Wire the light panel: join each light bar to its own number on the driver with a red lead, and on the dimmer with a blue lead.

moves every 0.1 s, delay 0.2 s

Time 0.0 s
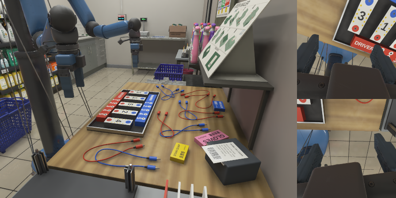C524 R435560394500600500501500400094e385524452 L479566523500600500501500400094e408515559

hold
L502495499499500499500
L507487497498500497500
L513476493497500494500
L519464490496500490500
L522458489494500489500
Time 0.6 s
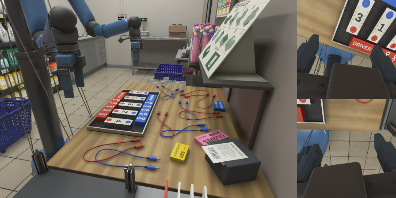C524 R435560394500600500501500400094e385524452 L482561521505600497501497400094e409515559

L522457488494500489500
L519463490495500490500
L514473493496500493500
L508485497498500496500
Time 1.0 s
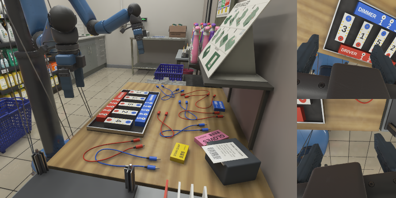C524 R435560394500600500501500400094e385524452 L491543517521597489500489401094e412512557

L503494499
hold
hold
hold
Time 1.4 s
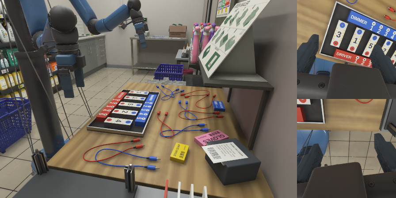C524 R435560394500600500501500400094e385524452 L493539516524596487499487401094e413512557

R500503500e500504500 L499504500e500504500
R500510500e500510500 L500510500e500510500
R500516500e500517500 L500516500e500517500
R500521500e499521501 L500521500e500521500
R500526500e499522501 L500526500e498523501
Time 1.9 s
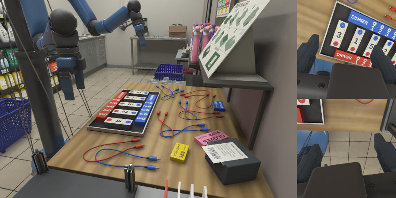C524 R435564394500600500501500400094e385528452 L493543516524596487499487401094e413516557

R500525500e499521501 L500525500e499522501
R499521500e499521501 L500522500e499521500
R499519500e500521500 L499520500e500521500
R500520501e500521500 L499520500e500521500
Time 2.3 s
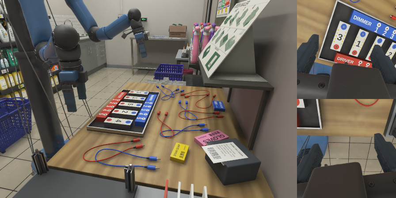C524 R435575394500600500501500400094e384538453 L493554516524596488499487401094e412525557

R500520500e500521500 L500520500e500521500
R500521500e500521500 L500521500e500521500
R500521500e500521500 L500521500e500521500
R500520500e500521500 L500520500e500521500
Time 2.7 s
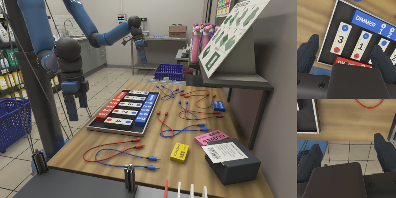C524 R435584394500600500501500400094e384547453 L493564516524596488499487401094e412535557

R500520500e500521500 L500520500e500521500
R500520500e500521500 L500520501e500521500
R500517500e500520500 L500517501e501520500
R500512500e501519499 L500512500e502518499
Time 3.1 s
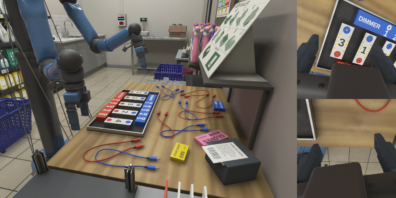C524 R435593394500600500501500400094e384556453 L493573516524596488499487401094e412544557

L500505500
R499501500
hold
R499501501 L499501500
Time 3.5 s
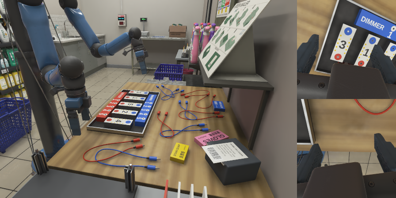C524 R435596394500600500501500400094e385561452 L494576516524596488499487401094e413549557

hold
R500500500500500500460
R501501500501502500460
R503502500502504500460
R505503500503508499500
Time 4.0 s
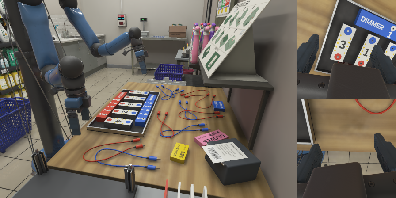C524 R435597394500600500501500400094e385561452 L493576516524596488499487401094e413549557

R507504501505511498460
R509504501507514499460
R511504501508516499472
R512504502508517499500
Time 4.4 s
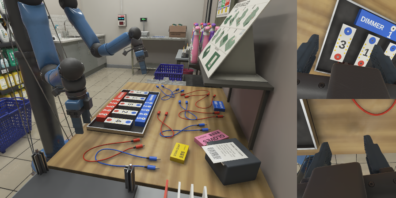C524 R437598395502600506487507401046e387560449 L493576516524596488499487401094e413549557

R511504502508517499500
R510503502509516499500
R510502502509516500500
R510501502509516500500
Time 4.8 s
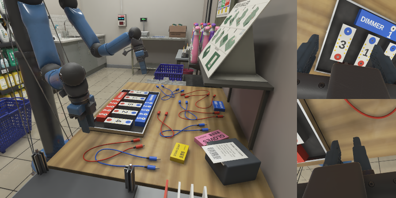C524 R442600395506598518463519409025e390558445 L493576516524596488499487401094e413549557

R510501502510516500500
R511501502510516500500
R511500502510516500500
R510500501509516501500
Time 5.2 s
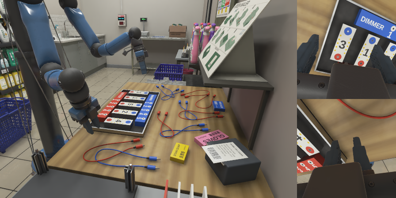C524 R447601396512595530442531425025e392556441 L493576516524596488499487401094e413549557

R510500502509516501500
R511500502510516500500
R511500501510516500500
R510500501510516501500
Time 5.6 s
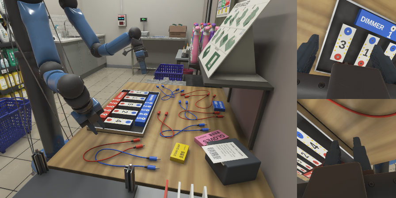C524 R452601397519590540425540447025e393554437 L493576516524596488499487401094e413549557

R510499501509516501500
R511499501509516500500
R511500501510516500500
R511500500510516501500
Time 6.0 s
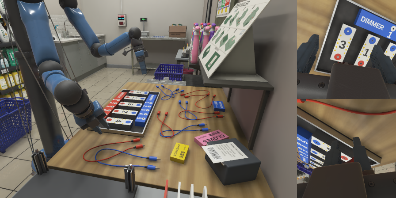C524 R457601397529583547415545473025e393553435 L493576516524596488499487401094e413549557

R511499501510516501500
R511499500510516500500
R511500500510516500500
R511500500510516501500
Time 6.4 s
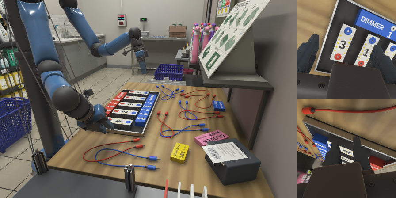C524 R461601398540576551411546501025e393552434 L493576516524596488499487401094e413549557

R511500500510515501500
R511499499510515501500
R511499499510516501500
R511500499510516500500
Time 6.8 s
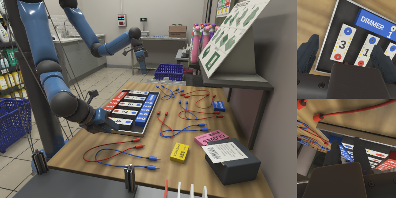C524 R467601398551569551414542529025e393552434 L493576516524596488499487401094e413549557

R511500499510516500500
R511500499510516501500
R511500499510515501500
R511500499510515501500
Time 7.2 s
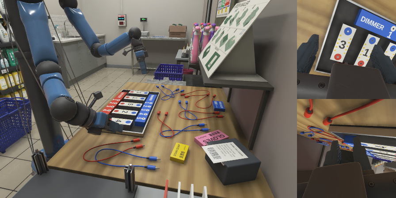C524 R472601397563562547424534556025e391554436 L493576516524596488499487401094e413549557

R511501498510516501500
R511501498510516500500
R511500498510516500500
R511501498511515501500
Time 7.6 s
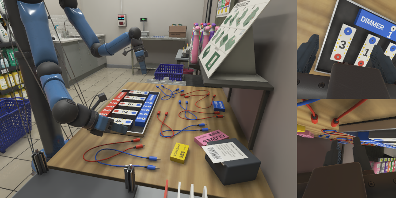C524 R477601396572556541440523576025e390555438 L493576516524596488499487401094e413549557

R511501498511515501500
R510501498510515500500
R509500498508513500500
R506501498506509500500
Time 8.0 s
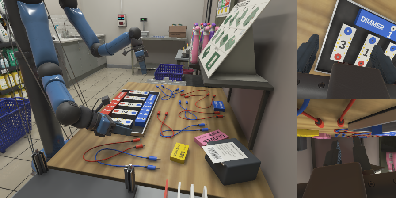C524 R481602395580551531459508591025e389557442 L493576516524596488499487401094e413549557

R504500499504506500500
R502500500502504500500
hold
R500500500500500500500
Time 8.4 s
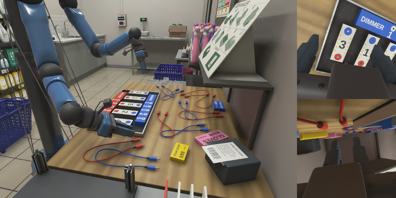C524 R484602395584548525471500596025e389558443 L493576516524596488499487401094e413549557

hold
hold
R499502500
R499506500500499500500
R500513500501498499500
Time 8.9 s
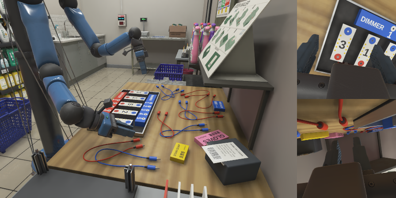C524 R484603395584548525472500596025e389558443 L493576516524596488499487401094e413549557

R501517500
R500516500500499499500
R500512500500498499500
R500506500
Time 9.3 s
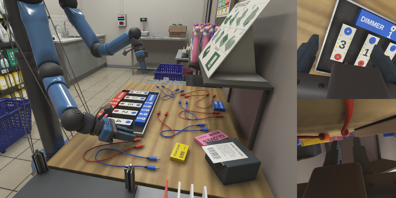C524 R484609395584547527469500595025e390556440 L493576516524596488499487401094e413549557

hold
hold
R499499500500500500475
hold
hold
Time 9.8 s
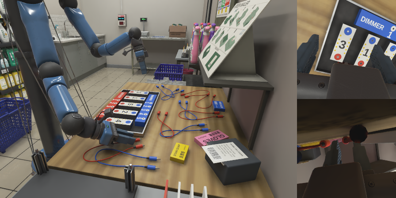C524 R484611395584547528468500595025e391555439 L493576516524596488499487401094e413549557

hold
hold
hold
hold
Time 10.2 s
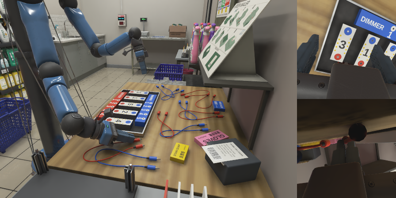C524 R484611395584547528468500595005e391555439 L493576516524596488499487401094e413549557

hold
R500495500
R500488500499500500500
R501477500497499500500
R502466499495498500500
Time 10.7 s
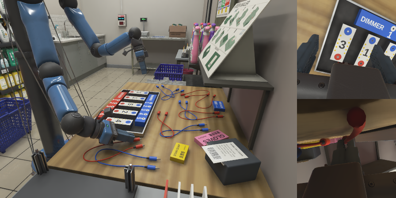C524 R484608395584547528468500595005e391556440 L493576516524596488499487401094e413549557

R503456498491497499500
R504450498487496499500
R505446497485495499500
R505445496485495499500
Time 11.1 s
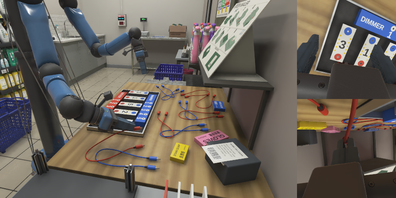C524 R485590394583550525465513593005e389558443 L493576516524596488499487401094e413549557

R504445496484496499500
R504445496483496499500
R504445496484495499500
R503446496484495499500
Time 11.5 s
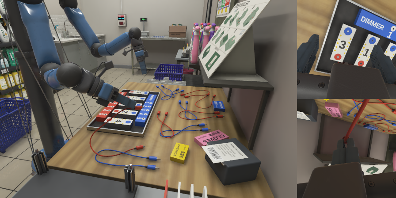C524 R487566392582554517459536584005e391556442 L493576516524596488499487401094e413549557

R502446496483496499500
R502445496483496499500
R500444497483496499500
R498445497483496499500
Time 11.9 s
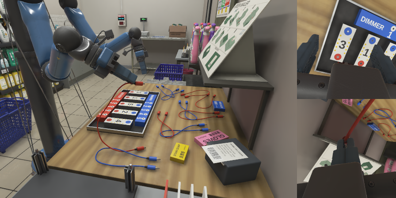C524 R488542390582557508454556569005e397552437 L493576516524596488499487401094e413549557

R496446497483496500500
R492446496482497500500
R486450494481497499500
R479455491481497499500
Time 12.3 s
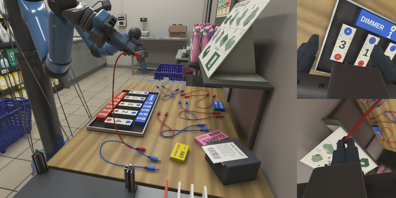C524 R486518389582557497452572549005e404545430 L493576516524596488499487401094e413549557

R470464487482499500500
R462473484483500501500
R456485482484500503500
R451496481486501504500
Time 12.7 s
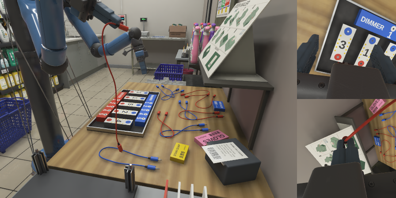C524 R474502383582554483451583526005e403541423 L493576516524596487499487401094e413549557

R450508482488501505500
R451517484489501506500
R456528490489501508500
R463536495490500510500
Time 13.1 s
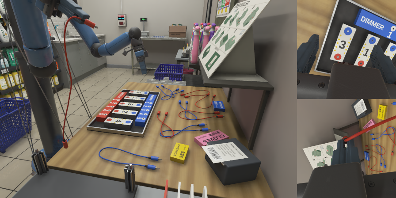C524 R452504375578555472445583510005e392545421 L493576516524596488499487401094e413549557

R473544502492499511500
R482549508494498513500
R490551514494497514500
R497551520495496514500
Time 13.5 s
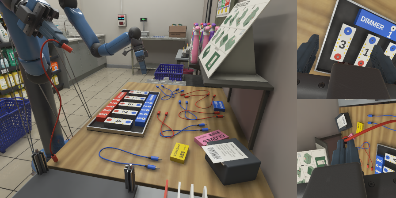C524 R439523376569563465432573499005e383555433 L493576516524596488499487401094e413549557

R503549526496495513500
R506546531496494513500
R508542535496494513500
R510539538496493513500
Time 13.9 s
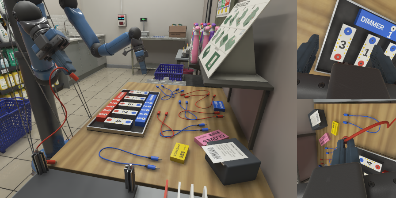C524 R440544387557574465419557488005e380562452 L493576516524596488499487401094e413549557

R511535541496492512500
R511533543496492511500
R511531544496493511500
R512530544496493511500
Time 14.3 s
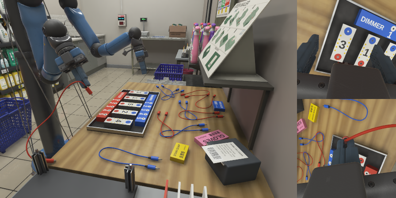C524 R445561404547581465412540476005e373565467 L493576516524596488499487401094e413549557

R512530544496492511500
R512530544496492511500
R511530544495493511500
R511531544494493511500
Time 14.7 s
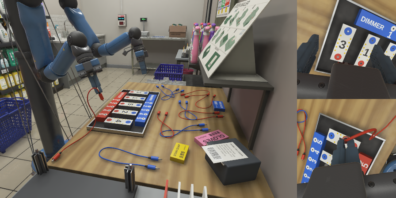C524 R450574424536586464410522463005e367566473 L493576516524596488499487401094e413549557

R511531543495493510500
R510530541495493510500
R509527534496494508500
R507524525498496506500
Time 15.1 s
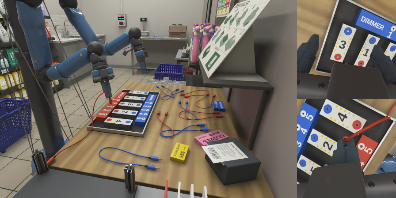C524 R455588442526587459412504453005e365566473 L493576516524596488499487401094e413549557

R505518514499497504500
R503511506
R501505501
hold
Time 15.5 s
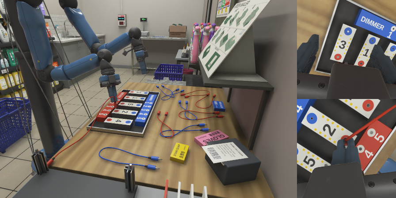C524 R457596450522588457414497449005e367566473 L493576516524596488499487401094e413549557

hold
hold
R500502501
R500504501
R500505501
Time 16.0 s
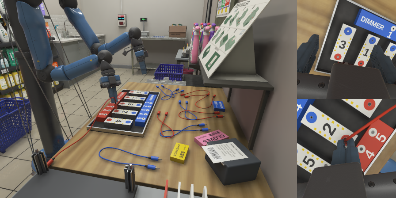C524 R457597450522588458414497449005e367566473 L493576516524596488499487401094e413549557

R500504501
R500504500
R500504500
R500506500
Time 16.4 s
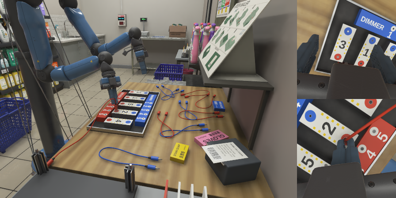C524 R457598450522588458414497449005e366566473 L493576516524596488499487401094e413549557

R500510500
R500514499
R499518499
R498518499
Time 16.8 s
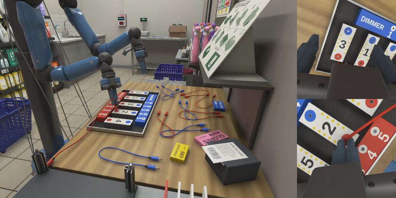C524 R457600450523587456414498449005e366565473 L493576516525596487499487401094e413548557

R499514500
R499509499
R499504500
R499503500
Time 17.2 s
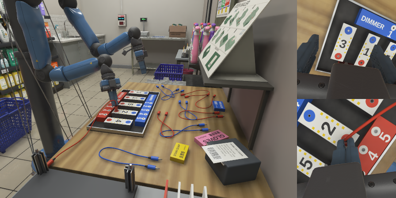C524 R457601450524586455414498449005e365565473 L493576516525596487499487401094e413549557

hold
hold
R500501500
R500499500501500501520
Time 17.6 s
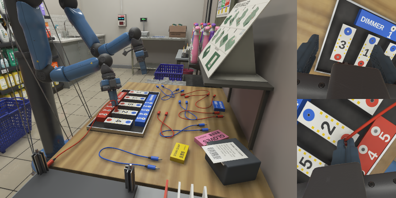C524 R457601450523587457414498449005e365566473 L493576516524596488499487401094e413549557

hold
R500500500
hold
R499500500
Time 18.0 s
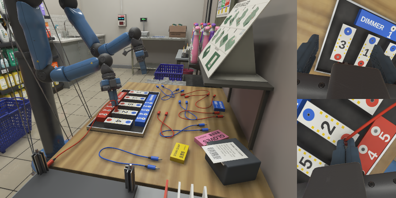C524 R457601450522588458414497449020e366566473 L493576516524596488499487401094e413549557

hold
hold
hold
hold
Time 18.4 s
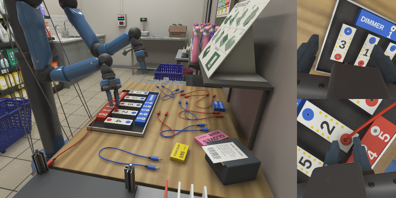C524 R457601450522588458414497449025e366566473 L493576516524596488499487401094e413549557

R499495502
R498489504
R496481506
R494476507499499501500
R492475503499496503500
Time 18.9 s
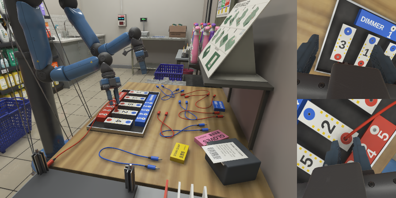C524 R456598451522588458414497449025e366566473 L493576516524596488499487401094e413549557

R489476498499494506500
R486482490498491509500
R485488483497488511500
R485492480496487513500
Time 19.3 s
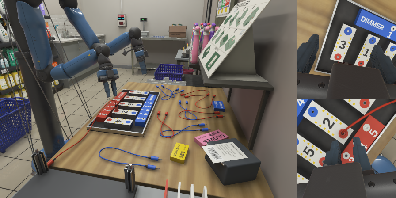C524 R452587452520588458418491443025e367566473 L493576516524596488499487401094e413549557

R485494479496487513500
R486497478496486513500
R487500477496486514500
R488502477496487514500
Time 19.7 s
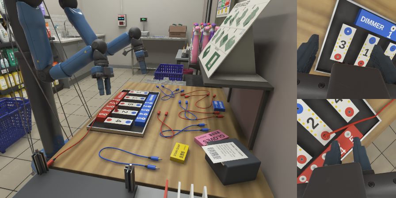C524 R446584443512589456435474429025e367566473 L493576516524596488499487401094e413549557

R489503478496487514500
R489505478496487514500
R490505477497488514500
R490506477497488514500
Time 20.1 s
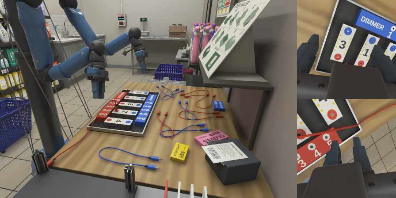C524 R441585433502588453458458419025e368566473 L493576516524596488499487401094e413549557

R490506478497487514500
R490506478497487514500
R491506477497488514500
R491506477497488514500
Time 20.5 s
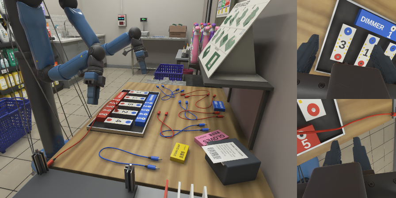C524 R436588423493586449484448416025e368566473 L493576516524596488499487401094e413549557

R491506477497487514500
R491506477497487515500
R491506478497488515500
R491506478498488514500
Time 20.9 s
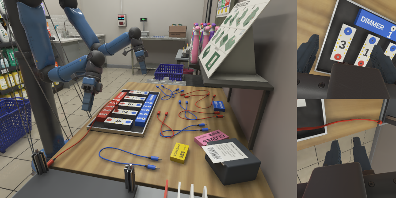C524 R432591412485581443512445418025e369565472 L493576516524596488499487401094e413549557

R491506477498487514500
R491505477497487514500
R491505478497488514500
R492505478498488514500
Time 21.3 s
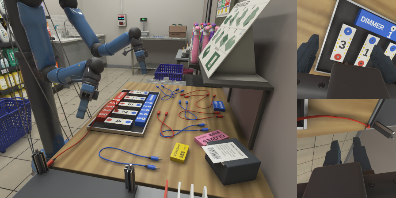C524 R428593402479575437539448424025e370565472 L493576516524596488499487401094e413549557

R492505477498488514500
R492505477497487514500
R492505478497487515500
R492505478498488515500
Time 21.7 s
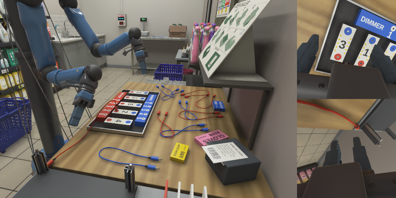C524 R425596392476568431563457436025e370565472 L493576516524596488499487401094e413549557

R492505478498488514500
R492505478498487514500
R492505478498487514500
R493505478497488514500
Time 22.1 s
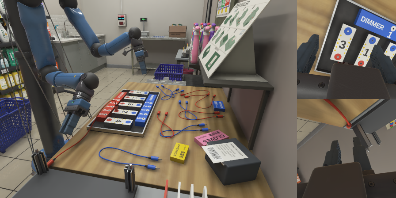C524 R421598382476560424582471451025e369565471 L493576516524596488499487401094e413549557

R493505478497488514500
R494504480498489513500
R494504483498490512500
R496503487499493509500
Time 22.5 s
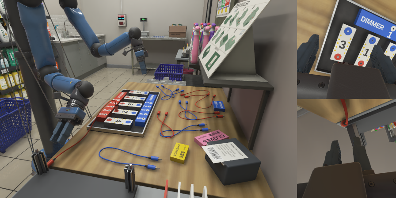C524 R418601372478552418594489468025e369565471 L493576516524596488499487401094e413549557

R497502492499496505500
R499500496499498502500
hold
hold
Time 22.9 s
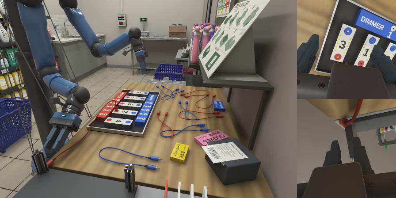C524 R417602367480548415597500477025e369565471 L493576516524596488499487401094e413549557

R500500500502503499500
R500501499505506498500
R501501498507511497500
R501502498509514496500
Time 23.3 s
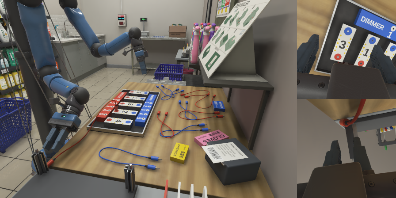C524 R417602367478550416597500474025e371565469 L493576516524596488499487401094e413549557

R502502498510515496500
R501503498510516496500
R501507498509513496500
R501511499506510497500
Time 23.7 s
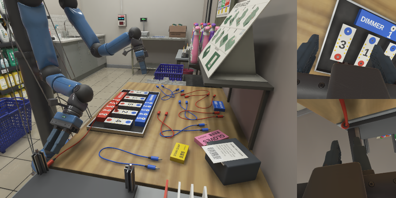C524 R417603366465562430589499455025e380564460 L493576516524596488499487401094e413549557

R500512500503506499500
R500511500
R499507500501500499500
hold
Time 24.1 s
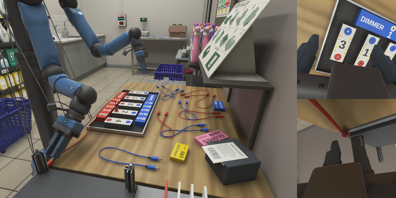C524 R417608366459568440583500444025e384562456 L493576516524596488499487401094e413549557

hold
R500500500500500500475
hold
hold
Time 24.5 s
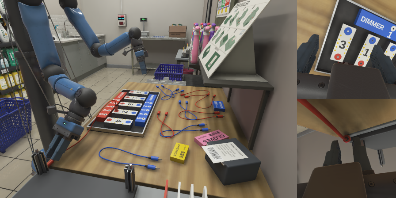C524 R417609366460569440583500444025e384562456 L493576516524596488499487401094e413549557

hold
hold
R500499500
hold
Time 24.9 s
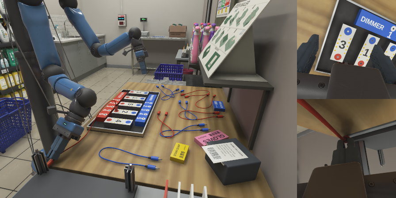C524 R417609366460569440583500444005e384562456 L493576516524596488499487401094e413549557

hold
R500495500
R500490501
R501484505500501499500
R502480510501502497500
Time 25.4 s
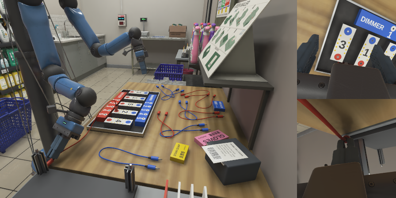C524 R417607366460569440583500444005e384562456 L493576516524596488499487401094e413549557

R505482520503504494500
R507486530504506490500
R509491537505508488500
R510495542506510486500
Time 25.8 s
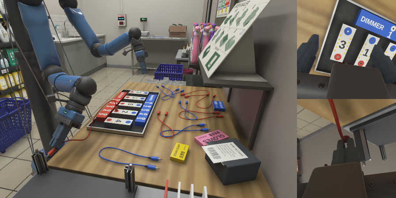C524 R420599374463575445579494439005e382563460 L493576516524596488499487401094e413549557

R511496545506510485500
R511496546507510485500
R511496545507510485500
R511496545507510485500
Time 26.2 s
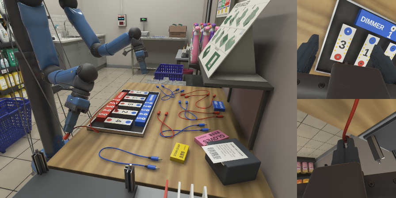C524 R424597393474586457567484428005e377565465 L493576516524596488499487401094e413549557

R512496546507510485500
R512495545508510485500
R512494545508510485500
R512493546508509486500
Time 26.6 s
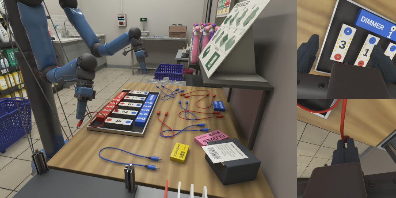C524 R429595413489594469552478417005e371565471 L493576516524596488499487401094e413549557

R512493546508509486500
R513492546508510486500
R513491547509511486500
R513490547510511486500
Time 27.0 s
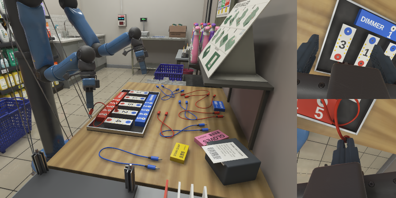C524 R435592433506598479534479409005e364565474 L493576516524596488499487401094e413549557

R514490546510510486500
R514491544510509486500
R513493541511509486500
R513494537511508486500
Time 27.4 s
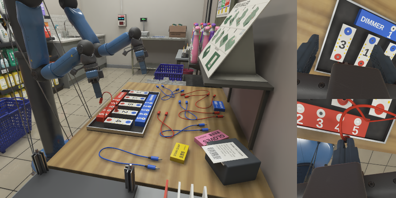C524 R440587453524597491517487402005e357565476 L493576516524596488499487401094e413549557

R513495532510507486500
R513499528509506487500
R512506521508505489500
R511513514506503492500
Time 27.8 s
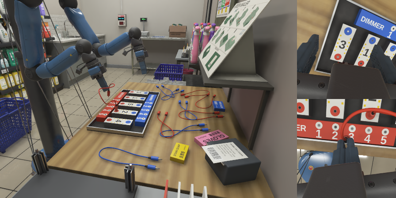C524 R446586467542591501504499400005e348564476 L493576516524596488499487401094e413549557

R509519507503502495500
R507522503
R504518501
R503511500
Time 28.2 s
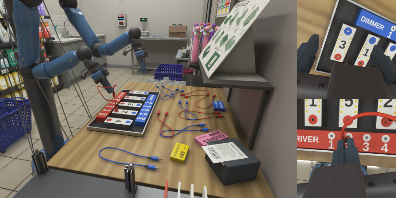C524 R450593471549587504501504400005e344563475 L493576516524596488499487401094e413549557

R501505500
hold
hold
hold
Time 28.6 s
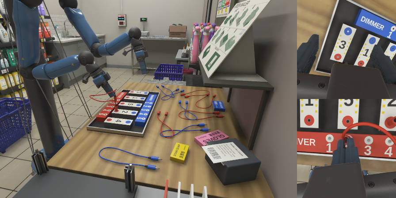C524 R451596471549587504501504400005e344563475 L493576516524596488499487401094e413549557

hold
hold
hold
hold
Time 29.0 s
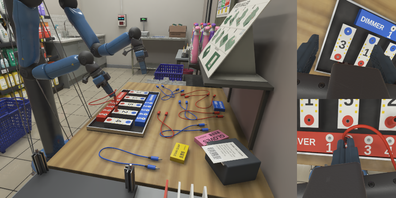C524 R451596471549587504501504400005e344563475 L493576516524596488499487401094e413549557

hold
hold
hold
hold
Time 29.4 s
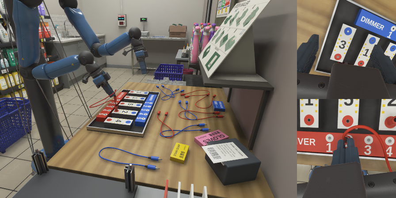C524 R451596471549587504501504400005e344563475 L493576516524596488499487401094e413549557

hold
hold
hold
R500502500
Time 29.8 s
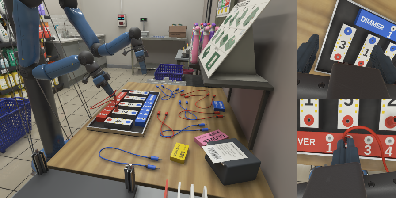C524 R451596471549587504501504400005e344563475 L493576516524596488499487401094e413549557

R500505499
R500505499
R500505500
R500504501
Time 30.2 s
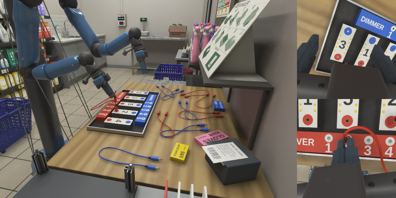C524 R451598471549587504501504400005e344563475 L493576516524596488499487401094e413549557

R500504500
R500507500
R500510500
R499514500
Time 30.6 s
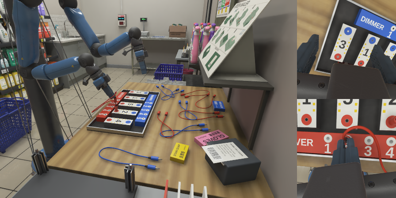C524 R451599471550587504501504400005e343563475 L493576516524596487499487401094e413548557

R499517500
R499515500
hold
R499510500
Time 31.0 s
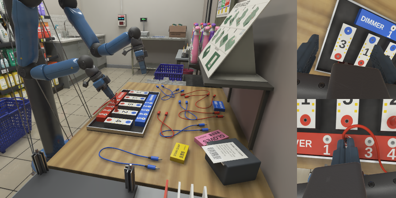C524 R451600471553585504501504400005e342562475 L493576516525596487499487401094e413548557

R499505500
R500504500
hold
R500504500
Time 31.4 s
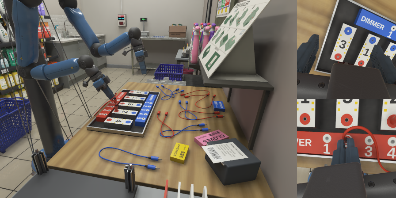C524 R451600471550586504501504400005e343562475 L493576516524596488499487401094e413549557

hold
hold
hold
hold
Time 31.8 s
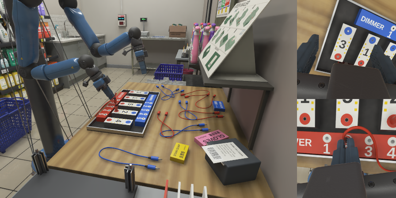C524 R451600471550586504501504400005e343562475 L493576516524596487499487401094e413549557

R500501500
R500499500500500501520
hold
R501500500
R500501500
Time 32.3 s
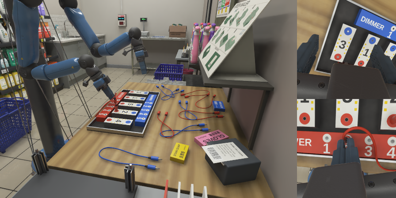C524 R451600471549587504501504400005e343562475 L493576516524596488499487401094e413549557

hold
R500500500
hold
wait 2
R498495500 L499496505500499499500
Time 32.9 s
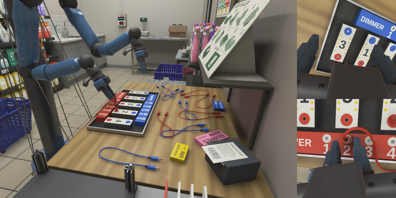C524 R451601471549587504501504400025e343562475 L493576516524596488499487401094e413549557

R495489500 L499491512499498497500
R492481499500500501500 L499483521498496494500
R490472499501500501500 L498477530498494491500
R492465498503502503500 L498471537498492489500
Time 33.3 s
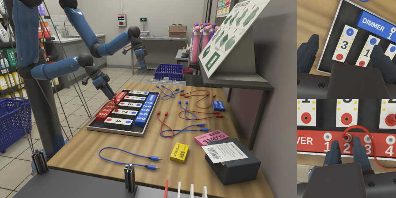C524 R449596471549587504501504400025e343562476 L493572521529595487502486401094e411551560

R496463497505504506500 L498468541497492489500
R508465494508506507500 L498467542497492489500
R521470491511508507500 L498468542497491488500
R535478491512509506500 L497468542497491488500
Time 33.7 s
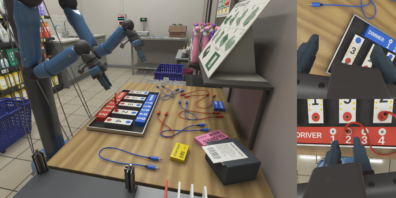C524 R448581469543590508495512401025e352564476 L492558538547588487511480403094e405555567

R545487492512510505500 L497467542498491488500
R551496495512510503500 L497466542498491488500
R553503496511510501500 L496466542498492488500
R553510497511510500500 L495466543497492488500
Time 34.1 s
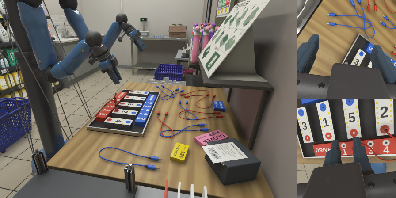C524 R466574466538590519479529406025e378565471 L491543557563577491520473406094e401558573

R552516498511511500500 L495466542497491488500
R552520500510511499500 L496469538498492489500
R551523501510511499500 L496474533499493491500
R547523502510510499500 L497481524499494493500
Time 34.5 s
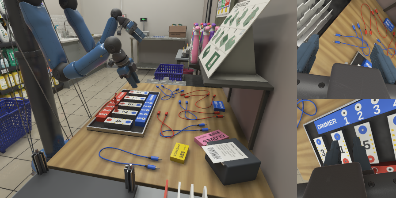C524 R489581465541587527465543417025e394561467 L488529575577564497525465410094e400559579

R540520501508509498500 L499488515499496495500
R529515501505506498500 L499494507
R518510501503504499500
R508504501502502499500
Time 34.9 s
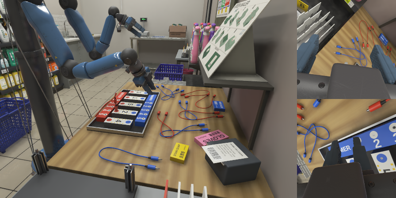C524 R507589466546583532456553428025e404557465 L488523582581558501528462412094e401559581

hold
hold
hold
R500501500
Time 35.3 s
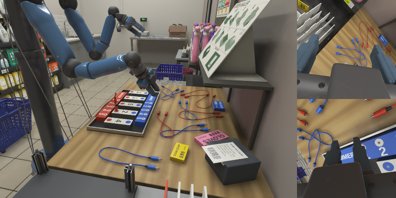C524 R509590466547582533455555429025e405557464 L487523582581558501528462412094e401559581

B500498501
R500500500 B500490503
B501479507
B502468510
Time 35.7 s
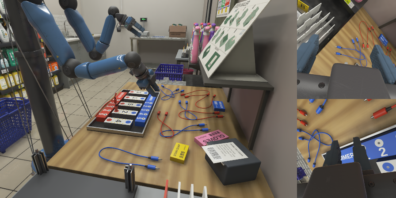C524 R509590466547582533455554429025e405557463 L487523582581558501528462412094e400559580

B503460513
B503452515
B503447518
B503444519
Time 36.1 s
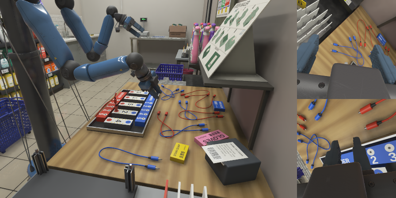C524 R513590454546582535458554427025e409557449 L486523570581558504532462413094e400559565

B504442519
B504443519
B503445519
L501500500 B503450517
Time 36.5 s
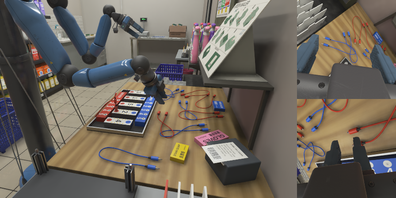C524 R519590439544582538462555425025e416557427 L486523553581558509537462415094e399559543

B503456514
B502465512
B501474509
B501484505
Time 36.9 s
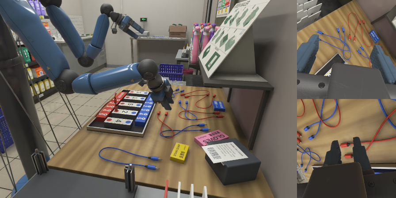C524 R525591427542582540466555424025e422557411 L486523538580558513541462417094e400558526

hold
hold
hold
hold
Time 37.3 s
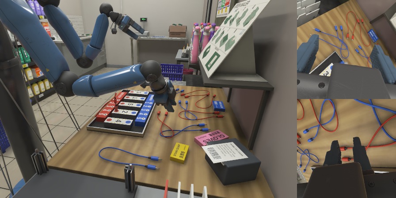C524 R526590424541582540466555423025e423557407 L486523536580558514541462417094e401558522

hold
hold
R499501500502501501500 B500500500
R498501503503503503500
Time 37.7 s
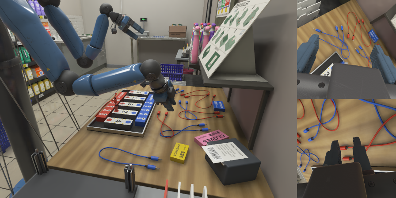C524 R526590425542582540466555423025e423557407 L486523537580558513541462417094e401558522

R497502506505505506500
R496503509508506508500
R495504509510508510500
R494505509510509512500
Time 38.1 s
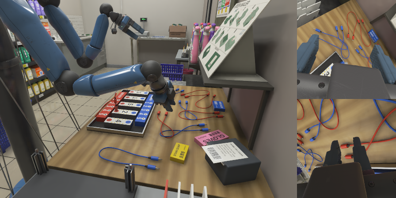C524 R524591428538582544457557430025e424556407 L486523537580558513541462417094e401558523

R494505510511509512500
R494505510511509512500
R494504510511509512500
R494504511511509512500
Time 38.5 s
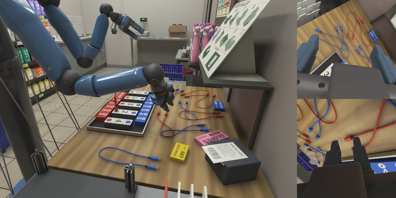C524 R522594432530580552438558447025e425555407 L486523537580558513541462417094e401558523

R494504511511509512500
R495504510511510512500
R495504510511510512500
R495504510511509511500
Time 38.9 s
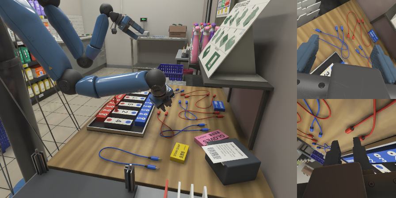C524 R519596436523575562421552467025e426555407 L486523537580558513541462417094e401558523

R494503510511509511500
R494504510510509512500
R495504510510509512500
R495503511511509512500
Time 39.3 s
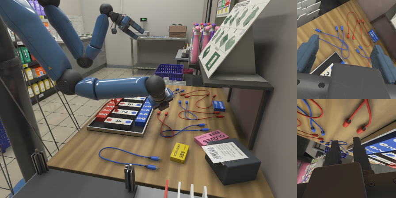C524 R517598441520568570409540487025e426555407 L486523537580558513541462417094e401558523

R495503510511509512500
R495504510511509512500
R494504510511509512500
R494504510510509512500
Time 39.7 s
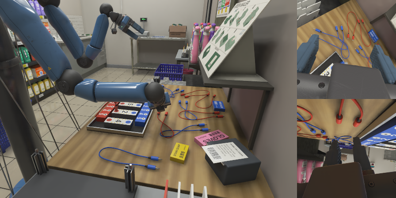C524 R515599445518559578403523505025e425555407 L486523537580558513541462417094e401558523

R495504509509508511500
R495504508509507509500
R496503506507505507500
R497502503504503505500
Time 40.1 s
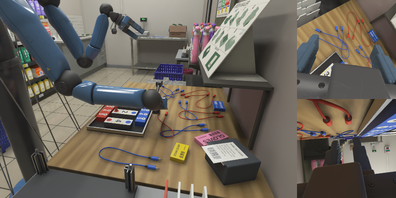C524 R513601450519551584402505519025e423556407 L486523537580558513541462417094e401558523

R499501502
R499501501500501500500
hold
hold
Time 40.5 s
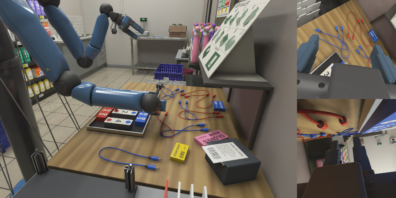C524 R512602451520548585403500523025e423557407 L486523537580558513541462417094e401558523

R501503499
R501508499501500500500
R501514499501501500500
R500517499501501500500
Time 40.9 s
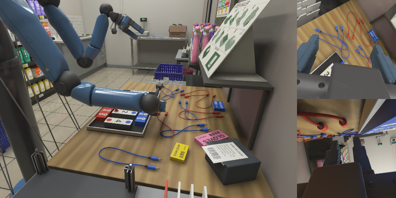C524 R512604450520548585403500523025e423556407 L486523537580558513541462417094e401558523

R500515500
R501510500500501499500
R500505500
hold
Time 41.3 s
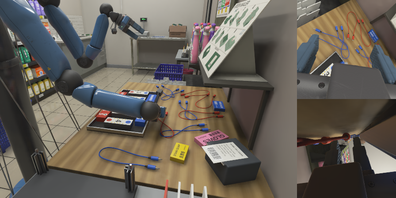C524 R513610450521547586403500524025e425555407 L486523537580558513541462417094e401558523

hold
R500500500500500500475
hold
hold
hold
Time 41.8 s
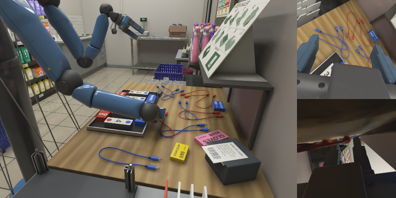C524 R513611450522547586403500524022e425555407 L486523537580558513541462417094e401558523

hold
hold
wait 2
R500494500
R500486500
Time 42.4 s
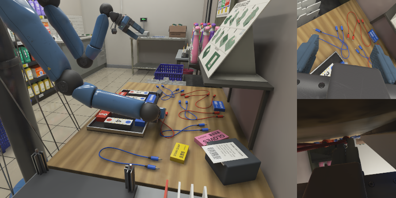C524 R513611450522547586403500524005e425555407 L486523537580558513541462417094e401558523

R500475499498499498500
R501465499496498495500
R503457500493497491500
R504451500490496489500
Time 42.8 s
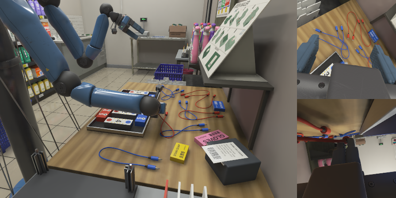C524 R513601450522549584403505523005e421557407 L486523537580558513541462417094e401558523

R504448499489495487500
R504447499488495486500
R505446499488496486500
R505447499488496486500
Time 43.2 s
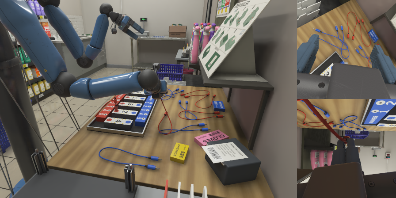C524 R515578449528558577405527514005e420558409 L486523537580558513541462417094e401558523

R504447498488496486500
R504446499488496486500
R504447499487497486500
R505447498487497486500
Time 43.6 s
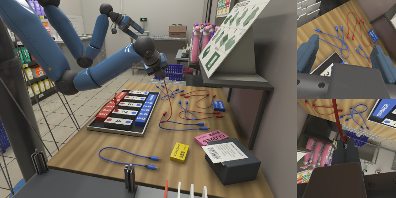C524 R517555449537565567412548502005e425556410 L486523537580558513541462417094e401558523

R504447498487497486500
R504447498488497486500
R505449497488497486500
R506451496487497486500
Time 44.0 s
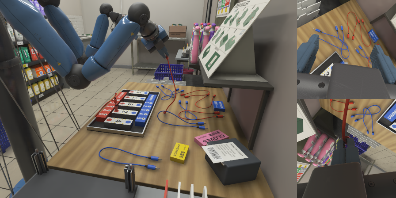C524 R518531448549568555425565487005e435550413 L486523537580558513541462417094e400558523

R507455495487497486500
R508461493487497487500
R512473488486497489500
R515487484485497491500
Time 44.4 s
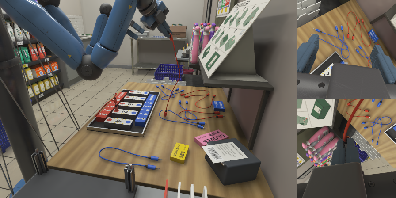C524 R522512445560566545440575470005e445541416 L486523537580558513541462417094e400559523

R518506479485497495500
R518523475485497498500
R513538475486497501500
R506547477487498504500
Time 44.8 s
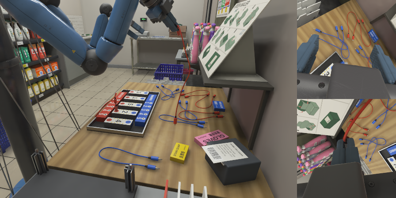C524 R529513437564570532449570451005e448539415 L486523537580558513541462417094e401558523

R495549480487498505500
R485548484488498505500
R474545490488498505500
R465541494488498505500
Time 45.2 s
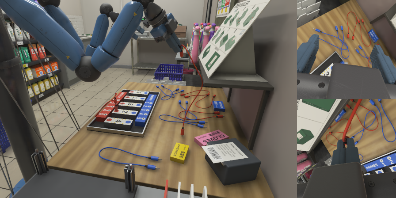C524 R528535428558579520447556436005e439547413 L486523537580558513541462417094e401558523

R458536498489498504500
R454531501490498503500
R452528502490498503500
R451527502491498503500
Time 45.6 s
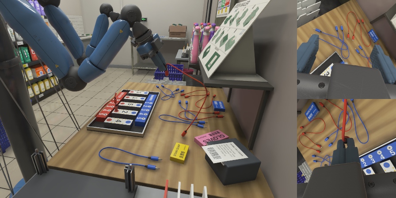C524 R510551426553584508446541426005e422557415 L486523537580558513541462417094e401558523

R451526502491499503500
R451526502491499503500
R451527502491498503500
R451527501491498502500
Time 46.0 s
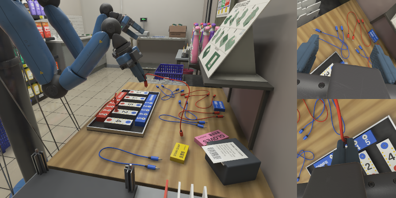C524 R489563427550587497446528420005e401564415 L486523537580558513541462417094e401558523

R451527501491498502500
R452527501491498503500
R453527501492497503500
R456527501492497503500
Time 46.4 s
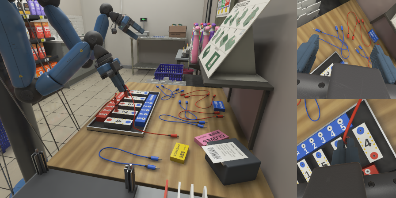C524 R467575428547587486448515416005e378565408 L486523537580558513541462417094e401558523

R465528500494498503500
R476529499496499502500
R490528498498499501500
R499526498499500501500
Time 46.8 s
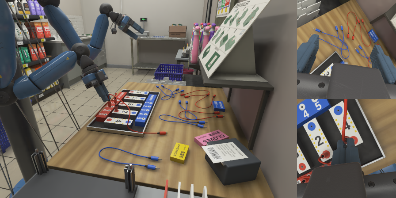C524 R452587428545587479451504413005e364562397 L486523537580558513541462417094e401558523

R503520498
R503513499500500500500
R501506499
hold
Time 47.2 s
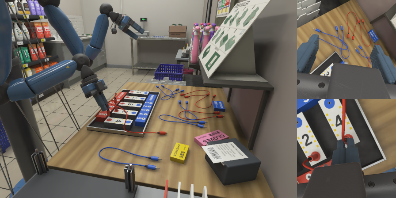C524 R452596427544587478451503413005e362562395 L486523537580558513541462417094e401558523

hold
hold
R500502501
R500505501
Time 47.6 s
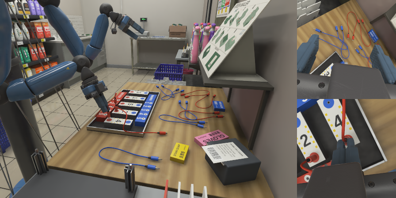C524 R452596427544587479451503413005e361562395 L486523537580558513541462417094e401558523

R500505501
R499504500
R499504500
R500504500
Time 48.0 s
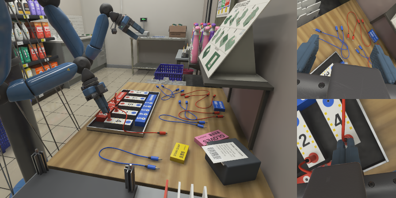C524 R452598427544587479451503413005e361561395 L486523537580558513541462417094e401558523

R500506500
R500509500
R500513500
R500516500
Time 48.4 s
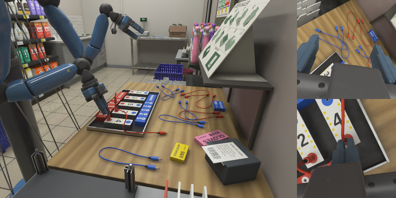C524 R452600427545587478451503413005e361561395 L486523537580558513541462417094e400558522

R500514499
hold
R500509499
R500504499
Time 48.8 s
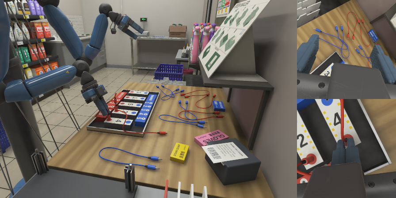C524 R452601427547585478451504413006e361561394 L485523537580558513541462417094e400558522

R500502499
hold
hold
hold
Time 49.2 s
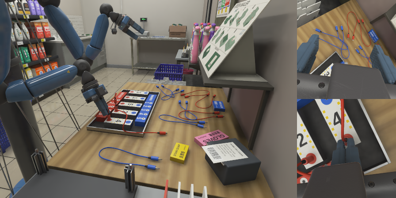C524 R452601427544587478451503413005e361561395 L486523537580558513541462417094e401559523

R500501500
R500499500500500501519
hold
R500500500
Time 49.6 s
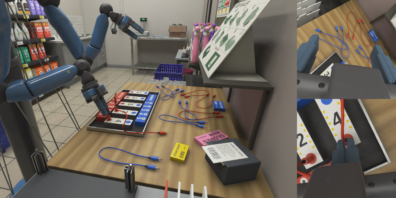C524 R452601427544587478451503413005e361561395 L486523537580558513541462417094e401559523

hold
hold
hold
hold
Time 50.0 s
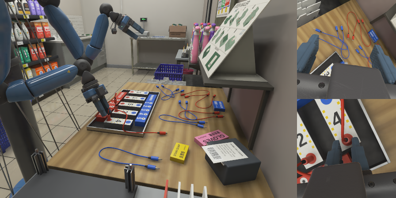C524 R452601427544587478451503413024e361561395 L486523537580558513541462417094e401558523

hold
hold
R498496500
R496490501
R494483503
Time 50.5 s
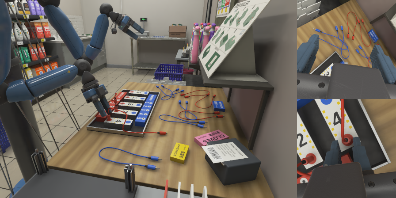C524 R452601427544587478451503413024e361561395 L486523537580558513541462417094e401558523

R492476504501501500500
R492473505503503500500
R493473504506505501500
R496476504509508502500
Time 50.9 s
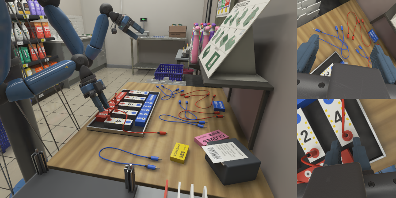C524 R449592429544588479450504413024e362561394 L486523537580558513541462417094e401558523

R500480505511511502500
R504484506512512503500
R507486506512513503500
R510488505512514502500
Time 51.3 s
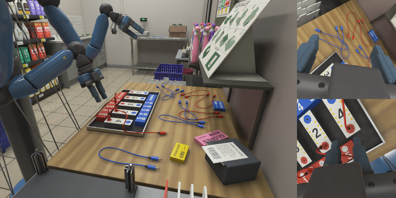C524 R448582431539591487439515422024e366563399 L486523537580558513541462417094e401558523

R512490504513514501500
R514492502513513500500
R516494499513513500500
R516496496513513499500
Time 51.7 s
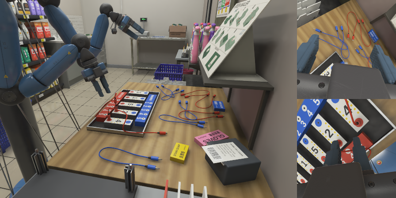C524 R452577433535594497424526441024e372565405 L486523537580558513541462417094e401558523

R517496494512514498500
R518498492512514498500
R518500490512514498500
R517502489512514498500
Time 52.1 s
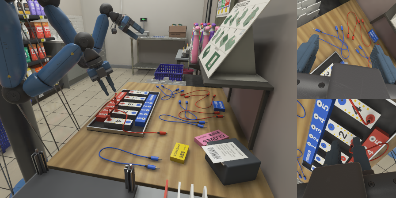C524 R460576431537593508414537464024e374565408 L486523537580558513541462417094e401558523

R517503489512514497500
R517505489511514497500
R517507490511514498500
R518508491512514498500
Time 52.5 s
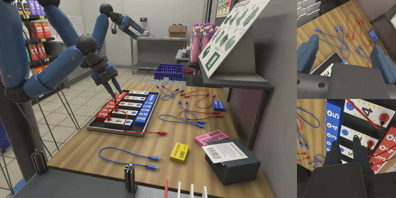C524 R468577426542589516411544490024e374565410 L486523537580558513541462417094e401558523

R518508491512514497500
R518509492511515497500
R518510492511515497500
R518510492511514497500
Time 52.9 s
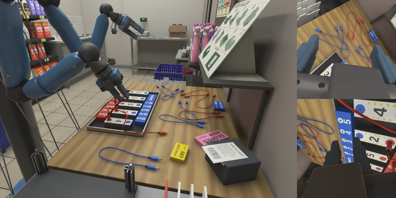C524 R476580422549584522413546518024e374565411 L486523537580558513541462417094e401558523

R518511493512514498500
R518511493512514498500
R518510493511514497500
R518510494511515497500
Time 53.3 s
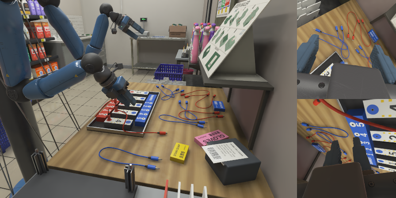C524 R484585419557578525421543544024e375565411 L486523537580558513541462417094e401558523

R518511493512515498500
R518511493512514498500
R518510493511514498500
R518510492511514498500
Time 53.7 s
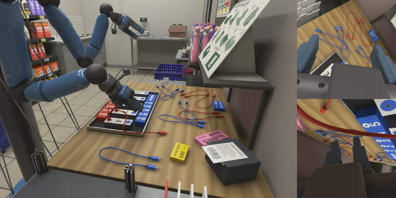C524 R492590416565572525435535568024e377565411 L486523537580558513541462417094e401558523

R518510492512514497500
R518510493512515498500
R517511493511515498500
R517510492511514498500
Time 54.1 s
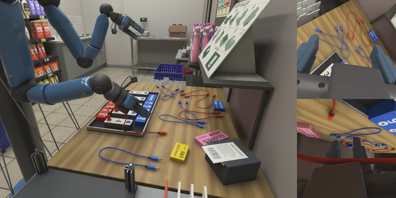C524 R500595412573565522453523585024e379565411 L486523537580558513541462417094e401558523

R517510492511514498500
R516509493511513498500
R514509494509511498500
R510506495506508499500
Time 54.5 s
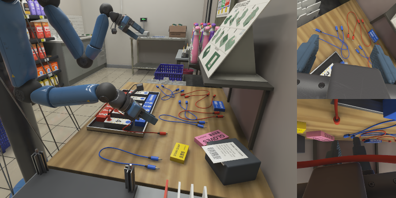C524 R508600409578560516473509596024e383566411 L486523537580558513541462417094e401558523

R506503497504505500500
R502501499502503500500
hold
hold
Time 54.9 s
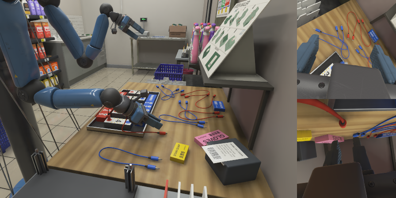C524 R512602407581558513484500599024e385566410 L486523537580558513541462417094e401558523

hold
R500503500500502500500
R500506499500504501500
R499512500500505501500
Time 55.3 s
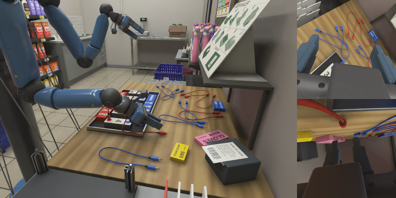C524 R512602407581558512485500599024e385566410 L486523537580558513541462417094e401558523

R499515500500505501500
R499515500
R500510500500501500500
R500505500
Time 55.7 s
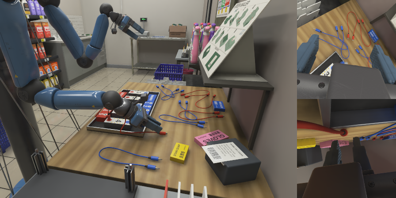C524 R512608407581559507492500600024e385566410 L486523537580558513541462417094e401558523

hold
R500500500
R500500500500500500476
hold
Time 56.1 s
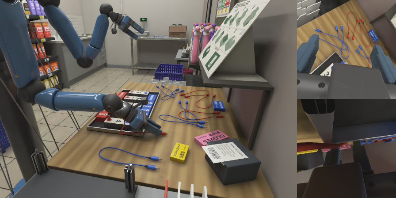C524 R512610407581559507492500600024e385566410 L486523537580558513541462417094e401558523

hold
hold
hold
hold
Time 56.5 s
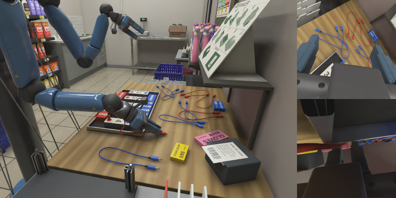C524 R512610407581559506492500600007e385566410 L486523537580558513541462417094e401558523

hold
hold
R500495500
R499489500
R498484501498498500500
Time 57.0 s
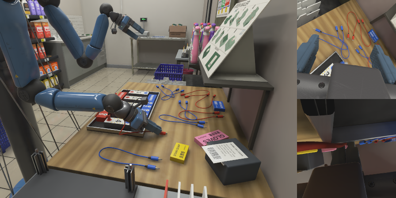C524 R512609407581559506492500600006e385566410 L486523537580558513541462417094e401558523

R497481502496496500500
R494482504493493500500
R491486506491490500500
R489490508489488501500
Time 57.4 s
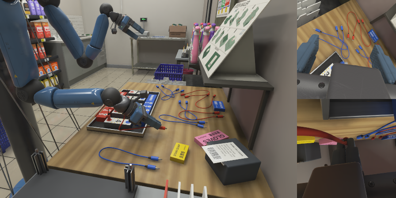C524 R510602408580559508486506599006e383566410 L486523537580558513541462417094e401558523

R488492508488487501500
R488493508487487500500
R488494508487487500500
R488493508487486501500
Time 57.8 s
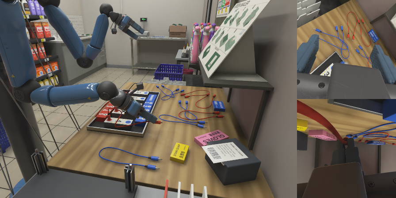C524 R505598412578562512468523592006e380565411 L486523537580558513541462417094e401558523

R487493508487486501500
R487494507488486500500
R488494507488486500500
R488494508487486500500
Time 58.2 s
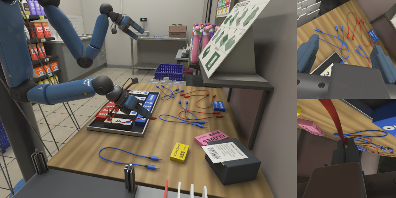C524 R499595415575565515450540577006e376565411 L486523537580558513541462417094e401558523

R487494508487486500500
R487494507488487501500
R488494507488487501500
R488494507488486500500
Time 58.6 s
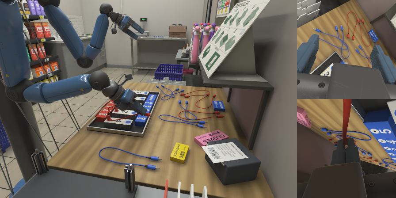C524 R494593418571568518435553555006e373565411 L486523537580558513541462417094e401558523

R487494507488486500500
R487494507487486500500
R488493507487486500500
R488493506488486501500
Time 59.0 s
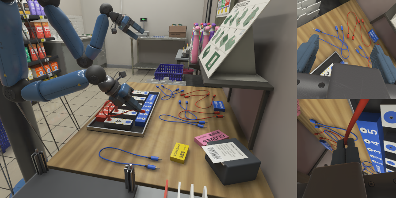C524 R488590421567572519426561529006e371565410 L486523537580558513541462417094e401558523

R487494506488486501500
R487494506488486500500
R487494506488486500500
R487494506488486501500
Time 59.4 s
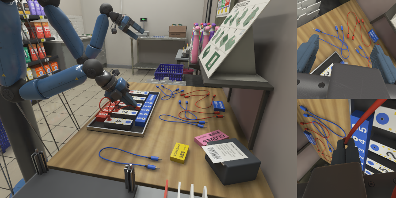C524 R483587424562576519423563501006e369564410 L486523537580558513541462417094e401558523

R488494506488486501500
R488494506488485500500
R488494506488485500500
R487494506488486500500
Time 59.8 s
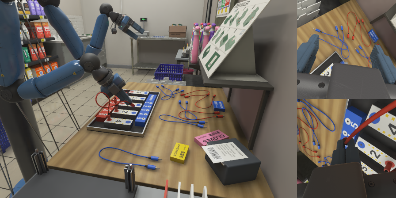C524 R477585427558580517425561473006e368564409 L486523537580558513541462417094e401558523

R487495505488486500500
R487495505488486500500
R488495505488486501500
R488495505488486501500
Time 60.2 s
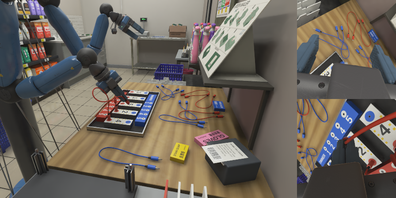C524 R472582429555582515434553446006e367564407 L486523537580558513541462417094e401558523

R488496506488485501500
R487496505488485500500
R487497504488486500500
R487499505488486501500
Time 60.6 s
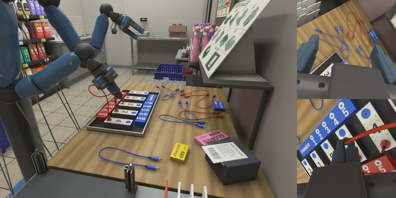C524 R466580431551585511449540424006e366564406 L486523537580558513541462417094e401558523

R487500505489486501500
R488501504489485501500
R488503504488485502500
R487504505488486502500
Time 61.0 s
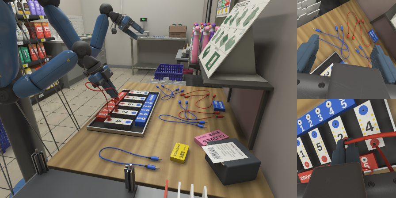C524 R461580433548587506467525409006e365563403 L486523537580558513541462417094e401558523

R487505505488486501500
R487506504488486501500
R488508505489487502500
R488510508491489502500
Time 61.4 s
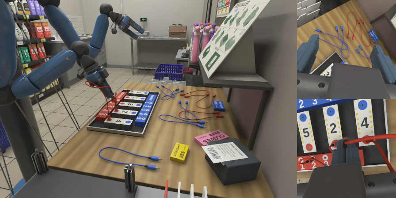C524 R455583435546589500487506401006e364563400 L486523537580558513541462417094e401558523

R489513512493491501500
R490517516496494500500
R491519520
R492519521
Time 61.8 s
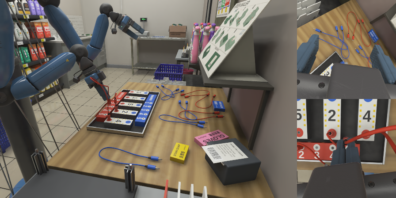C524 R450589440545589496501495400006e365562395 L486523537580558513541462417094e401558523

R493517518
R495512513
R497508508
R498504504
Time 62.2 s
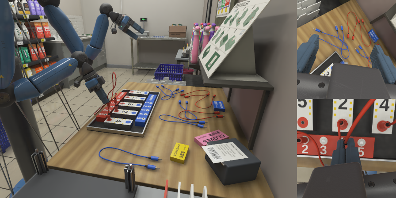C524 R447596448545589496501495400006e368563394 L486523537580558513541462417094e401558523

hold
hold
R500499500
hold
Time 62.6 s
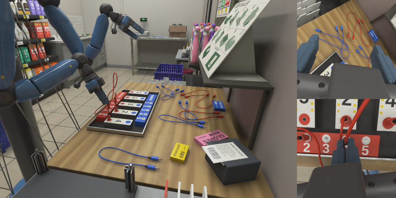C524 R447597449545589497501496400006e368563393 L486523537580558513541462417094e401558523

hold
hold
R500502500
R501504500
R501505500
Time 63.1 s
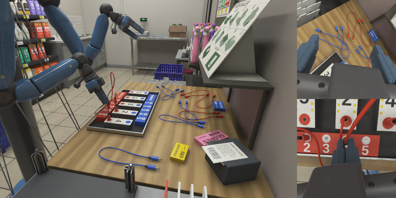C524 R447597449545589497501496400006e368563393 L486523537580558513541462417094e401558523

R500504500
R499504500
R499504500
R500506500
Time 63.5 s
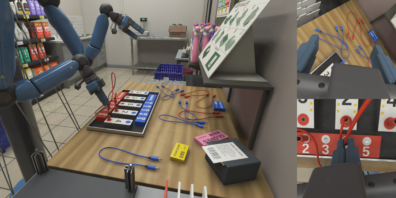C524 R447599449545589497501496400006e368562393 L486523537580558513541462417094e401558523

R500510500
R500513500
R500515499
R500513499
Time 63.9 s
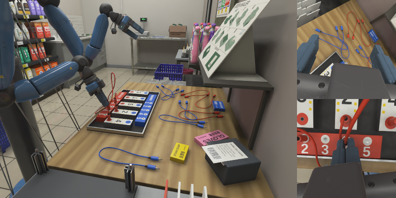C524 R447601449546589497501496400006e368562393 L486523537580558513541462417094e400558522

hold
R500509499
R499504499
hold
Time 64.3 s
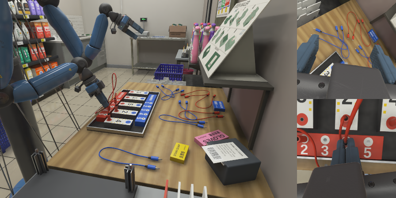C524 R447601449548588497501496400006e367562392 L486523537580558513541462417094e400559522

hold
hold
R500504499
R500503499
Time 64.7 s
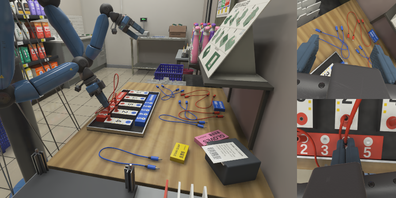C524 R447601449546589497501496400006e368562393 L486523537580558513541462417094e401559523

R500501499
R500499499499500501519
R500500499
hold
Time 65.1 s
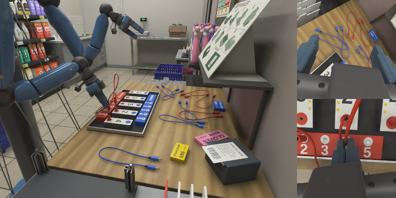C524 R447601449545589497501496400006e368562393 L486523537580558513541462417094e401559523

R499501500
hold
hold
hold
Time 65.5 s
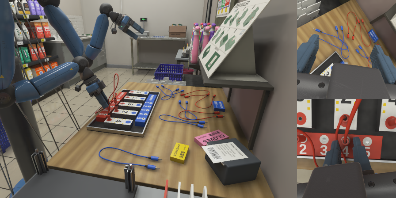C524 R447601449545589496501495400025e368562393 L486523537580558513541462417094e401558523

hold
hold
R500496498
R500491495
R500483491
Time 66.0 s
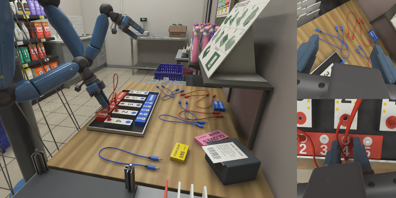C524 R447601449545589496501495400025e368562393 L486523537580558513541462417094e401558523

R499477489501500501500
R499474488503501502500
R499473488505502502500
R500476490507505504500
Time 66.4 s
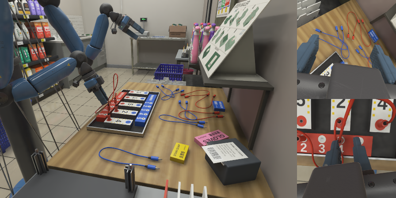C524 R447591445544590498501498400025e365562393 L486523537580558513541462417094e401558523

R502480491509508507500
R506483489508510508500
R510484484506513507500
R516487478505515504500
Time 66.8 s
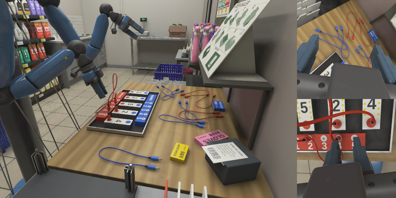C524 R448582440536593505490509401025e366563400 L486523537580558513541462417094e401558523

R522488472503517501500
R525488467502517498500
R527487464502517494500
R528486463502516492500
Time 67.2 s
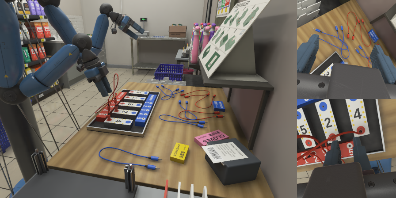C524 R456576428534594502466515407025e372565407 L486523537580558513541462417094e401558523

R528484462502516492500
R527482461503516491500
R526481461503516490500
R526479460503516490500
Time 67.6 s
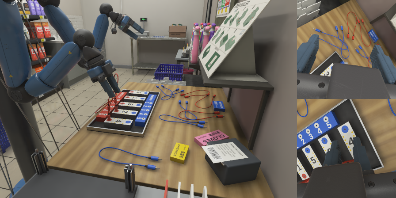C524 R468569411545589497447524419025e378565410 L486523537580558513541462417094e401558523

R525478460503516491500
R522480463503515492500
R520483468502513493500
R515487476501509494500
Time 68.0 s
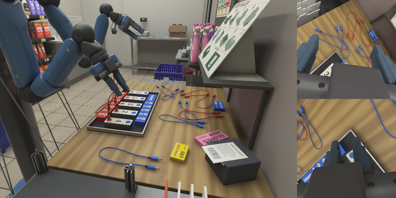C524 R479561394555583490433536435025e388565410 L486523537580558513541462417094e401558523

R509492485501505496500
R503496493
R500498498500501499500
hold
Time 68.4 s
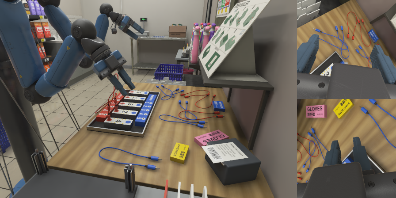C524 R484557387558580486430541442025e393565408 L486523537580558513541462417094e401558523

R500500501
hold
B502503494
B506508483
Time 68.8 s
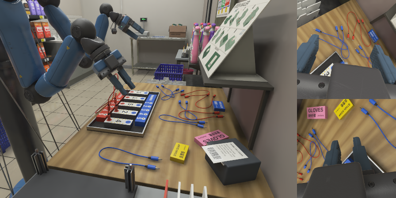C524 R484557387559580486430542442025e393565408 L486523537580558513541462417094e401558523

B510514470
B514519459
B518523449
B522527440
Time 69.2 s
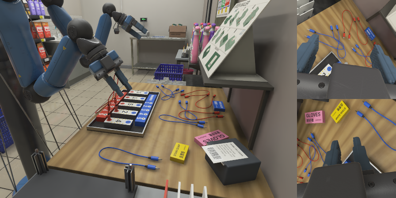C524 R480557382558580481425542448025e391565411 L495523531581558507534462414094e409559524

B524530433
B525532428
B527532425
B527533424
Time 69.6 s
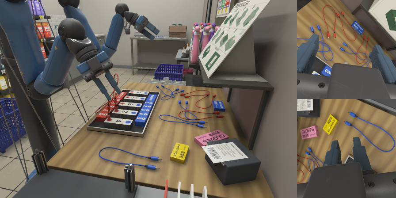C524 R471557373553580470416542464025e389565419 L515523516581558490516462409094e429558527

B527532426
B525531429
B524529434
B521526440
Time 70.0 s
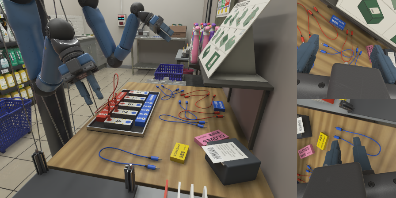C524 R458557365544580459410542484025e389565428 L534523494576558472495462408094e452558524

B517522449
B513518459
B510514471
B506508483
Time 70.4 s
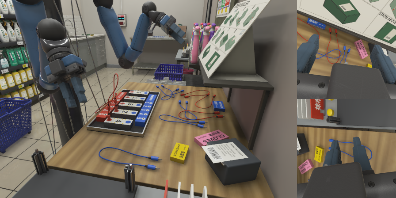C524 R448557361537580452409541499025e390565434 L544523476571558460481462409094e467558518

hold
hold
hold
hold
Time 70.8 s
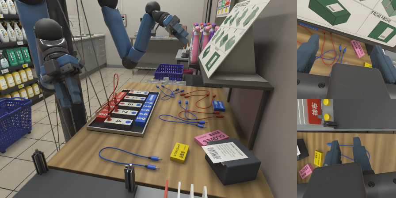C524 R446557360536580451409542501025e390565435 L545523473570558458478462410094e470558517

hold
hold
L501503500502501500460
L501506499505503499460
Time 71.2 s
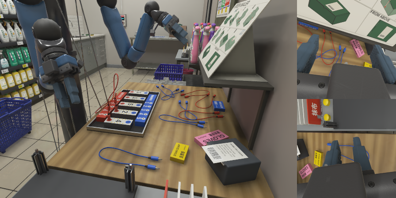C524 R446557360536580451409542501025e390565435 L545523473570558458478462410094e470558517

L501511498509505499460
L501516497512507498500
L502519497515508498500
L503521497517509498460
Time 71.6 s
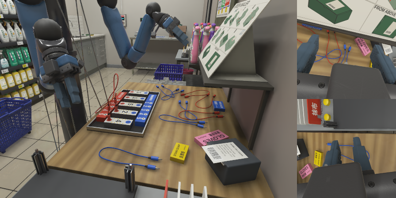C524 R446557360536580451409542501025e390565435 L545528472568562461471474408082e469559517

L503521497517509497460
L503521497516509497472
L503520497516509498500
L502520497517509498500
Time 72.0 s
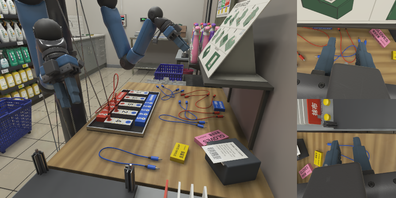C524 R446557360536580451409542501025e390565435 L547537471566568468458499409025e467560517

L503520497517509497500
L503521497516510497500
L503521497516510497500
L504520498516509497500
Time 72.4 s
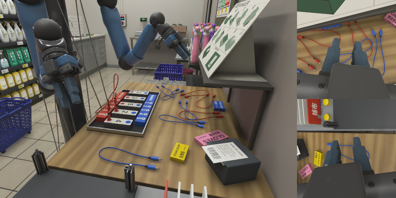C524 R446557360536580451409542501025e390565435 L548546469565573477445523419025e465560517

L504519498516509497500
L504520497517510498500
L504520497517510498500
L504519497516510497500
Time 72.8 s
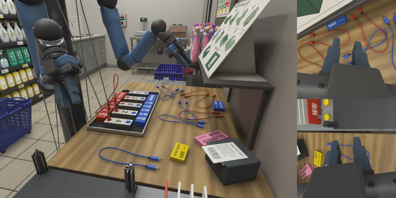C524 R446557360536580451409542501025e390565435 L550556468565575486436544437025e463560516

L505519498516510497500
L506519498516509497500
L506518497516510497500
L506518497516510497500
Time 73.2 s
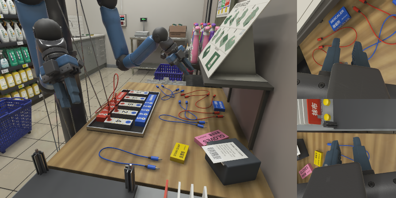C524 R446557360536580451409542501025e390565435 L552564467567574495431560460025e462561516

L507518497516510497500
L507517497516510497500
L508516497515510497500
L508516497515511497500
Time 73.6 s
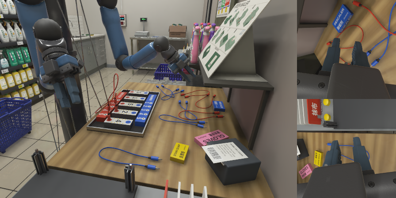C524 R446557360536580451409542501025e390565435 L555572465570572503429569487025e461561515

L509516496516511497500
L509516496516510497500
L509516496515510497500
L509515496515511497500
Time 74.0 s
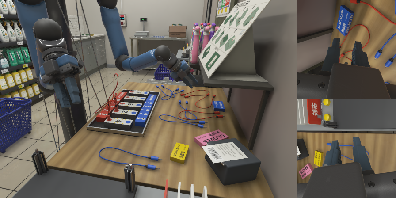C524 R446557360536580451409542501025e390565435 L559580464574567508433572516025e461560514

L510514496516511497500
L511514497516510498500
L511515497516511498500
L511514496515511498500
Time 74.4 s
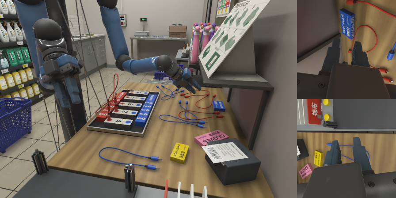C524 R446557360536580451409542501025e390565435 L564586462578562512440567543025e463559512

L511513495515511498500
L512513495516511498500
L512513496516511498500
L513512496515511498500
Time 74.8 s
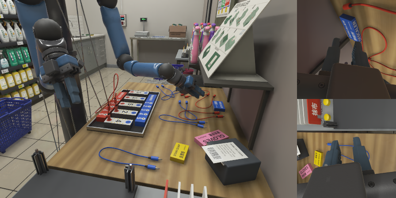C524 R446557360536580451409542501025e390565435 L569593460582557512451555568025e465558510

L513512495515511498500
L513511495515511498500
L513509495516511499500
L513508495516511499500
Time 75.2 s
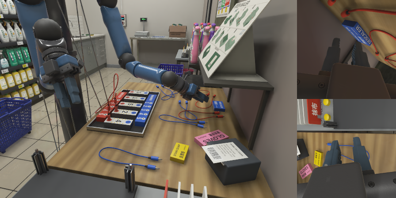C524 R446557360536580451409542501025e390565435 L575598458585551511466538586025e469556507

L514506494515511499500
L515506495515511500500
L514504495514510501500
L512502495513508502500
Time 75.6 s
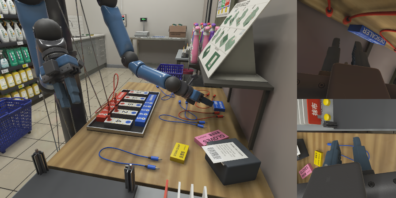C524 R446557360536580451409542501025e390565435 L581601456587548509481516597025e474553504

L509501497510506501500
L506500498506504501500
L502500499503502501500
hold
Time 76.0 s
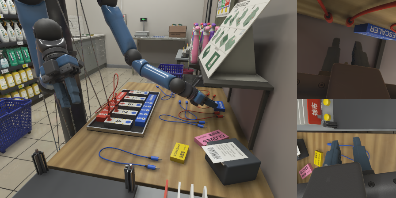C524 R446557360536580451409542501025e390565435 L586602454587548508491501600025e478550501

hold
hold
hold
L500504500
L500508500500500499500
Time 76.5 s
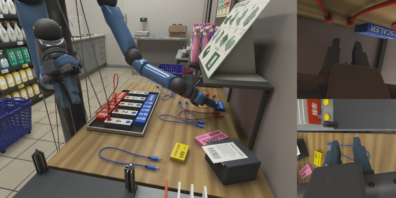C524 R446557360536580451409542501025e390565435 L586602454587549508491500600025e478550501

L500514500500499499500
L500518500500499499500
L501515500
L501511500500500499500
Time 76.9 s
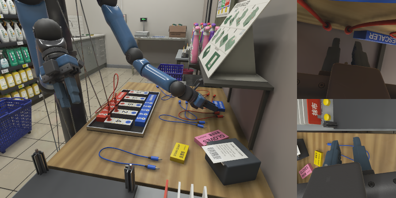C524 R446557360536580451409542501025e390565435 L586608454588547509490500600025e481547498

L500505500
hold
hold
L500499500500500500475
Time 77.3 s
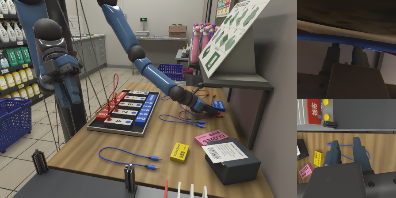C524 R446557360536580451409542501025e390565435 L586611454588547509490500600025e482545496

hold
hold
hold
hold
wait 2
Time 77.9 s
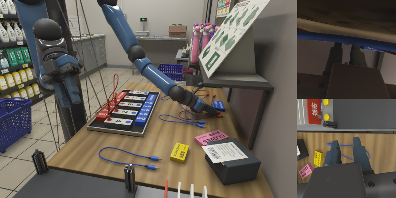C524 R446557360536580451409542501025e390565435 L586611454588547509490500600006e482545496

hold
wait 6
L499493500
L497486501499499500500
L491479504497498498500
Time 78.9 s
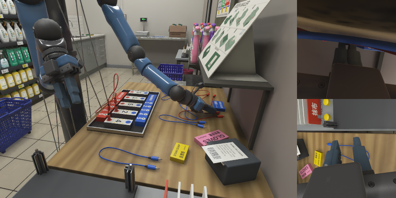C524 R446557360536580451409542501025e390565435 L586610454588547509490500600005e482546497

L484473506495497497500
L474468510493495496500
L467466514491493495500
L464464516490492497500
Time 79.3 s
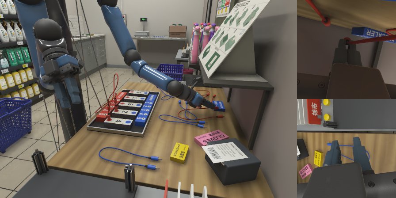C524 R446557360536580451409542501025e390565435 L581600456589545509487506599005e471555505

L464462516490492499500
L467460516489492502500
L470458515489492503500
L474455513489493504500
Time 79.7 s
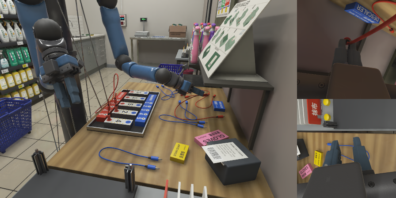C524 R446557360536580451409542501025e390565435 L565584462589544512476521595005e458561515

L477452512489493504500
L482450511489494503500
L487448510489495502500
L491446509488495501500
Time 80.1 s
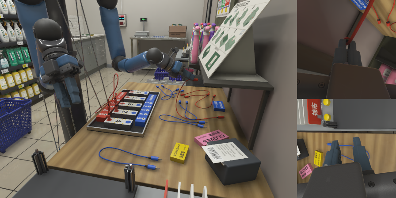C524 R446557360536580451409542501025e390565435 L554564468585551512466535587005e456562517

L495445508488494500500
L498445505488494499500
L499445501489495498500
L500445497489496498500
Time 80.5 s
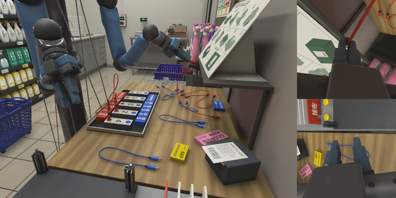C524 R446557360536580451409542501025e390565435 L550540472584554509459550576005e462559511

L500445493488497498500
L499447487488497499500
L498450480488498500500
L495458470487499501500
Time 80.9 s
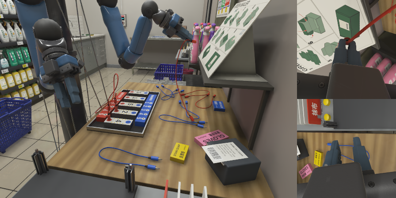C524 R446557360536580451409542501025e390565435 L550517470585553504457564564005e473551498

L492467462487501502500
L488479455488502503500
L484492450489503505500
L481504449490503506500
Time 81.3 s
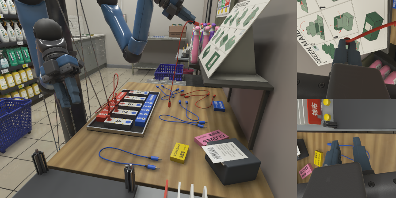C524 R446557360536580451409542501025e390565435 L547500455583555494455574551005e478539484

L480514451491504508500
L479524456491505510500
L479533462492505511500
L480542473493506513500
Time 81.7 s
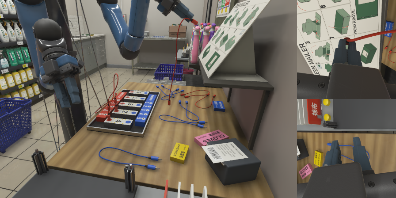C524 R446557360536580451409542501025e390565435 L539503433576562482449575542005e474536478

L480548484493507515500
L481551497493507517500
L482551508494506517500
L480548518494506517500
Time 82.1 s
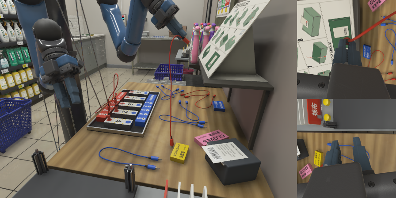C524 R446557360536580451409542501025e390565435 L530522423560573469438568539005e470544485

L476545524495506516500
L472541527496505515500
L469537528496504515500
L465534529497504515500
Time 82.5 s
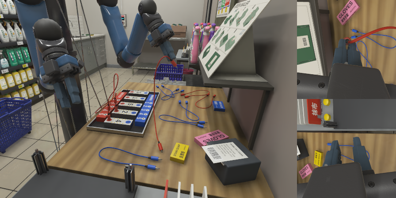C524 R446557360536580451409542501025e390565435 L520543431538582458426554540005e466555501

L463532530498503514500
L462531531499503513500
L461529531500503512500
L461528531500503512500
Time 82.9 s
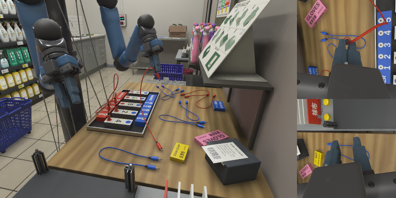C524 R446557360536580451409542501025e390565435 L505558444517586452418539542005e455563518

L460527531500503512500
L460527531501502512500
L460527531502502512500
L460527530502502512500
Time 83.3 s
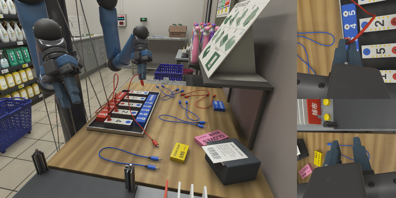C524 R446557360536580451409542501025e390565435 L487570458499588452414524545005e441566535

L462527528503502511500
L468527522503502509500
L475529515502501507500
L484529506501501504500
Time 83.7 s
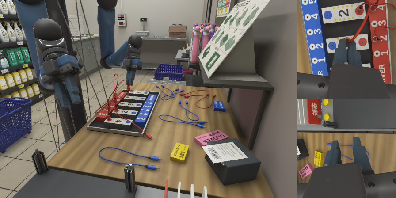C524 R446557360536580451409542501025e390565435 L470582470483588455413508548005e427564548

L492527500
L497520497
L498514497
hold
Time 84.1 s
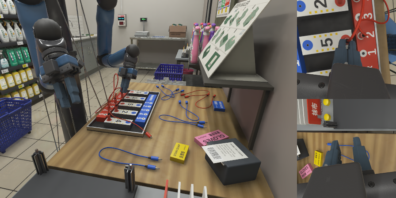C524 R446557360536580451409542501025e390565435 L464595472478587457413503549005e422562553

L500501500
hold
L500500500
L500500500500500501500
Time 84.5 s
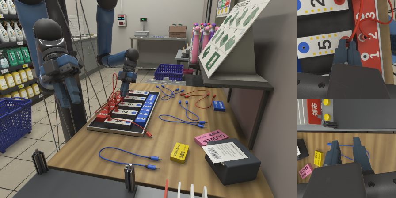C524 R446557360536580451409542501025e390565435 L464597472478587457413503549005e422562554

L501501500500500502500
L502503500499500503500
L501504501499500503500
L500504501
L500504500
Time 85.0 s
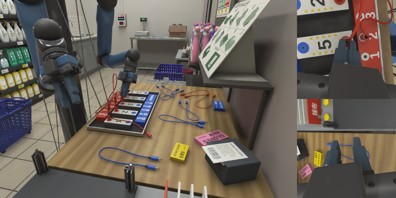C524 R446557360536580451409542501025e390565435 L464598472475586456413500549005e422562552

L500504500
L500507500
L500511500
L500514500
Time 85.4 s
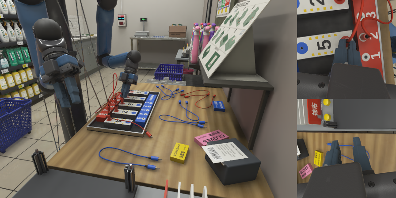C524 R446557360536580451409542501025e390565435 L464599472474586455413500549005e422562552

L499517501
L499516502
hold
L500508501
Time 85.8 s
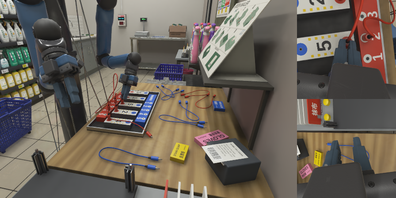C524 R445556360536579451409542501025e390565435 L464601471474585453413501549006e421562552

L500503501
hold
L499502500502500499500
hold
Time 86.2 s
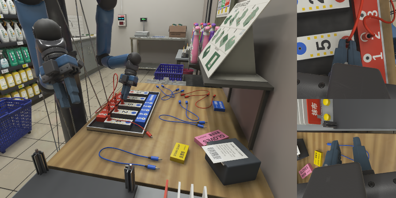C524 R446557360536580451409542501025e390565435 L464601472474586455413500549006e422562552

hold
L500500500
L500499500501500500519
hold
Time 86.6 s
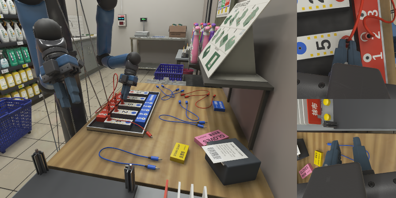C524 R446557360536580451409542501025e390565435 L464601472475586455413500549006e422562553

L500500500
L500501500
hold
L500500500
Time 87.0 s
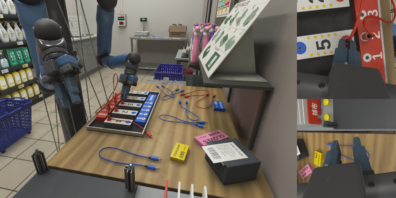C524 R446557360536580451409542501025e390565435 L464601472475586456413500549014e422562553

hold
hold
hold
R501501501499498501504 L501495502
R502502502498496503500 L502489504
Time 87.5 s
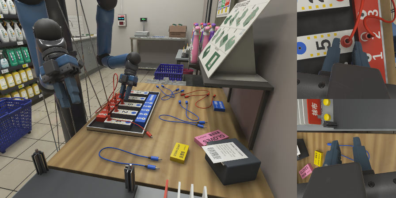C524 R446557360536580451409542501025e390565435 L464601472475586456413500549025e422562553

R504504504496493505500 L504480507
R507505505495489507500 L506472509499500500500
R508506506494487509500 L509465508498500498500
R509507507493486509500 L511460504497500496500
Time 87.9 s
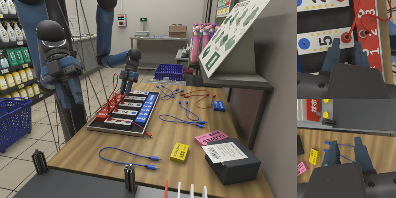C524 R448558362535580451407535489029e390565437 L466593475475586455413500549025e422562551

R509507507492485509500 L514463496495500493500
R509507507492485510500 L515469490494500492500
R509507506492486510500 L513479488494500493500
R509507507493486509500 L509489489496500495500
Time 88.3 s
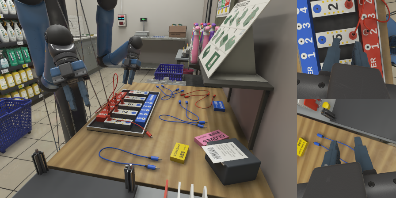C524 R451561365535579449408518465029e388565439 L472577474484585450413512548025e425564547

R509507507493485509500 L505496493498500497500
R508507507493485510500
R508507507492486510500
R509507507492486510500
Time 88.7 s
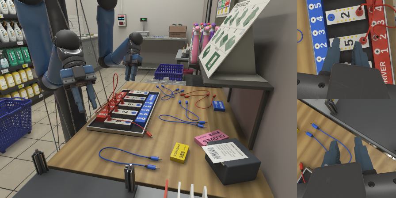C524 R455565367534578448417500445029e387565441 L475574471488583446414518548025e427564546

R509507507493485510500
R509507507493485509500
R509507507493486509500
R509507507492486510500
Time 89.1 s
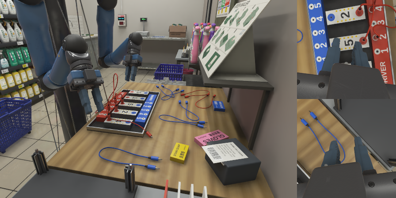C524 R459568371535577447433481429029e385566442 L475574471488583446414518548025e427564546

R509507507492485510500
R509507507493485509500
R508507507493486509500
R509507507492486510500
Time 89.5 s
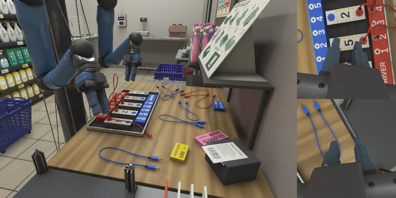C524 R463571374535576446454464419029e384566443 L474574471488583446414518548025e427564546

R509507507492485510500
R509507507493485509500
R509507507493486509500
R509507507492486510500
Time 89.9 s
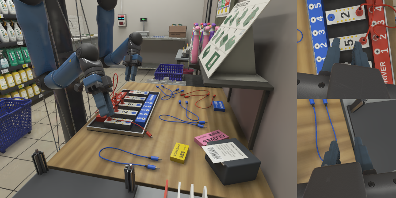C524 R467574377536575445479449417029e383566444 L474574471488583446414518548025e427564546

R509507507492485510500
R509507508493485509500
R509507508493486509500
R509507507492486510500
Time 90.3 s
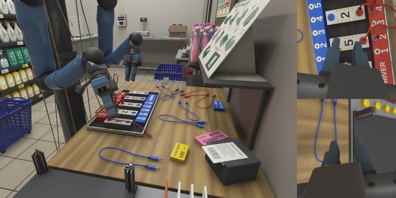C524 R472577380538574444506438422029e383566444 L474574471488583446414518548025e427564546

R509507507492485510500
R509507507493485509500
R509507507493486509500
R509507508492486509500
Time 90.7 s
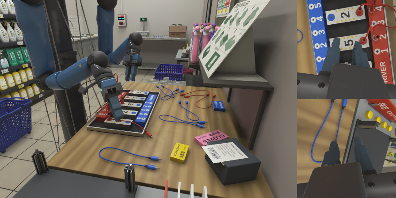C524 R476581383539573444532432434029e383566443 L474574471488583446414518548025e427564546

R509507508492485509500
R509507508492485510500
R509507507492486510500
R509507507492486509500
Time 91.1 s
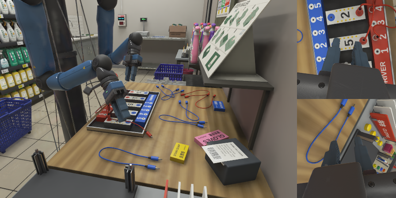C524 R480584386541572444555432452029e383566443 L474574471488583446414518548025e427564546

R509507508492486509500
R509507508492485510500
R509507508492485510500
R509507507493486509500
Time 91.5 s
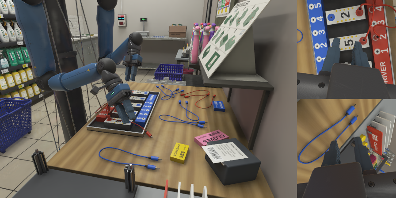C524 R484587390543571444573436474029e384566443 L474574471488583446414518548025e427564546

R509507508493486509500
R509507508492486509500
R509507508492486510500
R509507508492485510500
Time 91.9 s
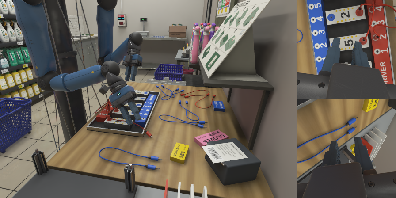C524 R488590393544571445584446499029e385566443 L474574471488583446414518548025e427564546

R509507507492485509500
R509507508492486509500
R509507508492486509500
R509507508492485509500
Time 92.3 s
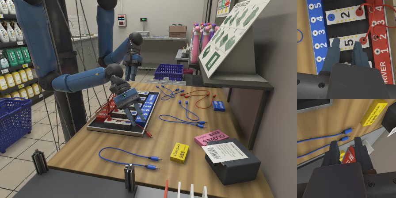C524 R492594396546571446589461524029e387566442 L474574471488583446414518548025e427564546

R509507508492485509500
R509508508492486510500
R509507508492486510500
R509507508492486509500
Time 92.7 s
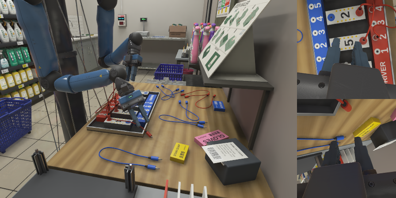C524 R496597400547571448585478547029e390565442 L474574471488583446414518548025e427564546

R509507508493487509500
R508506507494489508500
R505504505496492506500
R503502503497495504500
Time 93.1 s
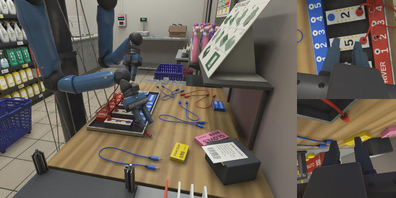C524 R500600403547572449576496565029e393565442 L474574471488583446414518548025e427564546

hold
R500500501500499500500
hold
R500500500
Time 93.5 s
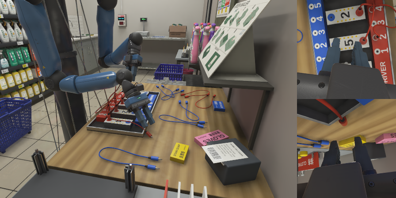C524 R500601404547572449573500568029e393565442 L475574471488583446414518548025e427564546

R500500500500500500490
R501503500
R501506500499500499500
R501510501498501499500
R501513501
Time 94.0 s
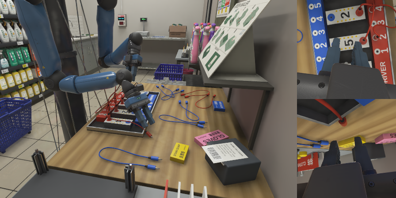C524 R501602404548572450573500569029e393565442 L474574471488583446414518548025e427564546

R501515500499500499500
R500515500
R500512500
R500507500
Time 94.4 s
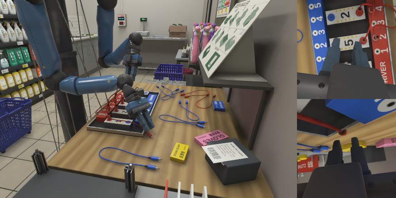C524 R501608404548570448573500568019e393565442 L475574471488583446414518548025e427564546

R500503500
hold
hold
R499502500501500500481
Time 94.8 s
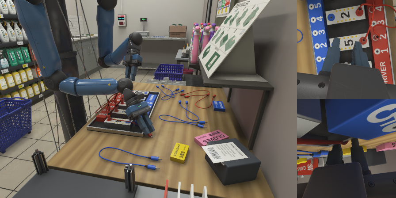C524 R501610404549570447573500568019e393565442 L474574471488583446414518548025e427564546

hold
hold
L500499500
hold
hold
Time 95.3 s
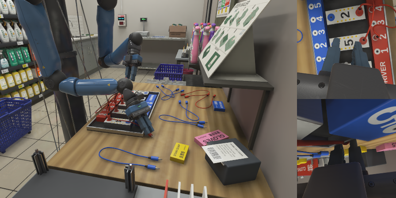C524 R501610404549570448573500568013e393565442 L474574471488583446414518548025e427564546

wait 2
R500496500
R499490500
R498482500501501500500
R496478501503503499500
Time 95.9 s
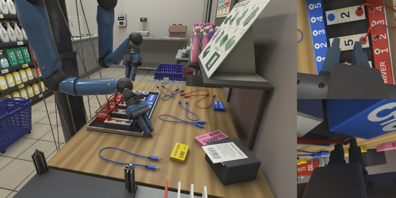C524 R501609404549570448573500568013e393565442 L475574471488583446414518548025e427564546

R492478502507505498500
R488481502511507498500
R486485503513509498500
R484488505514511498500
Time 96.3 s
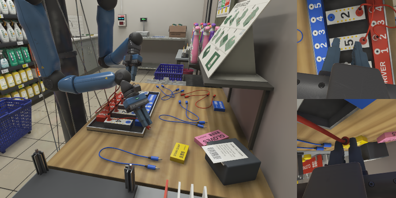C524 R498600405547574452578491562013e391565442 L474574471488583446414518548025e427564546

R483490506514512498500
R484490507514513498500
R484490508514513498500
R483490508514512498500
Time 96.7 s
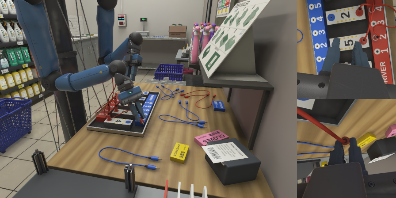C524 R491595408542582461587477544013e389565442 L474574471488583446414518548025e427564546

R483490509514512498500
R483490510514513498500
R483490510514513498500
R483489510514513498500
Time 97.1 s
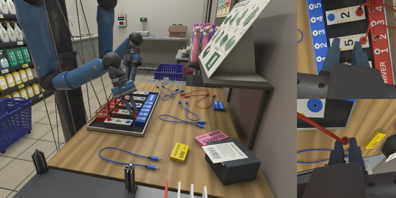C524 R483590412538588472592467521013e387566442 L474574471488583446414518548025e427564546

R483489511514512498500
R483490511514512498500
R483490511514513498500
R482490511514513498500
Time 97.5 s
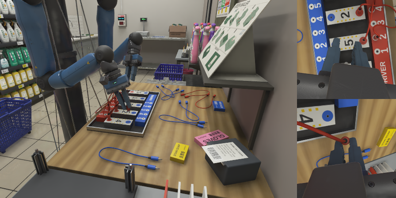C524 R475586416537591484592462495013e383566443 L474574471488583446414518548025e427564546

R482491511514513498500
R482492512513513498500
R481494512513513499500
R480496512514512499500
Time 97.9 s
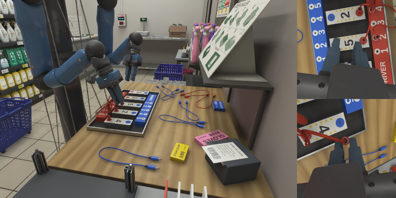C524 R467582421538592495587462469013e378565445 L474574471488583446414518548025e427564546

R480499512514512499500
R479502512514513500500
R478504512514513500500
R478506512514513500500
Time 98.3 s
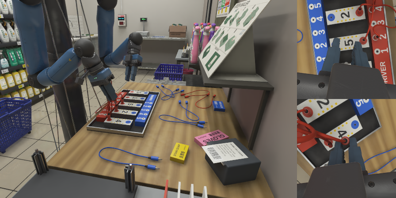C524 R459581427539592507578471445013e370564449 L474574471488583446414518548025e427564546

R478508512514513500500
R477509511514512501500
R478510509513513501500
R479512508512513501500
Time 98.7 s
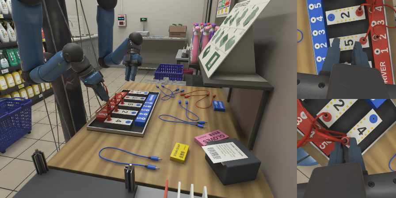C524 R449584432542589519566485426013e359561457 L474574471488583446414518548025e427564546

R484516507510511501500
R489520506508508501500
R496524505505505501500
R503525504
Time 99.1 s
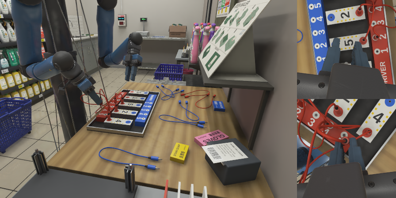C524 R441591435544586526552498415013e353556467 L474574471488583446414518548025e427564546

R507521505501500500500
R508514505
R507508504
R505503503
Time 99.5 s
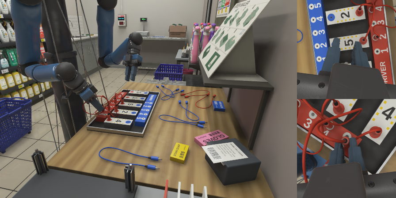C524 R444600437544585527551501414013e351556465 L474574471488583446414518548025e427564546

R503500501
hold
hold
hold
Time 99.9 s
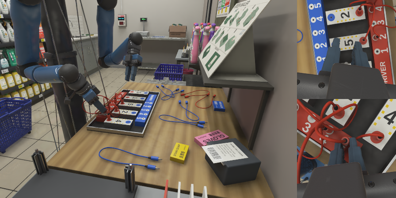C524 R445601438544585527551501414013e351557463 L474574471488583446414518548025e427564546

R499502500
R498504500
R499505500
R500504500
R500504500
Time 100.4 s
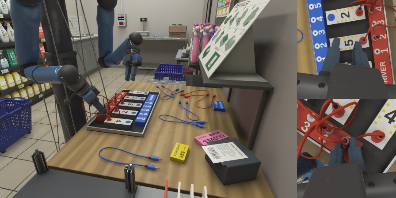C524 R445602438544585527551501414013e351556464 L474574471488583446414518548025e427564546

R500504500
hold
hold
R499507500
R499511500
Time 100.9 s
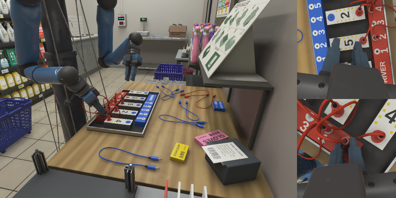C524 R445603438545585527551500414013e351556464 L474574471488583446414518548025e427564546

R499512500
R498514500
R498512500
hold
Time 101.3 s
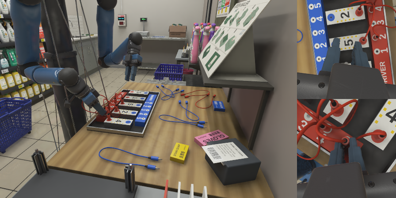C524 R445605438546584527551500414013e351556465 L474574471488583446414518548025e427564546

R499508500499500503500
R499505500
hold
hold
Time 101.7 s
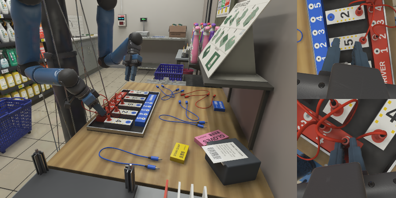C524 R445605438546585527551500414013e351556464 L474574471488583446414518548025e427564546

hold
R499505500499500501510
R499505500499500501506
hold
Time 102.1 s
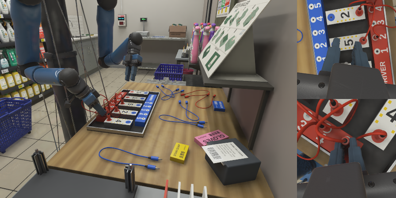C524 R445605438545585527551500414013e351556464 L474574471488583446414518548025e427564546

hold
R500502502
R506490506
R513479509500500501491
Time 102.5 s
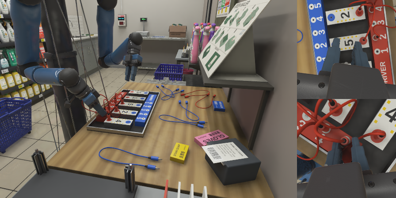C524 R445605437545585527551500414019e350556464 L474574471488583446414518548025e427564546

R511483506500500500481
hold
R503492502
hold
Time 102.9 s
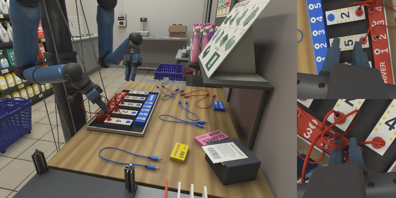C524 R448601439543586526551501414013e351558459 L474574470488584446414518548025e427564546

hold
R503493502501500498500
hold
hold
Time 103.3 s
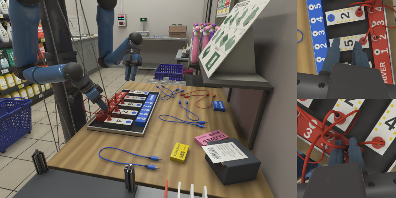C524 R448600440543587526550501414013e351558459 L474574470488584446414518548025e427564546

R502494501
R502496501
R502498501
R502501501
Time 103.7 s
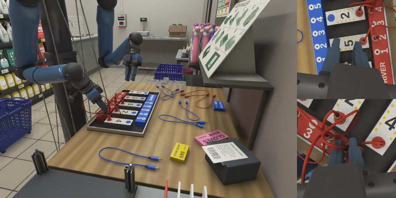C524 R448601440543586526551501414013e351557459 L474574470488584446414518548025e427564546

R502506501
R502510501
R502511501
R502510501
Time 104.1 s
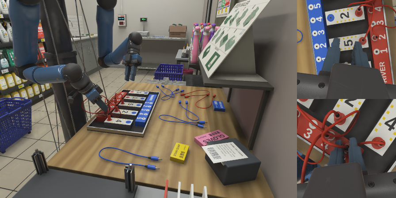C524 R448601440545585526551500414013e351557460 L474574471488583446414518548025e427564546

R502504501
R502499502
R502498502
hold
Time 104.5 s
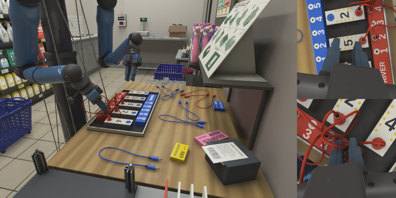C524 R448601440544586526550500414013e351557459 L474574471488583446414518548025e427564546

hold
hold
R502499502501500499512
R502500502
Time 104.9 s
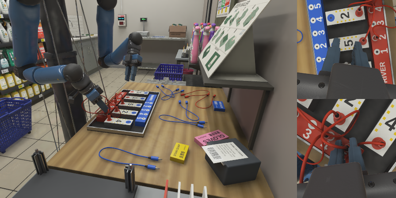C524 R448601440544586526550500414013e351557459 L474574471488583446414518548025e427564546

hold
R501501501
R500501500500500500500
hold
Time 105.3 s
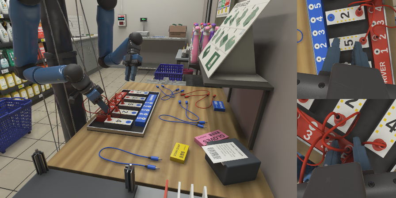C524 R449602440544586527551501414025e351557459 L475574471488583446414518548025e427564546

hold
hold
hold
R499495499 L506502498501501498500
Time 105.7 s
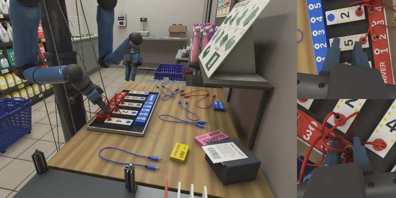C524 R449602440544586527550501414025e351557459 L474574471488583446414518548025e427564546

R496489497 L513504496502503496500
R493482495 L523508493505505493500
R492475491500500501500 L533511489507506490500
R493470483498502503500 L540512486509508488500
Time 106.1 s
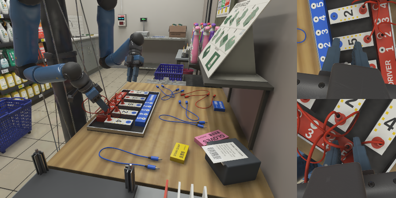C524 R447597439545586526550500414025e351557461 L480576469491586450417521552025e431565542

R495469475497503506500 L543513486510509486500
R500472464494506507500 L544513485510509486500
R504476454492508506500 L544513485510508486500
R506480448490510504500 L542513485510508485500
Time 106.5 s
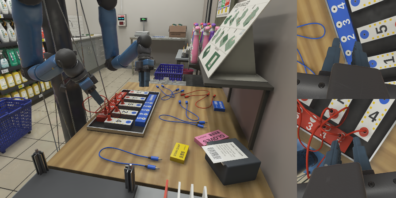C524 R445584428540590520546499411025e361561460 L498582463502593463430528566025e445565531

R506482444488512502500 L539512485510508485500
R504482444486513500500 L535511485510507485500
R503481444486513499500 L533511485510507485500
R501479445486512498500 L530511485510507485500
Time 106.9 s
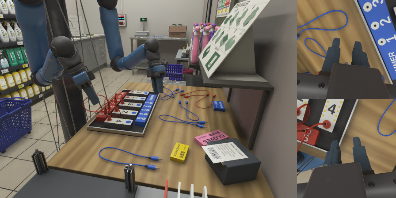C524 R447576405538592498530485406025e375565452 L516588456519595477445530578025e453564522

R499478445486512498500 L528510485510506484500
R497477445486513497500 L526509485510506483500
R497476446486513497500 L525509485509506484500
R497477450487511497500 L525509485509506484500
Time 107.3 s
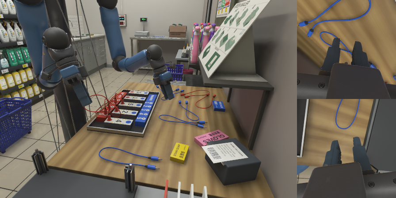C524 R447566381539588472512465407025e384566444 L529592449539591489460528587025e457562515

R497480457489510498500 L525509485509506484500
R497485469492507499500 L524509485509506484500
R499490481495504499500 L524508485509507484500
R499495490497503499500 L524508485510507484500
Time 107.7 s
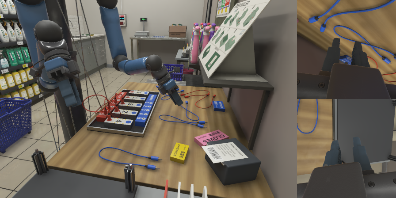C524 R445558363536581454498451413025e389565436 L540596443559581497474522594025e459560509

R499498497 L524507485510507485500
L523507485509507485500
L523507485509507485500
L522507486508507486500
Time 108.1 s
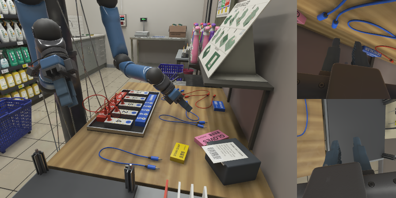C524 R445557360535580451495449414025e390565435 L551600436576565501489511599025e462556502

L519506488507506488500
L513504491505505491500
L507502494503504494500
hold
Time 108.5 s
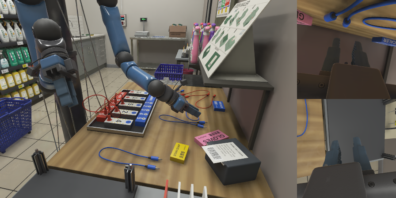C524 R445557360535580451495449414025e390565435 L559602431586551500499501600025e466552495

L501500500
L500500500
hold
L500500500500500500494
L500502501
L500505502500499500500
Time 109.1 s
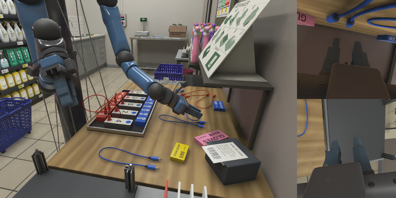C524 R445557360535580451495449414025e390565435 L560602430587549499501500600025e466552495

L500509502
L500511502
L500513501500500499500
L500513501
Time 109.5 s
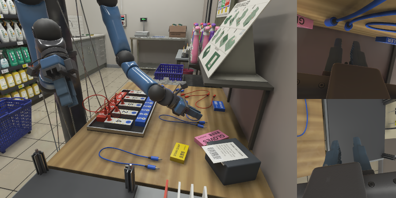C524 R445557360535580451495449414025e390565435 L560605431587549500500500600019e467551494

L500511500
L500507500
hold
hold
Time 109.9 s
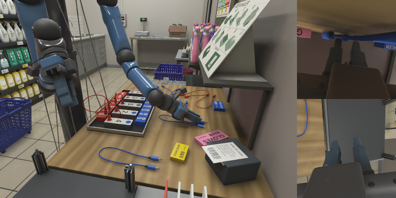C524 R445557360535580451495449414025e390565435 L560610431588548500500500600019e469549491

L500500500500500500482
L500500500
hold
hold
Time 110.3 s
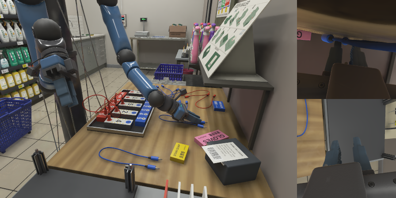C524 R445557360535580451495449414025e390565435 L560611431588548500500500600019e469549491

hold
hold
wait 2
L500495500
L499489501500499501500
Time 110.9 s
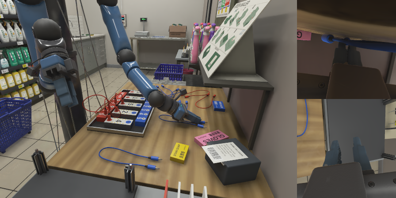C524 R445557360535580451495449414025e390565435 L560611431588548500500500600005e469549491

L497485503498498502500
L495483504496496503500
L492485507494493504500
L488489509491490506500
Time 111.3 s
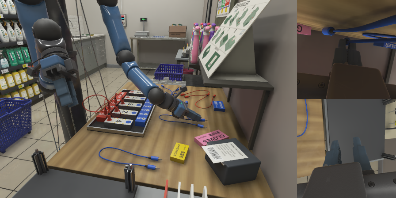C524 R445557360535580451495449414025e390565435 L559606431587550501498502600005e466552495

L486494511490489508500
L485496511489488509500
L484496512489488509500
L484495512488488509500
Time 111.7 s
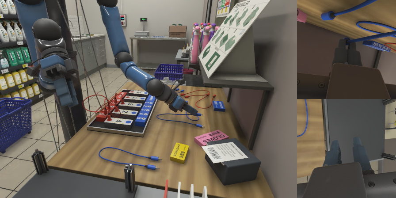C524 R445557360535580451495449414025e390565435 L554602435581559506482514597005e463555499

L484496512488488510500
L485496511489488510500
L485496511489488509500
L484495511489488509500
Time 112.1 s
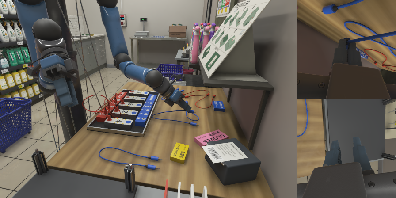C524 R445557360535580451495449414025e390565435 L546600441570571508462527588005e461557503

L484495511489488510500
L484495511489488510500
L483495511488488510500
L483495511488488509500
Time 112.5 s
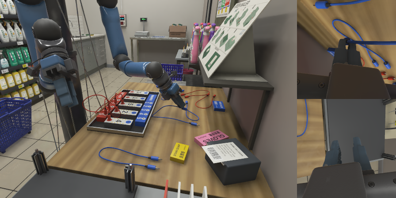C524 R445557360535580451495449414025e390565435 L540598445557582506443535574005e460559507

L484495511489488509500
L483494511489488510500
L483494510489489510500
L483494510489489510500
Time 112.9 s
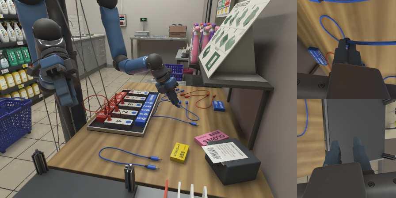C524 R445557360535580451495449414025e390565435 L532596450544590500425537555005e458561512

L484494510489488510500
L483493510489488510500
L483493510489488510500
L482493509488489510500
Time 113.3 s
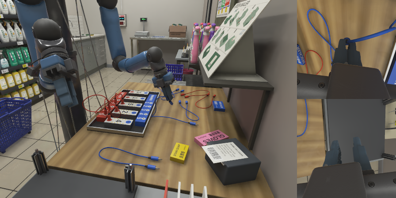C524 R445557360535580451495449414025e390565435 L525593454531595491412532535005e456562518

L481493509488488509500
L481493510489488509500
L481493510489488509500
L480493509489488509500
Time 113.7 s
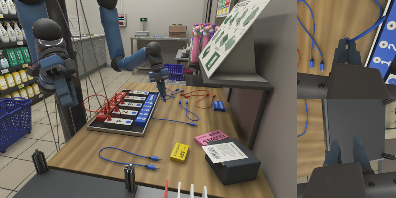C524 R445557360535580451495449414025e390565435 L517590459521595478404524513005e451564524

L479492509489488509500
L479492509489487508500
L479493508489487508500
L480496507489489508500
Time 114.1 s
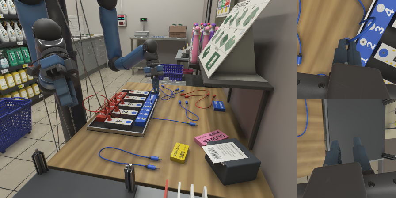C524 R445557360535580451495449414025e390565435 L508586463513593465401511491005e444565532

L485504504492491506500
L490512500495494504500
L496518497497497503500
L499522496
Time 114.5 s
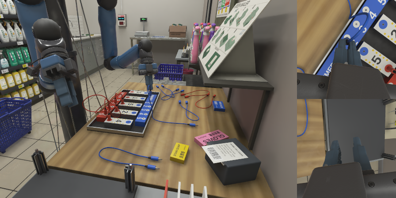C524 R445557360535580451495449414025e390565435 L500587465510589455403499475005e436565538

L501518496499500500500
L501511497
L500505499
hold
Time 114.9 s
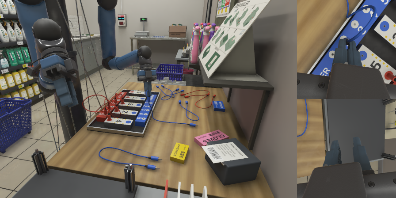C524 R445557360535580451495449414025e390565435 L500595463509588453404496473005e434565540

hold
hold
L501502500
L502504500
L501504500
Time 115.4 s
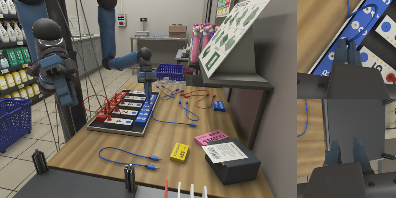C524 R445557360535580451495449414025e390565435 L500596463510588453404496473005e434565540

L500504500
L500504500
L500504501
L500508501
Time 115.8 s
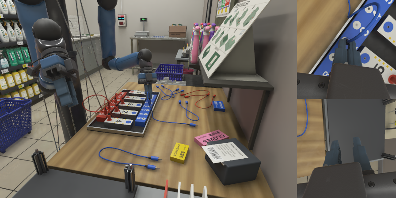C524 R445557360535580451495449414025e390565435 L500598463510588453404496473005e434565540

L500513500
L500515500
L499517501
L499519501
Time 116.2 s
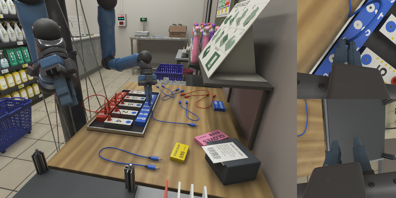C524 R445556360535580451495449414025e390565436 L500600463510587451404496474005e433565541

L501513500
L500508501
L500503501
L500502500
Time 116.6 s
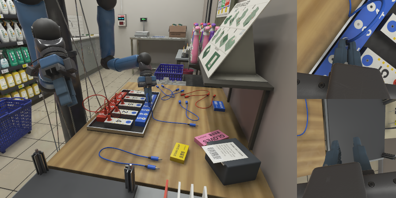C524 R444557360536580451495449414025e390565436 L500601463511586450404497474006e433565541

L500501500
hold
hold
L500500500
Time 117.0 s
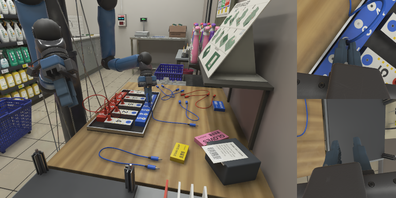C524 R445557360535580451495449414025e390565435 L500601463510587452404496473005e433565541

L500499500501500500519
hold
L500500500
hold
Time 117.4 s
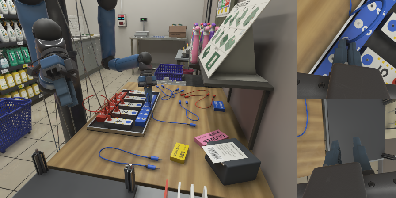C524 R445557360535580451495449414025e390565435 L500601463510588453404497473009e434565541

hold
hold
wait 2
R504501502499498501500 L500495502
R508503504497495502500 L499489505
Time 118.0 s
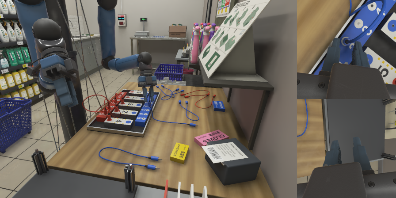C524 R445557360535580451495449414025e390565435 L500601463510588453404496473024e434565541

R514505506495491503500 L499480510500499500500
R520507508493488503500 L499473514501499500500
R525509510492486504500 L500471522503497499500
R527510511491485505500 L502473530506495497500
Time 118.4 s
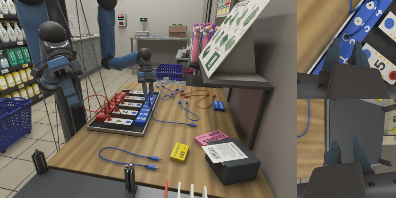C524 R451559363538578450508443418025e389565438 L500593467510588454404497472024e433565541

R527510512491484505500 L504480539509492495500
R527510512491484505500 L506488545512490495500
R528510512490484505500 L506494545513490495500
R528510512490484505500 L505498540512490495500
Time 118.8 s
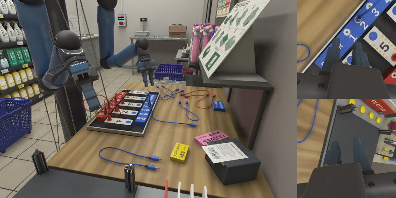C524 R463563367544574449531434431025e388565440 L501584483520592466408507462024e429565542

R528511512490484505500 L503500530509492496500
R528511513491484505500 L502500520506495497500
R527510513491484505500 L502500510
R527510512490484504500
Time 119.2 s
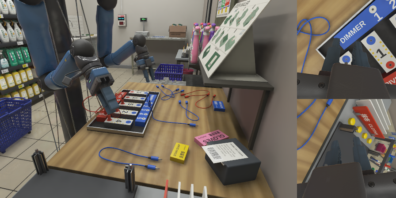C524 R475568373550570450551429452025e387565441 L503583497529594482413517453024e425564545

R528510513490484504500 L500500500501500500500
R528510514490484505500
R528511514490484505500
R527511513491484505500
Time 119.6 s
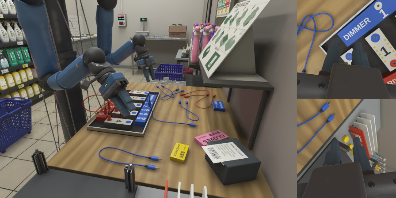C524 R488573379557567453565428477025e389565440 L503583498529594483414518453024e425564545

R527511513491484505500
R527511514490484504500
R527510515490484504500
R527511515490485505500
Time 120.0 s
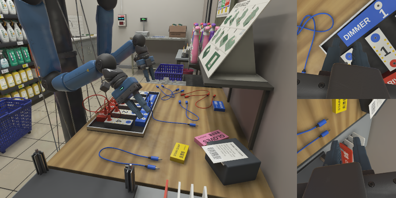C524 R500578385563565457573432505025e393565439 L503583498529594483414519453024e425564545

R527511515490485505500
R527511515490484504500
R526511516490484504500
R526511517489485505500
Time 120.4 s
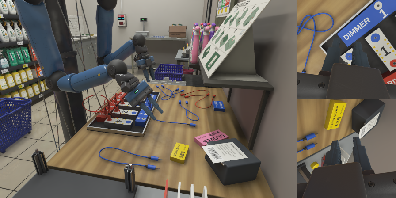C524 R512583391568563463573440532025e399564438 L503583498529594483414519453024e425564545

R525511518489485505500
R524511518489485504500
R523512519489485503500
R522512520488485503500
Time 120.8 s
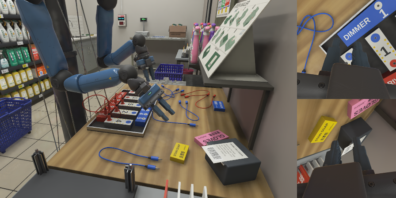C524 R523588399571562468567453558025e405563437 L503583498529594483414519453024e425564545

R522511521488486503500
R521512522488486503500
R520512523487486502500
R519512523487486502500
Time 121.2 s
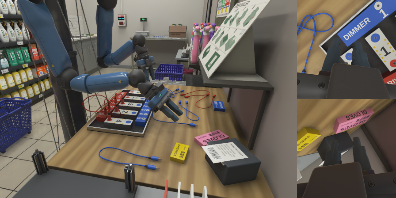C524 R533594408575561473554469578025e411562438 L503583498529594483414519453024e425564545

R520511523487486502500
R519512523487486502500
R517511522489487502500
R515510520490488502500
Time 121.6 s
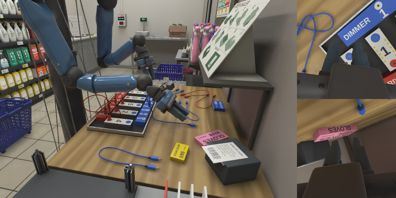C524 R542599418578558477536488593025e417560440 L503583498529594483414519453024e425564545

R511506514493491502500
R506504509495495501500
R503501504
R500501501500499500500
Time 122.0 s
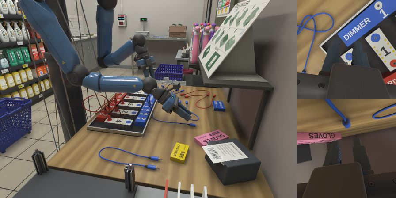C524 R547602425580557481523500597025e421558441 L503583498529594483414518453024e425564545

hold
hold
hold
hold
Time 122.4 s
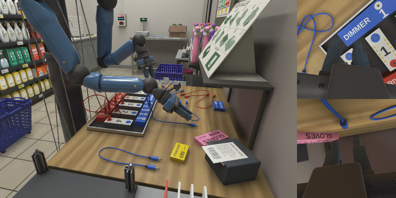C524 R547603425580557482522500597025e421558441 L503583498529594483414518453024e425564545

R500508500500500502500
R501516500500500503500
R501518500501500503500
R501517500501500502500
R500510500
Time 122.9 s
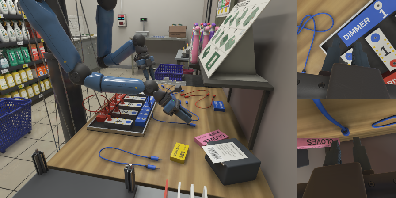C524 R548608425578560482522500598025e424557440 L503583498529594483414519453024e425564545

R500503500500500501500
hold
R500499500500500500475
hold
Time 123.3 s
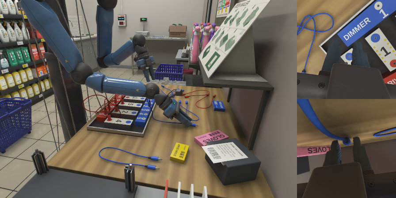C524 R548611425577561482522500597025e425556440 L503583498529594483414518453024e425564545

R500500500
hold
hold
hold
hold
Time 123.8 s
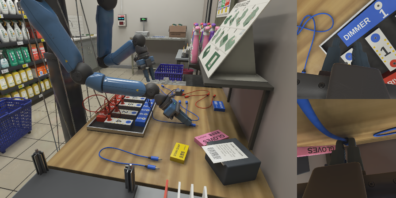C524 R548611425577561482522500597006e425556440 L503583498529594483414518453024e425564545

hold
R500495500
R499489500
R497484500502502501500
R493482499504504502500
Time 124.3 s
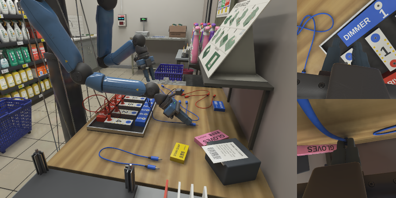C524 R548609425577561482522500597006e424556440 L503583498529594483414518453024e425564545

R489484499507507503500
R485487498510509504500
R483490497512511505500
R481493497513512506500
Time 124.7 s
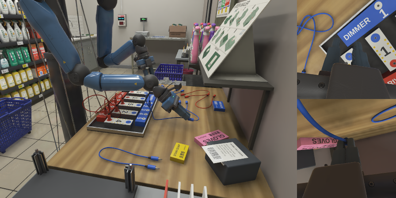C524 R543602424572566482532491594006e421558440 L503583498529594483414518453024e425564545

R480493499513512506500
R480494500513512505500
R480495500513513506500
R480494501514513506500
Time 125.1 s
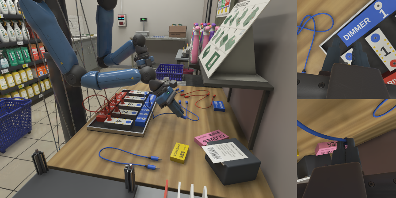C524 R534599424563576483550477584006e418559440 L503583498529594483414518453024e425564545

R480494502514512506500
R480496503513512506500
R480496505513512506500
R480496506514512506500
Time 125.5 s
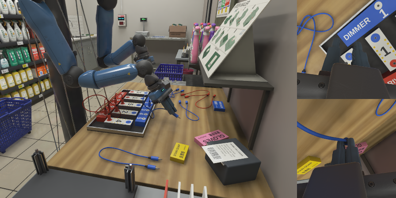C524 R525596425553584489567466566006e416560439 L503583498529594483414518453024e425564545

R480495506514512506500
R480495505513512506500
R480495506513512506500
R479495507514512506500
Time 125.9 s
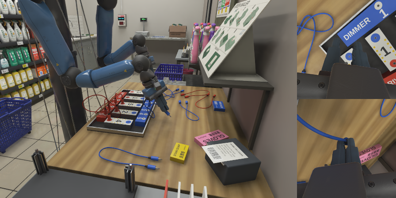C524 R517594427545589498580461545006e413561439 L503583498529594483414518453024e425564545

R479495507514511507500
R480495506513511507500
R480495507513512506500
R480495507513512506500
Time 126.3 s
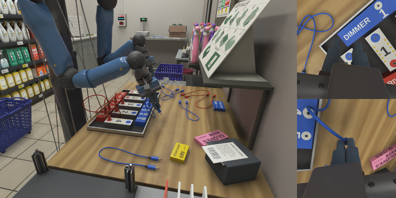C524 R507592430536593509590462522006e411562438 L503583498529594483414518453024e425564545

R480495507513512507500
R480494507514512507500
R480494507514512506500
R480494507513512506500
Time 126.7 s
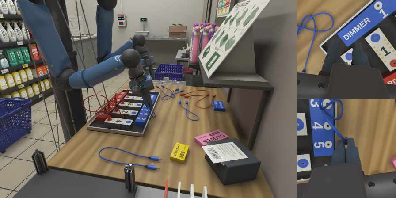C524 R499590433530593522595470497006e407562437 L503583498529594483414518453024e425564545

R480493506513512507500
R480493506513512507500
R480494506513512506500
R481494506513511506500
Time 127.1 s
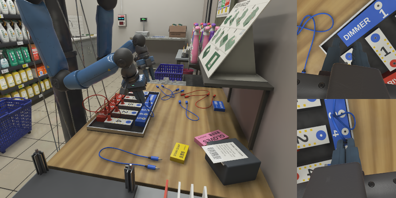C524 R490587436527590535595482474006e403564437 L503583498529594483414518453024e425564545

R481495505513511507500
R483497504512511506500
R487505505510508505500
R492512506507506503500
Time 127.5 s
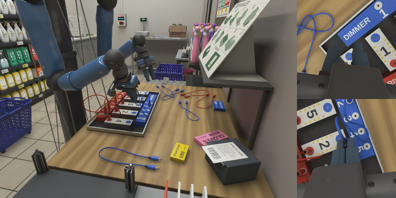C524 R481585438526584547590497456006e397565438 L503583498529594483414518453024e425564545

R497518507503503502500
R501521506501501501500
R502518505
R501512503
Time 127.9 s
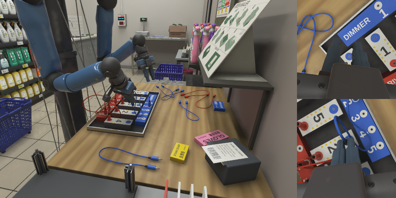C524 R480592441526582551587504451006e393565439 L503583498529594483414519453024e425564545

R500505502
R500501501
hold
hold
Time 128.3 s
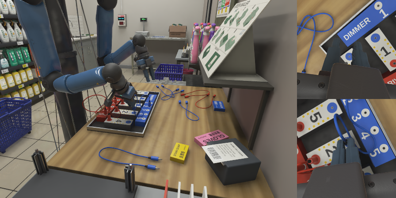C524 R480596442526582551587504451006e392565440 L503583498529594483414519453024e425564545

R501502499
R501505499
R501505500
R500504500
R499504500
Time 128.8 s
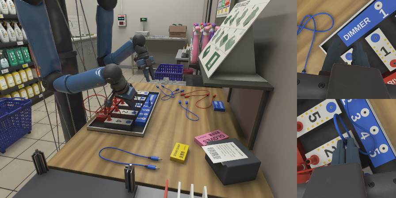C524 R480597442526582551587503451006e392565440 L503583498529594483414518453024e425564545

R500504500
R500508500
R500512500
R500514500
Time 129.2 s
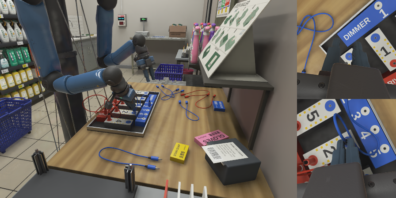C524 R480599442526582551587503451006e392565440 L503583498529594483414519453024e425564545

R499515500
R499512500
hold
R500508500
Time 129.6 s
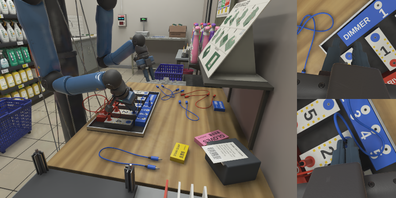C524 R480601442527581553587502451006e391565440 L503583498529594483414519453024e425564545

R499504500
R500503500
hold
hold
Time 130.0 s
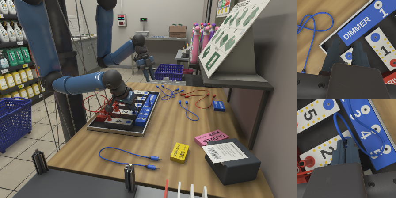C524 R480601442527581552587503451006e391565440 L503583498529594483414518453024e425564545

R499501500
R500499500499500501519
R500499500
R500500500500500500500
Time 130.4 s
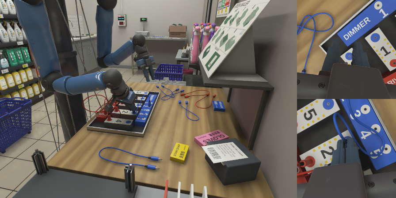C524 R480601442526582551587503451005e391565440 L503583498529594483414518453024e425564545

hold
hold
hold
hold
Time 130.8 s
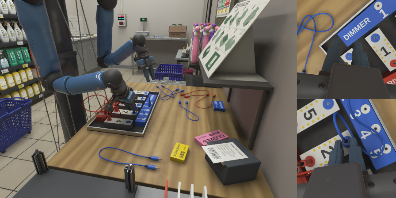C524 R480601442526582551587503451024e391565440 L503583498529594483414519453024e425564545

hold
hold
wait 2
R499495498
R497489495
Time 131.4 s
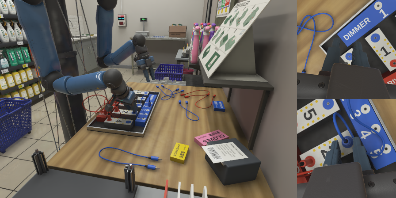C524 R480601442526582551587503451024e392565440 L503583498529594483414519453024e425564545

R495482491
R495476489501501501500
R496476488503503502500
R497480487506506503500
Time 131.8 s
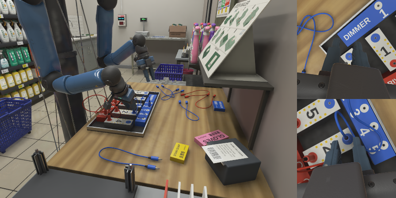C524 R479595439526582551587503450024e393565439 L503583498529594483414518453024e425564545

R499486488509509505500
R502492489511511506500
R503496489512512506500
R503497490512513507500
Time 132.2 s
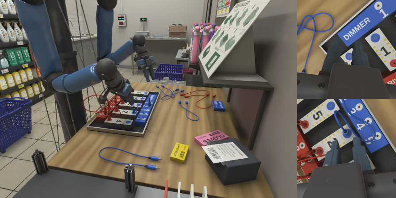C524 R478587433527578557580514442024e395565437 L503583498529594483414518453024e425564545

R504498490512513507500
R504498490513513507500
R504499490513513507500
R504499490512513507500
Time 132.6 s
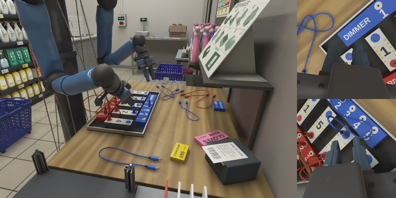C524 R480586429532569565566533432024e397564434 L503583498529594483414518453024e425564545

R504499489512513507500
R504499489513513507500
R505499490513512506500
R505500490512512506500
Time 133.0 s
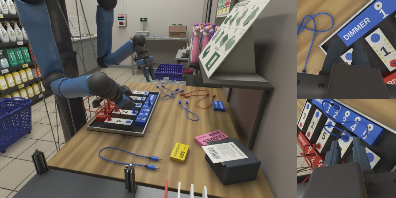C524 R481586424538560571547553430024e398564432 L503583498529594483414518453024e425564545

R504500490512513507500
R504500489513513507500
R505500489513513507500
R505500489512513507500
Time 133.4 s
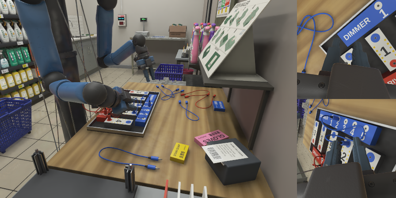C524 R483586420546550573527570434024e398564430 L503583498529594483414518453024e425564545

R505500489512512507500
R505500489513512507500
R505500489513513507500
R505500488513513507500
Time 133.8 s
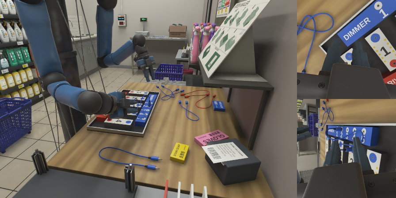C524 R486586415555541572507584446024e398564429 L503583498529594483414518453024e425564545

R504501488513512507500
R505501489512512506500
R505501489512513506500
R505502488513513507500
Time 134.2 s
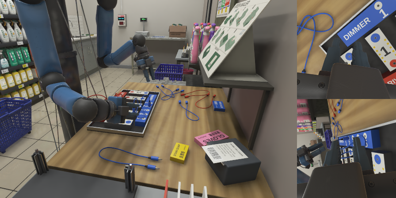C524 R488586409565534568489593465024e397564429 L503583498529594483414518453024e425564545

R505501488513513507500
R505501489513513506500
R505502489513513506500
R505503489513513506500
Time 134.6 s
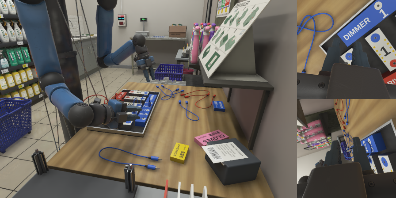C524 R490587404574528561475596487024e395564430 L503583498529594483414518453024e425564545

R505503489513512506500
R505503489513512506500
R504503489513513506500
R504503489513513506500
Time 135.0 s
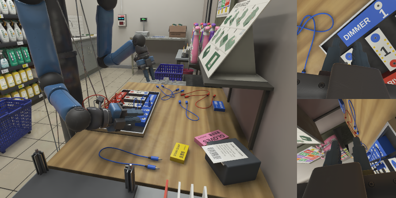C524 R493588399583524551466593512024e394564431 L503583498529594483414518453024e425564545

R505503489512513506500
R505503488512513506500
R504504488513513506500
R504504489513513506500
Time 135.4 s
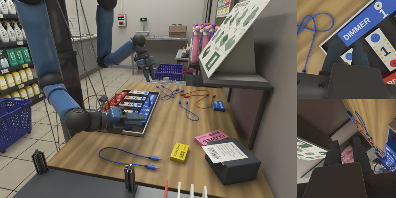C524 R495589394589523538462585537024e392565434 L503583498529594483414518453024e425564545

R504504489513513506500
R504504489513513506500
R504505489513513505500
R504505488513513505500
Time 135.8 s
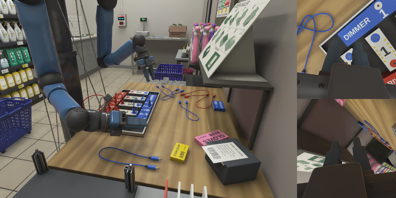C524 R496591389593526525464571560024e391565435 L503583498529594483414518453024e425564545

R504505488513513505500
R504505489513513505500
R503506489513513505500
R503506488513513505500
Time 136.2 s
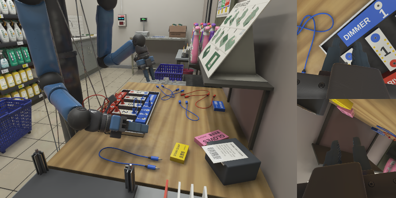C524 R498594384595529512473555579024e390565436 L503583498529594483414518453024e425564545

R503506488513513505500
R503505489514514505500
R503506489514514504500
R503507488513513504500
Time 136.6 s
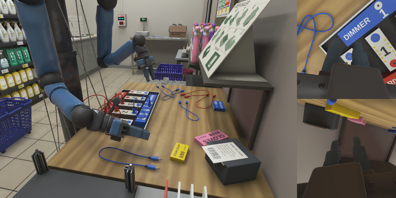C524 R500596379594535500487536593024e390565437 L503583498529594483414518453024e425564545

R503506488513513504500
R502506489513513504500
R502507490512513504500
R502506491511512503500
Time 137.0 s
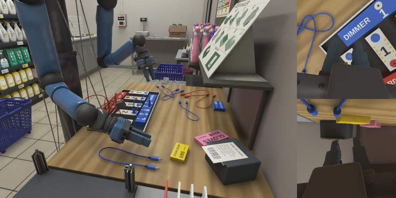C524 R501599374590542489505515599024e392565436 L503583498529594483414518453024e425564545

R501504494509508502500
R501502496506505501500
R500501497
hold
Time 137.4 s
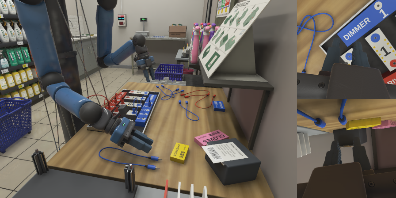C524 R502602370586548483519501598024e393565435 L503583498529594483414518453024e425564545

hold
hold
hold
R500504501
R500509501
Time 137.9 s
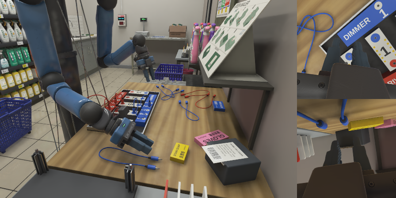C524 R502602370586548482520500598024e393565435 L503583498529594483414518453024e425564545

R500514501
R500518501500499500500
R501516501
R500511500
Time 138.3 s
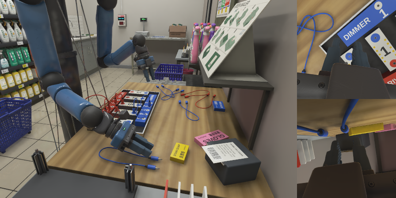C524 R502608370586548483520500598024e394565434 L503583498529594483414518453024e425564545

R500505500500500499500
hold
hold
R500500500500500500476
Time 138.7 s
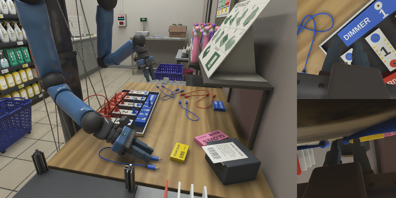C524 R502611370587547483519500598024e394565434 L503583498529594483414518453024e425564545

hold
hold
hold
hold
hold
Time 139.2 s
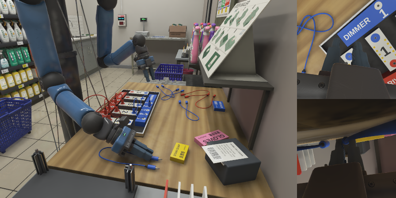C524 R502611370587547483519500598006e394565434 L503583498529594483414518453024e425564545

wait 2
R500494500
R500489501499499500500
R499484502497497500500
R498482504495495500500
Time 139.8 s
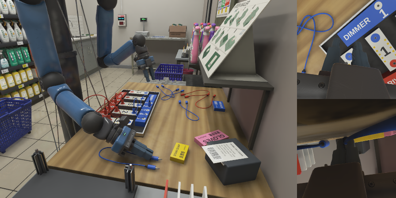C524 R502609370587547483519500598006e394565434 L503583498529594483414518453024e425564545

R498484507492493500500
R497489509489490500500
R497492510487488500500
R497493511486487500500
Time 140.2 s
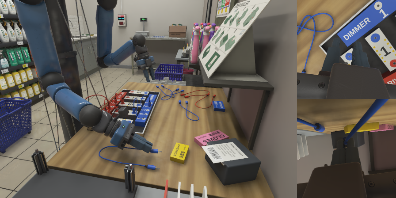C524 R501603373588546486510510599006e392565436 L503583498529594483414518453024e425564545

R496494511486486500500
R496494511486486499500
R496494511486487499500
R496495511486487499500
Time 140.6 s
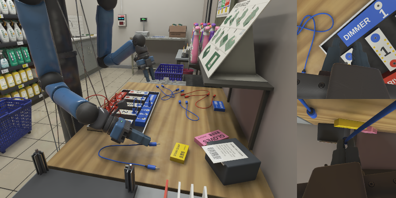C524 R500600377590544495491531595006e391565437 L503583498529594483414518453024e425564545

R496495511487487500500
R496494511487487500500
R496495511486486499500
R496495511486486499500
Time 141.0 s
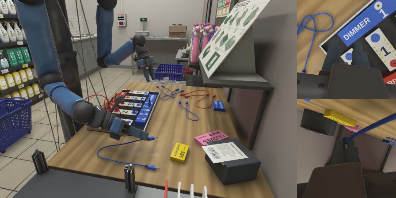C524 R498597382590543503473550583006e390565438 L503583498529594483414518453024e425564545

R495495510486487499500
R495495510486487499500
R495496511487486498500
R495495511487486498500
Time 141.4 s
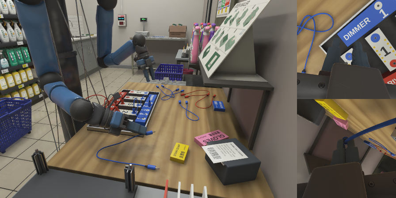C524 R496595387589543512459566563006e389565438 L503583498529594483414518453024e425564545

R495495510486487499500
R495496510486487499500
R495497511486487499500
R495496510487486498500
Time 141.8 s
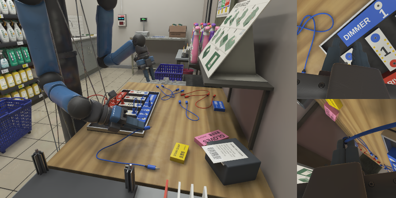C524 R494593392587545521450578538006e389565438 L503583498529594483414518453024e425564545

R495496510487486498500
R495496510487487499500
R495496511486487499500
R495496510486486498500
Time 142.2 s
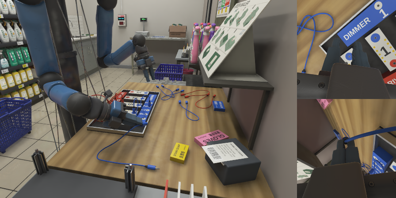C524 R491592396583548529447584510006e389565438 L503583498529594483414518453024e425564545

R494496510487486498500
R494497510487486499500
R495497510487486499500
R495496509487486498500
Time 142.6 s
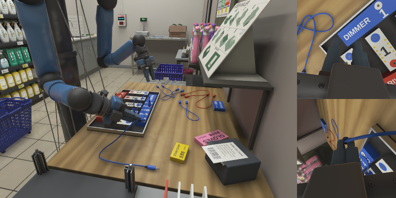C524 R489590401577553535450585482006e389565438 L503583498529594483414518453024e425564545

R494496508486486498500
R494496509486487498500
R494497509487487498500
R494497509487486498500
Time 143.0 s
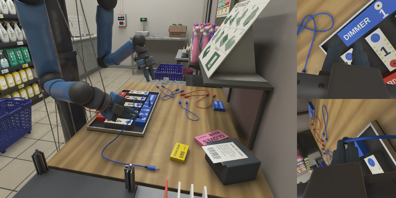C524 R487589404570559539459579455006e389565438 L503583498529594483414518453024e425564545

R494497509487486498500
R494497508487486499500
R494497508487486499500
R494496508487486498500
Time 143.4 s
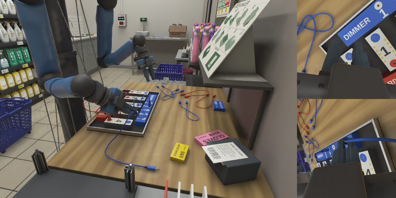C524 R484587408564565541473569432006e390565438 L503583498529594483414518453024e425564545

R494497508487486498500
R494497508487486498500
R494497507487486498500
R493497507487486498500
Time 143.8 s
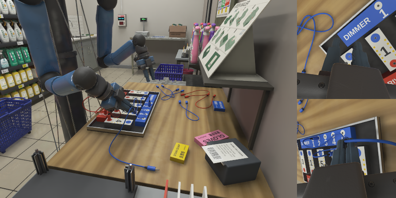C524 R481586412557572540491553416006e389565439 L503583498529594483414518453024e425564545

R493497507487487498500
R493497506487487499500
R493497505487486499500
R493498505487486498500
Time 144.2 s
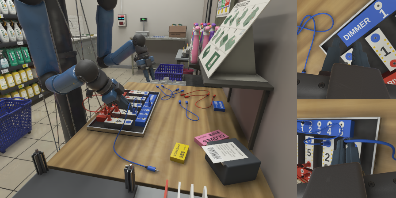C524 R478585415551578536511535407006e388565440 L503583498529594483414518453024e425564545

R493498505487486498500
R493498505487486499500
R493499505488486499500
R494501504488487499500
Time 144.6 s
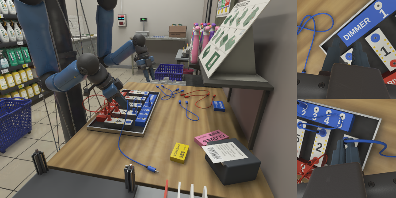C524 R475584417546584530532516407006e387565441 L503583498529594483414518453024e425564545

R496507504490490499500
R499514504493493499500
R502520504496496500500
R504522503
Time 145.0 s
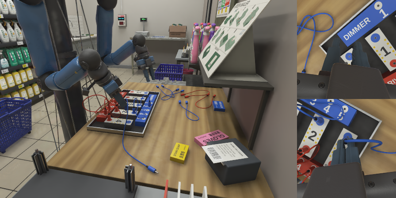C524 R473586419543587524548500412006e384566443 L503583498529594483414518453024e425564545

R504518502
R503512502
R501506501
hold
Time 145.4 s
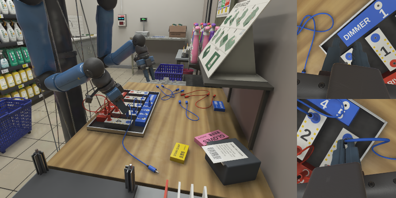C524 R475594420542588523550498414006e383566444 L503583498529594483414518453024e425564545

hold
hold
hold
R500502499
R501504499
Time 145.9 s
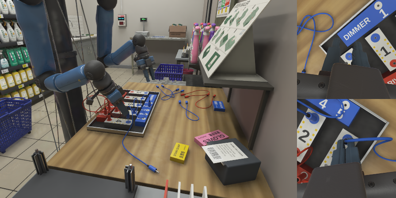C524 R475596420542588523550498413006e383566444 L503583498529594483414518453024e425564545

R501505500
R500504500
R499504500
R500504500
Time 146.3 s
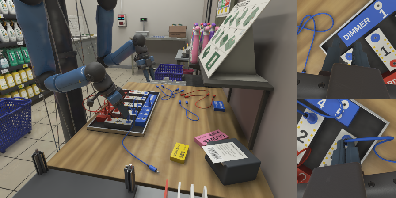C524 R475597420542588523550498413006e382566444 L503583498529594483414518453024e425564545

R500508500
R500512500
R499515500
R499517500
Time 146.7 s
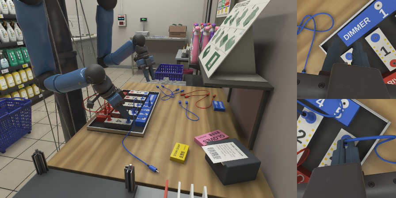C524 R475600420543587523550498414006e382565444 L503583498529594483414519453024e425564545

R499517500
R500512500
R500508500 L502501498500500500500
R500504500
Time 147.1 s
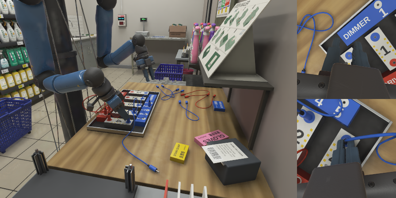C524 R475601420545586523550497414006e381565445 L502583498529594483414519453024e425564545

R500503500
hold
L500499500
hold
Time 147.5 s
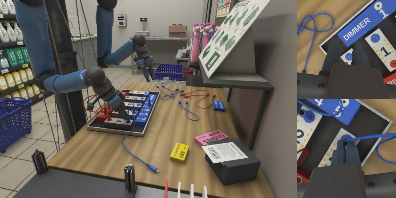C524 R475601420543587523550498413006e381566445 L503583498529594483414519453024e425564545

R500502500
R500500500
R500499499500499501519
hold
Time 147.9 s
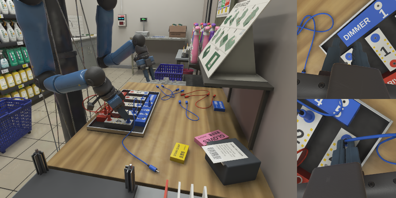C524 R475601420542588523550498413006e381566445 L503583498529594483414519453024e425564545

R500500500
hold
hold
hold
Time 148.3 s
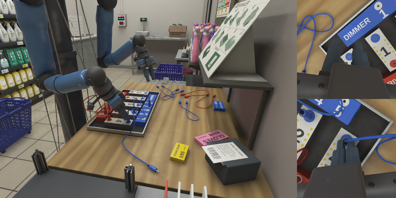C524 R475601420542588523551499414017e382565444 L503583498530594483414519453024e425564545

hold
R500500500
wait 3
R498495499
R496489498
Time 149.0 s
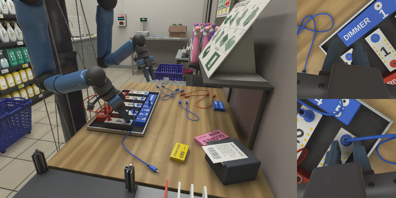C524 R475601420542588523551499414025e382565444 L503583498529594483414519453024e425564545

R493481496
R492473493499500499500
R493467486496499498500
R496464480493498497500
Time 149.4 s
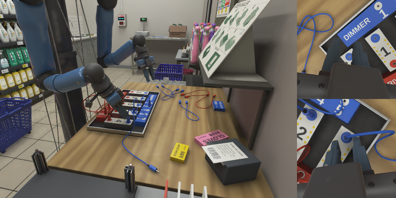C524 R473595419542588523551498414025e382565444 L503583498529594483414519453024e425564545

R502467473489498495500
R510471467485498493500
R517476466483498493500
R523480467483498492500
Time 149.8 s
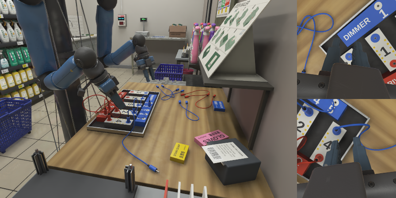C524 R472580409547587512552484416025e387566441 L503583498529594483414519453024e425564545

R526483468483498492500
R527484468482498492500
R528483469482498492500
R528483470482498492500
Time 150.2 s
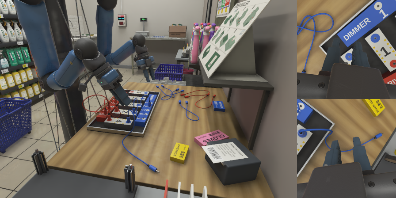C524 R482571394557582492551457426025e393565437 L503583498529594483414519453024e425564545

R528483470482498492500
R528482470482499492500
R526483472483499493500
R523485476485498494500
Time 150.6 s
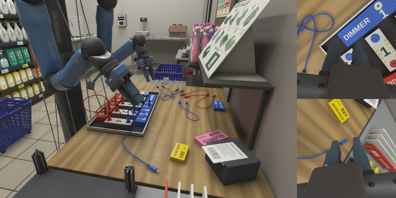C524 R495564380566570473547433443025e399564433 L503583498529594483414519453024e425564545

R517489483489499495500
R510493489493500497500
R504497495497500498500
hold
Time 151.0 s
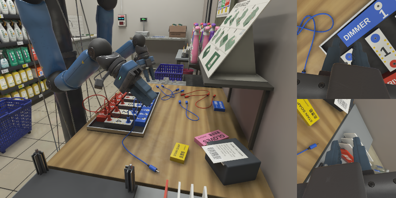C524 R504558371572558462542420458025e403563431 L503583498529594483414519453024e425564545

hold
hold
R500498500 L500497500
R500491500e500491500 L500491500e500491500
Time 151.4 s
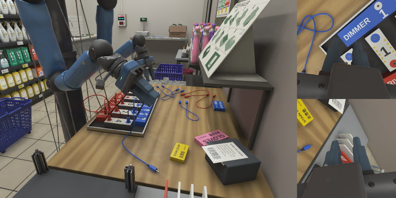C524 R504558370573556461541419459025e403563431 L503583498529594483414519453024e425564545

R500483500e500482500 L500483500e499482501
R500476500e501478500 L500477500e500478500
R499474501e502478499 L499474501e502480499
R500475501e502479499 L500475500e502480499
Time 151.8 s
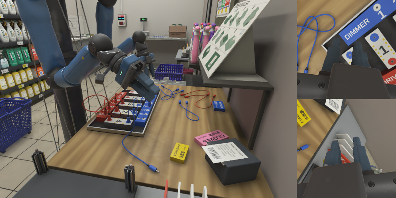C524 R504551370573556461541419459025e403557431 L503576498529594483414519453024e425558544

R500479500e500480500 L500479500e500480500
R500483500e499480501 L500483500e498480501
R500489500e497483502 L500489500e496481502
hold
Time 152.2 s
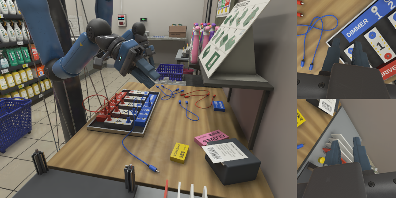C524 R504541370573556461541419459025e403548431 L503567498529594483414519453024e425549544

hold
hold
hold
hold
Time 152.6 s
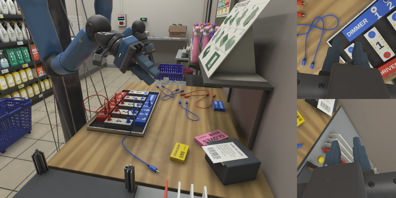C524 R504540370573556461541419459025e403546431 L503566498529594483414519453024e424546545

R500503499498499501500
R499507499496497503500
R499513498493496505500
R499518497489494506500
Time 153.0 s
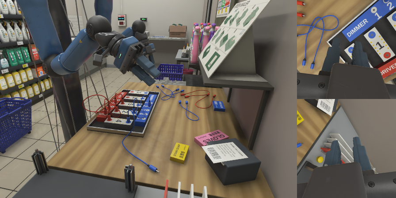C524 R504542370572557461544418462025e402546431 L503566498529594483414519453024e424546545

R499522497487493508500
R499524496486492509500
R499525496485492509500
R498526496485492509500
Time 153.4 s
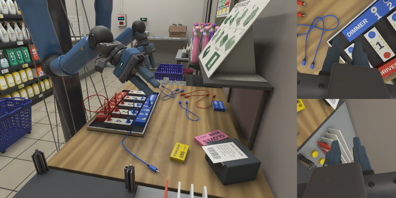C524 R504551369570558458556419483025e400546433 L503566498529594483414519453024e425546545

R498525496485492509500
R498524495485492508500
R498525496486491509500
R498525496486492509500
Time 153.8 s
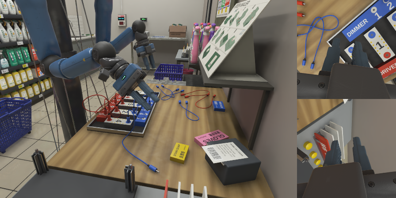C524 R503563367568556453567426509025e397547435 L503566498529594483414519453024e425546545

R499524496485492509500
R499524496485491509500
R499524496486491509500
R498524496486492509500
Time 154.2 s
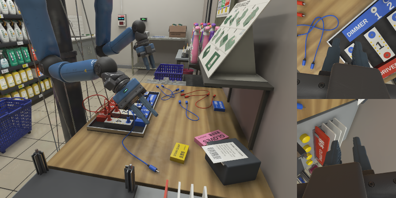C524 R503574365567555450574441533025e396547436 L503566498529594483414519453024e425546545

R498524496486492509500
R498524496486491509500
R498523496486491509500
R498523496486492509500
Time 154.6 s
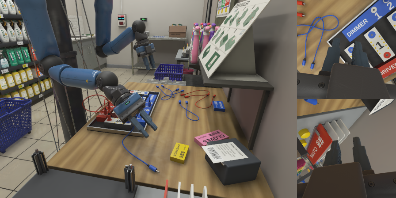C524 R502585363566553447575461554025e396547436 L503566498529594483414519453024e425546545

R498523496486491508500
R498523497486491508500
R498522497487492508500
R499519497489493508500
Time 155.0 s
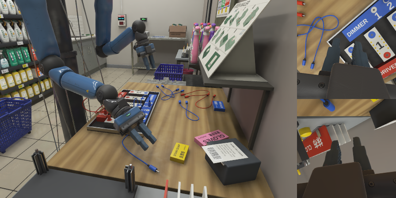C524 R501595361566550444570484570025e397547435 L503566498529594483414519453024e425546545

R499513497492494506500
R499508499495496503500
R499504500
hold
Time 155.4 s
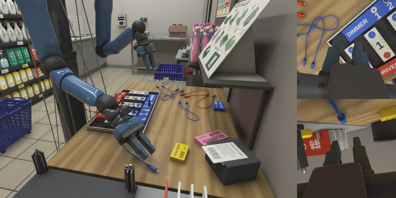C524 R501601360567548444564500577025e398547434 L503566498529594483414519453024e425546545

hold
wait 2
R500504500
R500508500
R500514500
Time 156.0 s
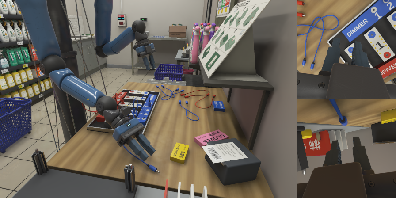C524 R501602360567548444564500577025e398547434 L503566498529594483414519453024e425546545

R500518500499501500500
R500516500
R501511501
R500505501
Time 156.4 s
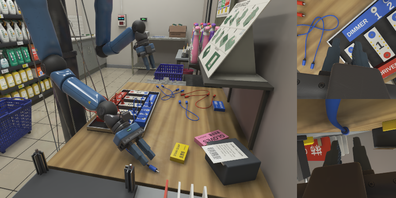C524 R501609360567548443565501576025e401546432 L503566498529594483414519453024e425546545

hold
hold
R500500500500500500476
hold
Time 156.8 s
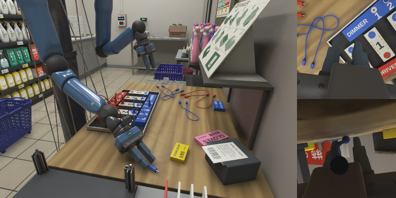C524 R501610360567548443565501576025e402546432 L503566498529594483414519453024e425546545

hold
hold
hold
hold
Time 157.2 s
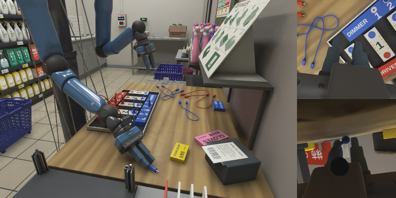C524 R501611360567548443565500576007e402546432 L503566498529594483414519453024e425546545

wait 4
R499500500
hold
R499499500
hold
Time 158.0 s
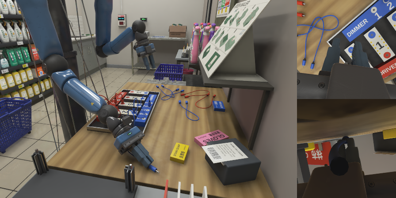C524 R501611360567548443565500576006e402546432 L503566498529594483414519453024e425546545

hold
R500495500
R500490501501500500500
R501484504503501501500
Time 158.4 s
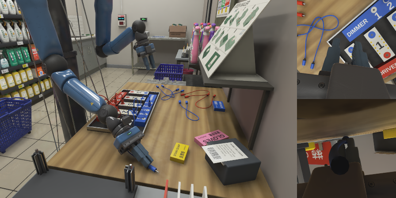C524 R501610360567548443565501576006e401546432 L503566498529594483414519453024e425546545

R503480509505503502500
R505482517509504503500
R506485523513505505500
R507487527515506506500
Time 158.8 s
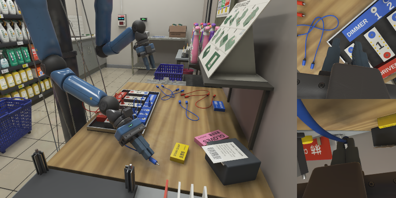C524 R502603364563554445568496573006e399547435 L503566498529594483414519453024e425546545

R508488529516507506500
R507489530517507506500
R507489530518507506500
R506489530517507507500
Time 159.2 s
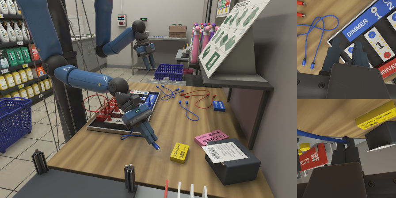C524 R505597377553572454575486564006e401546436 L503566498529594483414519453024e425546545

R506488530517507507500
R505488530517507507500
R505487530517506507500
R504487531517506507500
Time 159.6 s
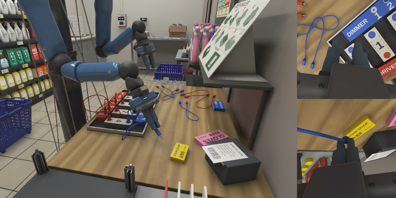C524 R507592390540586470583479551006e408545435 L503566498529594483414519453024e425546545

R504488532517507507500
R502489532517507507500
R501489532517507507500
R499490533517506507500
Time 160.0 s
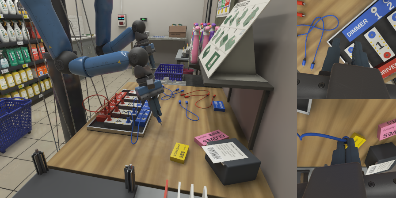C524 R509587404529595490590477537006e416542433 L503566498529594483414519453024e425546545

R498491533517506507500
R497492532517507507500
R495493531517507508500
R493494529517506508500
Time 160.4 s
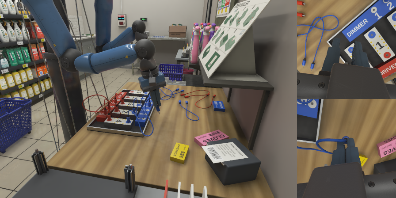C524 R508583419519597512595479521006e421540433 L503566498529594483414519453024e425546545

R490496525517506508500
R486500519516506509500
R484505514515506509500
R484512509512505508500
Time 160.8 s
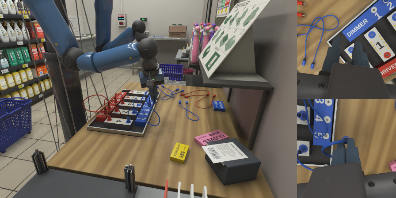C524 R504581430509593535599488508006e423539432 L503566498529594483414519453024e425546545

R487518507509504507500
R491523506505502505500
R495525507502501502500
R496521508
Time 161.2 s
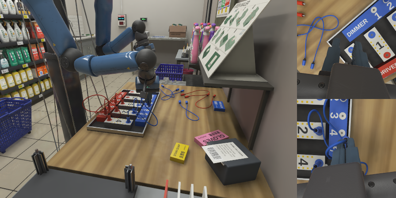C524 R498589434502588547600498501006e421539431 L503566498529594483414519453024e425546545

R495515508500500500500
R495508506
R496503504
R498500502
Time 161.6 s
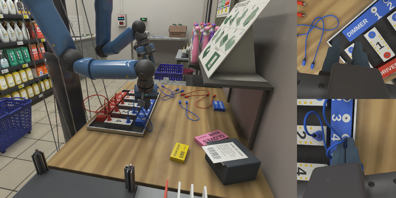C524 R496596437501588548600498501006e419541432 L503566498529594483414519453024e425546545

hold
hold
R503502500
R505504499
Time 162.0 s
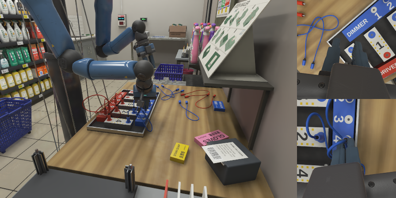C524 R496596437501588548600498501006e419541433 L503566498529594483414519453024e425546545

R509503498
R511501497
R505498499
R495497501
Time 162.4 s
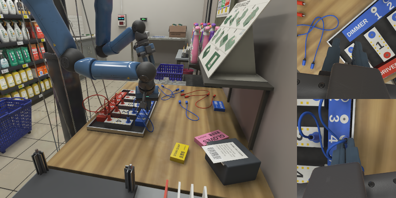C524 R499597437501588548600498501006e422539431 L503566498529594483414519453024e425546545

R490498503
R490498503
R494499502
hold
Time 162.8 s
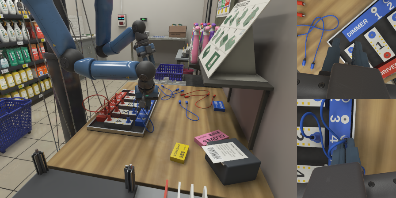C524 R497596437502588548600498501006e419541432 L503566498529594483414519453024e425546545

hold
hold
R500501499
R500503499
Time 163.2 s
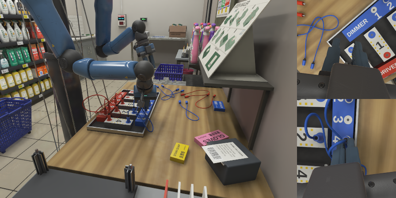C524 R496596438501588548600498501006e419541432 L503566498529594483414519453024e425546545

R500504500
R500504500
R500503500
R500504500
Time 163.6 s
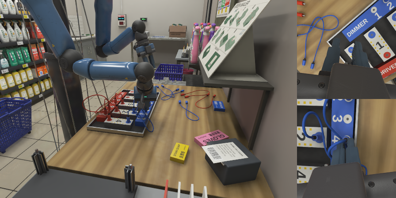C524 R496598437501588548600498501006e419541432 L503566498529594483414519453024e425546545

R500508500
R499513500
R499514500
R499516500
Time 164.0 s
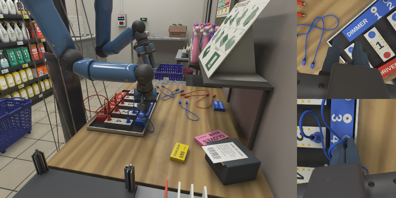C524 R496600437502587549600498501006e420540432 L503566498530594483414519453024e424546545

R499513501
hold
R499509500
R499505500
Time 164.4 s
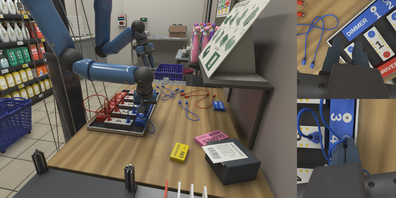C524 R496601437502587550600497501006e420540432 L502566498530594483414519453024e424546545

R499504501
hold
hold
hold
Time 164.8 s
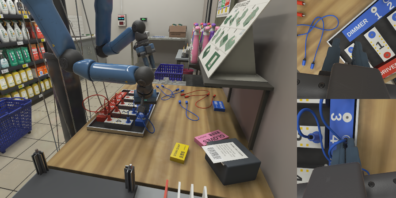C524 R496601437501587549600498501006e420541432 L503566498529594483414519453024e425546545

R500501500
R500499500499500500519
hold
R500500500500500500500
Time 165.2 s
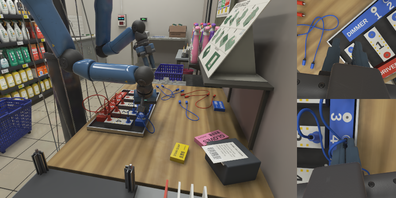C524 R496601437502588548600498501006e419541432 L503566498529594483414519453024e425546545

hold
hold
hold
hold
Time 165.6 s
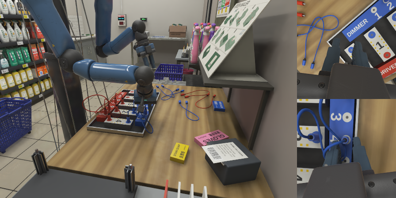C524 R496601437502588548600498501025e419541432 L503566498529594483414519453024e425546545

hold
R499495498
R499489496
R499481492
R498474488500501500500
R495471483498504499500
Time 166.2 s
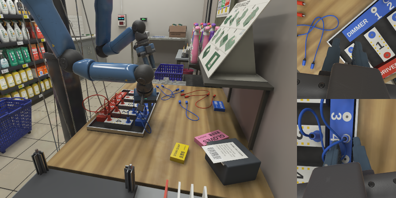C524 R496598436502588548600498501025e419541432 L503566498529594483414519453024e425546545

R491472479497508498500
R487475474495512498500
R483478471494515497500
R481480470494517496500
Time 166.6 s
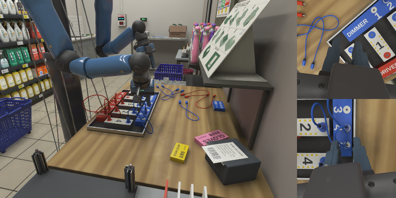C524 R493586428508589544600495492025e414543431 L503566498529594483414519453024e425546545

R481481469493517497500
R481480469493517497500
R480480469493517496500
R479481470492517496500
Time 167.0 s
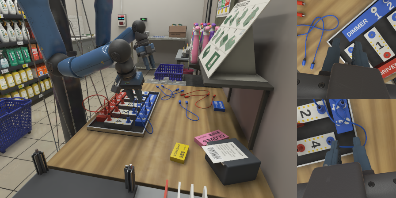C524 R485576414522592531594488468025e404545432 L503566498529594483414519453024e425546545

R479481470492517497500
R479480469493518497500
R479479469493518496500
R479480469492517496500
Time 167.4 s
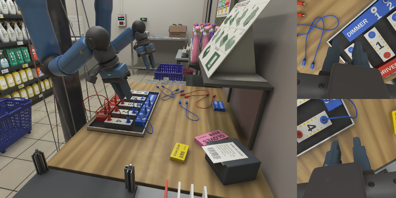C524 R476568401534593513581478446025e396547435 L503566498529594483414519453024e425546545

R479480469492517496500
R478479470493517496500
R478479470493517496500
R478479469493517497500
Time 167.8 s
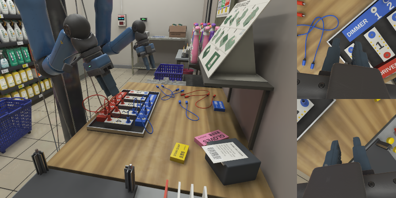C524 R467559387541591493563466430025e392548436 L503566498529594483414519453024e425546545

R477479469492518497500
R477479470492518496500
R477479470493517496500
R478480472493516497500
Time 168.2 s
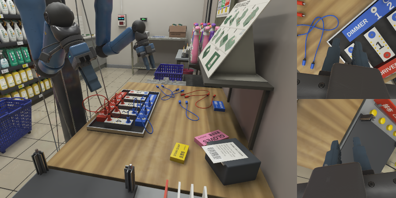C524 R456549373541587471540455420025e390548437 L503566498529594483414519453024e425546545

R480482475493514497500
R485487482495510497500
R491491489497507498500
R496496495
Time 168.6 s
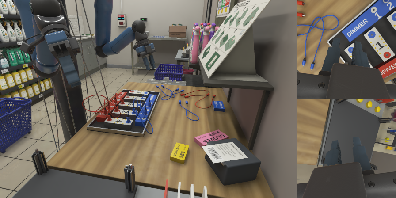C524 R447541362537581454519445418025e390548435 L503566498529594483414519453024e425546545

hold
R500500500
hold
L500500500
R500504500e500505500 L500505500e500505500
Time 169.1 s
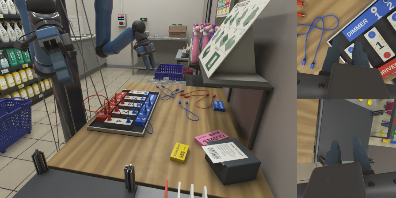C524 R446539360536580452515444419025e390548435 L503566498529594483414519453024e425546545

R500512500e500513500 L500513500e500513500
R500520500e500519501 L500520500e499519500
R500525500e498521503 L500524500e498520501
R500524500e498521503 L500524500e498520501
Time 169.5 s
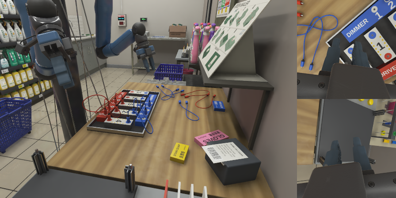C524 R446544360536580452515444419025e390552435 L503571498529594483414519453024e424551545

R500521500e500520501 L500521500e499520500
R500519500e500520500 L499519500e500520500
R500516500e502520497 L500516500e501521499
R500508500e504515495 L500509500e503516498
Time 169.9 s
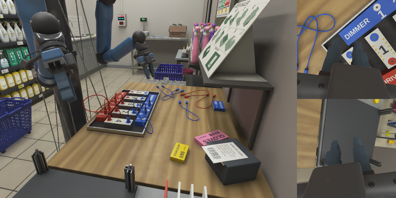C524 R446555360536580452515444419025e389561436 L503581498529594483414519453024e424560545

R500502500 L500502500
hold
hold
hold
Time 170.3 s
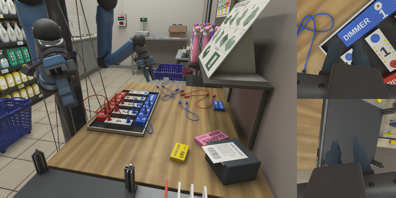C524 R446557360536580452515444419025e390565435 L503583497529594483414519453024e425564545

L502502500502501500503
L506504499504502500500
L511508497508504501500
R500500500 L515511495511506502500
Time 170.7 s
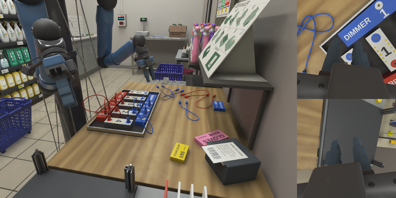C524 R445557360536580452515444419025e390565435 L504584497529594485413520455024e426564544

L519512494514507502500
L521513494516507501500
L521514494516508501500
L521513494516508502500
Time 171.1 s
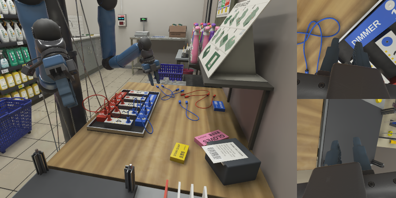C524 R446557360536580452515444419025e390565435 L512590495526596502409526469027e438566537

L521512494516507502500
L521512494517508502500
L520511494517508502500
L520510494516507502500
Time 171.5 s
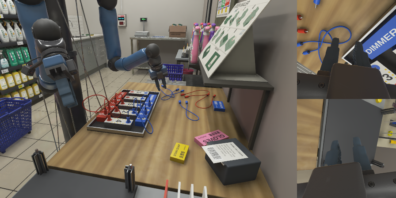C524 R446557360536580452515444419025e390565435 L521595493525594523405528487027e449565528

L520509494516507503500
L519507494516507503500
L518506494516507504500
L517505494516506504500
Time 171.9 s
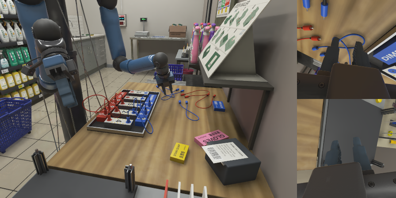C524 R446557360536580452515444419025e390565435 L530600490524587544403525504027e458562518

L516504494516506504500
L516503494516506505500
L516502494516506505500
L515501494516506505500
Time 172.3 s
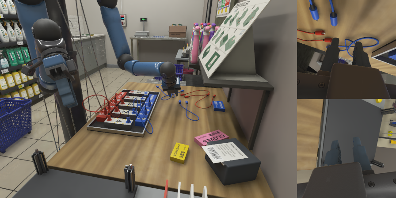C524 R446557360536580452515444419025e390565435 L538602487523575562403515518027e468557507

L513501495515505504500
L512501496512504503500
L508501497509504503500
L505500498505503502500
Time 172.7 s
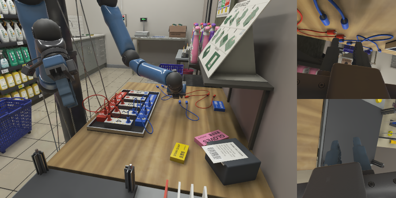C524 R446557360536580452515444419025e390565435 L544602485524561576404503528027e476549497

L502499499502501501500
hold
L500500500
hold
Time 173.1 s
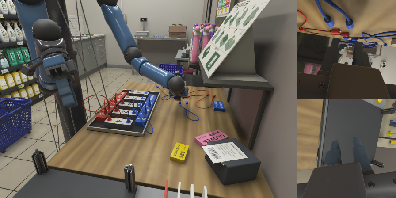C524 R446557360536580452515444419025e390565435 L545602484524557578405500530027e478546495

L500501500
L500504500
L500508500500499500500
L500514500501498499500
L501518500501497499500
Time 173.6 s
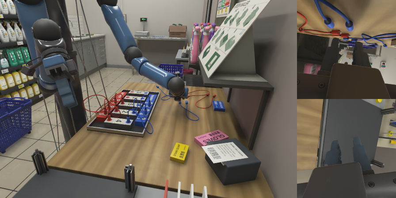C524 R446557360536580452515444419025e390565435 L545604484524557578404500529027e479546494

L501516500500497500500
L500511500500498500500
hold
L500501500
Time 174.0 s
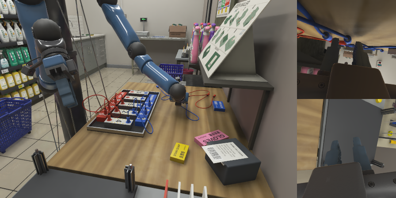C524 R446557360536580452515444419025e390565435 L545611485521556580403500526027e485538488

hold
L500500500500500500473
hold
hold
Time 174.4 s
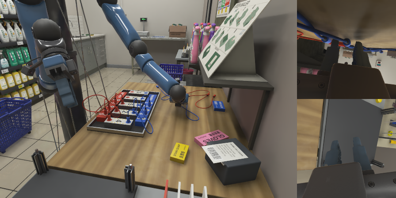C524 R445557360536580452515444419025e390565435 L545611485521556580403500526027e486537487

hold
hold
hold
hold
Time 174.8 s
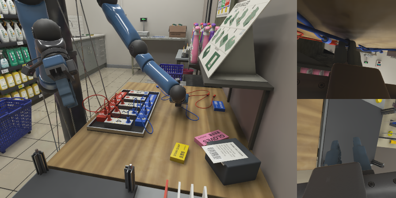C524 R446557360536580452515444419025e390565435 L545611484521556580403500526005e486537487

hold
L500495500
L500489500499500500500
L498484499497499499500
L496482498494498498500
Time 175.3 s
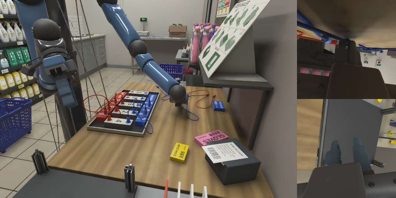C524 R446557360536580452515444419025e390565435 L546610484521556580403500526005e484540490

L494484495490497497500
L492488493486496496500
L491491491484496496500
L490492491483496496500
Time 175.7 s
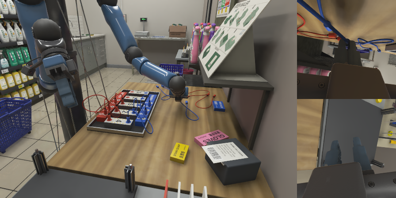C524 R446557360536580452515444419025e390565435 L544603483521565573403507522005e476549497

L490492490482495495500
L490492491482495495500
L490490491482496496500
L489489491482496496500
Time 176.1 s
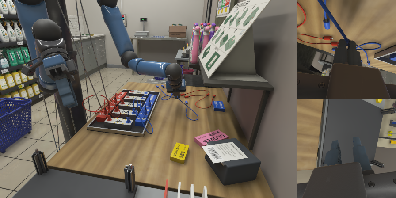C524 R446557360536580452515444419025e390565435 L539599478522581554402518512005e470555505

L488489491482495497500
L487488491482495497500
L486486491481495497500
L485484491482494498500
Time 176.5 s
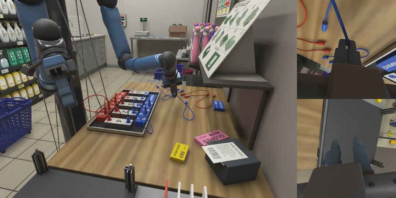C524 R446557360536580452515444419025e390565435 L534595474524592532403525499005e464559511

L484484491482494498500
L482485491482494499500
L480486491482494499500
L478486491482495499500
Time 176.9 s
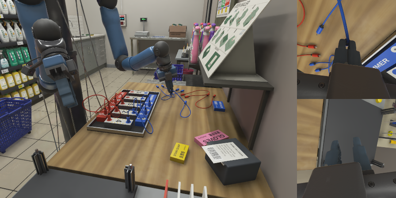C524 R446557360536580452515444419025e390565435 L527588470526596507405527484005e458562518

L475488490481495500500
L473490489481494500500
L471493486482494500500
L469496485482494500500
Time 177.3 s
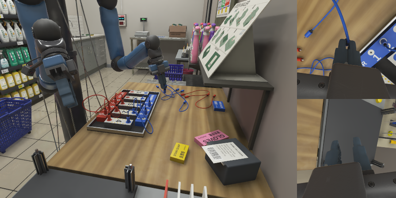C524 R446557360536580452515444419025e390565435 L517582466527595482407521469005e449565526

L468501484482494501500
L467508483484494501500
L473516485487494500500
L481521487491496500500
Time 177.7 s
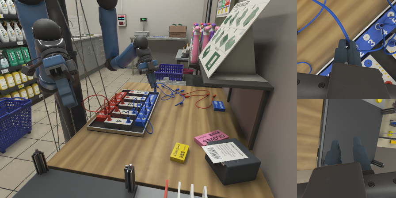C524 R446557360536580452515444419025e390565435 L503581459530587461411510455005e438566538

L491525489495498500500
L499525492498499500500
L502519495
L502512497
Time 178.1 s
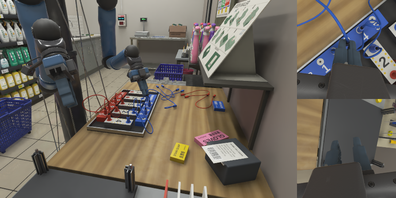C524 R445557360536580452515444419025e390565435 L496591453532582453414505450005e434565545

L501506499
hold
hold
hold
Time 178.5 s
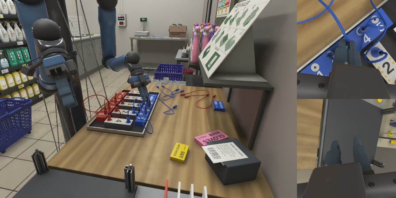C524 R446557360536580452515444419025e390565435 L497596452532582453414505449005e434565544

hold
hold
L501502499
L501503498
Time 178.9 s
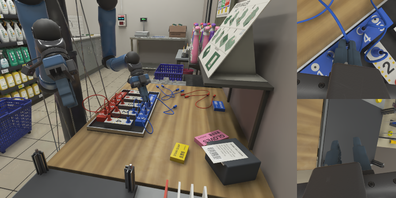C524 R446557360536580452515444419025e390565435 L497596452532582453414505449005e434565544

L501504498
L501505499
L500504500
L500505501
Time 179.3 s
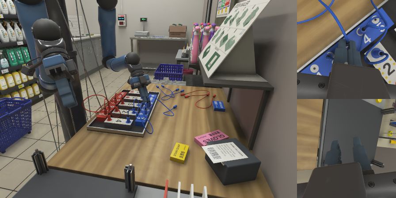C524 R445557360536580452515444419025e390565435 L497597452532582453414505449005e434565544

L500508500
L500513500
L500516501
L500519501
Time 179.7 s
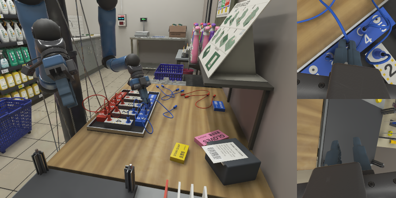C524 R445557360536580452515444419025e390565435 L497599452533582452414505449005e434565545

L500520501
hold
L501510500
L500503500
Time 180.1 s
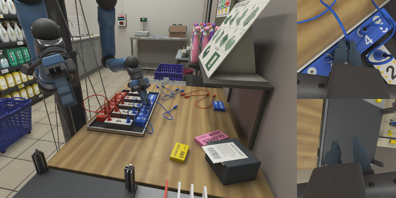C524 R445557360536579451515444419025e390565435 L497601452534580450414505449006e433565546

L500502500
hold
hold
hold
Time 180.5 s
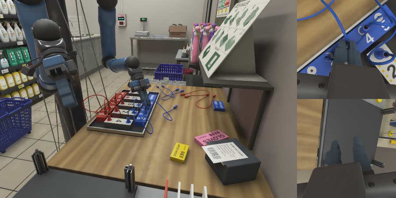C524 R446557360536580452515444419025e390565435 L497601452533582452414505449005e433565545

L500500500
L500499500500500501519
hold
L500501499
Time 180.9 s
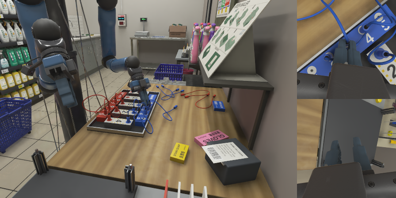C524 R445557360536580452515444419025e390565435 L497601452532582453414505449005e433565545

hold
hold
hold
hold
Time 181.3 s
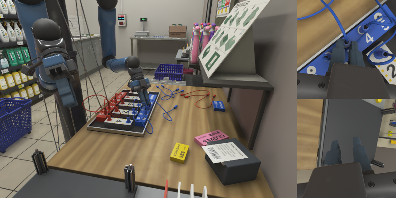C524 R445557360536580452515444419025e390565435 L497601452532582452414504449023e433565545

hold
hold
hold
hold
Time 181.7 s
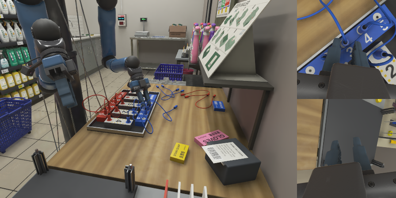C524 R445557360536580452515444419025e390565435 L497601451532582452414504449023e433565545

L501497503
L500491505
L497483508
L496475512501501499500
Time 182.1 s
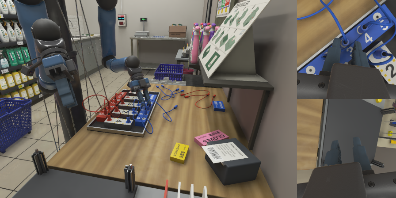C524 R445557360536580452515444419025e390565435 L497600452532582453414504449024e433565545

L498470517504503499500
L503469520507504499500
L512471522510506499500
L520475524513508498500
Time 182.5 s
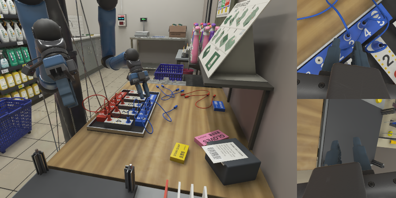C524 R446557360536580452515444419025e390565435 L496589458531583455413507452024e432565545

L527481524516509497500
L531486523517508497500
L533491520517507497500
L532495518518507496500
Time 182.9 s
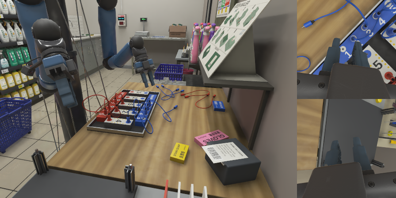C524 R446557360536580452515444419025e390565435 L505579468530590468408518465024e440566535

L530500516518507496500
L526504513517507497500
L522507509517507497500
L518510506518507497500
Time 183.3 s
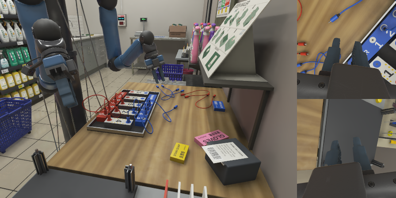C524 R446557360536580452515444419025e390565435 L518578476532594489406530482024e450565527

L514513502518507498500
L511513499517507499500
L509514497517506500500
L508513495517506500500
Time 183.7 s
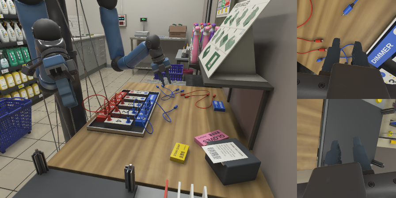C524 R446557360536580452515444419025e390565435 L526583478535593511406535501024e455563521

L508513494518506500500
L507512494518506500500
L507511494517506501500
L507511494517506501500
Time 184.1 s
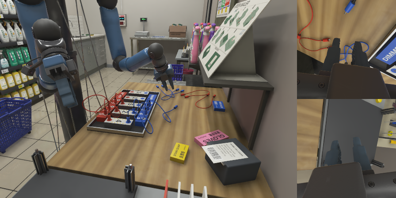C524 R446557360536580452515444419025e390565435 L530589476536587532407532519024e459561513

L506511494517506501500
L506510495517506501500
L505510494517506501500
L505510494517506501500
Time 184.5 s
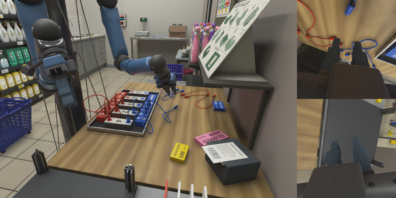C524 R446557360536580452515444419025e390565435 L532594473539577551409523535024e462558506

L505510494517506501500
L504510494517506501500
L503509494516506501500
L502508496513506500500
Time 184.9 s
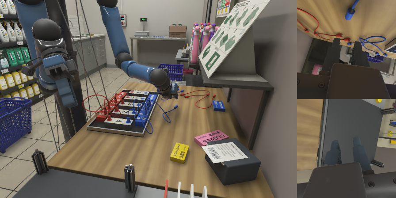C524 R446557360536580452515444419025e390565435 L535599470543562566412510547024e466553496

L500506497509505500500
L499504498506503500500
L500502499
hold
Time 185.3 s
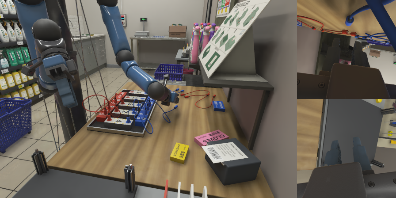C524 R446557360536580452515444419025e390565435 L535602469548549572416501555024e467549491

hold
hold
L500503501
L500508501500499500500
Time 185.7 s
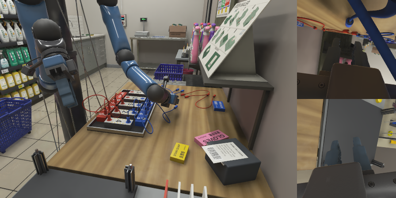C524 R446557360536580452515444419025e390565435 L535602468548548573417500555024e467549491

L501514500
L502518499501498500500
L501516499
L500510499
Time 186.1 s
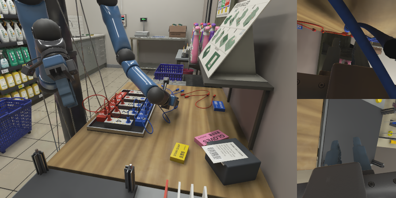C524 R445557360536580452515444419025e390565435 L536607469548548574416500554024e470545486

L500505500
hold
L500500500
L500500500500500500476
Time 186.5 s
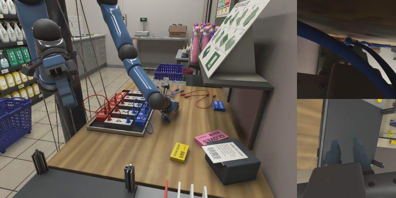C524 R446557360536580452515444419025e390565435 L536611468547547575415499553024e472542483

L500500500
hold
hold
hold
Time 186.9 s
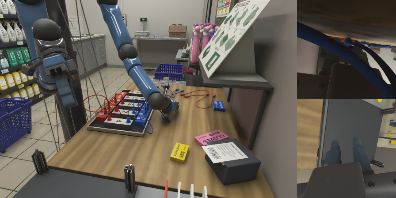C524 R446557360536580452515444419025e390565435 L536611468547547575415499553013e473541483

hold
hold
hold
L500495500
L500489500499499499500
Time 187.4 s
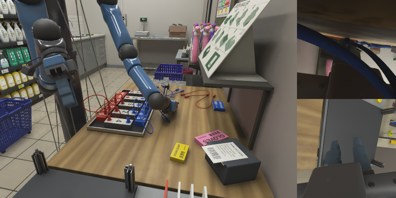C524 R446557360536580452515444419025e390565435 L536611469547548575415499553006e472542483

L502484503498498498500
L505481506496497496500
L507482510493494494500
L508485513490491493500
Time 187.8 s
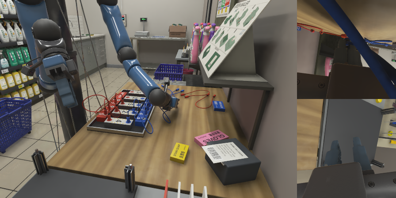C524 R446557360536580452515444419025e390565435 L537605469546549574414504551006e470547489

L507490514489490492500
L505494514488489491500
L503495515487489491500
L501496515487489492500
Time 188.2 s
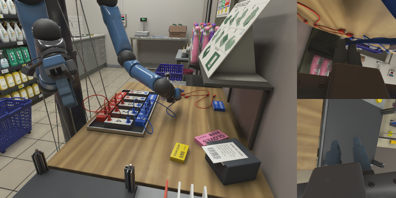C524 R446557360536580452515444419025e390565435 L540600475542556572409522535006e469552496

L500497515487489492500
L498497514487489491500
L497498515487489491500
L495499515487489492500
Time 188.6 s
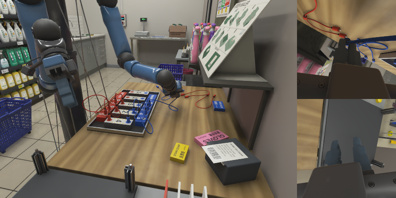C524 R446557360536580452515444419025e390565435 L540598482538565566409539514006e466556504

L494499514487489492500
L493499513487489492500
L491499514487488492500
L490499513487488491500
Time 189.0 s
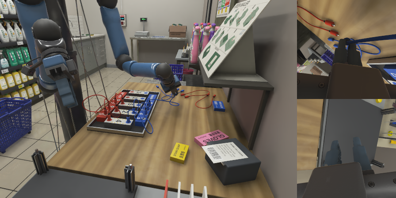C524 R446557360536580452515444419025e390565435 L538598488536573558414551489006e462560512

L489499512487489491500
L487499512487489492500
L486499511488488492500
L485498510488487492500
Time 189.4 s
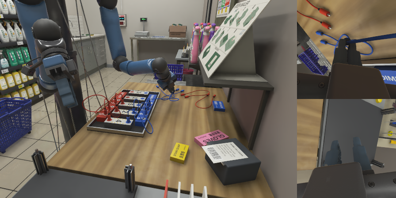C524 R446557360536580452515444419025e390565435 L533598493537579548426556464006e455563521

L485498510489487491500
L484498509489487491500
L483497509489487492500
L482497508489487492500
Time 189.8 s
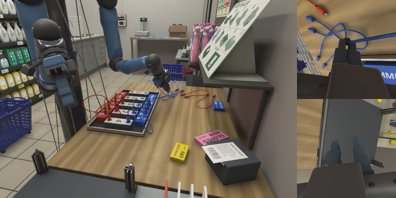C524 R446557360536580452515444419025e390565435 L526597498539582541443557441006e447565528

L482497508489487492500
L481496507489487493500
L480496507488486493500
L480496507488486493500
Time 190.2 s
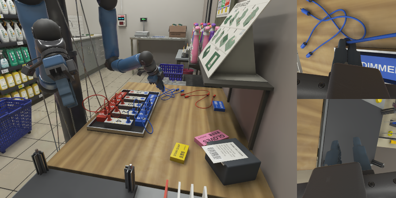C524 R446557360536580452515444419025e390565435 L518595501541584535463551422006e439566536

L480497507489486494500
L480497506488486495500
L480497506488486495500
L480498506488486495500
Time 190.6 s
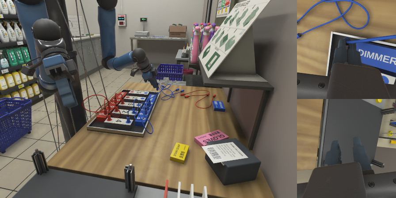C524 R446557360536580452515444419025e390565435 L509594504542586528486537408006e432565544

L479498505487486495500
L479498505487487495500
L480498506488487496500
L482499506488487496500
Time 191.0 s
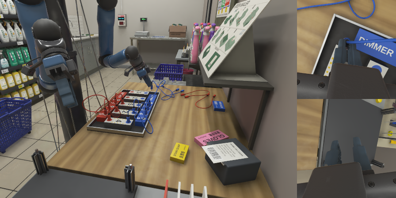C524 R446557360536580452515444419025e390565435 L500593506544587521508519402006e425562554

L486502505490489496500
L490505503492492497500
L495507502495495499500
L498506502498498500500
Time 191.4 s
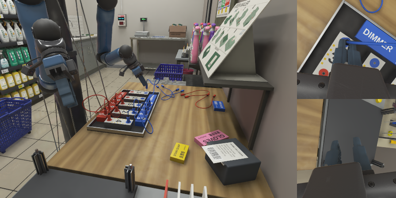C524 R445557360536580452515444419025e390565435 L493594508546588515525503403006e420559563

L500504501
hold
hold
hold
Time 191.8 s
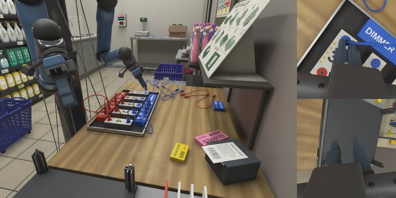C524 R446557360536580452515444419025e390565435 L493596509546588514527502404006e419559564

L500502500
L500505499
L500505499
L500504500
L500504500
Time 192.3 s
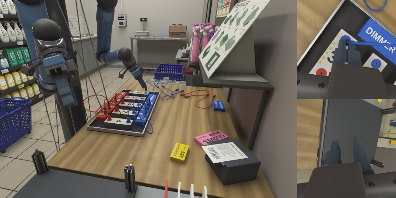C524 R446557360536580452515444419025e390565435 L493597509546588514527502404006e419559564

L500504500
L500507500
L500512500
L500514500
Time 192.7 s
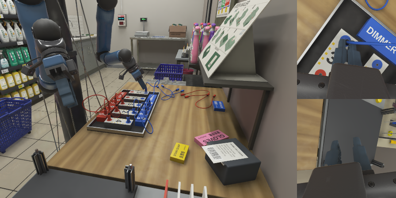C524 R445557360536580452515444419025e390565435 L493599509546588514527502404006e419558564

L500514501
L500513500
L500512500
L500508500
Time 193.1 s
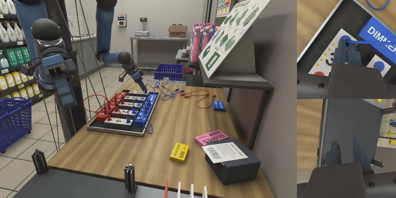C524 R445557360536580452515444419025e390565435 L493601509549586514527501404006e419558565

L500503500
hold
hold
L500503500
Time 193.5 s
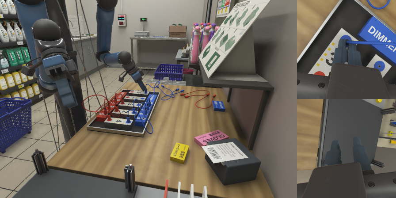C524 R446557360536580452515444419025e390565435 L493601509546587514527502404006e419558564

hold
L500502500
L500500500
L500499500500500501519
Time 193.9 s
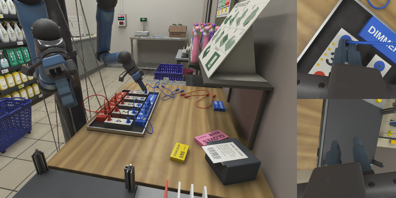C524 R445557360536580452515444419025e390565435 L493601509547587514527501404006e419558564

hold
L500500500
hold
hold
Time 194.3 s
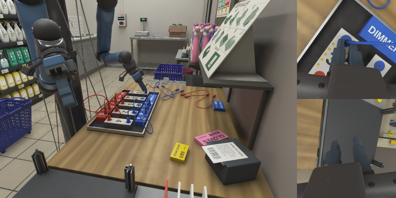C524 R446557360536580452515444419025e390565435 L493601509546588514527502404024e419558564

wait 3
L498495499
L496489499
L493481498
L492474496
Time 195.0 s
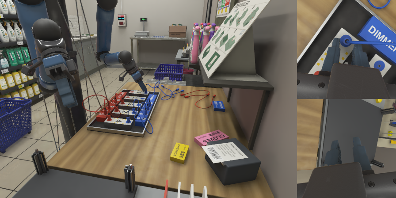C524 R446557360536580452515444419025e390565435 L492600508546588514527502404025e419558564

L495468492501503501500
L501465488502507503500
L513466481502511502500
L524469476503514500500
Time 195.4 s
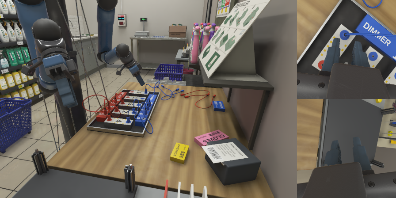C524 R445557360536580452515444419025e390565435 L490588506545588513523503403025e424560561

L533474477505515498500
L539478482507514496500
L542483492511511494500
L543487500514510494500
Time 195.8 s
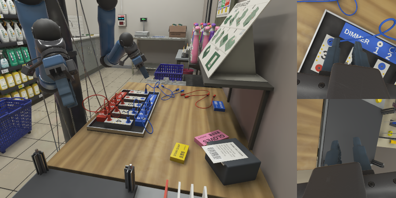C524 R445557360536580452515444419025e390565435 L501575496548587509503508400025e433565544

L543490506516509495500
L544490509517508496500
L544489510517508497500
L544488510517508498500
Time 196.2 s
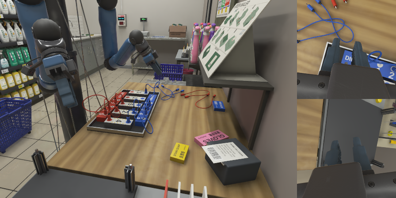C524 R445557360536580452515444419025e390565435 L520569497556580519489530405025e442566533

L543487511518508499500
L542486512518508501500
L538485511516507502500
L533486510514507502500
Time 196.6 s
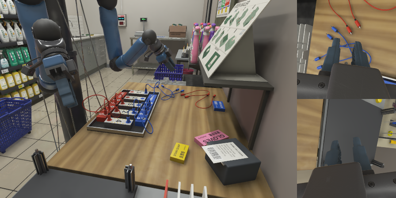C524 R446557360536580452515444419025e390565435 L540564501560573532479553418025e454564524

L524489507511505501500
L514493504507503500500
L506496502
hold
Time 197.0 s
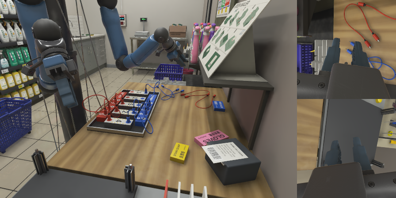C524 R446557360536580452515444419025e390565435 L553558505561568540471567432025e462562520

hold
hold
B499499500
B496495500
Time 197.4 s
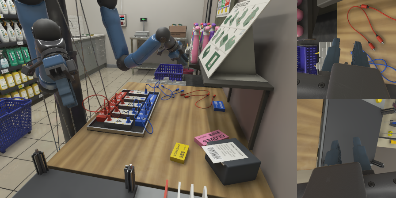C524 R445557360536580452515444419025e390565435 L553558505562567541470568433025e462562520

B489488500
B482480500
B475473500
B471469499
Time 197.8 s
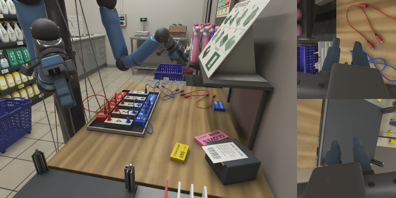C524 R442557359536580451515444419025e384565433 L550559504562568541470568433025e456562518

B469467499
B471468500
B474471500
B479476500
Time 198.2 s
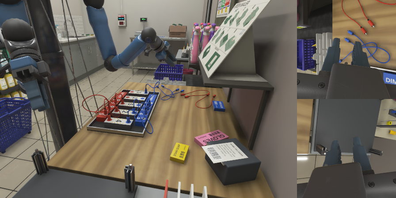C524 R422557353536580452515444419025e366565428 L530558498562567541471568433025e437562513

B484483500
B492491500
hold
hold
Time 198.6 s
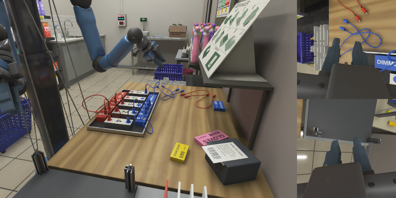C524 R410557349536580452515444419025e355565425 L518557494562567541471568433025e427562509

hold
hold
hold
hold
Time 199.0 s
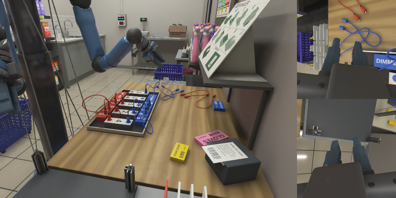C524 R411557349536580451515444419025e356565425 L519558495562567541470568433025e427562509

L499502503501500502500 B500500500
L501507508502500505500
L503512515504501509500
L503516521506501513500
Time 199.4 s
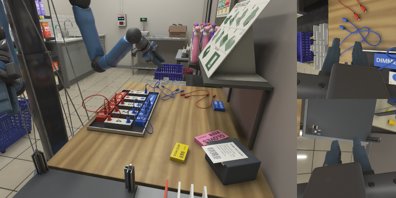C524 R410557349536580452515444419025e356565425 L518559495561568541469568434025e428562510

L501518525508501515500
L501519526509501516500
L501520527509501517500
L501521528508501518500
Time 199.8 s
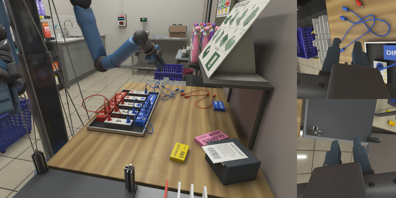C524 R411557349536580452515444419025e356565425 L520566505547574548454567441025e431561511

L501521528508502517500
L501520528508502517500
L500519528508501517500
L499518528508501517500
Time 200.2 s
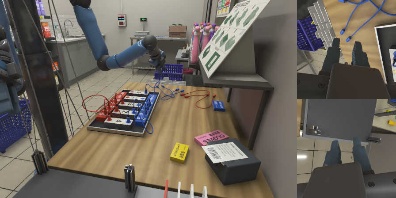C524 R411557349536580452515444419025e356565425 L520576517528578557436559450025e436560513

L499519527508502518500
L499519526508502518500
L499517526507501517500
L498517526507501517500
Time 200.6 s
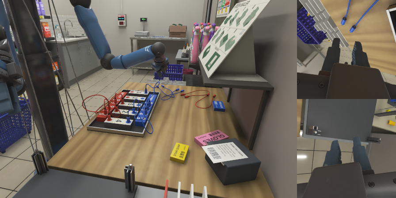C524 R411557349536580452515444419025e356565425 L520584530508575566421545459025e441558514

L498516526507501517500
L497516525507501518500
L497516522507501518500
L496517520507502517500
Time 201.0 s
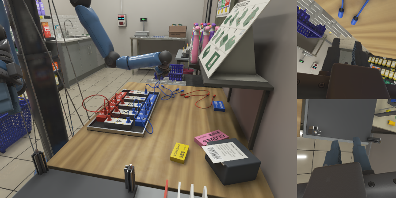C524 R411557349536580452515444419025e356565425 L519592541490567573411526464025e448555516

L496516517507502516500
L496515512507501514500
L497511508505501509500
L497507505503501506500
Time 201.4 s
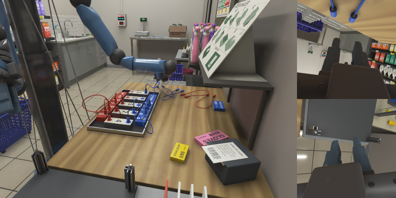C524 R411557349536580452515444419025e356565425 L518599549475554580406506467025e456550516

hold
L499501500
hold
hold
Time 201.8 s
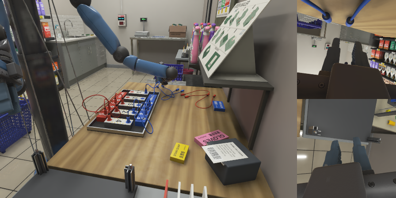C524 R411557349536580452515444419025e356565425 L517602551472548583405500468025e458548516

hold
hold
L501500500
hold
L501500500
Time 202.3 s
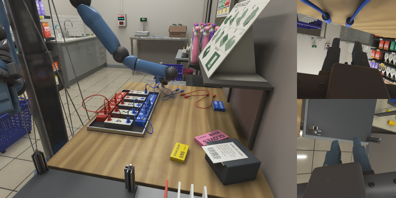C524 R411557349536580452515444419025e356565425 L517602551472549583405500468025e458548516

hold
hold
hold
L499503500
L499508500
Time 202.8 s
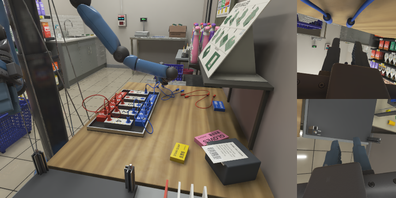C524 R411557349536580452515444419025e356565425 L517602551472549583405500468025e458548516

L500514501501500500500
L499518501
L499515500501500501500
L500511500
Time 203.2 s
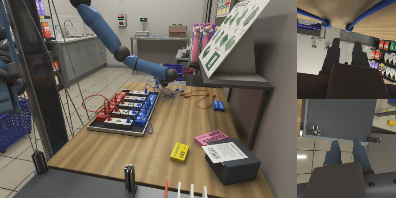C524 R411557349536580452515444419025e356565425 L517607551472548583405500468025e462546515

L500505500
hold
L499500500500500500475
hold
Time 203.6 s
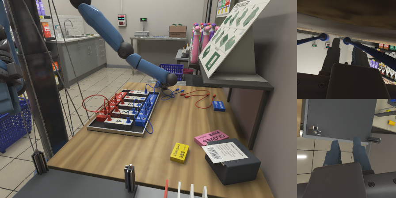C524 R411557349536580452515444419025e356565425 L516611551472547584405500468025e465543514

hold
hold
hold
hold
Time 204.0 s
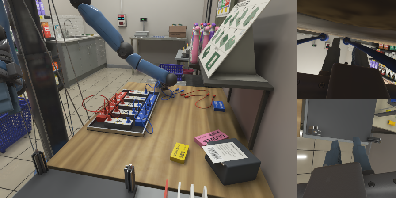C524 R411557349536580452515444419025e356565425 L516611551472547584405500468019e465543514

hold
hold
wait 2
L500495500
L501489500500499499500
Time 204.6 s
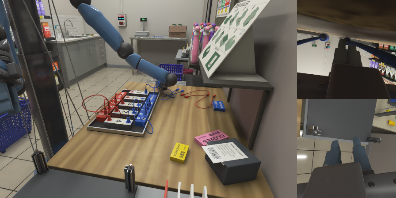C524 R411557349536580452515444419025e356565425 L516611551472547584405500468006e465543514

L501479501500499497500
L501470502501499494500
L502463503502498489500
L503458504502498486500
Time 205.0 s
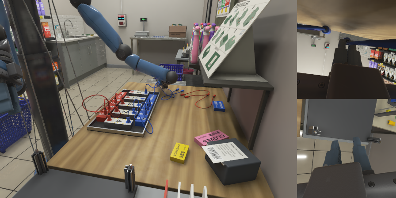C524 R411557349536580452515444419025e356565425 L517604552473548583406503467006e458548516

L503455505502498484500
L503454506502497482500
L503454506502497481500
L504453505503498481500
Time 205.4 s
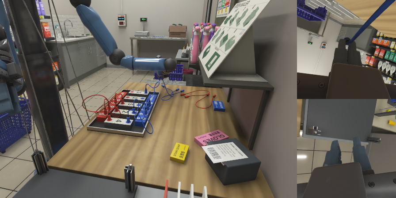C524 R411557349536580452515444419025e356565425 L518586553481552583409524465006e450554517

L504453505502498481500
L504452505501497481500
L503452505501497482500
L503452505501497482500
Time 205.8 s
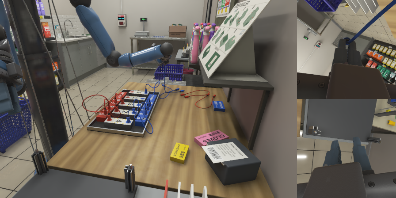C524 R411557349536580452515444419025e356565425 L520566555494554584422550463006e448555518

L503452505501496481500
L503452504501496481500
L502453502500497482500
L502453499500497482500
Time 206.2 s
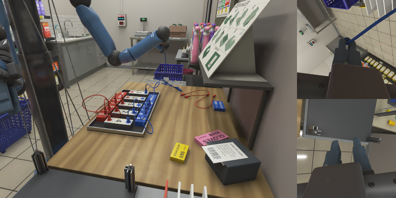C524 R411557349536580452515444419025e356565425 L521544557505553584441570459006e451553518

L503455496500497482500
L504456492500497481500
L505458487499497481500
L506459482499497482500
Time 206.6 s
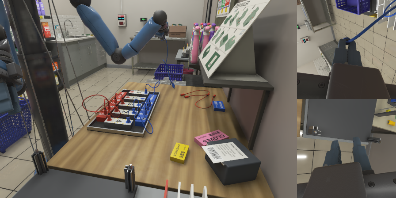C524 R411557349536580452515444419025e356565425 L522524557516551585464583457005e457549516

L508463476499497482500
L510466471498497481500
L513472466497497482500
L516477461496497483500
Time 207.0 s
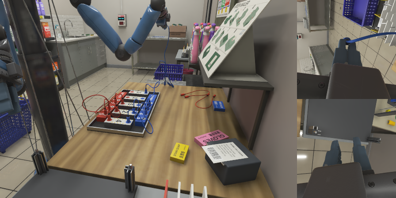C524 R411557349536580451515444419025e356565425 L526507548526547585491588454005e464542509

L519486456495497484500
L522494453494498485500
L522503453494498486500
L521510453493497487500
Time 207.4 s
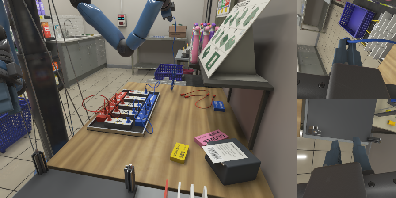C524 R411557349536580451515444419025e356565425 L533499529533545583516584448005e468535498

L520519454492497489500
L517523459492498490500
L509516476495499494500
L502505493
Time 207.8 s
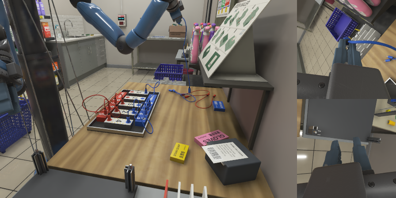C524 R411557349536580452515444419025e356565425 L542505509538547580533574441005e468531490

L500500501
hold
hold
hold
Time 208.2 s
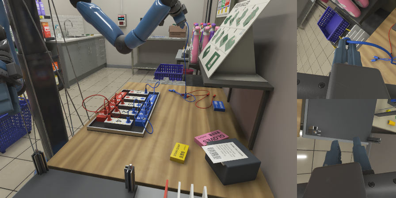C524 R411557349536580452515444419025e356565425 L544507505539548579536571439005e468531489

L504516484496498496500
L507534469491495492500
L505543466489494491500
L502545469488494491500
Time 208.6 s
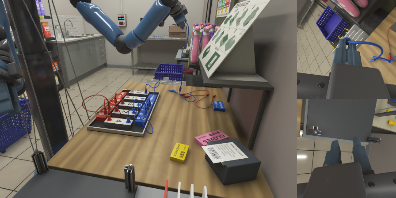C524 R411557349536580451515444419025e356565425 L545512501539549578540567437005e467531487

L497547471487494492500
L493548472486493492500
L489546471486492493500
L487543469487491493500
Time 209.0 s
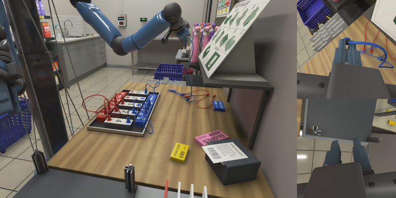C524 R411557349536580452515444419025e356565425 L545533487539558572554549432005e462534485

L484540466489491493500
L481536463490492493500
L479532461491492494500
L477529461491491494500
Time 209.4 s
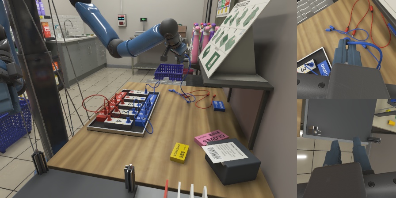C524 R411557349536580452515444419025e356565425 L539551473536566566567530433005e457536482

L475527461491491495500
L473526460491491495500
L470524460491491496500
L468523461491490497500
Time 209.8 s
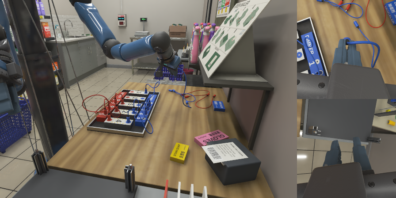C524 R411557349536580452515444419025e356565425 L528564455534571562578516439005e453534475

L466522462490489498500
L465521463490488499500
L462519465490487500500
L461517466490487500500
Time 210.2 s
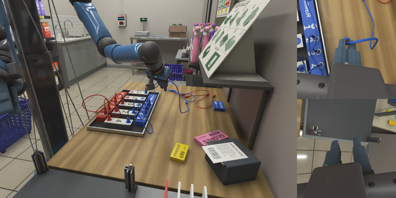C524 R411557349536580452515444419025e356565425 L514575438528578556587504451005e448531467

L462518470491487500500
L466519475492489501500
L475521484494492501500
L485524493496495500500
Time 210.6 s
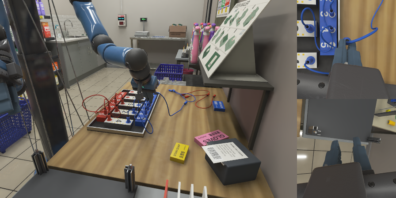C524 R411557349536580452515444419025e356565425 L497583424517585550595499469005e444528462

L495524503498497500500
L501520509
L504513512
L503507512
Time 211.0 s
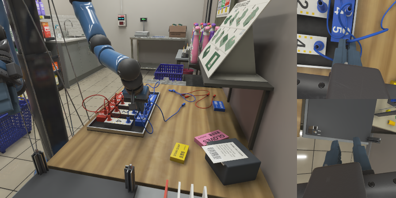C524 R411557349536580452515444419025e356565425 L492593422514587547597498476005e443530463

L502503510
L502501507
hold
hold
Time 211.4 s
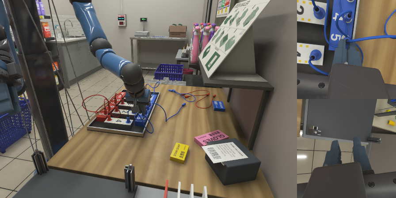C524 R411557349536580452515444419025e356565425 L493596426514588546597498475005e443534466

hold
L498497498
L497496495
L496498493
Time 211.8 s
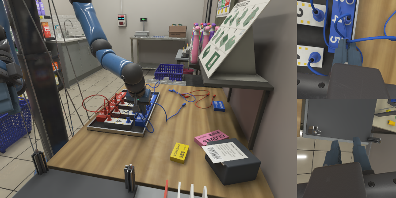C524 R411557349536580452515444419025e356565425 L493596427514587547597498475005e443534466

L496501492
L497504495
L499505500
L502503504
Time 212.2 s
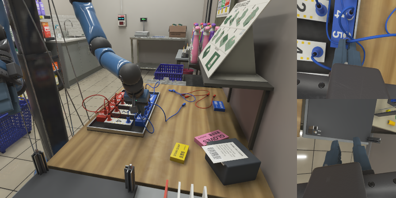C524 R411557349536580452515444419025e356565425 L491596424514587547597498475005e443531464

L504501506
L504501507
L503501506
L502501504
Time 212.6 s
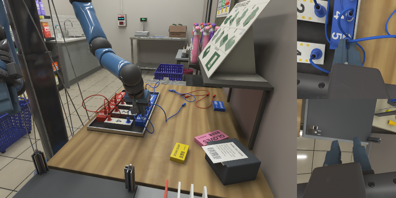C524 R411557349536580452515444419025e356565425 L493597426514587547597498475005e443532465

L501500501
hold
hold
hold
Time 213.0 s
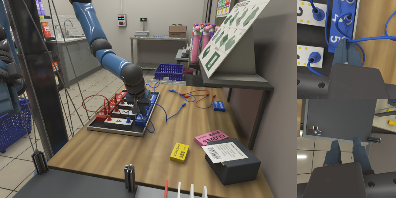C524 R411557349536580452515444419025e356565425 L493597427514587547597498475005e443533466

hold
L497500500
L493500501
L491500501
L492500500
L495499500
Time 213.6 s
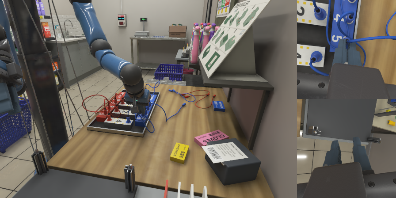C524 R411557349536580452515444419025e356565425 L491597427514587546597498475005e441535467

L499499500
L505500501
L509499501
L509498500
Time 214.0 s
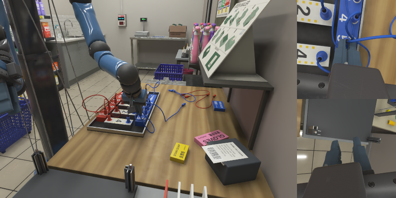C524 R411557349536580452515444419025e356565425 L490597427514587546597498475005e441535467

L506498500
L503499500
hold
hold
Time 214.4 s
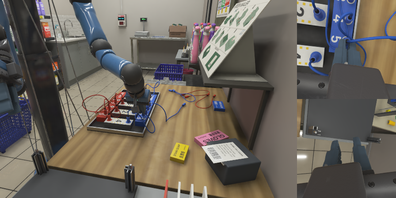C524 R411557349536580452515444419025e356565425 L493597427514587546597498476005e443534466

hold
hold
L500495501
L499491500
L497492498
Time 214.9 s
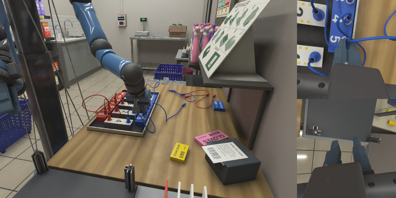C524 R411557349536580452515444419025e356565425 L493596427514587546597498475005e443534466

L493496495
L492499493
L493503494
L496507497
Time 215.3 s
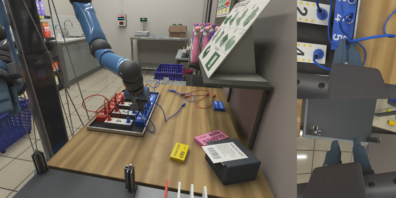C524 R411557349536580452515444419025e356565425 L491594425514587547597498475005e441533465

L499509500
L503507503
L506502505
L507500506
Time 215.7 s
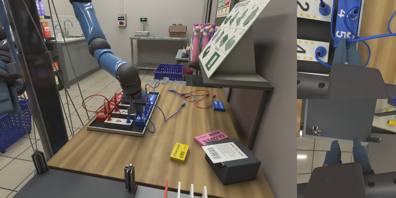C524 R411557349536580452515444419025e356565425 L490597425514587547597498475005e442533465

L507499506
L505499504
hold
hold
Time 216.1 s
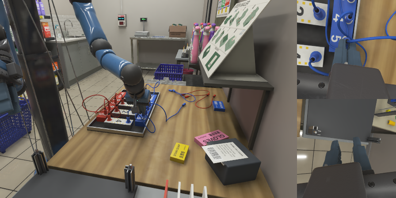C524 R411557349536580452515444419025e356565425 L493597427514588546597498476005e443534466

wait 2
L504500499
L508499498
L507494498
L502490498
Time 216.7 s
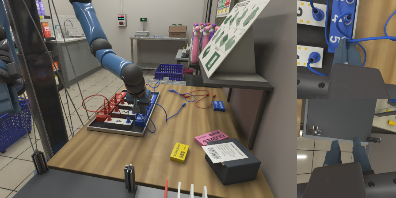C524 R411557349536580452515444419025e356565425 L494597427514587547597498475005e444531465

L496490497
L491494497
L487499497
L486503496
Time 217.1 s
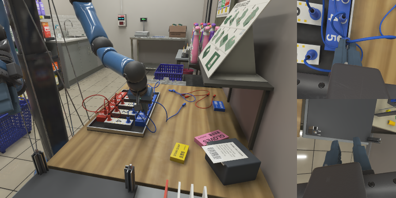C524 R411557349536580452515444419025e356565425 L494593425514588546597498475005e443532465

L490508498
L496510500
L500508501
L503503501
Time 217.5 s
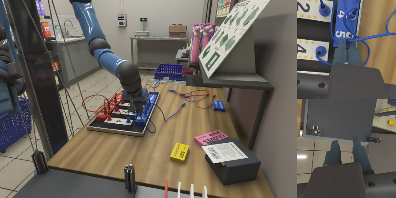C524 R411557349536580452515444419025e356565425 L490596424514587547597498475005e441533465

L505500503
L506499505
L506500506
L506500505
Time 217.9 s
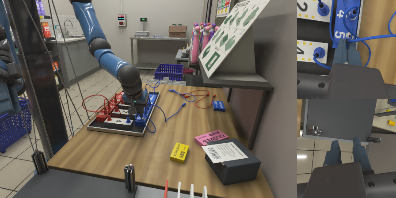C524 R411557349536580452515444419025e356565425 L491597425514587546597498475005e442533465

L504499503
hold
hold
hold
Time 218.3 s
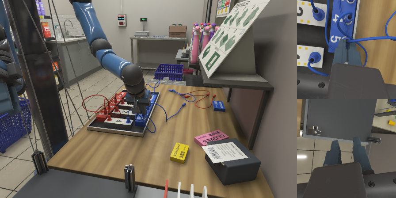C524 R411557349536580452515444419025e356565425 L493597427514588546597498475005e443533466

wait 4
L499499500
hold
L500502500
L500504501
L500503500
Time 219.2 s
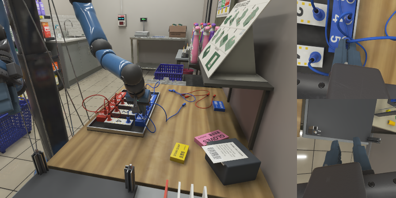C524 R411557349536580452515444419025e356565425 L493597427514587546597498475005e443533466

L500503500
hold
hold
L500503500
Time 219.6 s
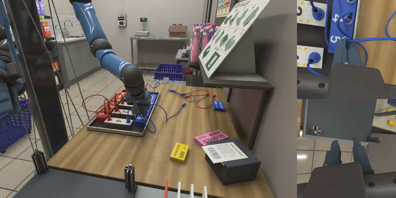C524 R411557349536580452515444419025e356565425 L493598427514587547597498475006e443533466

L500505500
L500505500
hold
hold
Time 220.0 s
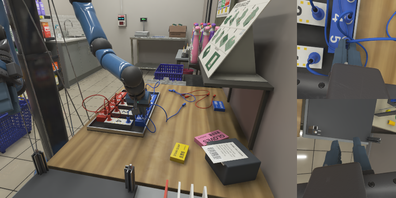C524 R411557349536580452515444419025e356565425 L493599427514587547597498476006e443532465

hold
L500503501
L500504501
hold
L500503501499500501514
L500502501
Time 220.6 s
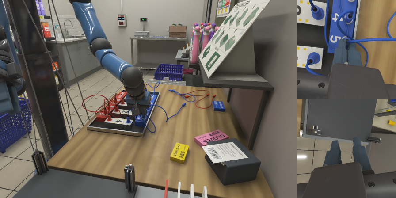C524 R411557349536580452515444419025e356565425 L493599427514587547597498476006e443532465

L500500501500501500500
L499500501500505500500
L499499500499509501500
L498499501499514501500
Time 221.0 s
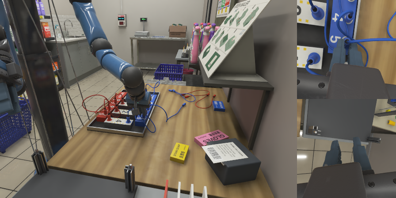C524 R411557349536580452515444419025e356565425 L493599427515587546597498474019e442534467

L499499501499517501500
L498500501500518501500
L499500500500518501500
L498500500499518502500
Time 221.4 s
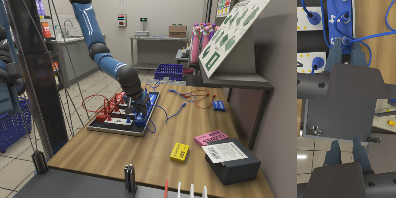C524 R411557349536580452515444419025e356565425 L493599427523588541589499454020e437541472

L498500500499518502500
L498500501499518501500
L498500502499518501500
L499500501499518501500
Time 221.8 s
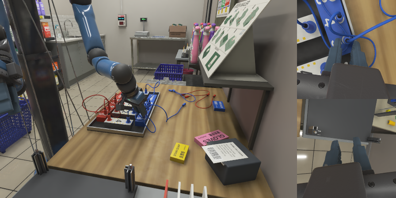C524 R411557349536580452515444419025e356565425 L492599427531589532572500431020e433548478

L499500501499518501500
L498501501500518501500
L498501501500518502500
L498501502499518502500
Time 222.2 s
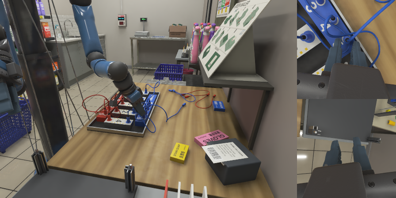C524 R411557349536580452515444419025e356565425 L491599428537590522550500414020e429553484

L498501502499518502500
L498502502499518502500
L499503502499518502500
L499505502500518502500
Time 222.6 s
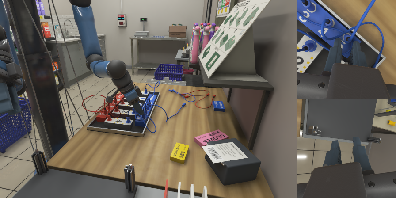C524 R411557349536580452515444419025e356565425 L490600428539592510525500403020e426557491

L499506502500518501500
L501507502500518501500
L503508502500518501500
L504509501500515500500
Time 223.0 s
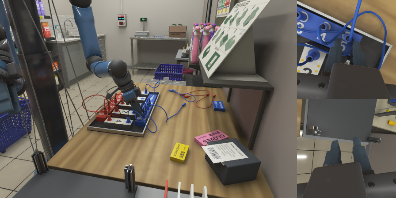C524 R411557349536580452515444419025e356565425 L490602429538593499497500400020e424559496

L505507500499511500500
L505504500499506499500
L506501500
L507501499500500497500
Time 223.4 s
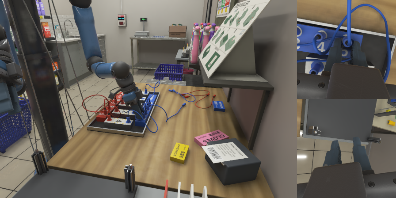C524 R411557349536580452515444419025e356565425 L492605429536593491477499403020e424560499

L509501498500499496500
L510501497499499496500
L511501498499499497500
L509501499500500497500
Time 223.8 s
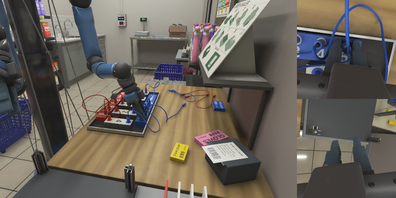C524 R411557349536580452515444419025e356565425 L495605428540591490476500403019e424560499

L506501499500500498500
L504500499
hold
L501500500
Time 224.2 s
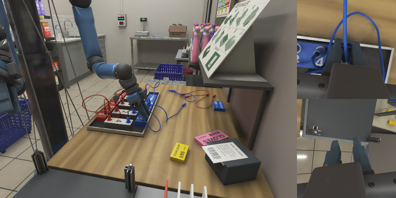C524 R411557349536580452515444419025e356565425 L498605428543589489476500403019e425559498

hold
hold
L500500500500500499481
hold
hold
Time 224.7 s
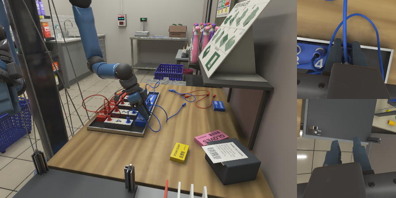C524 R411557349536580452515444419025e356565425 L498605428544589489476500403020e425559498

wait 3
L500501500
L500503500
L500505500
L500507500
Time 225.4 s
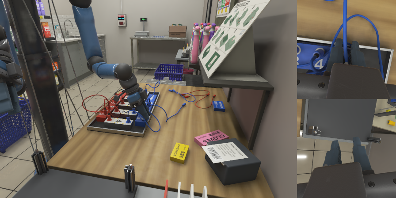C524 R411557349536580452515444419025e356565425 L498605428544589489476500403015e425559498

hold
L500508501
L500507501
L500505501
hold
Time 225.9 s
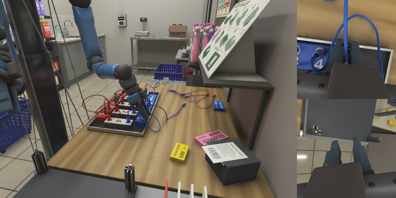C524 R410557349536580451515444419025e356565425 L498605428545589489476499403015e425559498

hold
hold
L500502500501500501510
L500500500501500501504
L500499500
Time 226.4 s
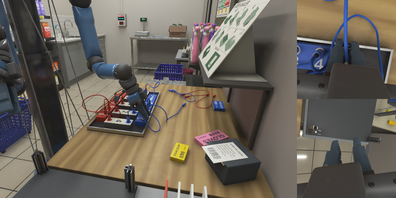C524 R411557349536580452515444419025e356565425 L498605428544589489476500403015e425559498

L500498500500500500500
L500496500
L500495501
hold
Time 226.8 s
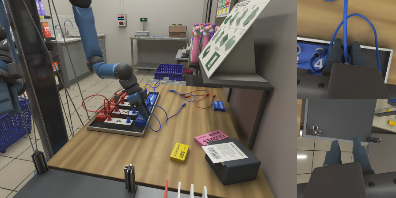C524 R411557349536580452515444419025e356565425 L498604428544589489476500403019e425559498

L500499500
L500499500500500500481
hold
hold
L500500500
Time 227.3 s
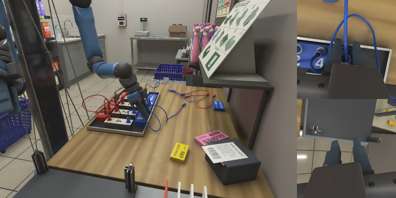C524 R411557349536580452515444419025e356565425 L498603428544589489476500403019e425559498

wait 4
L500500500500500500510
L500500500500500500507
hold
hold
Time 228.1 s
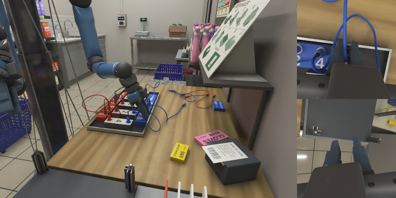C524 R411557349536580452515444419025e356565425 L498603428544589489476500403013e425559498

L498499501
L494497502501500502500
L490497503501500504500
L486500503501500506500
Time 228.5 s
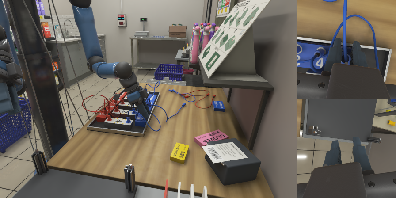C524 R411557349536580452515444419025e356565425 L498603428543589489476500403020e425559498

L486504503501500506500
L491506502
L497506501
L503503499500500498500
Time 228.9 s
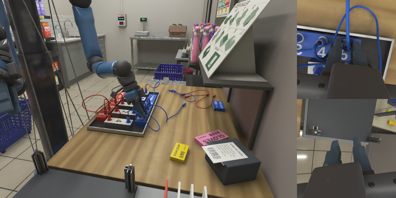C524 R411557349536580452515444419025e356565425 L492604429537593491476499403020e424560499

L509500498499500497500
L512499497499500496500
L512499498499500495500
L510500498499500496500
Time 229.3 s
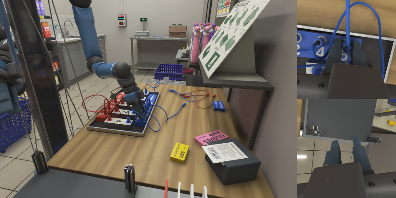C524 R411557349536580452515444419025e356565425 L494605429539591490476499403020e425560499

L506499498
L503497499500500499500
hold
hold
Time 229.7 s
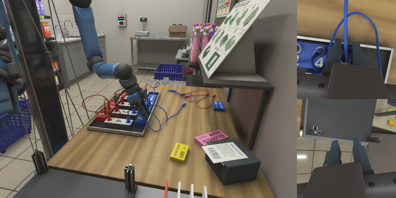C524 R411557349536580452515444419025e356565425 L498605428543589489476500403020e425559498

L500499500500500500480
hold
hold
hold
hold
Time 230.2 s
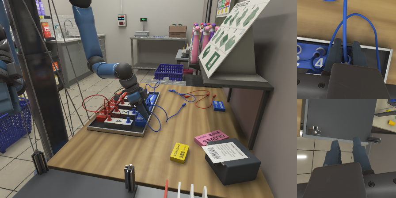C524 R411557349536580452515444419025e356565425 L498604428544589489476500403020e425559498

hold
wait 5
L500503500
L500505500
L500507500
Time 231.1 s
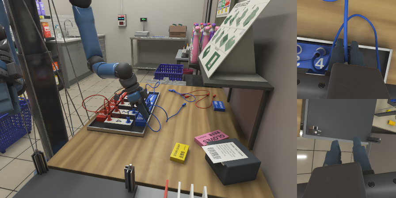C524 R411557349536580452515444419025e356565425 L498604428544589489476500403013e425559498

L500509500500500500500
hold
hold
L500507500
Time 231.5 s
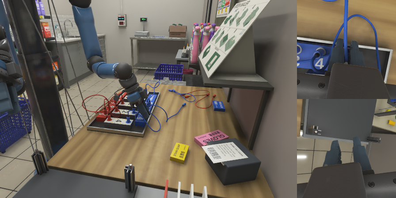C524 R410557350536580451515444419025e356565425 L498604428544589489476500403013e425559498

L500505500
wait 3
L500502500
L500499500
L500497500
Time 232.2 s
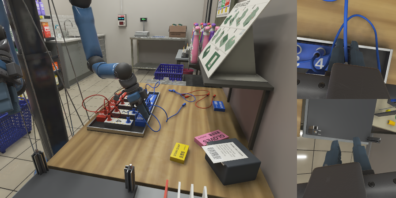C524 R410557349536580451515444419025e356565425 L498604428544589489476500403013e425559498

L500496500
hold
L500496500499500500510
L500497500500500500507
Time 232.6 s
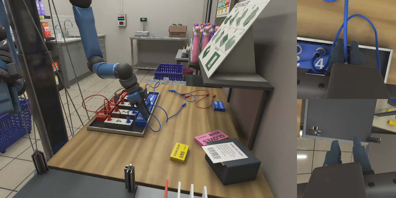C524 R411557349536580452515444419025e356565424 L498604428544589489476500403013e425559498

L499498500
hold
hold
L497499501500500503500
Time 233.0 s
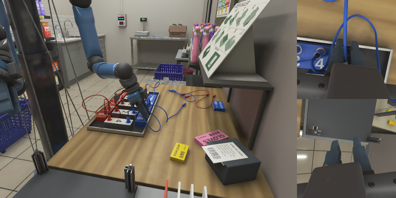C524 R411557349536580452515444419025e356565425 L498603428544589489476500403021e425559498

L494497502501500506500
L490497503503500510500
L487500504504500514500
L486502504504500516500
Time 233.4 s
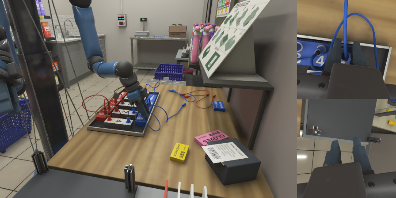C524 R411557349536580452515444419025e356565425 L496603428538592490476500403020e427559497

L486502503504500516500
L486502503504500515500
L488502502503500513500
L492502498502500511500
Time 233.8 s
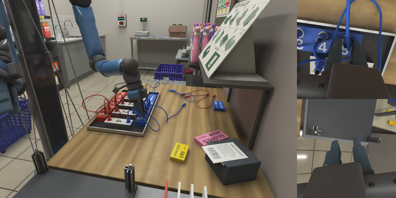C524 R411557349536580452515444419025e356565425 L490603430516599496476500403020e431556493

L496502495502500510500
L499503496
L501505498
L501506499
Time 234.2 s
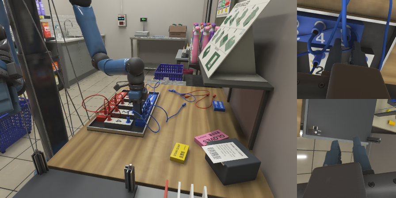C524 R411557349536580452515444419025e356565425 L487604429500600499476500403020e436553489

L500505500500500500500
hold
hold
hold
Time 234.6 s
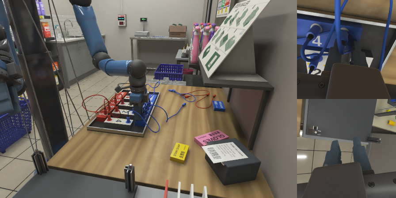C524 R411557349536580452515444419025e356565425 L488606428500600500476500403020e436553489

L500497500
L500492501500500500493
L500493504500500500500
L501497507
L502499509
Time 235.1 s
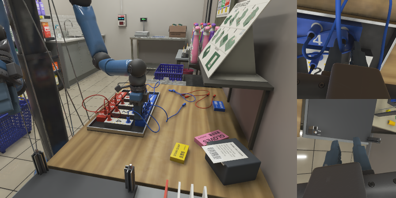C524 R411557349536580452515444419025e356565425 L488604428500600499476499403020e436553489

L502500509
L502504505
L501507502
L500506500
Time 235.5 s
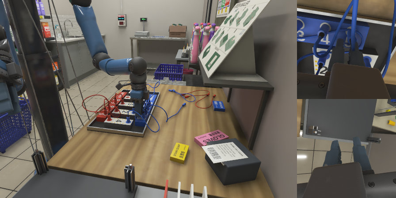C524 R411557349536580452515444419025e356565425 L488604432500600500476500403013e435554491

L499505500500500500507
L499503498
L499501496
L499499495
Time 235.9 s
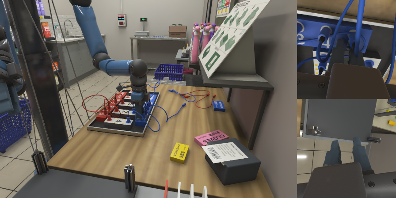C524 R411557349536580452515444419025e356565425 L488607432500600500476500403015e435554491

L500499496
L502500497
L504500498
L506499499
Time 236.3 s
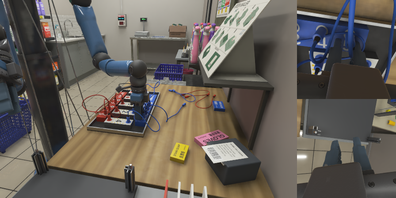C524 R411557349536580452515444419025e356565425 L488607430500600500476500403020e436553490

L508499498
L509500498
L508500498
L505498499
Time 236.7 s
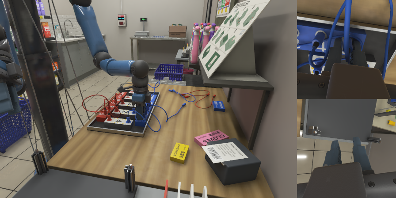C524 R411557349536580452515444419025e356565425 L491607429500600500476500403020e438551489

L502498500
hold
hold
L501499500500500500490
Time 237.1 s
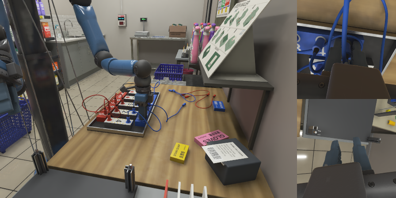C524 R411557349536580452515444419025e356565425 L493607429500600500476500403020e439551488

L501499500500500500490
L500500500500500500490
hold
L500500500500500500493
L500500500500500500493
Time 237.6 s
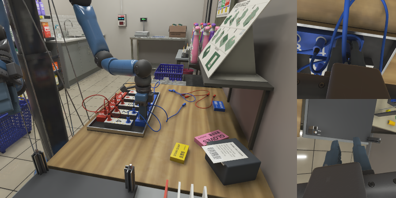C524 R411557349536580452515444419025e356565425 L493606429500600500476500403013e439551488

L500500500500500500493
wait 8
L500502500
L500504500
L500506500
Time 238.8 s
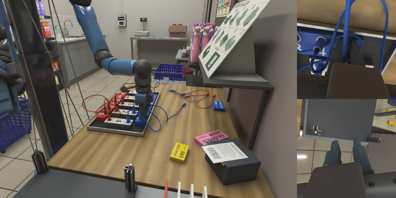C524 R411557349536580452515444419025e356565425 L493606429500600500477500403013e439551488

L500508500
hold
L500508500500500500510
L500505500500500500506
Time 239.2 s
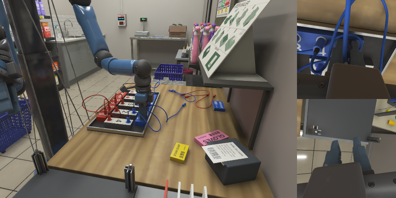C524 R410557350536580451515444419025e356565425 L493606429500600500477500403013e440550488

L500503500
L500500500
L500499500500500500494
L500498500
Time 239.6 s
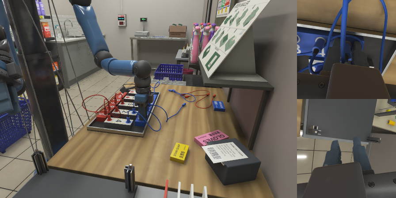C524 R411557349536580452515444419025e356565425 L493607429500600500477500403023e439551488

L500497500
L500498500500500500492
L500500500500500500492
L500500500500500500493
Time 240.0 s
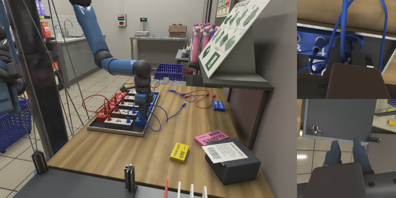C524 R411557349536580452515444419025e356565425 L493606429500600500477500403014e439551488

L500500500500500500493
L500500500500500500493
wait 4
L500502500
L500504500
L500506500
L500508500
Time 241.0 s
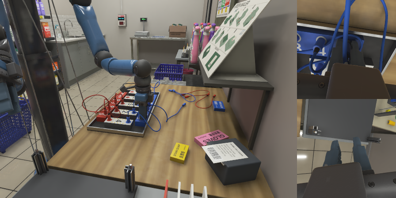C524 R411557349536580451515444419025e356565425 L493606429500600500477500403013e439551488

L500509500
hold
L500507500
L500505500
hold
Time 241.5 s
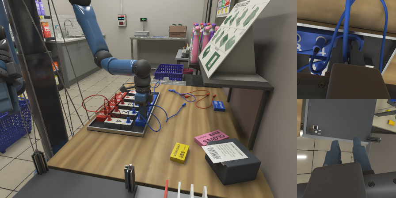C524 R410557350536580451515444419025e356565425 L493606429501600500477500403013e439551488

hold
hold
L500507500
L500509500
L500511500
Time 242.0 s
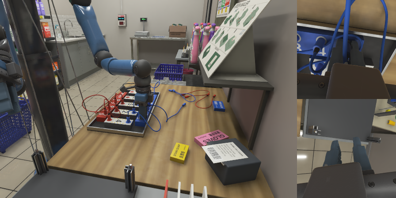C524 R410557349536580451515444419025e356565425 L493606429500600500477500403013e439551488

L500513500
L500513500
L500511500
L500508500
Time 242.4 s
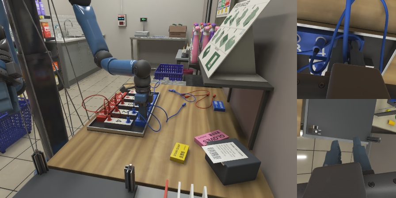C524 R410557350536579451515444419025e356565425 L493607429501600500477500403013e439550488

L500505500
L500504500
hold
hold
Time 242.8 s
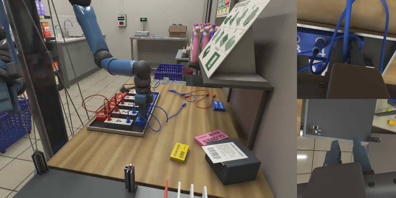C524 R410557349536580451515444419025e356565425 L493607429500600500477500403013e439551488

L500502500500500500510
L500500500500500501506
hold
L500499500
L500498501500500500495
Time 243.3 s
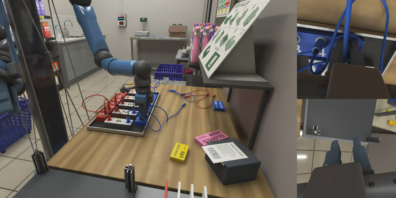C524 R411557349536580452515444419025e356565425 L493607429499600500477500403017e439551488

L500497500500500499491
L500498500500500499492
L500498500500500500493
L500498500500500500493
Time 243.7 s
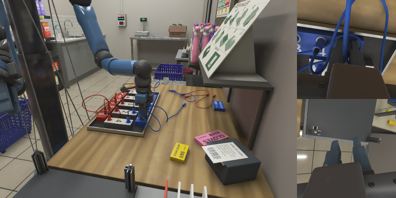C524 R411557349536580452515444419025e356565425 L493607429500600500477500403013e439551488

L500498500499500500494
hold
hold
L500500500
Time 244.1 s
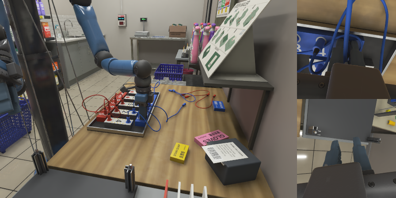C524 R411557349536580452515444419025e356565425 L493607429500600500477500403013e439551488

L500503500
L500506500
L500509500
L500510500
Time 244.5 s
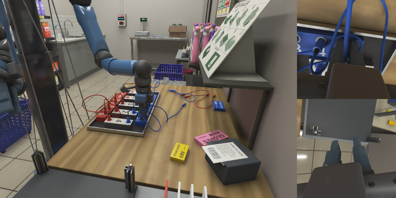C524 R411557349536580451515444419025e356565425 L493607429500600499477499403013e439550488

hold
L500506500
L500503500
L500502500
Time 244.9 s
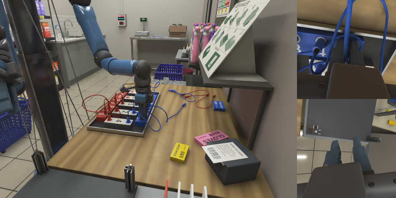C524 R410557350536580451515444419025e356565425 L493607429500600499477499403013e439551488

hold
hold
L500500500
L500499500500500500510
L500499500500500500507
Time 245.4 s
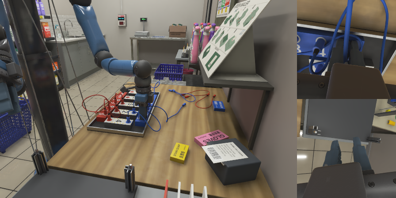C524 R411557349536580451515444419025e356565425 L493607429500600500477500403013e439551488

hold
L499500500
L497500501
L495499502
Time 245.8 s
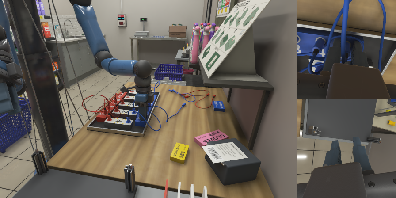C524 R411557349536580452515444419025e356565425 L493607429500600499477499403022e439551488

L492498502
L491496502500500498500
L491493502499500496500
L492489502499500495500
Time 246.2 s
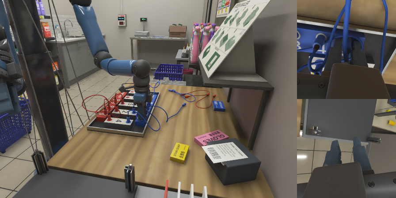C524 R411557349536580452515444419025e356565425 L491606430500600500477500403020e437553490

L494485502499500494500
L495480501499500493500
L497477501498500493500
L498476501498500495500
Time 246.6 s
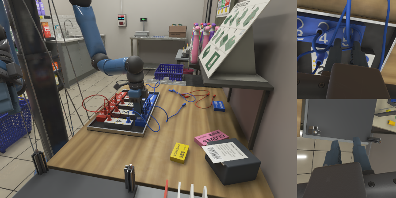C524 R411557349536580452515444419025e356565425 L488601430509600498477500403020e432556493

L499478501499500496500
L499487500
hold
hold
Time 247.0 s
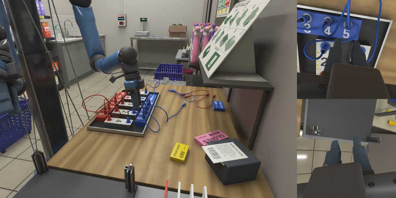C524 R411557349536580452515444419025e356565425 L487591431516599495477499403020e430556493

hold
hold
L500495500500501500507
L500490501500502499500
L502485502500504499500
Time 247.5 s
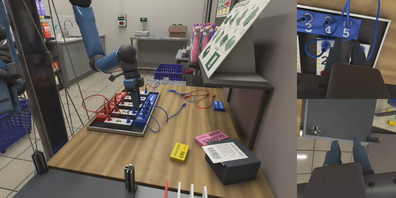C524 R411557349536580452515444419025e356565425 L487591431516599496476500403020e430556493

L504481503500508499500
L508479505500513498500
L512482508501516498500
L517486510503517497500
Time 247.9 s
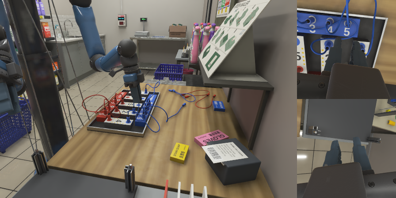C524 R411557349536580452515444419025e356565425 L488583431518598494467500406020e432556493

L520489510505517496500
L523492511507517496500
L525495511508516497500
L526496511509516497500
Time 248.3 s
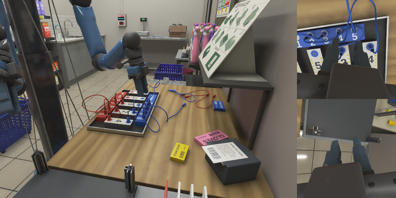C524 R411557349536580452515444419025e356565425 L496578436521598494444507417027e436554492

L526497511510516498500
L525497512511515499500
L524497512512515499500
L523497512512515500500
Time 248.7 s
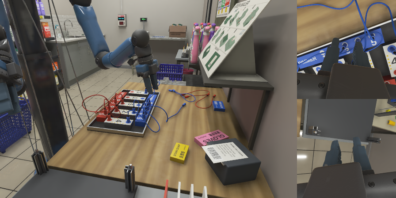C524 R411557349536580452515444419025e356565425 L507576441523597503426519435027e442550490

L522498512512514501500
L521500512512514501500
L520502512512514501500
L518504513513514501500
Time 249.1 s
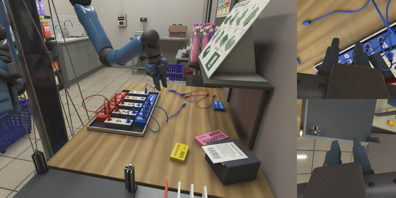C524 R411557349536580452515444419025e356565425 L518575446524596515414528458027e448546487

L517506513513514501500
L516509513513514501500
L515510513513513501500
L514511514513513501500
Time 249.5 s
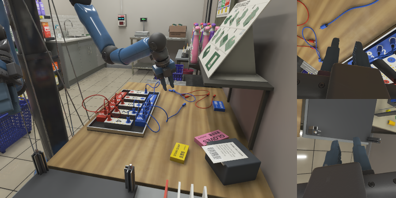C524 R411557349536580452515444419025e356565425 L526578452527592528407532483027e451543486

L514513514513514501500
L513514515513514501500
L512514515513513500500
L512514514513513500500
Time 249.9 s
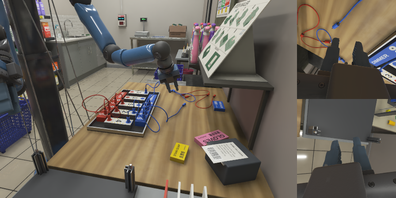C524 R411557349536580452515444419025e356565425 L532583458532586540405531510027e452542486

L512514514513513501500
L512514514513513501500
L512514514513514501500
L512514514513514501500
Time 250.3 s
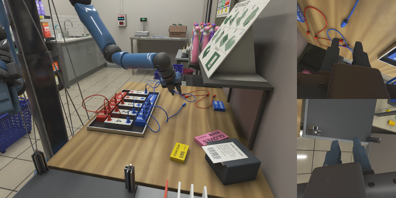C524 R411557349536580452515444419025e356565425 L538590464540577549409525534027e452543486

L512513513513514501500
L513513513513513501500
L512513513513513501500
L511512512512513501500
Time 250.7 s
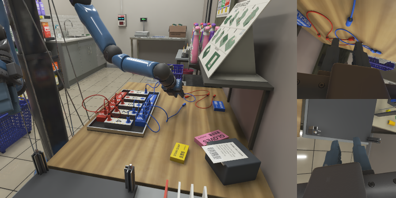C524 R411557349536580452515444419025e356565425 L543596470550568554419514557027e452543488

L509511511510511500500
L507508508507508500500
L504505504505505500500
L502502502
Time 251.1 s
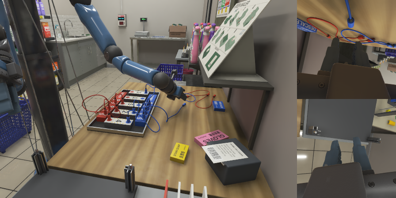C524 R411557349536580452515444419025e356565425 L548601475559559556430502571027e452544489

hold
L500500500
hold
L500500500500501500509
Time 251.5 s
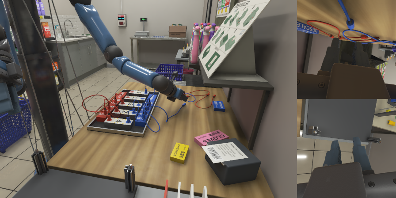C524 R411557349536580452515444419025e356565425 L549602476560557556432500573027e452544489

L502503503501503499500
L504507505503504497500
L506514506504505495500
L506518506504505495500
L503517504503504497500
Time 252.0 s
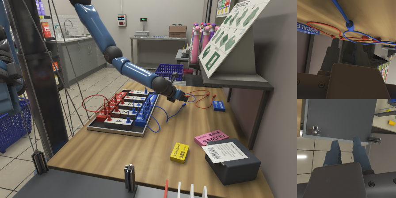C524 R411557349536580452515444419025e356565425 L550605477565553555436500576031e452544490

L501512500501502499500
L500506499
hold
L500500500
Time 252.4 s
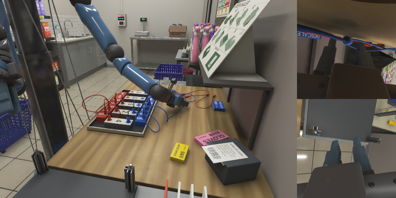C524 R411557349536580452515444419025e356565425 L551611479569549553439500579036e455541488

L500500500500500500464
hold
hold
hold
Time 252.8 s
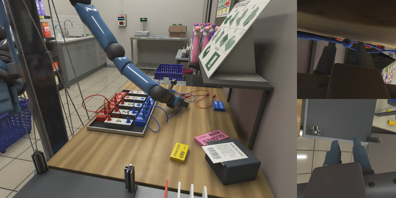C524 R411557349536580452515444419025e356565425 L551612479569549553439500579036e456541488

hold
hold
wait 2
L500495500
L500489500499499500500
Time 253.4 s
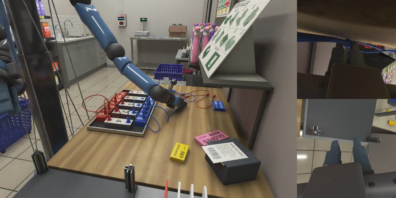C524 R411557349536580452515444419025e356565425 L551612479569549553439500579013e456541488

L498483500497498501500
L495479499495496501500
L491479498492493501500
L488482497488491502500
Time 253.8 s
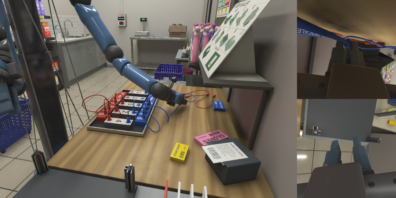C524 R411557349536580452515444419025e356565425 L551606478567552553437502578013e451546491

L486485496486490502500
L483487496485489502500
L481488496484489501500
L480488497484489501500
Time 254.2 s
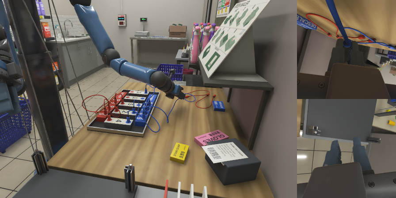C524 R411557349536580452515444419025e356565425 L545599477559563551427514567013e447550494

L480488497484489502500
L480488496484489502500
L480488496484490502500
L480487496484490502500
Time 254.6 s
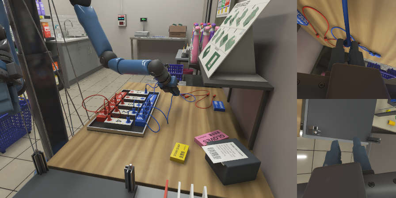C524 R411557349536580452515444419025e356565425 L536593475550576542417527549013e442553498

L479488496484490503500
L479487496484490502500
L478487496484490502500
L478488496484490503500
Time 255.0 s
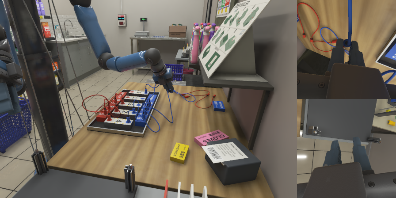C524 R411557349536580452515444419025e356565425 L527588473541586529410534529013e439556501

L478489497484490503500
L478489497484490503500
L476491496484490503500
L476493496483490503500
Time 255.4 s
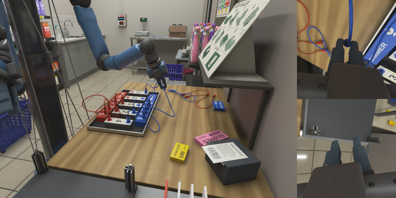C524 R411557349536580452515444419025e356565425 L517582471535593513406535506013e435559506

L475496497483490503500
L474499497484491504500
L474502497484491505500
L474504498484490505500
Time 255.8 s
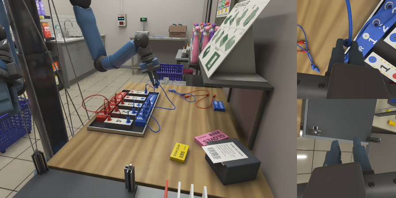C524 R411557349536580452515444419025e356565425 L506580470531595494406529483013e427562511

L473507499484490504500
L473509499484491504500
L473510500484491505500
L475512500485491505500
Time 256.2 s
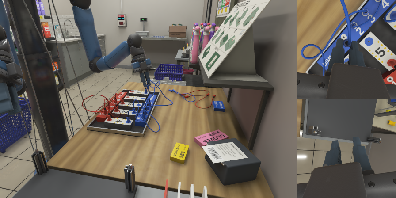C524 R411557349536580452515444419025e356565425 L495582469527593475408516464013e415565519

L481517500488493504500
L488521498492495503500
L495524496496497502500
L500525495
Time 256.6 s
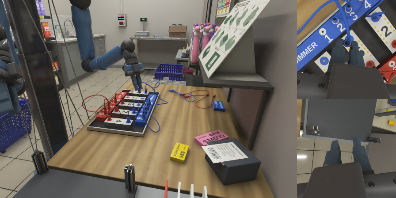C524 R411557349536580452515444419025e356565425 L485589469524588459413502451013e403566526

L502519496
L501512498
L500505499
L500501500
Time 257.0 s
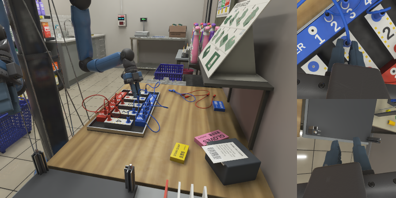C524 R411557349536580452515444419025e356565425 L485598467524587458414499449013e401566527

hold
L500500500499500500500
hold
hold
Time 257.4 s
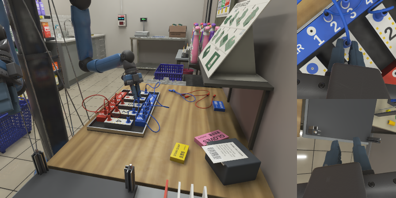C524 R411557349536580452515444419025e356565425 L485599467524587458414500450013e401566527

L500502500
L500504500
L500505500
L500504500
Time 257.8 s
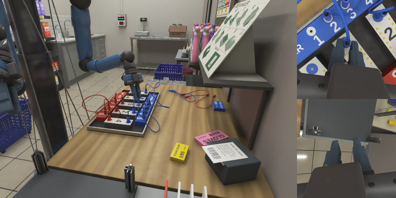C524 R411557349536580452515444419025e356565425 L485600467524587457414499450013e401566527

L500503500
L500503500
hold
hold
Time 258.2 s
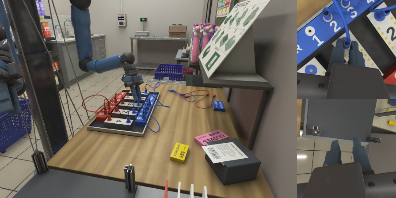C524 R411557349536580452515444419025e356565425 L485601467524587457414499450013e401565527

L500507501
L500512501
L499514501
L499514502
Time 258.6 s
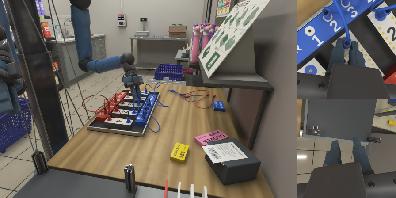C524 R411557349536580452515444419025e356565425 L485603467524587457414499450013e400565527

L499513502
hold
L499507501
L500504501
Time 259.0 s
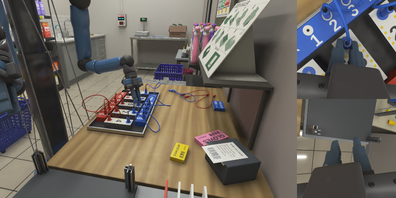C524 R410557349536580452515444419025e356565425 L485604467526586455414500450013e399565528

L500503501
hold
hold
L500501500
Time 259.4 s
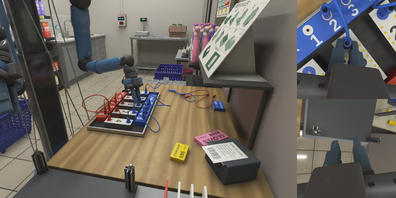C524 R411557349536580452515444419025e356565425 L485604467525586456414499450013e400565528

L500499500501500501512
hold
L500500500501500500500
hold
hold
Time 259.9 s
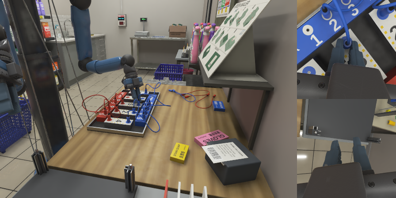C524 R411557349536580452515444419025e356565425 L485604467524587457414499450021e400565527

hold
hold
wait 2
L499495502500500500504
L498490504
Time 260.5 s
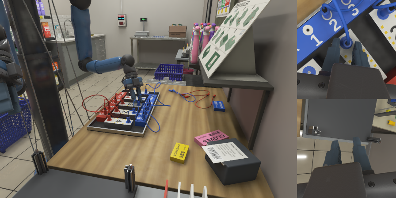C524 R411557349536580452515444419025e356565425 L485604467524587458414500450025e400565527

L496482506
L495474509
L498469514500500501500
L502467519501499502500
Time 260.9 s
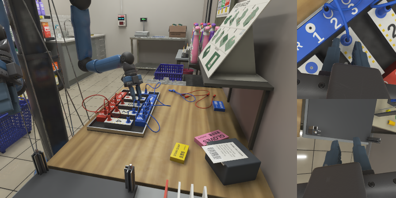C524 R411557349536580452515444419025e356565425 L484598469524587458414500450028e399565528

L512469524503499502500
L522474529505498503500
L532481532507497503500
L540486533508497502500
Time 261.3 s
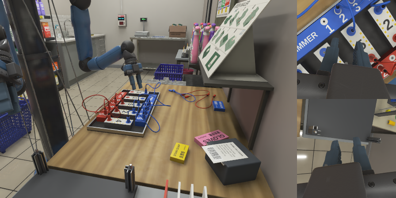C524 R411557349536580452515444419025e356565425 L487584478523589460414499449029e407566524

L545491532509496502500
L547495531510496502500
L546500531510496502500
L545504532511495503500
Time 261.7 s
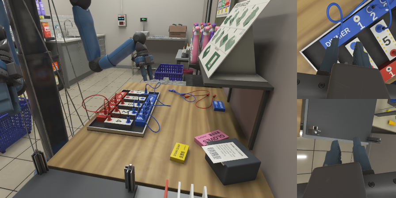C524 R411557349536580452515444419025e356565425 L504579492521594472417502444029e426563521

L541509534512495505500
L536513536513496507500
L529518537514496509500
L522521537514496511500
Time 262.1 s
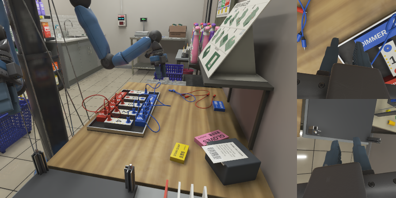C524 R411557349536580452515444419025e356565425 L523582506516598489420506440029e444557521

L515523534513496512500
L510524533513496513500
L506524532513497514500
L504523530513497514500
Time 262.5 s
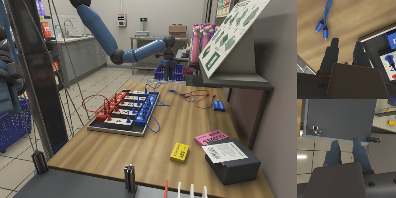C524 R411557349536580452515444419025e356565425 L532591522498600509423505436029e457550522

L502521528512497512500
L501518525510498510500
L500513518507498507500
L500508510504499504500
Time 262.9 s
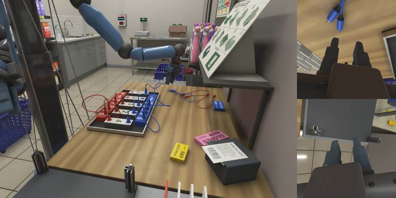C524 R411557349536580452515444419025e356565425 L534601535477594527425501433029e468541523

L499503504502500502500
hold
hold
L500500500
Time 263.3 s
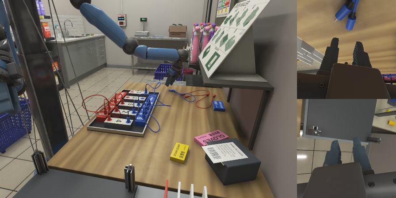C524 R411557349536580452515444419025e356565425 L533604539471590531426500432029e471537523

L500501500500500500495
L500504500
L500508500
L499514499
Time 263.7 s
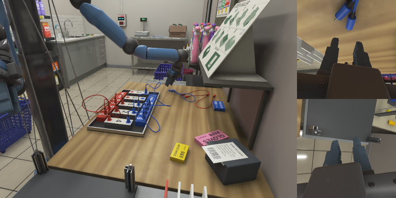C524 R411557349536580452515444419025e356565425 L533605539471590532426500432029e472537523

L499519498
L499517499
L500511500
L500505500
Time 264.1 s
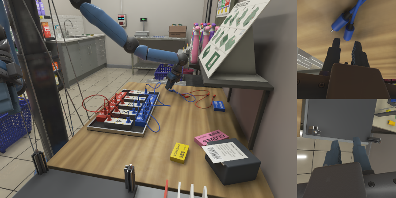C524 R411557349536580452515444419025e356565425 L533612539471590532426500432024e474535523

hold
hold
L500499500500500500476
hold
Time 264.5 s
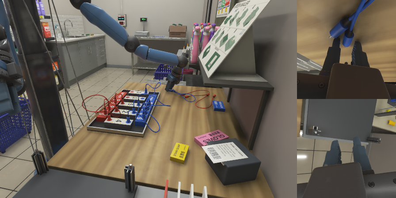C524 R411557349536580452515444419025e356565425 L533613539471590532426500432024e474534523

hold
hold
hold
hold
hold
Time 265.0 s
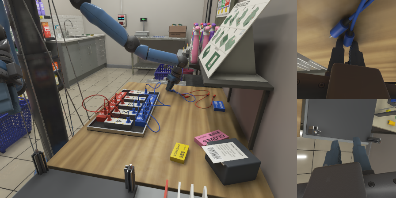C524 R411557349536580452515444419025e356565425 L533613539471590532426500432013e474534523

hold
L500498501500503500500
L499495503500506500500
L498491506500509500500
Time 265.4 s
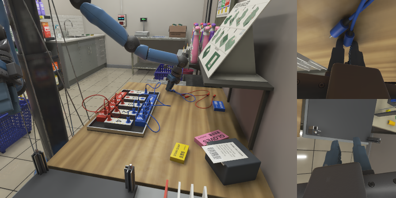C524 R411557349536580452515444419025e356565425 L533613539471590532426500433013e474535523

L498489508500513500500
L497490510500516500500
L497492511500517500500
L498496511500518500500
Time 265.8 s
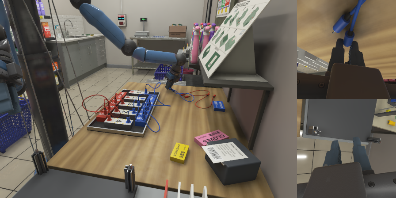C524 R411557349536580452515444419025e356565425 L533609541477591536416500446013e466542523

L498499511500519500500
L498500511500519500500
L498500511501518500500
L498503510501518500500
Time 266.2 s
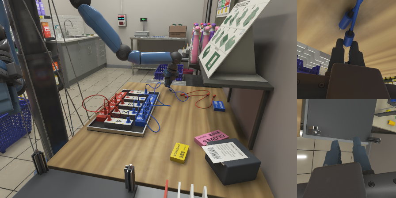C524 R411557349536580452515444419025e356565425 L532608546488591540404500472013e458549524

L498506509500518500500
L498509509500517500500
L499511507500515500500
L499509505500510500500
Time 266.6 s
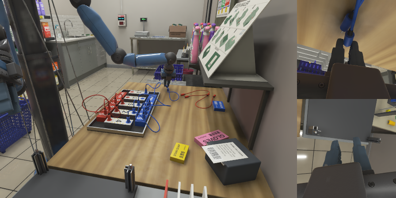C524 R411557349536580452515444419025e356565425 L531609551499591542400500499013e450554525

L499506503500506500500
L500503502500503500500
hold
hold
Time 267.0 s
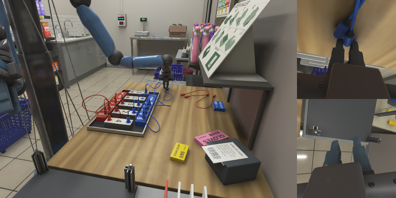C524 R411557349536580452515444419025e356565425 L530613553505591542401500513013e448555526

hold
L500501500500500500516
hold
hold
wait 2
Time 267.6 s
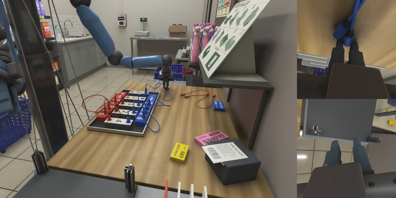C524 R411557349536580452515444419025e356565425 L530613553505590542401500513013e448555526

hold
hold
hold
L500500500500500500471
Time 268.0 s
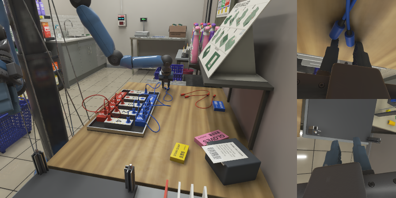C524 R411557349536580452515444419025e356565425 L530613553505591542401500513029e448555526

hold
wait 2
L499500500
hold
hold
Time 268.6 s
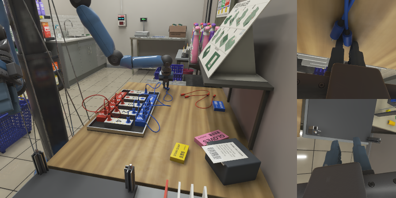C524 R411557349536580452515444419025e356565425 L531613553505591542401500513013e448555526

hold
L500498500
L501491500
L503483500500501500500
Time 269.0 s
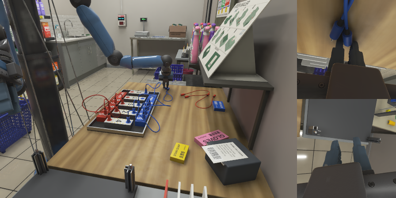C524 R411557349536580452515444419025e356565425 L530613553505591542401500513013e447555526

L510475499500505499500
L517472498500510500500
L526481498500515500500
L533494498500517500500
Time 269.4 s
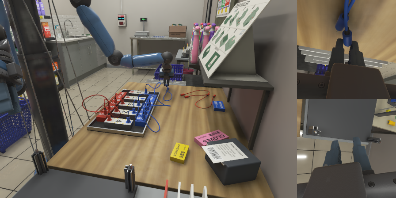C524 R411557349536580452515444419025e356565425 L533605552508591542402500518013e449554526

L536502497500518500500
L536507497500519500500
L532515497500518499500
L527521497499516499500
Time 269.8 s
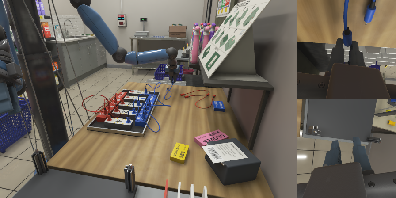C524 R411557349536580452515444419025e356565425 L548603551518591538410499543013e458549526

L518522497499511499500
L510518499500506499500
L503511499
hold
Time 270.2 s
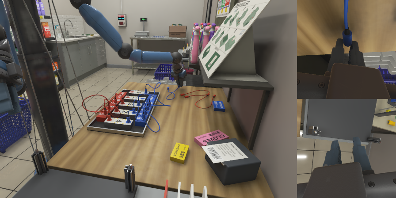C524 R411557349536580452515444419025e356565425 L558611550525591534420500560013e465544527

L499500500
hold
L500500500500500501515
hold
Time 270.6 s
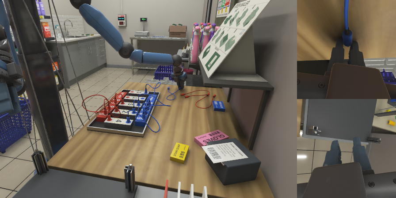C524 R411557349536580452515444419025e356565425 L558613550526590534421500561013e465544527

hold
hold
hold
hold
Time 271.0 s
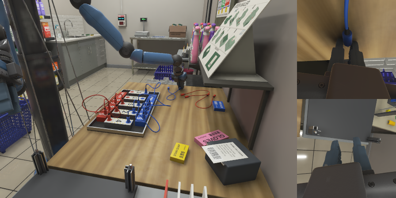C524 R411557349536580452515444419025e356565425 L558613550525591534421500561026e465543527

hold
hold
L500495500
L499489500501498499500
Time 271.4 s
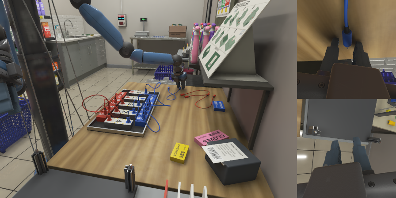C524 R411557349536580452515444419025e356565425 L558613550525591534421500561028e465543527

L496483500504496498500
L493480499507494498496
L490481497510491497500
L487484497512489496500
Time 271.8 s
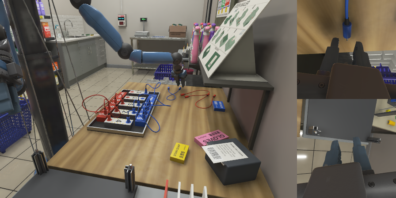C524 R411557349536580451515444419025e356565425 L557607550526588540418498557028e462546525

L484491497513488496500
L483495497514487495500
L481498496514487495500
L481499496514487495500
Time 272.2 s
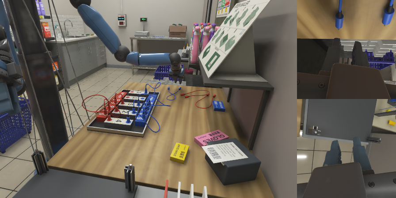C524 R411557349536580452515444419025e356565425 L550602548522577560409495540024e458549520

L480500496514487495500
L479500495513487495500
L480500495512488495500
L482500496511490495500
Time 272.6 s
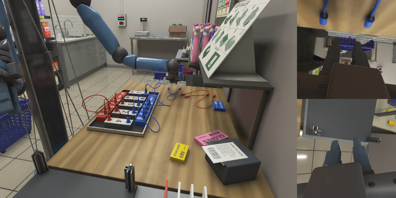C524 R411557349536580452515444419025e356565425 L541602546514561578402496520024e456549515

L486500498509493496500
L491500499506495498500
L496500500
L499500499
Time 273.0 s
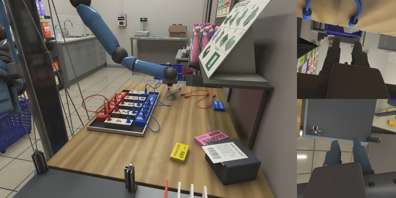C524 R411557349536580452515444419025e356565425 L535602545508549587400500509024e457549512

hold
L500500500500500500500
hold
hold
L500504500
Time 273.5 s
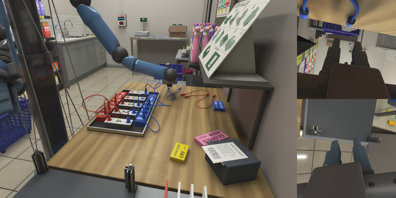C524 R411557349536580452515444419025e356565425 L535602545507548587400500508024e457548512

L499511500499500500500
L499518500498501500500
L500523499498501500500
L500520499498501500500
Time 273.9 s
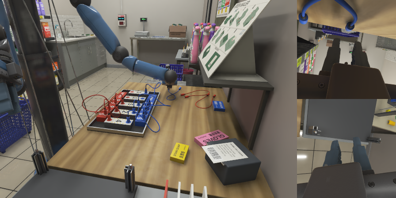C524 R411557349536580452515444419025e356565425 L535607545507549587400500509024e458547512

L500513499498501500500
L499507500
L500505500499500500476
L500505500499500501500
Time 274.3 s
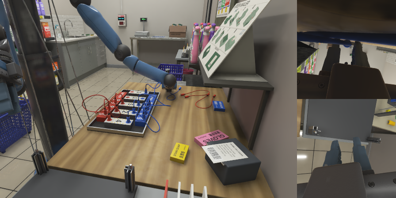C524 R410557349536580452515444419025e356565425 L535612545508551586400500510024e461545511

hold
hold
hold
hold
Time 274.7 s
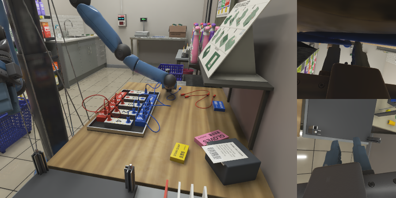C524 R410557349536580452515444419025e356565425 L535612544508551586400500509014e462545511

hold
hold
L500505501499500500512
hold
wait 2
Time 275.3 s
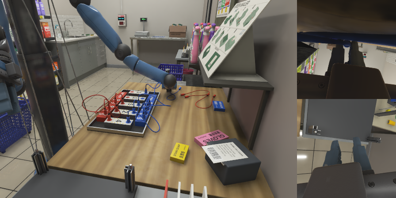C524 R410557349536580452515444419025e356565425 L535612544508550586400500509013e462544511

hold
L496505501
L496502501
L497497501
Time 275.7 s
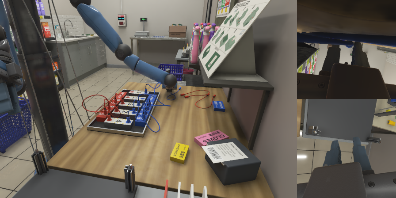C524 R411557349536580452515444419025e356565425 L536612544509550586400501510024e462544511

L498491501
L500487501
L499490500
L500495500
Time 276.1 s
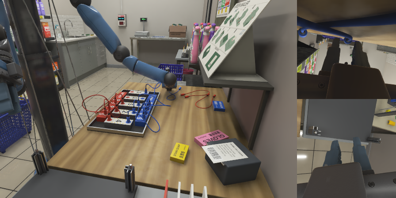C524 R411557349536580452515444419025e356565425 L535609545508551585400500509025e459547512

hold
hold
hold
L499498498502499500500
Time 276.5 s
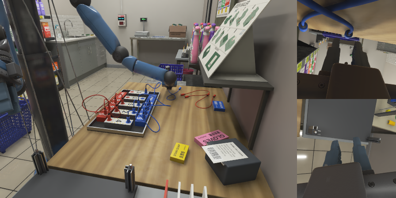C524 R411557349536580452515444419025e356565425 L535608545508551585400500509025e458548512

L498499495504498500500
L499505495504499500500
L500511498
L500509500
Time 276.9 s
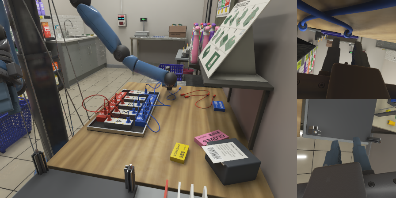C524 R411557349536580452515444419025e356565425 L535608543507548588400500508025e462545510

hold
hold
L500500500500499500475
L500500500
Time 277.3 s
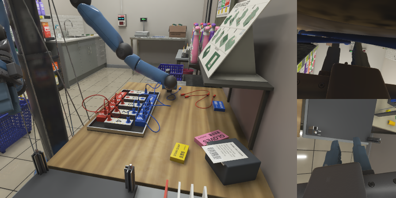C524 R411557349536580452515444419025e356565425 L535611543507547588400499508025e464543509

L500499500500500500500
hold
hold
hold
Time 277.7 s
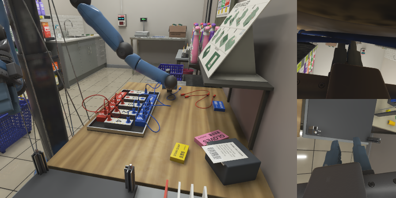C524 R411557349536580452515444419025e356565425 L535611543506547588400500507006e464542509

hold
hold
L500496500
L500489500
L501479499498500497500
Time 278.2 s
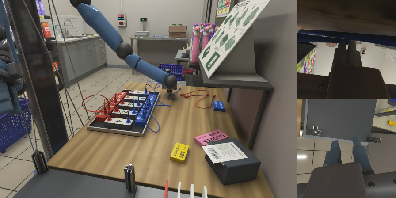C524 R411557349536580452515444419025e356565425 L535610543506547588400499507005e464543509

L502469499497499495500
L504460498495498492500
L506454496492498489500
L507450496490498487500
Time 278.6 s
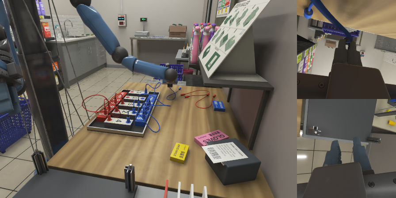C524 R411557349536580452515444419025e356565425 L536597542509551585400507506005e455550512

L508449496490498486500
L508448495489498485500
L508448495489498485500
L508448496489499486500
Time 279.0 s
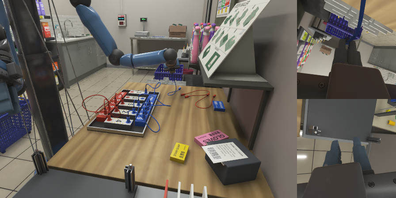C524 R411557349536580452515444419025e356565425 L539575540519562576404528500005e452552514

L507448496489499486500
L507448496489499485500
L507448496489499485500
L506448496488499485500
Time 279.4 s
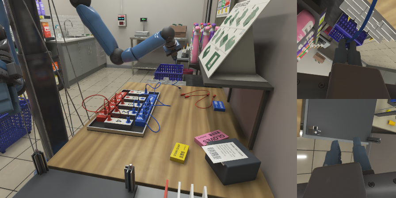C524 R411557349536580452515444419025e356565425 L542552538532568565413548492005e455550514

L506448497488500485500
L506449497489500485500
L506451497489499485500
L506454498488499485500
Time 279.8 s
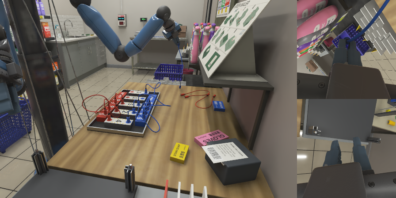C524 R411557349536580452515444419025e356565425 L545530537548570553426565482005e462546515

L507458500488499486500
L508466502487499488500
L509478504486498490500
L510498507485497494500
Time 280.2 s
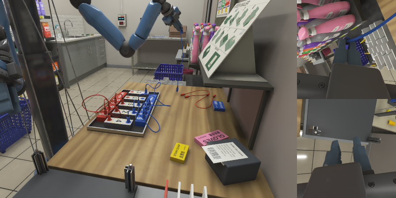C524 R411557349536580452515444419025e356565425 L548511536562567541441574467005e469539517

L510517510485497498500
L507535509486498502500
L501547505486498505500
L493551498487498507500
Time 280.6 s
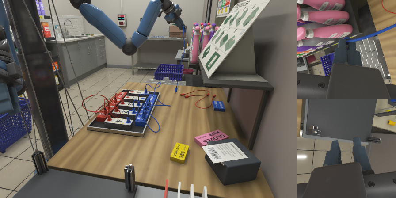C524 R411557349536580452515444419025e356565425 L552517540563573528446567449005e469540524

L484550492488499507500
L477545485488499506500
L471540479489500506500
L467535474490501506500
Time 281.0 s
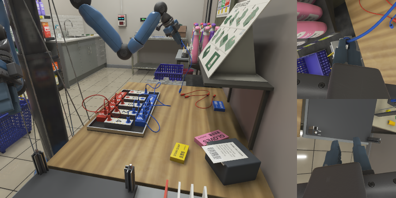C524 R411557349536580452515444419025e356565425 L546539537555582515441550436005e459548526

L464532472490501505500
L462529470491502504500
L461527469491502504500
L461526470490502504500
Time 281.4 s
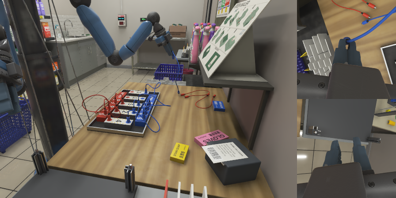C524 R411557349536580452515444419025e356565425 L531554524549587501437536431005e444557524

L460527471490502504500
L460527471490502505500
L461526470490502505500
L461526470490502504500
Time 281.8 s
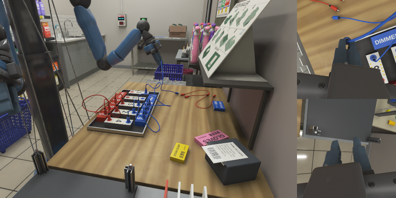C524 R411557349536580452515444419025e356565425 L513566511543589487433522429005e426563523

L461527471490502504500
L462527472490501505500
L465526473491501505500
L473527477493501504500
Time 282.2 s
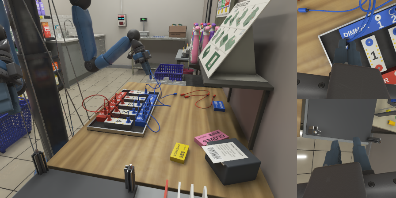C524 R411557349536580452515444419025e356565425 L496578498537589473431507428005e407566525

L483529482495501503500
L493528488
L500525493
L502518497
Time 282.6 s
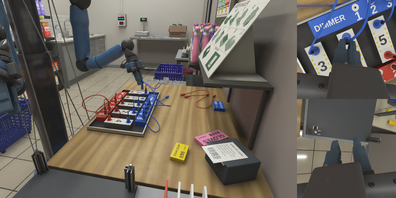C524 R411557349536580452515444419025e356565425 L488590490532588466430498429005e396565527

L502511499
L501505499
hold
hold
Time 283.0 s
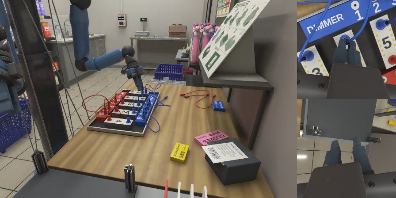C524 R411557349536580452515444419025e356565425 L489596489532588466430498429005e395565527

hold
L500501501
L500504501
L500505500
L499504500
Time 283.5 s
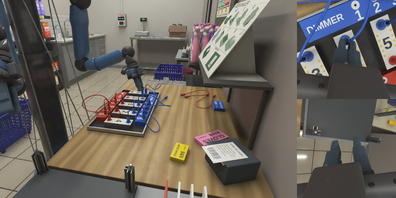C524 R411557349536580452515444419025e356565425 L489597489532588466430498429005e395565527

L499504500
L500504500
L500507500
L500512500
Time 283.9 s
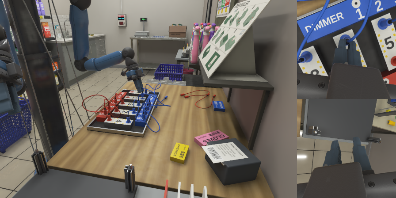C524 R411557349536580452515444419025e356565425 L489598489532588466430498429005e394565528

L500515500
L500516501500500501500
L500514501
hold
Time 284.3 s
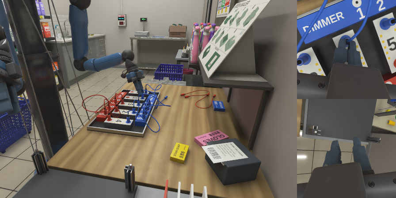C524 R410557349536580452515444419025e356565425 L489601489534587464430498429006e393565528

L499508500
L499504501
L500503500
hold
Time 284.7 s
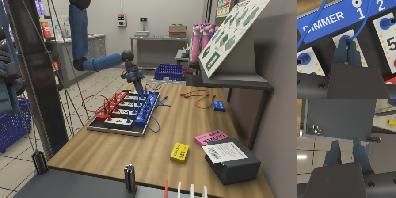C524 R411557349536580452515444419025e356565425 L489601489534587465430498429005e393565528

L500503500
hold
L500502500
L500500500
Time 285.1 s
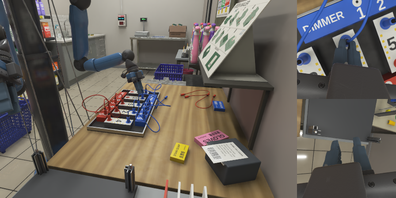C524 R410557349536580452515444419025e356565425 L489601489533588465430498429005e393565528

L500499500501500501519
hold
L500500500
hold
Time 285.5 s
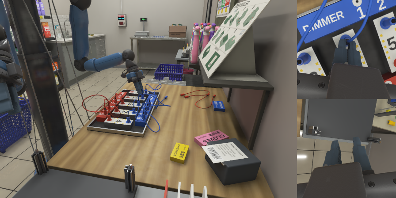C524 R411557349536580452515444419025e356565425 L489601489532588466430498429012e394565528

hold
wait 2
L498495502
L497488503
L495480505
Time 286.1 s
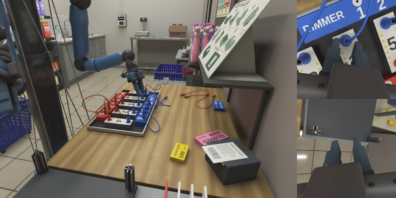C524 R411557349536580452515444419025e356565425 L489601489532588466430498429024e393565528

L494473508501501500500
L495469510504504500500
L498468510507506499500
L504470509510508499500
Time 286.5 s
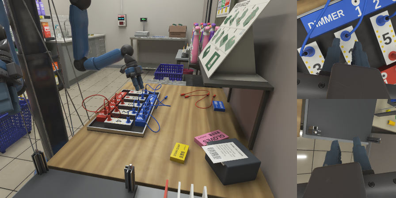C524 R411557349536580452515444419025e356565425 L486591492532589467429499430024e395565527

L511474509513510498500
L517480509515511497500
L522485508516511497500
L526490506516510496500
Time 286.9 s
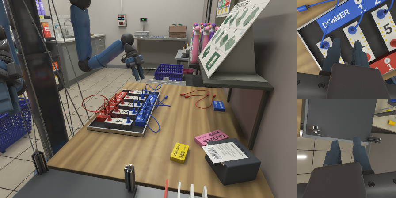C524 R411557349536580452515444419025e356565425 L489579496531592478420512441024e406566525

L529494503516509496500
L529497501516509497500
L530499500517510498500
L528501498517509500500
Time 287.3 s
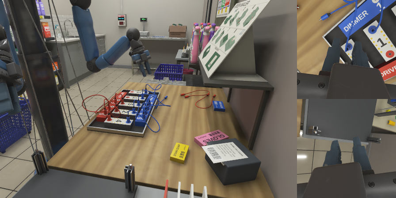C524 R411557349536580452515444419025e356565425 L501575498534594496414529458024e420564520

L527503497517509501500
L524505497517509502500
L522506498517508504500
L520508499516508504500
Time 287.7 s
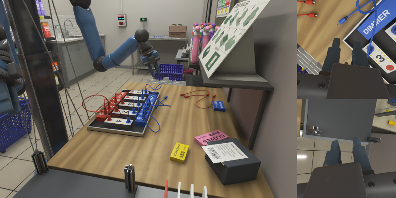C524 R411557349536580452515444419025e356565425 L513576497534593515409536480024e431561514

L518509500516508504500
L516510502517508504500
L515511503517508504500
L513514504517508503500
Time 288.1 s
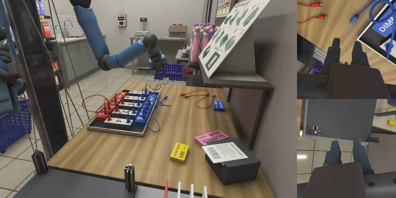C524 R411557349536580452515444419025e356565425 L522580497531589535405533501024e438558509

L511516504517508503500
L508517505517508504500
L504519506516508505500
L501522506516508505500
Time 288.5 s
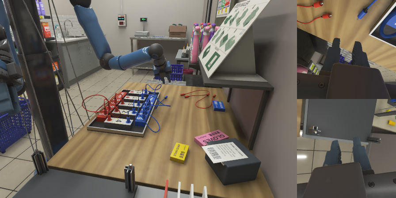C524 R411557349536580452515444419025e356565425 L527586499531579553405524520024e441556505

L498523506517508505500
L495522504516508505500
L493520503513507504500
L494516502509505503500
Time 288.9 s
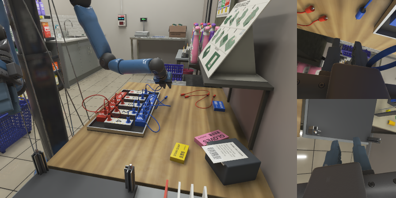C524 R411557349536580452515444419025e356565425 L527596502533566568407509536024e440556503

L496511501506503502500
L497505500
L499501500501500500500
hold
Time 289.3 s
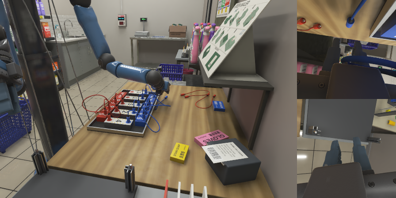C524 R411557349536580452515444419025e356565425 L525602502535558574409500542024e439556503

hold
L500507500
L500515500499501500500
L501518500
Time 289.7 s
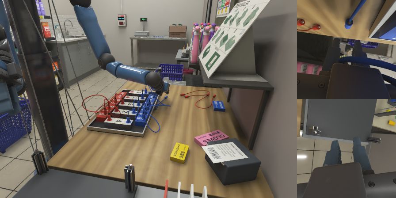C524 R411557349536580452515444419025e356565425 L525602502535557574409500542024e439556502

L501516501
L500510500
hold
hold
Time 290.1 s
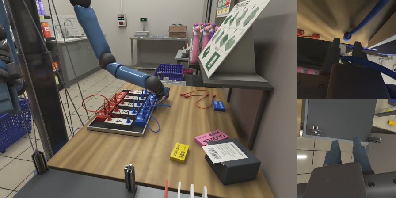C524 R411557349536580452515444419025e356565425 L526610502535558574410500543024e440555502

L500499500500500501476
hold
L500500501500500500500
hold
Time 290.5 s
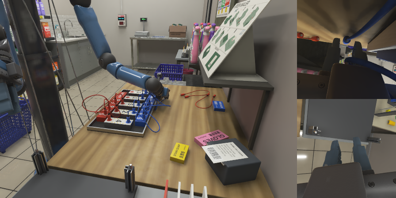C524 R411557349536580452515444419025e356565425 L525610502535558574410500543024e441555502

hold
hold
hold
hold
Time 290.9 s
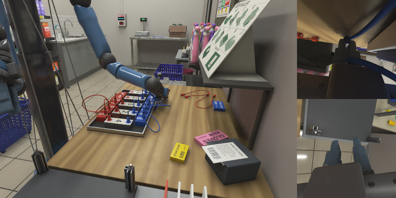C524 R411557349536580452515444419025e356565425 L525610502535558574410500543005e440555502

L500494500
L500488499
L501483497497499500500
L503480495494499500500
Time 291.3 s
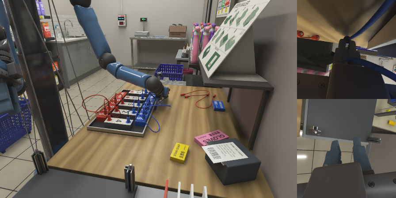C524 R411557349536580452515444419025e356565425 L526608502535558573410500543005e440556502

L506480492490498500500
L508483488486497501500
L510486485483497501500
L509488485482497501500
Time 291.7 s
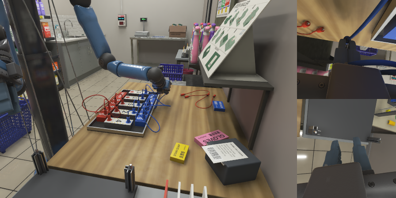C524 R411557349536580452515444419025e356565425 L528600499533569565408506540005e441555503

L506489486481496502500
L503488485481496502500
L499487486481496502500
L495487487481497503500
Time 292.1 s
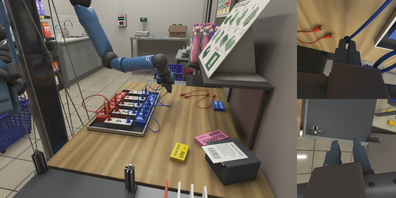C524 R411557349536580452515444419025e356565425 L531594492528585545406514532005e445554504

L493487488481497504500
L490488488482496504500
L488488488482496504500
L487487488481496504500
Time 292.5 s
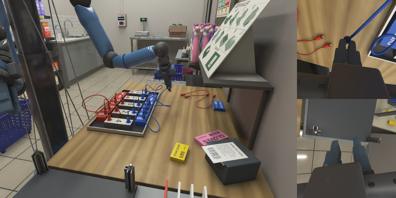C524 R411557349536580452515444419025e356565425 L528589486522596520404517522005e445554507

L485487489481496504500
L483488490482497504500
L482489491482497504500
L480490491481497505500
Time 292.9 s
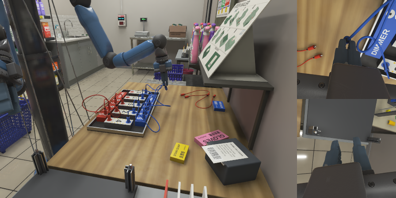C524 R411557349536580452515444419025e356565425 L521583481516599493402516512005e443556511

L478493492481497506500
L477497494482497507500
L476503496483497508500
L477509498485498508500
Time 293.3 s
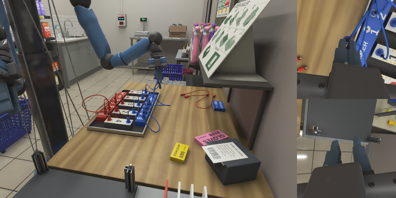C524 R411557349536580452515444419025e356565425 L512580478508594467401510503005e437560516

L481516498488498507500
L486522497491499505500
L492525496495500503500
L497524494498500501500
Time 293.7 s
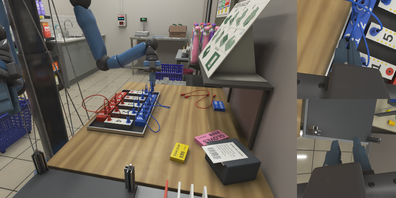C524 R411557349536580452515444419025e356565425 L503587477500586450400500500005e429562520

L499519495
L499512497
L500506499
hold
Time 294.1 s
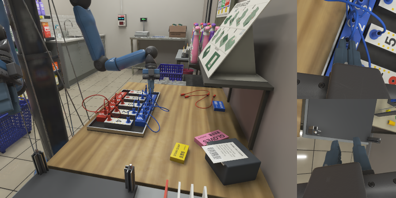C524 R411557349536580452515444419025e356565425 L503595475499585448400499500005e426563521

hold
L500499500
L500500500499500500500
L500501500496499501500
L500502501493499502500
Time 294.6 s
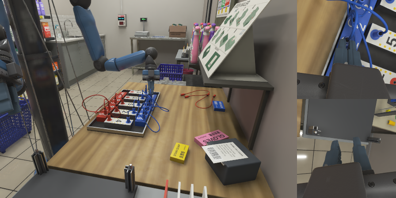C524 R411557349536580452515444419025e356565425 L503596474500585448400499500005e426563521

L500502501495500502500
L500503501
L500503500
L500504500
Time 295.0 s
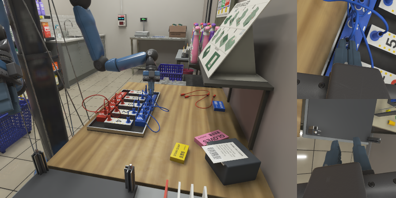C524 R411557349536580452515444419025e356565425 L503597475498582442400497499005e426563521

L500504500
L500503500
hold
hold
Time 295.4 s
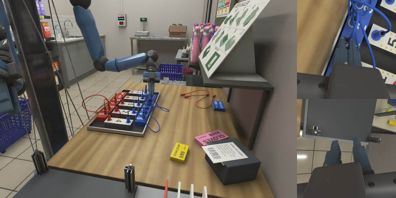C524 R411557349536580452515444419025e356565425 L503598475498582442400497499005e426563521

L500507500500500500500
L499513500
L499516500
L499518500
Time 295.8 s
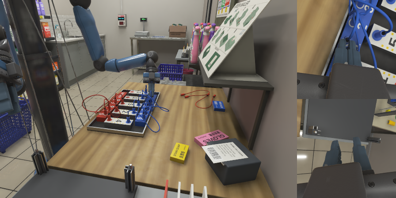C524 R411557349536580452515444419025e356565425 L503600475498581441400498499005e426563522

L499518500
hold
L499508500
L499503500
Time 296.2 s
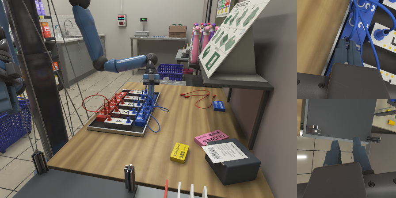C524 R410557350536579451515444419025e355565425 L503601475499580439400498499005e426563522

L500502499
hold
L500502499
hold
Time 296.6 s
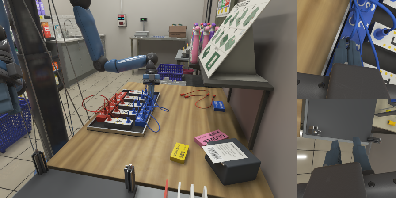C524 R411557349536580452515444419025e356565425 L503601475498581442400497499005e426563522

hold
L500500499
L500498499500500500520
L500499499500500500500
L500500499
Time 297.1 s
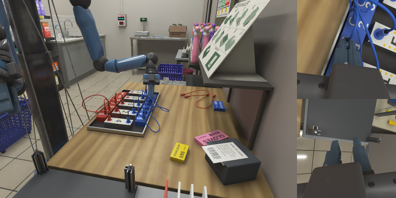C524 R411557349536580452515444419025e356565425 L503601475498581442400497499005e425563522

hold
hold
hold
hold
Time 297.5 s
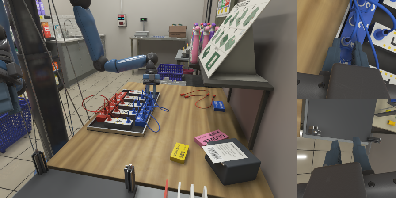C524 R411557349536580452515444419025e356565425 L503601475498581442400497499025e426563522

hold
hold
L500495502500500500504
L500490505
L500483509
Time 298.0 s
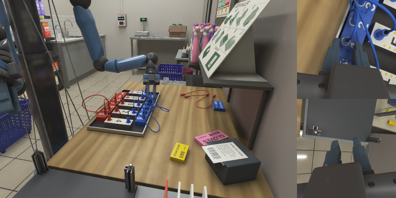C524 R411557349536580452515444419025e356565425 L503601475498581442400497499025e426563522

L501476513500499501500
L505474516501496502500
L509475516501493503500
L514479516501489504500
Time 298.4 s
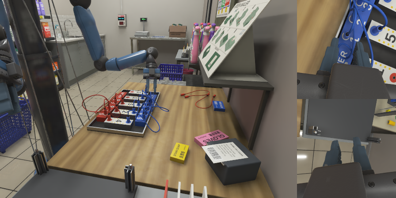C524 R411557349536580452515444419025e356565425 L504591480499582442400496496029e427563522

L518484516502486506500
L521490515503484506500
L522493513503483506500
L522495513503482506500
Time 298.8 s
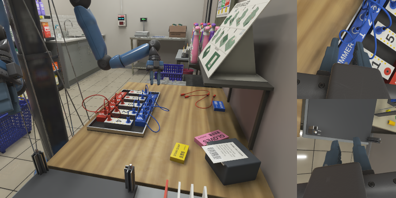C524 R411557349536580452515444419025e356565425 L511584487504583445404489476029e433561523

L522497512504482506500
L521500511504482505500
L520503510504482505500
L518505510504482505500
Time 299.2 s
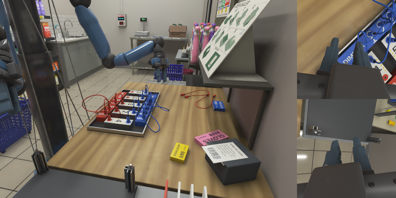C524 R411557349536580452515444419025e356565425 L521583493510587451415482450029e440559524

L516506510504483506500
L515508509504483506500
L514510509504483506500
L513510509504482506500
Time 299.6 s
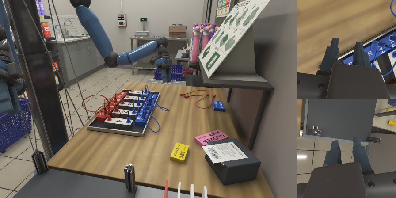C524 R411557349536580452515444419025e356565425 L528586497514591460433479429029e444557523

L513510510504482505500
L513510510505483505500
L513510509505483506500
L512510509504483506500
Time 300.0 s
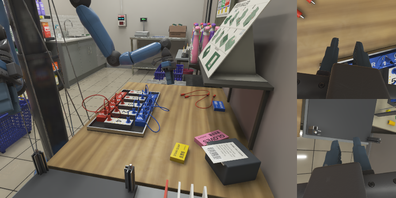C524 R411557349536580452515444419025e356565425 L534591501516594470457479412029e448555523

L512510509504482506500
L511510509504482506500
L511510509504483505500
L511510509504483505500
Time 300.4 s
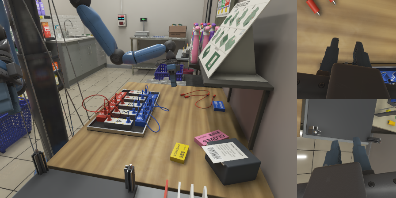C524 R411557349536580452515444419025e356565425 L540595505513597480484482403029e453552522

L511510509505482505500
L511510509505482506500
L510510509504483506500
L510509510504483505500
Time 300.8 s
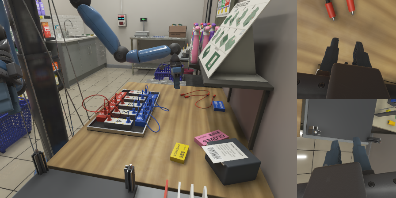C524 R411557349536580452515444419025e356565425 L544600509509599490512489401029e460547521

L509509510504483505500
L509508508504484504500
L508507507504486504500
L505504505503490503500
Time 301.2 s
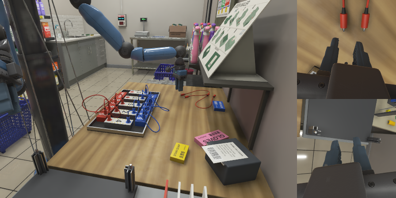C524 R411557349536580452515444419025e356565425 L549604513502600497537496407029e468541520

L503502504502494501500
L501501502500497500500
hold
L500499500500500500500
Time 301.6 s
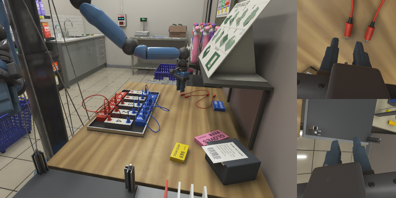C524 R411557349536580452515444419025e356565425 L550606515500600500547500412029e471537520

hold
L500501499
L500504499
L500508500
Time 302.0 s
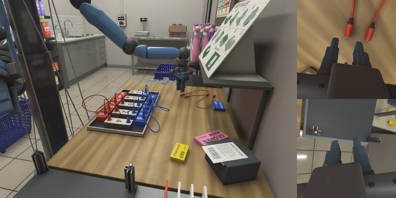C524 R411557349536580452515444419025e356565425 L550606515500600500547500412029e471537520

L500514500
L500518500
L500515499
L500510499
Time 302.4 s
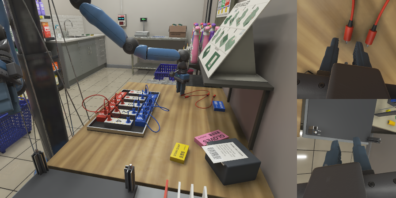C524 R411557349536580452515444419025e356565425 L550612514499600500547500412029e473536520

L500505500
hold
hold
L500499500500500500471
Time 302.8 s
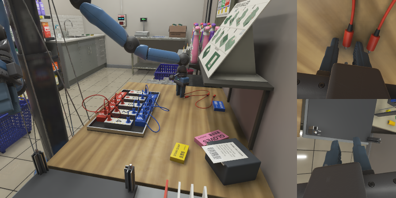C524 R411557349536580452515444419025e356565425 L550615514500600500547500412029e474535520

hold
L500500500
hold
hold
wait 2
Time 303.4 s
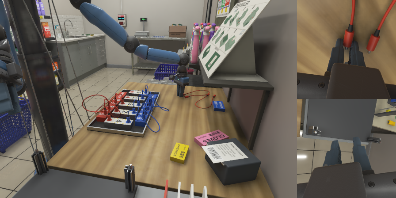C524 R411557349536580452515444419025e356565425 L550615514500600500547500412013e474535520

hold
L499498501500503500500
L498497503500507500500
L497496507500511500500
L497494509500514500500
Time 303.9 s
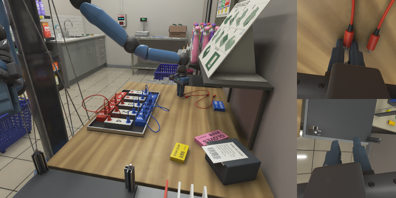C524 R411557349536580452515444419025e356565425 L550614515500600500543500409013e473535520

L496493510500517500500
L496493511500519500500
L496494511500519500500
L496495511500519500500
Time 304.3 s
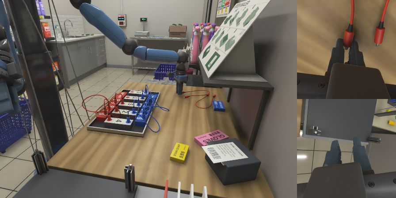C524 R411557349536580452515444419025e356565425 L549611519500600500519500402013e470539522

L496495511500519500500
L497496511500519500500
L497498512501519500500
L497499512501520500500
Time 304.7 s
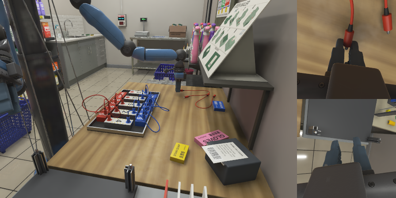C524 R411557349536580452515444419025e356565425 L547609524500600500490500401013e468541524

L497499511500520500500
L498499511500519500500
L498500511500519500500
L498500510500519500500
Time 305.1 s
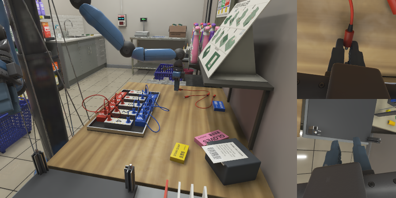C524 R411557349536580452515444419025e356565425 L546609529500600500461500408013e466542527

L498500510500519500500
L498499511500519500500
L498499511500519500500
L499500510500519500500
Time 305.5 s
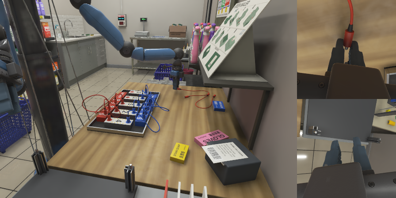C524 R411557349536580452515444419025e356565425 L545609534500600500436500424013e466543529

L499500510500519500500
L499499510500519500500
L499499510500519500500
L500500509501519500500
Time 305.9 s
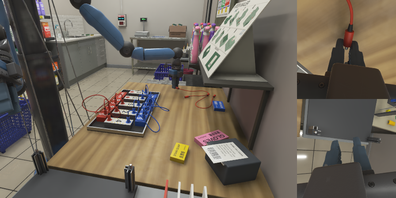C524 R411557349536580452515444419025e356565425 L545609538500600500416500445013e465543531

L500500509501519500500
L499499509500519500500
L499500509500520500500
L499501509500520500500
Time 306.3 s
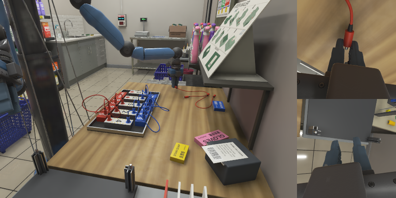C524 R411557349536580452515444419025e356565425 L545609542500600500404500472013e465543532

L500501509500519500500
L500502508500519500500
L500504508500519500500
L500505508500519500500
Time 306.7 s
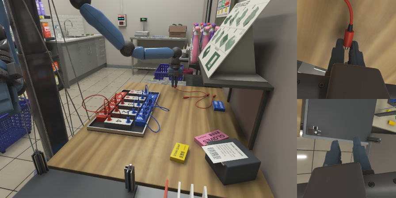C524 R411557349536580452515444419025e356565425 L544610546500600500400500502013e466542534

L499505507500519500500
L499506507500519500500
L499506507500518500500
L500505506500516500500
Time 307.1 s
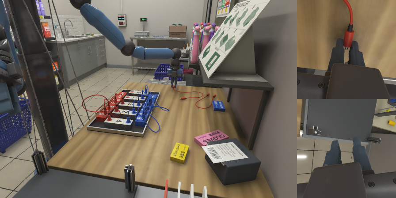C524 R411557349536580452515444419025e356565425 L544612549500600500405500531013e466541536

L500504504500512500500
L500503503500508500500
L500501501500504500500
hold
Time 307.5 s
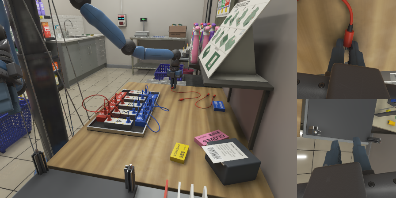C524 R411557349536580452515444419025e356565425 L544614551500600500412500548013e467541537

hold
L499500500
L499500500500500500515
hold
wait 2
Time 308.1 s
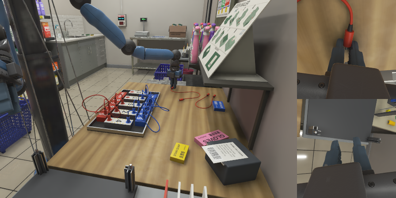C524 R411557349536580452515444419025e356565425 L544615551500600500413500549013e467541537

hold
hold
hold
hold
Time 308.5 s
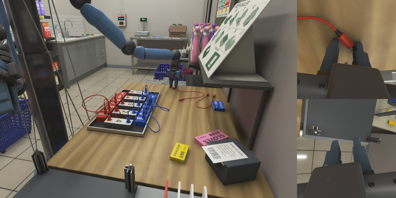C524 R411557349536580452515444419025e356565425 L544615551500600500413500549028e467541537

L500500500500500500519
hold
hold
hold
hold
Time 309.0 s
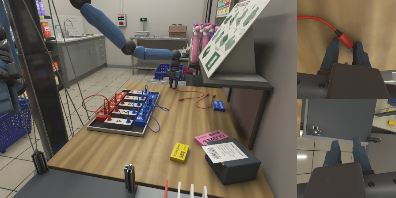C524 R411557349536580452515444419025e356565425 L544615551500600500413500549028e467541537

hold
hold
hold
L500497500
L500493500
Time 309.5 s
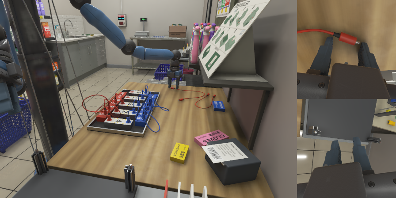C524 R411557349536580452515444419025e356565425 L544615551500600500413500549047e467541537

L500488500500500500496
L500481500
L500478500500500500481
L500479500
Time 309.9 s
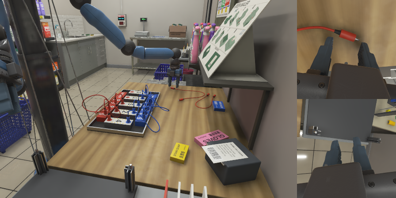C524 R411557349536580452515444419025e356565425 L544609551500600500413500549043e466541536

L500486500
L500494500
hold
hold
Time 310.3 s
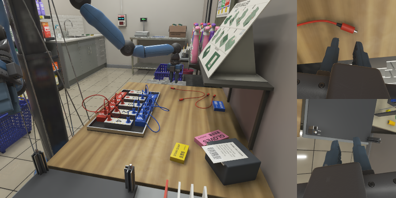C524 R411557349536580452515444419025e356565425 L544603551500600500413500549028e466542536

L501498499501498499500
L502494498503496498500
L504490496505493497500
L507487494507489496500
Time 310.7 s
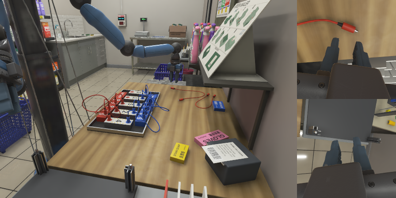C524 R411557349536580452515444419025e356565425 L545602551501600502411500547028e465542535

L509484494509486495500
L509482494509485495500
L510481497509485495500
L511480501508484494500
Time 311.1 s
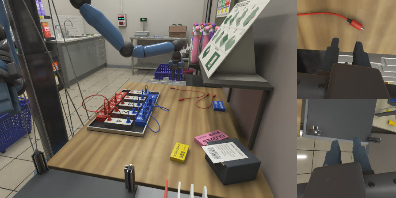C524 R411557349536580452515444419025e356565425 L548596548506599515404502529028e465543531

L511479504507483494500
L511479508506483494500
L512478512505483494500
L512478513505484494500
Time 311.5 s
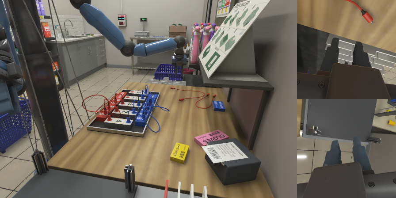C524 R411557349536580452515444419025e356565425 L553586550510596528400509504028e468540529

L512480513505485494500
L510482511504486495500
L507486508503490496500
L504492505502494497500
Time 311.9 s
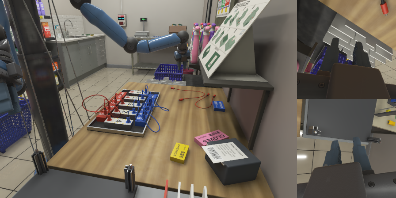C524 R411557349536580452515444419025e356565425 L558578555510592537403518482028e473535529

L502496503
hold
hold
hold
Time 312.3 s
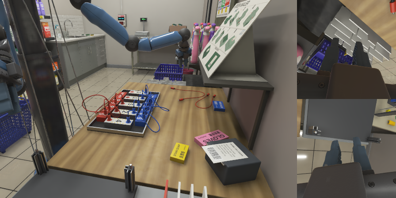C524 R411557349536580452515444419025e356565425 L559575557511591539405521477028e474534529

R500502500 L499502500
R500508500e500509500 L499509500e500509500
R500517500e500518500 L500517500e501517500
R500523500e499522501 L500523499e500521500
R500525500e497521504 L501525499e500521500
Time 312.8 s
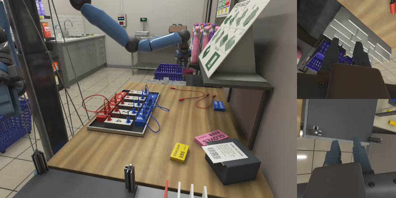C524 R411561349536580452515444419025e355569425 L559580557510592539405521477028e474538529

R500523500e498520502 L500523500e500520500
R500519500e500520500 L499519501e500520500
R499516500e501520498 L499516500e500519500
R499512500e503519495 L500512500e501518500
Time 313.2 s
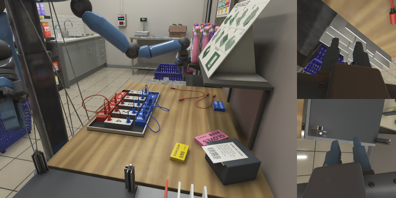C524 R411571349536580452515444419025e355578426 L559590557511591539405521477028e474547529

R500505500
L500500500
hold
hold
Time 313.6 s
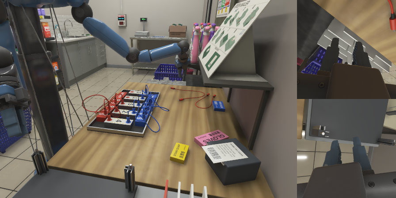C524 R411574349536580451515444419025e356583424 L560593557511591539405521477028e474551529

hold
L497502498501498502505
L493505496503497504500
L487508494504496506500
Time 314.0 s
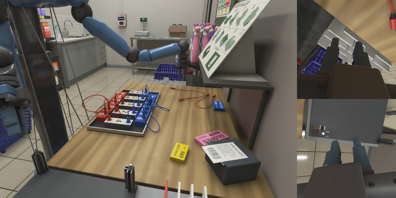C524 R411574349536580452515444419025e356583425 L559593557509591540405520476028e475551529

L480511491506494508500
L476513488508492510500
L475515486508491512500
L479514486507491511500
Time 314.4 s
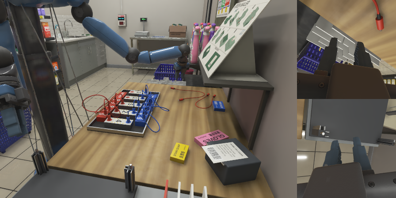C524 R411574349536580452515444419025e356583425 L551598553495588548406511469033e474552525

L483512488506493510500
L489508492505495507500
L494504495503497504500
hold
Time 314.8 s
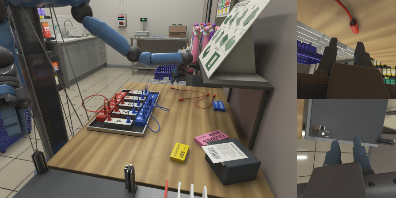C524 R411574349536580452515444419025e356583425 L544603548477581555409501459033e478547520

L499500499
hold
hold
hold
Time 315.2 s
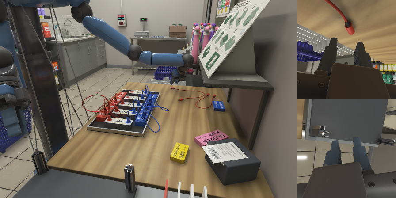C524 R411574349536580452515444419025e356583425 L543604547475580555409500459033e478546520

hold
L501500500
hold
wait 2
L500502500499497500500
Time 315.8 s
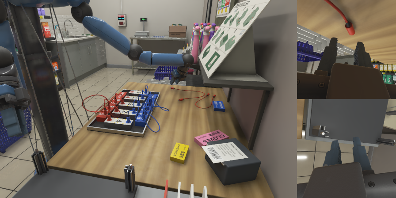C524 R411574349536580452515444419025e356583425 L543604547475580555409500459033e479546520

L499504500497494499500
L499506500495491497500
L499509500494489496500
L500512500494490497500
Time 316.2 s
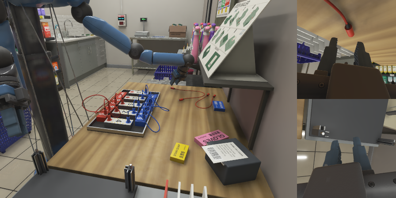C524 R411574349536580452515444419025e356583425 L543605547473582549413500451033e480544521

L499515500496492498500
L499514500498496499500
L500511500
hold
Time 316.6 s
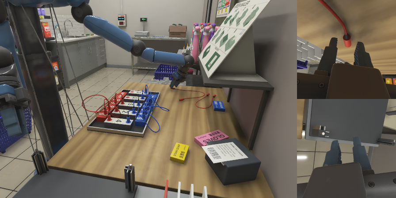C524 R411574349536580452515444419025e356583425 L543611547470586541419500442033e483539524

hold
L500500500
L500500500500500500467
hold
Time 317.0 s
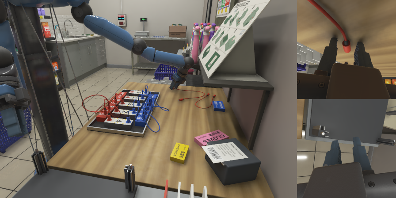C524 R411574349536580452515444419025e356583425 L543613547470586541419500442033e484538524

hold
hold
hold
hold
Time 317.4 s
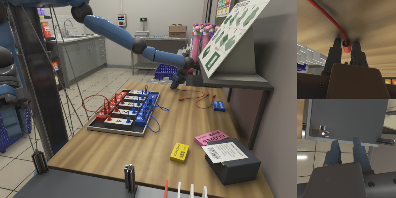C524 R411574349536580452515444419025e356583425 L543613547470586541419500442013e484537524

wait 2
L500495500
L501489500500500499500
L503480498499500497500
L505472494499499494500
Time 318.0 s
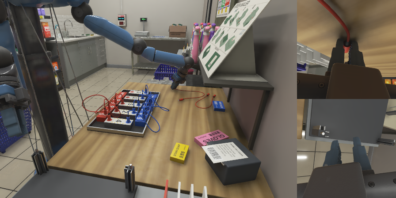C524 R411574349536580452515444419025e356583425 L543611547470586541419500442013e483540524

L509466489499499489500
L512464486499498486500
L513462483498498483500
L514461482498498481500
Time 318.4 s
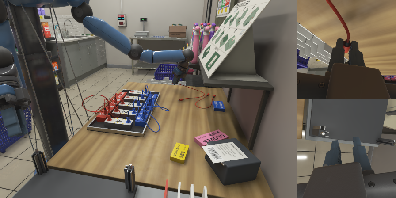C524 R411574349536580452515444419025e356583425 L546599543482590539420509441013e477549522

L514461481498499481500
L514460481498498482500
L514458480498498482500
L513455480497498481500
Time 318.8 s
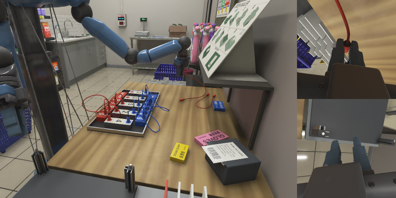C524 R411574349536580452515444419025e356583425 L552582535506593536427529438013e473553519

L511452480497497481500
L510450480497497481500
L508448480496497482500
L506447481495496483500
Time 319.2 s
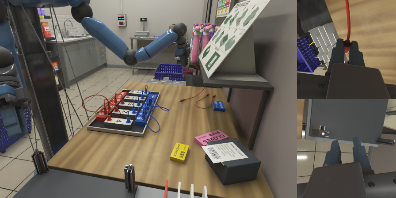C524 R411574349536580452515444419025e356583425 L558561527531589533441545434013e473552515

L504447482495496483500
L502446484496497482500
L499446487495497482500
L496447492494497483500
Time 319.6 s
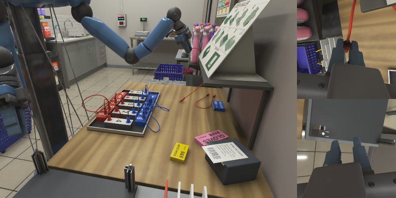C524 R411574349536580452515444419025e356583425 L560538518553580529458554427013e475549511

L494450501494495483500
L491455511493494484500
L489464524492492486500
L488474536492490488500
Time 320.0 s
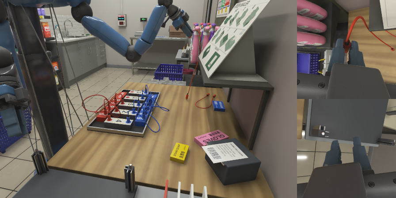C524 R411574349536580452515444419025e356583425 L558515516570566527478556420013e478545510

L486488545492489490500
L485500549493488493500
L484512549493488495500
L483522545493488496500
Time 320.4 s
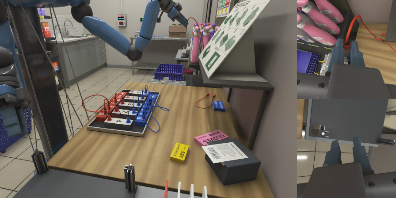C524 R411574349536580452515444419025e356583425 L552506533577557530499548412013e477548519

L483532536495489496500
L482539526496491496500
L481545514496493496500
L480547503497494496500
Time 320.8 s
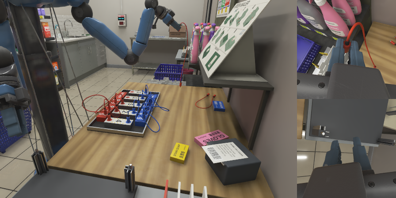C524 R411574349536580452515444419025e356583425 L545518551574555538517539410013e466560527

L478547493498496496500
L476545487499497496500
L473543482498498496500
L470540480498499496500
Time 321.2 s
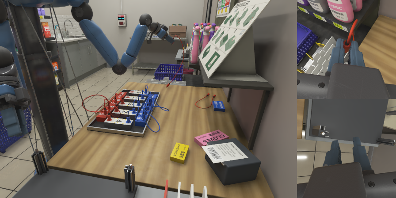C524 R411574349536580452515444419025e356583425 L536538551575552541526534410013e443575525

L467536478497499497500
L464534477496498497500
L462531477496498497500
L460529476496498498500
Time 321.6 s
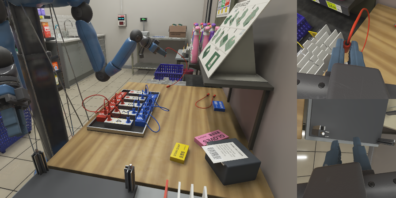C524 R411574349536580452515444419025e356583425 L522555542577549541531529409013e416582523

L459527476495498498500
L458527477495499498500
L458526477496500498500
L457525477496500498500
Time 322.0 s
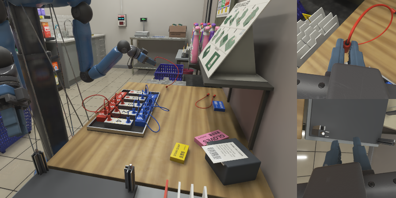C524 R411574349536580452515444419025e356583425 L504568531577549541534521409013e392582530

L456525477495502498500
L456525478494503498500
L457524479493504498500
L460523480493504499500
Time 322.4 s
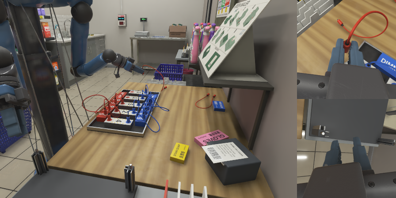C524 R411574349536580452515444419025e356583425 L485579521580548536533514407013e377575549

L471524486494504500500
L484526491496503501500
L497526496
L505523500499501501500
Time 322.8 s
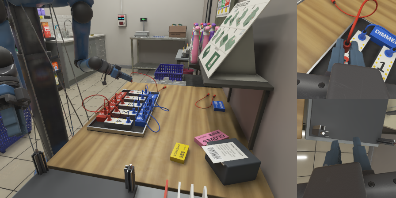C524 R411574349536580452515444419025e356583425 L470589514583550526528505404013e381569567

L507517501
L505510501
L503505501
hold
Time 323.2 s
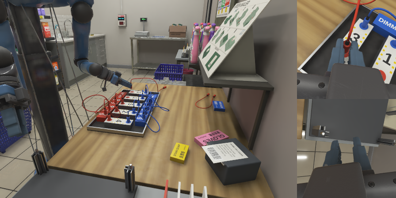C524 R411574349536580452515444419025e356583425 L472598514582551525527504404013e377569565

hold
hold
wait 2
L499499499
hold
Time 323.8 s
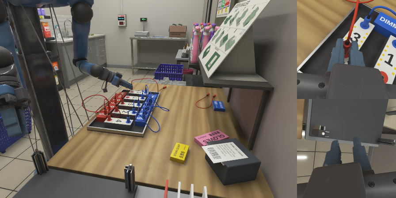C524 R411574349536580452515444419025e356583425 L472599514582551525527504404013e377569564

hold
hold
L501502501
L502505501
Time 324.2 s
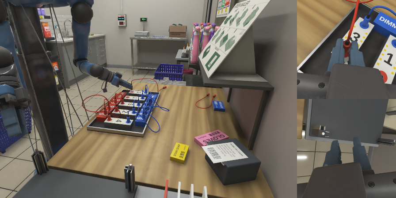C524 R411574349536580452515444419025e356583425 L472599514582551525527504404013e377569565

L501506500
L500505500
L500504500
L500503500
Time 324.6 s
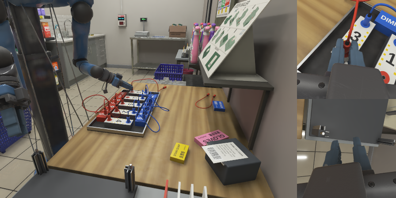C524 R411574349536580452515444419025e356583425 L472601514582551525527504404013e377569564

L500503500
hold
hold
L500506501
L500510501
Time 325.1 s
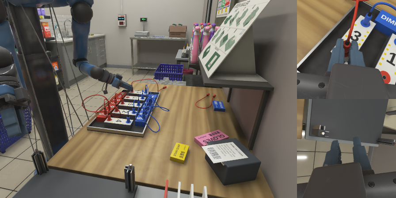C524 R411574349536580452515444419025e355583425 L472601514583550525527503404013e377569564

L499512500
L499514500
L500513501
L499510501499500503500
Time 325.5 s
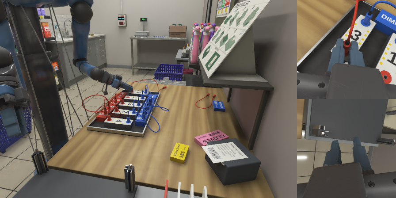C524 R410574349536580452515444419025e355582425 L472603514584549525527503404012e378569565

L500507501
L500504501
hold
hold
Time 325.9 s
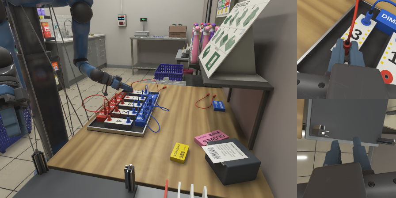C524 R410574349536580452515444419025e355583425 L472603514584549525527503404012e377569565

hold
L501501501
L501499501500500502512
hold
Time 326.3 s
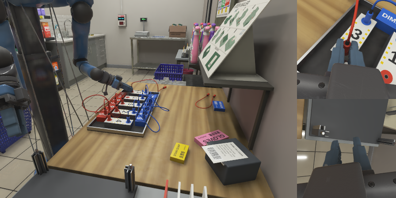C524 R410574349536580452515444419025e356583425 L472603514583550525527503404012e377569564

L501500501
hold
hold
L500501500
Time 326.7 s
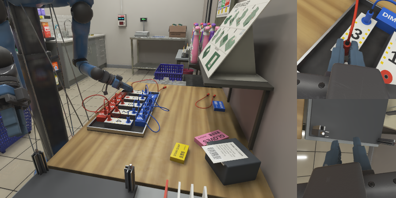C524 R411574349536580452515444419025e356583425 L472603514583551524527503404022e376569564

hold
hold
hold
L499495501
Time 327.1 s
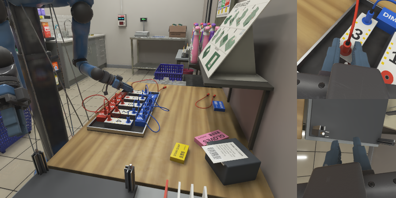C524 R411574349536580452515444419025e356583425 L473603514582551525527503404024e376569564

L497489502
L495482503501500500500
L494477504502500500500
L492475508505499501500
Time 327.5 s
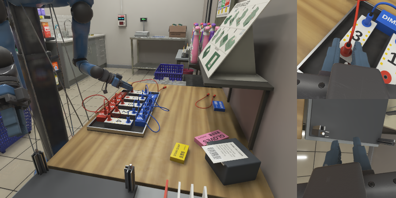C524 R411574349536580452515444419025e356583425 L471599515582551525527504404024e377568565

L491475512508499502500
L493479515512498502500
L497483517516498503500
L503485518518498504500
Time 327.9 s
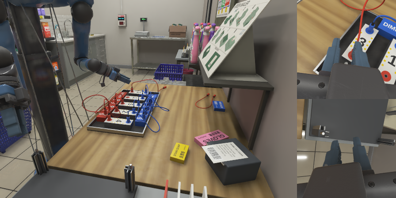C524 R411574349536580452515444419025e356583425 L468589520581550532528516405024e378567568

L509486519518498504500
L517487518518498505500
L523486517517499506500
L527485516517500507500
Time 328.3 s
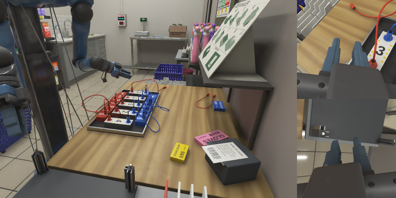C524 R411574349536580452515444419025e356583425 L472582528577544547528542414024e375570560

L530485515517501508500
L533486514516501508500
L535486513516502509500
L536486513516502509500
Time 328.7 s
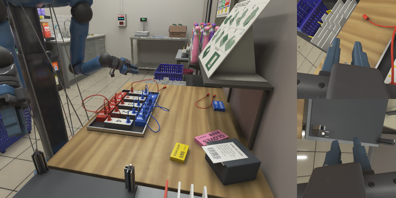C524 R411574349536580452515444419025e356583425 L485576535572540557521565427024e378577542

L537486513516502509500
L537486512516502509500
L538486512516503509500
L538486512516503510500
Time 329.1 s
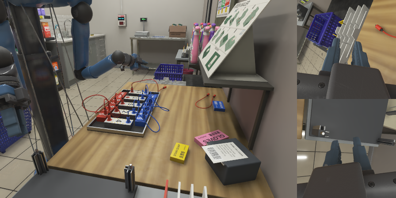C524 R411574349536580452515444419025e356583425 L501570541568535564509583445024e393582530

L537486512516503510500
L538486512516503509500
L537486512515502509500
L534487511514502509500
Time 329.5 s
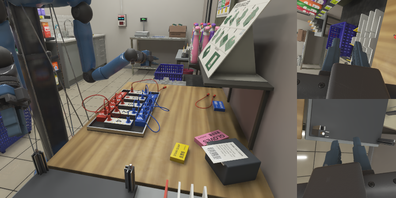C524 R411574349536580452515444419025e356583425 L517564547566529569494594467024e410583524

L529488509512503508500
L521491506509502506500
L513494504505501503500
L506497501502501501500
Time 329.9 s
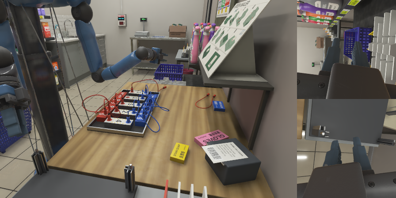C524 R411574349536580452515444419025e356583425 L530559551565524573481597485024e422581522

hold
L500500500
L500500500500500500500
R500499500 L500499500
R500495500e500496500 L500495500e500496500
R500487500e500487500 L500487500e500487500
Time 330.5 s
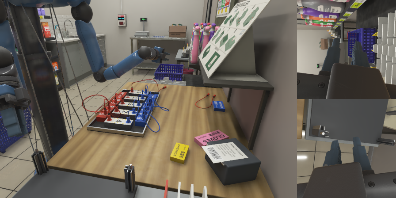C524 R411574349536580452515444419025e356583425 L532558551565523572480597487024e424581521

R500479500e500480499 L499479500e500480500
R499475500e502478498 L499475500e501478500
R499475500e502479497 L500475500e502479500
R500477500e501480498 L500478500e501480500
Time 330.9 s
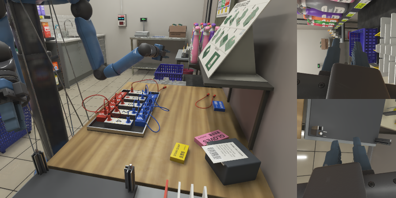C524 R411567349536580452515444419025e356575424 L532551551565523572480597487024e424574521

R501480500e500480500 L500480500e500480500
R500485500e497480504 L500485500e498480500
Re496487505 L500492500e497487501
hold
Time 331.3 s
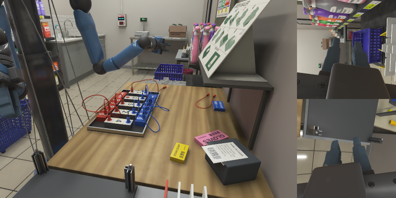C524 R411558349536580452515444419025e356566424 L532542551565523572480597487024e424565521

R500500500
hold
hold
L500503500501501502500
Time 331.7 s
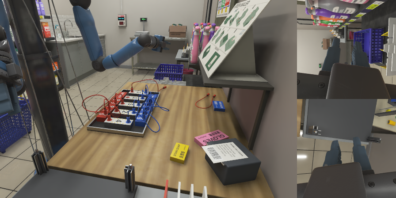C524 R411557349536580452515444419025e356565425 L532541551565523572480597487024e424564521

L499508500503502505500
L498514500505503508500
L498519499507504511500
L499524498509505514500
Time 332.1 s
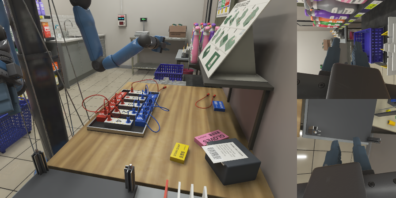C524 R411557349536580452515444419025e356565425 L532543551565524572475596490024e422564522

L499526498509506515500
L498527499509507515500
L498527499509507515500
L498527499510506516500
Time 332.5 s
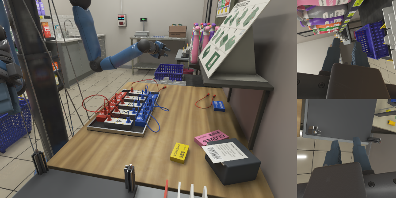C524 R411557349536580452515444419025e356565425 L531554550565529570455589505024e418565523

L498527499510506516500
L498526498509507515500
L498526498509507515500
L497527499509506516500
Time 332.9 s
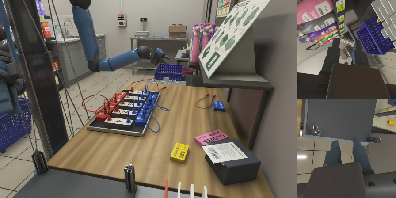C524 R411557349536580452515444419025e356565425 L530566550565534568437574523024e415565523

L497527499509506516500
L497527499509506515500
L497526499510507515500
L497526499510507515500
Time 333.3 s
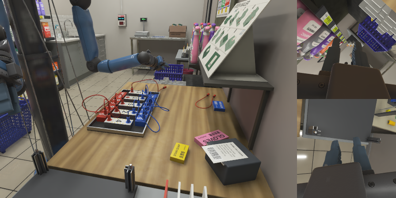C524 R411557349536580452515444419025e356565425 L529578549563540567425553539024e414565523

L497526499509507515500
L497526499509507516500
L497526499509506516500
L497524498508506514500
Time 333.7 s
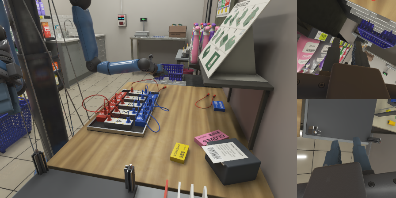C524 R411557349536580452515444419025e356565425 L528590549560544567420528553024e414565523

L497521498507506512500
L498516499505504509500
L499510499503502506500
L499504500502501503500
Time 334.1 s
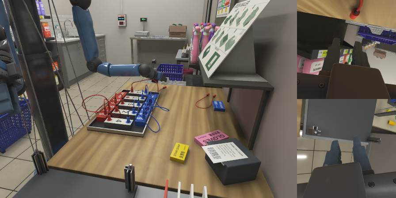C524 R411557349536580452515444419025e356565425 L526600548556548567422504562024e415565523

hold
L500500500
hold
L500500500
L500503500
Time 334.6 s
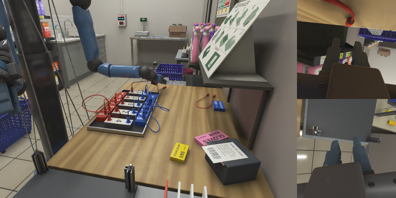C524 R411557349536580452515444419025e356565425 L526602548555548568423500563024e416565523

L500508500
L500514500500501500500
L500518500
L499516500
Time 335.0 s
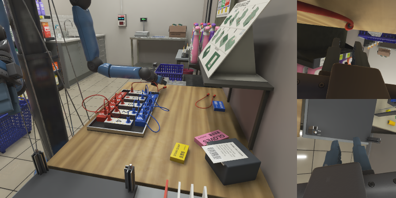C524 R411557349536580452515444419025e356565425 L526605548556548568423500564024e416565523

L500511499500501499500
hold
L500501500500500500500
hold
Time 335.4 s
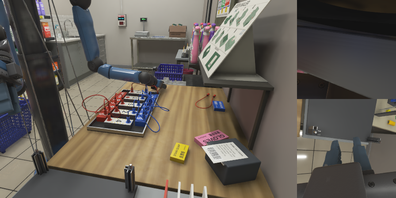C524 R411557349536580452515444419025e356565425 L526611548557548567424500565024e416565523

L500500500500500500476
hold
hold
hold
hold
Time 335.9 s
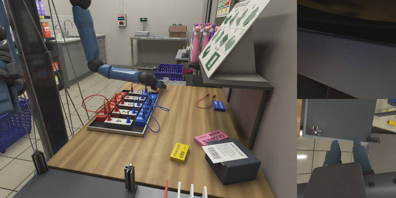C524 R411557349536580452515444419025e356565425 L526611548557548567424500564024e416565523

hold
hold
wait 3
L500496500
L499490500
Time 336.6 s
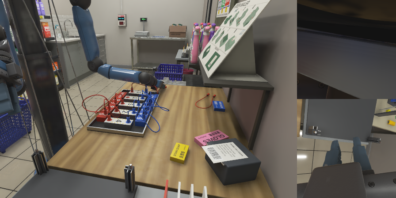C524 R411557349536580452515444419025e356565425 L526611548557548567424500564005e416565523

L494480501498499499500
L488473501495497497500
L479469501492494495500
L471467499490492494500
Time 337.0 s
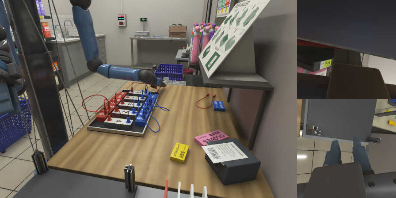C524 R411557349536580452515444419025e356565425 L525605548556549567423503564005e412565524

L464469494489491493500
L460472490488489491500
L459474486488489491500
L458476482488489491500
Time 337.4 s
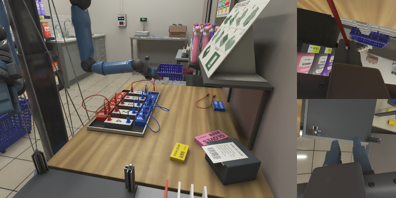C524 R411557349536580451515444419025e356565425 L511591546554554565417520552005e400566526

L456478480488489491500
L456479479488489491500
L457480478487489491500
L458481478486490492500
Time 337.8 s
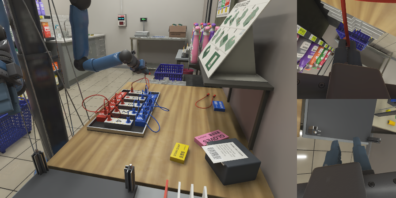C524 R411557349536580452515444419025e356565425 L492580538551558563414540533005e389564532

L461484478486491492500
L466488478486491492500
L473493477485492492500
L479498475484493492500
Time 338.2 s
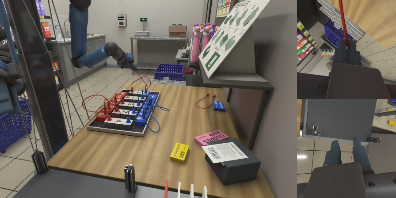C524 R411557349536580452515444419025e356565425 L474573528551564557418556511005e385562542

L486502475484493493500
L491505474483493494500
L495507472483494495500
L498508471483494497500
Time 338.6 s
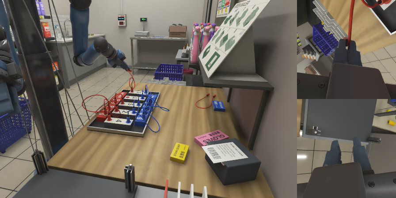C524 R411557349536580452515444419025e356565425 L466572518553571547424565488005e388561546

L500509470482494500500
L501508470482494501500
L501506470482494501500
L501505469482493502500
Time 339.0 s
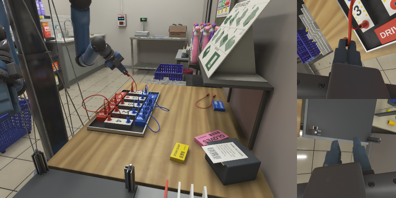C524 R411557349536580452515444419025e356565425 L465576505552579532429561464005e391563543

L501505468483493503500
L501504467483493503500
L499503467483492504500
L497503468484491504500
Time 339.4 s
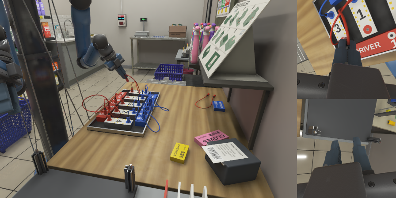C524 R411557349536580452515444419025e356565425 L466578491546587515432546443005e396564537

L496503468484491504500
L495504468484491505500
L493505469484491506500
L491506471485492506500
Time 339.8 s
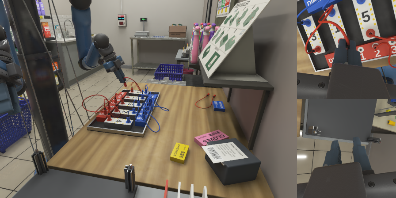C524 R411557349536580452515444419025e356565425 L465579477540592499439526425005e400565532

L487509476487493506500
L483513481490494506500
L481516487493496504500
L479518492496498502500
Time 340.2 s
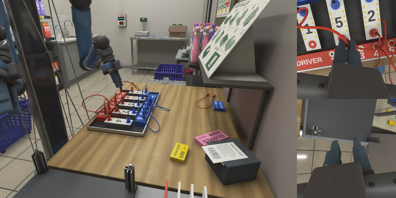C524 R411557349536580452515444419025e356565425 L460583465533593485448504415005e400565533

L479520496
L481519498
L487515499
L494511499
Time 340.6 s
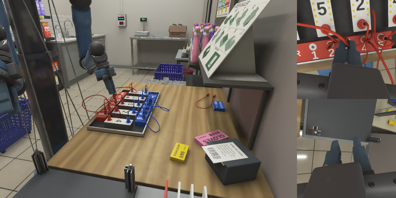C524 R411557349536580452515444419025e356565425 L451591461531593481451498413005e398564540

L500505499
L502501500
L502500500
hold
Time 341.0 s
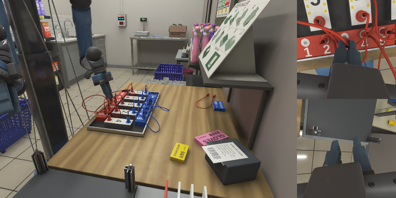C524 R411557349536580452515444419025e356565425 L449595461530593481451498413005e398564541

hold
L501503500
L502506500
L501506500
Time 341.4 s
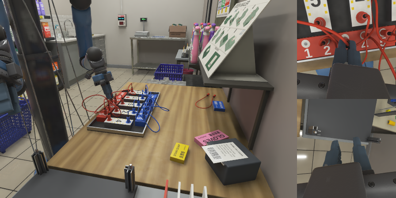C524 R411557349536580452515444419025e356565425 L450596461530593481451498413005e397564541

L500505500
L500504500
L500504500
L500506500
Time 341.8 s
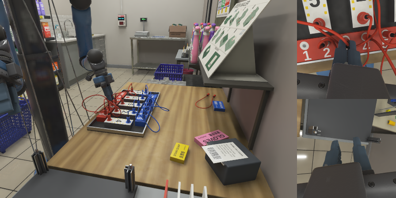C524 R411557349536580452515444419025e356565425 L450598461530593481451498413005e397564541

L500509500
L500513501
L499516501
R501500500 L499514501
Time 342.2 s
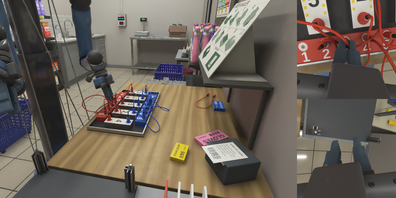C524 R411557349536580451515444419025e356565425 L450600461531593480451498413005e397564542

hold
L500508501
L499503501
hold
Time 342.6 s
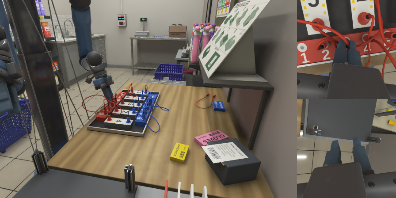C524 R410557350536580451515444419025e356565425 L450600461532592479451498413005e397563543

L499502500
hold
hold
L500500500
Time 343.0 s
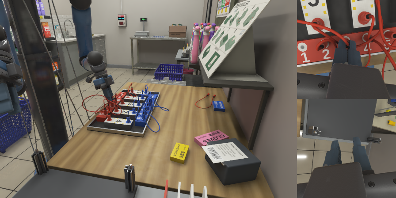C524 R411557349536580451515444419025e356565424 L450600461531593481451498413005e397564542

L500499500500500501519
hold
L499500500
hold
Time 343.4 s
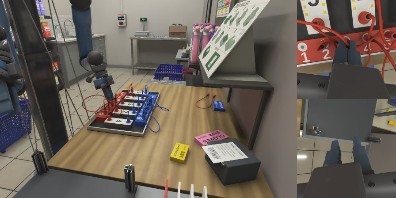C524 R411557349536580452515444419025e356565425 L450600461530593481451498413005e397564542

hold
hold
hold
hold
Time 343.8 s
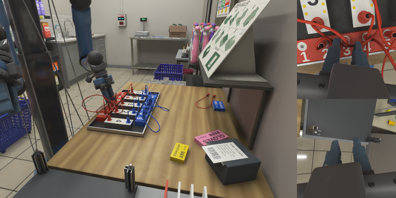C524 R411557349536580452515444419025e356565425 L450600461530593481451498413024e397564542

hold
hold
L502495499
L504487498
L506478497
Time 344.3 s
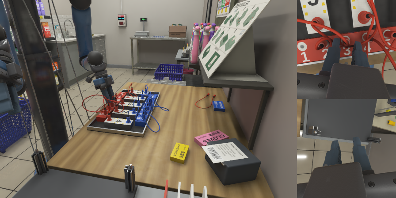C524 R411557349536580452515444419025e356565425 L450600461530593481451498413024e397564541

L507470496499501501500
L506463495496502502500
L504460492493504502500
L502463486489505501500
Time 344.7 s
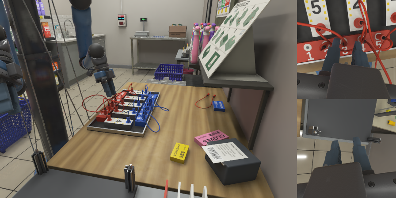C524 R411557349536580452515444419025e356565425 L453587459528593477449495414024e399565536

L501470478486506500500
L500487471486506499500
L499504468488506498500
L495521473494505498500
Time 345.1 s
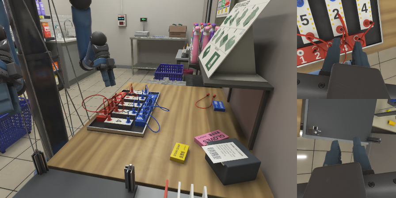C524 R411557349536580452515444419025e356565425 L453575450525587458442479421024e401565532

L490533479501503498500
L488537488508499496500
L489537495511495493500
L490532499511495492500
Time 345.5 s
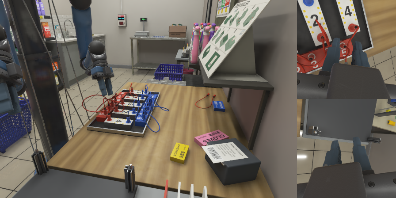C524 R411557349536580452515444419025e356565425 L450587441527586458439482423024e402565533

L490527500509496493500
L492519500506497495500
L494513500503498497500
L496506500
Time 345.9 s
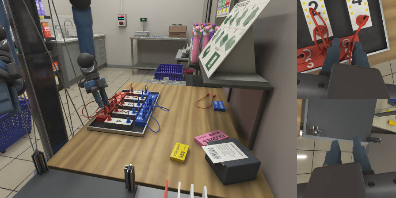C524 R411557349536580452515444419025e356565425 L446599440539588472443499418024e403565532

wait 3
L500500500
L500500500500500500476
hold
L500500500
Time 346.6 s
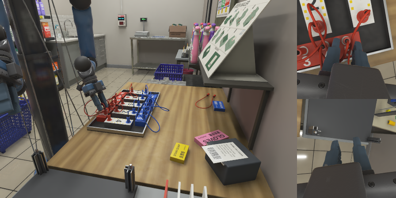C524 R411557349536580452515444419025e356565425 L445601440540587473443500418024e404565533

hold
hold
hold
hold
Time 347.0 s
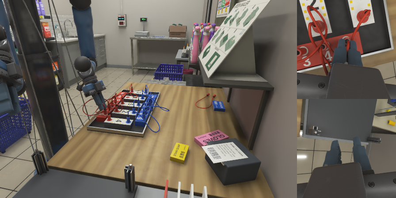C524 R411557349536580452515444419025e356565425 L445601440540587473443500418007e404565533

hold
L500500500
L500501500
L500503500
L500506500
L500509500
L500512501
L500513501
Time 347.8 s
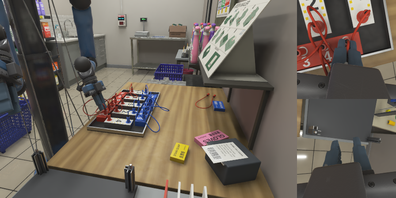C524 R411557349536580451515444419025e356565425 L445601440541587472443500418007e404565533

hold
L500507500
L500502500
L501501500
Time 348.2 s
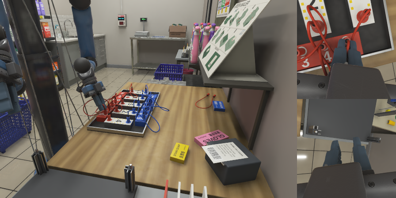C524 R410557350536579451515444419025e356565425 L445602440542586471443500418007e404565533

hold
hold
L500500500
L500499500500500501518
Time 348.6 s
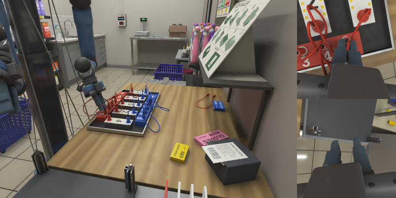C524 R411557349536580452515444419025e356565425 L445602440540587472443500418007e404565533

L500500499
L501501500
hold
hold
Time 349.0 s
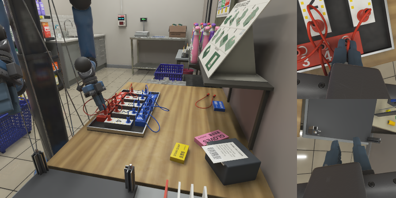C524 R411557349536580452515444419025e356565425 L445602440539588472443500418007e404565533

hold
L500500500
hold
hold
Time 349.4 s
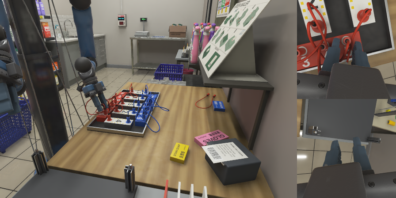C524 R411557349536580452515444419025e356565425 L445602440539588472443499418025e404565533

hold
L504498501
L508494501499500501500
L510486502497500504500
L510478504495501506500
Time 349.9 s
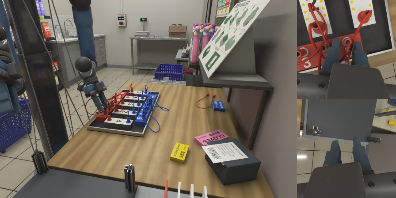C524 R411557349536580452515444419025e356565425 L447601440539588472443499418025e403565532

L509470507492501509500
L509464511490500511500
L514461514490498510500
L521460515491496508500
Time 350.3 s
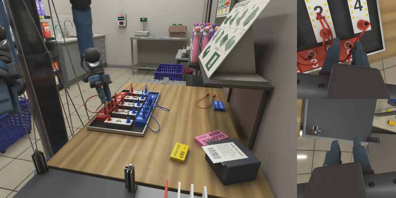C524 R411557349536580452515444419025e356565425 L451588443527588462444482419025e402565533

L529459514494492504500
L535460513496489500500
L539461510495487497500
L541461508495486495500
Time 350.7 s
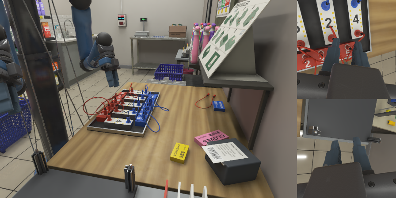C524 R411557349536580452515444419025e356565425 L463570450525586455454469416025e405566526

L542460508494486494500
L543460508493486493500
L543460509492486493500
L542459510491486493500
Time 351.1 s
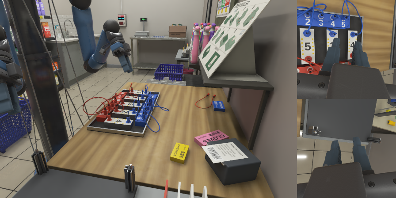C524 R411557349536580452515444419025e356565425 L481553453542578454470464412025e415565517

L541459512491486492500
L539460512492486492500
L536462511492487493500
L532466511493489494500
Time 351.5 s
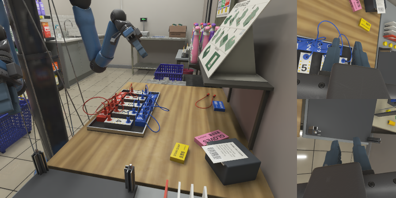C524 R411557349536580452515444419025e356565425 L499535458559567455484455412025e427562510

L524476508495492496500
L515485505497495497500
L507492503498497498500
hold
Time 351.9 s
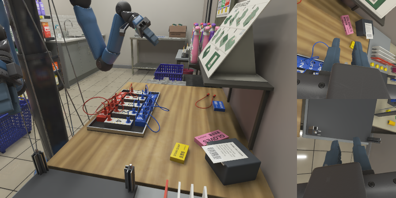C524 R411557349536580452515444419025e356565425 L510524462569559458492449415025e436559507

hold
hold
hold
B500500504
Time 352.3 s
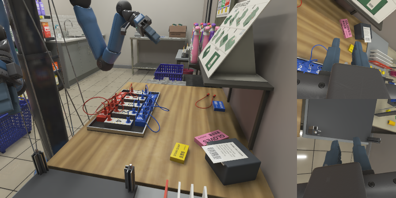C524 R411557349536580452515444419025e356565425 L510523462570558458492448415025e436559507

B501499510
B501498518
B502497525
B502497532
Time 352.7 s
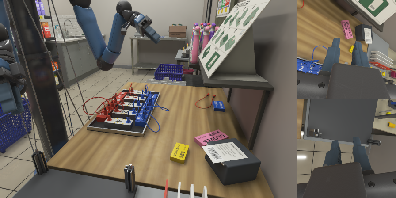C524 R415557350538580453517444419025e358565424 L511523466571558460495448415025e435559509

B503496539
B503495546
B503495551
B503495557
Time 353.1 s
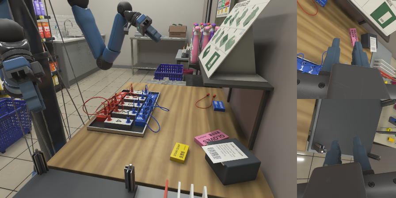C524 R431557355543580457527444422025e365565422 L513523482575558469505448415025e432559515

B504494562
B505493567
B505493571
B505493574
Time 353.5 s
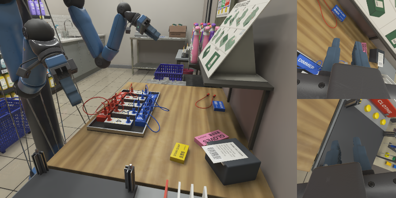C524 R455557368550580466541444428025e378565421 L512523507580558483521448417025e426559525

B505492577
B506492580
B506492582
B506492582
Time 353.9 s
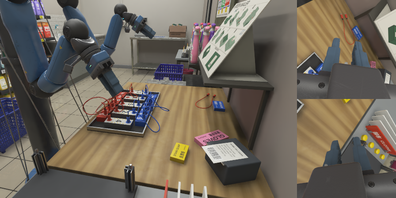C524 R481557389557580479557444440025e394565423 L504523538581558502540448424025e417559535

B505492582
B506492583
B506492582
B505493579
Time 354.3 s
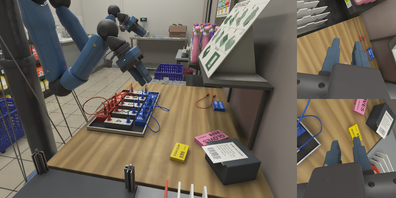C524 R503557419560580494570444456025e410565429 L487523568578558523557448437025e404559544

B505493577
B505493575
B505493571
B504493567
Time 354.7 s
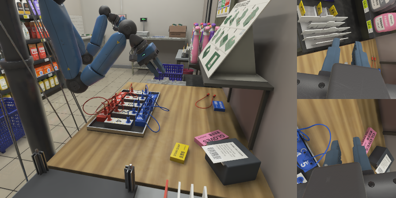C524 R516557450560580508578444474025e423565439 L465523592570558541571448452025e390559548

B504494562
B504494557
B504495551
B503495545
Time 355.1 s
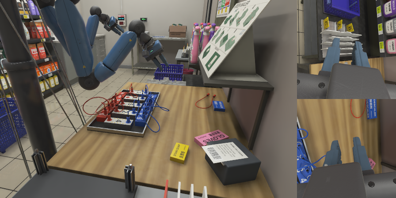C524 R521557478557580520582444489025e432565448 L444523607561558553579448467025e378559550

B502496538
B502497532
B502498525
B501498518
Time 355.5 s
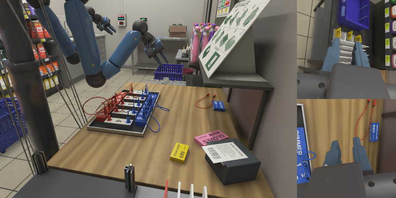C524 R521557495554580526583444499025e437565455 L429523614554558561582448476025e371559549

B500499510
hold
hold
hold
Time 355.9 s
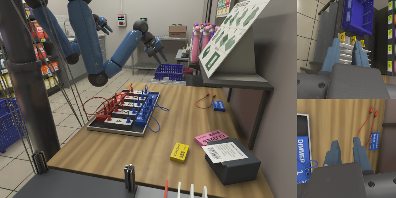C524 R521557500553580528583444502025e438565457 L424523616552558562583448479025e369559549

hold
hold
R501501500501502501503
R503503501503504502500
R506505501506507504500
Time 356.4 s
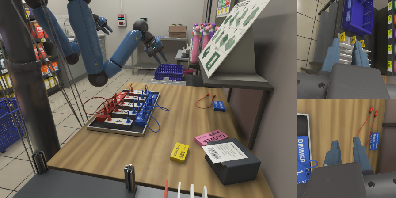C524 R521557500553580528583444502025e438565457 L424523616552558562583448479025e369559549

R508507502508509507500
R509508502509511508500
R510509502510513508500
R510510503510513509500
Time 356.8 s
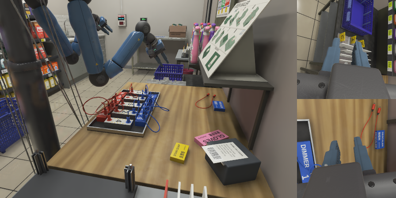C524 R523560501550581530586451487028e440565458 L424523616552558562583448479025e369559549

R510509503510513509500
R511509503511513509500
R511509503511514509500
R510509502510514509500
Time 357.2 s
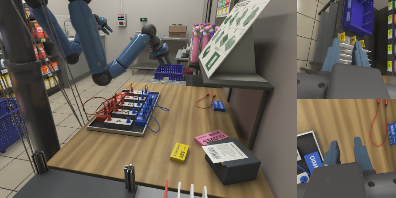C524 R528564502546583533587467463028e444564459 L424523616552558562583448479025e369559549

R510509503510513508500
R511509503510513508500
R510509503511513509500
R510509503511513509500
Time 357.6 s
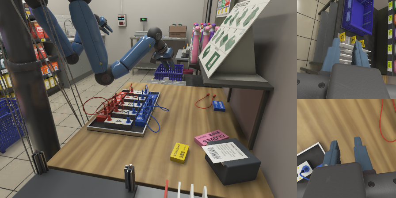C524 R533568504542583537580486442028e446564459 L424523616552558562583448479025e369559549

R511509503510513509500
R511508502510513509500
R511508503510513509500
R510509503510513509500
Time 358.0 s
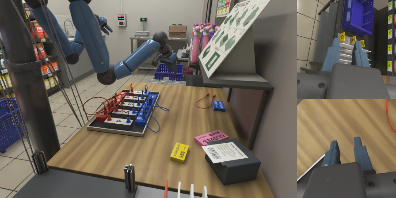C524 R538572505538582542567507426028e449563459 L424523616552558562583448479025e369559549

R511509503511513508500
R511508503511513508500
R511508503510513509500
R511508503510513509500
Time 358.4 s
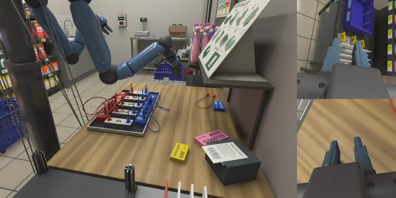C524 R543576506536580548549528417028e452563459 L424523616552558562583448479025e369559549

R510508502510513509500
R511508502510514509500
R511508503511514509500
R511508503511513509500
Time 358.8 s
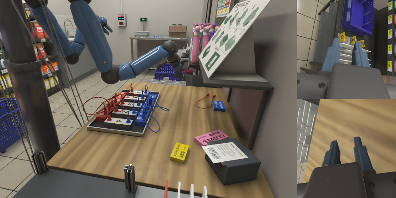C524 R547580507535577553526546415028e454562459 L424523616552558562583448479025e369559549

R511508503510513509500
R511508503510513509500
R511508503510513509500
R511508502510513509500
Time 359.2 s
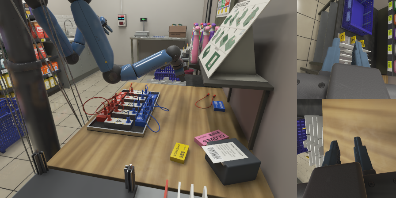C524 R552584509536573558502561421028e456561459 L424523616552558562583448479025e369559549

R511507502511513509500
R511508502511513509500
R512508502510513509500
R512507502510513509500
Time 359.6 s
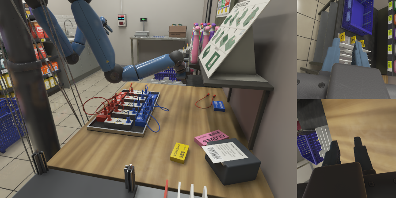C524 R557587510538569562477572434028e458561458 L424523616552558562583448479025e369559549

R512507502510513509500
R511507502510513509500
R511507502510513509500
R512508502511513509500
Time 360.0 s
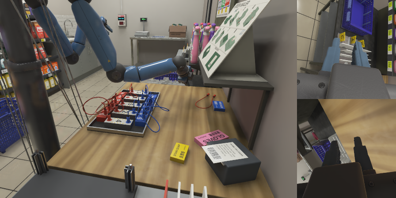C524 R563591511541565565455576453028e461560459 L424523616552558562583448479025e369559549

R512508502511513509500
R512507502510513509500
R511507502510513509500
R511507502511513509500
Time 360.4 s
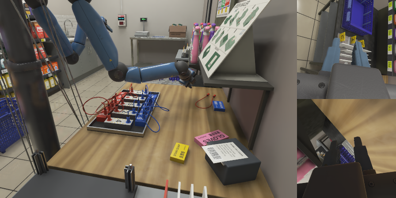C524 R568595512545560566437574476028e463559459 L424523616552558562583448479025e369559549

R512507502511513509500
R512507502510513509500
R512507502510513509500
R512506501510513509500
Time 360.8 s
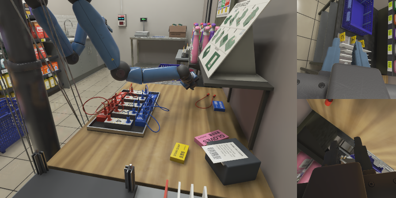C524 R573598513550556566425566501028e466558460 L424523616552558562583448479025e369559549

R513506501510513509500
R513506501510513509500
R513505500511513509500
R513504500510513510500
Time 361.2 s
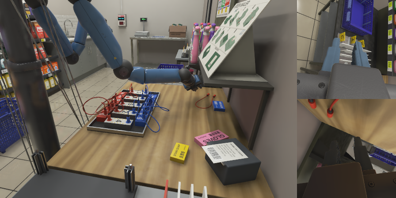C524 R579601514555553564419553526028e470556461 L424523616552558562583448479025e369559549

R514503500510512511500
R514501501510512511500
R514501500509512511500
R514500500509512511500
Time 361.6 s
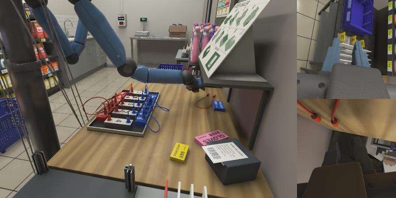C524 R585603514559552562419534548028e475553462 L424523616552558562583448479025e369559549

R514499500509511512500
R512498500508510512500
R511497500506509510500
R508498501504507508500
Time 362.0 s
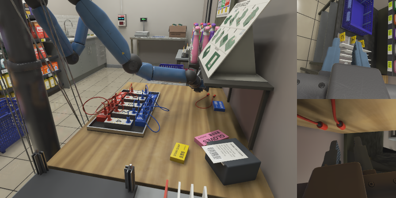C524 R591603514560554559425512565028e482548464 L424523616552558562583448479025e369559549

R505499500503504505500
hold
hold
R500499500500500500500
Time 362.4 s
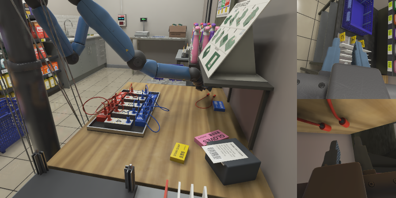C524 R595602514559557557431500572028e485546465 L424523616552558562583448479025e369559549

hold
R500500500
R500504500
R500508500500498500500
R500513500500497500500
R500517500500496499500
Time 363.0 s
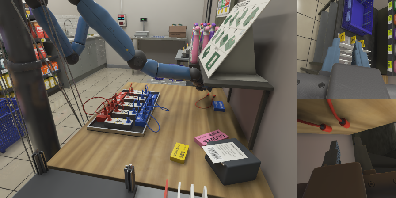C524 R595603514559557557430500572028e486545465 L424523616552558562583448479025e369559549

R500516500501496499500
R500510499
R500505499
hold
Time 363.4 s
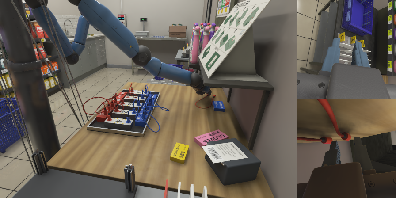C524 R595610514556556561427500568028e493539465 L424523616552558562583448479025e369559549

hold
R500499500500500500472
hold
R500500500
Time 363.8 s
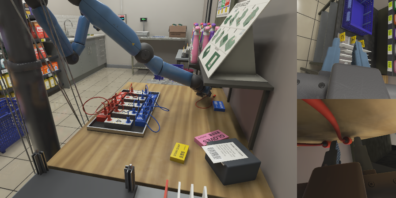C524 R595611514556556561427500568028e494538465 L424523616552558562583448479025e369559549

hold
hold
hold
hold
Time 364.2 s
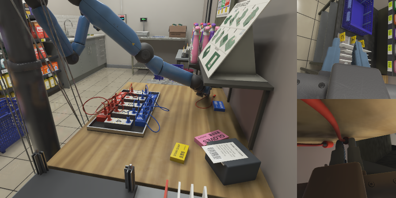C524 R595611514556556561427500568005e494538465 L424523616552558562583448479025e369559549

hold
R500494501
R500488502499500500500
R499483505496500498500
R498480508494501496500
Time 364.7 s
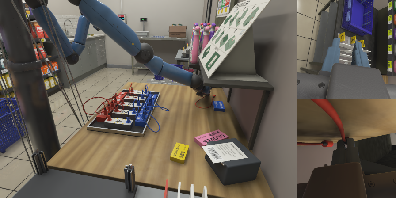C524 R595609515556556561427500568005e491540465 L424523616552558562583448479025e369559549

R497482514490501494500
R497485520487502491500
R498485522485502490500
R498483523484501490500
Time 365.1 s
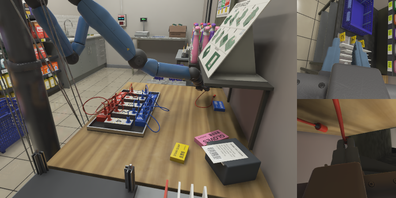C524 R594602519561559553428514568005e483547469 L424523616552558562583448479025e369559549

R499477523483500490500
R500473521483500491500
R502469517483500492500
R504466513482500493500
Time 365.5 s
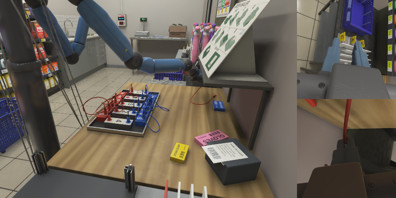C524 R593593529570560537433540562005e479547476 L424523616552558562583448479025e369559549

R508462509481501494500
R511458505481501495500
R514453500482501496500
R516451496482500497500
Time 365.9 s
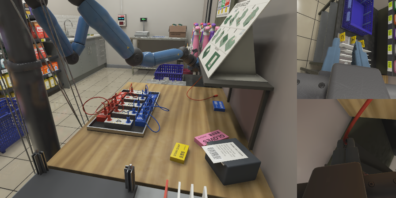C524 R596577535577561520438562548005e482542484 L424523616552558562583448479025e369559549

R517449494483499497500
R516447492485499497500
R515446491486498498500
R514446491486497499500
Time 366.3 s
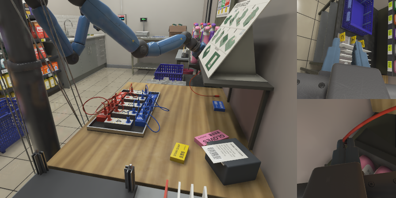C524 R603556533580560505442576530005e489532490 L424523616552558562583448479025e369559549

R512446490486495499500
R509446490486495499500
R503446491487494499500
R497446493487493500500
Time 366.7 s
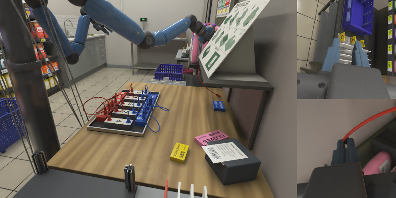C524 R608532529581559497442581509005e496522492 L424523616552558562583448479025e369559549

R488449496486493500500
R479452500486493500500
R468460505486493501500
R461468510487493501500
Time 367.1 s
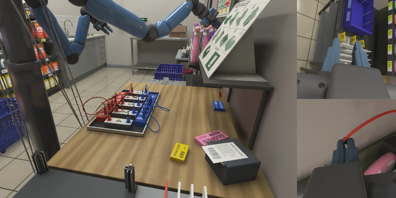C524 R606509527582557494443581486005e498516495 L424523616552558562583448479025e369559549

R455478515489493501500
R451485518490494501500
R449492521491494502500
R452497521493494502500
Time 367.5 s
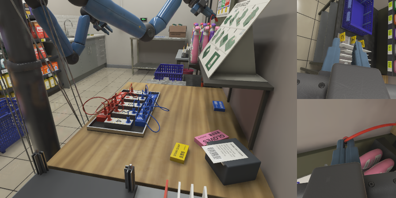C524 R588496531582557492444576466005e492518502 L424523616552558562583448479025e369559549

R471500513496497501500
R490501504
hold
hold
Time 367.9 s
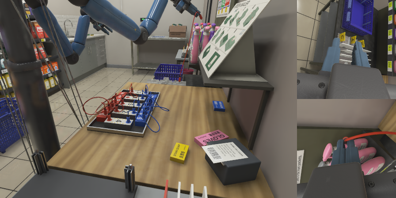C524 R572494538582557492446571456005e486521507 L424523616552558562583448479025e369559549

hold
hold
hold
R499499501
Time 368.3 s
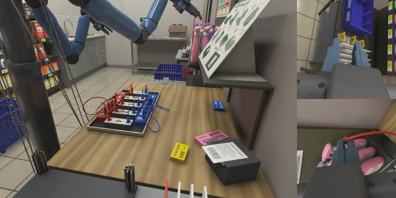C524 R572495538581558492445571456005e486521507 L425523616552558562583448479025e369559549

R499500501
hold
hold
hold
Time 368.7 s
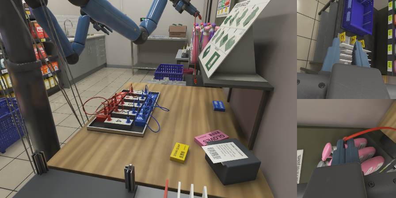C524 R572495538581558492445571456005e486521507 L424523616552558562583448479025e369559549

R478501509497497501500
R457504519494494502500
R448507524493492502500
R448511523493492502500
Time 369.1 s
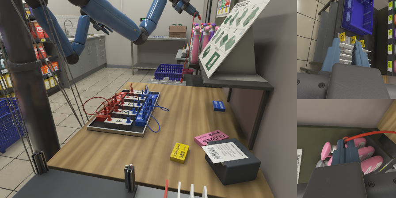C524 R566495541581558493446570452005e481524509 L425523616552558562583448479025e369559549

R450517521493492503500
R453523519493491503500
R456529515493489504500
R459535511493489504500
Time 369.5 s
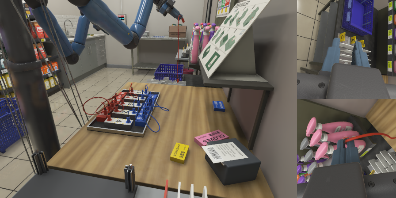C524 R544501551580560497451562439005e468531513 L424523616552558562583448479025e369559549

R464541507493489505500
R468545502492488505500
R472547495493488506500
R474547489493489506500
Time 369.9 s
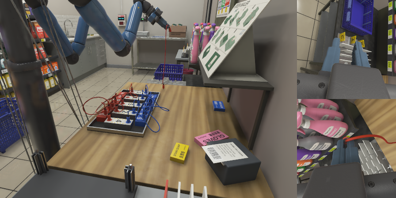C524 R527518555576565504459552425005e457543506 L424523616552558562583448479025e369559549

R474545481493491506500
R473542475493492505500
R472538470492492505500
R472535467492493504500
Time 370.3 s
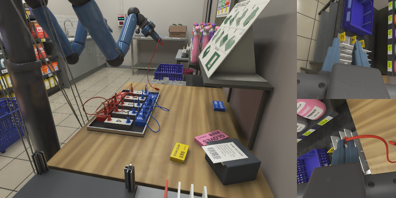C524 R515538549569572508468540414005e448555492 L424523616552558562583448479025e369559549

R471532465493493503500
R470530463493493503500
R471529462493494503500
R471529462493494502500
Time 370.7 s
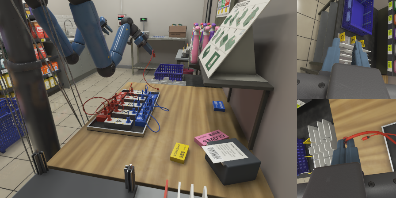C524 R502553534564576508477529407005e438563473 L424523616552558562583448479025e369559549

R470528462493494502500
R470528462493494502500
R470528462493493502500
R470528462494493501500
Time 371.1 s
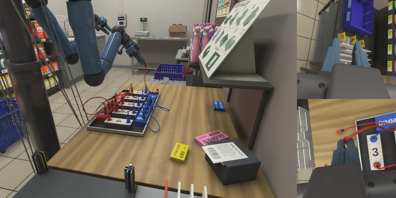C524 R489566517561579506485518403005e428566450 L424523616552558562583448479025e369559549

R470528463494493502500
R472528465494494502500
R475529470495495502500
R479529478496496502500
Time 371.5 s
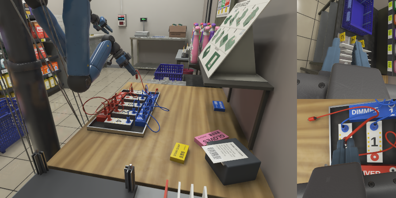C524 R476578501559581504496509400005e422561424 L424523616552558562583448479025e369559549

R484529488
R488527495499499501500
R492521499
R496514500
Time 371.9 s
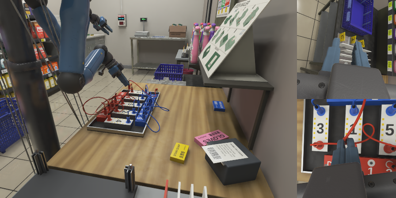C524 R467591493557582503500504400005e425556412 L424523616552558562583448479025e369559549

R498506500500500500500
R499501500
hold
hold
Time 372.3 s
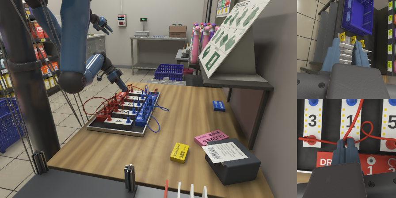C524 R466596493557582503501503400005e426556411 L424523616552558562583448479025e369559549

R500503499
R500505498
R500505498
R500505499
R500504500
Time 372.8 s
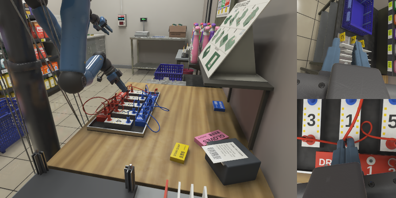C524 R466598492557582503501503400005e426555411 L424523616552558562583448479025e369559549

R500504500
R500506500
R500509500
R500513500
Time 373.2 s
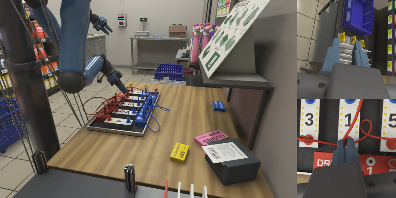C524 R466599492558582503501503400005e426555410 L424523616552558562583448479025e369559549

R500517500
R500517499
R500513499
R500507499
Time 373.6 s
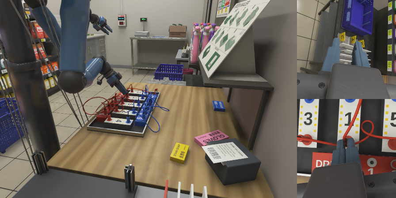C524 R466601492560580504500504400006e427555410 L424523616552558562583448479025e369559549

R500502499
R500501499
hold
hold
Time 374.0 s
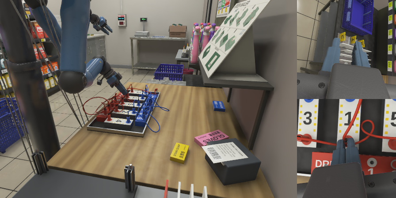C524 R466601492558582503501504400006e426555410 L424524616552558562583448479025e369559549

hold
R500500500
R500499500500500501519
hold
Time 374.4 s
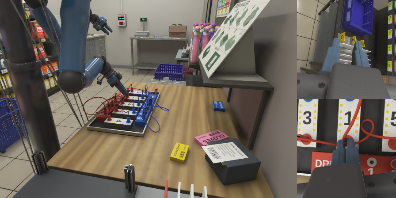C524 R466601492558582503501504400006e426555410 L424523616552558562583448479025e369559549

R500500500500500500500
R500501500
hold
R500500500
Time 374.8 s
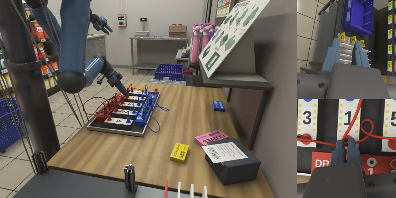C524 R466601492557582503501503400022e426555410 L424523616552558562583448479025e369559549

hold
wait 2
R501495500
R502488500
R503480499500501500500
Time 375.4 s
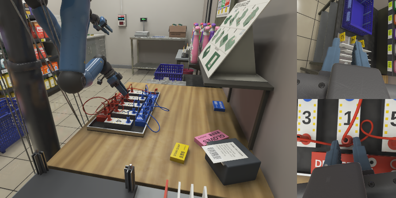C524 R466601492557582503501503400025e426555410 L424523616552558562583448479025e369559549

R504473500499502501500
R505469503500504503500
R505469508501507505500
R507471518504509506500
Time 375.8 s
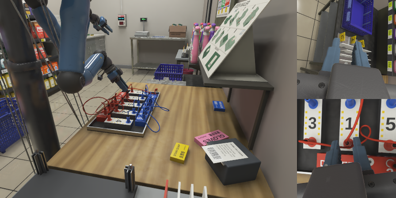C524 R467591492556583502499503400025e423557414 L424523616552558562583448479025e369559549

R511474527508511506500
R517476531511511505500
R524478530514510505500
R533481522516510504500
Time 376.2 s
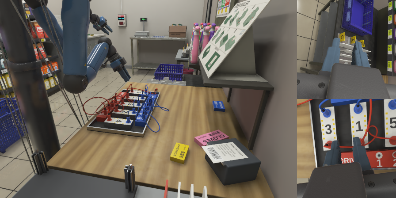C524 R471579501548587502484511402025e423563433 L424523616552558562583448479025e369559549

R541482512515510502500
R546483501515510500500
R549483493514511499500
R551481488513511498500
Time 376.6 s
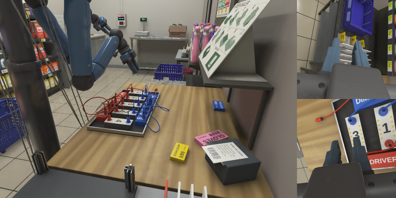C524 R487571509545588515468532411025e425565447 L424523616552558562583448479025e369559549

R550479486512510498500
R546480486511510498500
R540482487510509498500
R529486490507506498500
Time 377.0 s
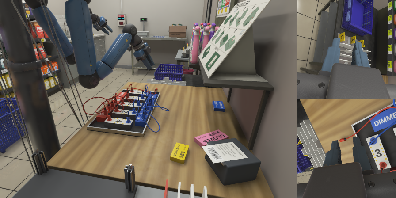C524 R509562504550583525456549424025e432566455 L424523616552558562583448479025e369559549

R519491493504504499500
R509495496
hold
hold
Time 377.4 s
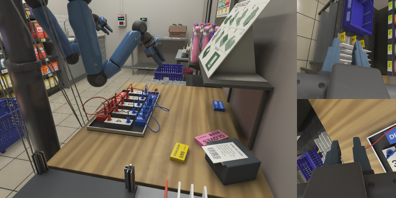C524 R520557500553580528451556434025e438565457 L424523616552558562583448479025e369559549

hold
hold
R500497500e498497499 L500496500e500496500
R500490500e498490499 L500490500e500490500
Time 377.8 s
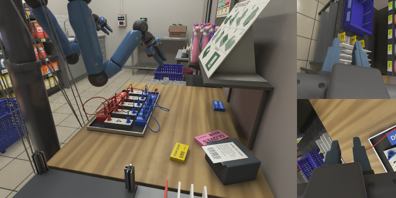C524 R520557500553580528451556433025e438565457 L424523616552558562583448479025e369559549

R500483500e499483499 L500483500e500483500
R499477500e500480500 L499478499e501479501
R499473500e503478502 L499473499e504476504
R500474500e503479502 L500474500e503477504
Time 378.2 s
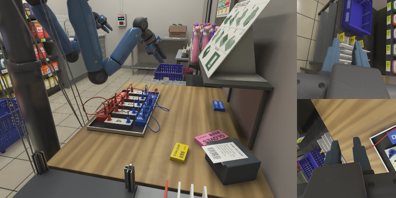C524 R520551500553580528451556433025e438559457 L424518616552558562583448479025e369552549

R501478500e501479500 L500478500e501479501
R500480500e499480499 L500480500e500480499
R500480500e498480499 L500480500e499480499
R500479500e499479499 L500479500e500479500
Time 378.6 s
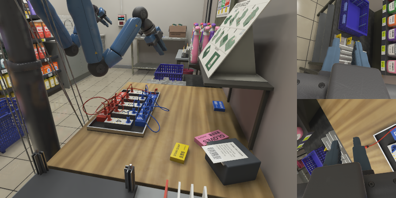C524 R520541500553580528451556433025e439549458 L424507616552558562583448479025e370542550

R500478500e499479500 L500479500e500479500
R500479500e499479499 L500479500e500479499
R500479500e498479499 L500479500e499479499
R500480500e497479499 L500480499e499479498
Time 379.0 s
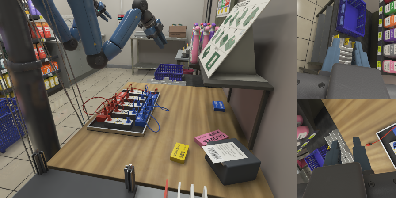C524 R520531500553580528451556433025e439540458 L424498616552558562583448479025e370533550

R500484499e495479497 L500484499e496481496
R500490499e495486497 L499490500e497488496
hold
hold
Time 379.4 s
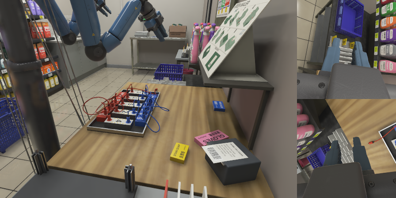C524 R520524500553580528451556433025e437531457 L425490616552558562583448479025e369525549

hold
hold
hold
R499504502502501501500
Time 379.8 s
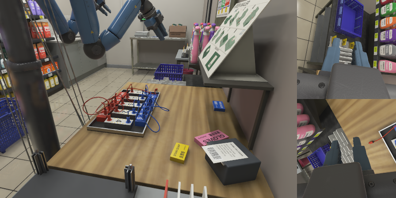C524 R520523500553580528451556433025e437531457 L424490616552558562583448479025e369525549

R499509505504503503500
R498517509506504506500
R498525513508505508500
R499531517511507510500
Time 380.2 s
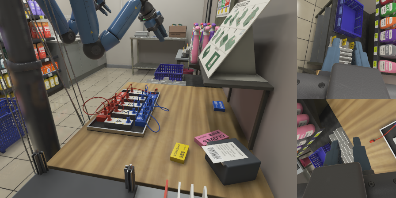C524 R520526502552580529447557437025e436532456 L424490616552558562583448479025e369525549

R498534519512508511500
R497534518512508511500
R497534518512508511500
R498534519513508511500
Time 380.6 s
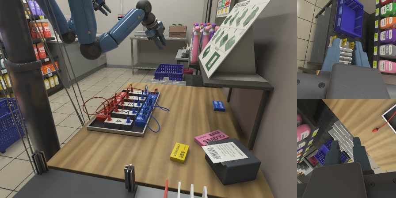C524 R519541509542582537432556453025e433532455 L424490616552558562583448479025e369525549

R497533519513508511500
R497533518512509512500
R498533519512508512500
R498533519512508511500
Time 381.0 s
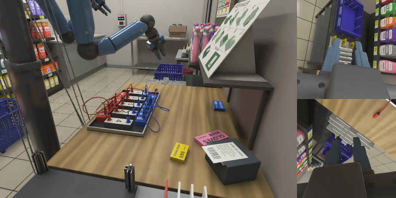C524 R518556518534581548418550473025e431532454 L424490616552558562583448479025e369525549

R498533519512509511500
R497532518512509511500
R497532518512508511500
R496532517512508511500
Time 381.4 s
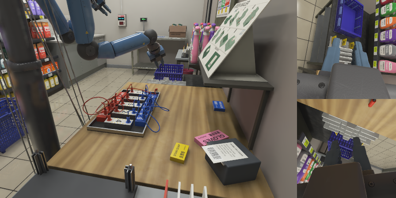C524 R517571526527577559408538492025e432532454 L424490616552558562583448479025e369525549

R495532516511509511500
R494533514511510511500
R493533511511509512500
R493530507509508511500
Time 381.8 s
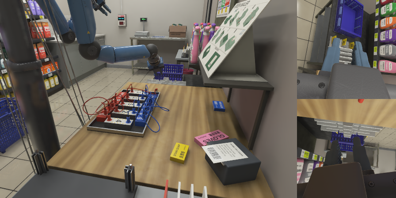C524 R515585533522570568403521511025e433532455 L424490616552558562583448479025e369525549

R494527503508508509500
R494520501506506507500
R496513500503504504500
hold
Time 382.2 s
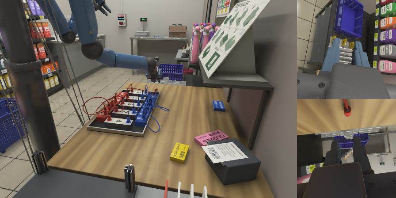C524 R513598536521563575403503525025e435532456 L424490616552558562583448479025e369525549

hold
hold
R500500500
R500501500
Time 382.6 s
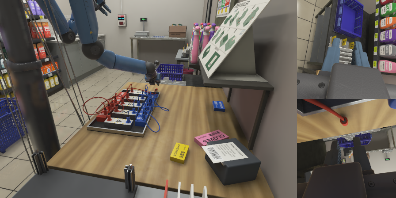C524 R512601536521563575404501527025e436532456 L424490616552558562583448479025e369525549

R500504500
R499508500500500501500
R499514500500501501500
R500518500
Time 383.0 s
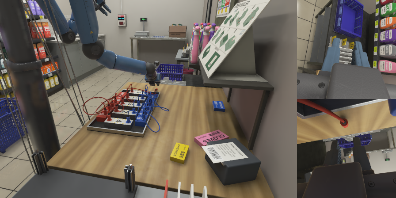C524 R512603536521563575404500527025e436532457 L424490616552558562583448479025e369525549

R499516500
R499511500
hold
R500501499
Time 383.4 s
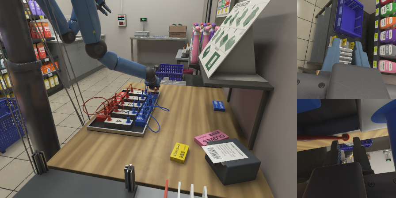C524 R512609536521563575404500528025e439531459 L424490616552558562583448479025e369525549

hold
R500500500500501500476
hold
hold
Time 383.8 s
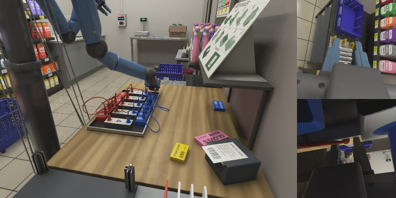C524 R512610536522563575404500528025e440531459 L424490616552558562583448479025e369525549

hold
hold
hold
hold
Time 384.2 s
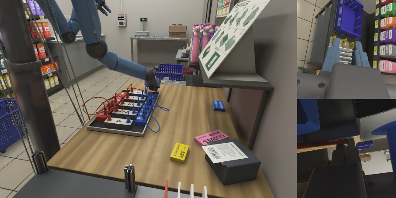C524 R512610536522563575404500528006e439531459 L424490616552558562583448479025e369525549

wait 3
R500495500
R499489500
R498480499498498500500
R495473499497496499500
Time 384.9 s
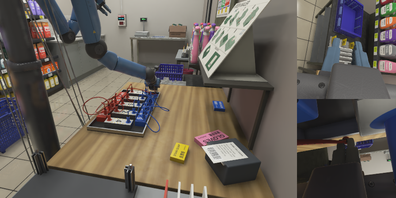C524 R512607536522563575404500529006e438531458 L424490616552558562583448479025e369525549

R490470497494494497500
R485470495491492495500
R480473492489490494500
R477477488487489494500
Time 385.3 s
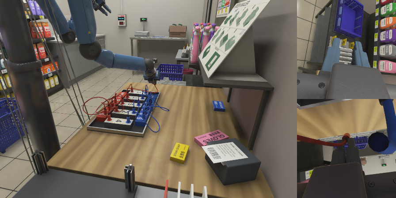C524 R508595535519569570402507520006e431532454 L424490616552558562583448479025e369525549

R475480485486488494500
R474482483486488494500
R473484481487488495500
R472486480486488495500
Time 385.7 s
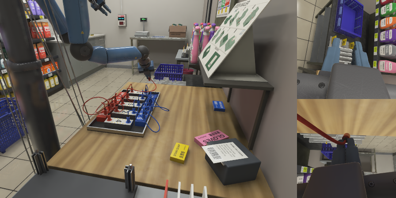C524 R497586529515581557402518500005e423532448 L424490616552558562583448479025e369525549

R471487480486488495500
R470487480486488495500
R470487479486488495500
R471487478486488495500
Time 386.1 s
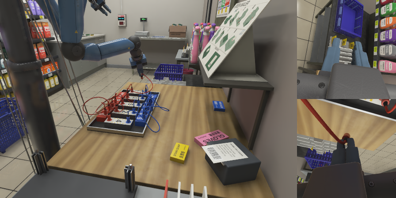C524 R484579520513590542405524478005e417530442 L424490616552558562583448479025e369525549

R472487478486488496500
R472488478486488496500
R474489478486488495500
R477490478486488495500
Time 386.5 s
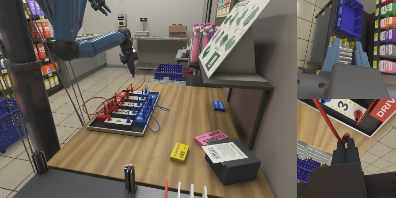C524 R471574510514596524413524457005e414529434 L424490616552558562583448479025e369525549

R483494477486488495500
R490498477486489495500
R497502478486489494500
R503506478485490493500
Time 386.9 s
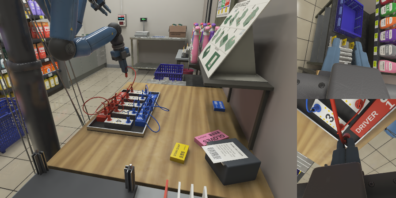C524 R464571500520598507424519437005e415527427 L424490616552558562583448479025e369525549

R506511478485490492500
R507514480486490492500
R505518482486490493500
R502520484487490494500
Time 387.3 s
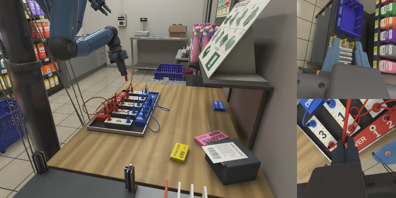C524 R466575490531594489437512423005e417526423 L424490616552558562583448479025e369525549

R496522488488491495500
R490524491490493496500
R485524494494495498500
R481523495497497500500
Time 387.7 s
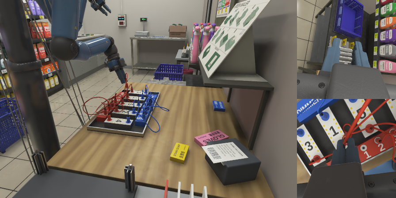C524 R465585485541588477449501414005e421526421 L424490616552558562583448479025e369525549

R479521496
R480519497
R486514498
R492508499
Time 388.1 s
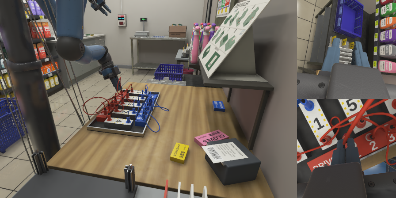C524 R456595483542587476451499413005e428525419 L424490616552558562583448479025e369525549

R495503500
hold
hold
hold
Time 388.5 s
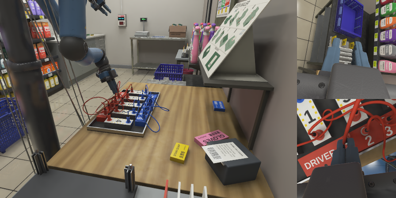C524 R454597483542588476451499413005e429526419 L424490616552558562583448479025e369525549

hold
hold
hold
R500500501502500502500
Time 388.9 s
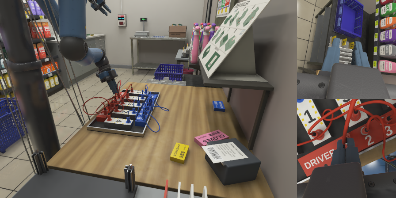C524 R454597483541588476451499413005e429526419 L424490616552558562583448479025e369525549

R500500501504500504500
R500500500506500507500
R499501500508500510500
R499500501507500508500
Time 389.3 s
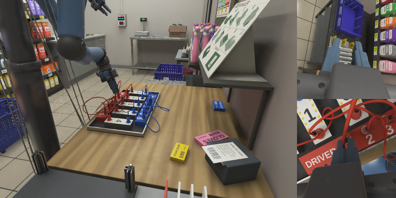C524 R454597483536591481451501413005e426524417 L424490616552558562583448479025e369525549

R500499501505500505500
R500501500
R500502500501500501500
R500503501
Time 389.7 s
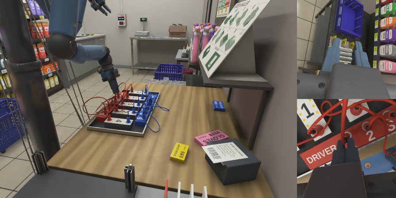C524 R454597483527595488451503413005e421523414 L424490616552558562583448479025e369525549

R500504500
R500504500
R500504500
R500507500
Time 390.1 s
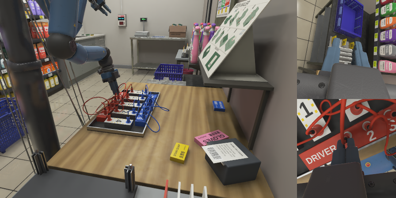C524 R454598483527595488451503413005e421523415 L424490616552558562583448479025e369525549

R500511500 L501500500
R501514499
R501517499
R500515500
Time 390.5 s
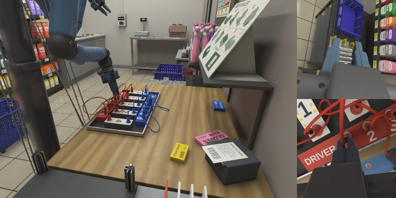C524 R454600483528595488451503413006e421523415 L424490616552558562583448479025e369525549

hold
R501507500
R500502500
R500501500
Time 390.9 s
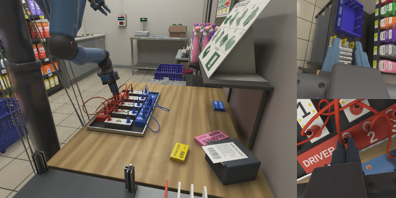C524 R453601483529595487451503413006e422524415 L424490616552558562583448479025e368525549

hold
hold
hold
R500500500
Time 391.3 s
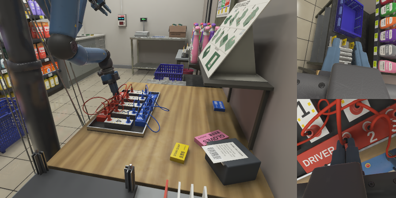C524 R453601483527595488451503413006e421523415 L424490616552558562583448479025e369525549

R500499500500500500518
R500500500
R500501500
hold
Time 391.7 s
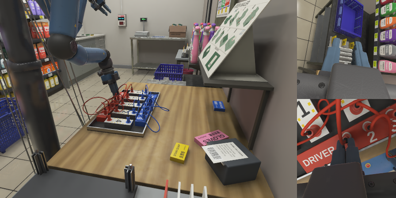C524 R453601483527595488451503413006e421523415 L424490616552558562583448479025e369525549

hold
hold
R501500500
hold
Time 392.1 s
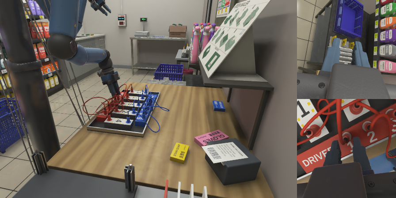C524 R453601483527595488451503413024e421523415 L424490616552558562583448479025e369525549

hold
hold
R498495500
R498489501
R497481501
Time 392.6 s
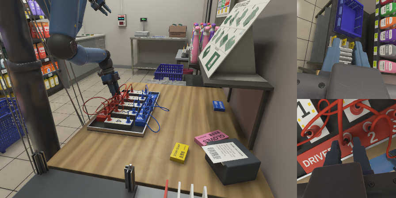C524 R454601483527595488451503413024e421523415 L424490616552558562583448479025e369525549

R497473501
R500466499
R504463497
R509463494
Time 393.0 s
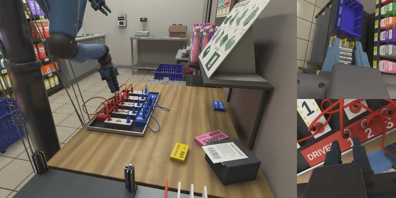C524 R452591484527595488451503413024e421522413 L424490616552558562583448479025e369525549

R514463492
R516463491
R516463491
R515467491
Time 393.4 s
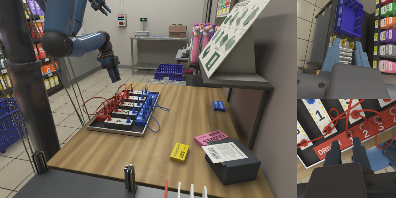C524 R457575481527596488451503413024e414521412 L424490616552558562583448479025e369525549

R513472493
R509480495
R506487497
R503494498
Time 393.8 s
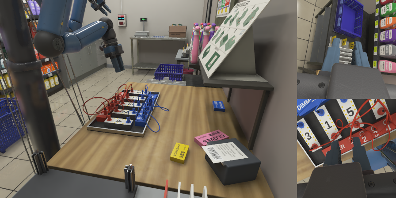C524 R463561478527596488451503413024e408522417 L424490616552558562583448479025e369525549

hold
hold
hold
hold
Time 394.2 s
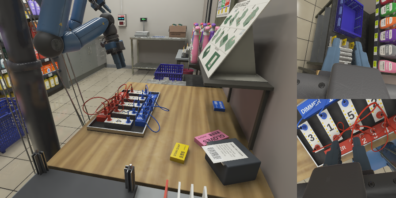C524 R464559477527595488451503413024e408522417 L424490616552558562583448479025e369525549

hold
hold
hold
hold
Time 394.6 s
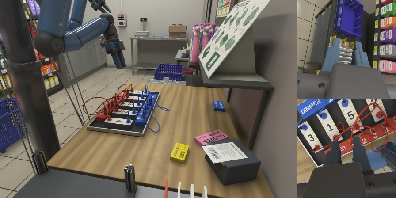C524 R464559477527595488451503413024e408522417 L424490616552558562583448479025e369525549

hold
hold
hold
hold
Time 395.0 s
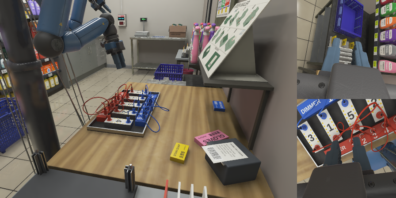C524 R464559477527595488451503413024e408522417 L424490616552558562583448479025e369525549

done
